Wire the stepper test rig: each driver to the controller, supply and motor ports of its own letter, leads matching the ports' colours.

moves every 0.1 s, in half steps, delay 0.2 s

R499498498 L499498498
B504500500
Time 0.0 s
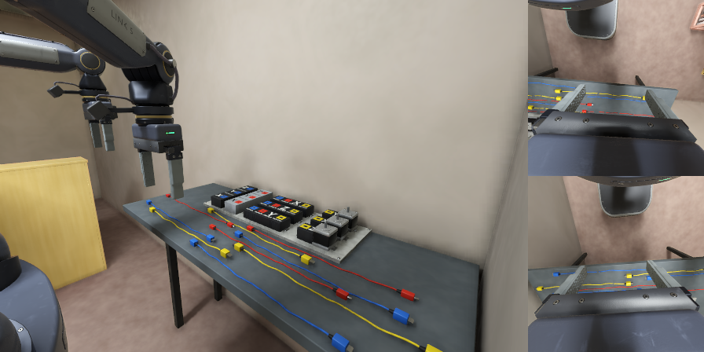C514 R450535363500600500426500567110e443459287 L382522425500600500425500567110e320460378

B514501500
B527502500
B540503500
B550503499
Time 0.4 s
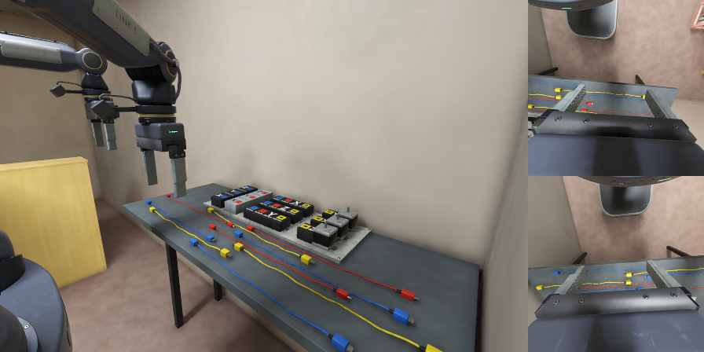C514 R452535365500600500426500567110e445459289 L384522427500600500425500567110e321460379

B557503499
B561503499
B562504500
B559504500
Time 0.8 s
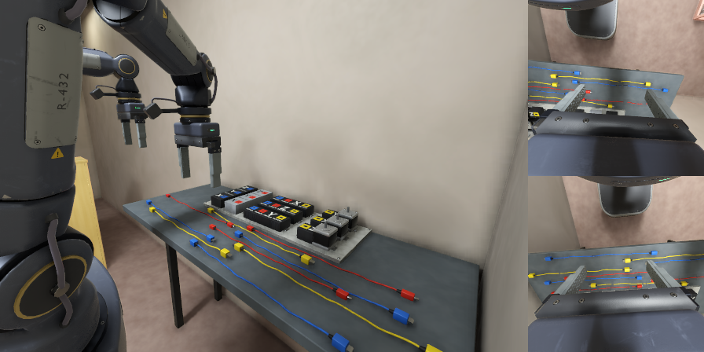C514 R469535386500600500426500567110e462459310 L400522448500600500425500567110e338460401

B553503500
B544502499
B532502499
B520501500
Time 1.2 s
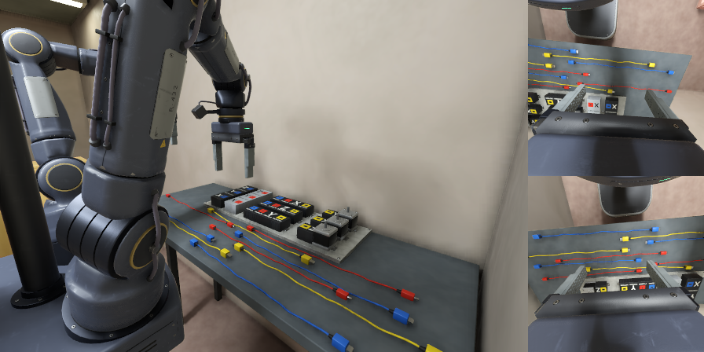C514 R484535404500600500426500567110e476459328 L415522467500600500426500567110e353460419

hold
R498500496
hold
hold
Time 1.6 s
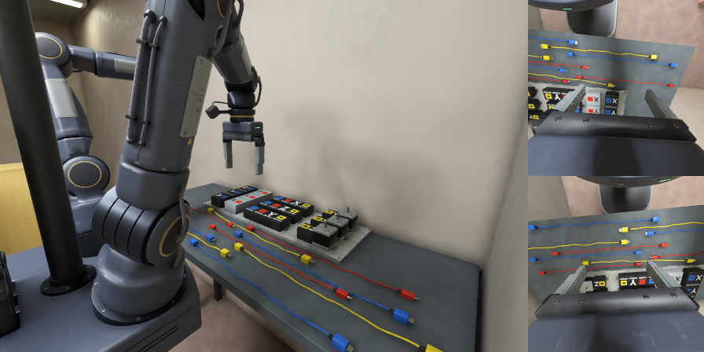C514 R486535408500600500426500567110e479459331 L418522470500600500426500567110e356460423

hold
hold
hold
hold
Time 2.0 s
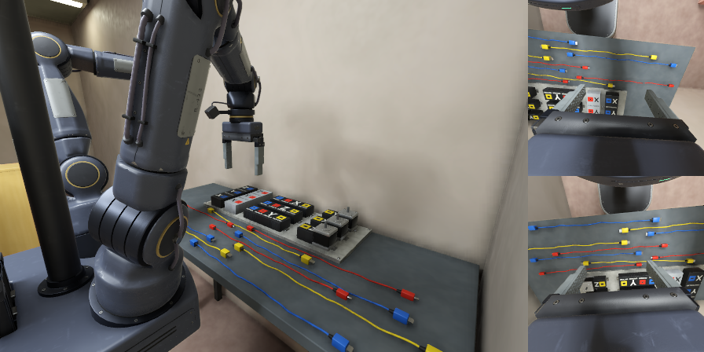C514 R486535408500600500426500567110e479459332 L418522470500600500426500567110e356460423

R516508510504502503460 L512506503496502495460
R535518528510502506460 L529516510488504488460
R555530547516502510460 L556530525484504481460
R565538558519500513500 L573540537485504474500
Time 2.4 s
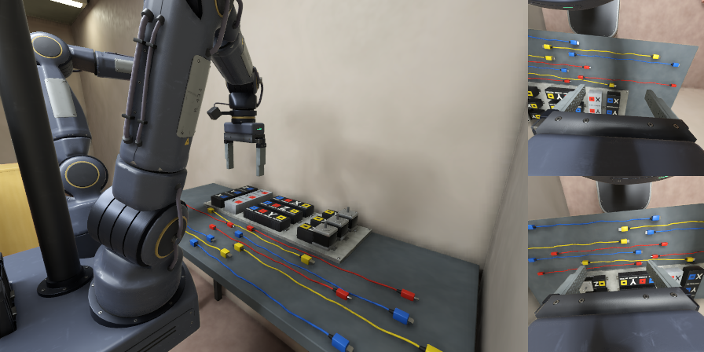C514 R489537409498600502426498568110e480459332 L420523471503600497426504567110e357460423

R574542567526496512460 L582548543491502471460
R575542571529494510460 L584552547498500472460
R572542572534494506460 L583552545503496474460
R565540573537494503472 L580554544506494475469
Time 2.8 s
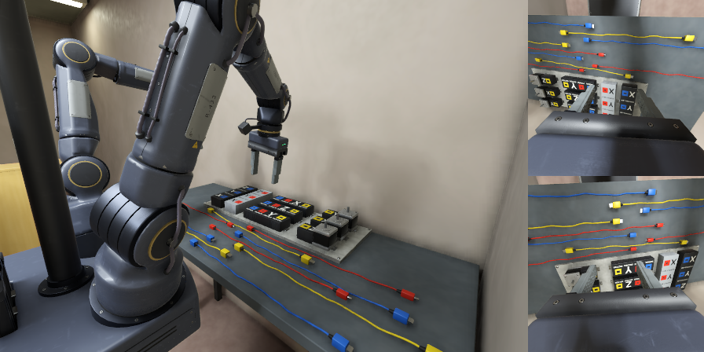C514 R503545423489598517426481565065e486461341 L436532479520597488430523568068e366460432

R563538572538494500500 L581554541508492474500
R564536574539496497500 L586556541512488474500
R564532569539500493500 L586556537514486473500
R563530563539506488500 L588556531514484473500
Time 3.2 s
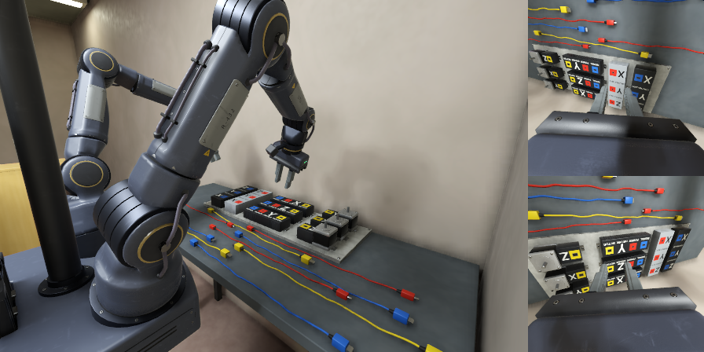C514 R518554438485590540424464554030e496468348 L454544489538592493432533566030e375464442

R560526551536512487500 L587550525514482473500
R561524544533516486500 L588546518516480473500
R559518532530518484500 L582536510516480473500
R559516523528522485500 L578530501515478471500
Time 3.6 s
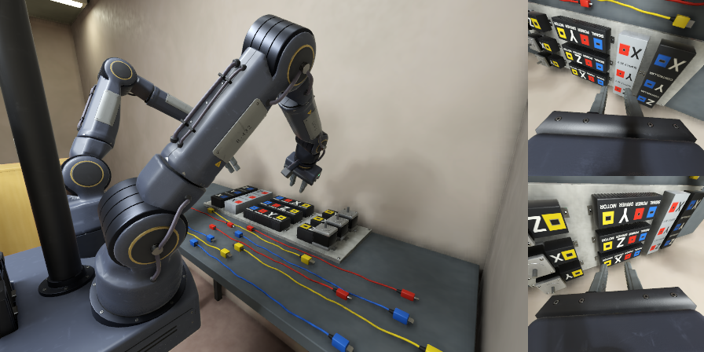C514 R531561451495577563424456548030e507476351 L472556496554584508431539561030e384468450

R556510511525526484500 L570522494512478470500
R555508500524528484500 L565518487510478471500
R550504489522530485500 L558510482510476471500
R547502482520530486500 L551504476509476472500
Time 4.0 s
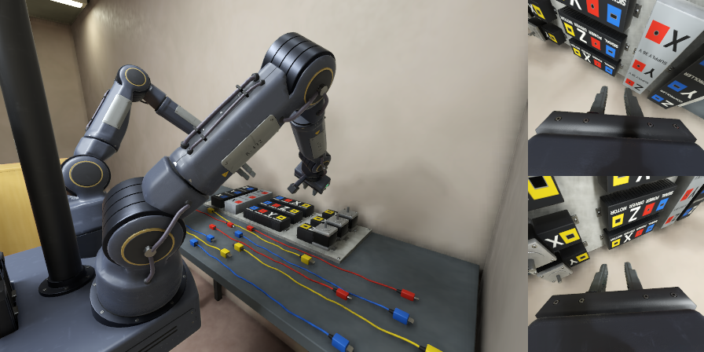C514 R546565456518561577428455553030e516484349 L490563496569568527431549553030e395474455

R542496476518532487500 L540500472508474474500
R540494468516532488500 L532498469508474474500
R534490460516532488500 L518494467508472474500
R531490452517534490500 L509492467507470477500
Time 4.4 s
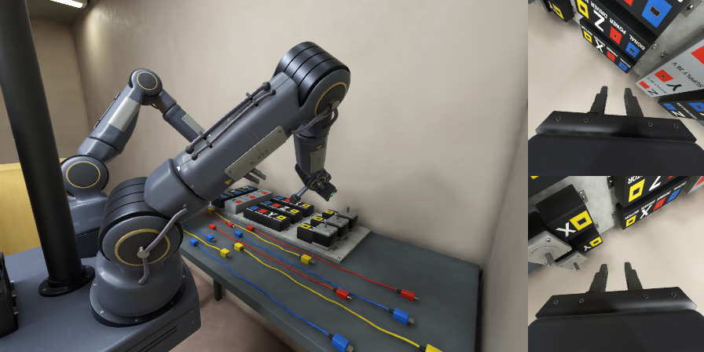C514 R556565451541548577437453562030e519487345 L500564491573552544432559544030e405476453

R527486445515534491500 L497490466507468481500
R526484439515534491500 L486492467508466483500
R523486432513536490500 L476494467507466488500
R520488426509536491500 L469498468506464493500
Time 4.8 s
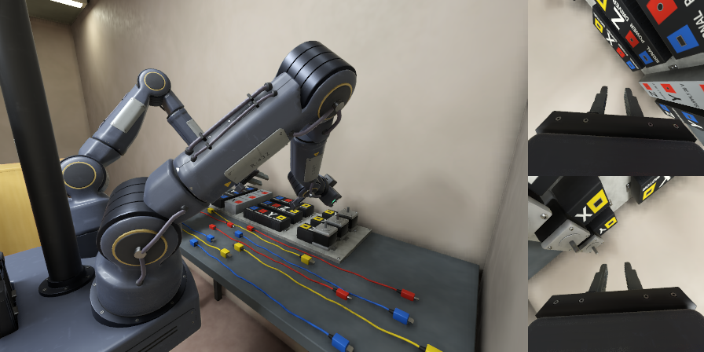C514 R562563441560537571448450570030e519487343 L501563485569540560433567533030e412477450

R518488421506536493500 L463504469502462499500
R519492414505538496500 L459510469500462504500
R517496414499538498500 L459516469497464508500
R515502415493538499500 L462520467494466512500
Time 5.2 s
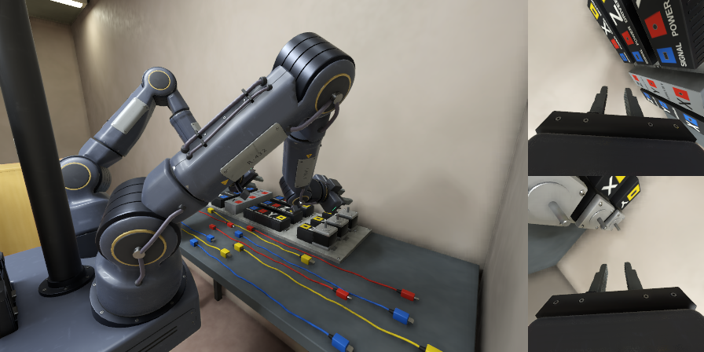C514 R566560425579529554466448578030e518485341 L494564478551536578429568516030e421477442

R514506414489538501500 L468526464490466516500
R514510418489536505500 L471528463486468518500
R515514420486536509500 L479532459484470517500
R512518428485534511500 L484534457481472516500
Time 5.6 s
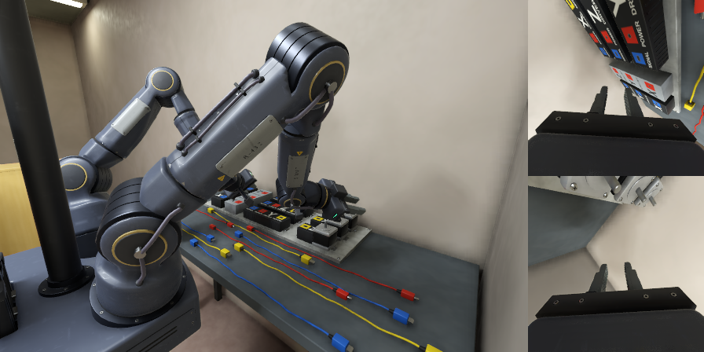C514 R570562406590531529489452587030e515482340 L487569470527544586421561493030e428478435

R511522430484532514500e500502500 L490534456479474517500
R510524438483530515500e504504500 L496532458479476517500
R511526439484530518500 L500532458477476517500
R510528447485528520500 L504530461477476517500
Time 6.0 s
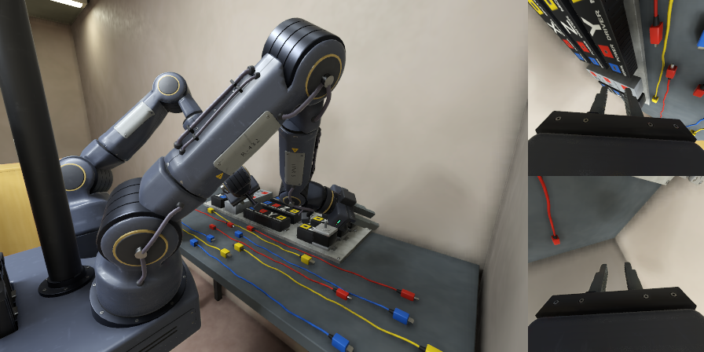C514 R574566391591541503514462591030e514481340 L484576461504558582418549469030e434482433

R507530450486528522500 L507526463477476517500
R509534454487528524500 L508524465475476518500
R513536456490526525500 L509520472475478518500
R515538457490526527500 L509518478478478519500
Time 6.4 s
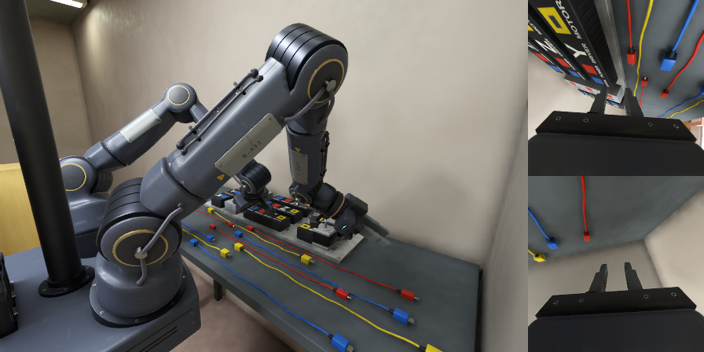C514 R576573379581554479539476589030e515482341 L486582453481570569420530448030e440489433

R521540455491526528500 L507516486481476520500
R523542456492524526500 L505512491483476521500
R521536461494520520500 L502506495488480517500
R515526471495514513500 L499502498493486512500
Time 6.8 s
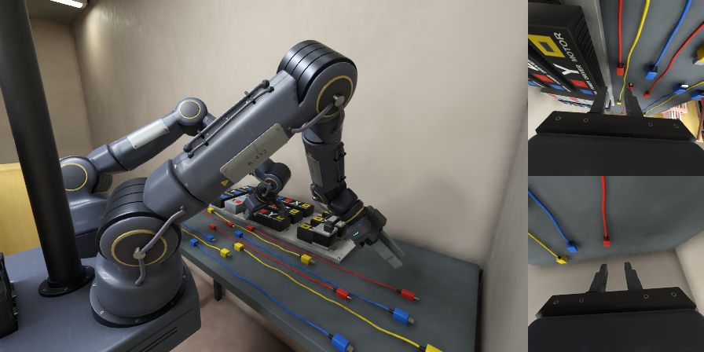C514 R581582370563567461558492581030e519487342 L488586448459575552428509431030e446499434

R508512483497508508500 L496500502496492506500
hold
hold
hold
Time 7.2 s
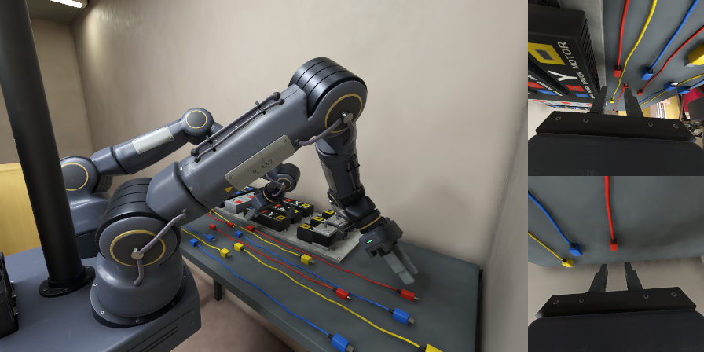C514 R584587365553571453566500575030e523492342 L489587448449574544434500424030e450506434

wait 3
R496496500 L496496500
R496494500
L496498500
hold
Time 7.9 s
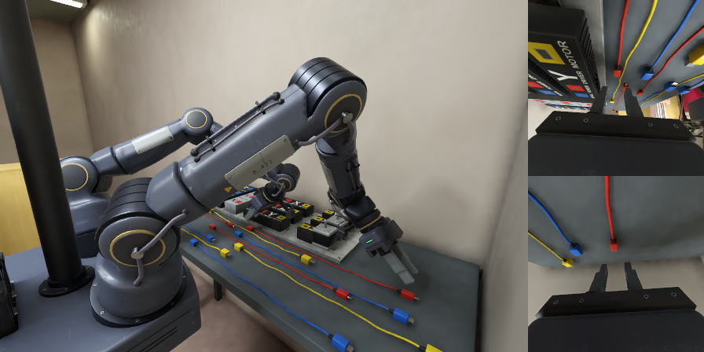C514 R584587365553571453566500575030e523492342 L489587448449574544434500425030e450506434

R497498499
R497500499 L497500499
R497512499 L496512500
R496526497 L496526502
R496542497499502498500e519532507 L495542503
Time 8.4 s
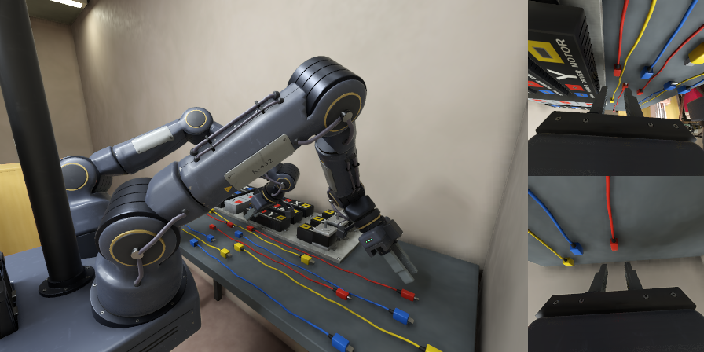C514 R584587365553571453566500575030e523493342 L488587448449574544434500425030e450507435

R497546499 L496546502
R498538501502502499500 L497540499
R498520501 L497522499
R496508500500500500500 L496508500
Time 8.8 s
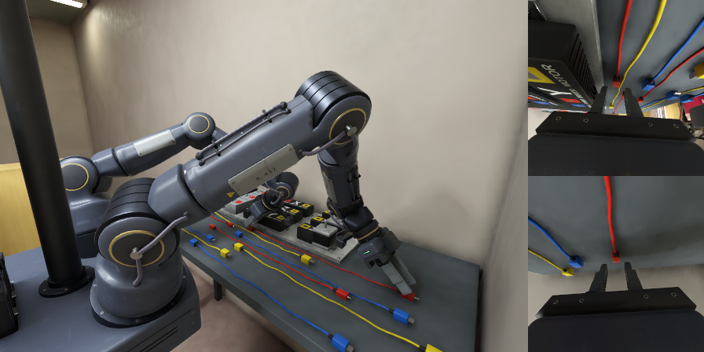C514 R584595364553570453566500575030e526498344 L488595448449574544434500425030e451511435

hold
hold
R498496501500500500470 L497498499500500500470
hold
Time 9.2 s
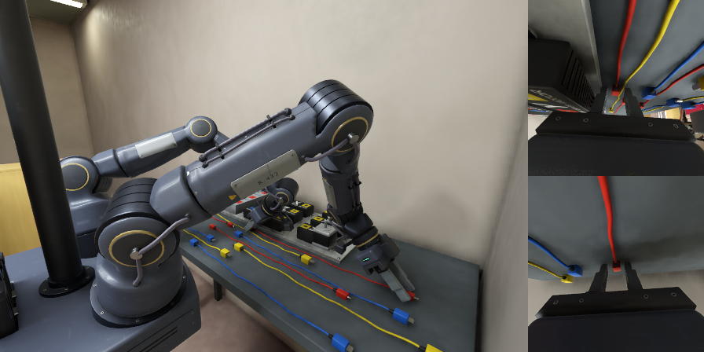C514 R584598364553570453567500574030e527499344 L488598448449574544434500425030e452513435

hold
hold
hold
hold
hold
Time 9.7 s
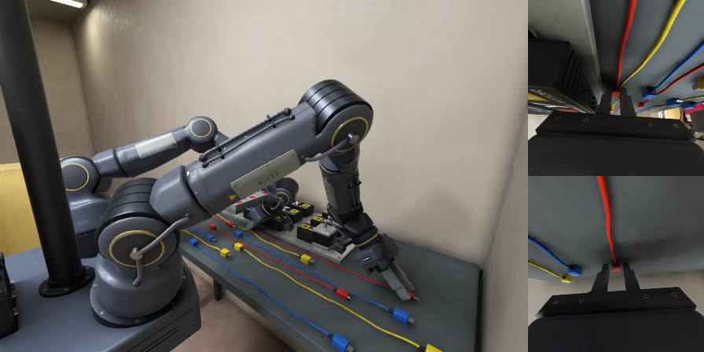C514 R584598364553571453567500574018e527499344 L488598448449574544434500425013e452513435

hold
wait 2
R495486503 L496486502
R490470507502502499500 L495470504499498498500
R482450517509506500500 L491450509504494489500
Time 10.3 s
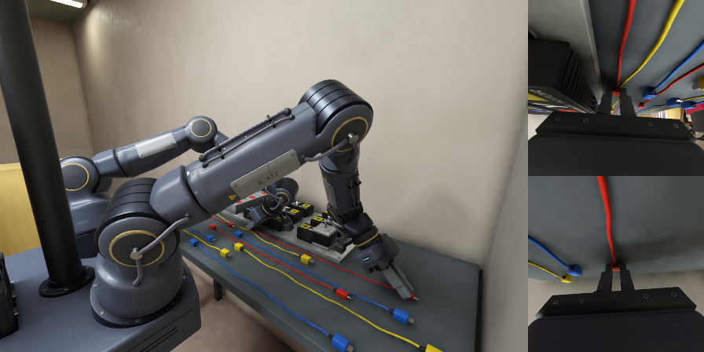C514 R584598364553571453567500574013e527499344 L488598448449574544434500425013e452513435

R476434525515512499500 L487438515508490479500
R472430529522516499500 L485436520511488473500
R470432534527520501500 L483440526512486470500
R468436540529520500500 L485444529513484467500
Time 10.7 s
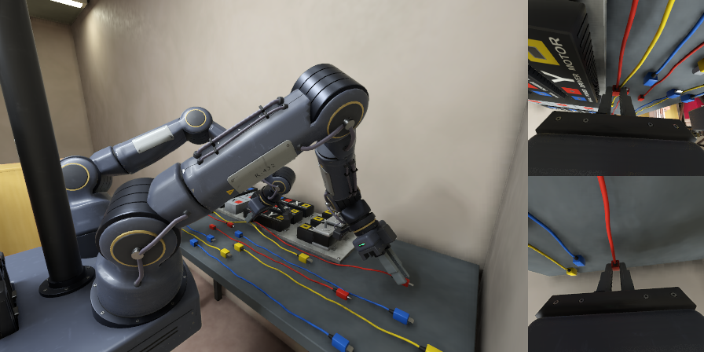C514 R581589368551573455570496571013e523493343 L487589450454577545437507423013e447504437

R468440544530520499500 L486446531513486467500
R467444547529520500500 L485448534513488467500
R465448548529520500500 L484450536511488468500
R461450554529520500500 L484452541511488466500
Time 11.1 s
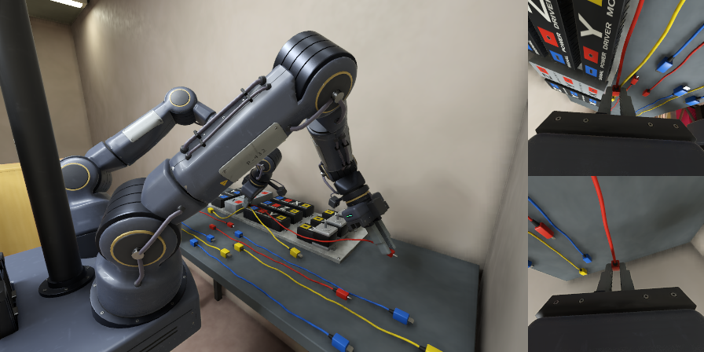C514 R574575376545582464579482558013e517484339 L484577456468581549449529419013e436489440

R458454557529520500500 L485456543511488466500
R459458559529520500500 L484458545511490466500
R457462564531520501500 L485460549510490464500
R455466568531518501500 L486462551509490463500
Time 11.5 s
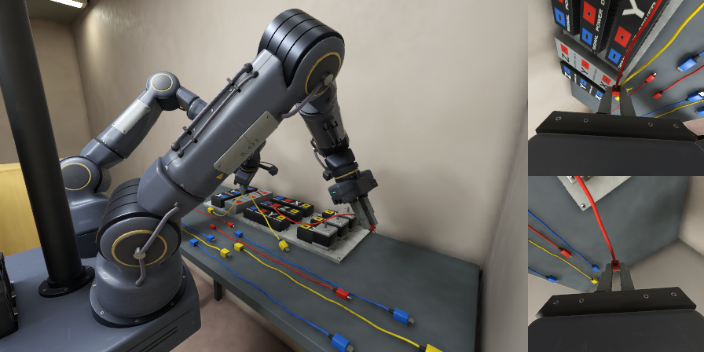C514 R567565387540588476587471540013e512479337 L481567465484583554466546418013e423479443

R455470568529518500500 L488466550508492465500
R454474571529518500500e498496510 L491470551506492466500
R451476574531518501500 L493472554505492464500
R448482578531518501500 L493476556504492463500
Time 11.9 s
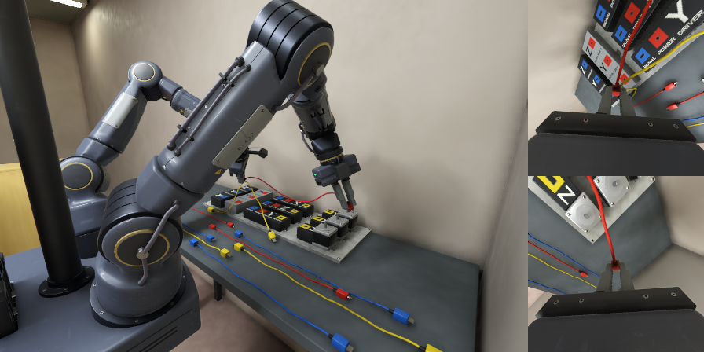C514 R558558402538592490591465520013e509476338 L479559475502581559485559420013e410472444

R445484581531518501500 L496480557502492462500
R444490584531516501500 L501484557500492462500
R448496582529516502500 L504488556498494463500
R446502583530516503500 L508494554495494462500
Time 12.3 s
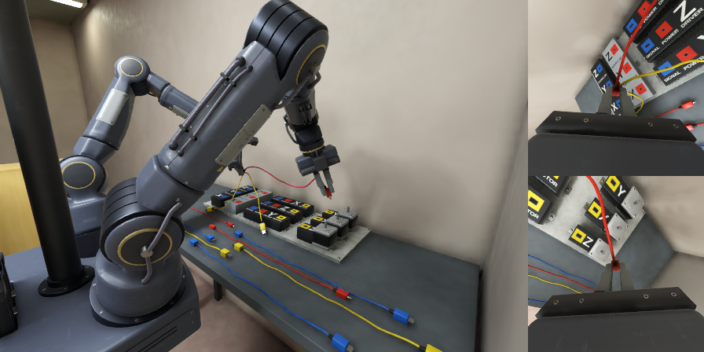C514 R547554418537593507593463499013e508475342 L478554488519576562507562422013e399468445

R445506586532516503500 L512498554494492463500
R445510586532516503500 L519506549490492465500
R445516586530516503500 L523512544486492467500
R447522585531516505500 L529518542485492467500
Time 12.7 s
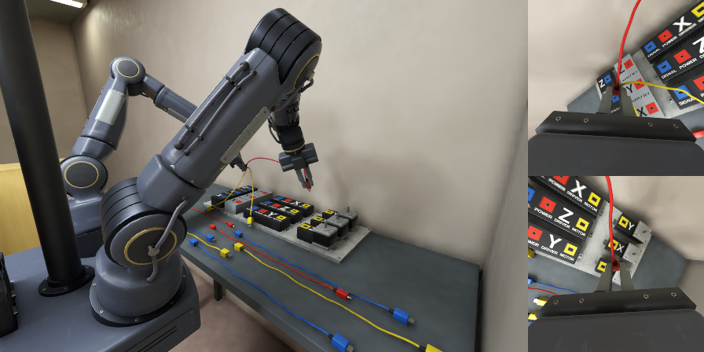C514 R535554437537590523592467480013e508476349 L479553500536570562527555421013e394469448

R449526584531516505500 L533524537481490469500
R452532580531516505500 L537530531479488470500
R454536577532516507500 L539534526478488473500
R461540572532516507500e497530559 L540538519475486476500
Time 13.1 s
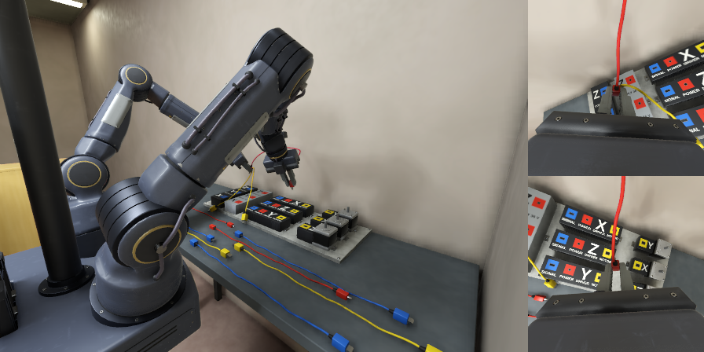C514 R523560458538584540589478460013e507480364 L487558510550567556546534418013e398475456

R467542566532514507500 L540542514476484478500
R473546559529514506500 L543546511475484479500
R481544549523512507500 L539546508478484482500
R489530532515508504500 L526534503486490489500
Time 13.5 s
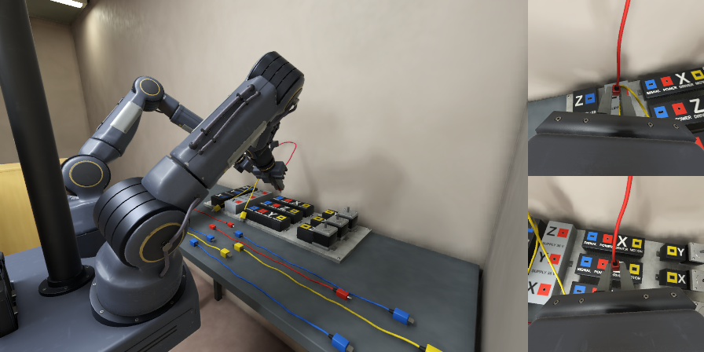C514 R516568471539576552585491449013e506485373 L494566514555567550557514419013e402481461

R495518513 L514520498
R497506504 L505508497499500498500
hold
hold
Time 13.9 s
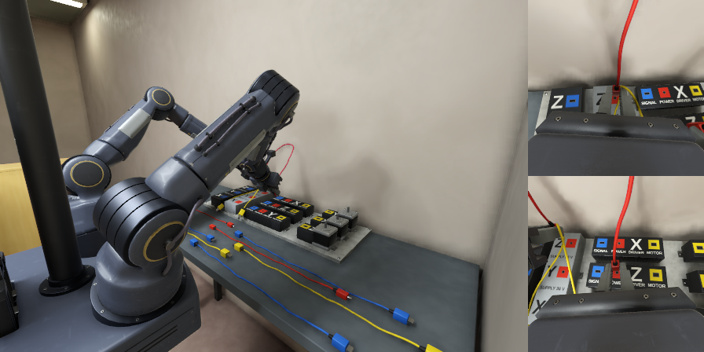C514 R513575479540571558582500443013e505490381 L501573516557567547563500423013e408488465

hold
hold
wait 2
R501500497 L500498496
hold
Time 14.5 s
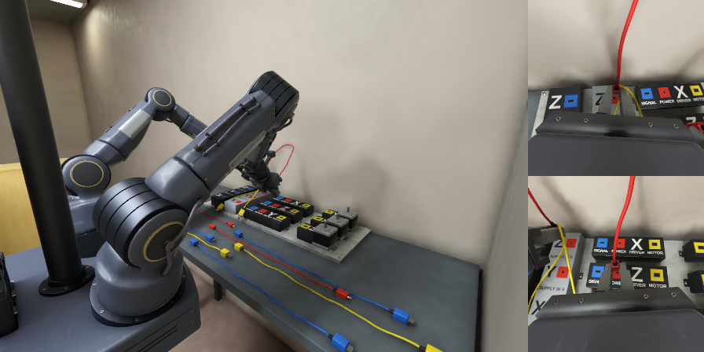C514 R513575479540571558582500443013e505490382 L501574516557567547563500423013e408488465

hold
hold
R498514496 L499512498
R498530496 L497526499
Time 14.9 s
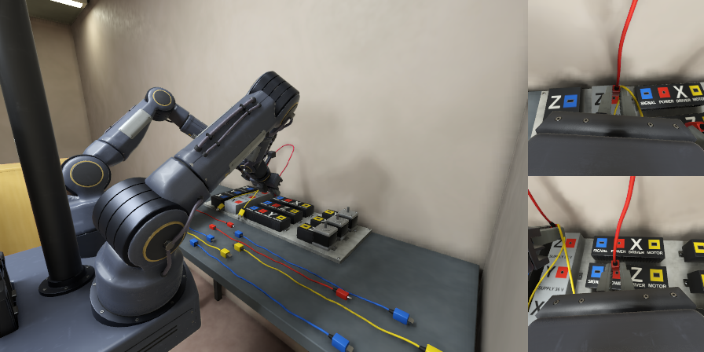C514 R513576479540571558582500443013e505490382 L501574516557567547563500423013e408488465

R501534497 L497530499
R499524498 L499526498
R499520498 L498520496
R499518498 L498516496
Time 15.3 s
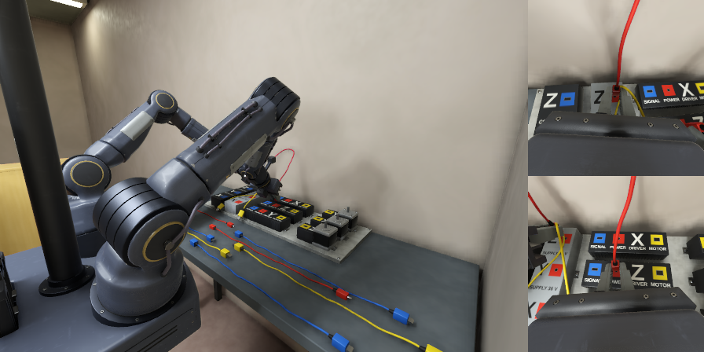C514 R513582479540571558582500443013e506494384 L501580516557567547563500423013e410491466

R499518498 L498518496
R498518496 L497520499
R500518496 Le509512505
R500514496498500501500 L498514496498500501500
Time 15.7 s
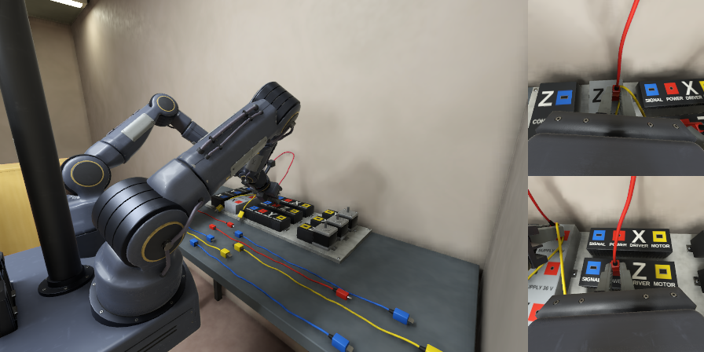C514 R513584479540570559582500443013e507495385 L501582516558566548564500423013e410493468

hold
hold
R500522496 L498524496
R500530496 L498532496
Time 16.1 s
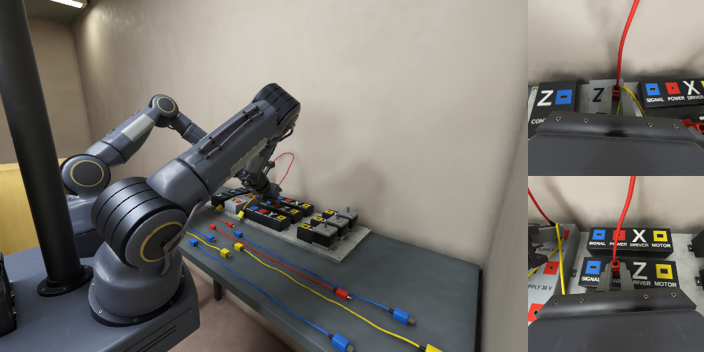C514 R513585479541569560582500443013e507496385 L501582516558566548564500423013e409494469

R500534496 L499536498
R500536496 L498536496
L498538496
R500534496 L498536496
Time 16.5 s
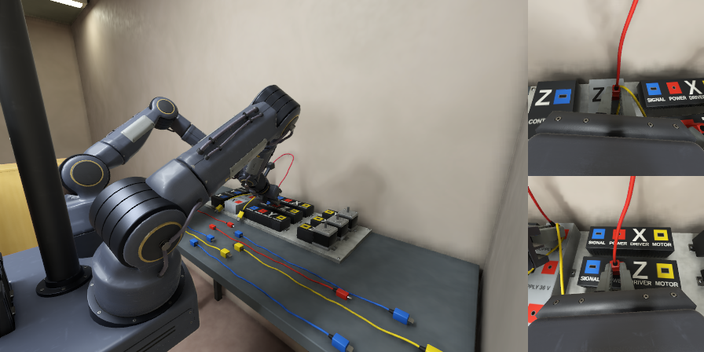C514 R513586479541568560582500443013e507497386 L501583516559564549564500423013e409496470

R500520496 L498520496
R500504496 L498504496
R500500496 L498502496
hold
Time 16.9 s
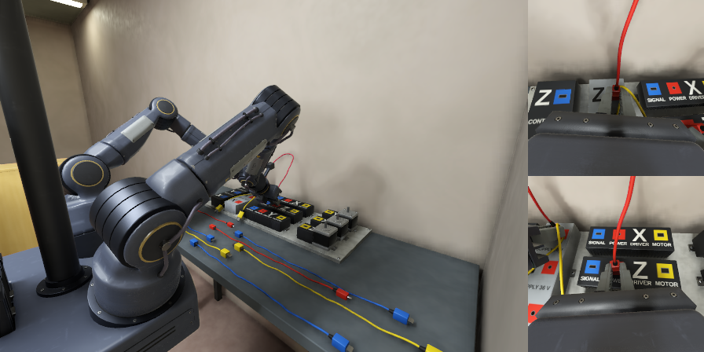C514 R513586479541569560582500443013e507497386 L501583516558565548564500423013e409495469

hold
R500500496500500500517 L498502496501500502517
hold
hold
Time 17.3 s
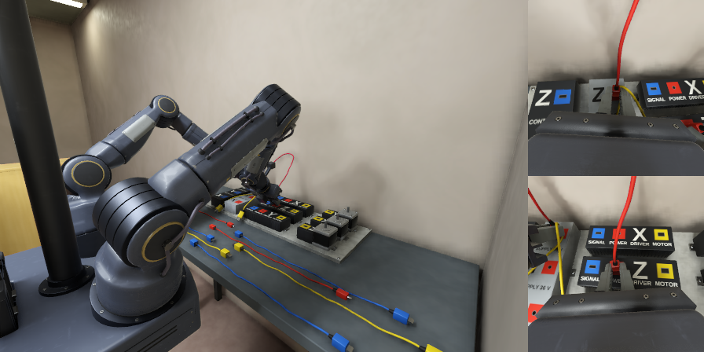C514 R513586479540570559583500444013e507496385 L501583516558566547564500423013e410494468

hold
hold
hold
L497496495
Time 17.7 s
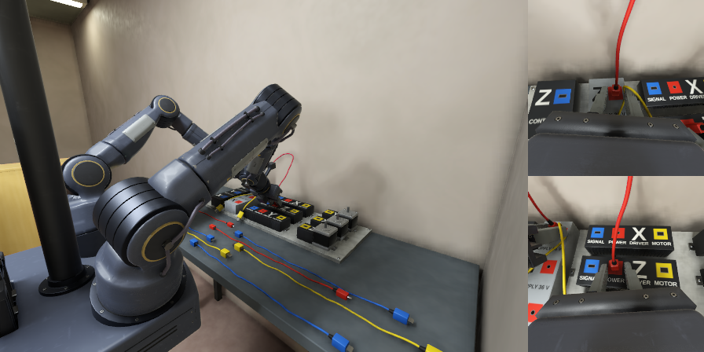C514 R513586479540570559582500443030e507496385 L501584516558566548564500423030e410494469

R495490494 L493488490
R490480487 L485474483
R481462478 L468452469501498497500
R470448470498500501500 L452438454506498495500
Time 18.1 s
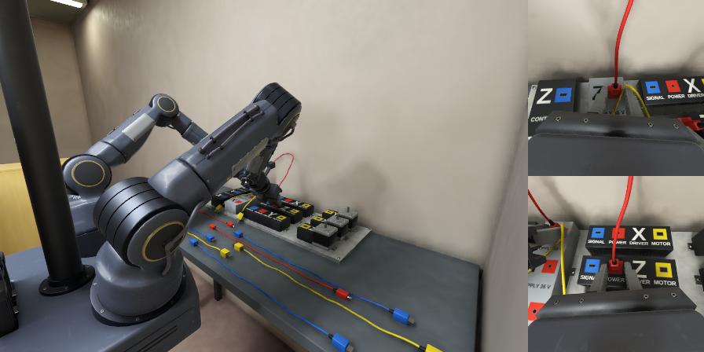C514 R513585478540570559582500443030e507495385 L500582515557567548564500423030e409493468

R463442464495498503500 L439438449515494491500
R461444463491496504500 L436442448521492483500
R456446463490494507500 L432446446522494481500
R453450462488494508500 L427454444517494485500
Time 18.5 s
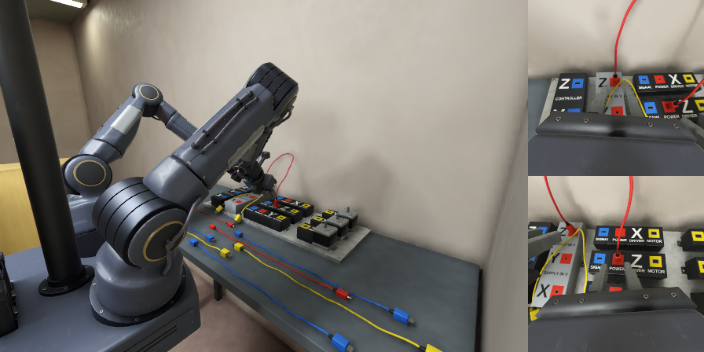C514 R505572471538573557583500445030e503484377 L488568504560557556567503426030e393484466

R448456460488496508500 L421464440509496491500
R443462458490496507500 L417476442504498498500
R438472458492498506500 L411488443492500506500
R437484457495502504500 L409500443483502515500
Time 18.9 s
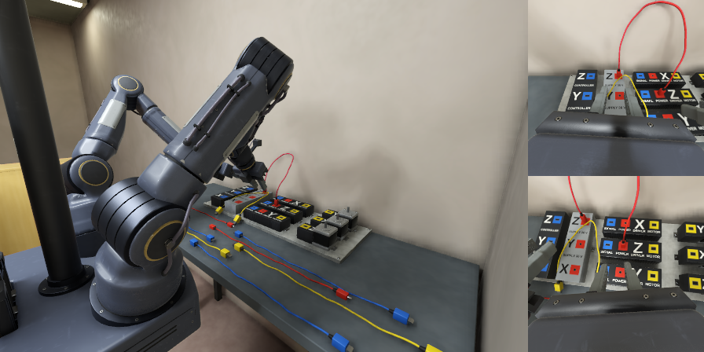C514 R496564464532579553585500447030e501478371 L473561493563548562569504427030e383479463

R437502457497504504500 L414514450476504520500
R437518457497504504500 L421526455474504524500
R449536462499506503500e491504518 L435536465472506524500
R460546468501506502500 L449542471473506522500
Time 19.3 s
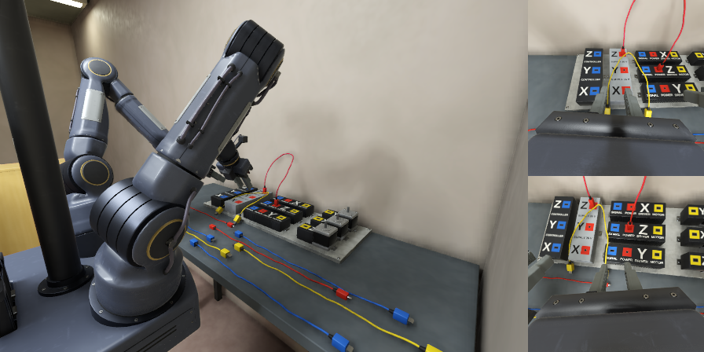C514 R483562455531581550584501447030e496473367 L455562482558562554567502426030e370468450

R475540479501504502500 L465536481479504517500
R485524487501502502500 L477528489487504510500
R494510492 L488516494
hold
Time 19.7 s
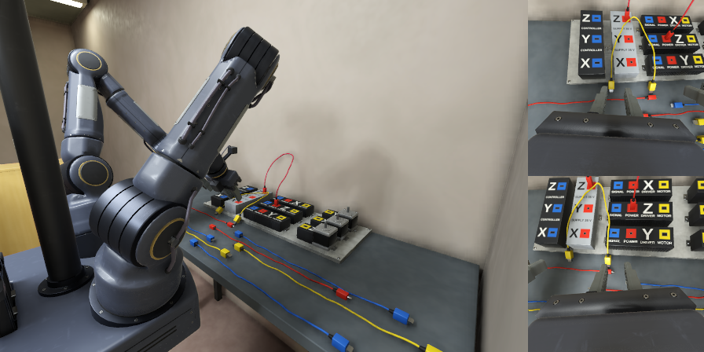C514 R475570449531582549583502444030e494474371 L445570477550577540564498423030e367464442

hold
hold
R499500498
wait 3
R499502503497500504500 L502502504500498504500
R500506509493500508500 L505508511501498511500
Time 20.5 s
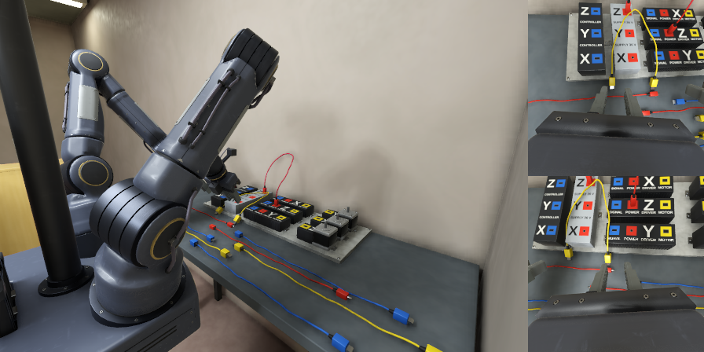C514 R475571449531582549582503444030e494474372 L444571477549578538564498423030e367465443

R501512515488500512500 L512514516501496515500
R500518518485500516500 L514518520500494520500
R500520518484500518500 L511522519497494521500
R501520515484500518500 L510522517490496520500
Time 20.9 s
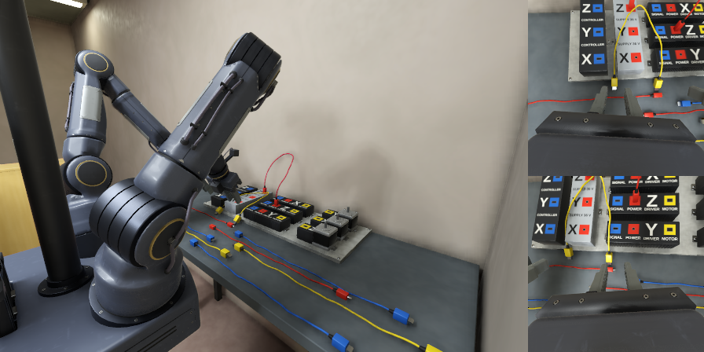C514 R475573451525587543582504443030e497478374 L446574480541582539565503424030e374466446

R501520515484500518500 L509520515484496518500
R501520515484500518500 L510520511480498518500
R501522515484500518500 L509522509475498518500
R500524513484500518500 L508522507471498518500
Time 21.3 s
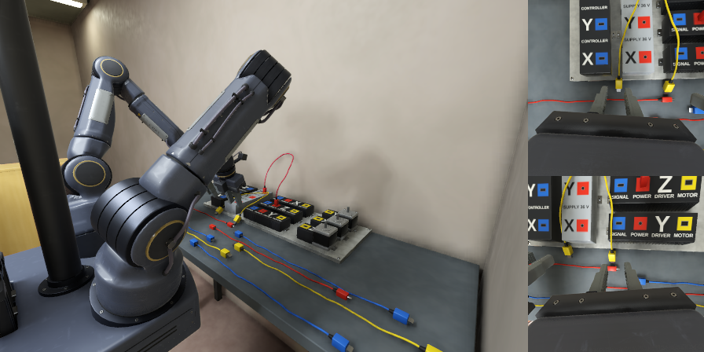C514 R475578455513594532581509442030e502485379 L449579484527591533567507426030e380470452

R501524511484500518500 L507520506468500517500
R501524511484500518500 L506520504468502517500
R500524509485498516500 L505518502467502515500
R500526509485498516500 L505518502467502515500
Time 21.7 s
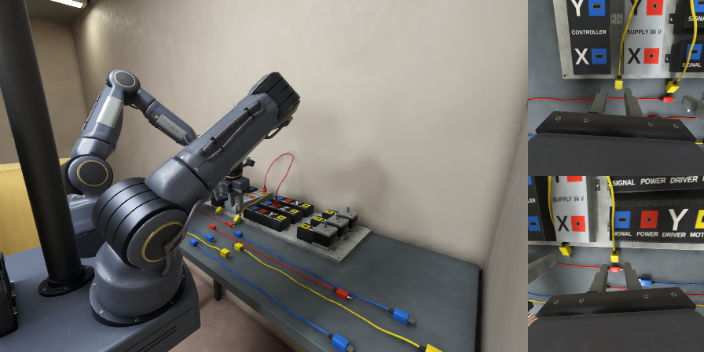C514 R475583458501598522580512441030e506492382 L450583486516598515567501426030e382476460

R500530509489500514500 L504518500467502515500
R501534506491500509500 L504520500471502514500
R500532504 L504530498482502509500
R497528504500500500500 L505542496493502503500
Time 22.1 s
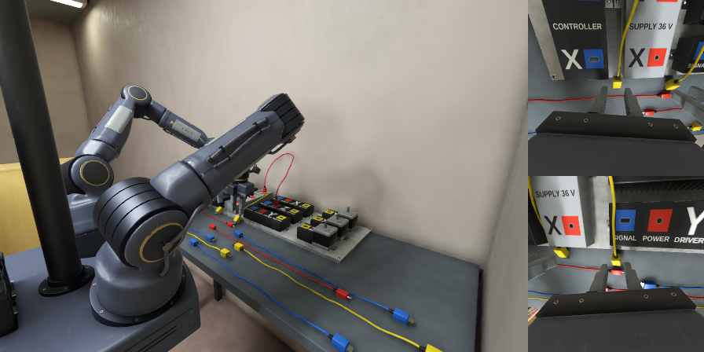C514 R475590461488599511579516440030e510503388 L452588487503599488567489426030e388490472

R498520501 L502536495498500501500
R497510499 L500520496
R499504498
R499500498 L498502496
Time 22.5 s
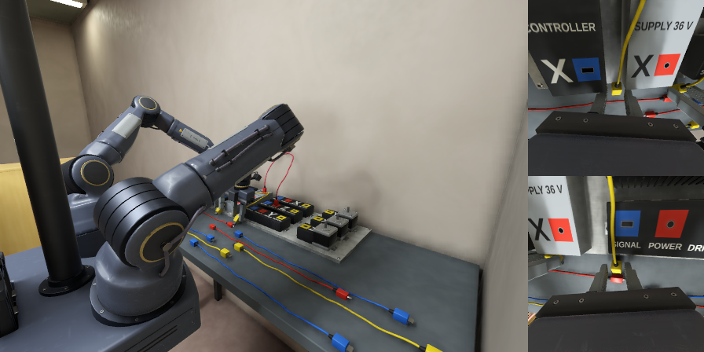C514 R475595462488599510579515440030e509506390 L452595486500598481566486427030e390495475

hold
R499498498500500500470 L499498498500500500470
hold
hold
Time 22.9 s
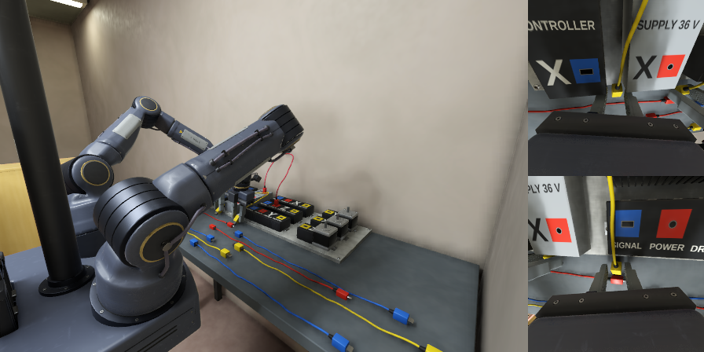C514 R475596462488599510579515440030e509506390 L452596486500598482566486427030e390495475

L501500497
hold
hold
hold
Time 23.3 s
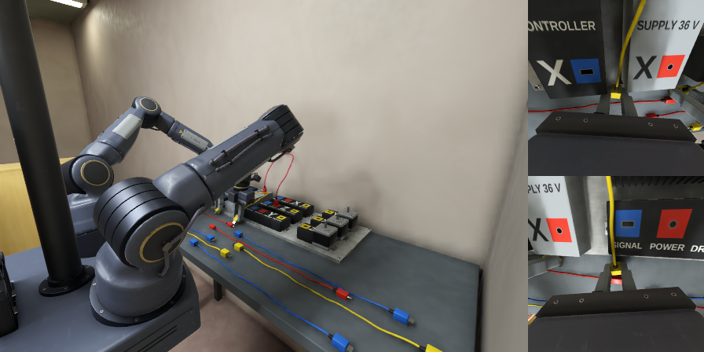C514 R475596462488599510579515440017e509506390 L452596486500598481566486427017e390495475

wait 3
R498486492 L495486494
R496470482502500499500 L490470487504500498500
R497446466507502492500 L486448476514498491500
R499432452515504484500 L486432467524496486500
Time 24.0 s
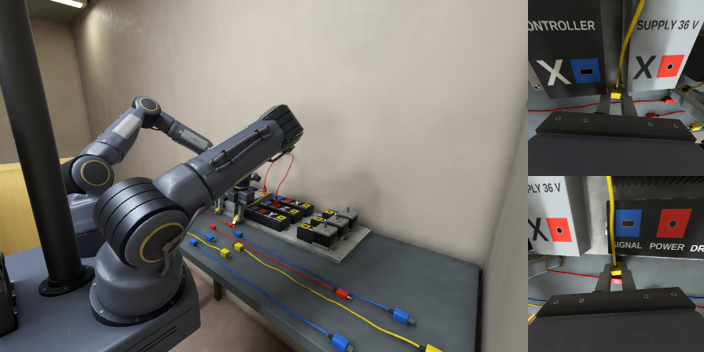C514 R475595462488599509579515440017e509506390 L452595486500598481566486427017e390494475

R506426442518506478500 L493424457530496484500
R513434439518506478500 L503430454532496483500
R522440439518504478500 L514438454534496484500
R530442437518504478500 L522442452536498487500
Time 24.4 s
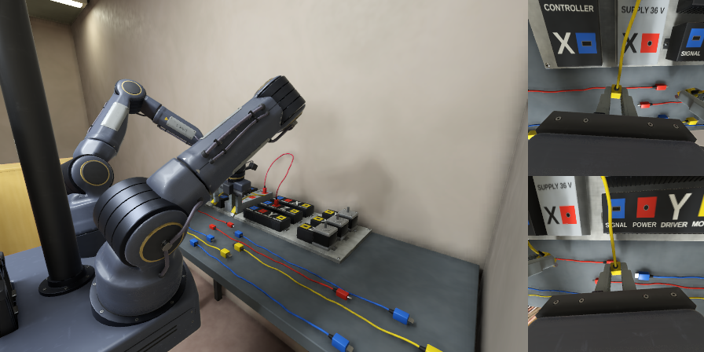C514 R475582453499598519578513439017e508490378 L450582479509600497567492426017e382480464

R539444433518506476500 L530444451537498489500
R545448432517506479500 L539446451536498487500
R552452433517506479500 L548450453538500487500
R560454434518506478500 L559454452539500488500
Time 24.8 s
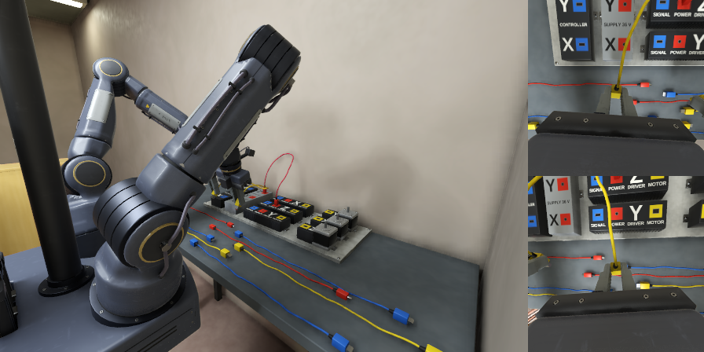C514 R482568438517593534578508438017e500471355 L455568468520594526568506427017e381466446

R569458436518504478500 L571458453536500487500
R579462438518504476500 L584460458535502486500
R587468446518506476500 L595466466534502482500
R593472454518506478500 L604472473531502481500
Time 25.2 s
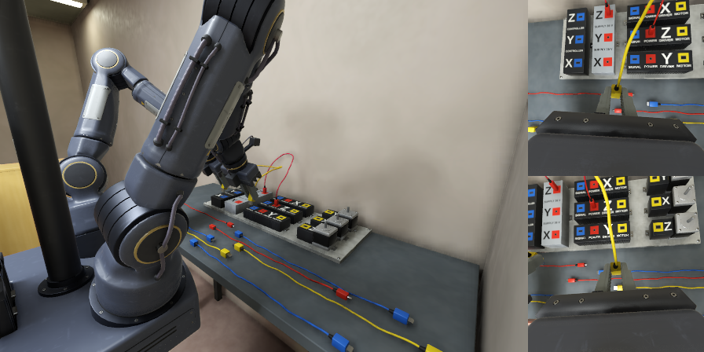C514 R496559424533583545577504436017e490463334 L469559459528582551569520430017e393464440

R597480465516504482500 L610480484524502480500
R595486477512504483500 L613488495516504477500
R592494494511504486500 L611496510509502476500
R589502506508502489500 L607504520501502479500
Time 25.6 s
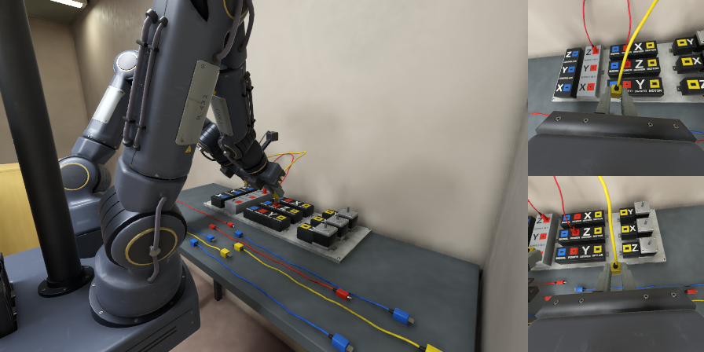C514 R514554416545572552575502434017e484461325 L489554454537567564571524434017e408467437

R588510518 L605514530496502482500
R581514526e558528525 L599522542491500485500
R577520537e566534531 L595532550487500486500
R571528544e567540539 L588538556488500488500
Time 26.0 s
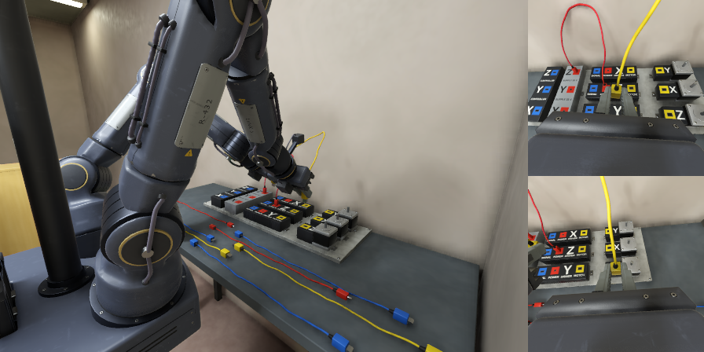C514 R534555417551566555574500432017e490464327 L513555457548559566573516433017e423476438

R563534550e566544546 L581546559490500489500
R560540551e563548550 L573552561493500490500
R549538548e553548546 L557552555495502494500
R538536542e543544539 L543550548
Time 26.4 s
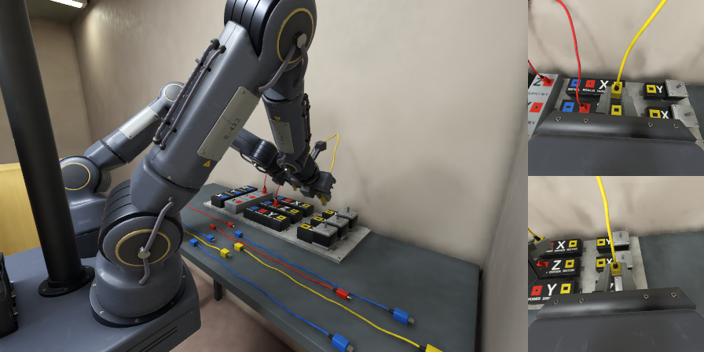C514 R550561426551566555574500432017e504472335 L533563468552559561574504433017e435489442

R522524527e529530528 L525534535
R511514515e517520518 L510520522499500498500
R503504505e508510507 L502506510
Re504504503
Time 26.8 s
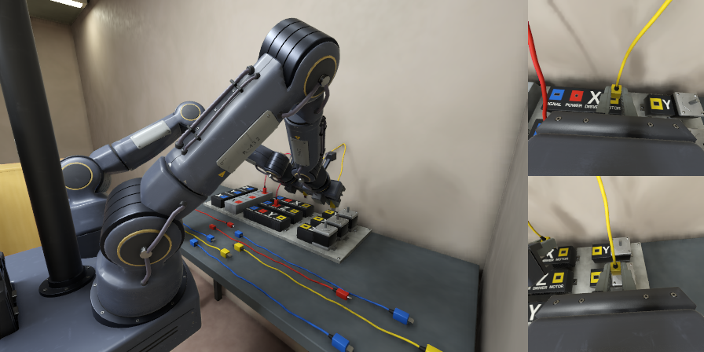C514 R560570435551566555574500433017e514481344 L544574478554559560574501432017e442503445

hold
R496498500502500499500
hold
hold
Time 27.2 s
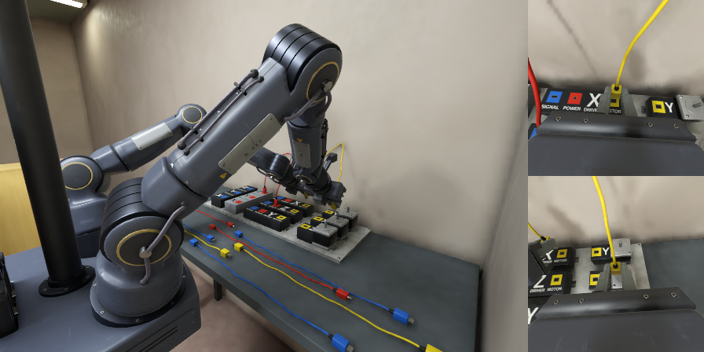C514 R560570435551566555574500432017e514481344 L544574479555559559574500432017e442503446

hold
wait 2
R496496502 L496498502
R495496503
hold
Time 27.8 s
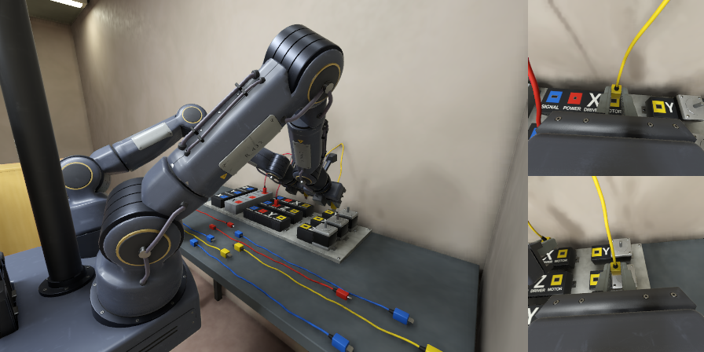C514 R560570435551565556574500433017e515482344 L544574479554559559574500432017e442503446

hold
hold
L496512500
L496524500
L496528502
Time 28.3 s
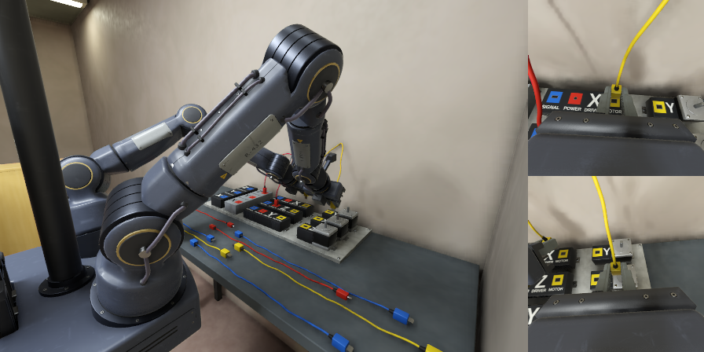C514 R560570436551565556574500433017e514482344 L544574479554559559574500432017e442504446

L496522502
R497498499 L497520499
L497518499
L497516499
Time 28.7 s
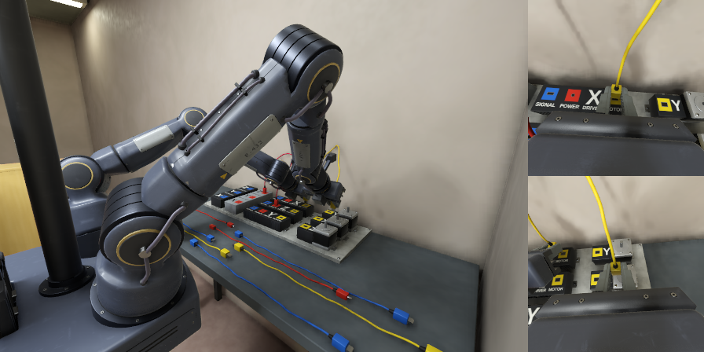C514 R560570436551565556574500433017e514482344 L544580480554559559574500432017e444506446

L496516500
L496514500500500500500
hold
hold
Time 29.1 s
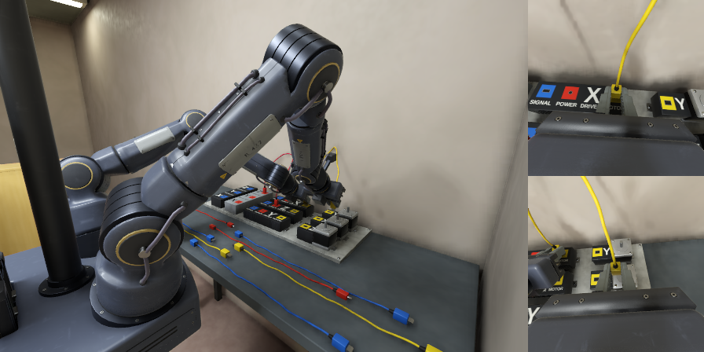C514 R559570435551565556574500433017e515482344 L544583480555558560574500432017e445508446

hold
L496520500
L496532500
L496538500
L496540500
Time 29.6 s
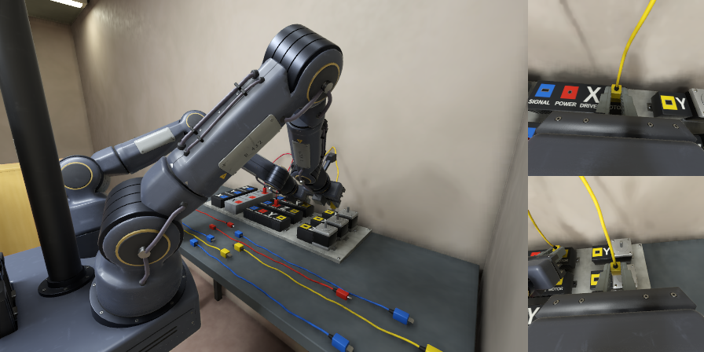C514 R560570435551565556574500433017e515482344 L544583480555558560574500433017e445508446

L495534498
L495532498
L495516498
L495502498
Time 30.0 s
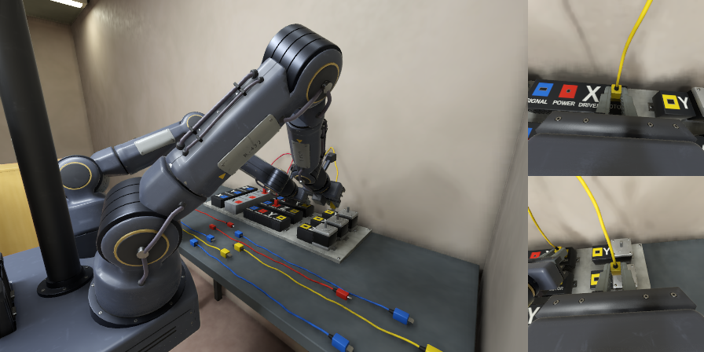C514 R559570435551565556574500433017e515482344 L544585480556556561574500433017e446510445

L495498498
hold
hold
hold
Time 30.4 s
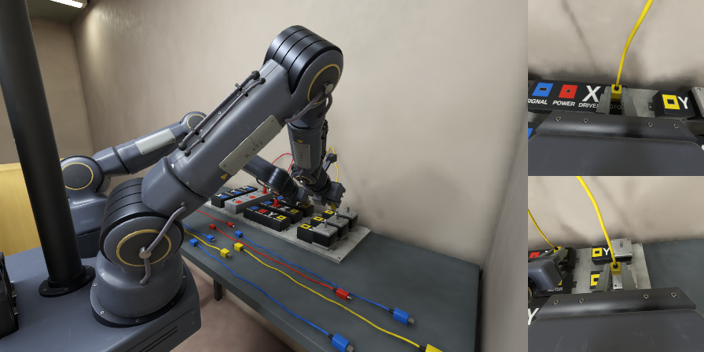C514 R560570436551565556574500433017e515482344 L544585480555558560574500433017e445509446

L495496498500500500513
hold
hold
hold
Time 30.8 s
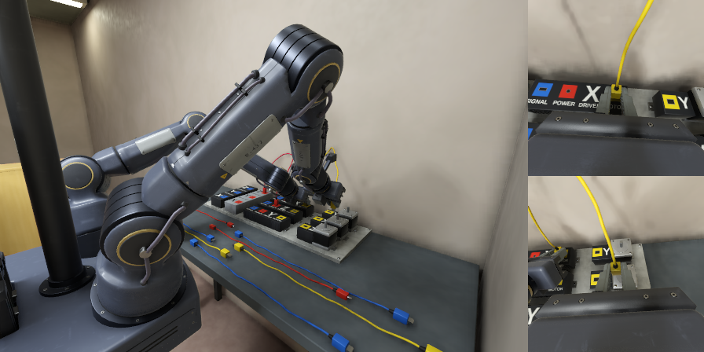C514 R560570435551565556574500433017e514482344 L544585480555558560574500432017e445509446

hold
hold
L497498499
L491488495
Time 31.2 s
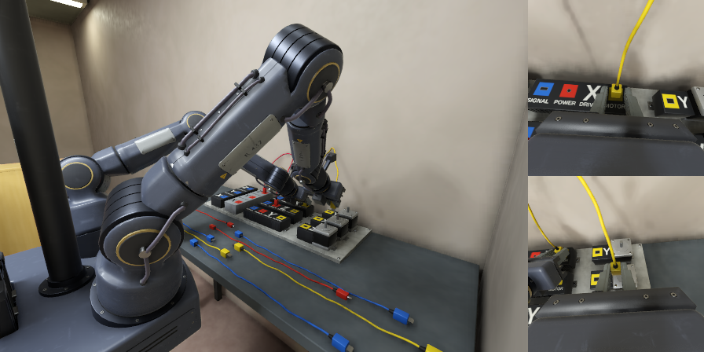C514 R560570435551565556574500433017e514482344 L544584480555559560574500432030e445508446

R496498502 L481476489
R490498507 L464454484
R482500513 L448440483
R466506527 L434434491
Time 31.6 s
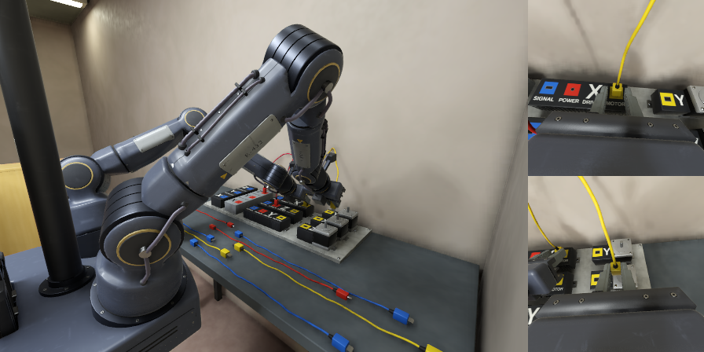C514 R559570436551565556574500433017e514482344 L541581478555559560574500432030e444506446

R457512536 L427440504
R458520538501500497500 L423446514
R467526529 L427454519
R479524517 L441466517
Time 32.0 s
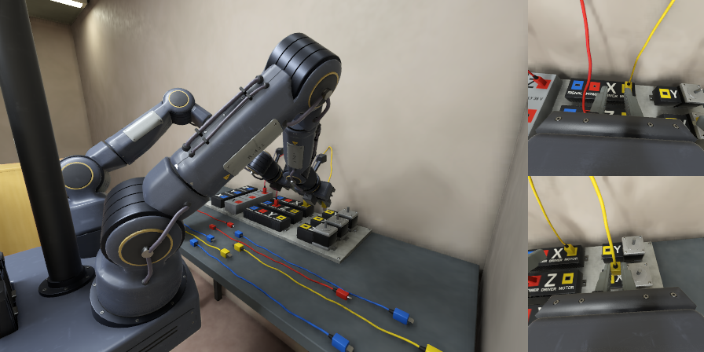C514 R552573443551565556574500432017e516484349 L526567478555558560574500432030e429488448

R489518505 L462480513
R497518499 L483492506
R499522498 L494496501
R497520499
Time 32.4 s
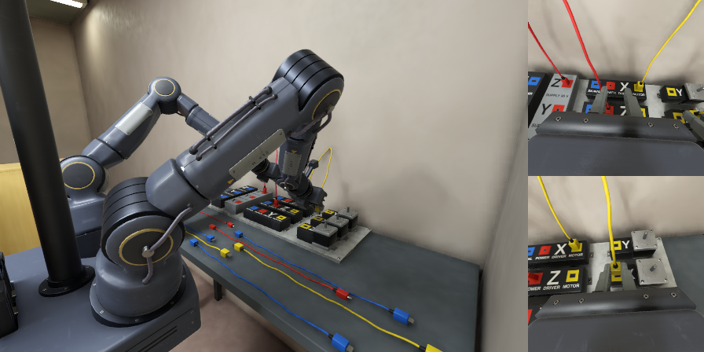C514 R549578445552565556574500432017e519489352 L517562480555558560574500432030e421482450

R497516499
R497518499
R497518499
R497514499
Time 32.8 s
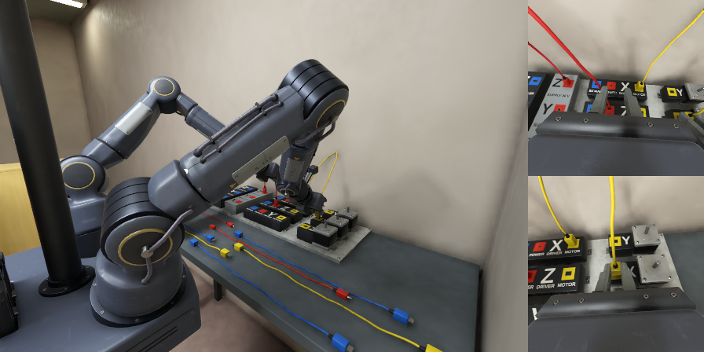C514 R549581445552564556574500432017e521491353 L517562480555559560574500433030e421482449

hold
hold
hold
hold
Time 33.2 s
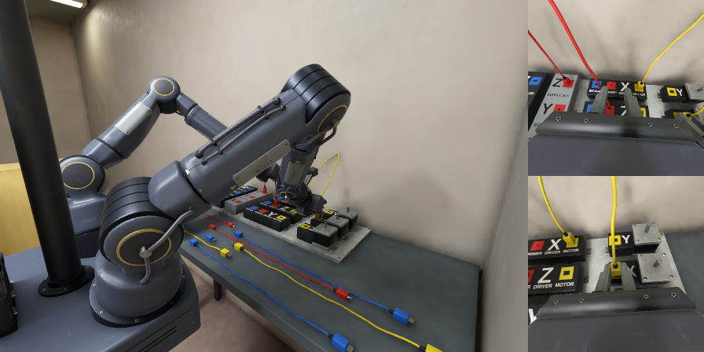C514 R549583445552564557574500432017e522493353 L517562480555559560574500433030e421482450

L500500500
hold
hold
hold
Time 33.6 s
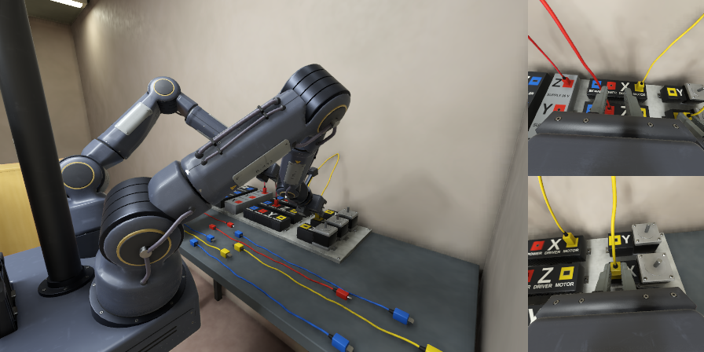C514 R549583445552564557574500432017e522493353 L517562480555559560574500433030e421482450

R497520499
R497532499
R497536499 L498498501
R496534497
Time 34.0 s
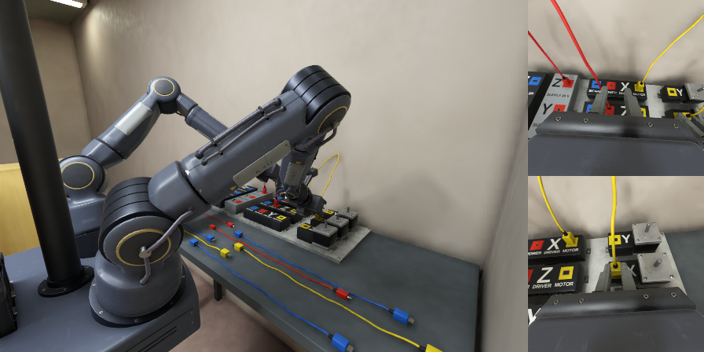C514 R549583445553563557574499432017e522493353 L517562480555559560574500432030e421483450

R496536497
R496532497
R496518497
R496502497
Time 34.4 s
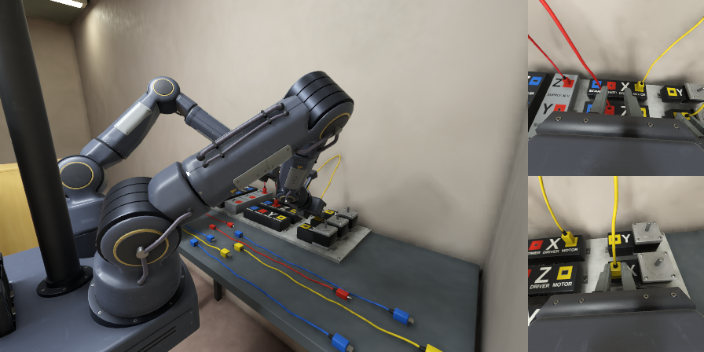C514 R550584445553562558574500432017e524496353 L517562480555559560574500433030e422483450

R495498498
R495498498
hold
hold
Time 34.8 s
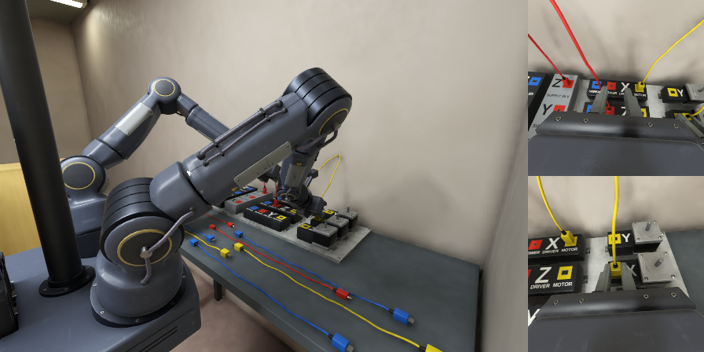C514 R550584445552564557574500432017e522494354 L518562481555559560574500433030e421483450

hold
R495498498498500501513
hold
hold
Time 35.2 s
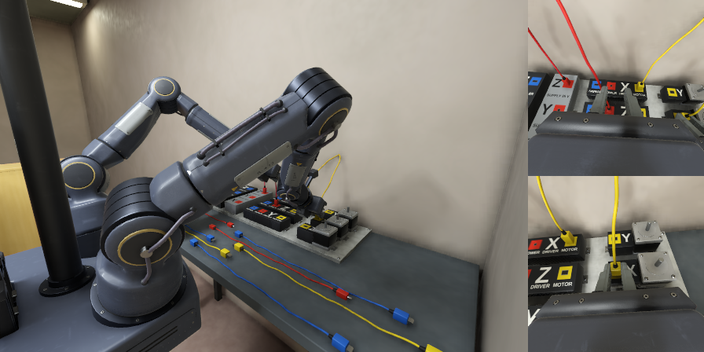C514 R550584445552564556574500432017e522494354 L517562480555559560574500433030e421482450

hold
hold
hold
R497492499 L492498502499500503500
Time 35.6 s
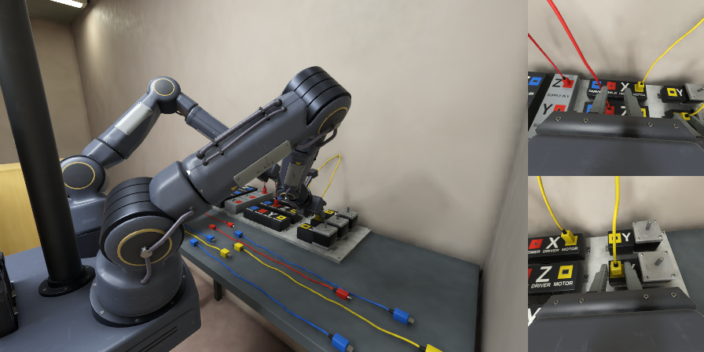C514 R549584445552564556574500432030e522494354 L517562480555559560574500433030e421482449

R493476494 L479496508499504507500
R486452489 L460494514498508514500
R475424485 L439490525498510523500
R468412484496496497500 L428488530498512529500
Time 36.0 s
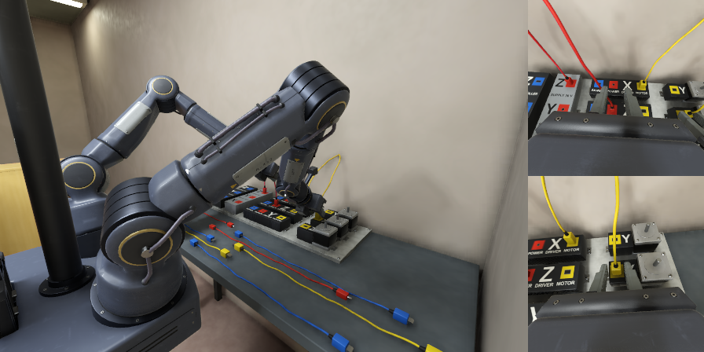C514 R548581444552565556574500432030e521492353 L515562481553561558572502431030e420481450

R465418486488486493500 L422490532497514532500
R464430488481476487500 L422494532496516533500
R463436491478474486500 L421496533496516533500
R459442493476474487500 L421496530496516533500
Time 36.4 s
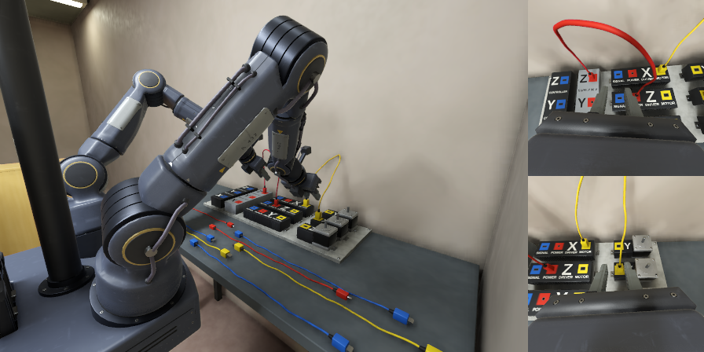C514 R541562441550566556580491440030e507475346 L498560489543574551562517423030e405476453

R454444495473476486500 L421496533496516533500
R448450498473476484500 L421498533495516531500
R443458501473478486500 L422498532495516531500
R436462501473478486500 L421500533496516533500
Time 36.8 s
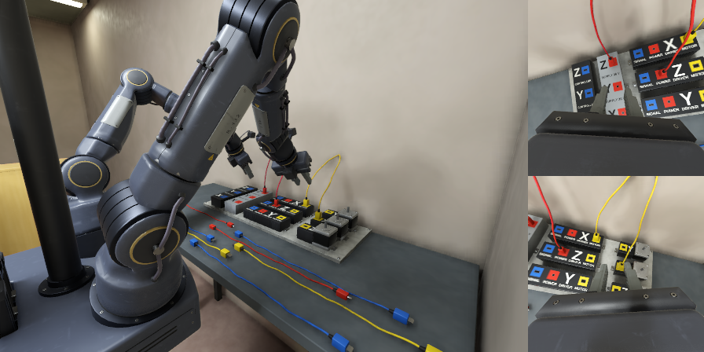C514 R533551440548570553586475456030e499469343 L483559495531584545550526417030e397475456

R432470506472478487500 L419500534496518533500
R431480508470480488500 L419502534495518531500
R430490511470482488500 L421502533497516530500
R428496512468482489500 L419504534497516530500
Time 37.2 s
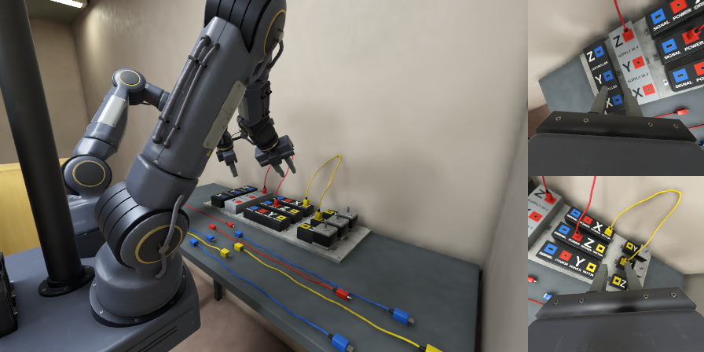C514 R520544441547576546588459477030e495466343 L466560502516591539532532411030e389475458

R431504513469484490500 L419504534496518529500
R432512515468484493500 L419504534494518529500
R434518516468484493500 L417504535495520531500
R439522516469486495500 L419506534497520530500
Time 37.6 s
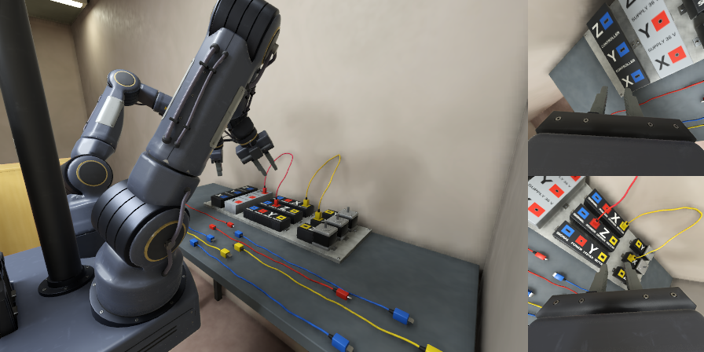C514 R504544444548581533586449500030e494467352 L449561510500594534512534407030e383475459

R440528517467486496500 L417508535498520529500
R443530516465486497500 L417510535498518528500
R447534514466488498500 L415512536496520529500
R451538514467488500500 L417512535496520529500
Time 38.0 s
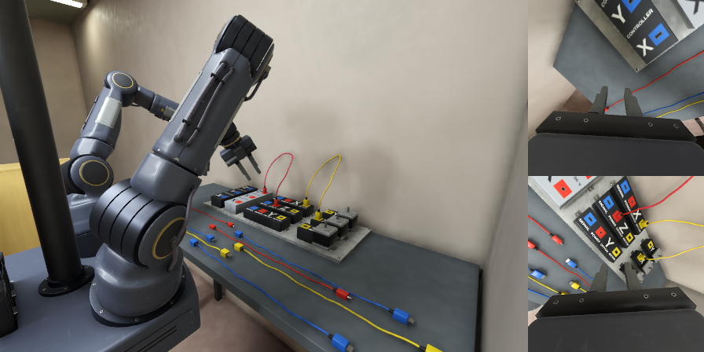C514 R491550448549586517583448522030e491471368 L431563517484593533491532406030e379476460

R454542515465486501500 L414514534498520528500
R456546514466486503500 L412516535498522529500
R459548513466488503500 L412518535498522529500
R465548510467488505500 L417520535498522528500
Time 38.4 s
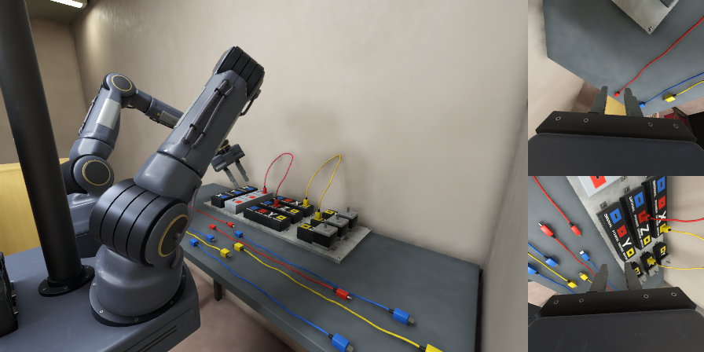C514 R481558451548588499579457543030e487478384 L412566525470589534471525408030e376477462

R467550509467486505500 L415524536499522527500
R471554509467486505500 L415528536499522527500
R475556507466486507500 L416534533499522527500
R480558505467486509500 L422542532500524529500
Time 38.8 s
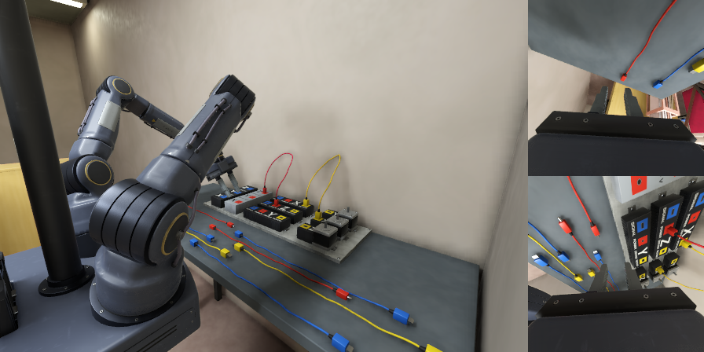C514 R472571454546586480575474561030e480492402 L392572534457582539450514415030e372480464

R486556504469486508500 L433552527501522526500
R492554502472488507500 L446554521501518522500
R496544500480490505500 L469544510501514515500
R499528498488494503500 L488528503
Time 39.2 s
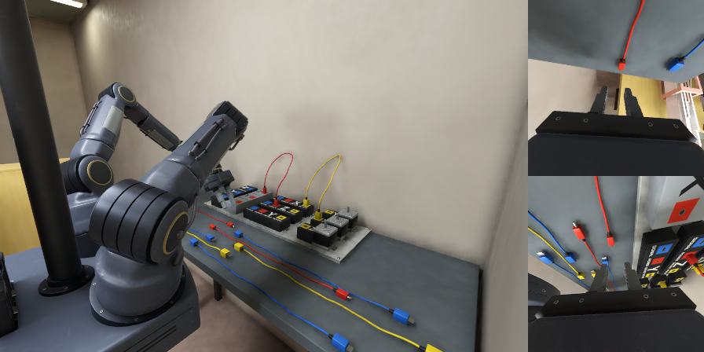C514 R469582456544583465570493571030e476503409 L378581540450574545436504423030e371484468

L497510499502502504500
R498502496 L498502496501500502500
hold
L501496497
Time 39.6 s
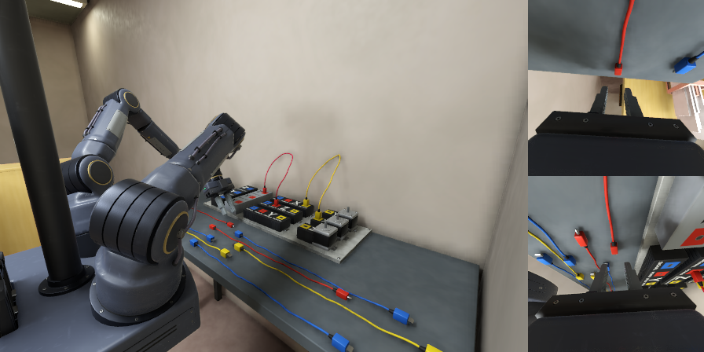C514 R469587456544581460567500574030e474511413 L375587542448571548432500426030e373488471

R501498497
hold
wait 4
R504500494 L500496496
L502496495
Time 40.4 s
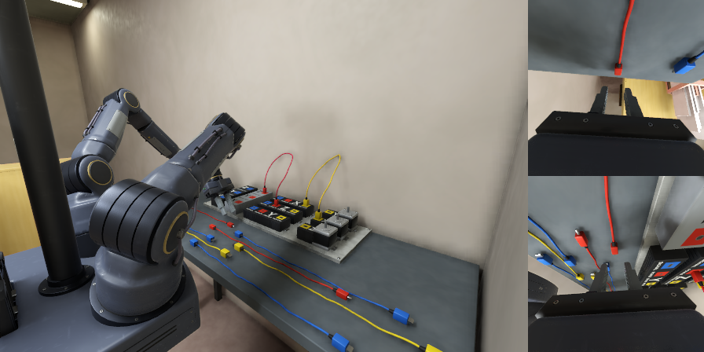C514 R469587456544581460567500574030e474510413 L375587542448571548433500426030e373488471

hold
hold
hold
R501512497 L499512498
R500526496 L498526496500498500500
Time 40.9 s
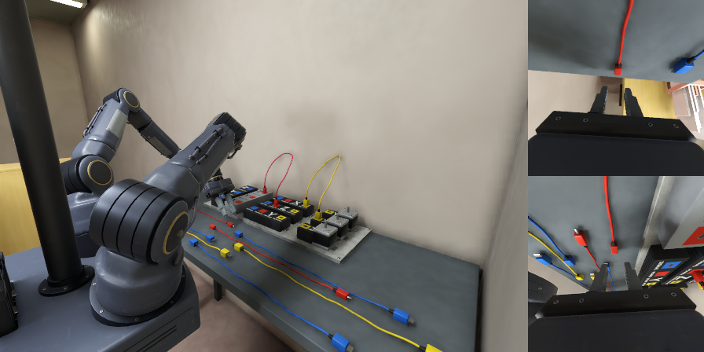C514 R469587455544581460567500574030e474510413 L375587541448571548433500426030e373488471

R500542496501502502500 L498542496
R501546497 L501546497500498500500
R501538497 L501538497500498500500
R499522498 L501522497
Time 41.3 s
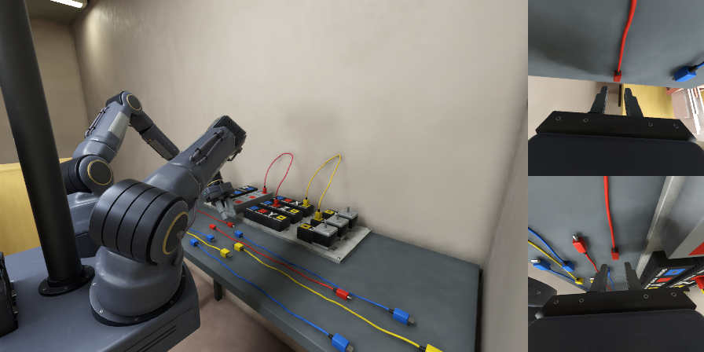C514 R469594455543581460568500573030e475515414 L375593541447571547433500425030e375493475

R498508496 L498506496
hold
hold
R501498497500502500470 L501498497500500500470
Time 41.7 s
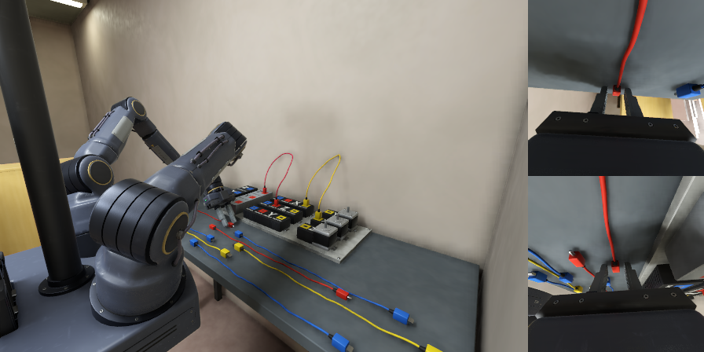C514 R469598455543581460568500573030e475516415 L375598541447571547434500425030e375495476

hold
hold
hold
hold
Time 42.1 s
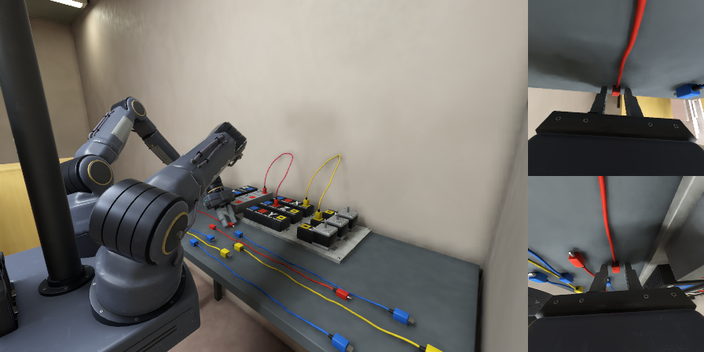C514 R469598455542581460569500573028e475517415 L375598541447571546434500425018e375495476

hold
hold
hold
R501484497 L502484495
R503466496502500499500 L507466492502498499500
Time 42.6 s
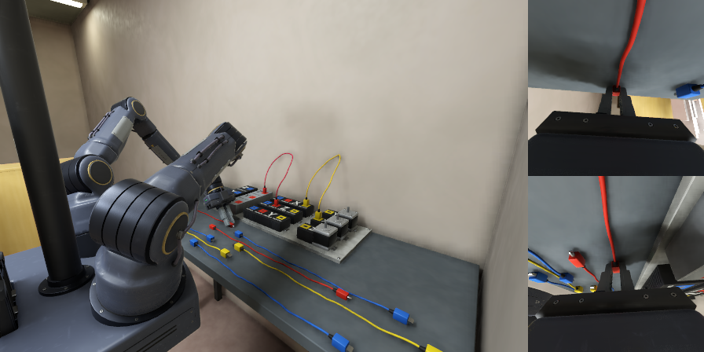C514 R469598455542581460569500573013e475517415 L375598541447571546434500425013e375495476

R508438494510504498500 L516442486505494491500
R515418491518510496500 L521428479509488482500e477454465
R526408490524516495500 L524422475513482476500
R534406488528520493500 L528424476514480473500
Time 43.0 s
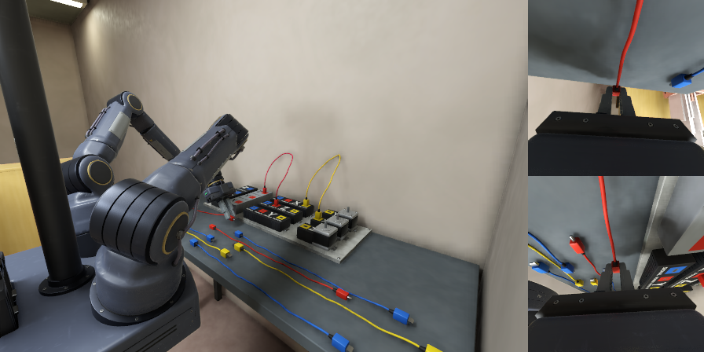C514 R470589455543582463570496571013e476511413 L377590539449572547436504423013e374490473

R540410490531520494500 L532428474513480472500
R544414490531518494500 L536430470514480469500
R547422491531516494500 L538434469514482469500
R549426492531516494500 L541436465514482469500
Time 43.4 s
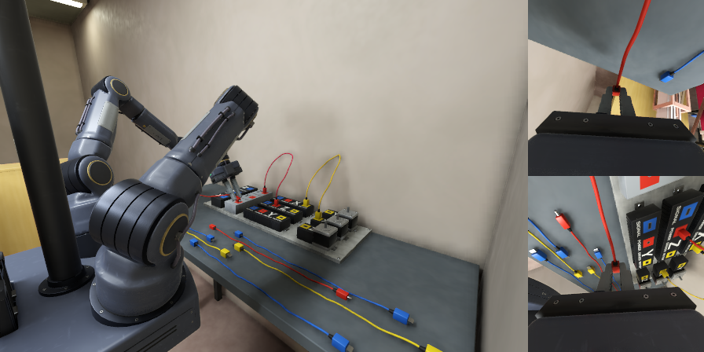C514 R478570453542587475579479558013e483495402 L384574534457577547451525416013e369479463

R553430495533516495500 L546436463514482469500
R556436498533516495500 L549438459512482470500
R554446501532516498500 L551444458511484468500
R553452504532516498500 L553446457511486468500
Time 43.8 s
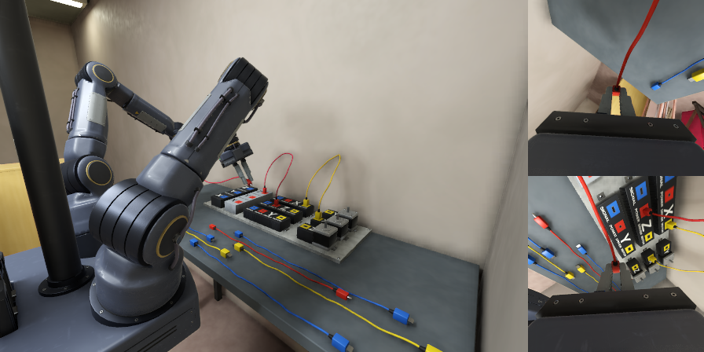C514 R490553452543590493584463539013e490481384 L395559526470581551473544415013e365469449

R551456509533514500500 L559448452513486467500
R550462512533514500500 L562452449511486466500
R547470515533514500500 L566456447508488465500
R544476519534514502500 L569458445508490465500
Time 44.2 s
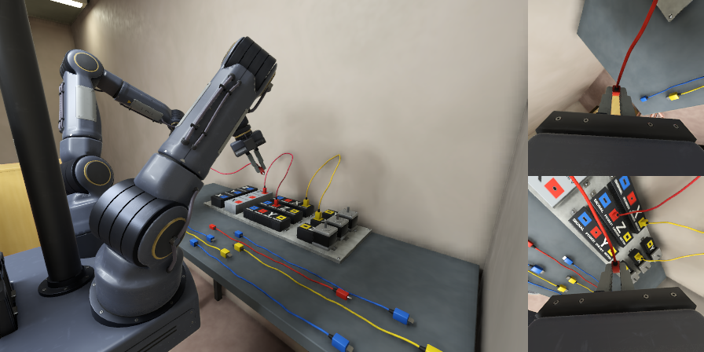C514 R500545454543590508587456522013e493476376 L405549518482581556492555417013e363465441

R542484524535514503500 L572464442507490463500
R540490528535514503500 L574470441507490463500
R534498530534514506500 L576478440504490463500
R531504532532514507500 L577486439501492464500
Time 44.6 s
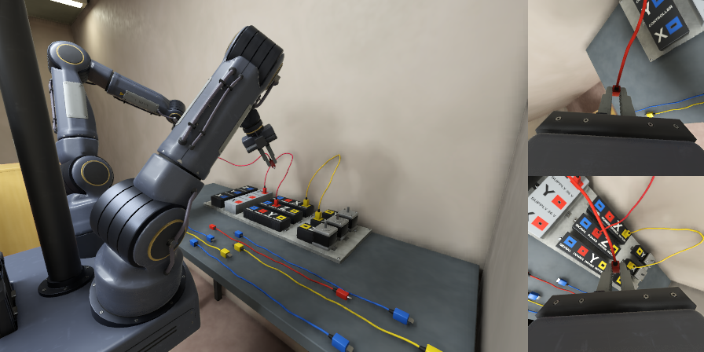C514 R511540460544586528589455498013e497474368 L423541504502580560517559421013e361461432

R530512535532514507500 L578494441498492463500
R526520541532514507500 L579502443495494462500
R522526543532514507500 L578514445492494464500
R520532543533516509500 L578522450489494463500
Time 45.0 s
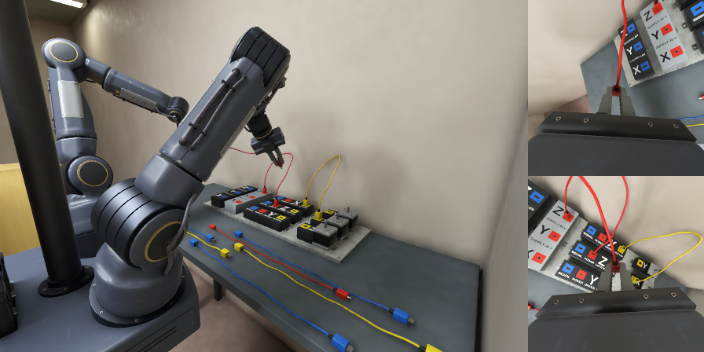C514 R517542467543581541590462481013e499475367 L438539494517578561535553423013e361461431

R519538544533516509500 L573534459487494464500
R518546547531516510500 L570542465486494465500
R516552548531516510500 L567554473484492466500e542520556
R516556548532516511500 L560564483483492468500
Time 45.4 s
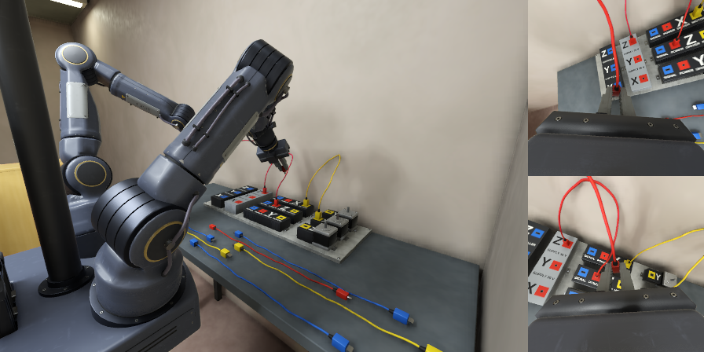C514 R521550477543572554589475463013e501479371 L454545484535575556550535421013e366462436

R516564548530516512500 L554576497480492467500
R514568544527516511500 L549580506479492470500
R513564538521514508500 L537578513483492477500
R510554531515508504500 L526564517489494485500
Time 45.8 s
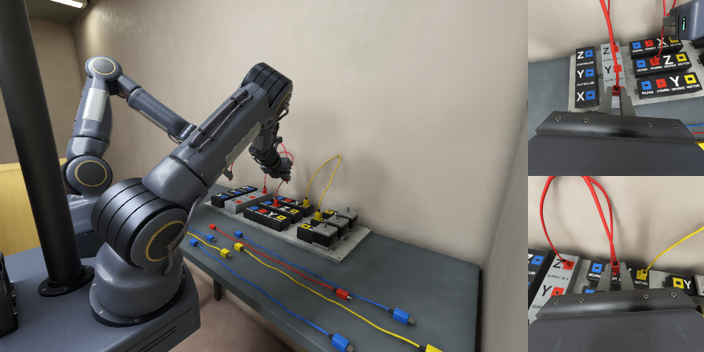C514 R525564488544563564585492448013e502486381 L468560482550572548560511421013e376468449

R509540520508504503500 L516544515
R507522510 L509524509
R503506501
hold
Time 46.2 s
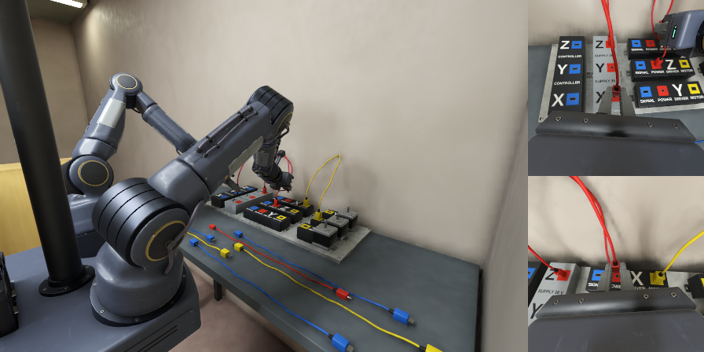C514 R527575494546559567582500443013e503496389 L473573485554571544563500423013e383477462

L499498498
hold
hold
hold
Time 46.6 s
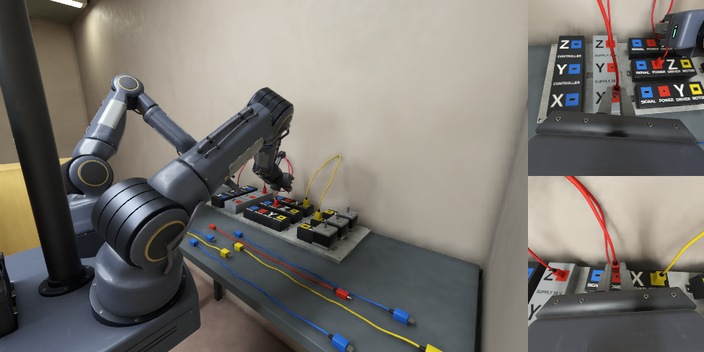C514 R527575494546559567583500443013e504497390 L473573486554571545564500423013e384478463

hold
hold
hold
hold
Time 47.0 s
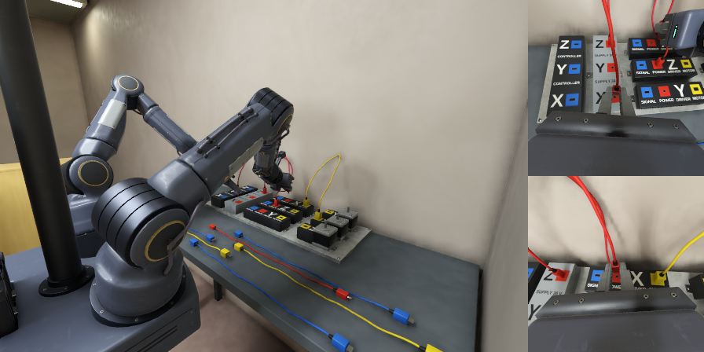C514 R527575494546559567582500443013e504497390 L473574486554571545564500423013e384479463

R499516498 L499514498502500499500
R497530499 L500530500
R500534500 L500534500501498497500
R500526500 L500526500
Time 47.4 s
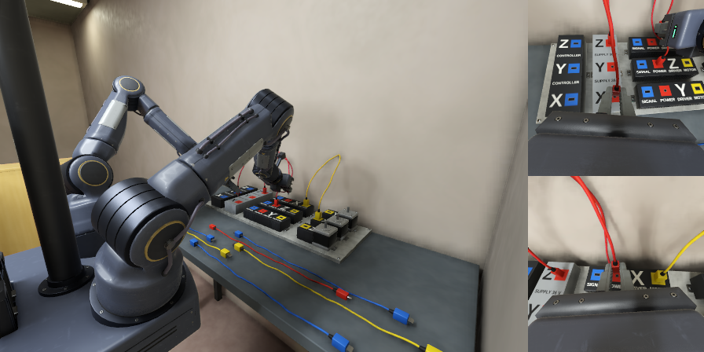C514 R527578495546559567583500444013e504499391 L473577486555571545563500423013e385481465

R498520496502500499500 L498518496
R498516496 L498516496
R499516498 L499518498
R499520498 L499518498
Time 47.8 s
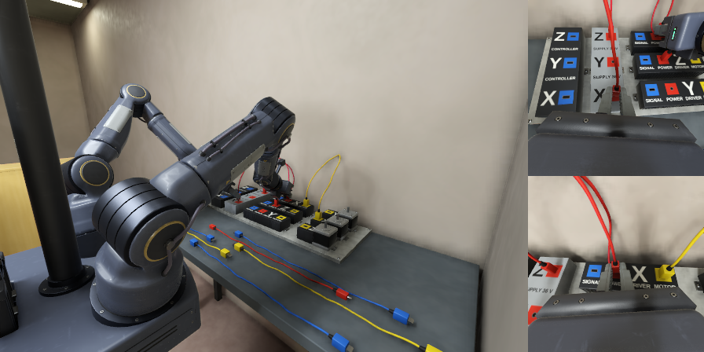C514 R527583495546558567582500443013e505502392 L473581486555570546564500423013e386485468

R499518498 L498518496
hold
hold
hold
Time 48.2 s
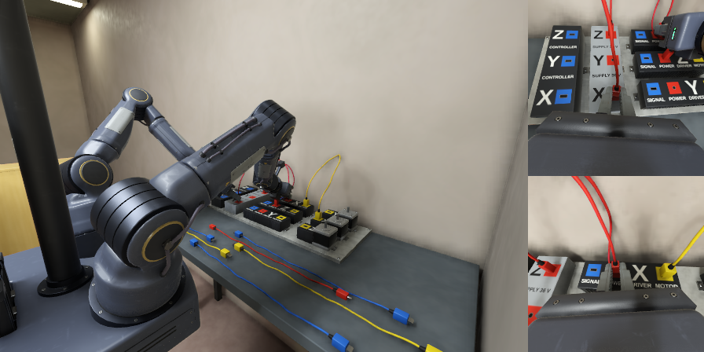C514 R527584495547557568582500443013e505504392 L473583486556569547564500423013e387488471

hold
R499524498 L497516499
R499534498 L497524499
R499538498 L497530499
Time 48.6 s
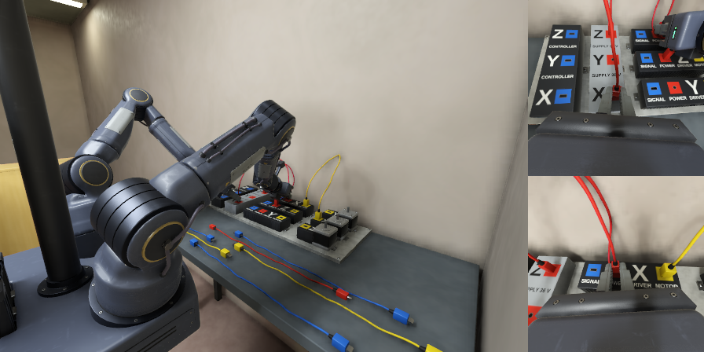C514 R527584495547557568582500443013e505504392 L473583486556569547564500423013e387488471

R499538498 L497536499
R499538498 L497538499
R499536498 L497534499
R499520498 L497520499
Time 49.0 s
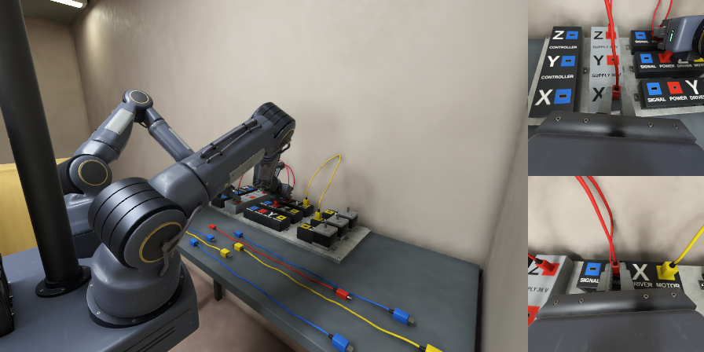C514 R527585495547556568582500443013e506506393 L473584486557566548564500423013e387490473

R499506498 L497504499
R499502498 L496500497
hold
hold
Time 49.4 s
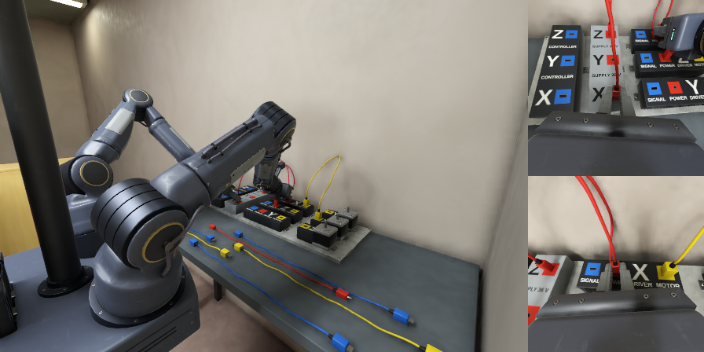C514 R527585495546558567582500443013e506505393 L473584486556569546564500423013e386489471

hold
R498502496500500500517 L498500496498500501517
hold
hold
hold
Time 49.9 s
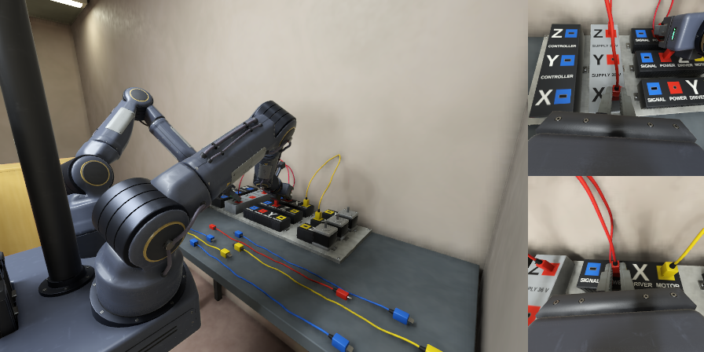C514 R527585495546558567582500443018e506504392 L473584486555569546564500423013e387488471

hold
hold
R496494497 L498492496
R491478495 L497478493
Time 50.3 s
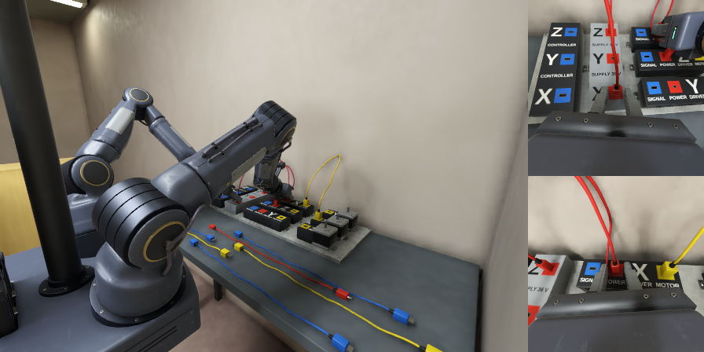C514 R527585495546558567582500443029e506504392 L473584486555570546564500423030e387487470

R482452491 L494454483
R477422480 L492426473501502502500
R475404465495498498500 L489412468504506505500
R479404450483492497500 L491422467509514514500
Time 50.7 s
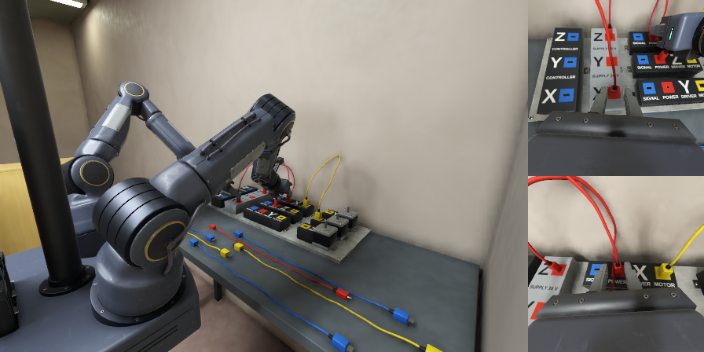C514 R525579493546558567582500443030e505500391 L472577484555570545564500423030e385483467

R487414440475486494500 L492442473514520520500
R495418429471482494500 L495446476516524524500
R502432420470482492500 L494452474516524524500
R509440407468484493500 L497452470516522525500
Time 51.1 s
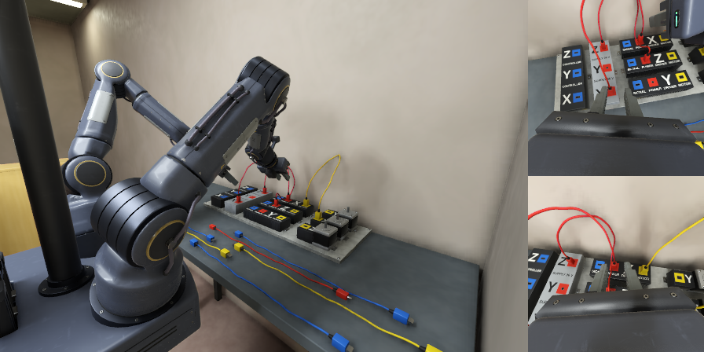C514 R521557481543566561587489452030e500481375 L470560477552573545552514416030e379468450

R515450400468484493500 L497454466517522527500
R523458394468482493500 L499456461517520527500
R527470392468484493500 L499462456515520528500
R530478391466484494500 L500468453514518529500
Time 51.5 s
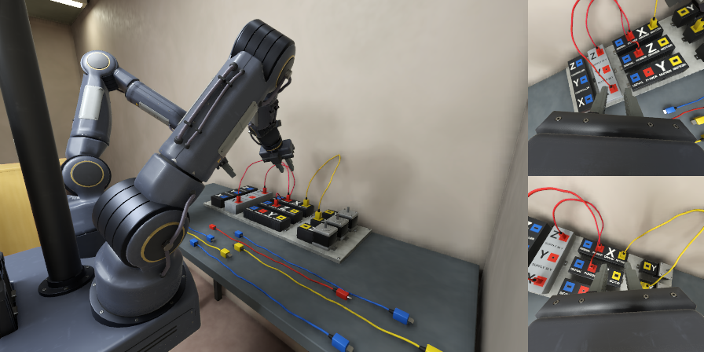C514 R524546460540577550591474467030e501473357 L470550470545577546534533412030e377464443

R534484389466484494500 L503476450513516532500
R537490392466484494500 L507490448513516532500
R539498391464484495500 L508502447511514532500
R539502391464484495500 L509514449511514532500
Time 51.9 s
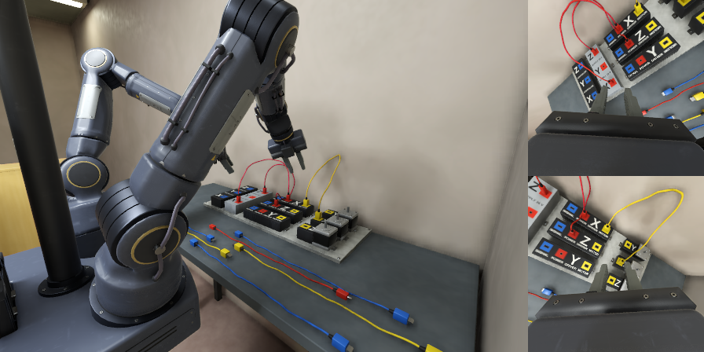C514 R531542437539585535592464486030e499468342 L471545460533581548513547413030e382464443

R542508392464484495500 L510524451509512533500
R541512394464484495500 L509530458507512534500
R540516397465486497500 L510534464505512533500
R541518399465486497500 L509536467503510534500e579532509
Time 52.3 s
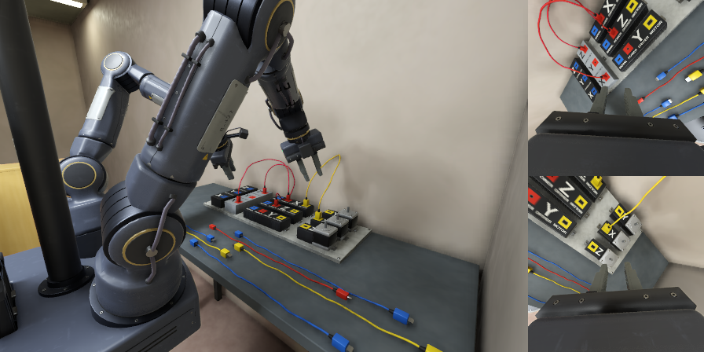C514 R539543417539590520591460505030e497467335 L473549450519584551495553415030e393466444

R540522402465484497500 L508538470501510535500
R540526406465484497500 L508540474501510535500
R540530406465484497500 L508540479501510535500
R541532408463484497500 L506542480498510534500
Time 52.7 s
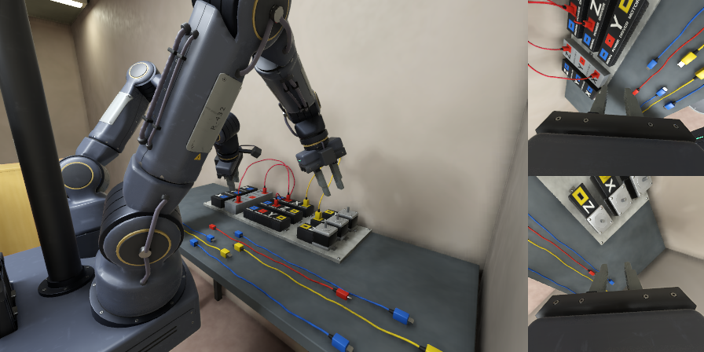C514 R548548396540592501588461526030e494466329 L476557444501586552474550418030e410472445

R540538411463486497500 L505542482497510535500
R538542416466486498500 L505542487497508535500
R538546416464484499500 L503542488495510536500
R539550418464484499500 L503542488494510534500
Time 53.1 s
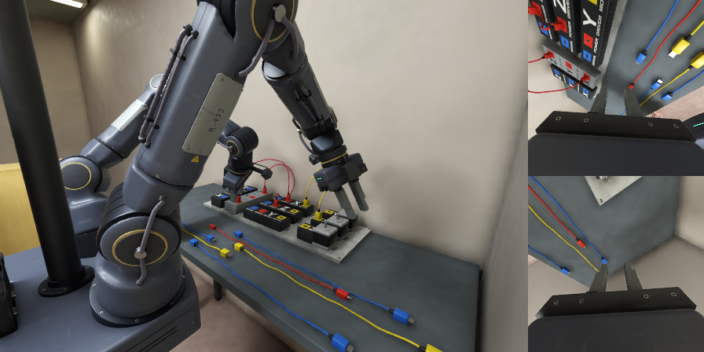C514 R559557374543588480583470547030e497467328 L478567439480583551454538420030e428483443

R536556426466484498500e540528505 L502542490494510534500
R533564429466484498500 L501542493494510534500
R529570440467484500500 L499542494493512532500
R523576451467482500500 L500542496491512533500
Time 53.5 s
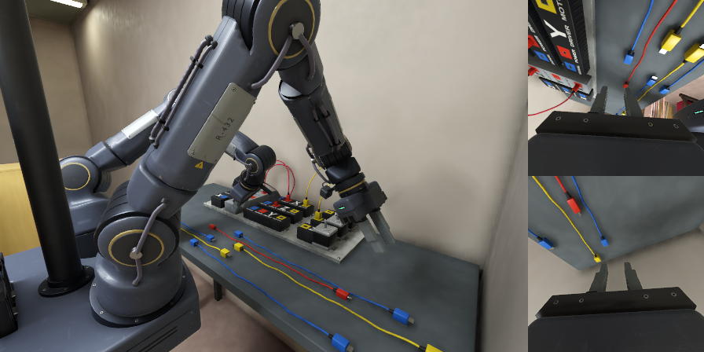C514 R566568359546581465577483561030e502471329 L479576437464579549442522422030e437491441

R516574464471484500500 L498540496492510530500
R508558481480490500500 L499532498494508520500
R502532495490496498500 L497520499496504511500
L497510499
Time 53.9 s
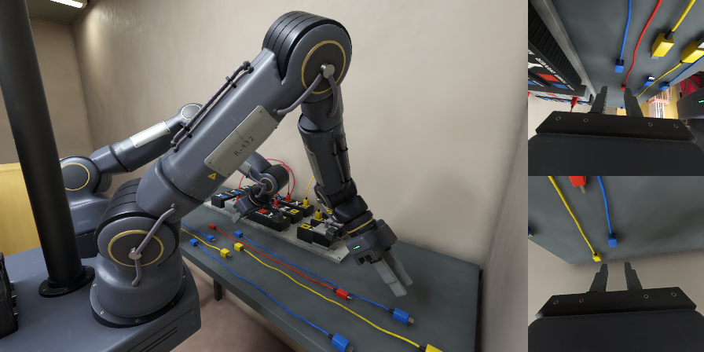C514 R572585350551572453569499572030e515482335 L479585436450572548432502426030e447505438

R496500500
R497496499500500500500
hold
hold
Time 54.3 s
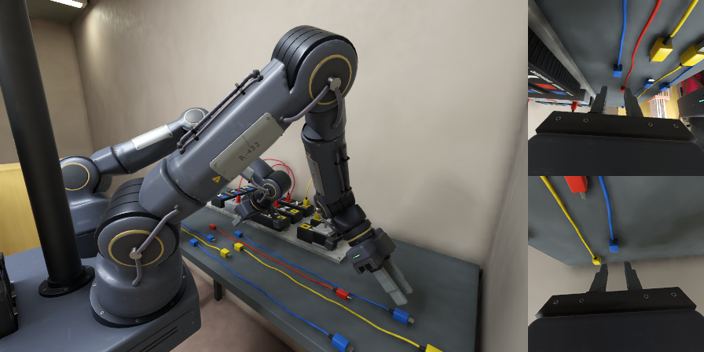C514 R572587349552571452569500573030e517484336 L479587436448571548432500427030e448506438

hold
hold
hold
R495498503 L495500503
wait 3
R496510500 L496512502500502500500
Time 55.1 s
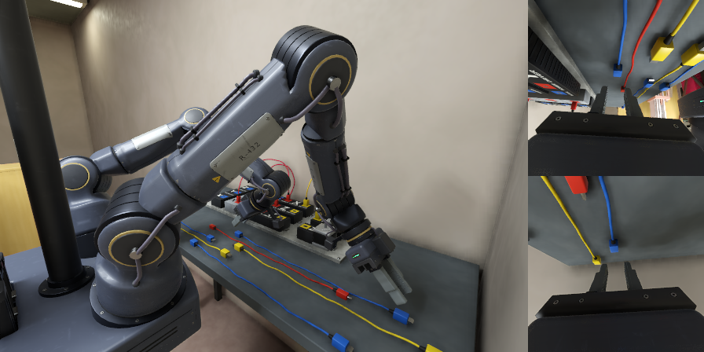C514 R571587350551571452569500573030e517484336 L479587437449571548432500427030e448506438

R494526501 L496526502
R494542501500502500500 L496542502
R496546502 L496548502
R498536501 L496538502
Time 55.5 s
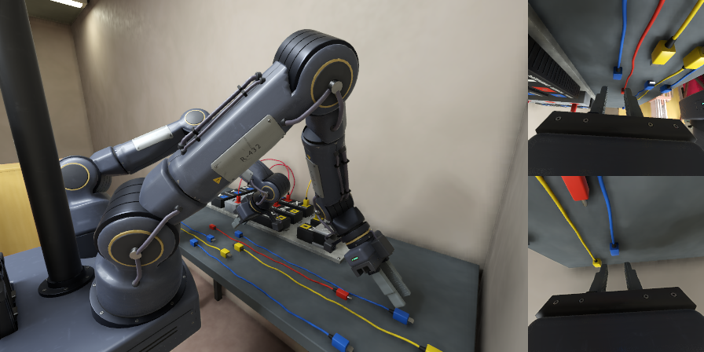C514 R571590350551571452569500573030e518485337 L479590437449571549431500427030e449507438

R498520501 L497522499500502500500
R497508499 L497508499
hold
hold
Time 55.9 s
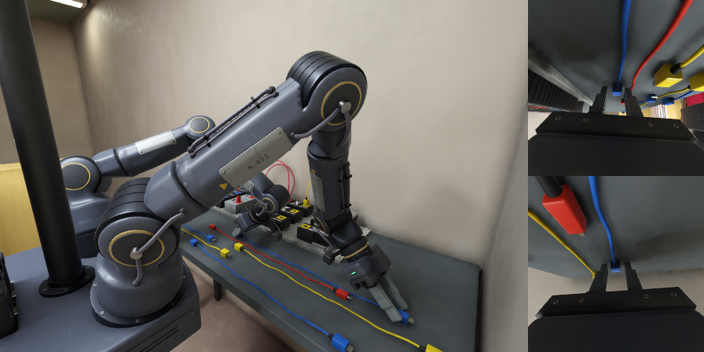C514 R571598350551571451569500572030e522491340 L479598437449571549431500428030e451513438

R497496499500500500470 L497498499500500500470
hold
R496498502
hold
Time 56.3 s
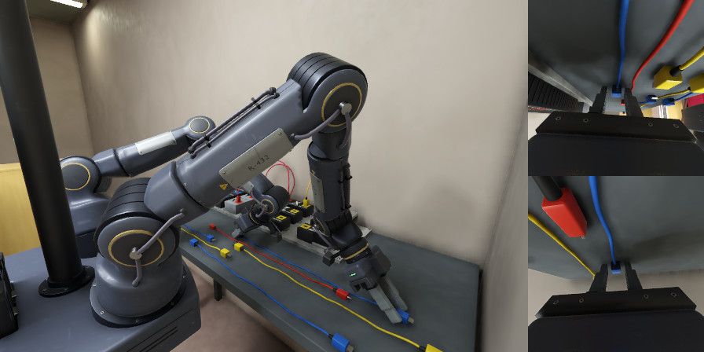C514 R571598350551571451569500572030e522491340 L479598437449571549431500428030e451513438

R498498501
hold
hold
R497498499
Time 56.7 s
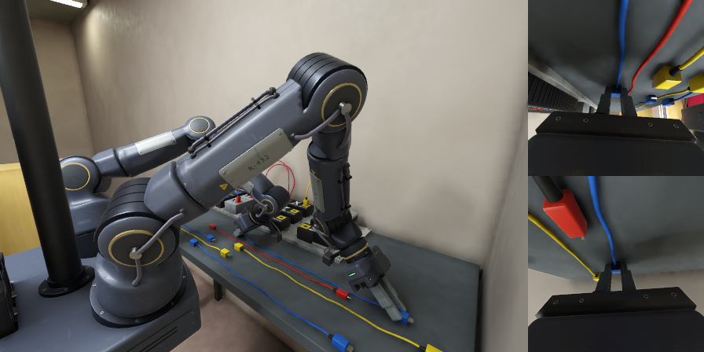C514 R571598350551571451569500572016e522491340 L479598437449571549431500428016e451513438

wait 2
R493484503 L496486502
R487468510502500499500 L495468504499498498500
R477440522509506500500 L490440511500492491500
R467422533518514500500 L487422519502486481500
R461412545526518499500 L482412528503480474500
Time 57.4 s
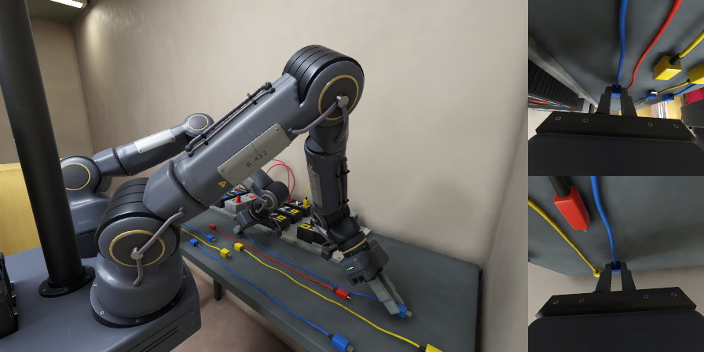C514 R569594352551572452570499572016e520488340 L478593438449571548432501427016e450510439

R459414553529520500500 L479414539504478471500
R457420558529522502500e457460474 L477422546502478472500
R453422564531522501500 L476424551502478471500
R452428567530522499500 L474428557503478470500
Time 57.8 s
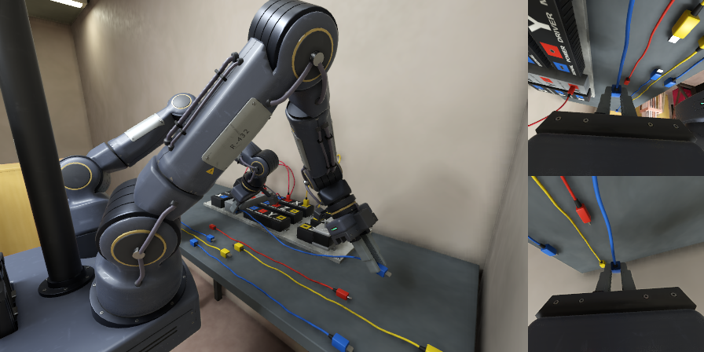C514 R560573363544581461580485558016e507474333 L474573446458580543446516417016e433491447

R450432572530520499500 L472430562504478471500
R448436578531520501500 L472434566504478471500
R445440581531520501500 L473438570503478470500
R447446580529520500500 L476444571503478470500
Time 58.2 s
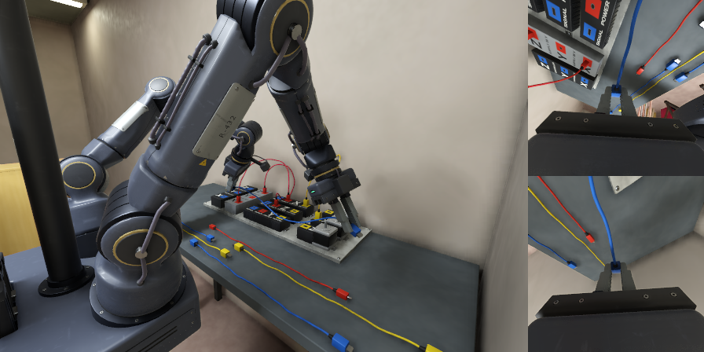C514 R551560377539588473587474542016e501470331 L469560457469586539463527411016e419482451

R448450582529520500500 L477448573503478470500
R444454588529520502500 L480452574503478470500
R444460588529520502500 L481456573503480470500
R444464593531520501500 L485462576503480468500
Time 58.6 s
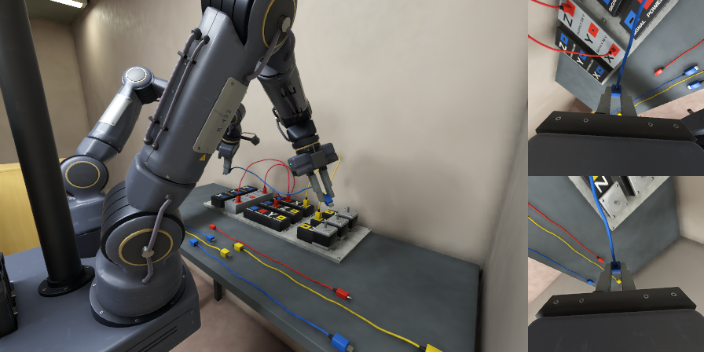C514 R540549395536592487592467522016e496467332 L464549473482591537485535407016e401474453

R447470594530520499500 L489468571503480470500
R444474597531520501500 L492474572503480470500
R445480599531520501500 L497480572503480468500
R446488596531520501500 L503488567503480468500
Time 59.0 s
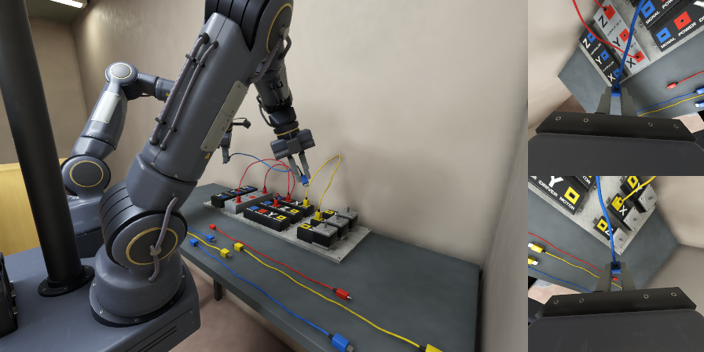C514 R528542415535594503594465500016e496466337 L462541489498593538508538408016e389471453

R449496597531520501500 L508494563503480468500
R451502598531520501500 L511502561503480468500
R453510597531520501500 L514510558501480469500
R456520598534522502500 L519518555501480469500
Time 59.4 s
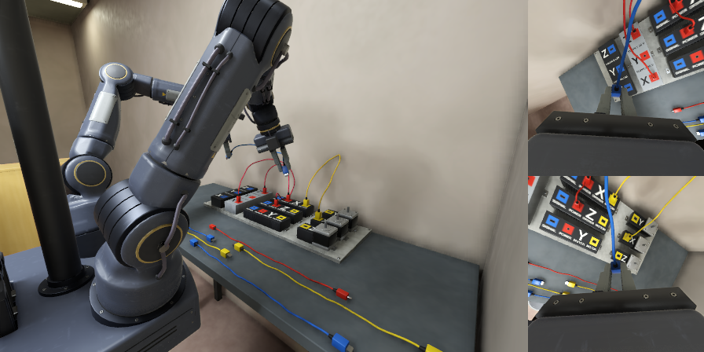C514 R515540439536591520592469476016e498469351 L463539505516590540533534412016e382471455

R459528597534522502500 L525526552503480468500
R466536591534520502500 L529536548503482468500
R469546590534520502500 L533544546500480467500
R478558585531522501500e492536577 L536554543500480467500
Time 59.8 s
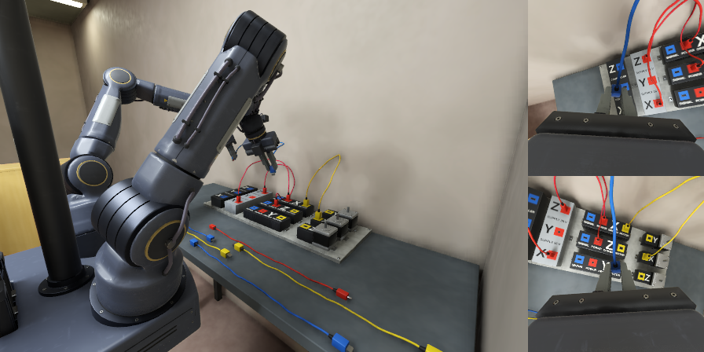C514 R507546460539585536587479455016e496472365 L468545517530584544552524418016e382475459

R485566580531522501500 L538562542500480467500
R493574574531520501500 L538572539501482469500
R498578565529518502500 L539576537499482470500
R504572551521514501500 L533572528499486478500
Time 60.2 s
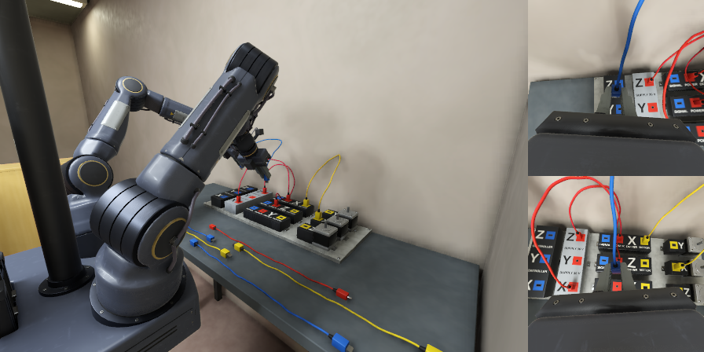C514 R503560478545576547579492439016e493481382 L476559527542576549568509427016e388482465

R509560538513510500500 L525560521500492487500
R508542523 L516540515501496493500
R505524511 L508522507
R503508501502500499500 L503508501
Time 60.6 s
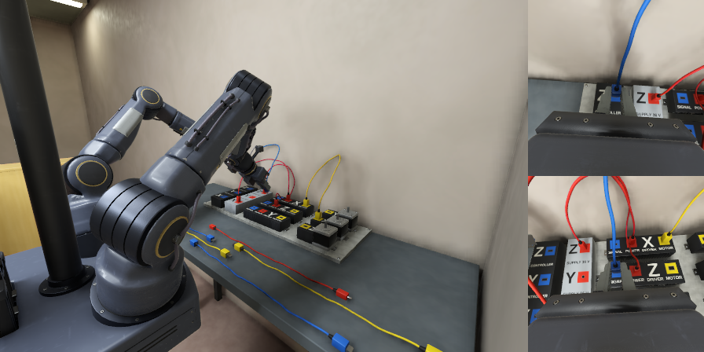C514 R504574488548571552574499432016e491489393 L482572533548571552574500432016e397488469

hold
hold
hold
hold
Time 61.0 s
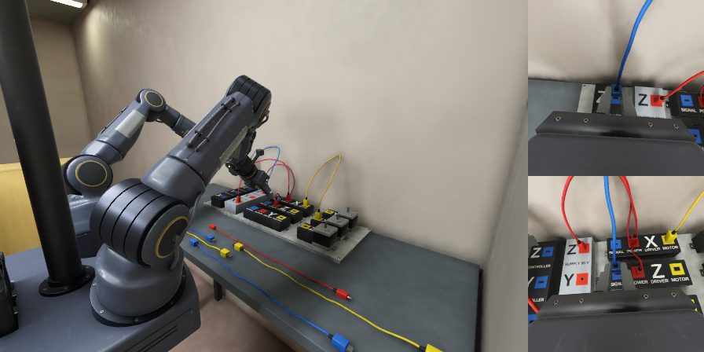C514 R504575488548570552574500432016e491490394 L482574534548571552574500432016e398489469

hold
hold
R503500496 L502498495
hold
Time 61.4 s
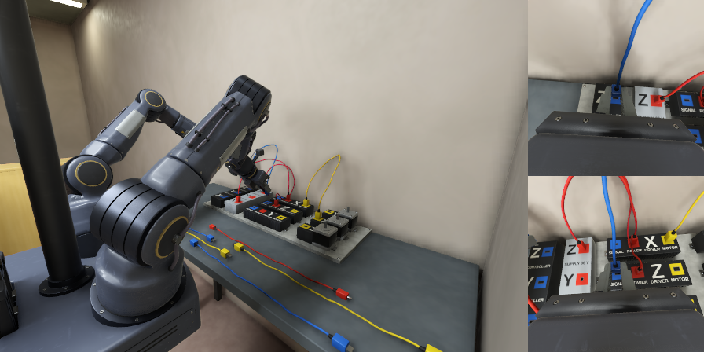C514 R504575488548570552574500432016e491490394 L482574534548571552574500432016e398489469

hold
hold
R498514496 L500514496502500499500
R499530498 L502530495
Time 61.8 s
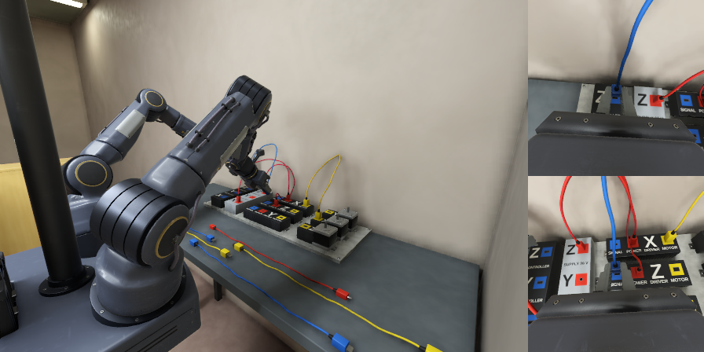C514 R505575488548570552574500432016e491490394 L483574533548571552574500432016e398489469

R501534497502498499500 L502534495
R501526497 L501526497
R498520496 L498520496
R499516498 L498518496
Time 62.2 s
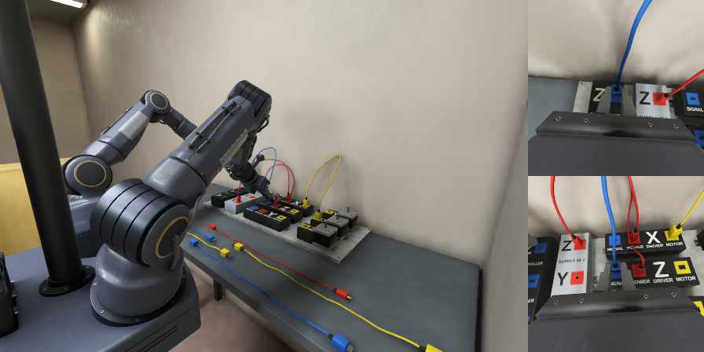C514 R505581488548570553574500433016e491493395 L483580533548570552574500432016e402490469

R501518497 L498518496
R501522497 L501520497
R501522497 L501520497
L501518497498500501500
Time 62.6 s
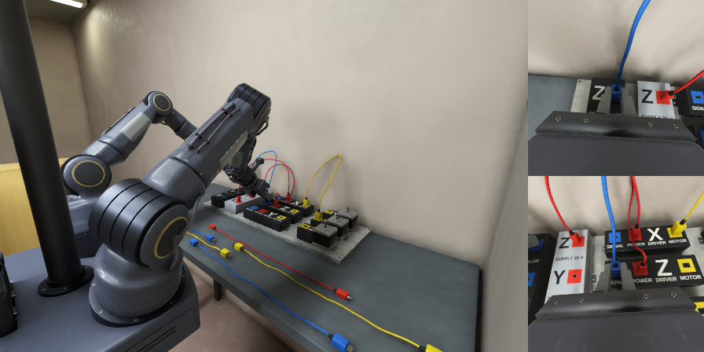C514 R504583488549569554574500433016e491494397 L483582533548570553574500432016e404491468

hold
hold
hold
R501520497 L501524497
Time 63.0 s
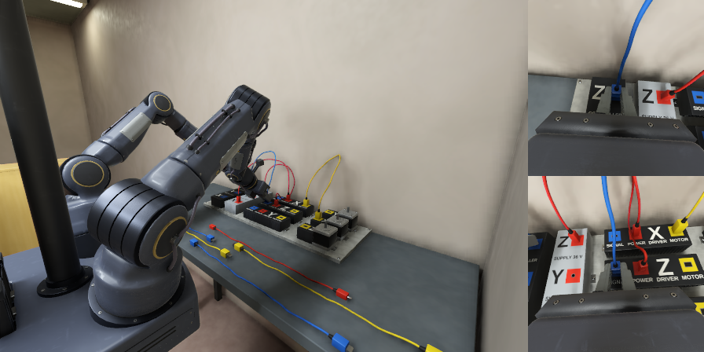C514 R504585488549569554574500433016e491495397 L483583533548569554574500433016e405491468

R501528497 L501532497
R501536497 L501538497
R501542497 L501536497
hold
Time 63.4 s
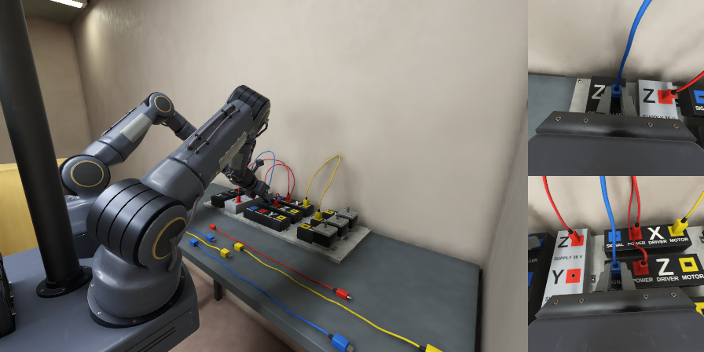C514 R504585488549568554574500433016e491495398 L483584533549569554574501433016e406492469

R501540497 L501534497
R501524497 L501518497
R501510497492500506514 L501504497495500504514
R500506496 L501500497
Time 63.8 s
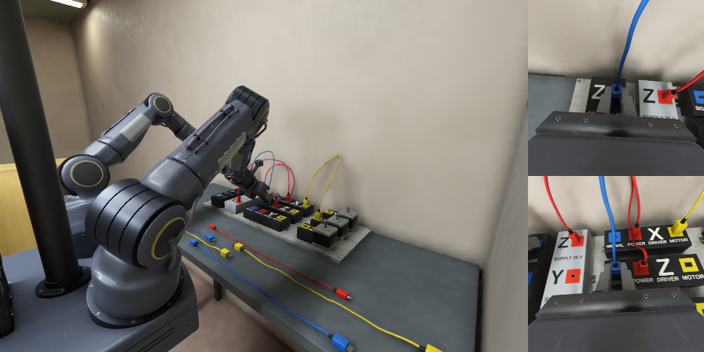C514 R505585488550567555574500433016e491496398 L483584533549568554574500433016e405493470

hold
hold
R496492497 L497492495
R494476492 L497476488
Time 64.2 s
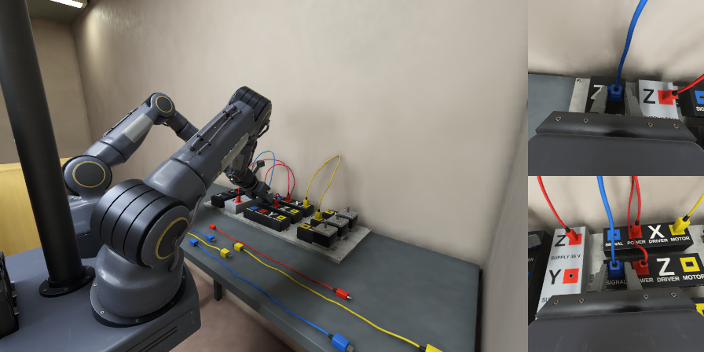C514 R505586488548570553574500433030e492496397 L483585533548570553574500433030e406492468

R491458486 L493458481
R488430475 L488432470
R485408463496498500500 L484414461502504504500
R487402449487490500500 L484412457503510516500
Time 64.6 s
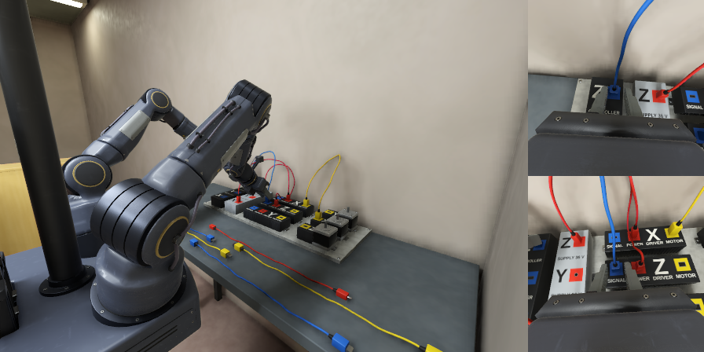C514 R503577485548570553574500433030e491490393 L482576530548570553574500433030e401486466

R494414441475482499500 L483426459504516527500
R503422432469478499500 L483434455503520534500
R507432426467476500500 L481440451503520534500
R514438416466476498500 L479440446503522534500
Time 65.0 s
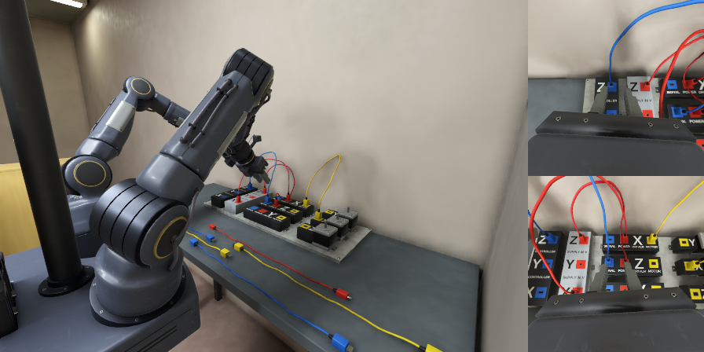C514 R501560475544576548580491440030e492480382 L478561522542575551567511427030e392480462

R519448409466476498500 L477444442504522536500
R524460405466478498500 L476452440504520536500
R529470402468478497500 L475460439503518534500
R532480403468478497500 L474468435503518534500
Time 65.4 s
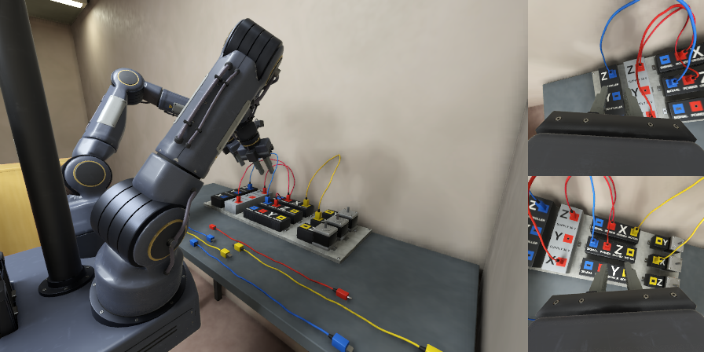C514 R505548458538586535588478459030e496473366 L474548511529583547550528418030e388475458

R534486402466478498500 L472474431501520535500
R536494403466478498500 L471482430500520533500
R535500406469478499500 L471492430498518534500
R537506405466478498500 L472500427499518536500
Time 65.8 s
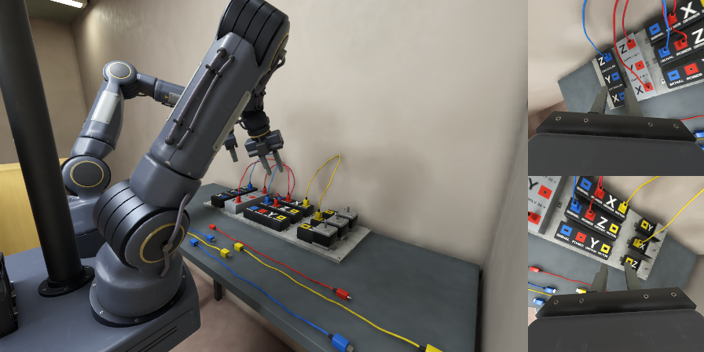C514 R513544435535592518593468484030e497468349 L468542495512589544526540412030e387470451

R540510406466478498500 L475510428499518536500
R539514409468478497500 L476518431498518534500
R539518409468478497500 L476524431497518535500
R540522411466478498500 L476532434496520533500
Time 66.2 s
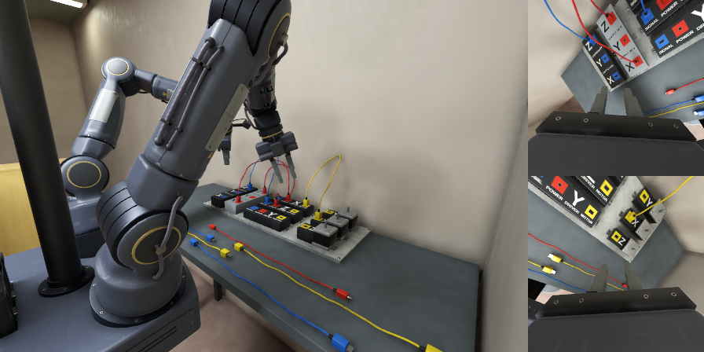C514 R521546415534594502594466507030e496466340 L462544480495590543503543410030e390468449

R540526412466478498500 L477538438496520533500
R539532415466478498500 L480544443494520534500
R539534418468478497500 L482548447494520534500
R538538422469478499500 L484552452496520533500
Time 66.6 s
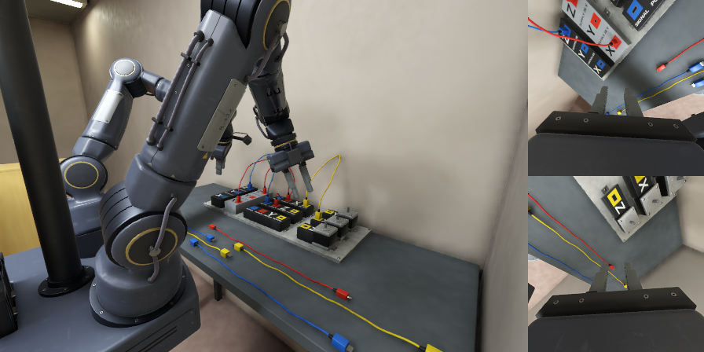C514 R529551398536592486591469528030e495466336 L458550468481589542482539410030e396469448

R538544422466478498500 L485556454496520533500
R537552425466478498500 L486560460493520532500
R534554431468480497500 L489560468492520530500
R530560437468480497500 L489562472493522532500
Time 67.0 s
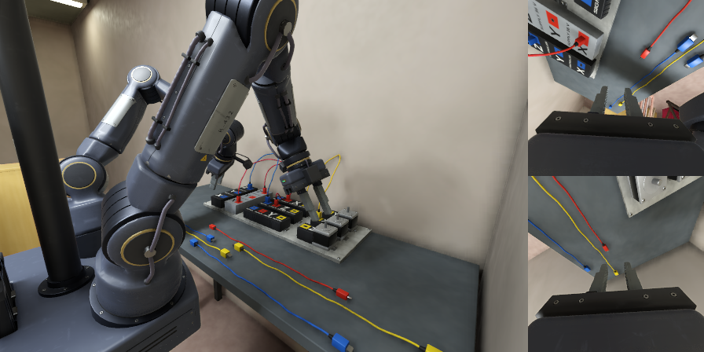C514 R538560382541587471584478550030e497467334 L456562458466583543460528413030e408474449

R527568445469478499500e549536523 L492564477493522532500
R523578454469478499500 L492568484492522530500
R517580465471480498500 L494566487493520528500
R509560482479486499500 L495554494496516520500
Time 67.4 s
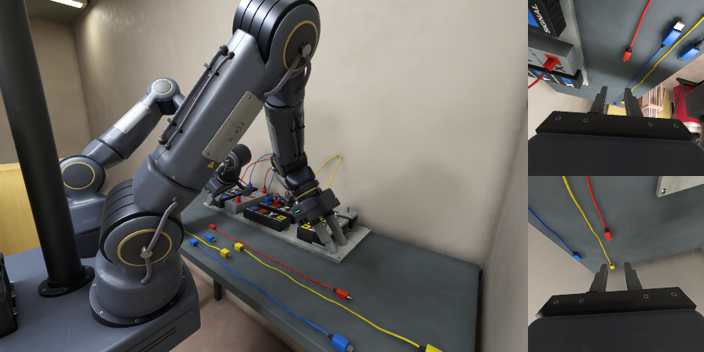C514 R545574369547578458574491566030e505472338 L454576452453576545441511420030e421483450

R501538493488492499500 L496538497497510512500
R496518497495496498500 L496518497498504505500
hold
hold
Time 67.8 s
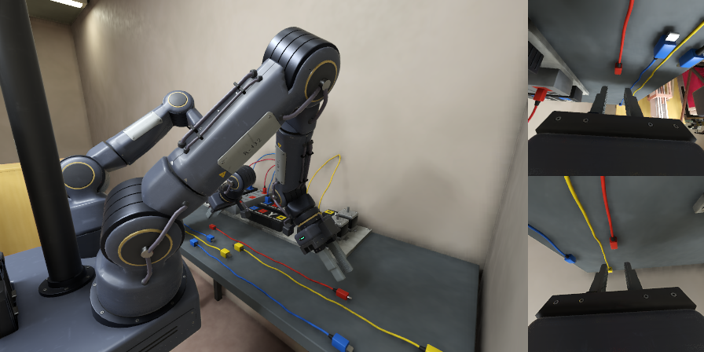C514 R547586365552571452568500573030e514481346 L453587451448571548433500426030e431493450

hold
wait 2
L496498502
R496498502 L495500504
hold
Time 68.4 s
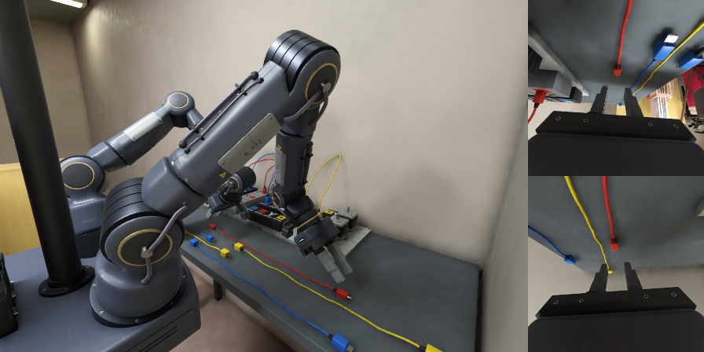C514 R547587365552571452568500574030e515482346 L453587451448571548432500426030e432493450

hold
hold
R496512502 L497512499
R495526503 L497528499500502500500
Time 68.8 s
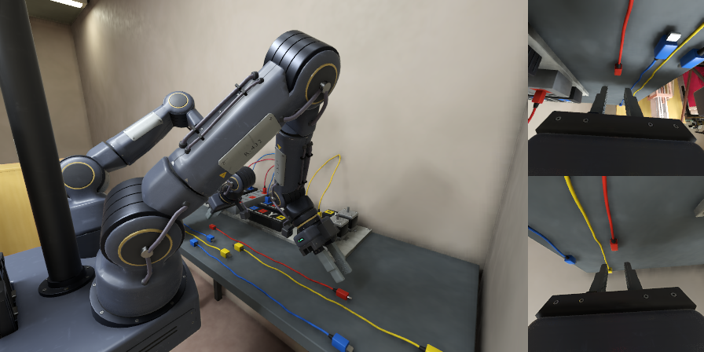C514 R547587365552571452568500574030e515482347 L453587452448571548432500426030e432493451

R496542502500502500500 L498542501
R496546500 L498546501500502500500
R497538499 L498538501
R497522499 L497522499
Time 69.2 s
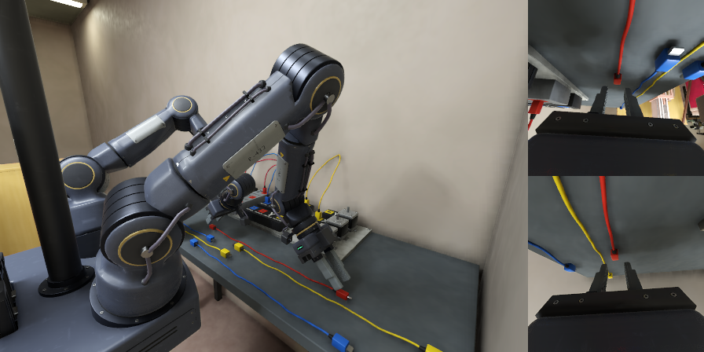C514 R546593366552571452568500573030e517486350 L453593452448571548432500427030e434496451

R497508499 L497508499
L497502499
hold
R498498501500500500470 L498500501500500500470
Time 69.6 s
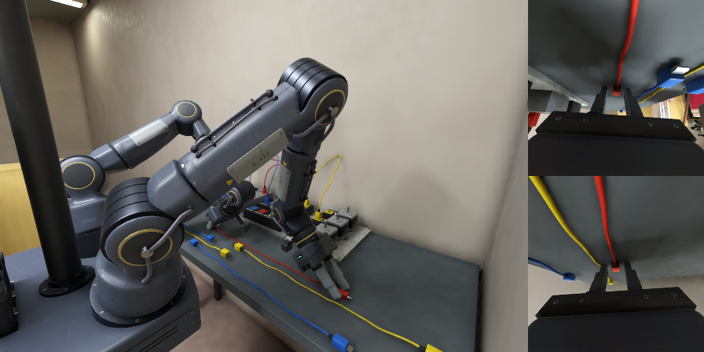C514 R546598366552571452568500573030e520490352 L453598452448571548431500427030e437500451

hold
hold
L497498499
hold
hold
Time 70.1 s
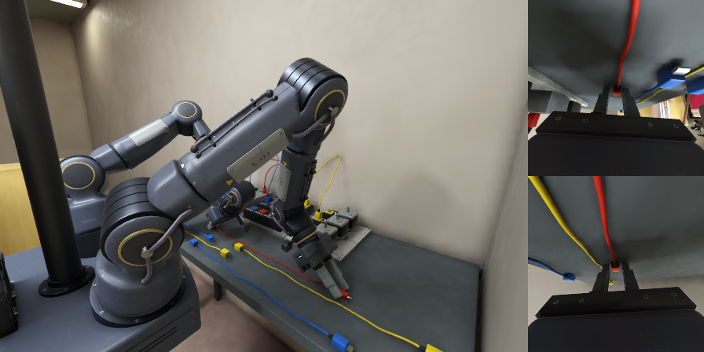C514 R546598366551571452568500573013e520490352 L453598452448571548432500427013e437500451

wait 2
R496486502 L496486502
R493468503502500499500 L495468503501500497500
R487444510510506498500 L494446507504494489500
R484428517517514499500 L492432511507488481500
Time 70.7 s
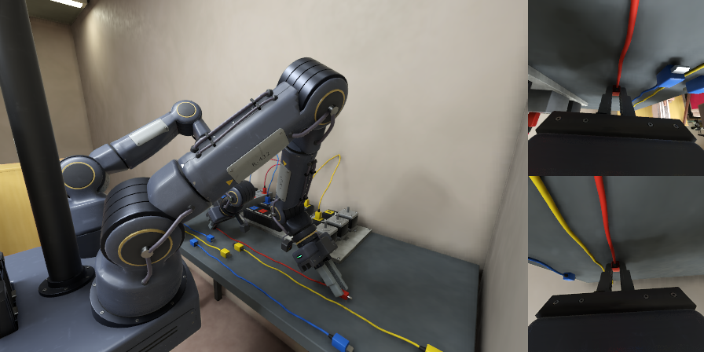C514 R546597366551571452568500573013e520490352 L453597452448571548431500427013e436500451

R483422521523518498500 L490428516508484474500
R481424525527520496500e457452452 L491432518510484469500
R478428528529520495500 L492436521510484469500
R478430533529522495500 L491436524510482469500
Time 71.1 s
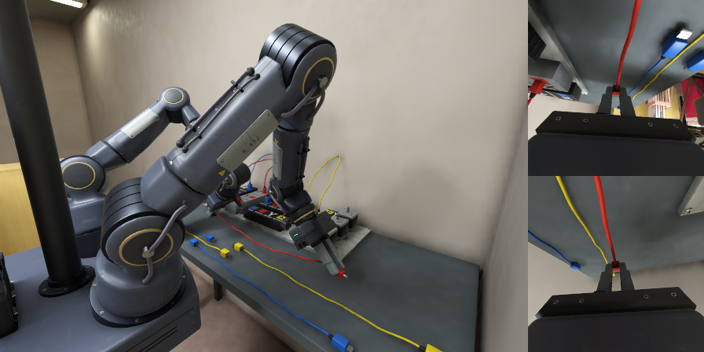C514 R543581370548576457575489565013e509476342 L452582455456576548439514422013e422485451

R478436537530520497500 L490442527510484469500
R475440541530520497500 L491444528509484467500
R472440544530520497500 L493444532509484467500
R469444546530518497500 L493446532509486467500
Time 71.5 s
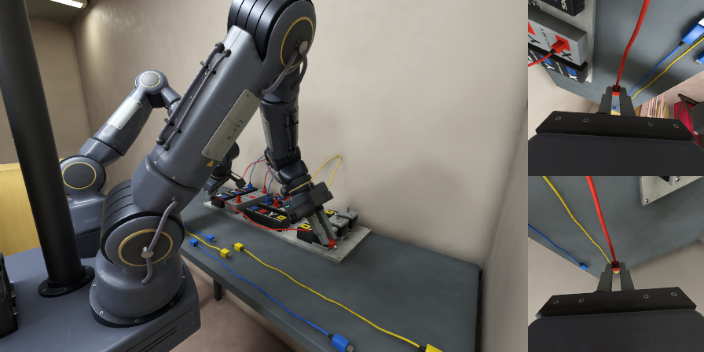C514 R539567377544584468584474549013e500469335 L450569460469581549455532417013e406474450

R468448550531518496500 L497448535508486465500
R467452553531518496500 L497452535506486466500
R467456556531518496500 L499454536506486466500
R464462559530516499500 L500456538506488466500
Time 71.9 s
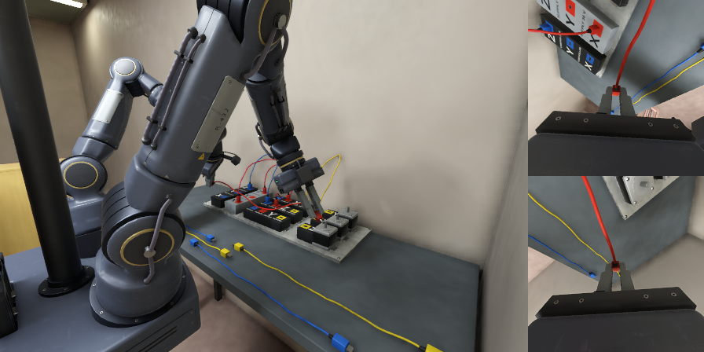C514 R533557386543588479588465532013e495466332 L449559466482584551472545415013e394468447

R462466560530516499500 L502460537506488466500
R460470565532516498500 L505464538503488465500
R459476568533516500500 L509468538503488465500
R458480571534516502500 L513472538503488463500
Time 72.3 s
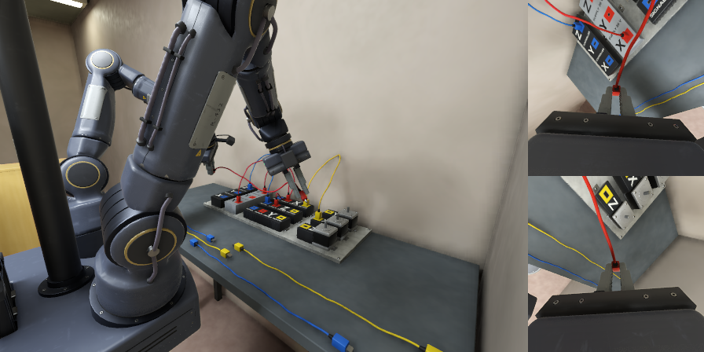C514 R524548401543590496590458509013e491464331 L450549475501584554495554416013e379463442

R458488571532514503500 L517478536501490464500
R456494571532514503500 L521484534499490465500
R456500576534514502500 L527490534496488464500
R458506575532514503500 L532498531495488465500
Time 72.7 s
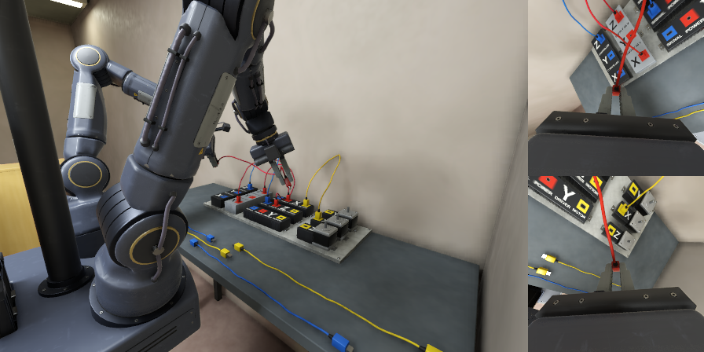C514 R517544414542590511591459490013e491464334 L453544483516582555514554417013e373463439

R459516577533514504500 L538506529492488464500
R461522576534514506500 L541514527491490467500
R462532578535514508500e518518556 L548526526486488467500
R466538573533514509500e517522560 L552536522485488469500
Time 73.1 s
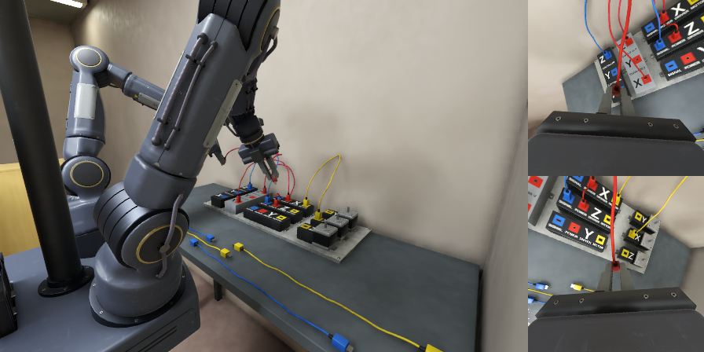C514 R508546431542586528589465471013e493465343 L459544490532578554535544417013e373463441

R472548571533514509500e516524566 L556546520485488469500
R477554568533512509500 L557554517484486470500e547530548
R484564565531512510500 L559568517482484471500
R491572562531514510500 L559576517481484474500
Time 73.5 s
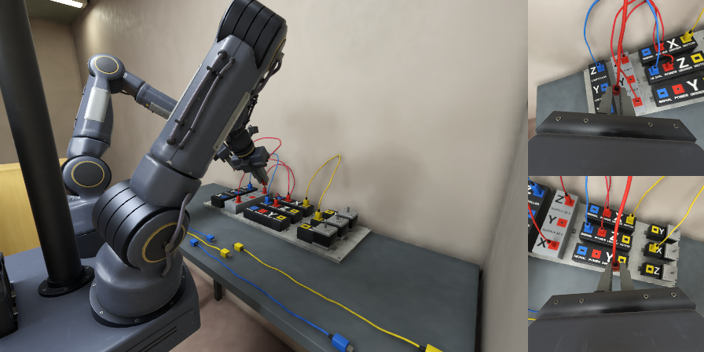C514 R500556449541579546587482454013e497471360 L472553496546574549552522418013e383469451

R499568549524512509500 L551570514484488481500
R504558536517508508500 L538560511490492487500
R506540522 L525542506
R505520511 L512522503498498496500
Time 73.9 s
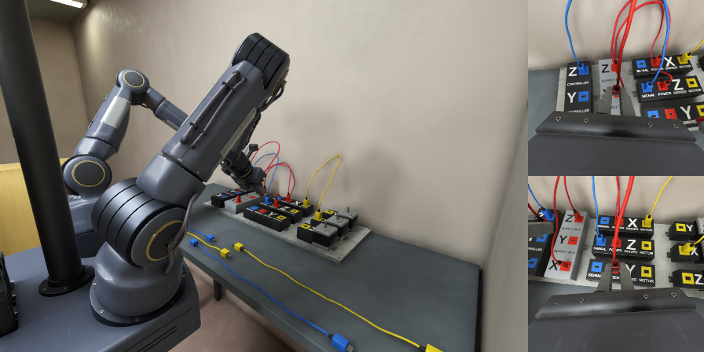C514 R498571462540572557583498444013e500480374 L484569500553571545563503422013e394479461

R502508504502500499500 L504508500
hold
hold
hold
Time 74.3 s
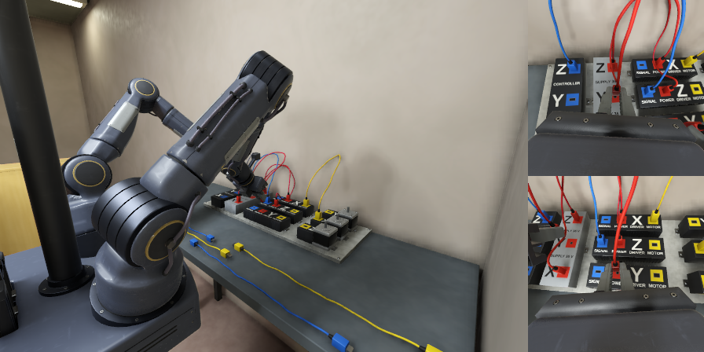C514 R499575464540571558583500444013e501482377 L487574501555571545564500423013e396481463

hold
hold
hold
R501498497 L501498497
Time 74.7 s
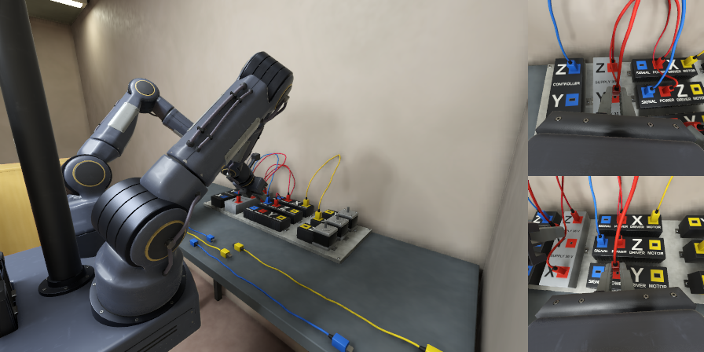C514 R499575464540571558583500444013e501483377 L487574501555571545564500423013e396481463

hold
R500498496
hold
hold
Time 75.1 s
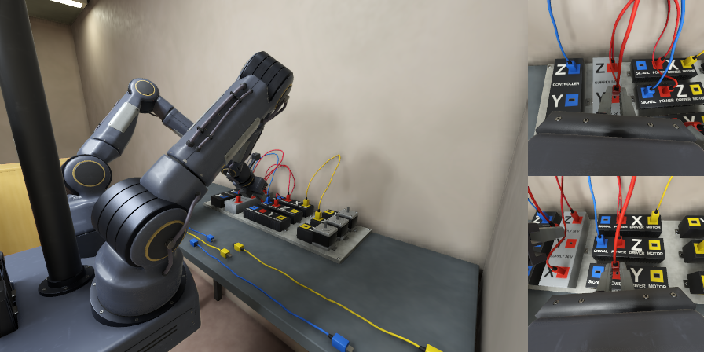C514 R499575464540571558583500444013e501483376 L487574501555571545564500423013e396481463

R497514499 L499514498502500499500
R498530501 L499528498
R500534500502502499500 L499532498
R499526498 L501526497
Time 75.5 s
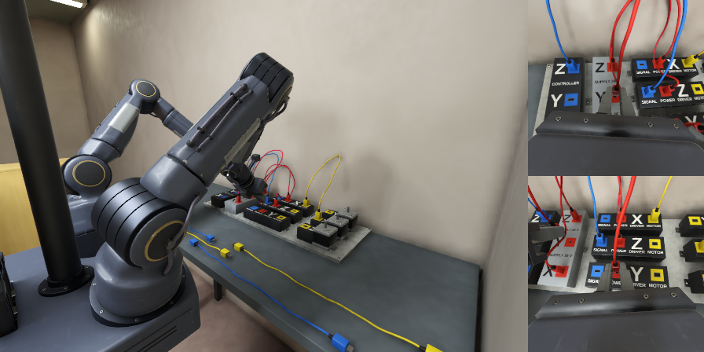C514 R499577464540571558583500444013e502483377 L487576501555570545564500423013e396482464

R498520496 L500520496
R499518498 L499518498
R499518498 L499518498
R499522498 L499520498
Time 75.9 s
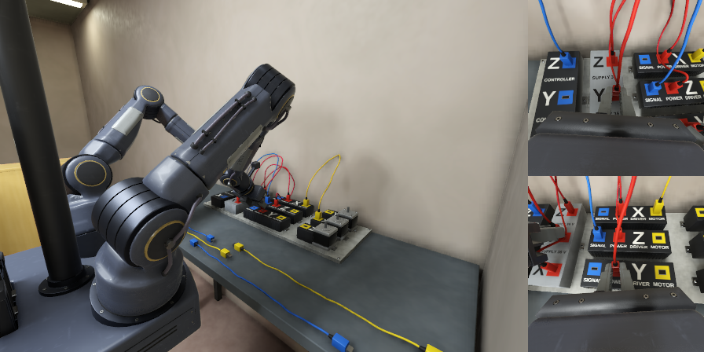C514 R499583464541570559582500443013e503487381 L487581501555570545564500423013e397487467

R499518498 L499518498
hold
hold
hold
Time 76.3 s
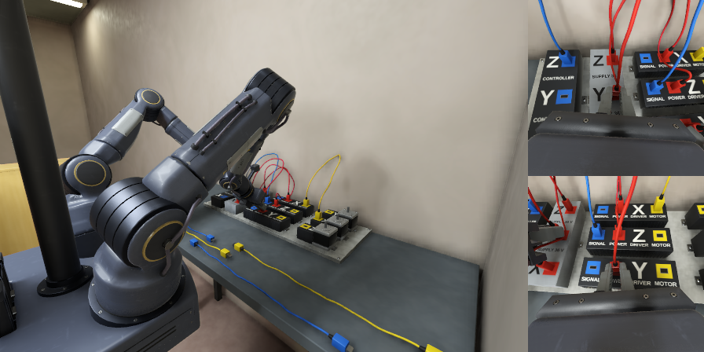C514 R499585464541569559582500443013e504489382 L487582501555569546564500423013e397489469

R499518498 L499524498
R499528498 L499532498
R500534500 L499538498
R499540498 L499536498
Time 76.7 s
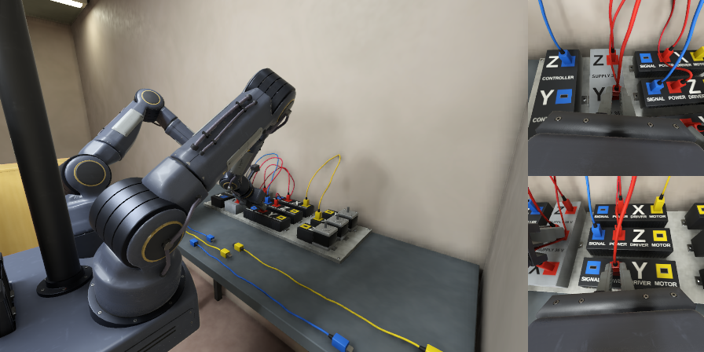C514 R499585464542569560582500443013e504489382 L487583501556569547564501423013e397489470

R499542498 L499538498
R499538498492498506500 L499534498
R499524498 L499520498
R499508498 L499504498
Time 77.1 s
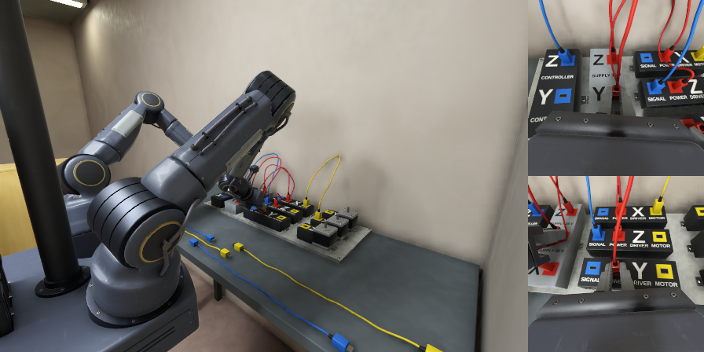C514 R499585464543566561582500443013e504491383 L487584501557568547564500423013e397491471

R499504498 L499502498
hold
hold
L499500498
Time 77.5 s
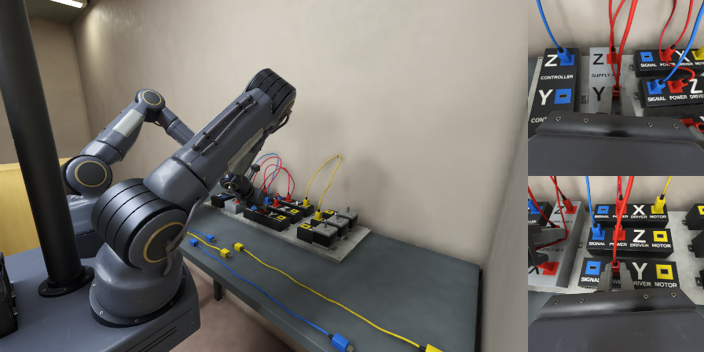C514 R499585464541569559582500443013e504489382 L487584501555570546564500423013e398489469

R499504498498500501517 L499500498500500500517
hold
hold
hold
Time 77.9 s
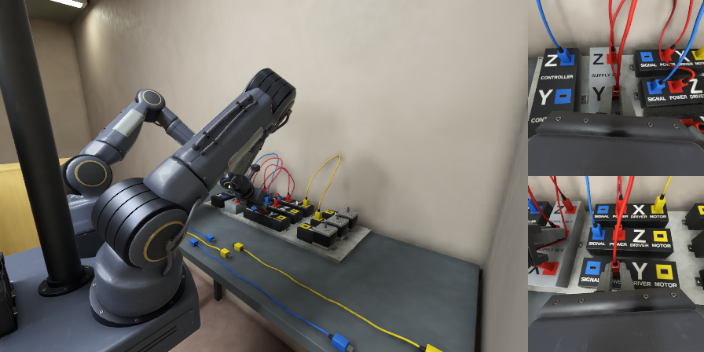C514 R499585464541569559582500443013e504489382 L487584501555570546564500423013e398489469

hold
hold
R495492498 L497494495
R489476496 L496478491
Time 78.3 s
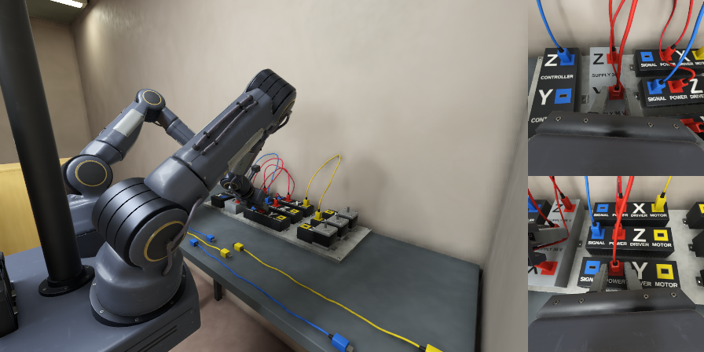C514 R499586464541570559582500443030e504489382 L487584501555570546564500423029e398489469

R484454490 L492454484
R478426482 L487426473
R479408470496498500500 L483410464503504505500
R486404456483492497500 L482412458510512513500
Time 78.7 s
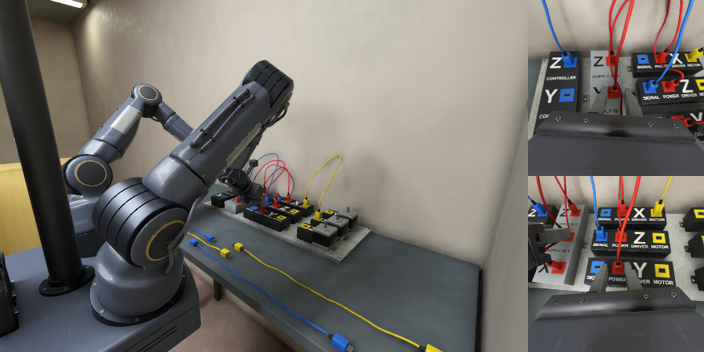C514 R497579463541570559582500443030e502486380 L486577499555570546564500423030e396485467

R497412442474488497500e480446416 L483422455516520519500
R509424430471486496500e491458411 L484432452519522522500
R522434416470486497500 L485434445518522525500
R532446409470486497500 L485440436519522526500
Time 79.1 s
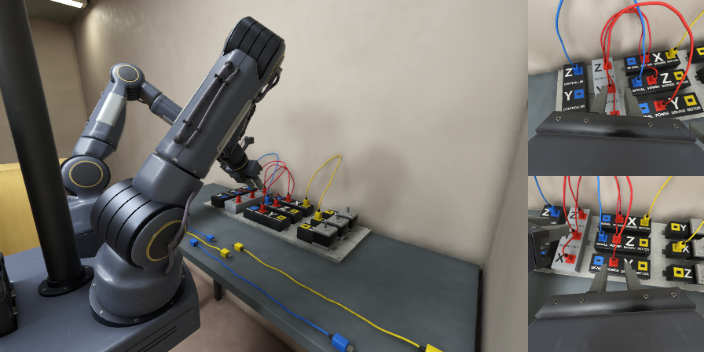C514 R495558451538577550586490450030e496470360 L482558489552572546553515417030e389470451

R541460405470486497500 L485450432517520527500
R549470402467486496500 L486458427516518530500
R551478401468486497500 L488468424516516530500
R553486402468486497500 L490480423515516531500
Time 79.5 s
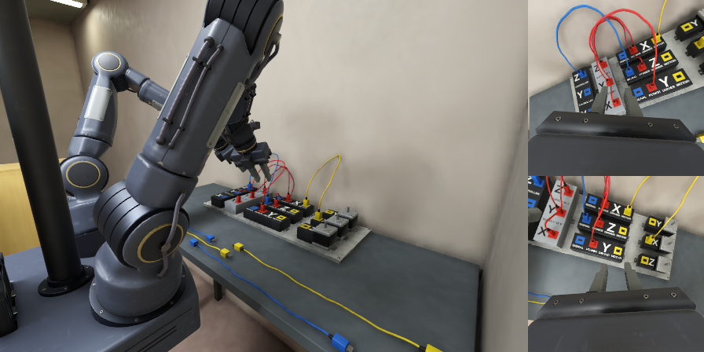C514 R504548432536586536590477463030e493465340 L479546474544576548535535413030e384464444

R555490401468484497500 L492488422513514532500
R557496400468484497500 L494498421509512533500
R559500401468484497500 L496506422507512534500
R560504403466482498500 L498514426507512534500
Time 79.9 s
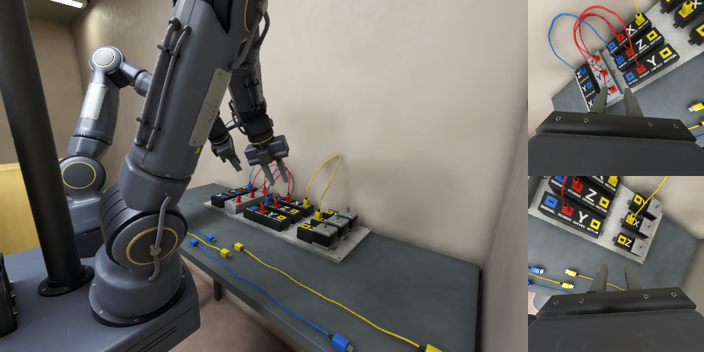C514 R515546411534592520593470480030e487462327 L478543458531580552516549414030e389463440

R561506405467482500500 L500520429505512535500
R559510406469482499500 L501524436504510536500
R559514406468480497500 L500530438502510537500
R560516407468480497500 L499532443501510535500
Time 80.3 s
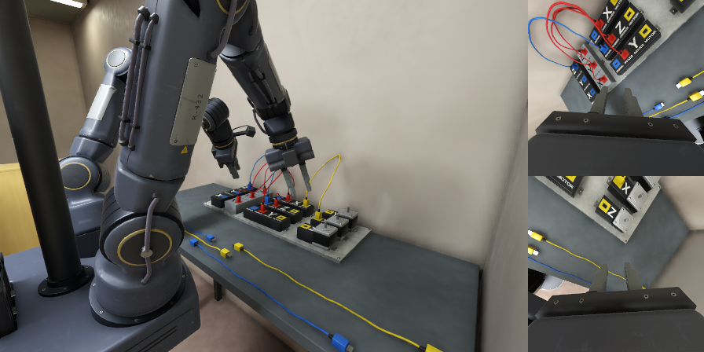C514 R527547393533594504594467497030e484462323 L478547445517583553497554416030e399465439

R561520409469480499500 L501536446499512536500
R562522411469480499500 L503538450497512537500
R558526413469480499500 L503540454497510535500
R557528415469480499500 L501540460496510533500
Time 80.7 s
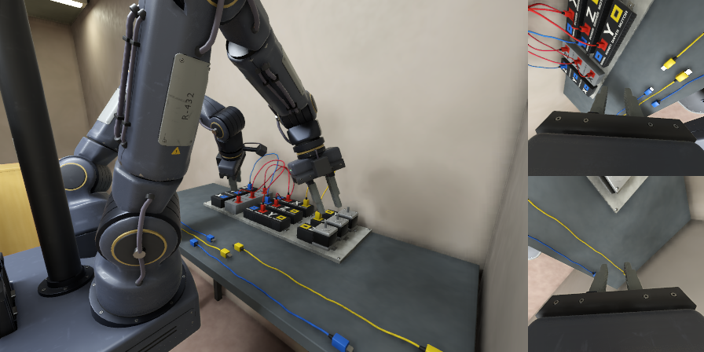C514 R541551374534593488593468519030e483462321 L478554432498585552476550417030e415470435

R556530418469478499500 L501542464496510533500
R556536418469478499500 L502546466495512536500
R554540422471478498500 L503546470494512534500
R555544423471478498500 L502546472494512534500
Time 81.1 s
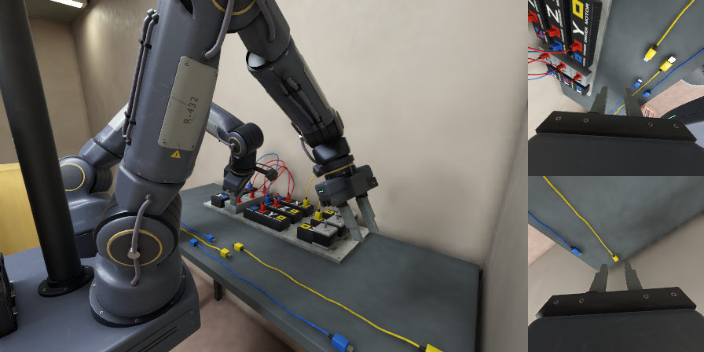C514 R554558355538588472588475540030e488463322 L479563424480584551458539418030e430478432

R554550426469478499500e549530501 L501548475494512534500
R550556432471478498500e555536503 L501548479493512532500
R544564439471476498500e558538506 L501550484491512533500
R536572450471476498500 L501550488491512533500
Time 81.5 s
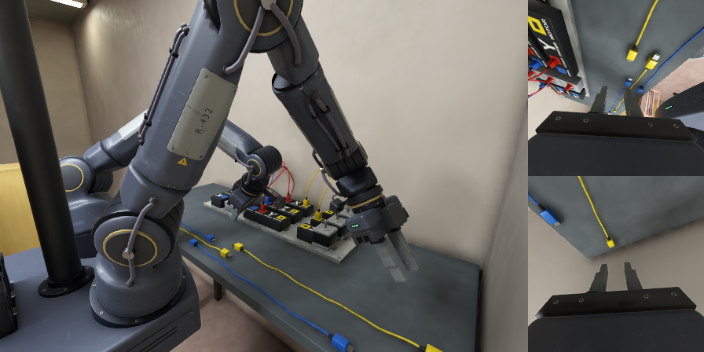C514 R566569339543581460580486559030e497468323 L481574418463579549442522421030e443490428

R528570465477480498500 L500548491491512528500
R515554480486488498500 L501538493494508520500
R505532491493494499500 L498526496496504511500
R499512498 L497512499499502503500
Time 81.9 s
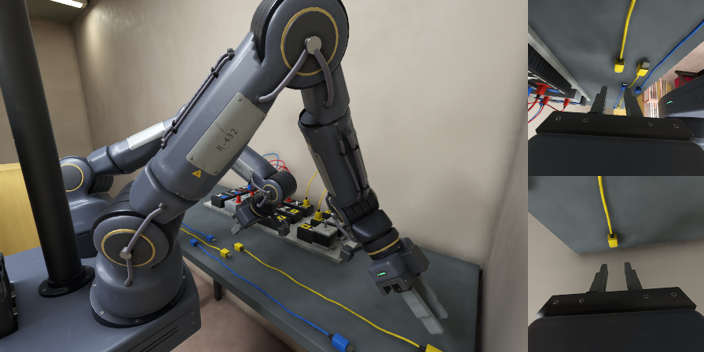C514 R574584329551572453570498572030e509477325 L481584415450572548433503426030e452503424

hold
hold
hold
hold
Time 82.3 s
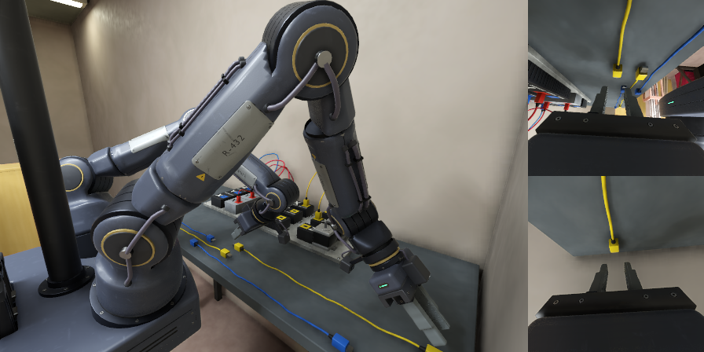C514 R575587329552571452568500573030e513480326 L482587415448571548432500427030e454507423

hold
hold
R496498502
R495498503 L496498502
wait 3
R496510500 L496512502
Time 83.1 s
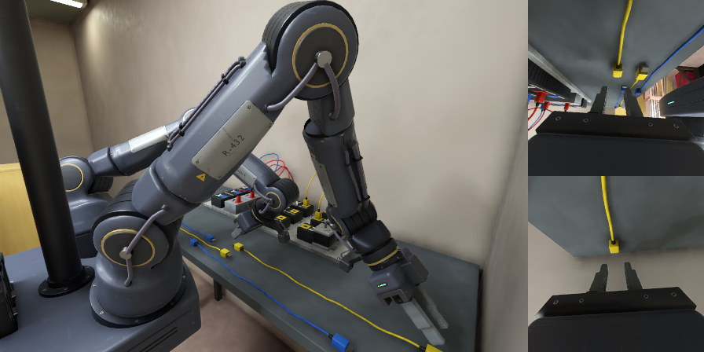C514 R574587329552571452568500573030e513480326 L481587415448571548432500427030e454506423

R494526501 L495528503500502500500
R495540503498498501500 L495544503
R495546503 L495548503500502500500
R496536502 L496538502
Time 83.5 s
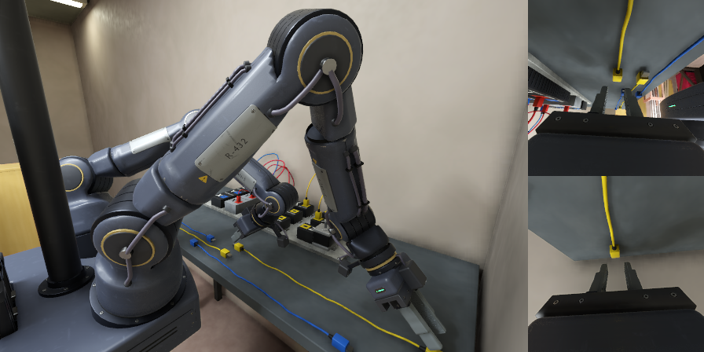C514 R574592329552571452568500573030e516484327 L481592416449571549431500427030e455509423

R497522499 L496522502
L498508501
R497500499 L497502499
hold
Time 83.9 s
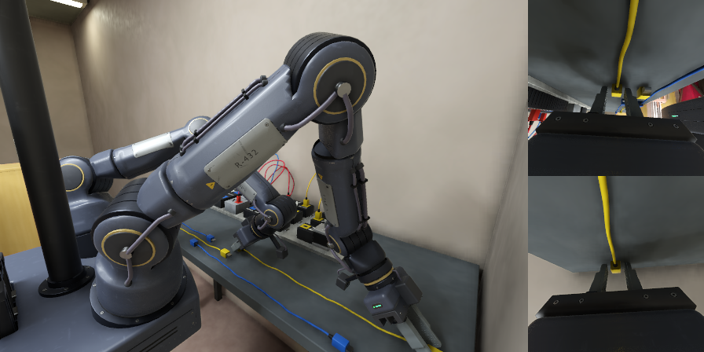C514 R574598329552571452568501574030e519487328 L481598416449571549431500428030e456513423

R498498501500500500470 L497498499500500500470
hold
hold
hold
hold
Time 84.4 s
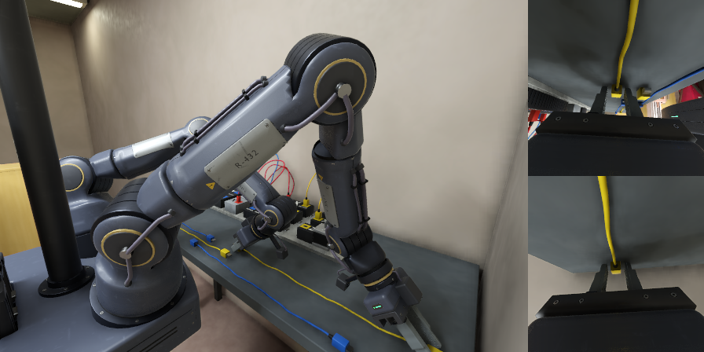C514 R574598329552571452568501574030e519488328 L481598416449571549431500428025e456513423

hold
hold
hold
R495484503 L496486502
R492466506502500499500 L495468503499500498500
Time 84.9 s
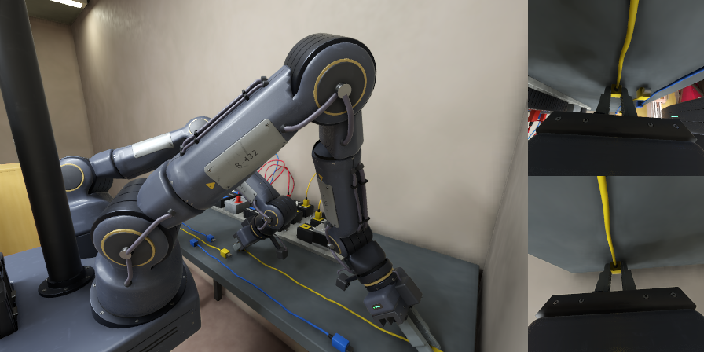C514 R574598329552571452568501574017e519488328 L481598416449571549431500428017e456513423

R487438515510506498500 L493440508501496488500
R484418523518514496500 L489420514503490479500
R484410532524520495500 L487412519502484472500
R486412540526522494500 L488416521503482470500
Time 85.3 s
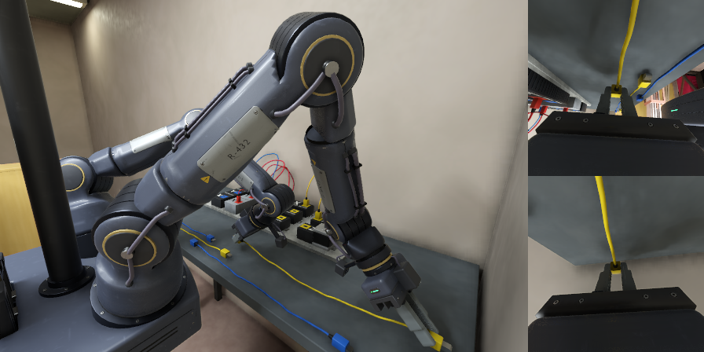C514 R572586332551573454571494570017e511479326 L480587418453574548433506426017e451503427

R486416546529524495500 L488422526503482468500
R487418552529524495500 L489422527503482468500
R486422560531522494500 L488424530502482466500
R485428567531522494500 L490430531502482466500
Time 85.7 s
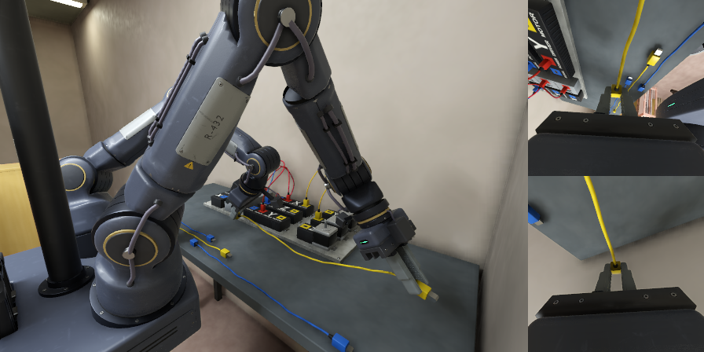C514 R569568342546580462581479554017e499469324 L478570423466583544447522418017e437486433

R484434569531520494500 L490436531503482468500
R487436575531520494500 L495438531500482467500
R486442578531520496500 L497444530500484467500
R486446586531520496500 L497448532500482467500
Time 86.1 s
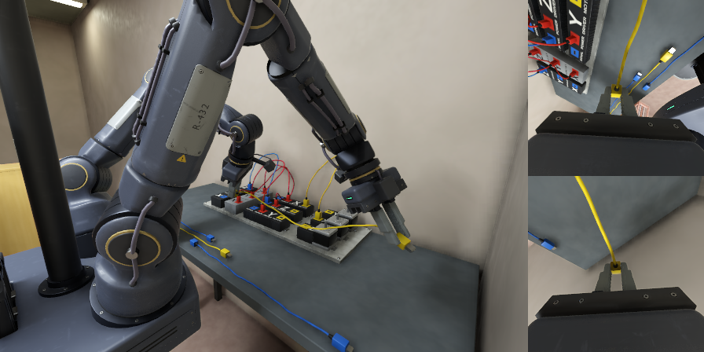C514 R566554357544586474587465534017e492466323 L476556430482589541466534412017e422475438

R486454588531520496500 L501454530500482467500
R486460588531518496500 L505458529500482467500
R485468591531518496500 L507464525499482470500
R485472595532518498500e522510514 L511468524498482468500
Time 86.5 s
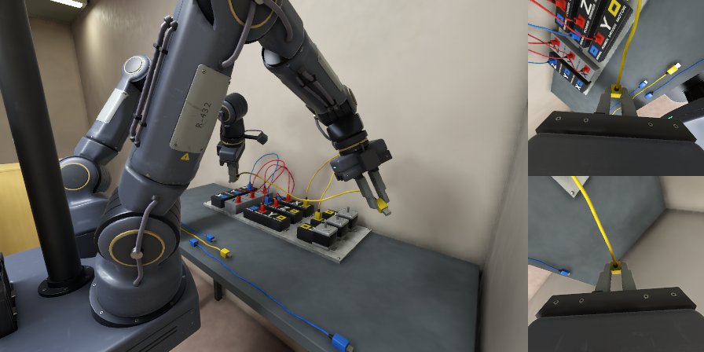C514 R564545373544589486590458514017e492465324 L477546436497592540484539409017e411469439

R486480597533518500500 L516478524498482468500
R486486597533518500500 L518484520498480468500
R487492599533516500500 L522490518496480469500
R489498598533516500500 L526496517496480469500
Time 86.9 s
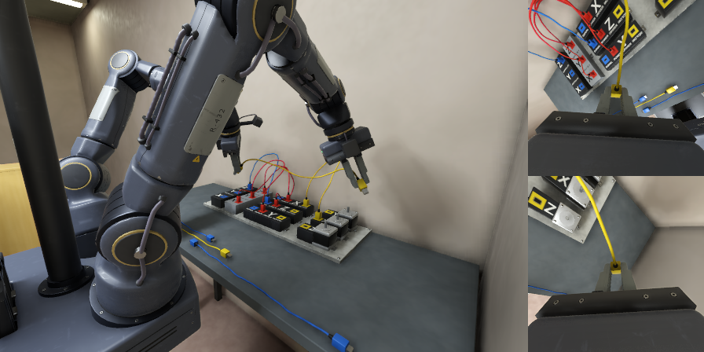C514 R561540394543590502590457491017e496467328 L480541441513591540507539408017e401466440

R489506598533516500500 L530504512496478469500
R489514598534516502500 L536512510496478469500
R490522595534516502500 L541520507497478470500
R493530594534516502500 L542528505495478471500
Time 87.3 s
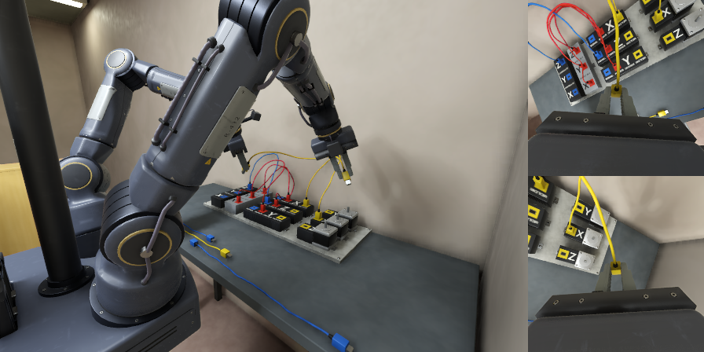C514 R559541418544587520587464468017e502470337 L487541445529587541533531411017e399465440

R496538590535518503500 L546538505495476471500
R499544587536518505500 L549546506497476470500
R501552581534516506500 L553556504497476470500
R504558573533516504500 L553562504495476471500
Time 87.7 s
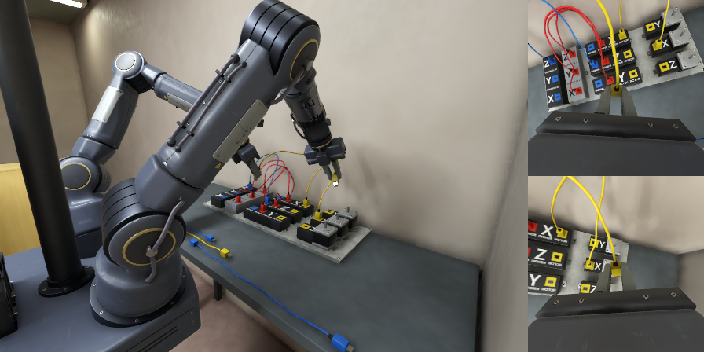C514 R558548436545583534583475451017e506474344 L497548446538582544551521417017e404467439

R508570569533518504500 L554572507495474471500
R512574563531516505500 L553576510496476473500e579548494
R513570551524512504500 L546572509499482478500e572550497
R513558536514508502500 L536560510500488487500
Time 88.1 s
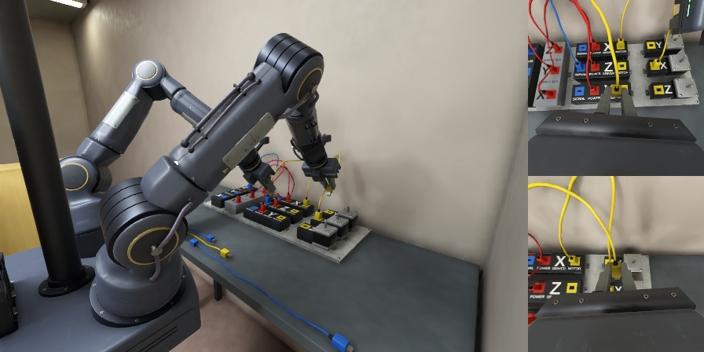C514 R560564454547574549576494436017e512483359 L510565448546573550570505429017e423475437

R509540520507504501500 L521540508
R504522509 L511522504
R502508504 L503508501
hold
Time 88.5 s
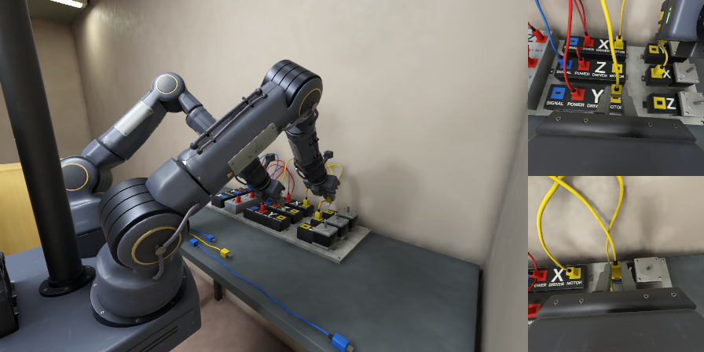C514 R563573459547571552574500433017e513488366 L516574449548571552574501432017e431481437

R497498499 L496498502
hold
hold
hold
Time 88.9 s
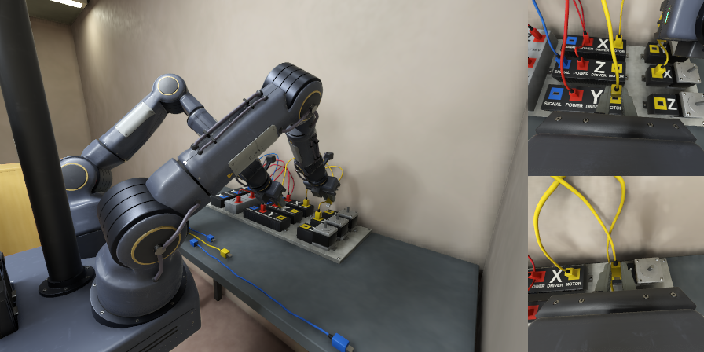C514 R563574459547571552574500433017e514489367 L516575450548571552574501432017e432482437

R497486493 L490486498
R497472484 L480468496
R495448467496496497500 L464442495500504504500
R494432454493492494500 L450422497502510513500
R494424445488488493500 L440412500502516519500
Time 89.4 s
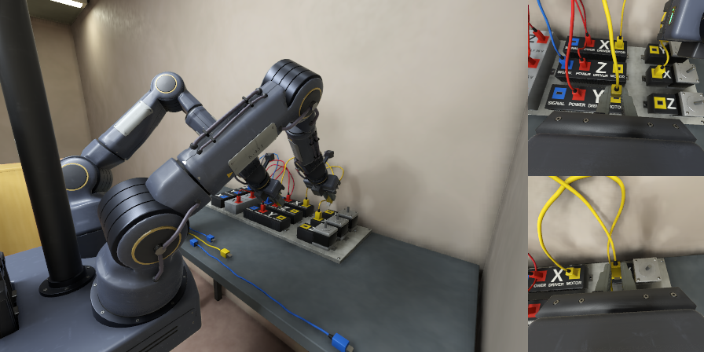C514 R563570457547571552574499433017e513485362 L514571449548571552573501432017e426478437

R496424440483484492500 L437414503502520523500
R498428435481482492500 L436420506504522527500
R499430432478480491500 L435424508505524529500
R499438428475480490500 L437436512505524529500
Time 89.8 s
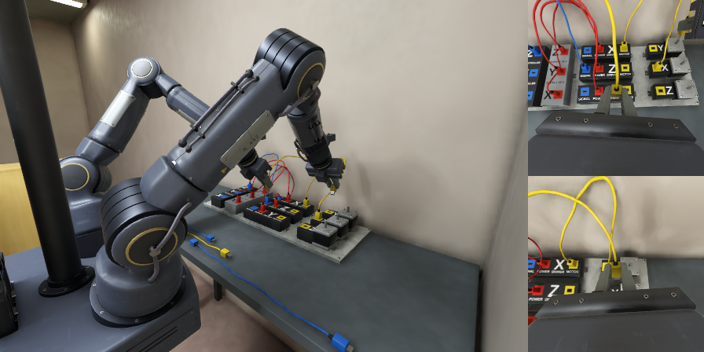C514 R562554445547573549580489441017e510477347 L501553449543577548563512424017e408468439

R501442422475480490500 L440446513504522531500
R500450420476478491500 L446458512504522531500
R500460420474478492500 L452468511504522531500
R499472423473478495500 L455482512504522531500
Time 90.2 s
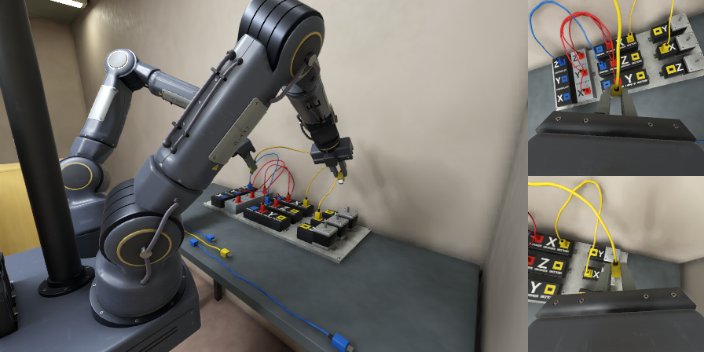C514 R563541429545578543586474457017e504472334 L488540451533584544545527415017e395465440

R499482423473478495500 L457490512504520531500
R498490426474478497500 L462500509503520530500
R495498425474478497500 L465506505502520532500
R494510430475478499500 L469516504502518532500
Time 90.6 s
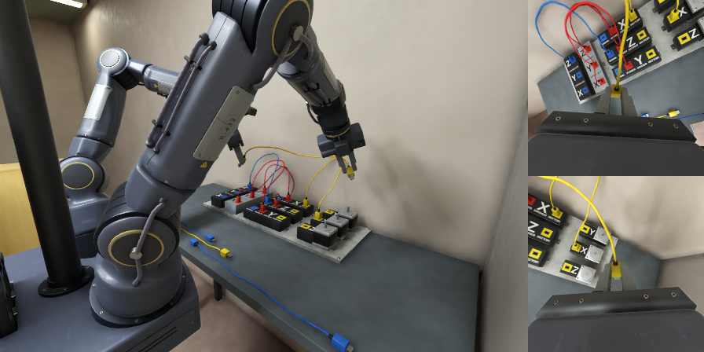C514 R563536414543583536590465475017e500469327 L480536454522588541526536410017e392464441

R494518430474478501500 L472522502502518532500
R494526436475478503500 L476530500500518533500
R491532438475476503500 L479536499500520533500
R490542441476476505500 L481542498500520533500
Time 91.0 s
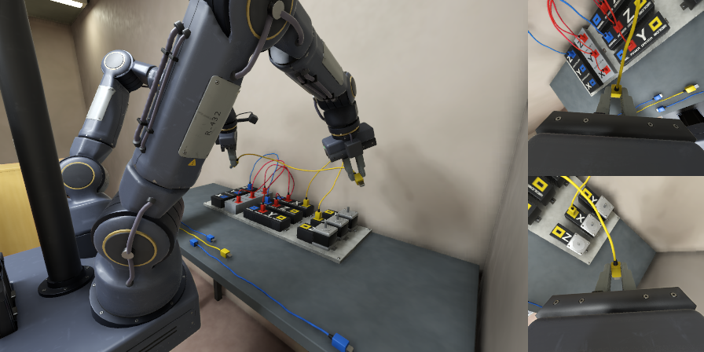C514 R562538399538589526592461497017e495467322 L474540455506591541504540409017e395466442

R488546446476476505500 L483544497499518531500
R488554451477476507500 L487550495499518531500
R489556454479476508500 L488554494499518531500
R489562459479474508500 L488560493497518532500
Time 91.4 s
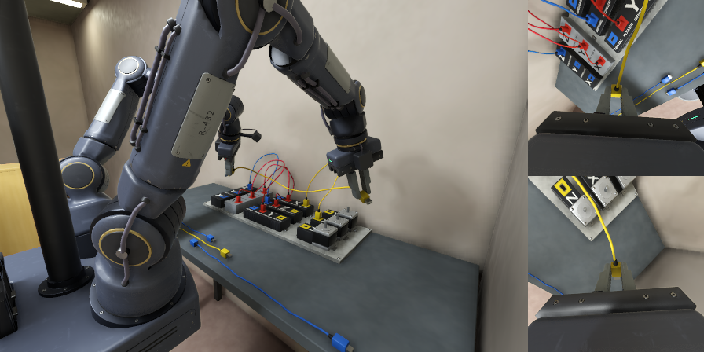C514 R560549385531594515591466524017e495468319 L470550454487591540478537410017e406471445

R488568461477474508500 L489564492497518532500
R488570466480476509500 L492564493497518532500
R489572468480474509500 L493566494497518532500
R491578471480472509500 L493574494497518532500
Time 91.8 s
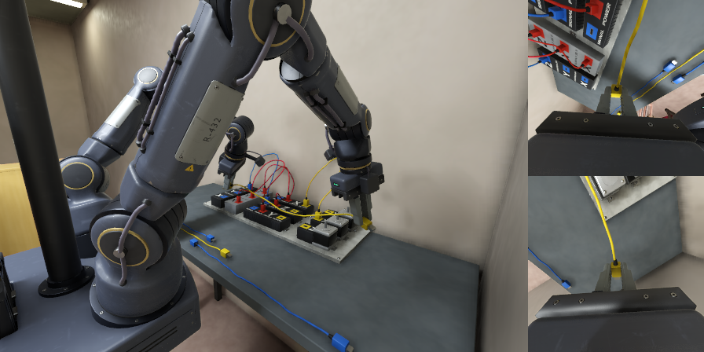C514 R559563376523597504586478545017e501472319 L468563453471586542458528414017e419479447

R493580477482474509500 L495574494497518530500
R497582479485474509500 L495576494495518531500
R499580483485474509500 L494576496497518530500
R498574487488480508500 L493576499497514526500
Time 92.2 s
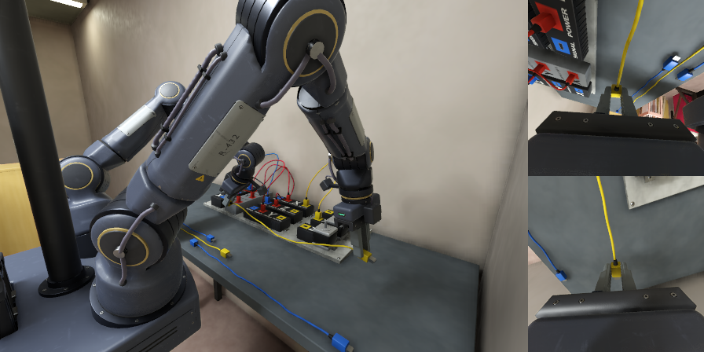C514 R558578371517599496578489562017e508478320 L467577452458579544443515419017e430488447

R500560491493488503500 L494566501497510517500
R499540494 L494546501499506507500
R498522496 L496526500
R497506499500500500500 L497512499500500500500
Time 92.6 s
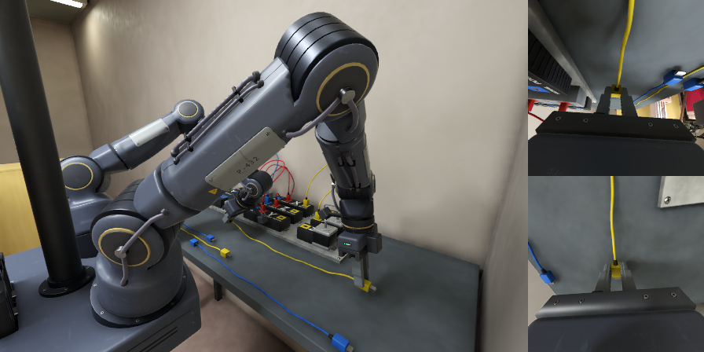C514 R558594368512599489568500573017e518487323 L467593451448572547433501425017e441501446

R498500501500500500513
hold
hold
hold
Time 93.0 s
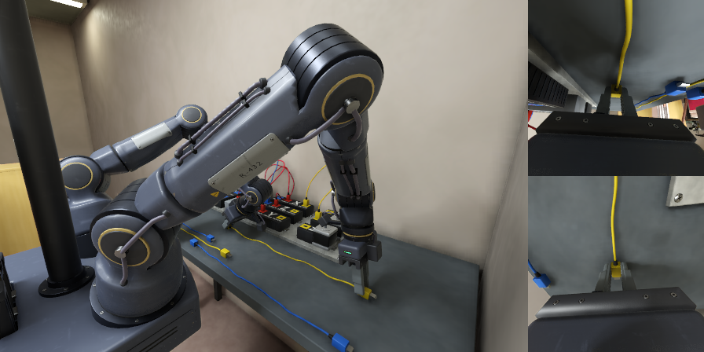C514 R558597367512599489568500573017e519488323 L466597451448571548433500426017e442504446

R497498499
hold
hold
R498492501496500495500
R498486501491500491500
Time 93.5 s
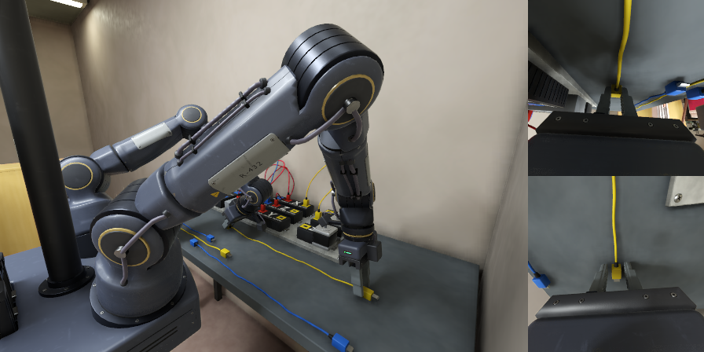C514 R558598367512599489568500573030e519488323 L466597451448571548433500426017e442504446

R497482499486500484500
R496480497479500479500
R499478498477500475500
R500478500476500474500
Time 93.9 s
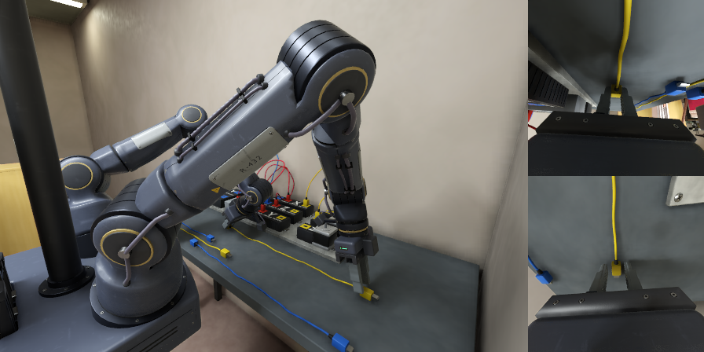C514 R558594367522595479568500573030e518486328 L466597451448571548433500426017e442504446

R499478498476500474500
R499480498475500474500
R501480497475500474500
R501480497477500475500
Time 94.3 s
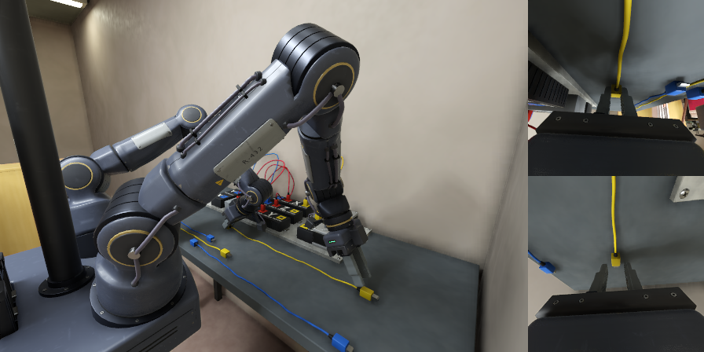C514 R559591367538586465568500573030e517484335 L466597451448571548433500426017e442504446

R500482496483500479500
R500486496487500486500
R499492498
hold
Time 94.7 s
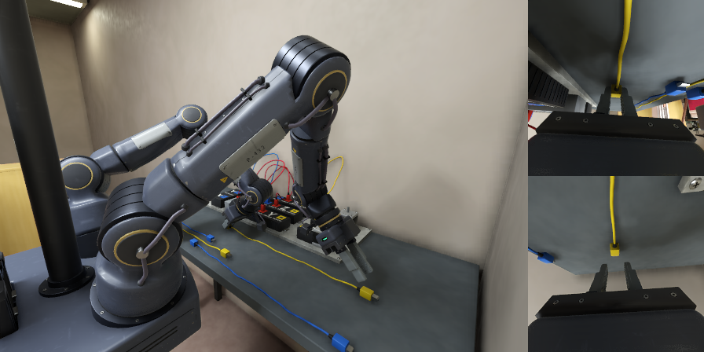C514 R559587366551572453568500574030e517485344 L466597451448571548433500426017e442504446

R497498499499500498500
hold
hold
hold
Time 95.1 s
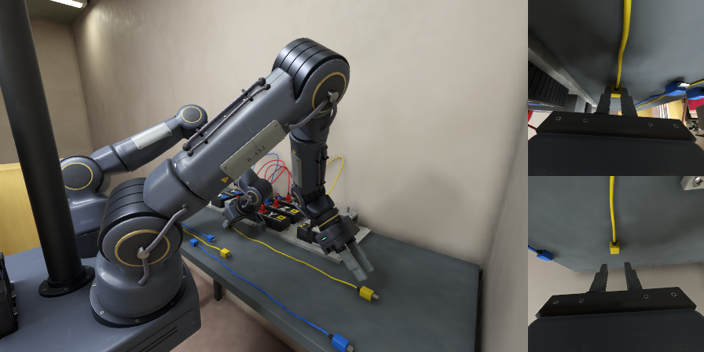C514 R559587366552571452568500574030e517485345 L466597451448571548433500426017e442504446

R500510496500502500500
R504526494500506500500
R504540494500510500500
R501546497500510500500
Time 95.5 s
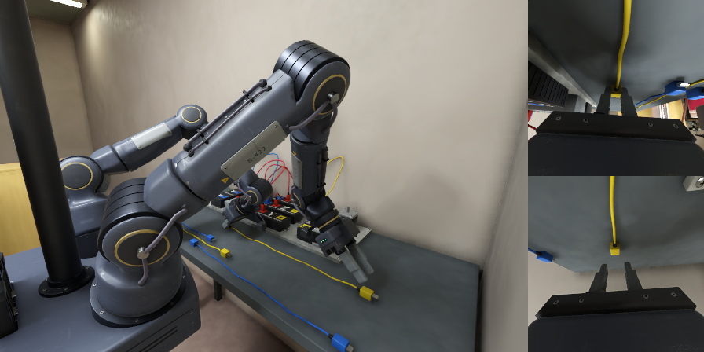C514 R560590366551571451569500572030e519487346 L466597451448571548433500426017e442504446

R497538499
R498522501
R497508499502500499500 L496498500
R497500499
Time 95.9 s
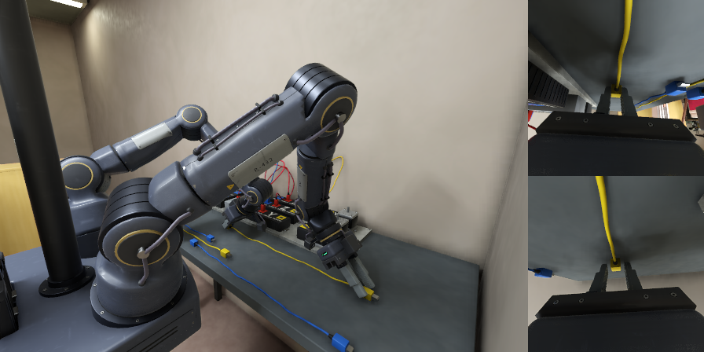C514 R560597365549571449572500569030e522493349 L466597451448571548433500426017e442504446

hold
R496498502500500500470
hold
hold
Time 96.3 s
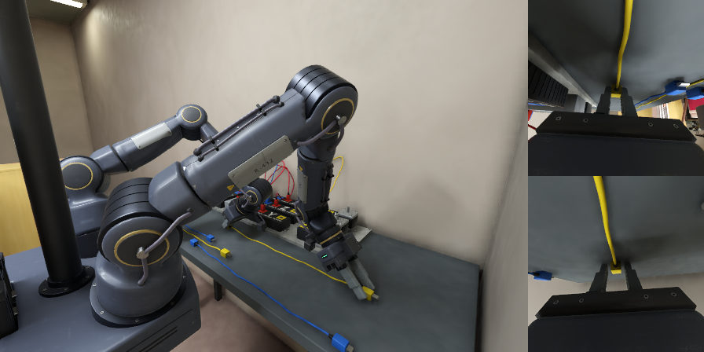C514 R560598365549571449572500569030e523493349 L466597451448571548433500426017e442504446

hold
hold
hold
hold
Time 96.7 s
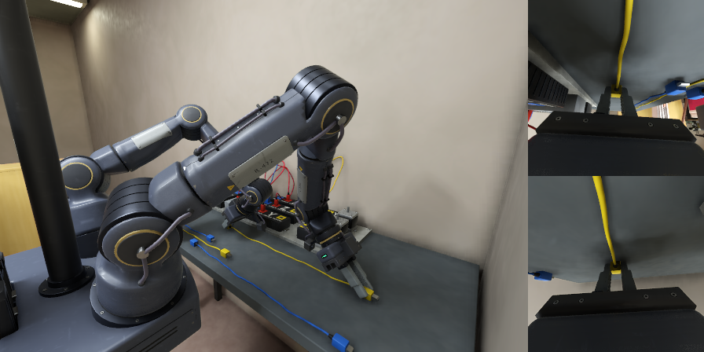C514 R560598365549571449572500569017e523493349 L466597451448571548433500426017e442504446

hold
R496484502 L498484501
R495466504e491484486 L498466501499500498500
R493438508508506498500 L500442500501494488500
R493418512518514496500 L498424501503488479500
R493410519524518495500 L497418504505486473500
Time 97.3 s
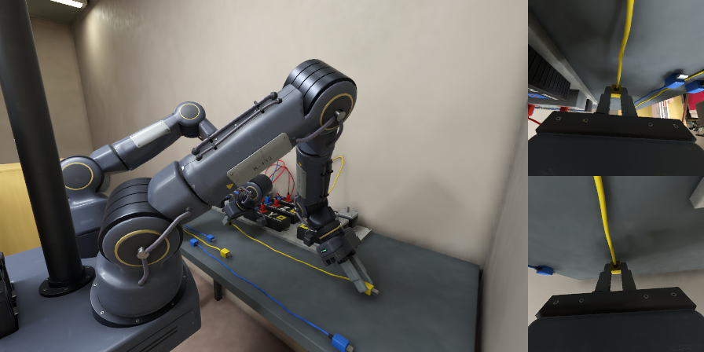C514 R560591366548572450574498568017e520489346 L467590452450573547434503425017e439498446

R496412524527520496500 L500420504505484469500
R498416529529522495500 L503424505504484467500
R497420532531522494500 L503428505504484467500
R499424536531520494500 L503432505504484467500
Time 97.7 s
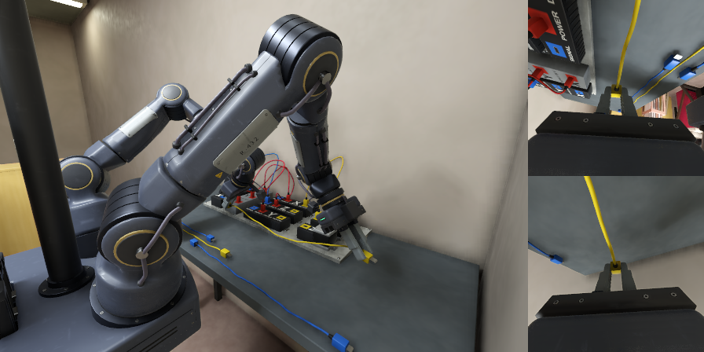C514 R559575371544579457581485556017e513480340 L467575452460580545444517419017e429487447

R498428538529520495500 L504434505503484468500
R499432545531520494500 L507436506502484466500
R499436549531520496500 L507440506502482466500
R500442551531518496500 L510444502502482466500
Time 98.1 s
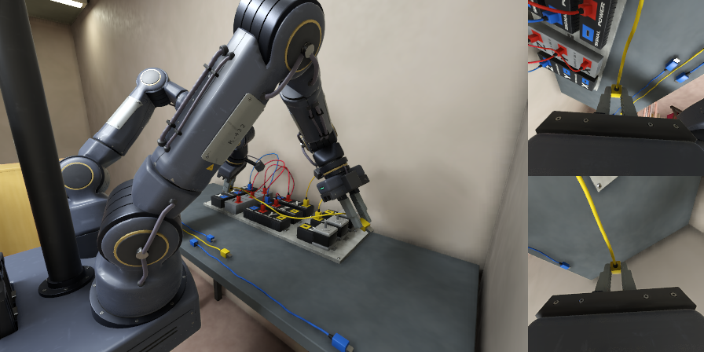C514 R559557380541586470588470536017e504472334 L469559454478587543462533414017e413474446

R499448554531518496500 L513448500502484466500
R501454557531518496500 L515452499502484466500
R498458561531518496500 L515456499502484466500
R496468562531518496500 L519464498500484467500
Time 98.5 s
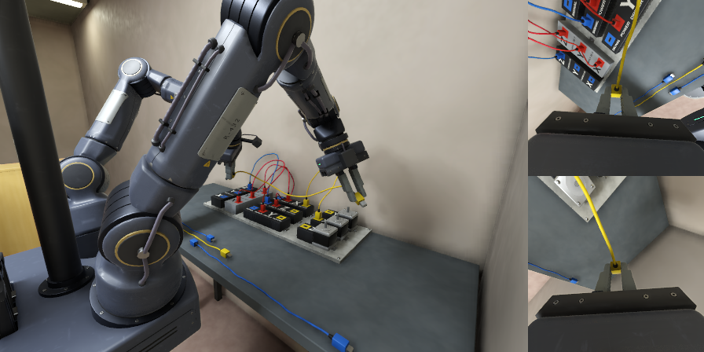C514 R560546392540591486591462515017e502470333 L472548454495590543483541411017e402469444

R495474564532518498500 L522470496498482468500
R497480568533518500500 L525474493498482468500
R496484571533518500500 L529480491497482466500
R496492571532516498500 L532488489497482466500
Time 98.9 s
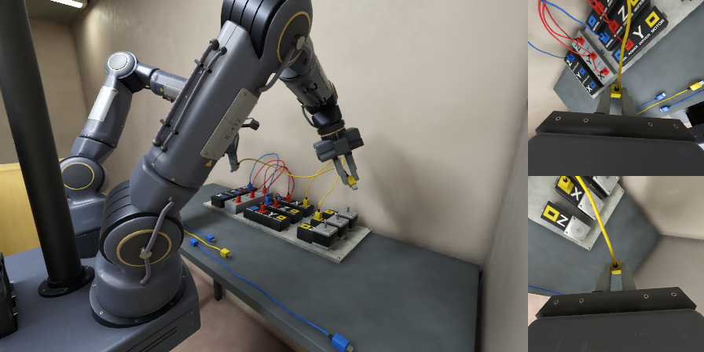C514 R559541404540592500591460496017e502470335 L476542453509590542502542409017e397466442

R494500571530516499500 L534496488496480469500
R495508573533518500500 L538502487496480469500
R495514573534518502500 L542510487496480469500
R496522571532516503500 L544520486494480469500
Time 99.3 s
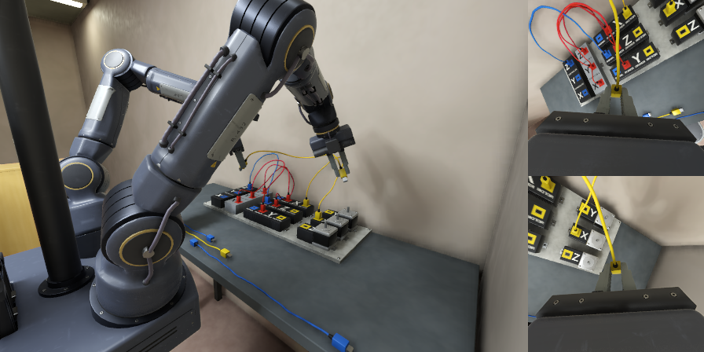C514 R558540422542589518589464472017e505472340 L485540451527586543528536411017e396465440

R497530572532516503500 L546528485494478469500
R498538572532516503500 L549536488494478469500
R499544569532518503500 L552544489493478470500
R502552565532518503500 L553556490493476472500
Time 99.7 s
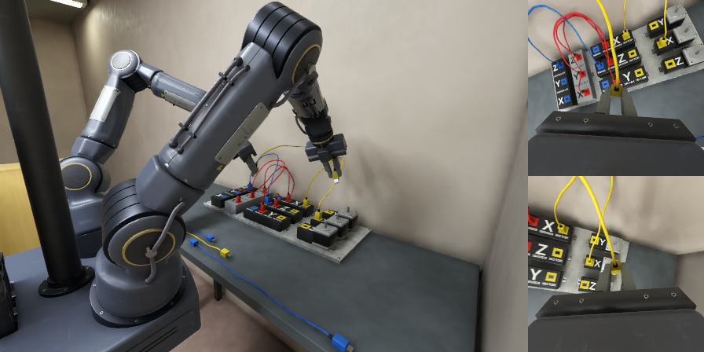C514 R558546435542585532586474455017e507475344 L494545449537581545546526415017e401466439

R504560565532518503500 L555566494493474472500
R508568560533518504500e520534548 L555574499495474471500
R512572554530516503500 L551578505496476473500e580546496
R513568542523512502500 L544574508497482479500e571548500
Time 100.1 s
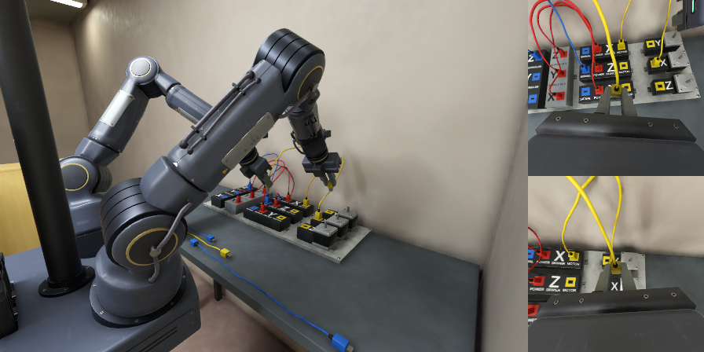C514 R560560451546576546578491438017e512482356 L508560447545574550567509426017e419473437

R512558534514508502500 L532562511497488488500
R508538521507504501500 L519540508497496495500
R504522509 L510522506
R501508502 L502508504
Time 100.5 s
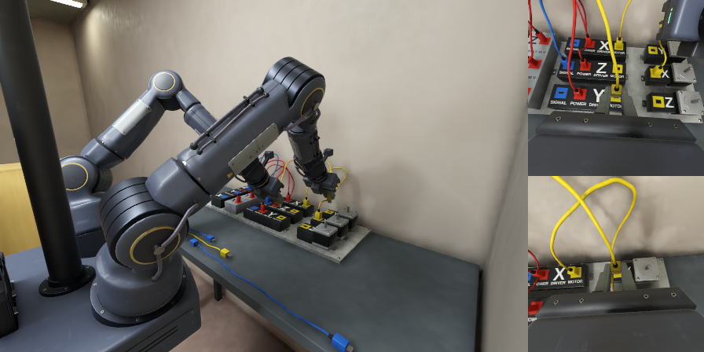C514 R562572459547571552574500433017e514487364 L515573449548571552574501432017e429480437

hold
L497498499
hold
hold
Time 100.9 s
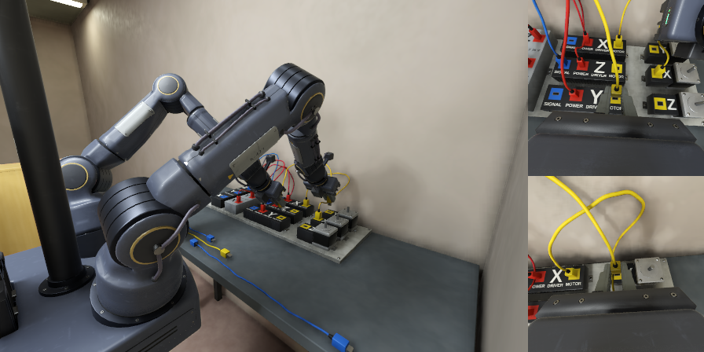C514 R563574459547571552574500433017e514489366 L516575450548571552573500432017e431482437

hold
hold
hold
hold
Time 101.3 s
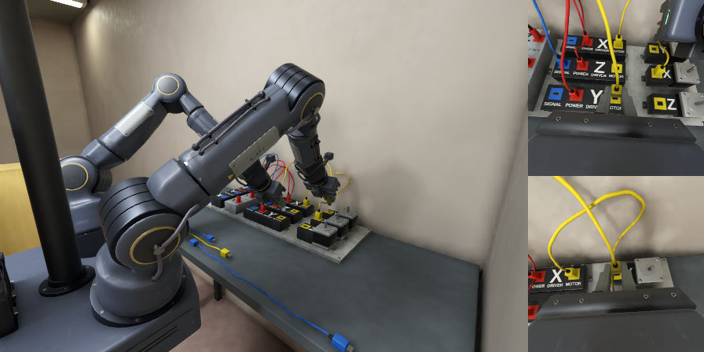C514 R563574459547571552574500433017e514489366 L516575450548571552573500432017e431482437

R503486496501500497500 L497512499502498499500
R509476491 L499524498
R516482483502502499500 L499518498
R521498479
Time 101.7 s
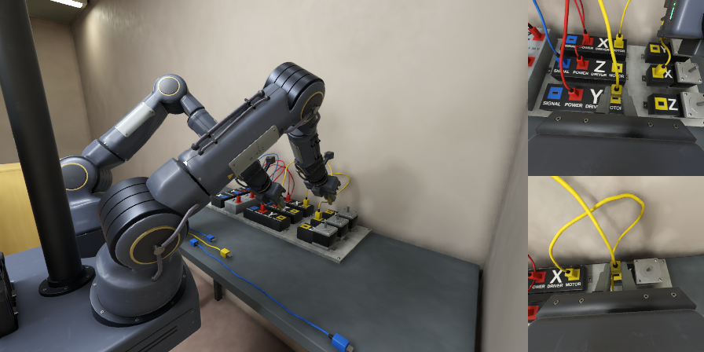C514 R564572459548570552574499433017e514488365 L516578449548570553574500433017e433484436

R513516485
R505528491
R499532498 L498498501499500498500
R496530502
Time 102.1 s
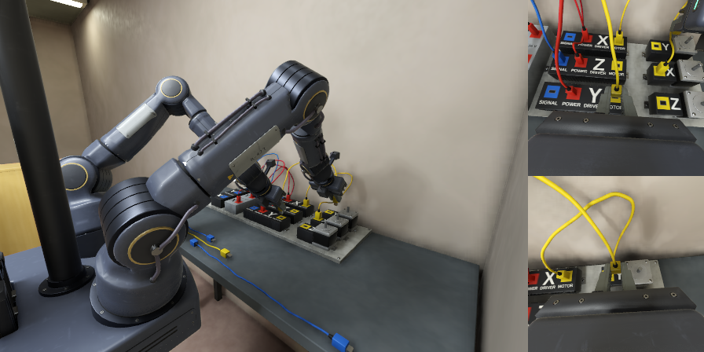C514 R567574456548570553573500432017e515489363 L516578449548570553574500433017e434484436

R488520508
R482510513
R479500517
R480498514 L497500499
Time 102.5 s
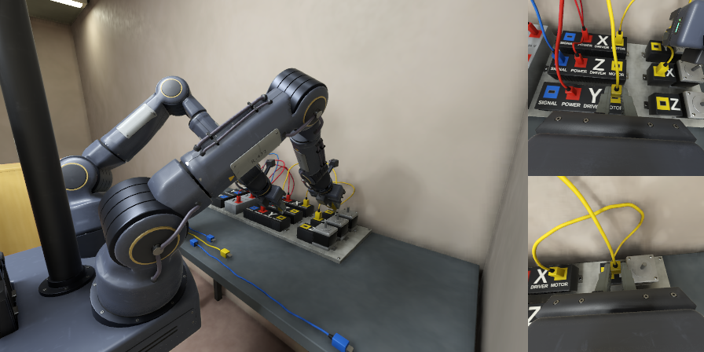C514 R566580457548570553573500432017e516491367 L516578450548570553574500433017e433484437

R485498509 L497508499
R490500507 L497518499
R493506503 L498520501
R496514502 L496518502
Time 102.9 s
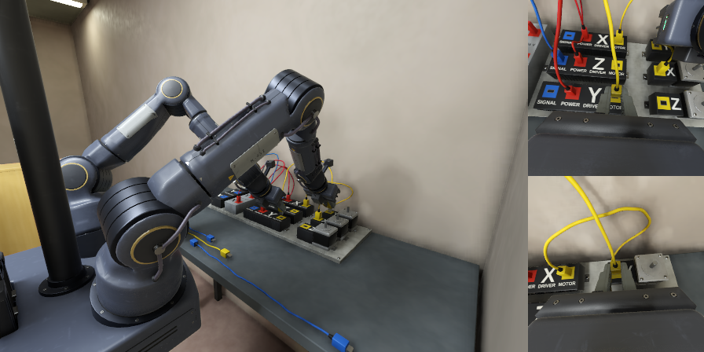C514 R563580459549570552573500432017e515492369 L516580449548570553574500433017e434485437

R497518499 L496518500
R497516499 L497518499
R497516499 L497514499
hold
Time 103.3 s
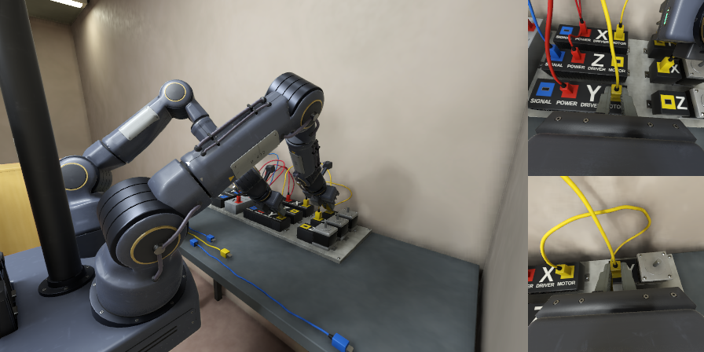C514 R563582460549569553573500432017e515493370 L516584450549569553574499433017e436487437

hold
hold
R497522499 L496518500
R497532499 L496530500
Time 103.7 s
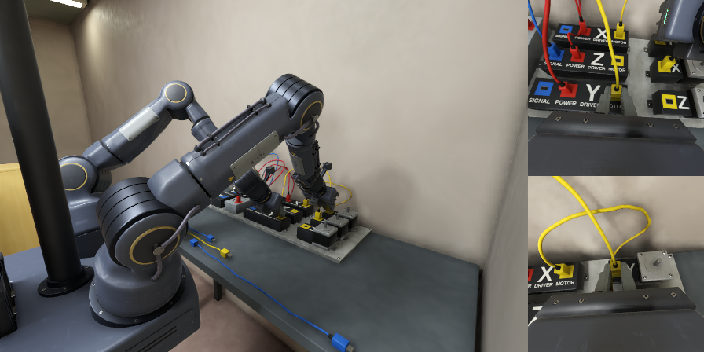C514 R563583460549569553573500432017e515493370 L516584450549569553574500433017e437487437

R497540499 L496534500
R499544498 L497534499
hold
R497534499 L497532499
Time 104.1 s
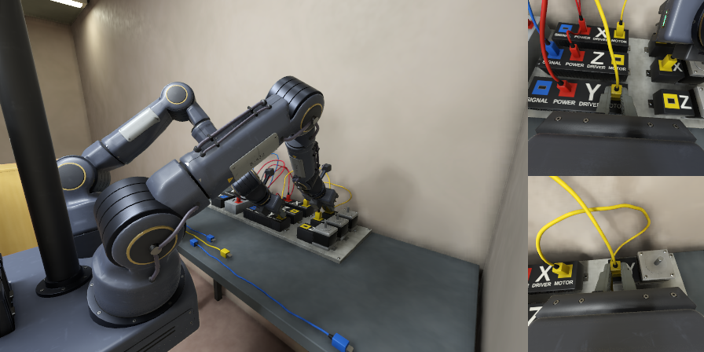C514 R563584460550568554573500432017e516495371 L516586450550568554574500433017e438489437

R497518499 L497516499
R497504499 L496502500
R497500499 L496498500
hold
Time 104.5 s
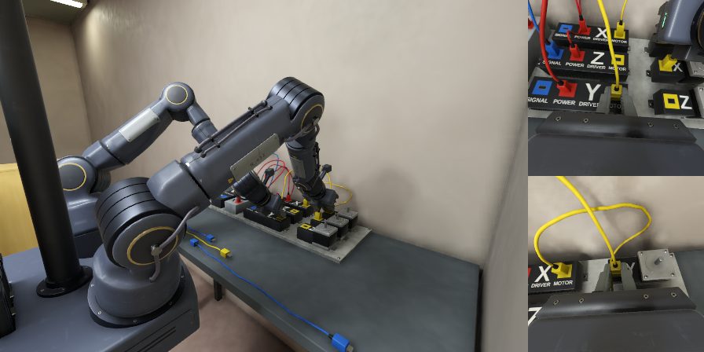C514 R563584460550569553573500432017e516495371 L516586450549568554574500433017e438489436

hold
hold
hold
R497498499500500500513 L496498500500500500513
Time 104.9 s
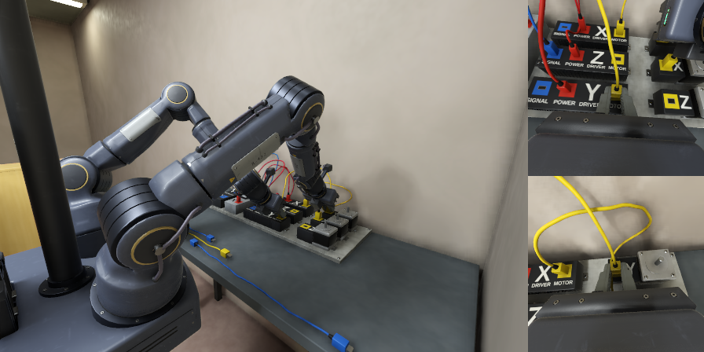C514 R563584460549570553573500432017e516494371 L517586450549570553574500433017e437488437

hold
hold
hold
hold
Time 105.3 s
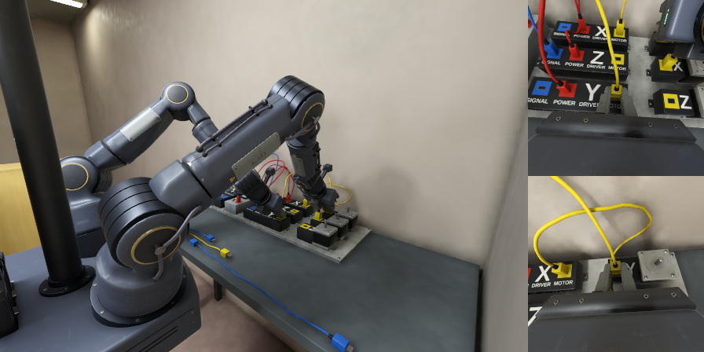C514 R563584460548570553573500432017e516494371 L516586450549570553574500433024e437488437

R497500499 L499498498
R495490498 L497488495
R488474494 L494472492
R480448490 L483444488
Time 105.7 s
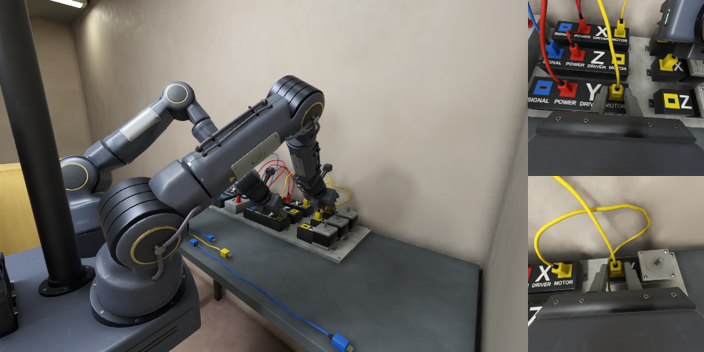C514 R563584460548570553573500432030e516494371 L516585450548570553574500433030e437488437

R468422484 L470418483499500503500
R457410480492494497500 L455404484495506509500
R452416478481486493500 L441408492492512519500
R448424478474480492500 L429418505488518526500
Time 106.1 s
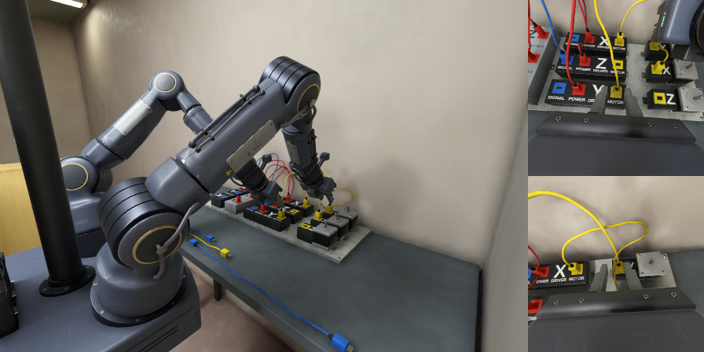C514 R557569456548570552574498433030e510483364 L511569446547572551573501431030e426477436

R445434477472478491500 L418430514487520528500
R440438475470478492500 L409440523485522529500
R433444474470480492500 L403452528485522529500
R430450473469480490500 L399462534487522528500
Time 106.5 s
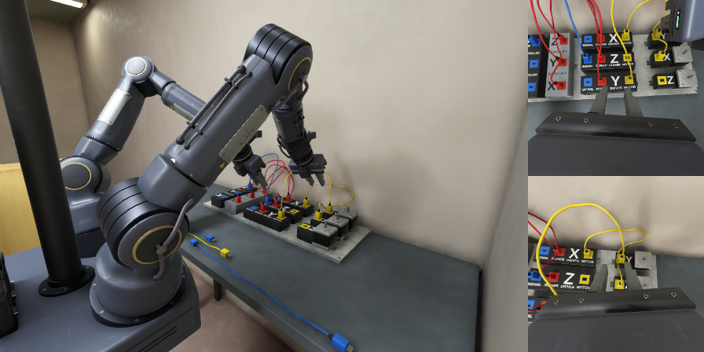C514 R547556452546576546582483445030e507477357 L496555448540583540563507423030e409469441

R425456473469480490500 L394472539490524529500
R423464472468480493500 L394478541490524529500
R421470473469482495500 L393484544489524527500
R419478474469482495500 L396492547489524527500
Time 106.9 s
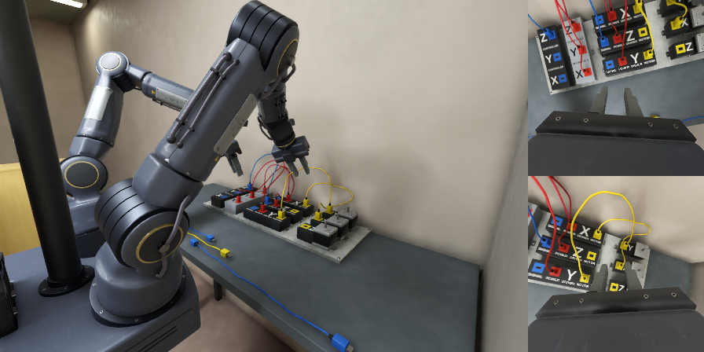C514 R532546446545582534587467464030e500471353 L475547455527593526547511413030e388466445

R417486475469482495500 L395498550490526527500
R417494475467482496500 L395500550492526526500
R418500477467484496500 L395502550493526528500
R416508478467484496500 L394506552495528527500
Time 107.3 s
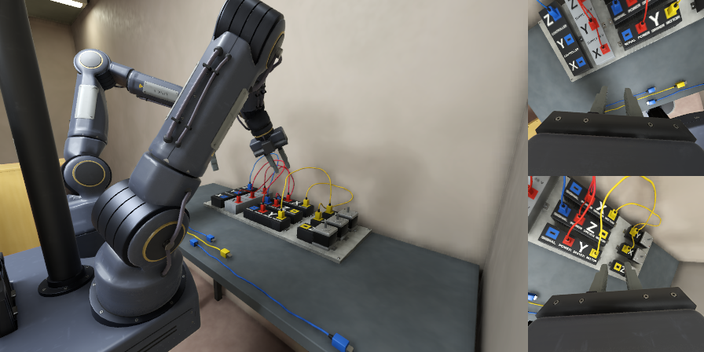C514 R513541440545587519589457488030e494468355 L450546467511598514526511404030e371464442

R420514480468484497500 L398512550497528526500
R420518480466482498500 L394514552498528528500
R422522479466484498500 L395516554499530527500
R423528483467484500500 L398520555501530526500
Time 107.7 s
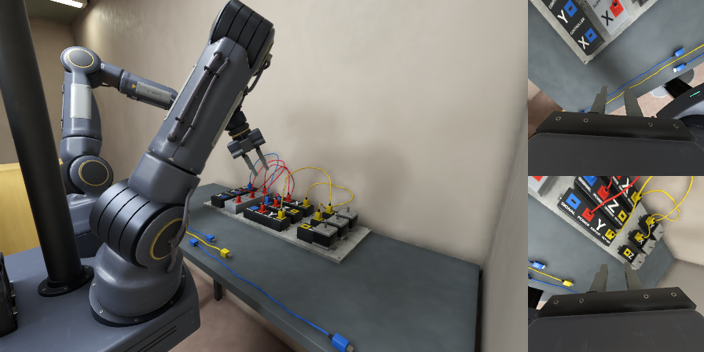C514 R495544436546589503588454510030e491468363 L428548478494599510503510401030e365464440

R426532484468484502500 L399524554503530525500
R431536484468484502500 L401526553503528525500
R433542485468484502500 L405528552506528526500
R437546488466482503500 L404532554507528528500
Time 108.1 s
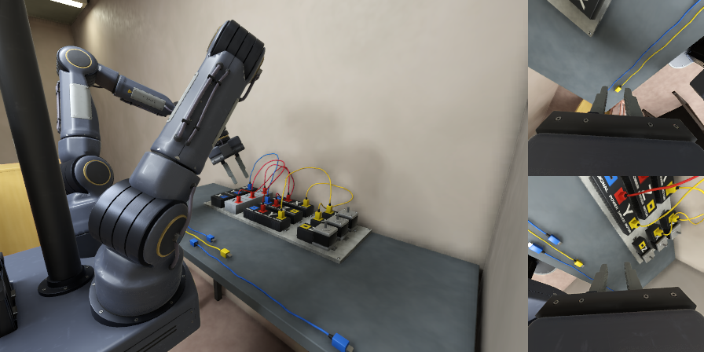C514 R479551433546588487586460531030e486472376 L406553490478597514480510403030e362464439

R442550490466482503500 L408536552507528525500
R447554490469482504500 L409542552508528527500
R449558491469484504500 L411546551510528526500
R456558492469484504500 L417552548510526526500
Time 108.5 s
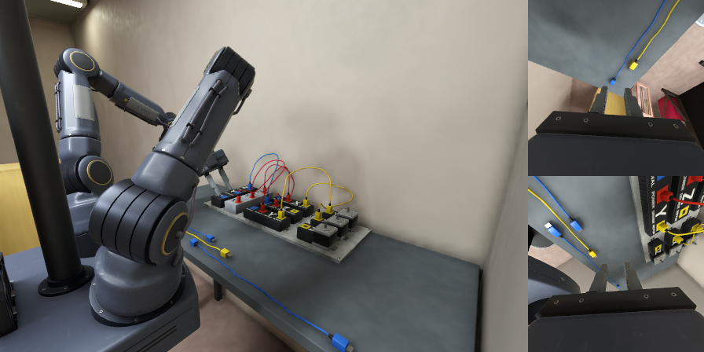C514 R468560431547584473581470550030e482478387 L388560500465591523461508408030e361464440

R462564494469482504500 L422560546511526528500
R469566495469482506500 L434568542513526527500
R478570495469482506500 L444578535512524525500
R485562496476484505500 L463570524509518520500e506548564
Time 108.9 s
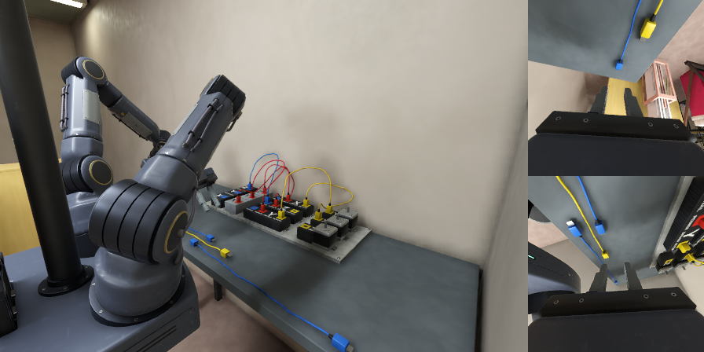C514 R459574430550577460575486565030e476489401 L370573511453580537442504419030e361468447

R492548497484490503500 L481552511508512512500
R498526496492494502500 L493528503505506506500
R500510496 L499510498
hold
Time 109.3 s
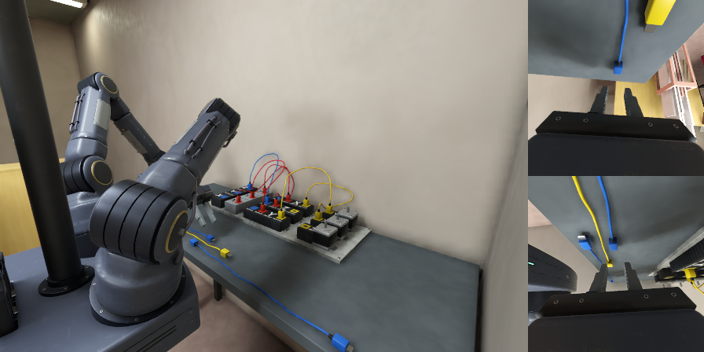C514 R456586430552571452568499573030e471501410 L362586516449572547432500426030e362477459

hold
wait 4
R503500496 L501496497
L503496496
R503500496
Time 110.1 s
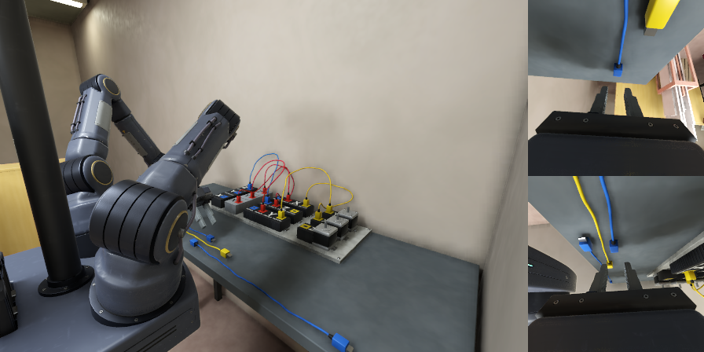C514 R456587430552571453567500574030e471502410 L362587516448571548432500426030e363478460

hold
hold
R500512496500502500500 L500512496
R500526496 L500528496
R500542496500502500500 L499542498501502502500
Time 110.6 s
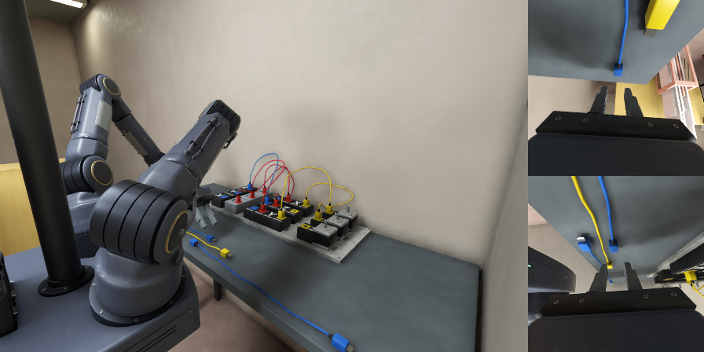C514 R456587429552571453568500574030e471502410 L363587516448571548432500426030e363478460

R498548496500504500500 L499548498
R499536498 L501536497
R499522498 L500522496
R501508497
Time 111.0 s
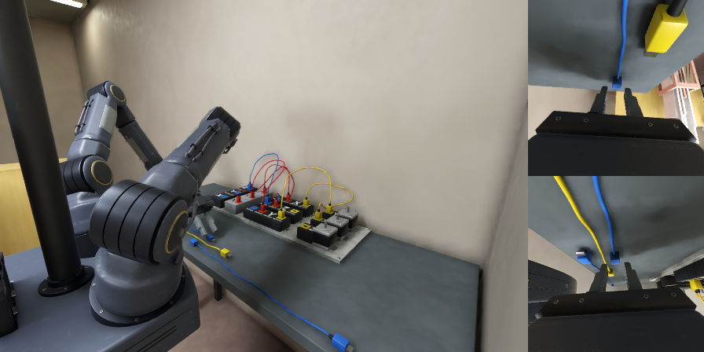C514 R456595429551571451569500572030e471507413 L363595516448571548432500427030e364484466

L499500498
hold
R501500497500500500470 L501498497500500500470
hold
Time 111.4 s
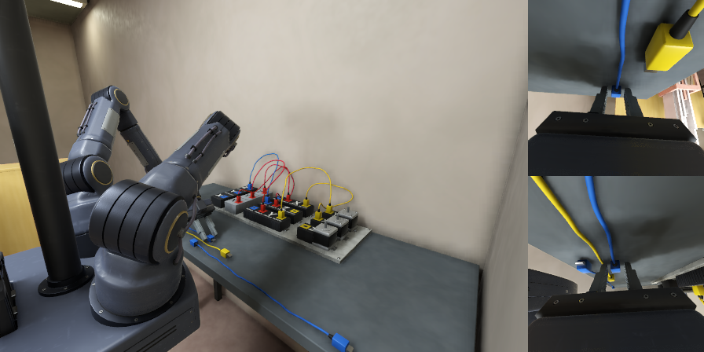C514 R456598429551571451570500572030e471509414 L363598516448571548432500427030e365486468

hold
hold
hold
hold
hold
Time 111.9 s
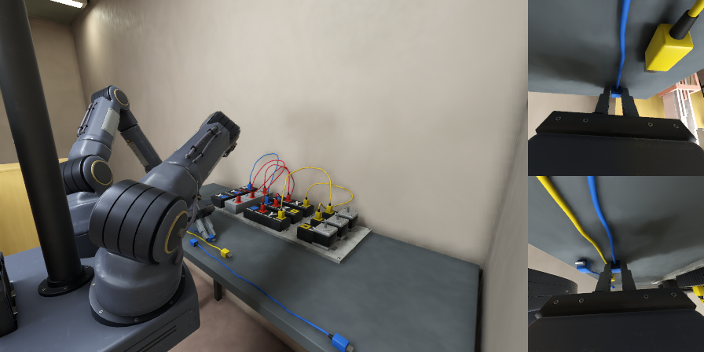C514 R456598429551570451570500572016e471509414 L363598515448571548432500427016e365486468

hold
R501486497 L503482496
R503468496503500501500 L506464495501500497500
R507438497512504501500 L513440490506492490500
R513416500520512500500 L518424487511486481500
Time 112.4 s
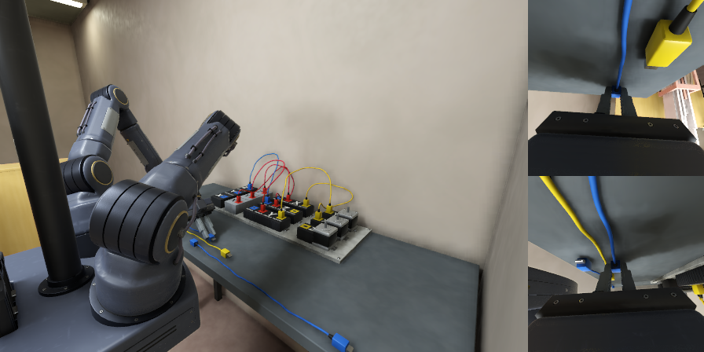C514 R456596429551571451570500572016e471509413 L363596515448571548432500427016e365485468

R521406503524516500500 L524418486515482475500
R529406504529518500500 L526420485516480473500
R535412508531520501500 L531424485516478473500
R539414513531520501500 L534426484517478470500
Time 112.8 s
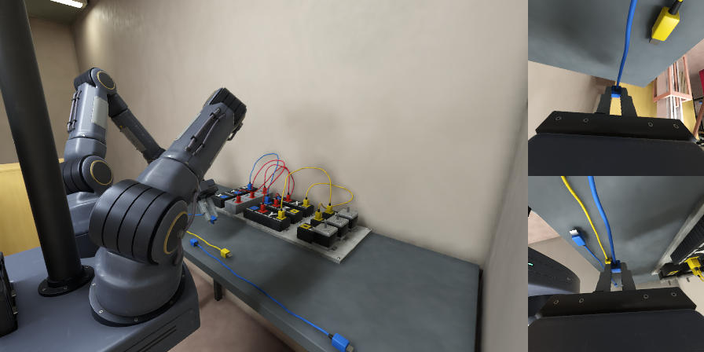C514 R460579430547578458575490565016e476496405 L367581513454574549441516421016e362474456

R543422517531520501500 L539430484517482470500
R545428521531520501500 L541432483517482470500
R549432523531520501500 L546436480516482468500
R550440527531518501500 L549440481513484467500
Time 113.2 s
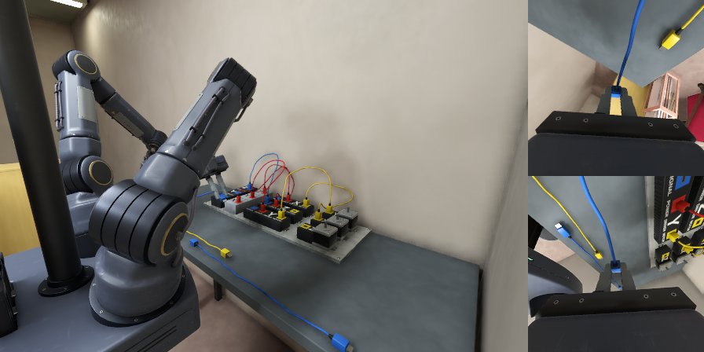C514 R468561433541587471584477549016e483482391 L375565510463577552459537417016e360465441

R550446532531518501500 L553442482513484467500
R552450535531520501500 L557444480513484467500
R551458538531520501500 L560450478513486467500
R551464542532520503500 L564454476512488465500
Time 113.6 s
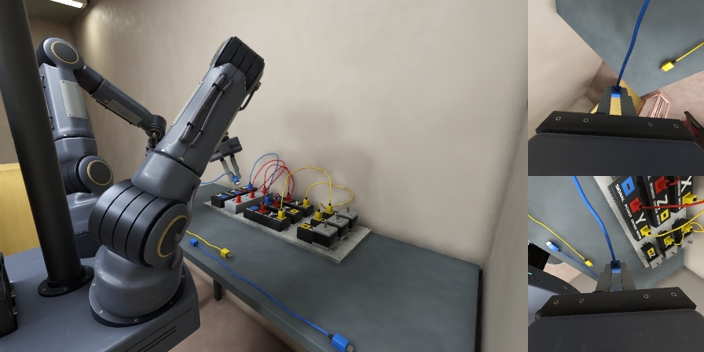C514 R479549440536592486590469530016e487475380 L386553506475578557481553418016e358461428

R548470546532520503500 L568458475510488464500
R547476548531520501500 L569464476507488463500
R544484552531520501500 L571470477506488462500
R544490555530520503500 L573476477504488463500
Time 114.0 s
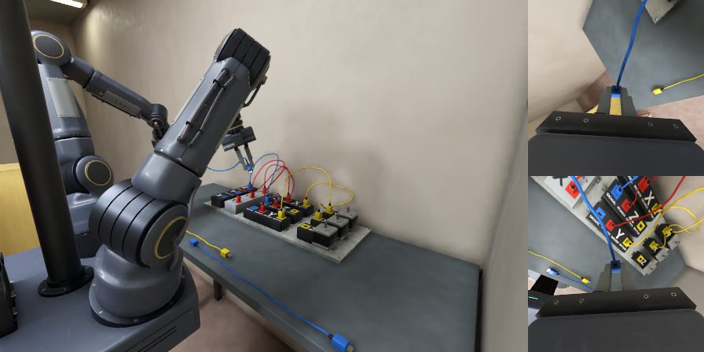C514 R490542450534594502594466508016e490474374 L400543502489578561504562422016e356459420

R542498556530520503500 L575484476503490463500
R541504558531522501500 L577492477500490462500
R537512560531522501500 L576502478497490461500
R534518562531522501500 L575508480495490462500
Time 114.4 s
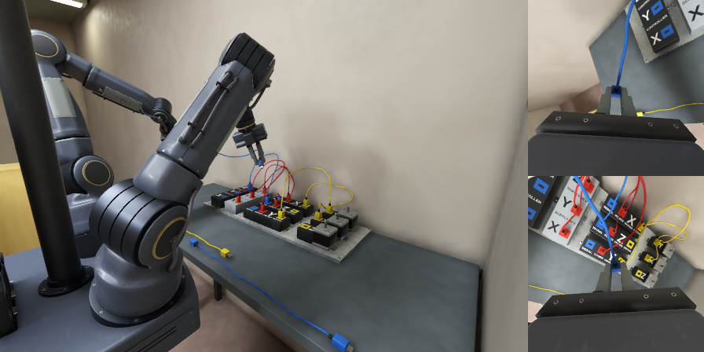C514 R499540462534593518594469486016e492475375 L416539497506577563528560425016e355459419

R532524562532522503500 L574518483494490463500
R529530561530520503500 L571526486491492462500
R529538561529522502500 L569534492489490463500
R526546561529522502500 L564542499487488464500
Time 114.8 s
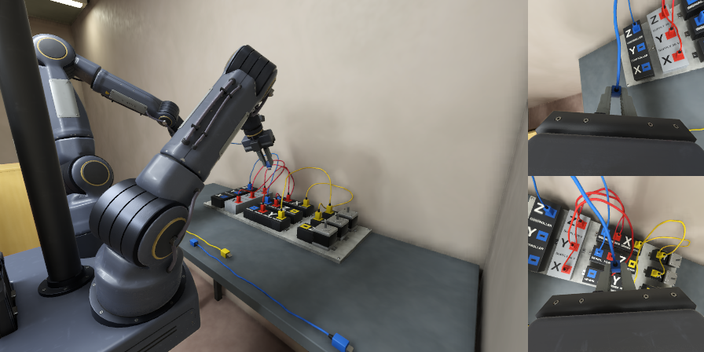C514 R507546478537587534590477462016e494481381 L434543494524575561550544426016e359460428

R525554561531522501500 L558552506486488465500e529522570
R526560559531522501500 L553562508486488465500e530528577
R525568557529522502500 L545572516484486466500
R522570551528522502500 L540574523483486468500
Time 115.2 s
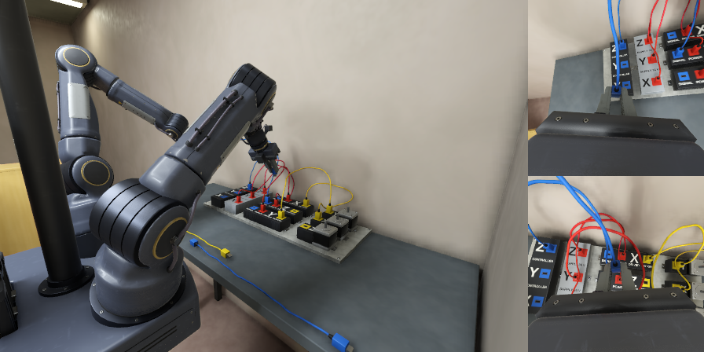C514 R512556490542580544583487445016e494486388 L446552495537574557564524427016e363463438

R520568542522516501500 L531572528486488476500
R515558533515510499500 L520564528490492483500
R511540519 L512544521
R506522508 L505524511
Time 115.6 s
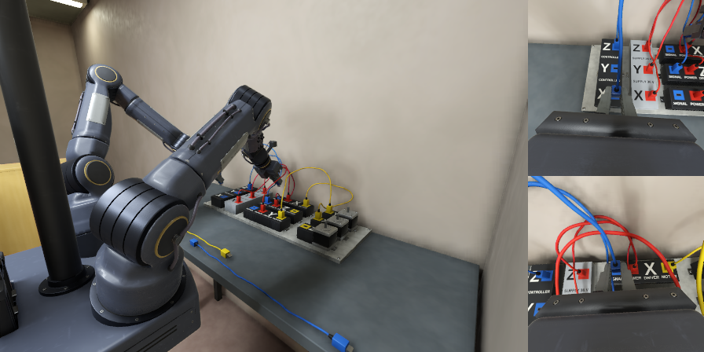C514 R517570500547572551575499433016e492495397 L454569500546571552573503432016e370472455

R504508500 L503508501
R501502497
hold
hold
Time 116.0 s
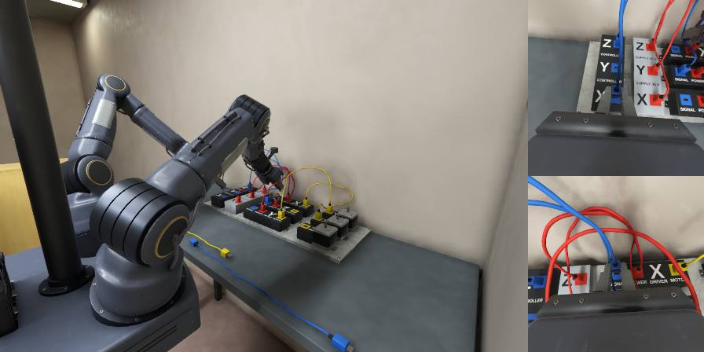C514 R519575503548571552574500433016e491500401 L455574503548571552574500432016e371478462

hold
hold
L499498498
hold
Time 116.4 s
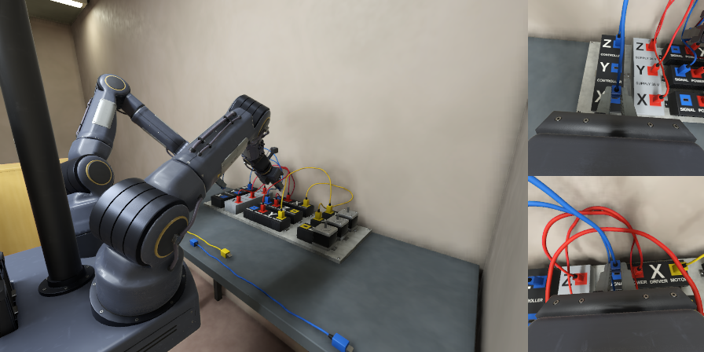C514 R518575503548571552574500433016e491500401 L455574503548571552574500432016e371478462

hold
R499516498502500499500 L502514499
R499532498 L504530498
R497536499502500499500 L502534499
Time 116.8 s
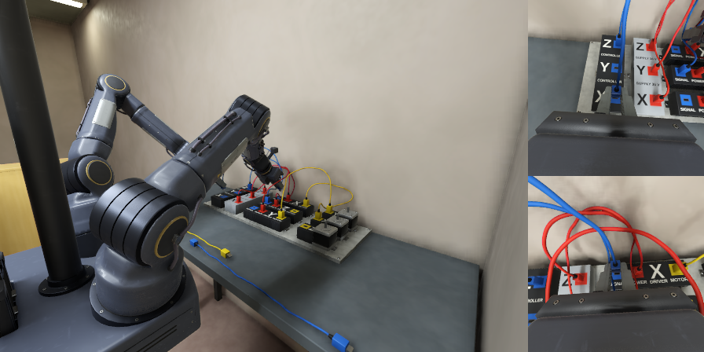C514 R518576503548570552574500433016e491500401 L455575503548571552574500432016e371479463

R498526496 L499524498
R498518496 L498518496
R500516496 L500518496
R501518497 L501518497
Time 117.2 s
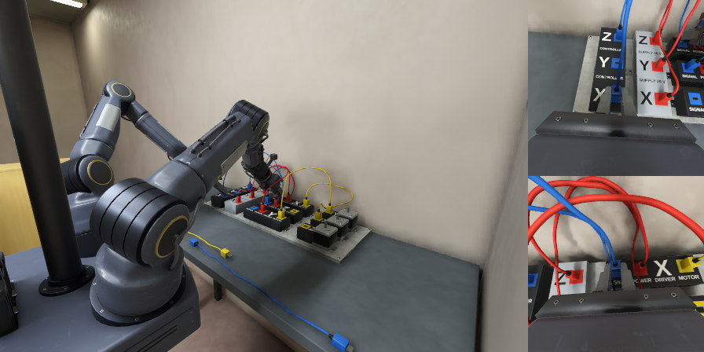C514 R518583503548570553574500433016e490503403 L455581503548571552574500432016e372484468

R501524497 L501520497
L499518498498498501500
hold
hold
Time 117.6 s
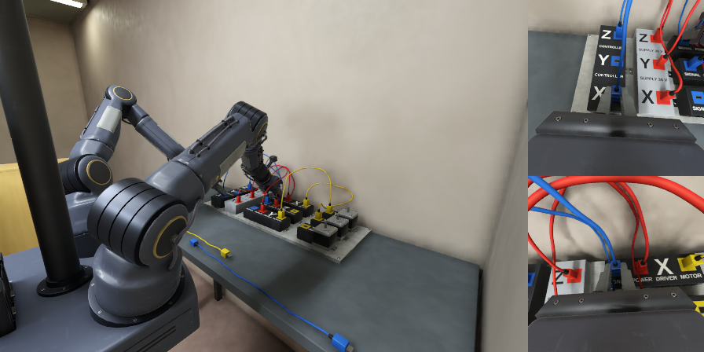C514 R518584503549569554574500432016e490504404 L455582503548570553574501432016e372486470

hold
hold
R499526498 L499522498
R499534498 L499528498
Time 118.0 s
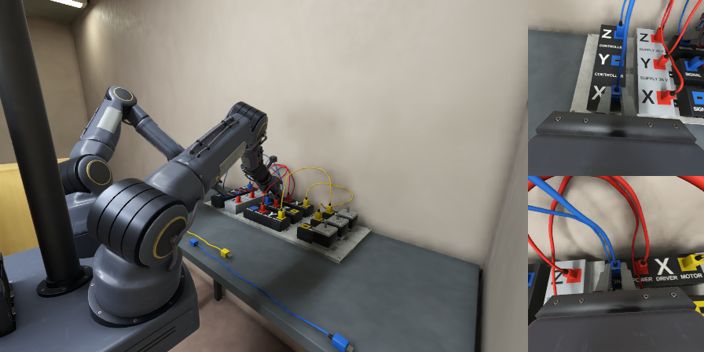C514 R518584503549569554574500432016e490504404 L455583503548570553574500433016e372487470

R499540498 L499532498
R502546499 L499538498
hold
R499536498 L499536498
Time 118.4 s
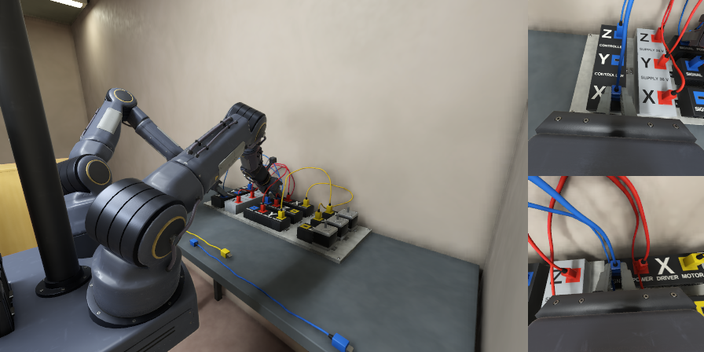C514 R518585503550568554574500432016e489505405 L455584503549568555574501433016e371489472

R499520498 L499520498
R499506498 L499506498
R499502498 L499502498
hold
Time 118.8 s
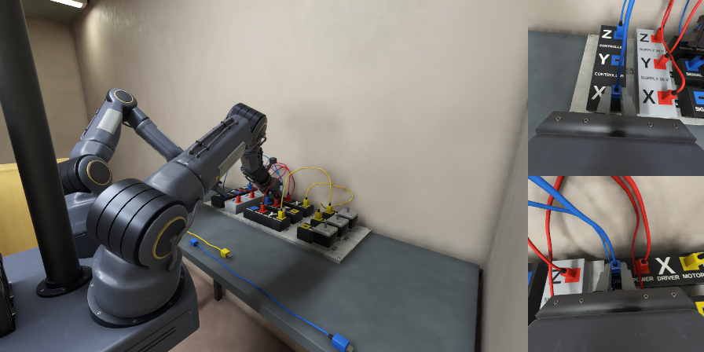C514 R518585503549568554574500432016e490505404 L455584503549569554574501433016e371489472

hold
hold
R499502498500500500514 L499502498498500501514
hold
hold
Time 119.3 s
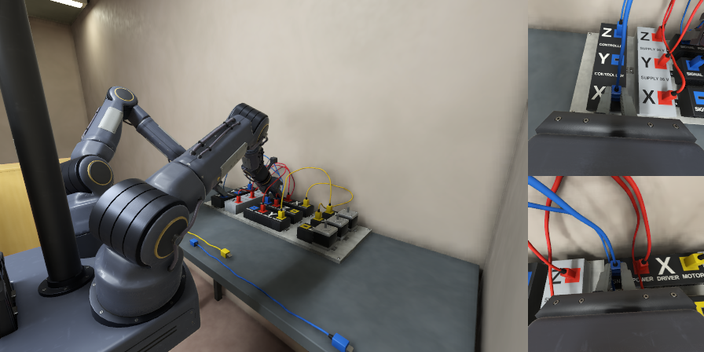C514 R518585503548570553574500432016e490505404 L455584503548570553574500433016e372487470

hold
hold
L500498496
R500494496 L499492494
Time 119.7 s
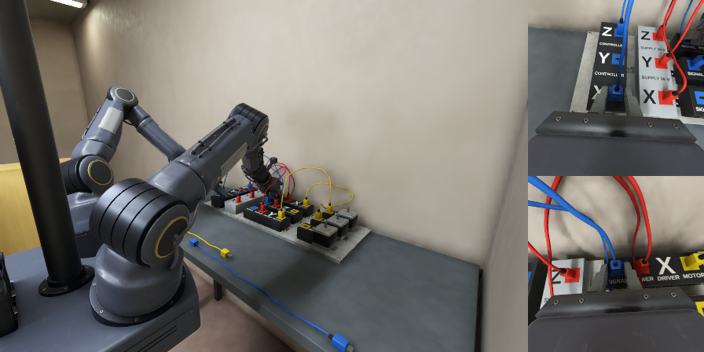C514 R518585503548570553574500432029e490505404 L455584503547571552574500433030e372487470

R496478491 L499478489
R491456485 L496456482
R484430475 L488426470
R478412464496498500500 L483410464503504505500
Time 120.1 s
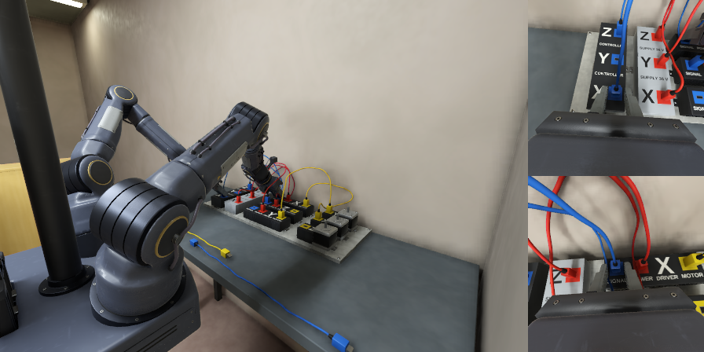C514 R517583502548570553574500433030e490501402 L455581502547571552574500433030e371483466

R473412457486488498500 L479416466509510515500
R472422456476482496500 L477432471515516526500
R472430451471480494500 L471440476516518530500
R470434446471478494500 L465442477516516530500
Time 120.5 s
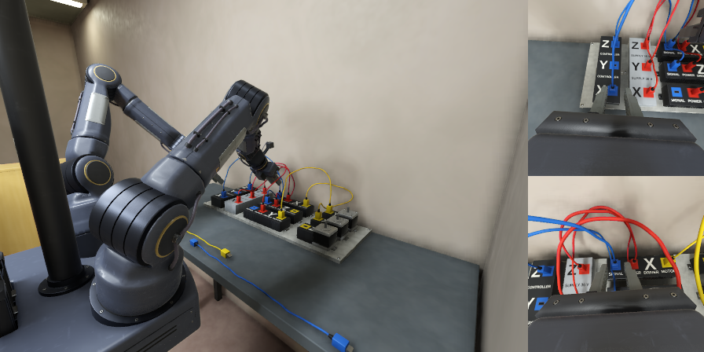C514 R513567496547572551576497435030e491491395 L452565496546572553572506430030e369470452

R467440440471478494500 L458448476515514533500
R465446435469478495500 L451454477514514535500
R463454431469480495500 L442460481512514534500
R464462429469480495500 L437468483512514534500
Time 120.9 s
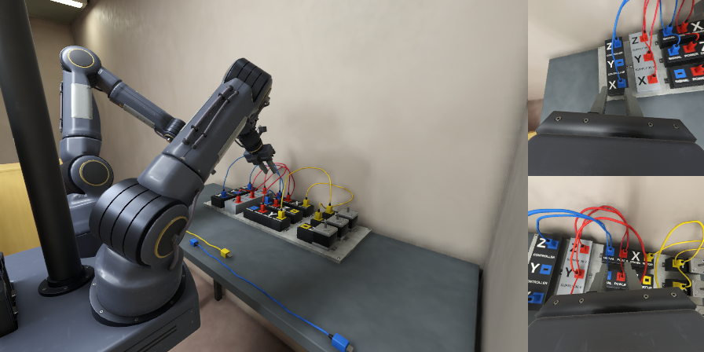C514 R506552483543581541586479453030e491480383 L443552491534575557557532424030e362462434

R463468427470480497500 L434476487510514535500
R465476426470482497500 L431484490508512536500
R464484424469482495500 L429494494506512537500
R464490424467480496500 L429502496504512536500
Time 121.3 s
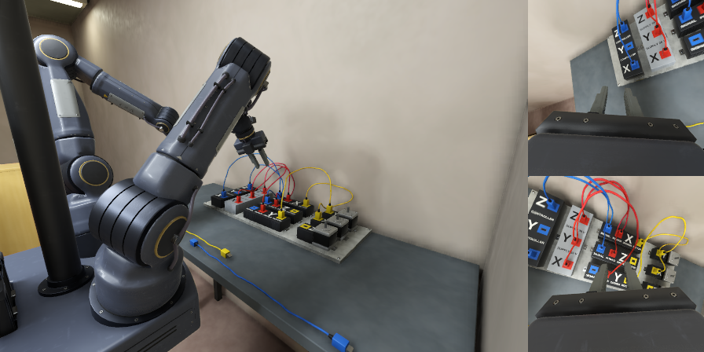C514 R499544470540586530590468470030e491475377 L431546488522577560541549423030e358460425

R464498424468482497500 L430508498502510537500
R466504423468482497500 L431514499500510538500
R467510425468482497500 L434518500497512537500
R469514426468482497500 L436522501497512537500
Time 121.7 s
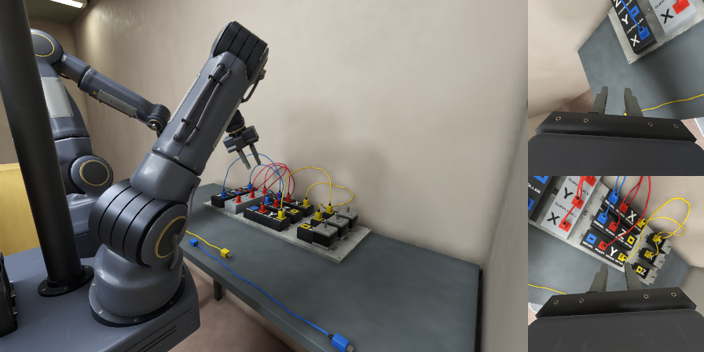C514 R490542452540591513592460495030e489470370 L414547487504579561516560422030e354459418

R469522426469482499500 L437526503495512536500
R471526430469482499500 L443530505492512535500
R472532431467482500500 L446534503492512535500
R475536437467482500500 L451536503492512535500
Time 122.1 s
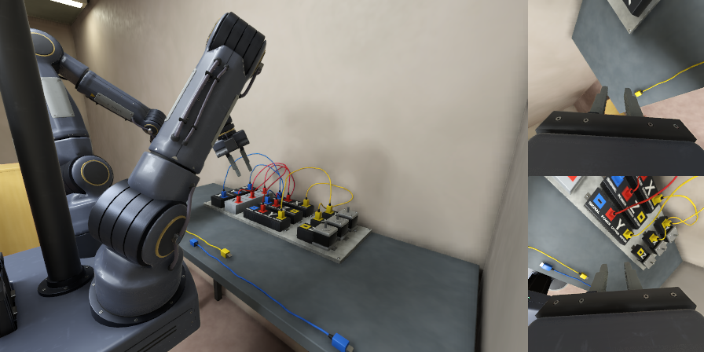C514 R484546436541591498590460517030e488469368 L401552488488580559493558419030e355459419

R475540439467482500500 L453538504489514534500
R477544442469482499500 L456540505489514532500
R479548446470482501500 L461542505489514532500
R481554449468482502500 L465544505487514533500
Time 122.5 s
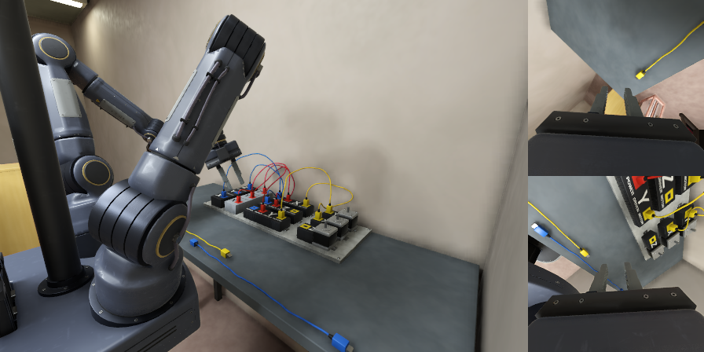C514 R478554423543588481586467538030e488471372 L390560489474580554471547417030e358460428

R483558455468482502500 L467546505487516533500e517524569
R485560459468482502500 L471548505486516531500
R487562464468480502500 L475550503486518531500
R491566471470480501500 L479550503486518531500
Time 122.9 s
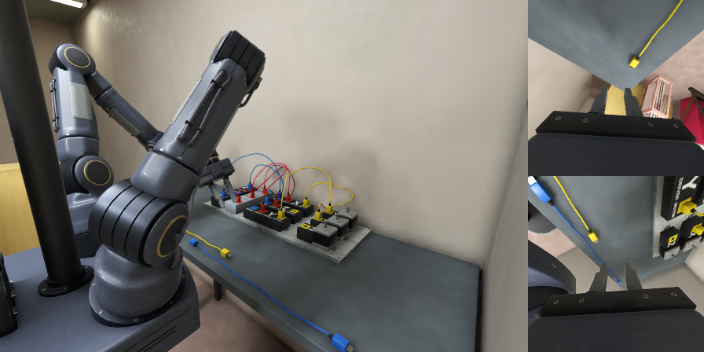C514 R475564414545584469581477554030e488474378 L384569491462577551454532417030e361463438

R492568477470480501500 L484552503485518529500
R492564484472484502500 L490548502485516525500
R496552491481488502500 L493540499489514519500
R499532494489494501500 L495526498494508512500
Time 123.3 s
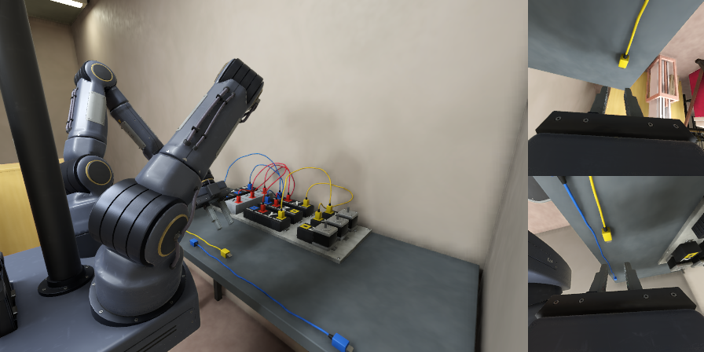C514 R473580408551574455570494571030e486487395 L379582492451573548437508422030e368474457

R500514496 L498510496
hold
hold
hold
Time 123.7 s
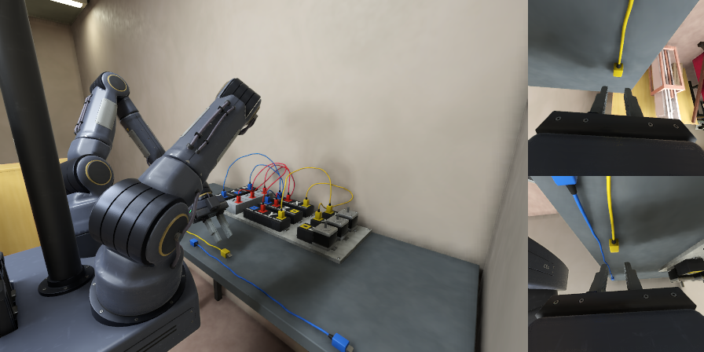C514 R472587407552570452568500574030e485491398 L378587492448571547433500426030e370477461

hold
R499512498 L499512498500502500500
R498528496501504502500 L499528498
R500542496500506500500 L500544496
R500548496500506500500 L501548497
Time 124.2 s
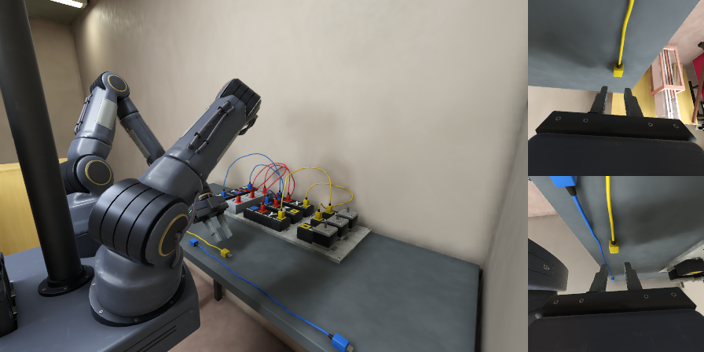C514 R472588407552571452568500574030e485492399 L378587492448571547433500426030e371477461

R501538497 L501536497
R501522497 L499520498
L500508496
R499502498
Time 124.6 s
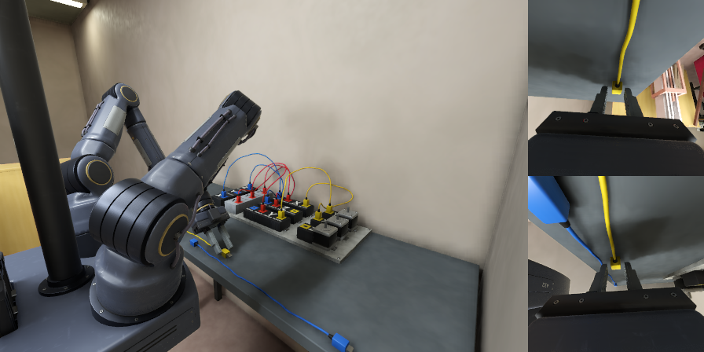C514 R472597407550571450570500571030e485498403 L378597492448571547433500426030e374485469

hold
R499500498500500500470 L499498498500502500470
hold
hold
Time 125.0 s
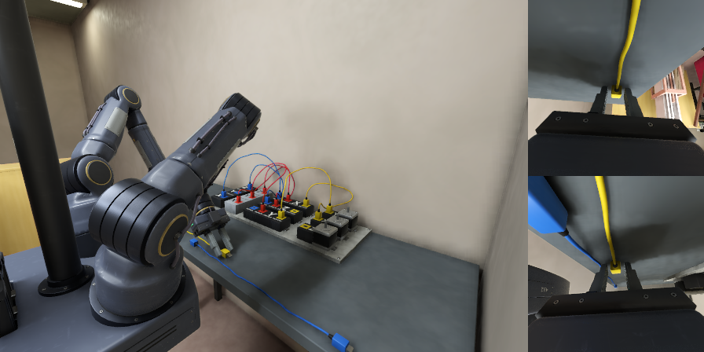C514 R472598407550571450570500571030e485499404 L378598492448571548433500426030e375486470

L501498497
hold
hold
hold
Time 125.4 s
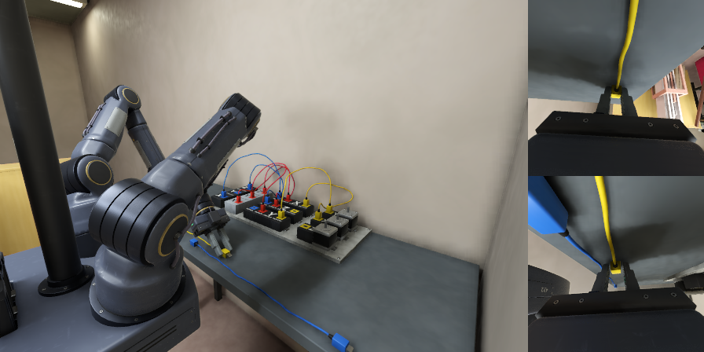C514 R472598407550571450570500571017e485499404 L378598492449571548432500427017e375486470

hold
R505484496 L504486494
R507468492502502499500 L510470489502498499500
R514448487511506495500 L523446483501494493500
R521434483520510491500 L534428477499490485500
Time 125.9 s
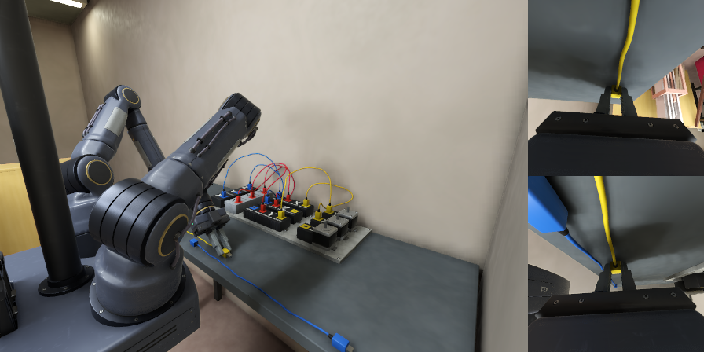C514 R472597407550571450570500571017e485498403 L378597492449571548432500427017e375485469

R525432482525512488500e515436438 L543422473500484476500
R529434482528514485500 L549424472500482471500
R534436482530516484500 L557426475500480471500
R536438483531514485500 L561430475500480471500
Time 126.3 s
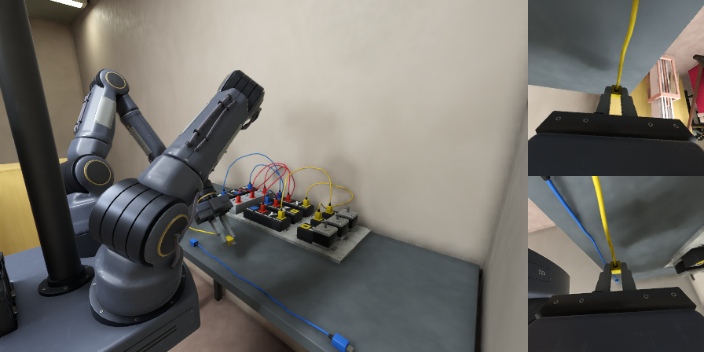C514 R477583403552574458575485565017e488483389 L386582487454578544440509421017e369470452

R541440483531514485500 L568432475499480470500
R542442482531512485500 L571438473499480470500
R544444481533512486500 L575442476500480471500
R545448483533512486500 L577446477500480471500
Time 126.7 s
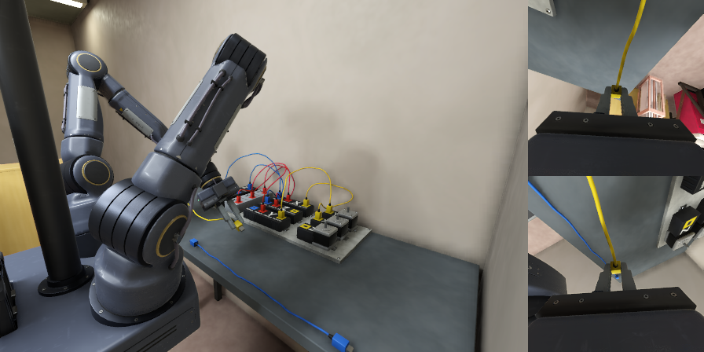C514 R484571401555577468578465552017e489473376 L398569483465585538453519414017e365465442

R548450484533510486500 L584450476498480472500
R550450485532510489500 L588454476500480471500
R551452487533510491500 L593458476500480471500
R552456489535510490500 L591462477500480471500e516508519
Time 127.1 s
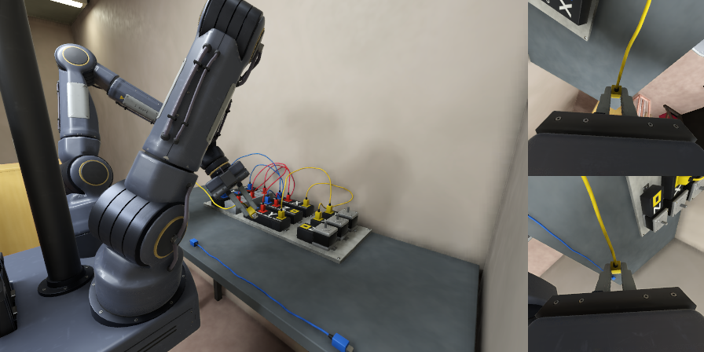C514 R494560397561577482577447534017e487464356 L415557478478592534471527408017e364463437

R551460491535508490500 L594468478500480471500
R552462493534508493500 L596472479500480471500
R553464495535508495500 L599476480500480471500
R554468497538508495500 L602482478500480471500
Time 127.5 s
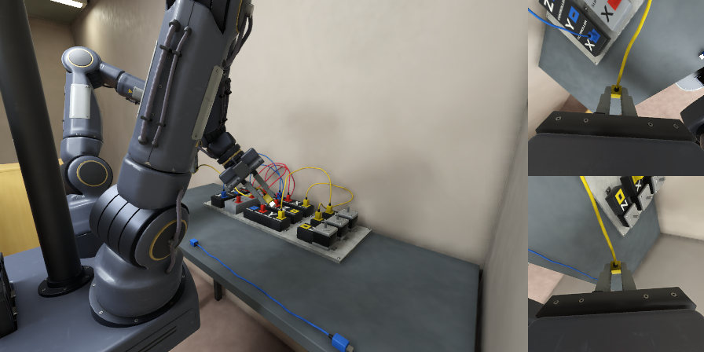C514 R506551395565576497575436514017e483460335 L435549473493595531492531405017e368464441

R552474502537506498500 L601488479500480471500
R550478507537506503500 L604492482502480471500
R547484511537506504500 L605496484502480471500
R544490514536508505500 L601502483501480473500
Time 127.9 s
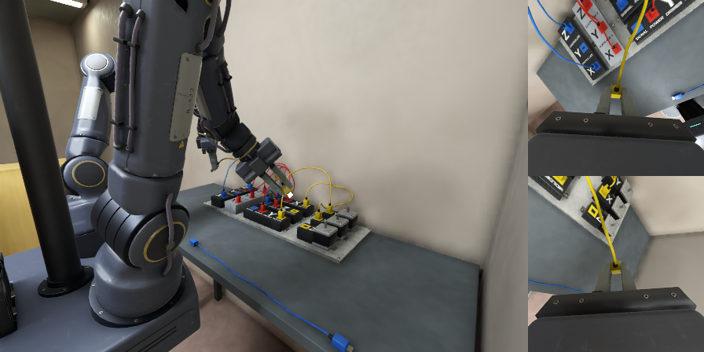C514 R517544395567573513574433492017e477460321 L457545469508595531513530405017e378466447

R543498517535508508500 L599510484500478471500
R541504521536508510500 L601514485502478471500
R536514525533508513500 L599520489502480472500
R532520531532510516500 L599526489502480472500
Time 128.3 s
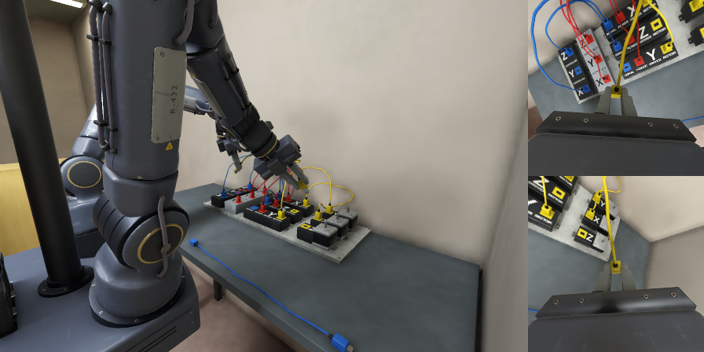C514 R528542399565570529576442470017e474460317 L480546466522592534533526409017e392470451

R530526535531510519500 L593534491502478472500
R525534535530510521500 L590540493502478471500
R523542535528512522500 L586546495502478471500
R522548536525514521500 L581552499502478472500
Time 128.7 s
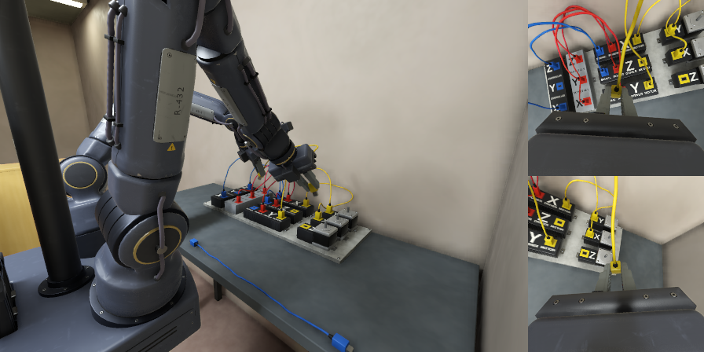C514 R535547405559569541579460453017e479460321 L501552464534585540552518416017e408475451

R522554538524516522500 L576560502504478471500
R521560539523516525500 L571564504504480471500
R521560534520514519500 L557558504503484479500
R519554526516512515500 L540548505502490486500
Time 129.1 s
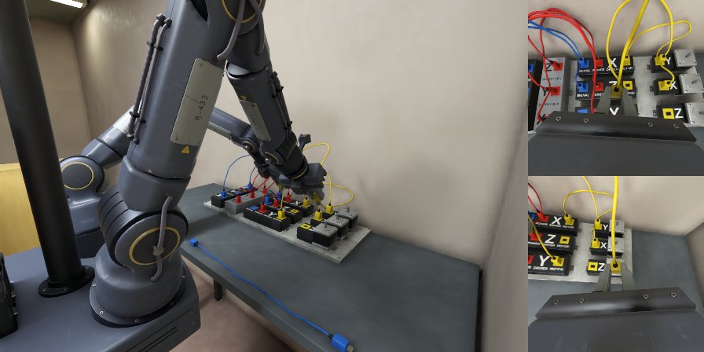C514 R541557413552570549578484440017e489463331 L519563463543577547567507426017e425483447

R513540518 L524534504501494493500
R507520510 L511520504
R500508504500500500500 L503508501
hold
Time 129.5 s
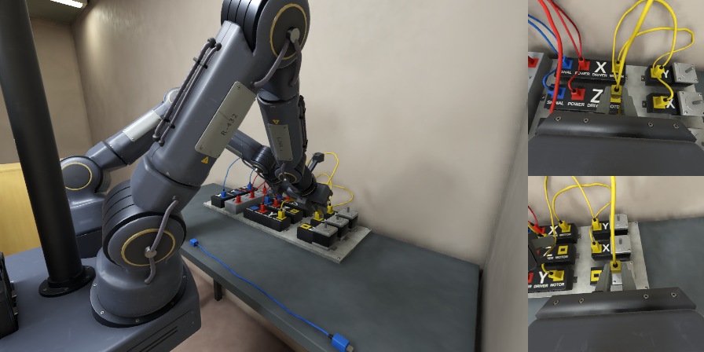C514 R545569419548571552574500433017e502470337 L530574464548571552574500433017e435491444

hold
hold
hold
hold
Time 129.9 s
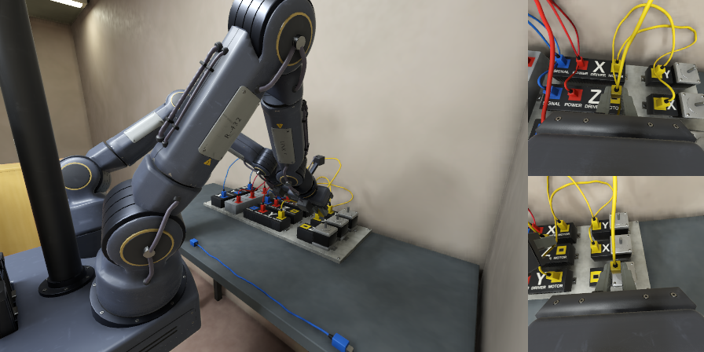C514 R546571420548571552574500433017e503471338 L530575464547571552574500433017e436493444

L496498502
R495496503 L495498503
L495498503
R496498500
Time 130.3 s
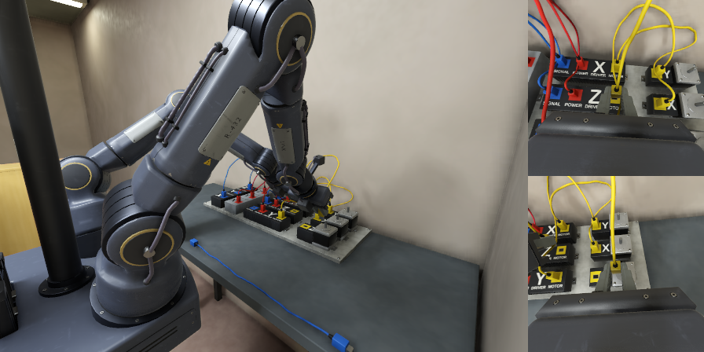C514 R546570420548571552574500433017e503471338 L530575465547571552574500433017e436493444

hold
hold
L494486505
L489476510501502497500
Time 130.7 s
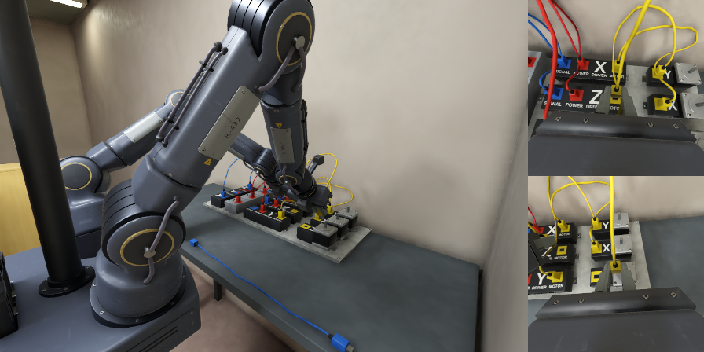C514 R545570420548571552574500433017e503471338 L530575465547571552574500433017e436492444

L481484516
L476500520
L481516516
L488528508
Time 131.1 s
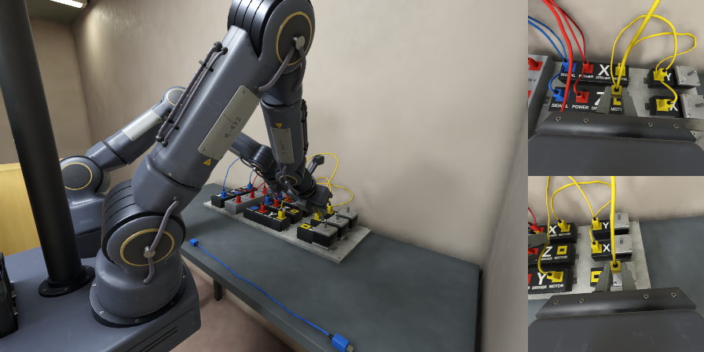C514 R545570420548571552574500433017e503471338 L527573468549570552573500432017e433490445

L496534502
L499532498
L505520491
L511508486
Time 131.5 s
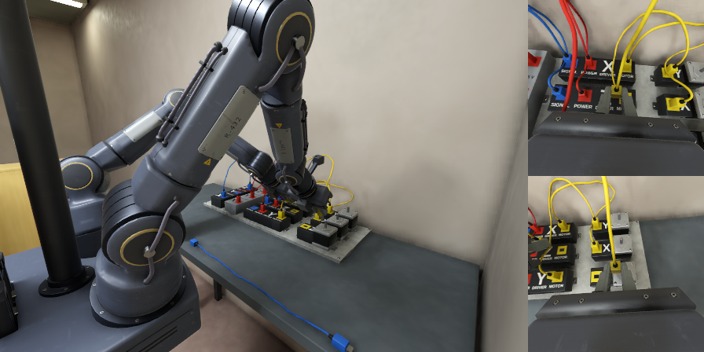C514 R545570420548571552574500433017e503471338 L526579469548570552573500432017e433492447

L516500483
L516498483
L509498487
L505500491
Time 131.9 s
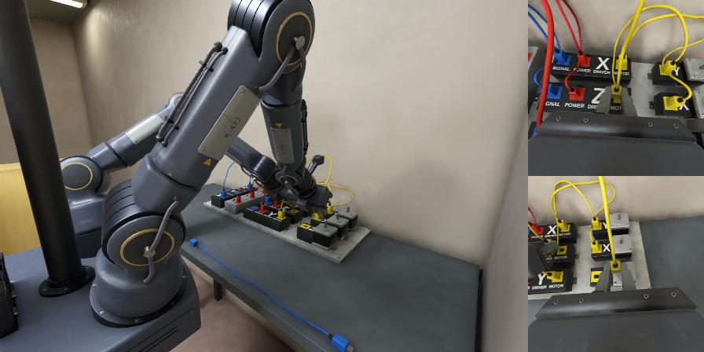C514 R545570420548571552574500433017e503471338 L529581466548570552573500432017e437495445

L501506497
L497514499
L496518502
L497518499
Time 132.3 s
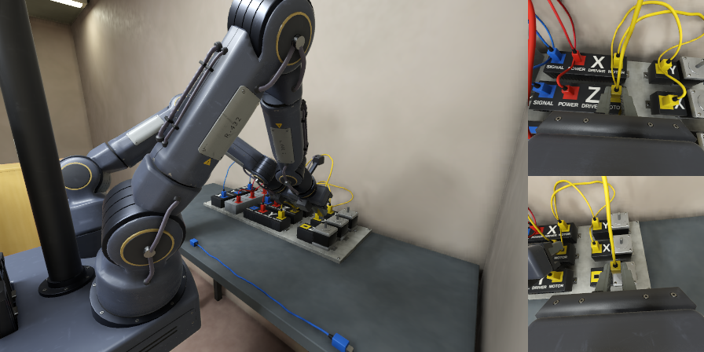C514 R545570420548571552574500433017e503471338 L530582465549570552573500432017e438496444

L496516500
hold
hold
L496520500
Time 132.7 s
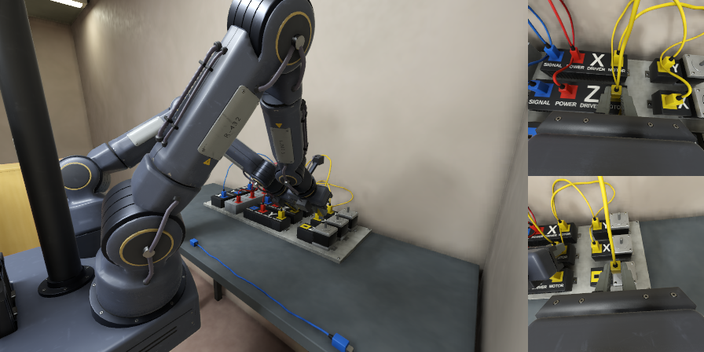C514 R545570420548571552574500433017e503471338 L531584465549569553573500432017e439497444

L496532500
L496538500
L496540500
L496536500
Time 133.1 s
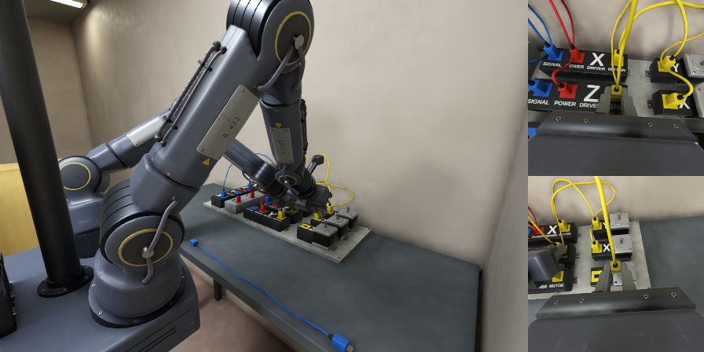C514 R545570420548571552574500433017e503471338 L530585465550568553573500432017e440497444

L496532500
L496518500
L496502500
L496500500
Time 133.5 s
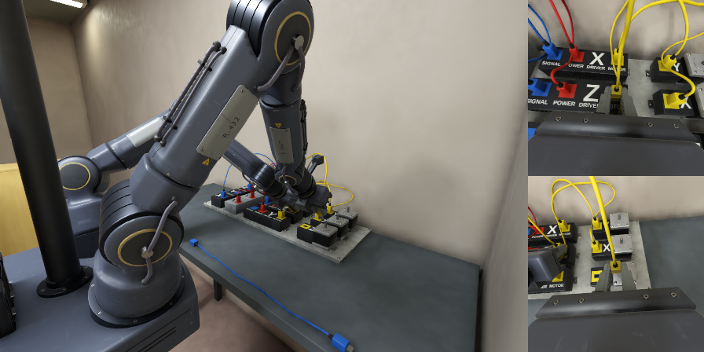C514 R545570420548571552574500433017e503471338 L531585465550568554574500432017e440498444

L496498500
hold
hold
hold
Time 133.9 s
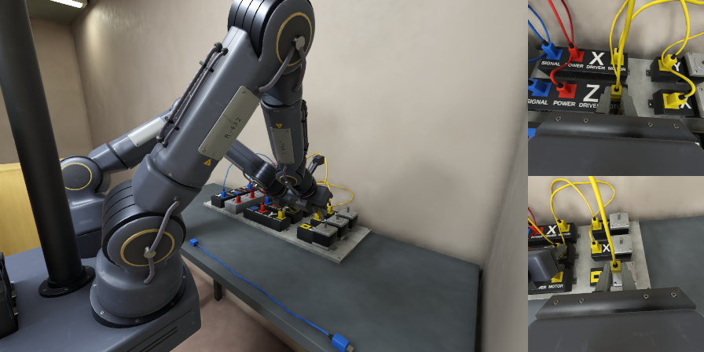C514 R545570420548571552574500433017e503471338 L531585465549570552573500432017e440498444

hold
hold
hold
L496498500501498502513
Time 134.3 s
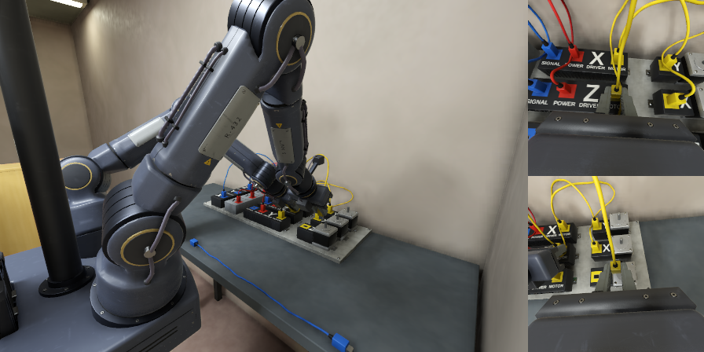C514 R545570420548571552574500433017e503471338 L531585465549570552573500432017e440497444

hold
hold
hold
hold
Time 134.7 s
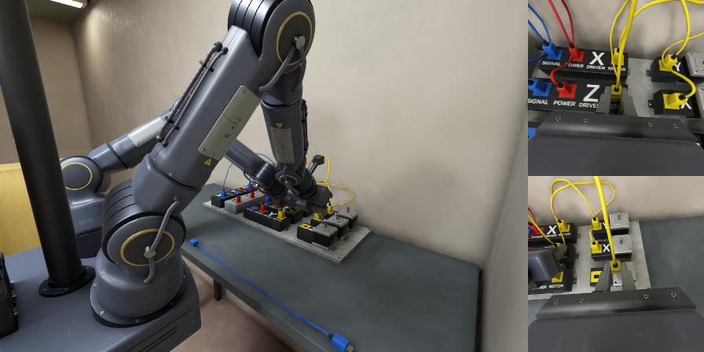C514 R545570420548571552574500433017e503471338 L531585465548570553574500432017e440498444

hold
L496496495
L489486492
R495498503 L476468487
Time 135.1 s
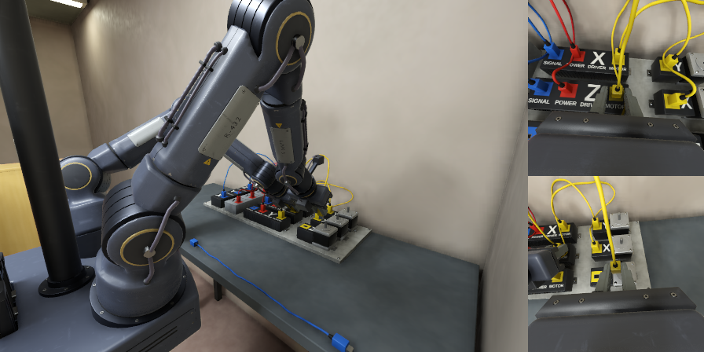C514 R545570420548571552574500433017e503471338 L530585465548570553574501433030e440497444

R488498508 L457446483
R475502518 L442436485
R463508533 L431436495
R458516538502500499500 L426444508
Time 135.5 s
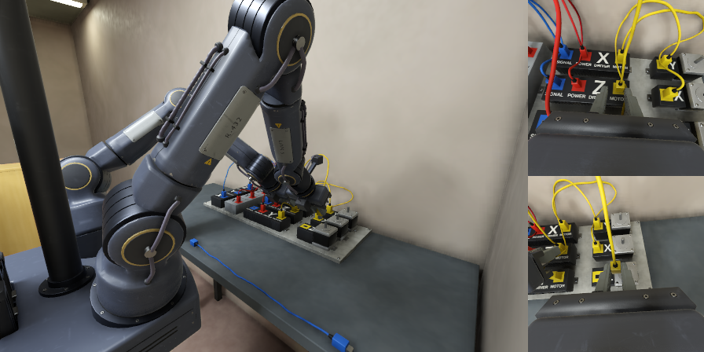C514 R544570421548571552574500433017e503471339 L524577462548570553574500433030e435491444

R459524535 L423448519
R469526523 L432460519
R483522515 L450472515
R495518504 L471484509
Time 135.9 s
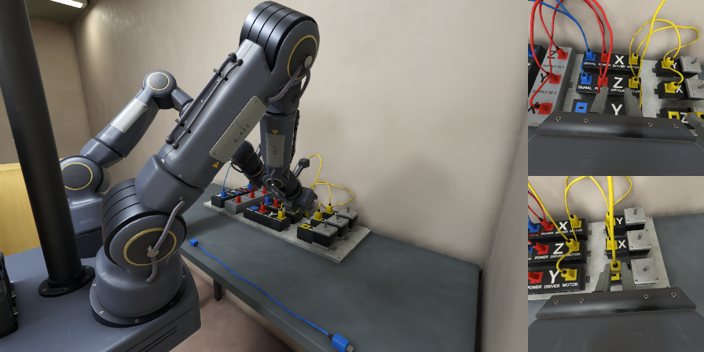C514 R535575429548570553574500432017e507475346 L507565464548570553574500433030e417477445

R500520500
R497520499
R497518499
R499516498
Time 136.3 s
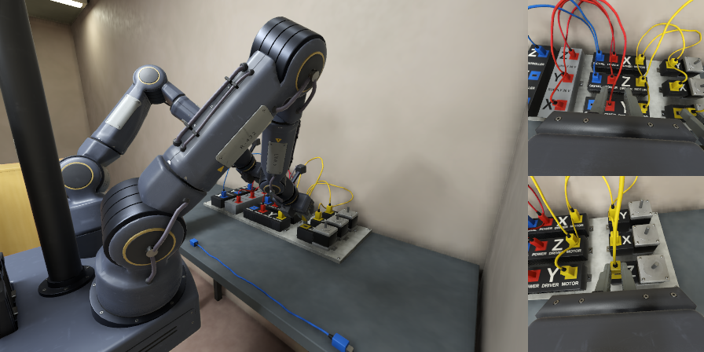C514 R535579430548570553574500433017e510478348 L504563465548570553574500433030e414475446

R499518498
R496518500
L498500501
hold
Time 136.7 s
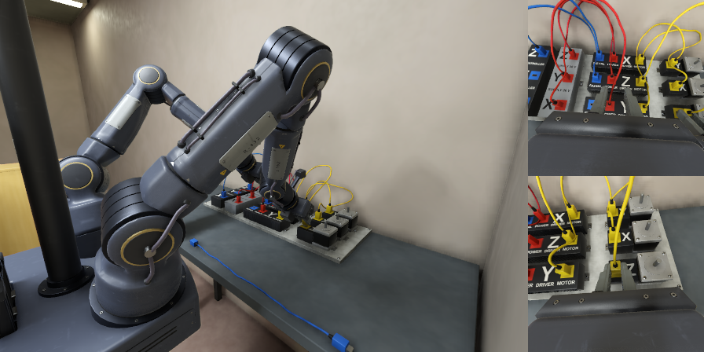C514 R535583429549569553574500432017e513481349 L504563465548570553574500433030e414475445

hold
hold
R496522502
R496532502
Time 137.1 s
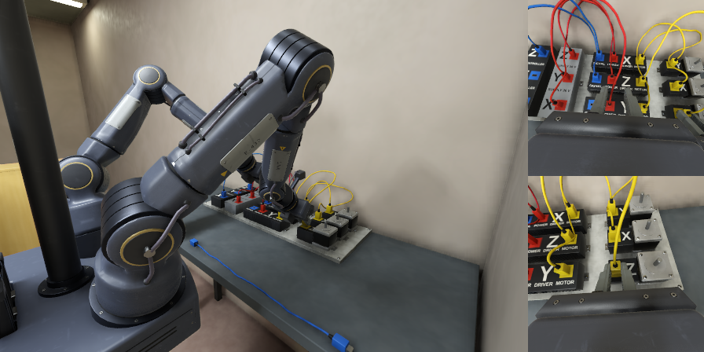C514 R535583429549569553574500432017e513481349 L504563465548570553574500433030e414475446

R498538501
R498540501
R496536500
R496532500
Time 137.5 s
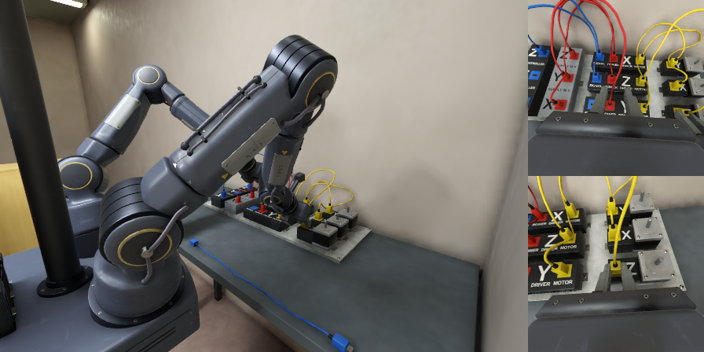C514 R535584430550568554574500432017e515484350 L503563465548570553574500433030e414475446

R496518500
R496502500
R496500500
R496498500
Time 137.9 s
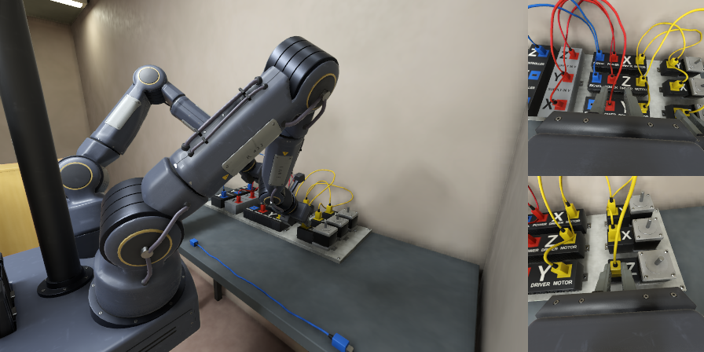C514 R535584430550568554574500432017e515484350 L504563465548570553574501433030e414475446

hold
hold
hold
hold
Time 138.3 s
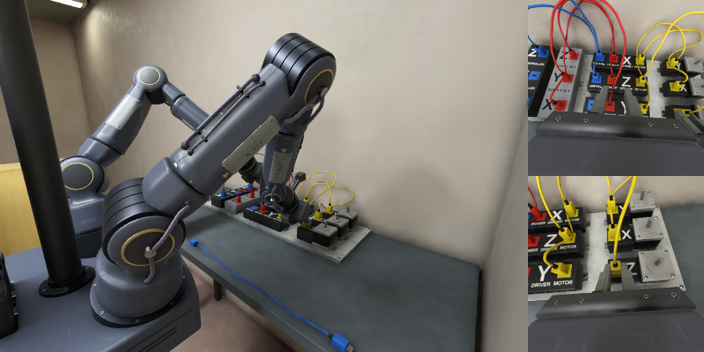C514 R535584430549570553574500432017e514482350 L504563466548570553574500433030e414475446

hold
R495498498500500500513
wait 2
R497498499
R497496499 L497498499500502500500
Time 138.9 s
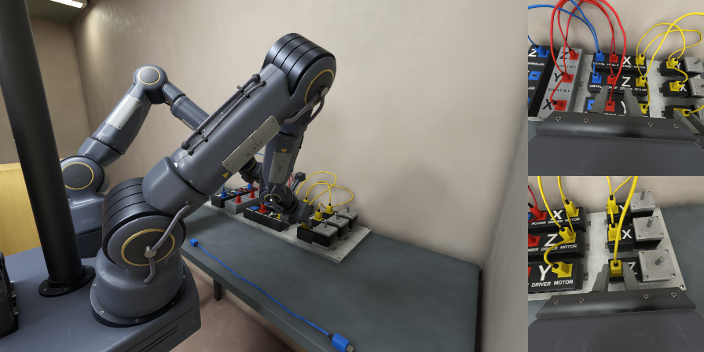C514 R535584430549570553574500432029e514482350 L504563466548570553574500433030e414475445

R493482499 L488496494500506504500
R483462497 L479492488501510511500
R471432490498500501500 L469490481501516517500
R463412482495498498500 L460490477501520522500
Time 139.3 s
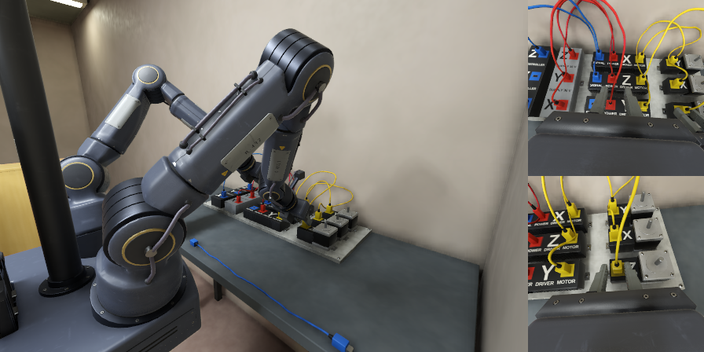C514 R534581429549570553574500432030e511479349 L502562464547572551571503430030e412474445

R464412475487492491500 L457490474503522525500
R470424470477486484500 L457492474504522527500
R478434462472484482500 L459496475503522525500
R479440455469484481500 L459496473503522525500
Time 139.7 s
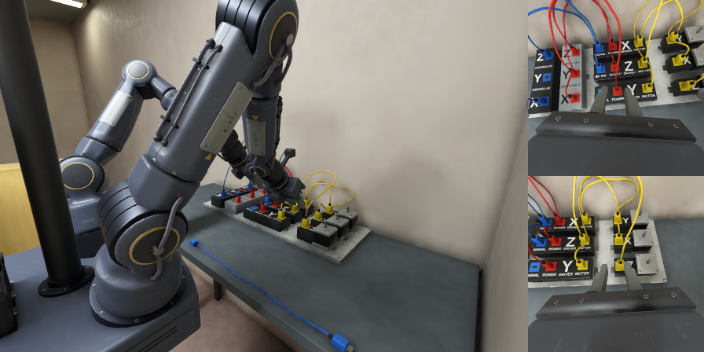C514 R527565425550571550576492436030e499468342 L495561460542578546560515421030e407471445

R481446445467486482500 L459498473504520527500
R484452439465486483500 L459498473504520527500
R488462433466486485500 L459500473504520527500
R492468426467488487500 L459502473504520527500
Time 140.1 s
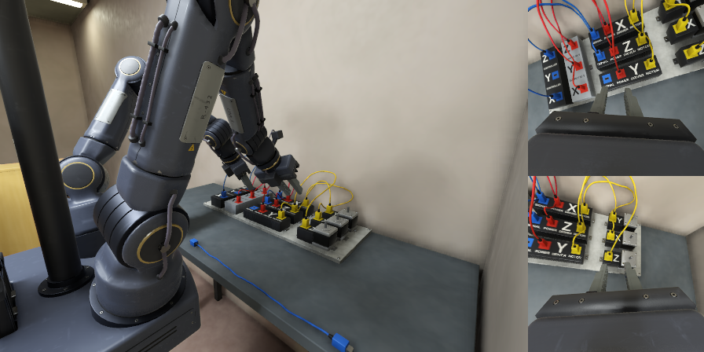C514 R523552415554574539580468449030e486461332 L486560454534584542542527413030e402469445

R496476422465490488500 L460502472504520527500
R500484420464490488500 L460502472502520528500
R504490420463488491500 L460506472502518528500
R506496420463490493500 L460508472502518528500
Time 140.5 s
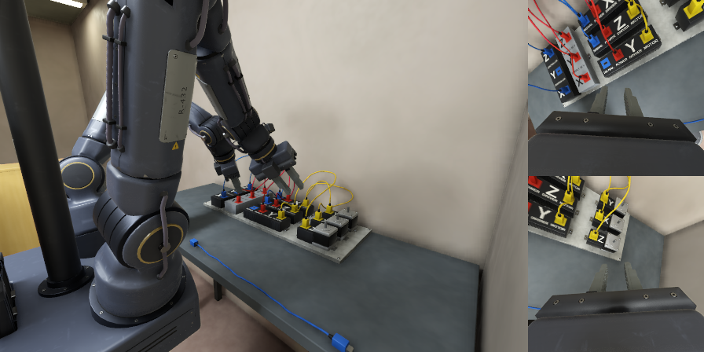C514 R522546397560577523579448469030e475460318 L477561448521589540520536409030e400468444

R506504420463490496500 L460508472502518528500
R507508421463490497500 L461508474502518528500
R512512422462490498500 L463508473503518530500
R512516423462490500500 L463510473503516530500
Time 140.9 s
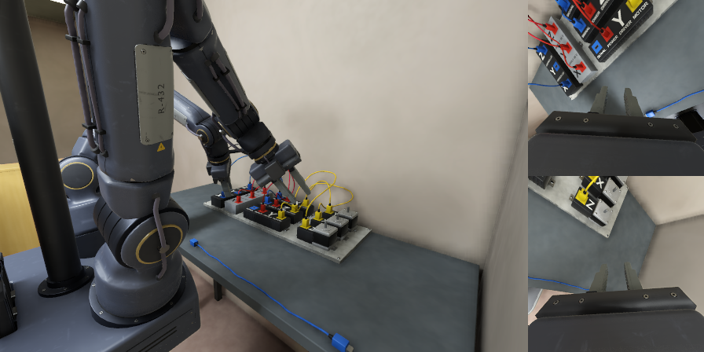C514 R524547380561579507579439491030e469460311 L468562442508592540499540408030e402468443

R513522425463488502500 L463512473501516530500
R512524428464488504500 L461514474500516529500
R512526432465488505500 L464514475500516529500
R512530437464488508500 L464516475500516529500
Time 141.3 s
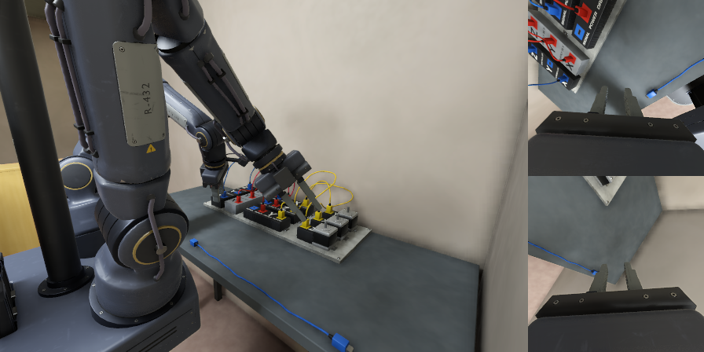C514 R527551366561579493579440512030e467460310 L462565437494591540481539410030e406469443

R513536439465488510500 L466518474500516529500
R513538443467488509500 L467518476500516529500
R511540444465486510500 L467522476499516531500
R511542448466484512500 L467524476499514531500
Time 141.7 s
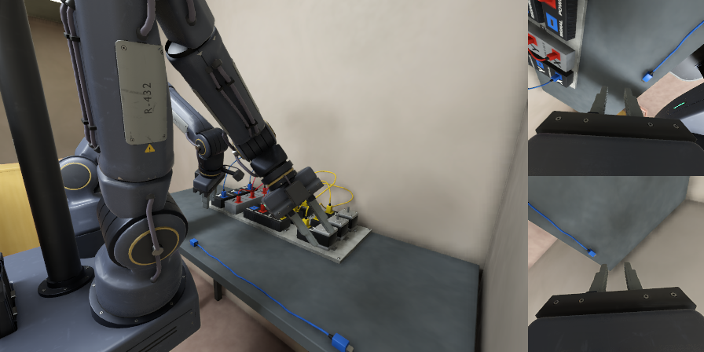C514 R531559351557579476581453536030e471460314 L454569431478588543460532414030e414472441

R511546453468484513500 L470526479498514529500
R511550457468484513500 L473528480498516529500
R508552465468484513500 L475532481497516530500
R507556468469482515500 L478536482497516530500
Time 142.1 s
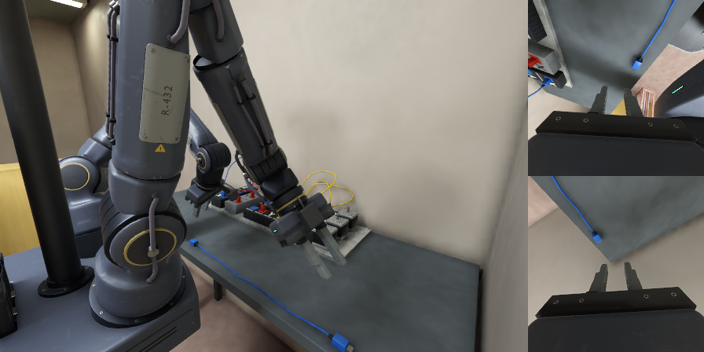C514 R534568342554577465579469553030e478460320 L449574427465582545447522418030e421476441

R506558475471482514500 L482538486496514529500
R503558483473482513500 L486538489498514528500
R502548490478486510500e568538541 L490534494499510521500e541544498
R500532496487492506500 L496526495499506512500
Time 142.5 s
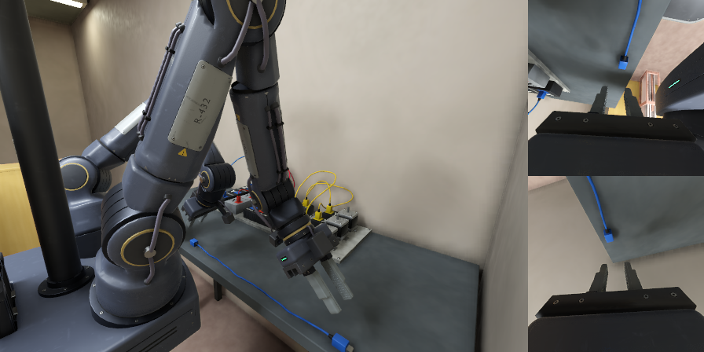C514 R536580335551573454573491568030e493465331 L445582423453574547434506425030e432484439

R496518497 L496514497498504505500
L498504501
hold
hold
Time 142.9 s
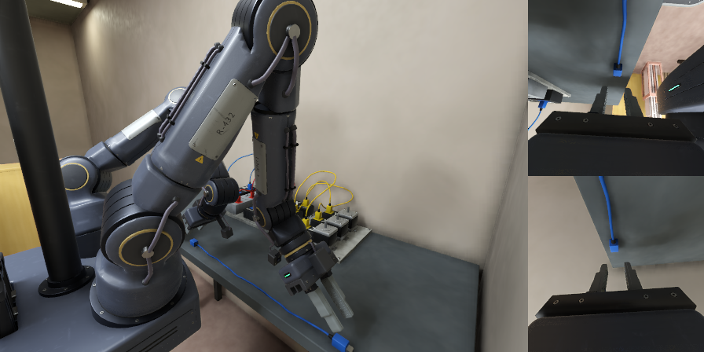C514 R536587334551571451569500572030e504471337 L444587423449571549431500428030e439491438

R498498501
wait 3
R496512502 L497512499
R496526502 L496528500
R496542502 L496542502500498500500
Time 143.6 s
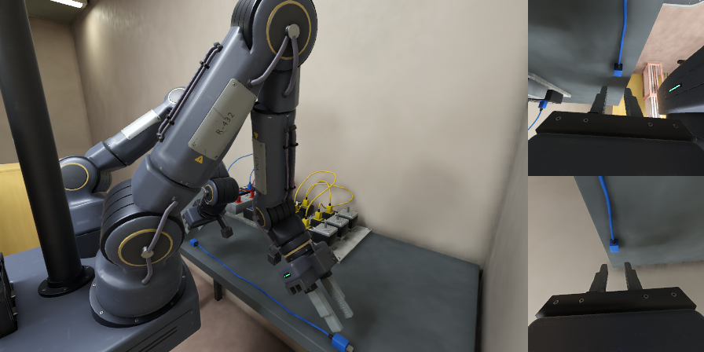C514 R536587335551571451569500572030e504472338 L444587423449571549431500428030e439492438

R496548500500502500500 L498548501
R497536499 L497538499
R497520499 L496522497
L497508499
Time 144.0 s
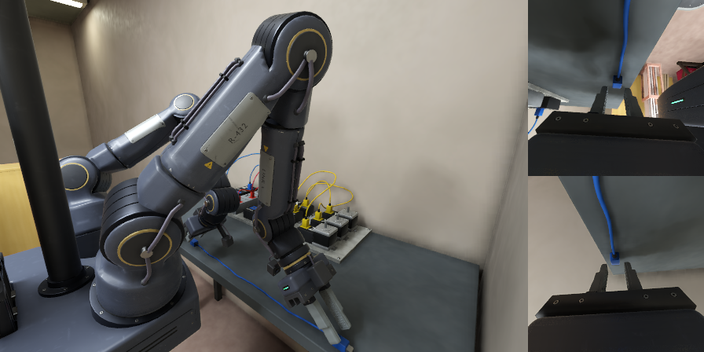C514 R536595335550571451570500572030e511478343 L444595423448571549431500427030e443497438

R496500502
hold
R498500501500500500470 L498498501500500500470
hold
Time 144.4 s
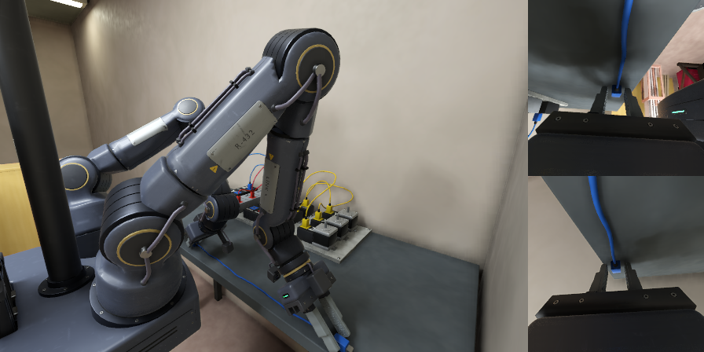C514 R536598335550571451570500571030e514481345 L444598423449571549431500427030e444499438

R497498499
L497500499
hold
hold
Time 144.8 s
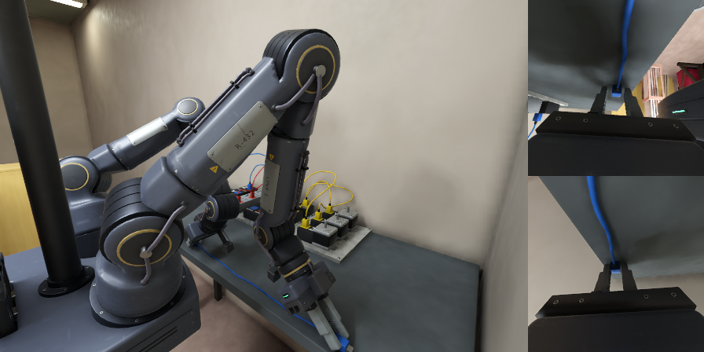C514 R536598335550571451570500571016e514481345 L444598423448571549431500427023e444499438

hold
hold
R495486503 L496486502
R492470506 L494470505501498497500
R485448516508504498500 L488448512504492489500
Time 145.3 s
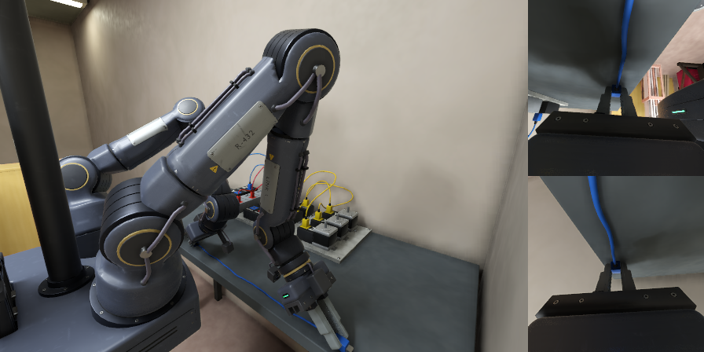C514 R535597335550571451570500571016e513480344 L444597423448571549431500427016e444498438

R479430525518510496500 L487432519509488482500
R475424532524514495500 L487430524513484476500
R476426538529516495500 L487434528514482473500
R475430545531516496500 L487438533513480472500
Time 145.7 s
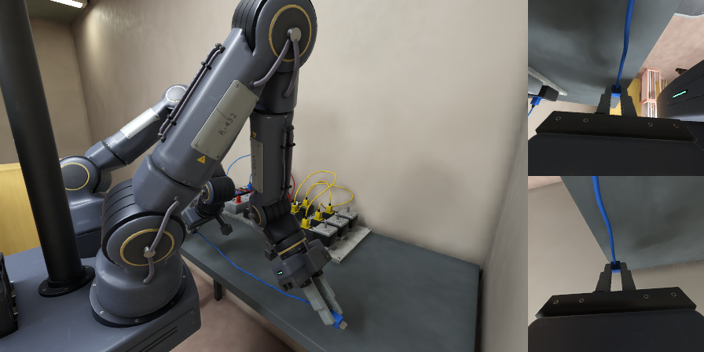C514 R532586339549574455573493568016e504471339 L442586426452573549436509423016e437490439

R473432550531516496500 L488438536513482472500
R473434555531516496500 L488440541514482469500
R472438558531516496500 L487444544514482469500
R470444563531516496500 L489446547514484469500
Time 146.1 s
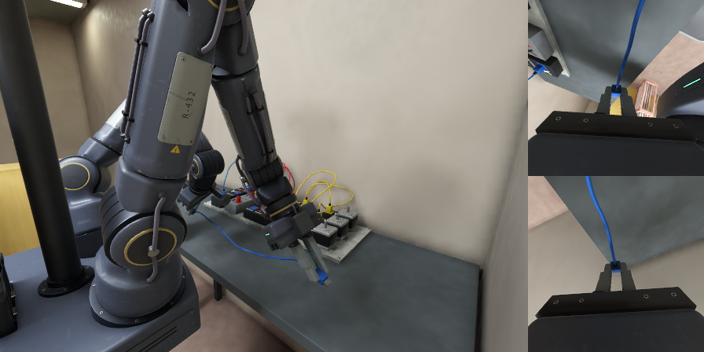C514 R527571349547582467580476555016e485462325 L440573433462578550452529418016e421476441

R468446568530514499500 L493446550514484469500
R467450571530514499500 L493450552512484470500
R467454575532516498500 L494454554512486470500
R466456578532516498500 L496454557511486468500
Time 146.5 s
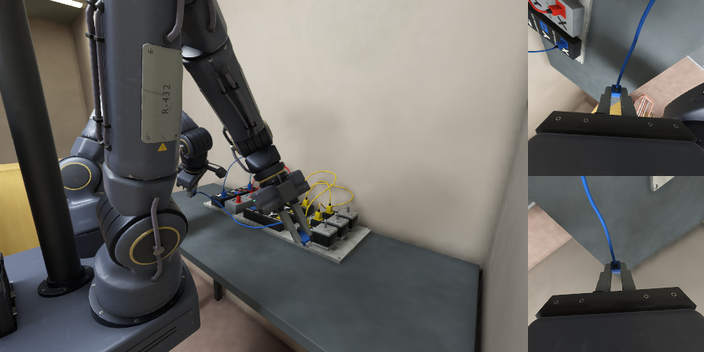C514 R520558365545588483585463536016e473460316 L438560445475580554474548416016e397465440

R468460582531514501500 L498456561511486466500
R465464585531514501500 L499460563511486466500
R464468588531516501500 L503464563511488466500
R465474590531516501500 L508468563509490467500
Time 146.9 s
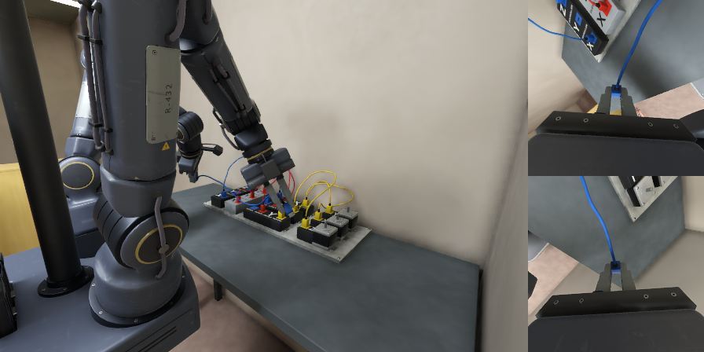C514 R513549383544590499588456516016e473460316 L438551458488580559496559419016e380461436

R467478593532514503500 L509470566508488465500
R466484596532514503500 L511474570505488464500
R466488596532516503500 L515480570503490463500
R465494599530516503500 L519486568503490463500
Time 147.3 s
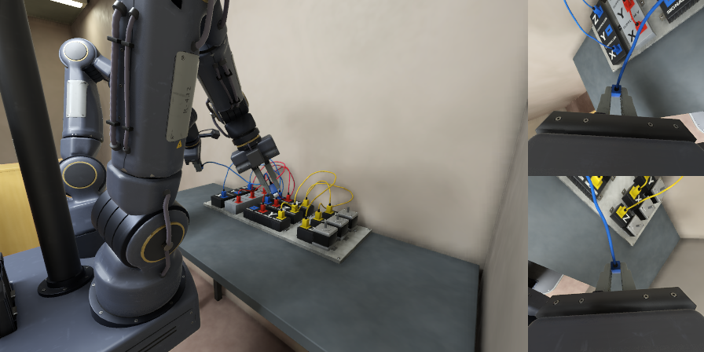C514 R506545400544589513590456498016e477460321 L440545471501578562516561423016e372460434

R466500598531516505500 L522492569501490464500
R468506597531518505500 L524500570496490464500
R469512599531518505500 L529506570495490462500
R471520598530518508500 L530516568494490463500
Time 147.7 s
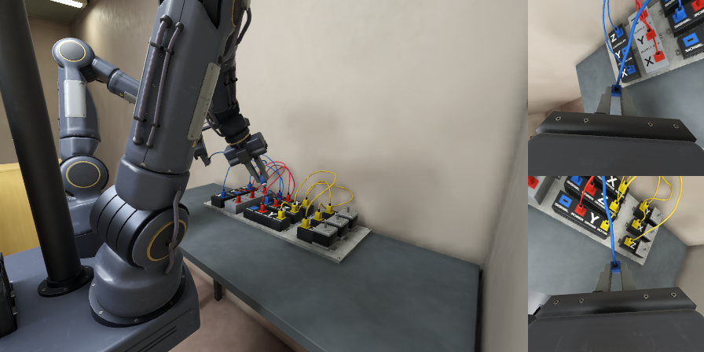C514 R499544422544586527590462478016e483460334 L444543486517575563537555425016e368460433

R474526594530518508500 L532524567490490465500
R476534591530520508500 L533534566488490466500
R481540586529520506500 L534542562487490468500
R485548580528520507500e503532587 L532550558484488470500
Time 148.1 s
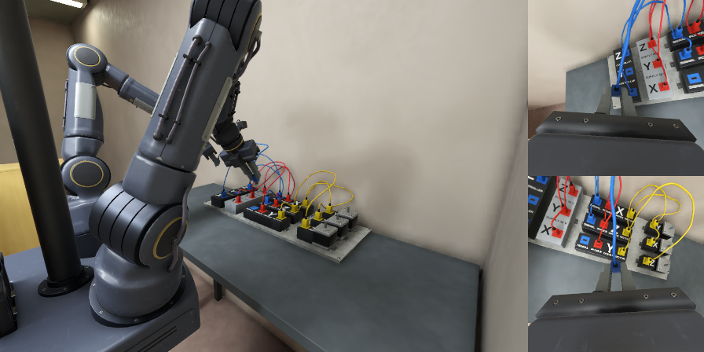C514 R493551445544580540586475456016e487464357 L452549504533573560557535426016e372463441

R487556579528520509500 L534558557481486469500
R493562574528520509500 L536568552482486471500e538544566
R496566566526520508500 L539574541483486473500
R499560554519516507500 L543564520486490480500
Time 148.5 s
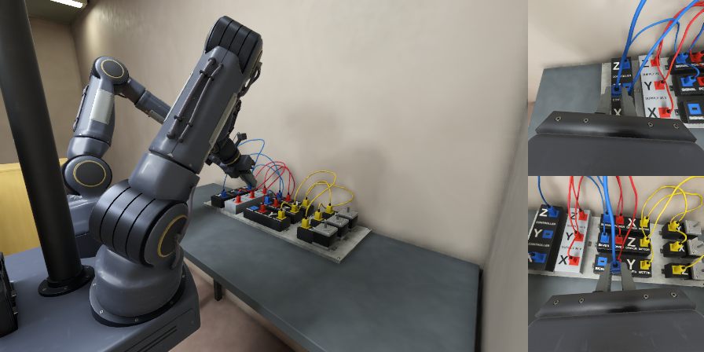C514 R490561461545575548580488442016e487470371 L458559515542572555568515428016e378468449

R503552539513512505500 L545550501492494488500
R503534521 L536528492
R502520510 L520514491
R502506504 L507504492
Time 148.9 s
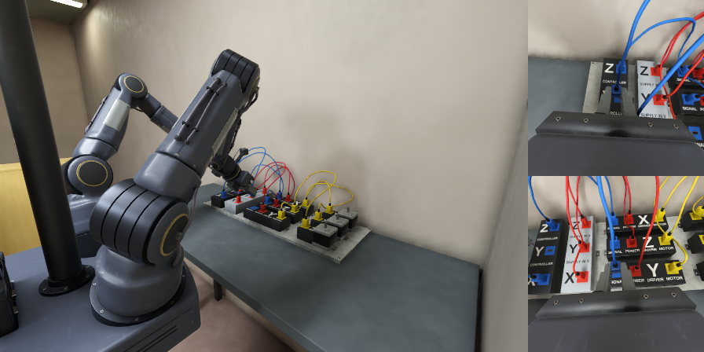C514 R490573472548571552574499433016e485479386 L467572519548571552574500432016e386478461

hold
L501498497
hold
hold
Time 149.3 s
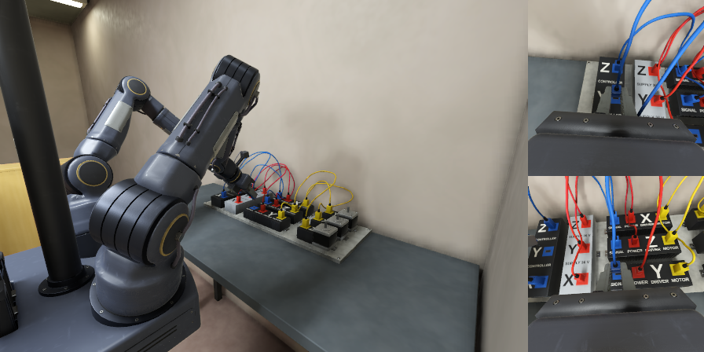C514 R490575473548571552574500433016e485481389 L468574518548570552574500432016e387480463

L499498498
hold
hold
hold
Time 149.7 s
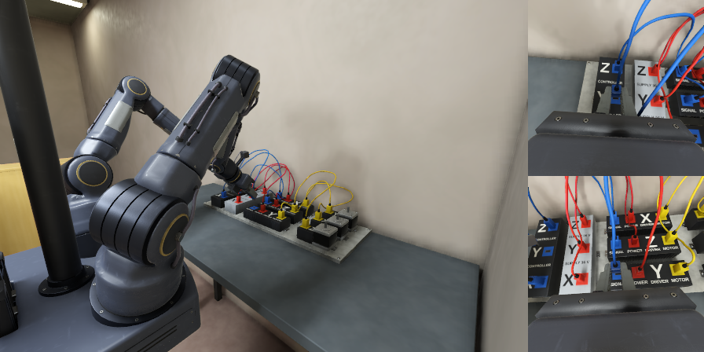C514 R490575473548571552574500433016e485481389 L468574518548571552574500432016e387480463

hold
R502500495 L502498495
hold
hold
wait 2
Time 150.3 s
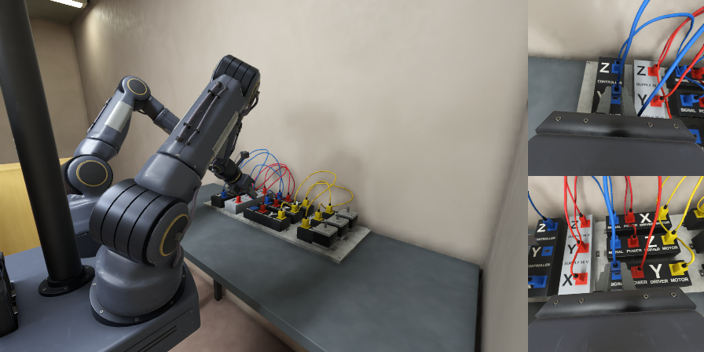C514 R491575473548571552574500433016e485481389 L469574518548571552574500432016e388480463

R499514498 L500516496
R499530498502500499500 L502532495
R501534497 L503534496
R501526497 L501524497
R500520496 L498518496
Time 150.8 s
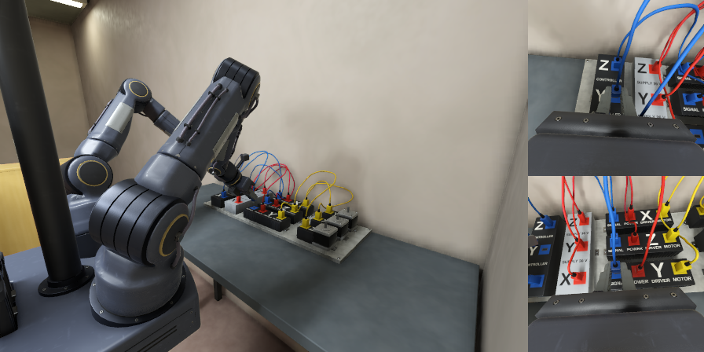C514 R490579473548571552574500433016e485483390 L469577518548571552574500432016e388482466

R499516498 L498518496
R499518498 L498518496
R499520498 L498524496
R499518498
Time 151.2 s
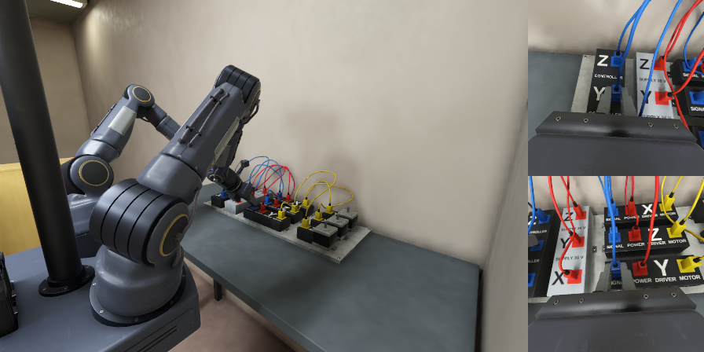C514 R491583473548570553574500433016e485485393 L469581518548570553574500433016e387486469

L500518496
R499516498497500504500
hold
hold
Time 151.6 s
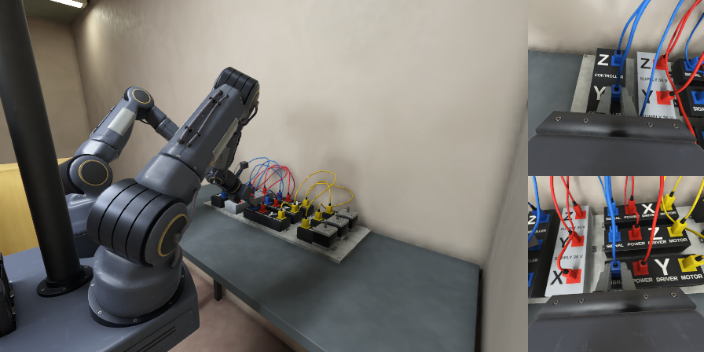C514 R491584473549569553574500432016e485486394 L469582518548569554574501433016e387488471

R499518498 L500524496
R499526498 L500532496
R499532498 L500536496
R499538498 L500538496
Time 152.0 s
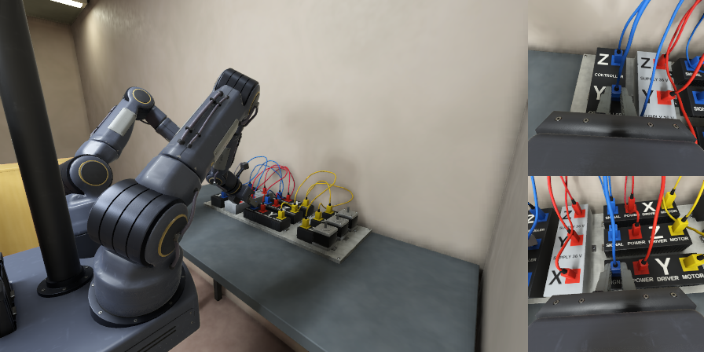C514 R491585473549569553574500432016e485487395 L469583518548569554574501433016e387489471

L500540496
R499536498 L500536496
R499520498 L500522496
R499506498492500506514 L500506496493502503514
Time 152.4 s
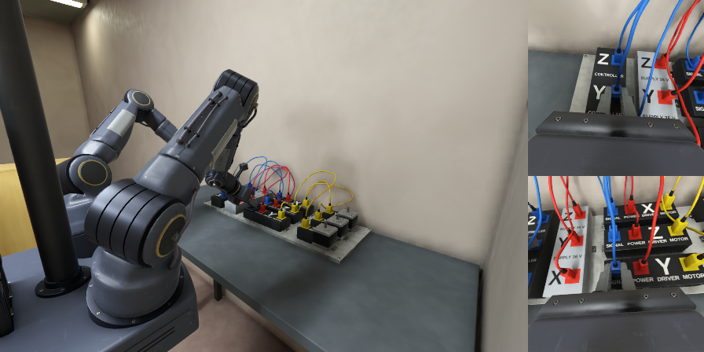C514 R491585473550567555573500432016e485487395 L469584518549568555574501433016e386490472

R498502496 L500504496
L500502496
hold
hold
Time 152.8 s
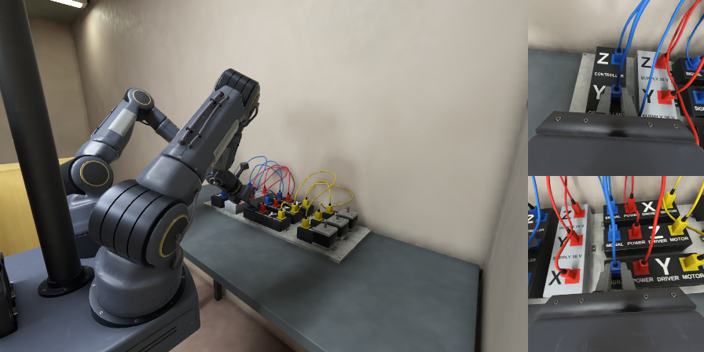C514 R491585473549569553573500432017e485487394 L469584518549570553574500433022e387488471

hold
R499496498
R497490495 L495488494
R492478488 L490474487
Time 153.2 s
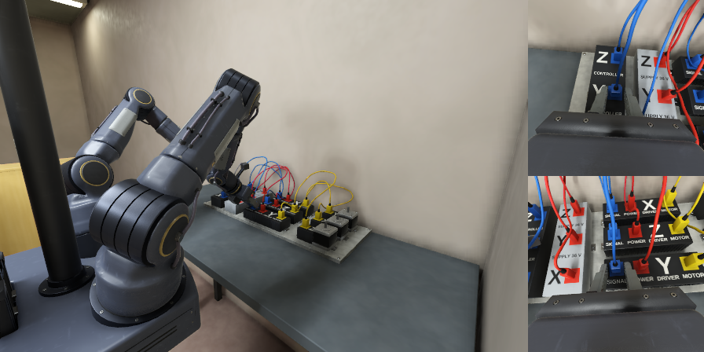C514 R491586473548570552573500432030e485487394 L469584518548570552574500432030e387488470

R483458479 L480448476
R478442473 L469430468
R476434467 L461420465
R478432464 L459420464
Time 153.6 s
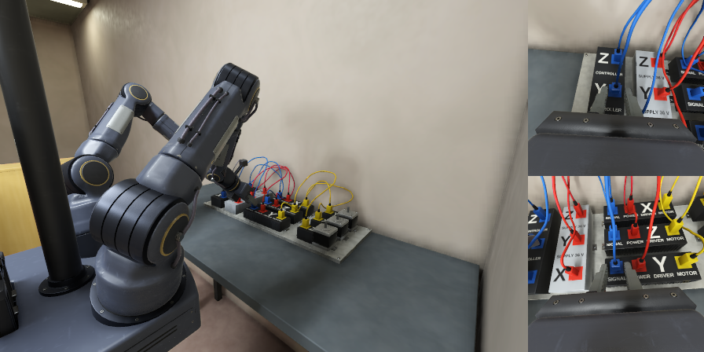C514 R489581471548570552573500432030e485483391 L467578515548570552574500432030e385483466

R479432461 L457420465
R480432458 L451424466
R485436454 L445428468
R491444453 L442436472
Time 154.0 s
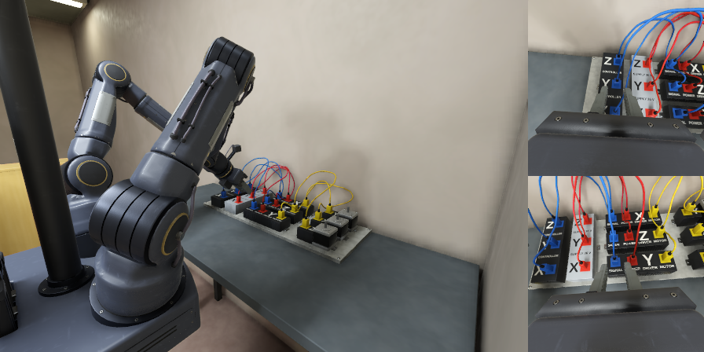C514 R484566464548570552574500432030e483473380 L458561508548570552574500432030e376469451

R500462462 L453456480
R507480472 L468476489
R507492486 L487490495
L496496497
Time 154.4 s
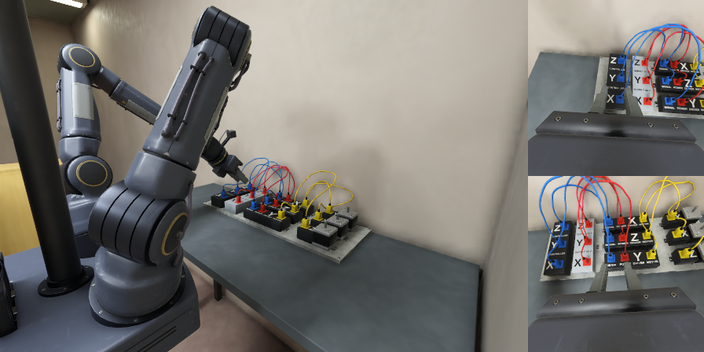C514 R482554454548570552574500432030e482466367 L446547502549570552574500432030e363462435

hold
hold
hold
hold
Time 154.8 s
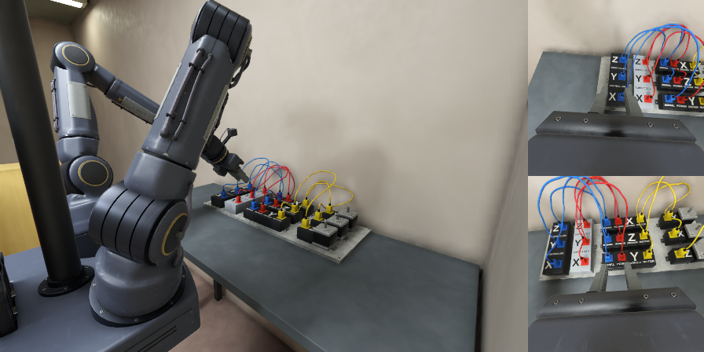C514 R483554453548570552573500432030e482466366 L445547502548570552574500432030e363462434

hold
hold
hold
hold
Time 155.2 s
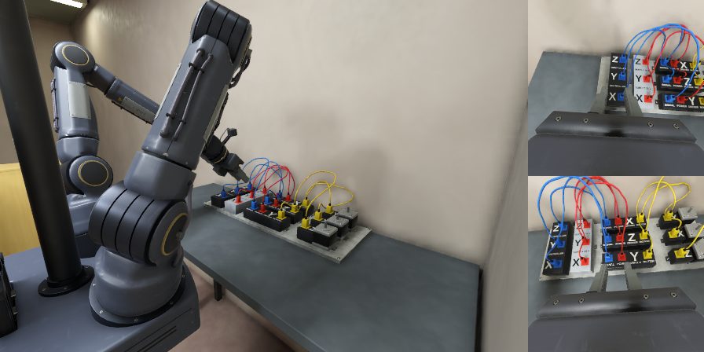C514 R483554453548570552573500432030e482466366 L445547502548570552574500432030e363462434

hold
hold
hold
hold
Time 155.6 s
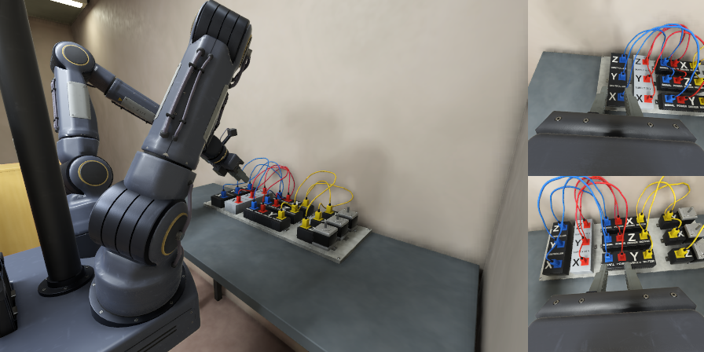C514 R483554453548570552573500432030e482466366 L445547502548570552574500432030e363462434

done
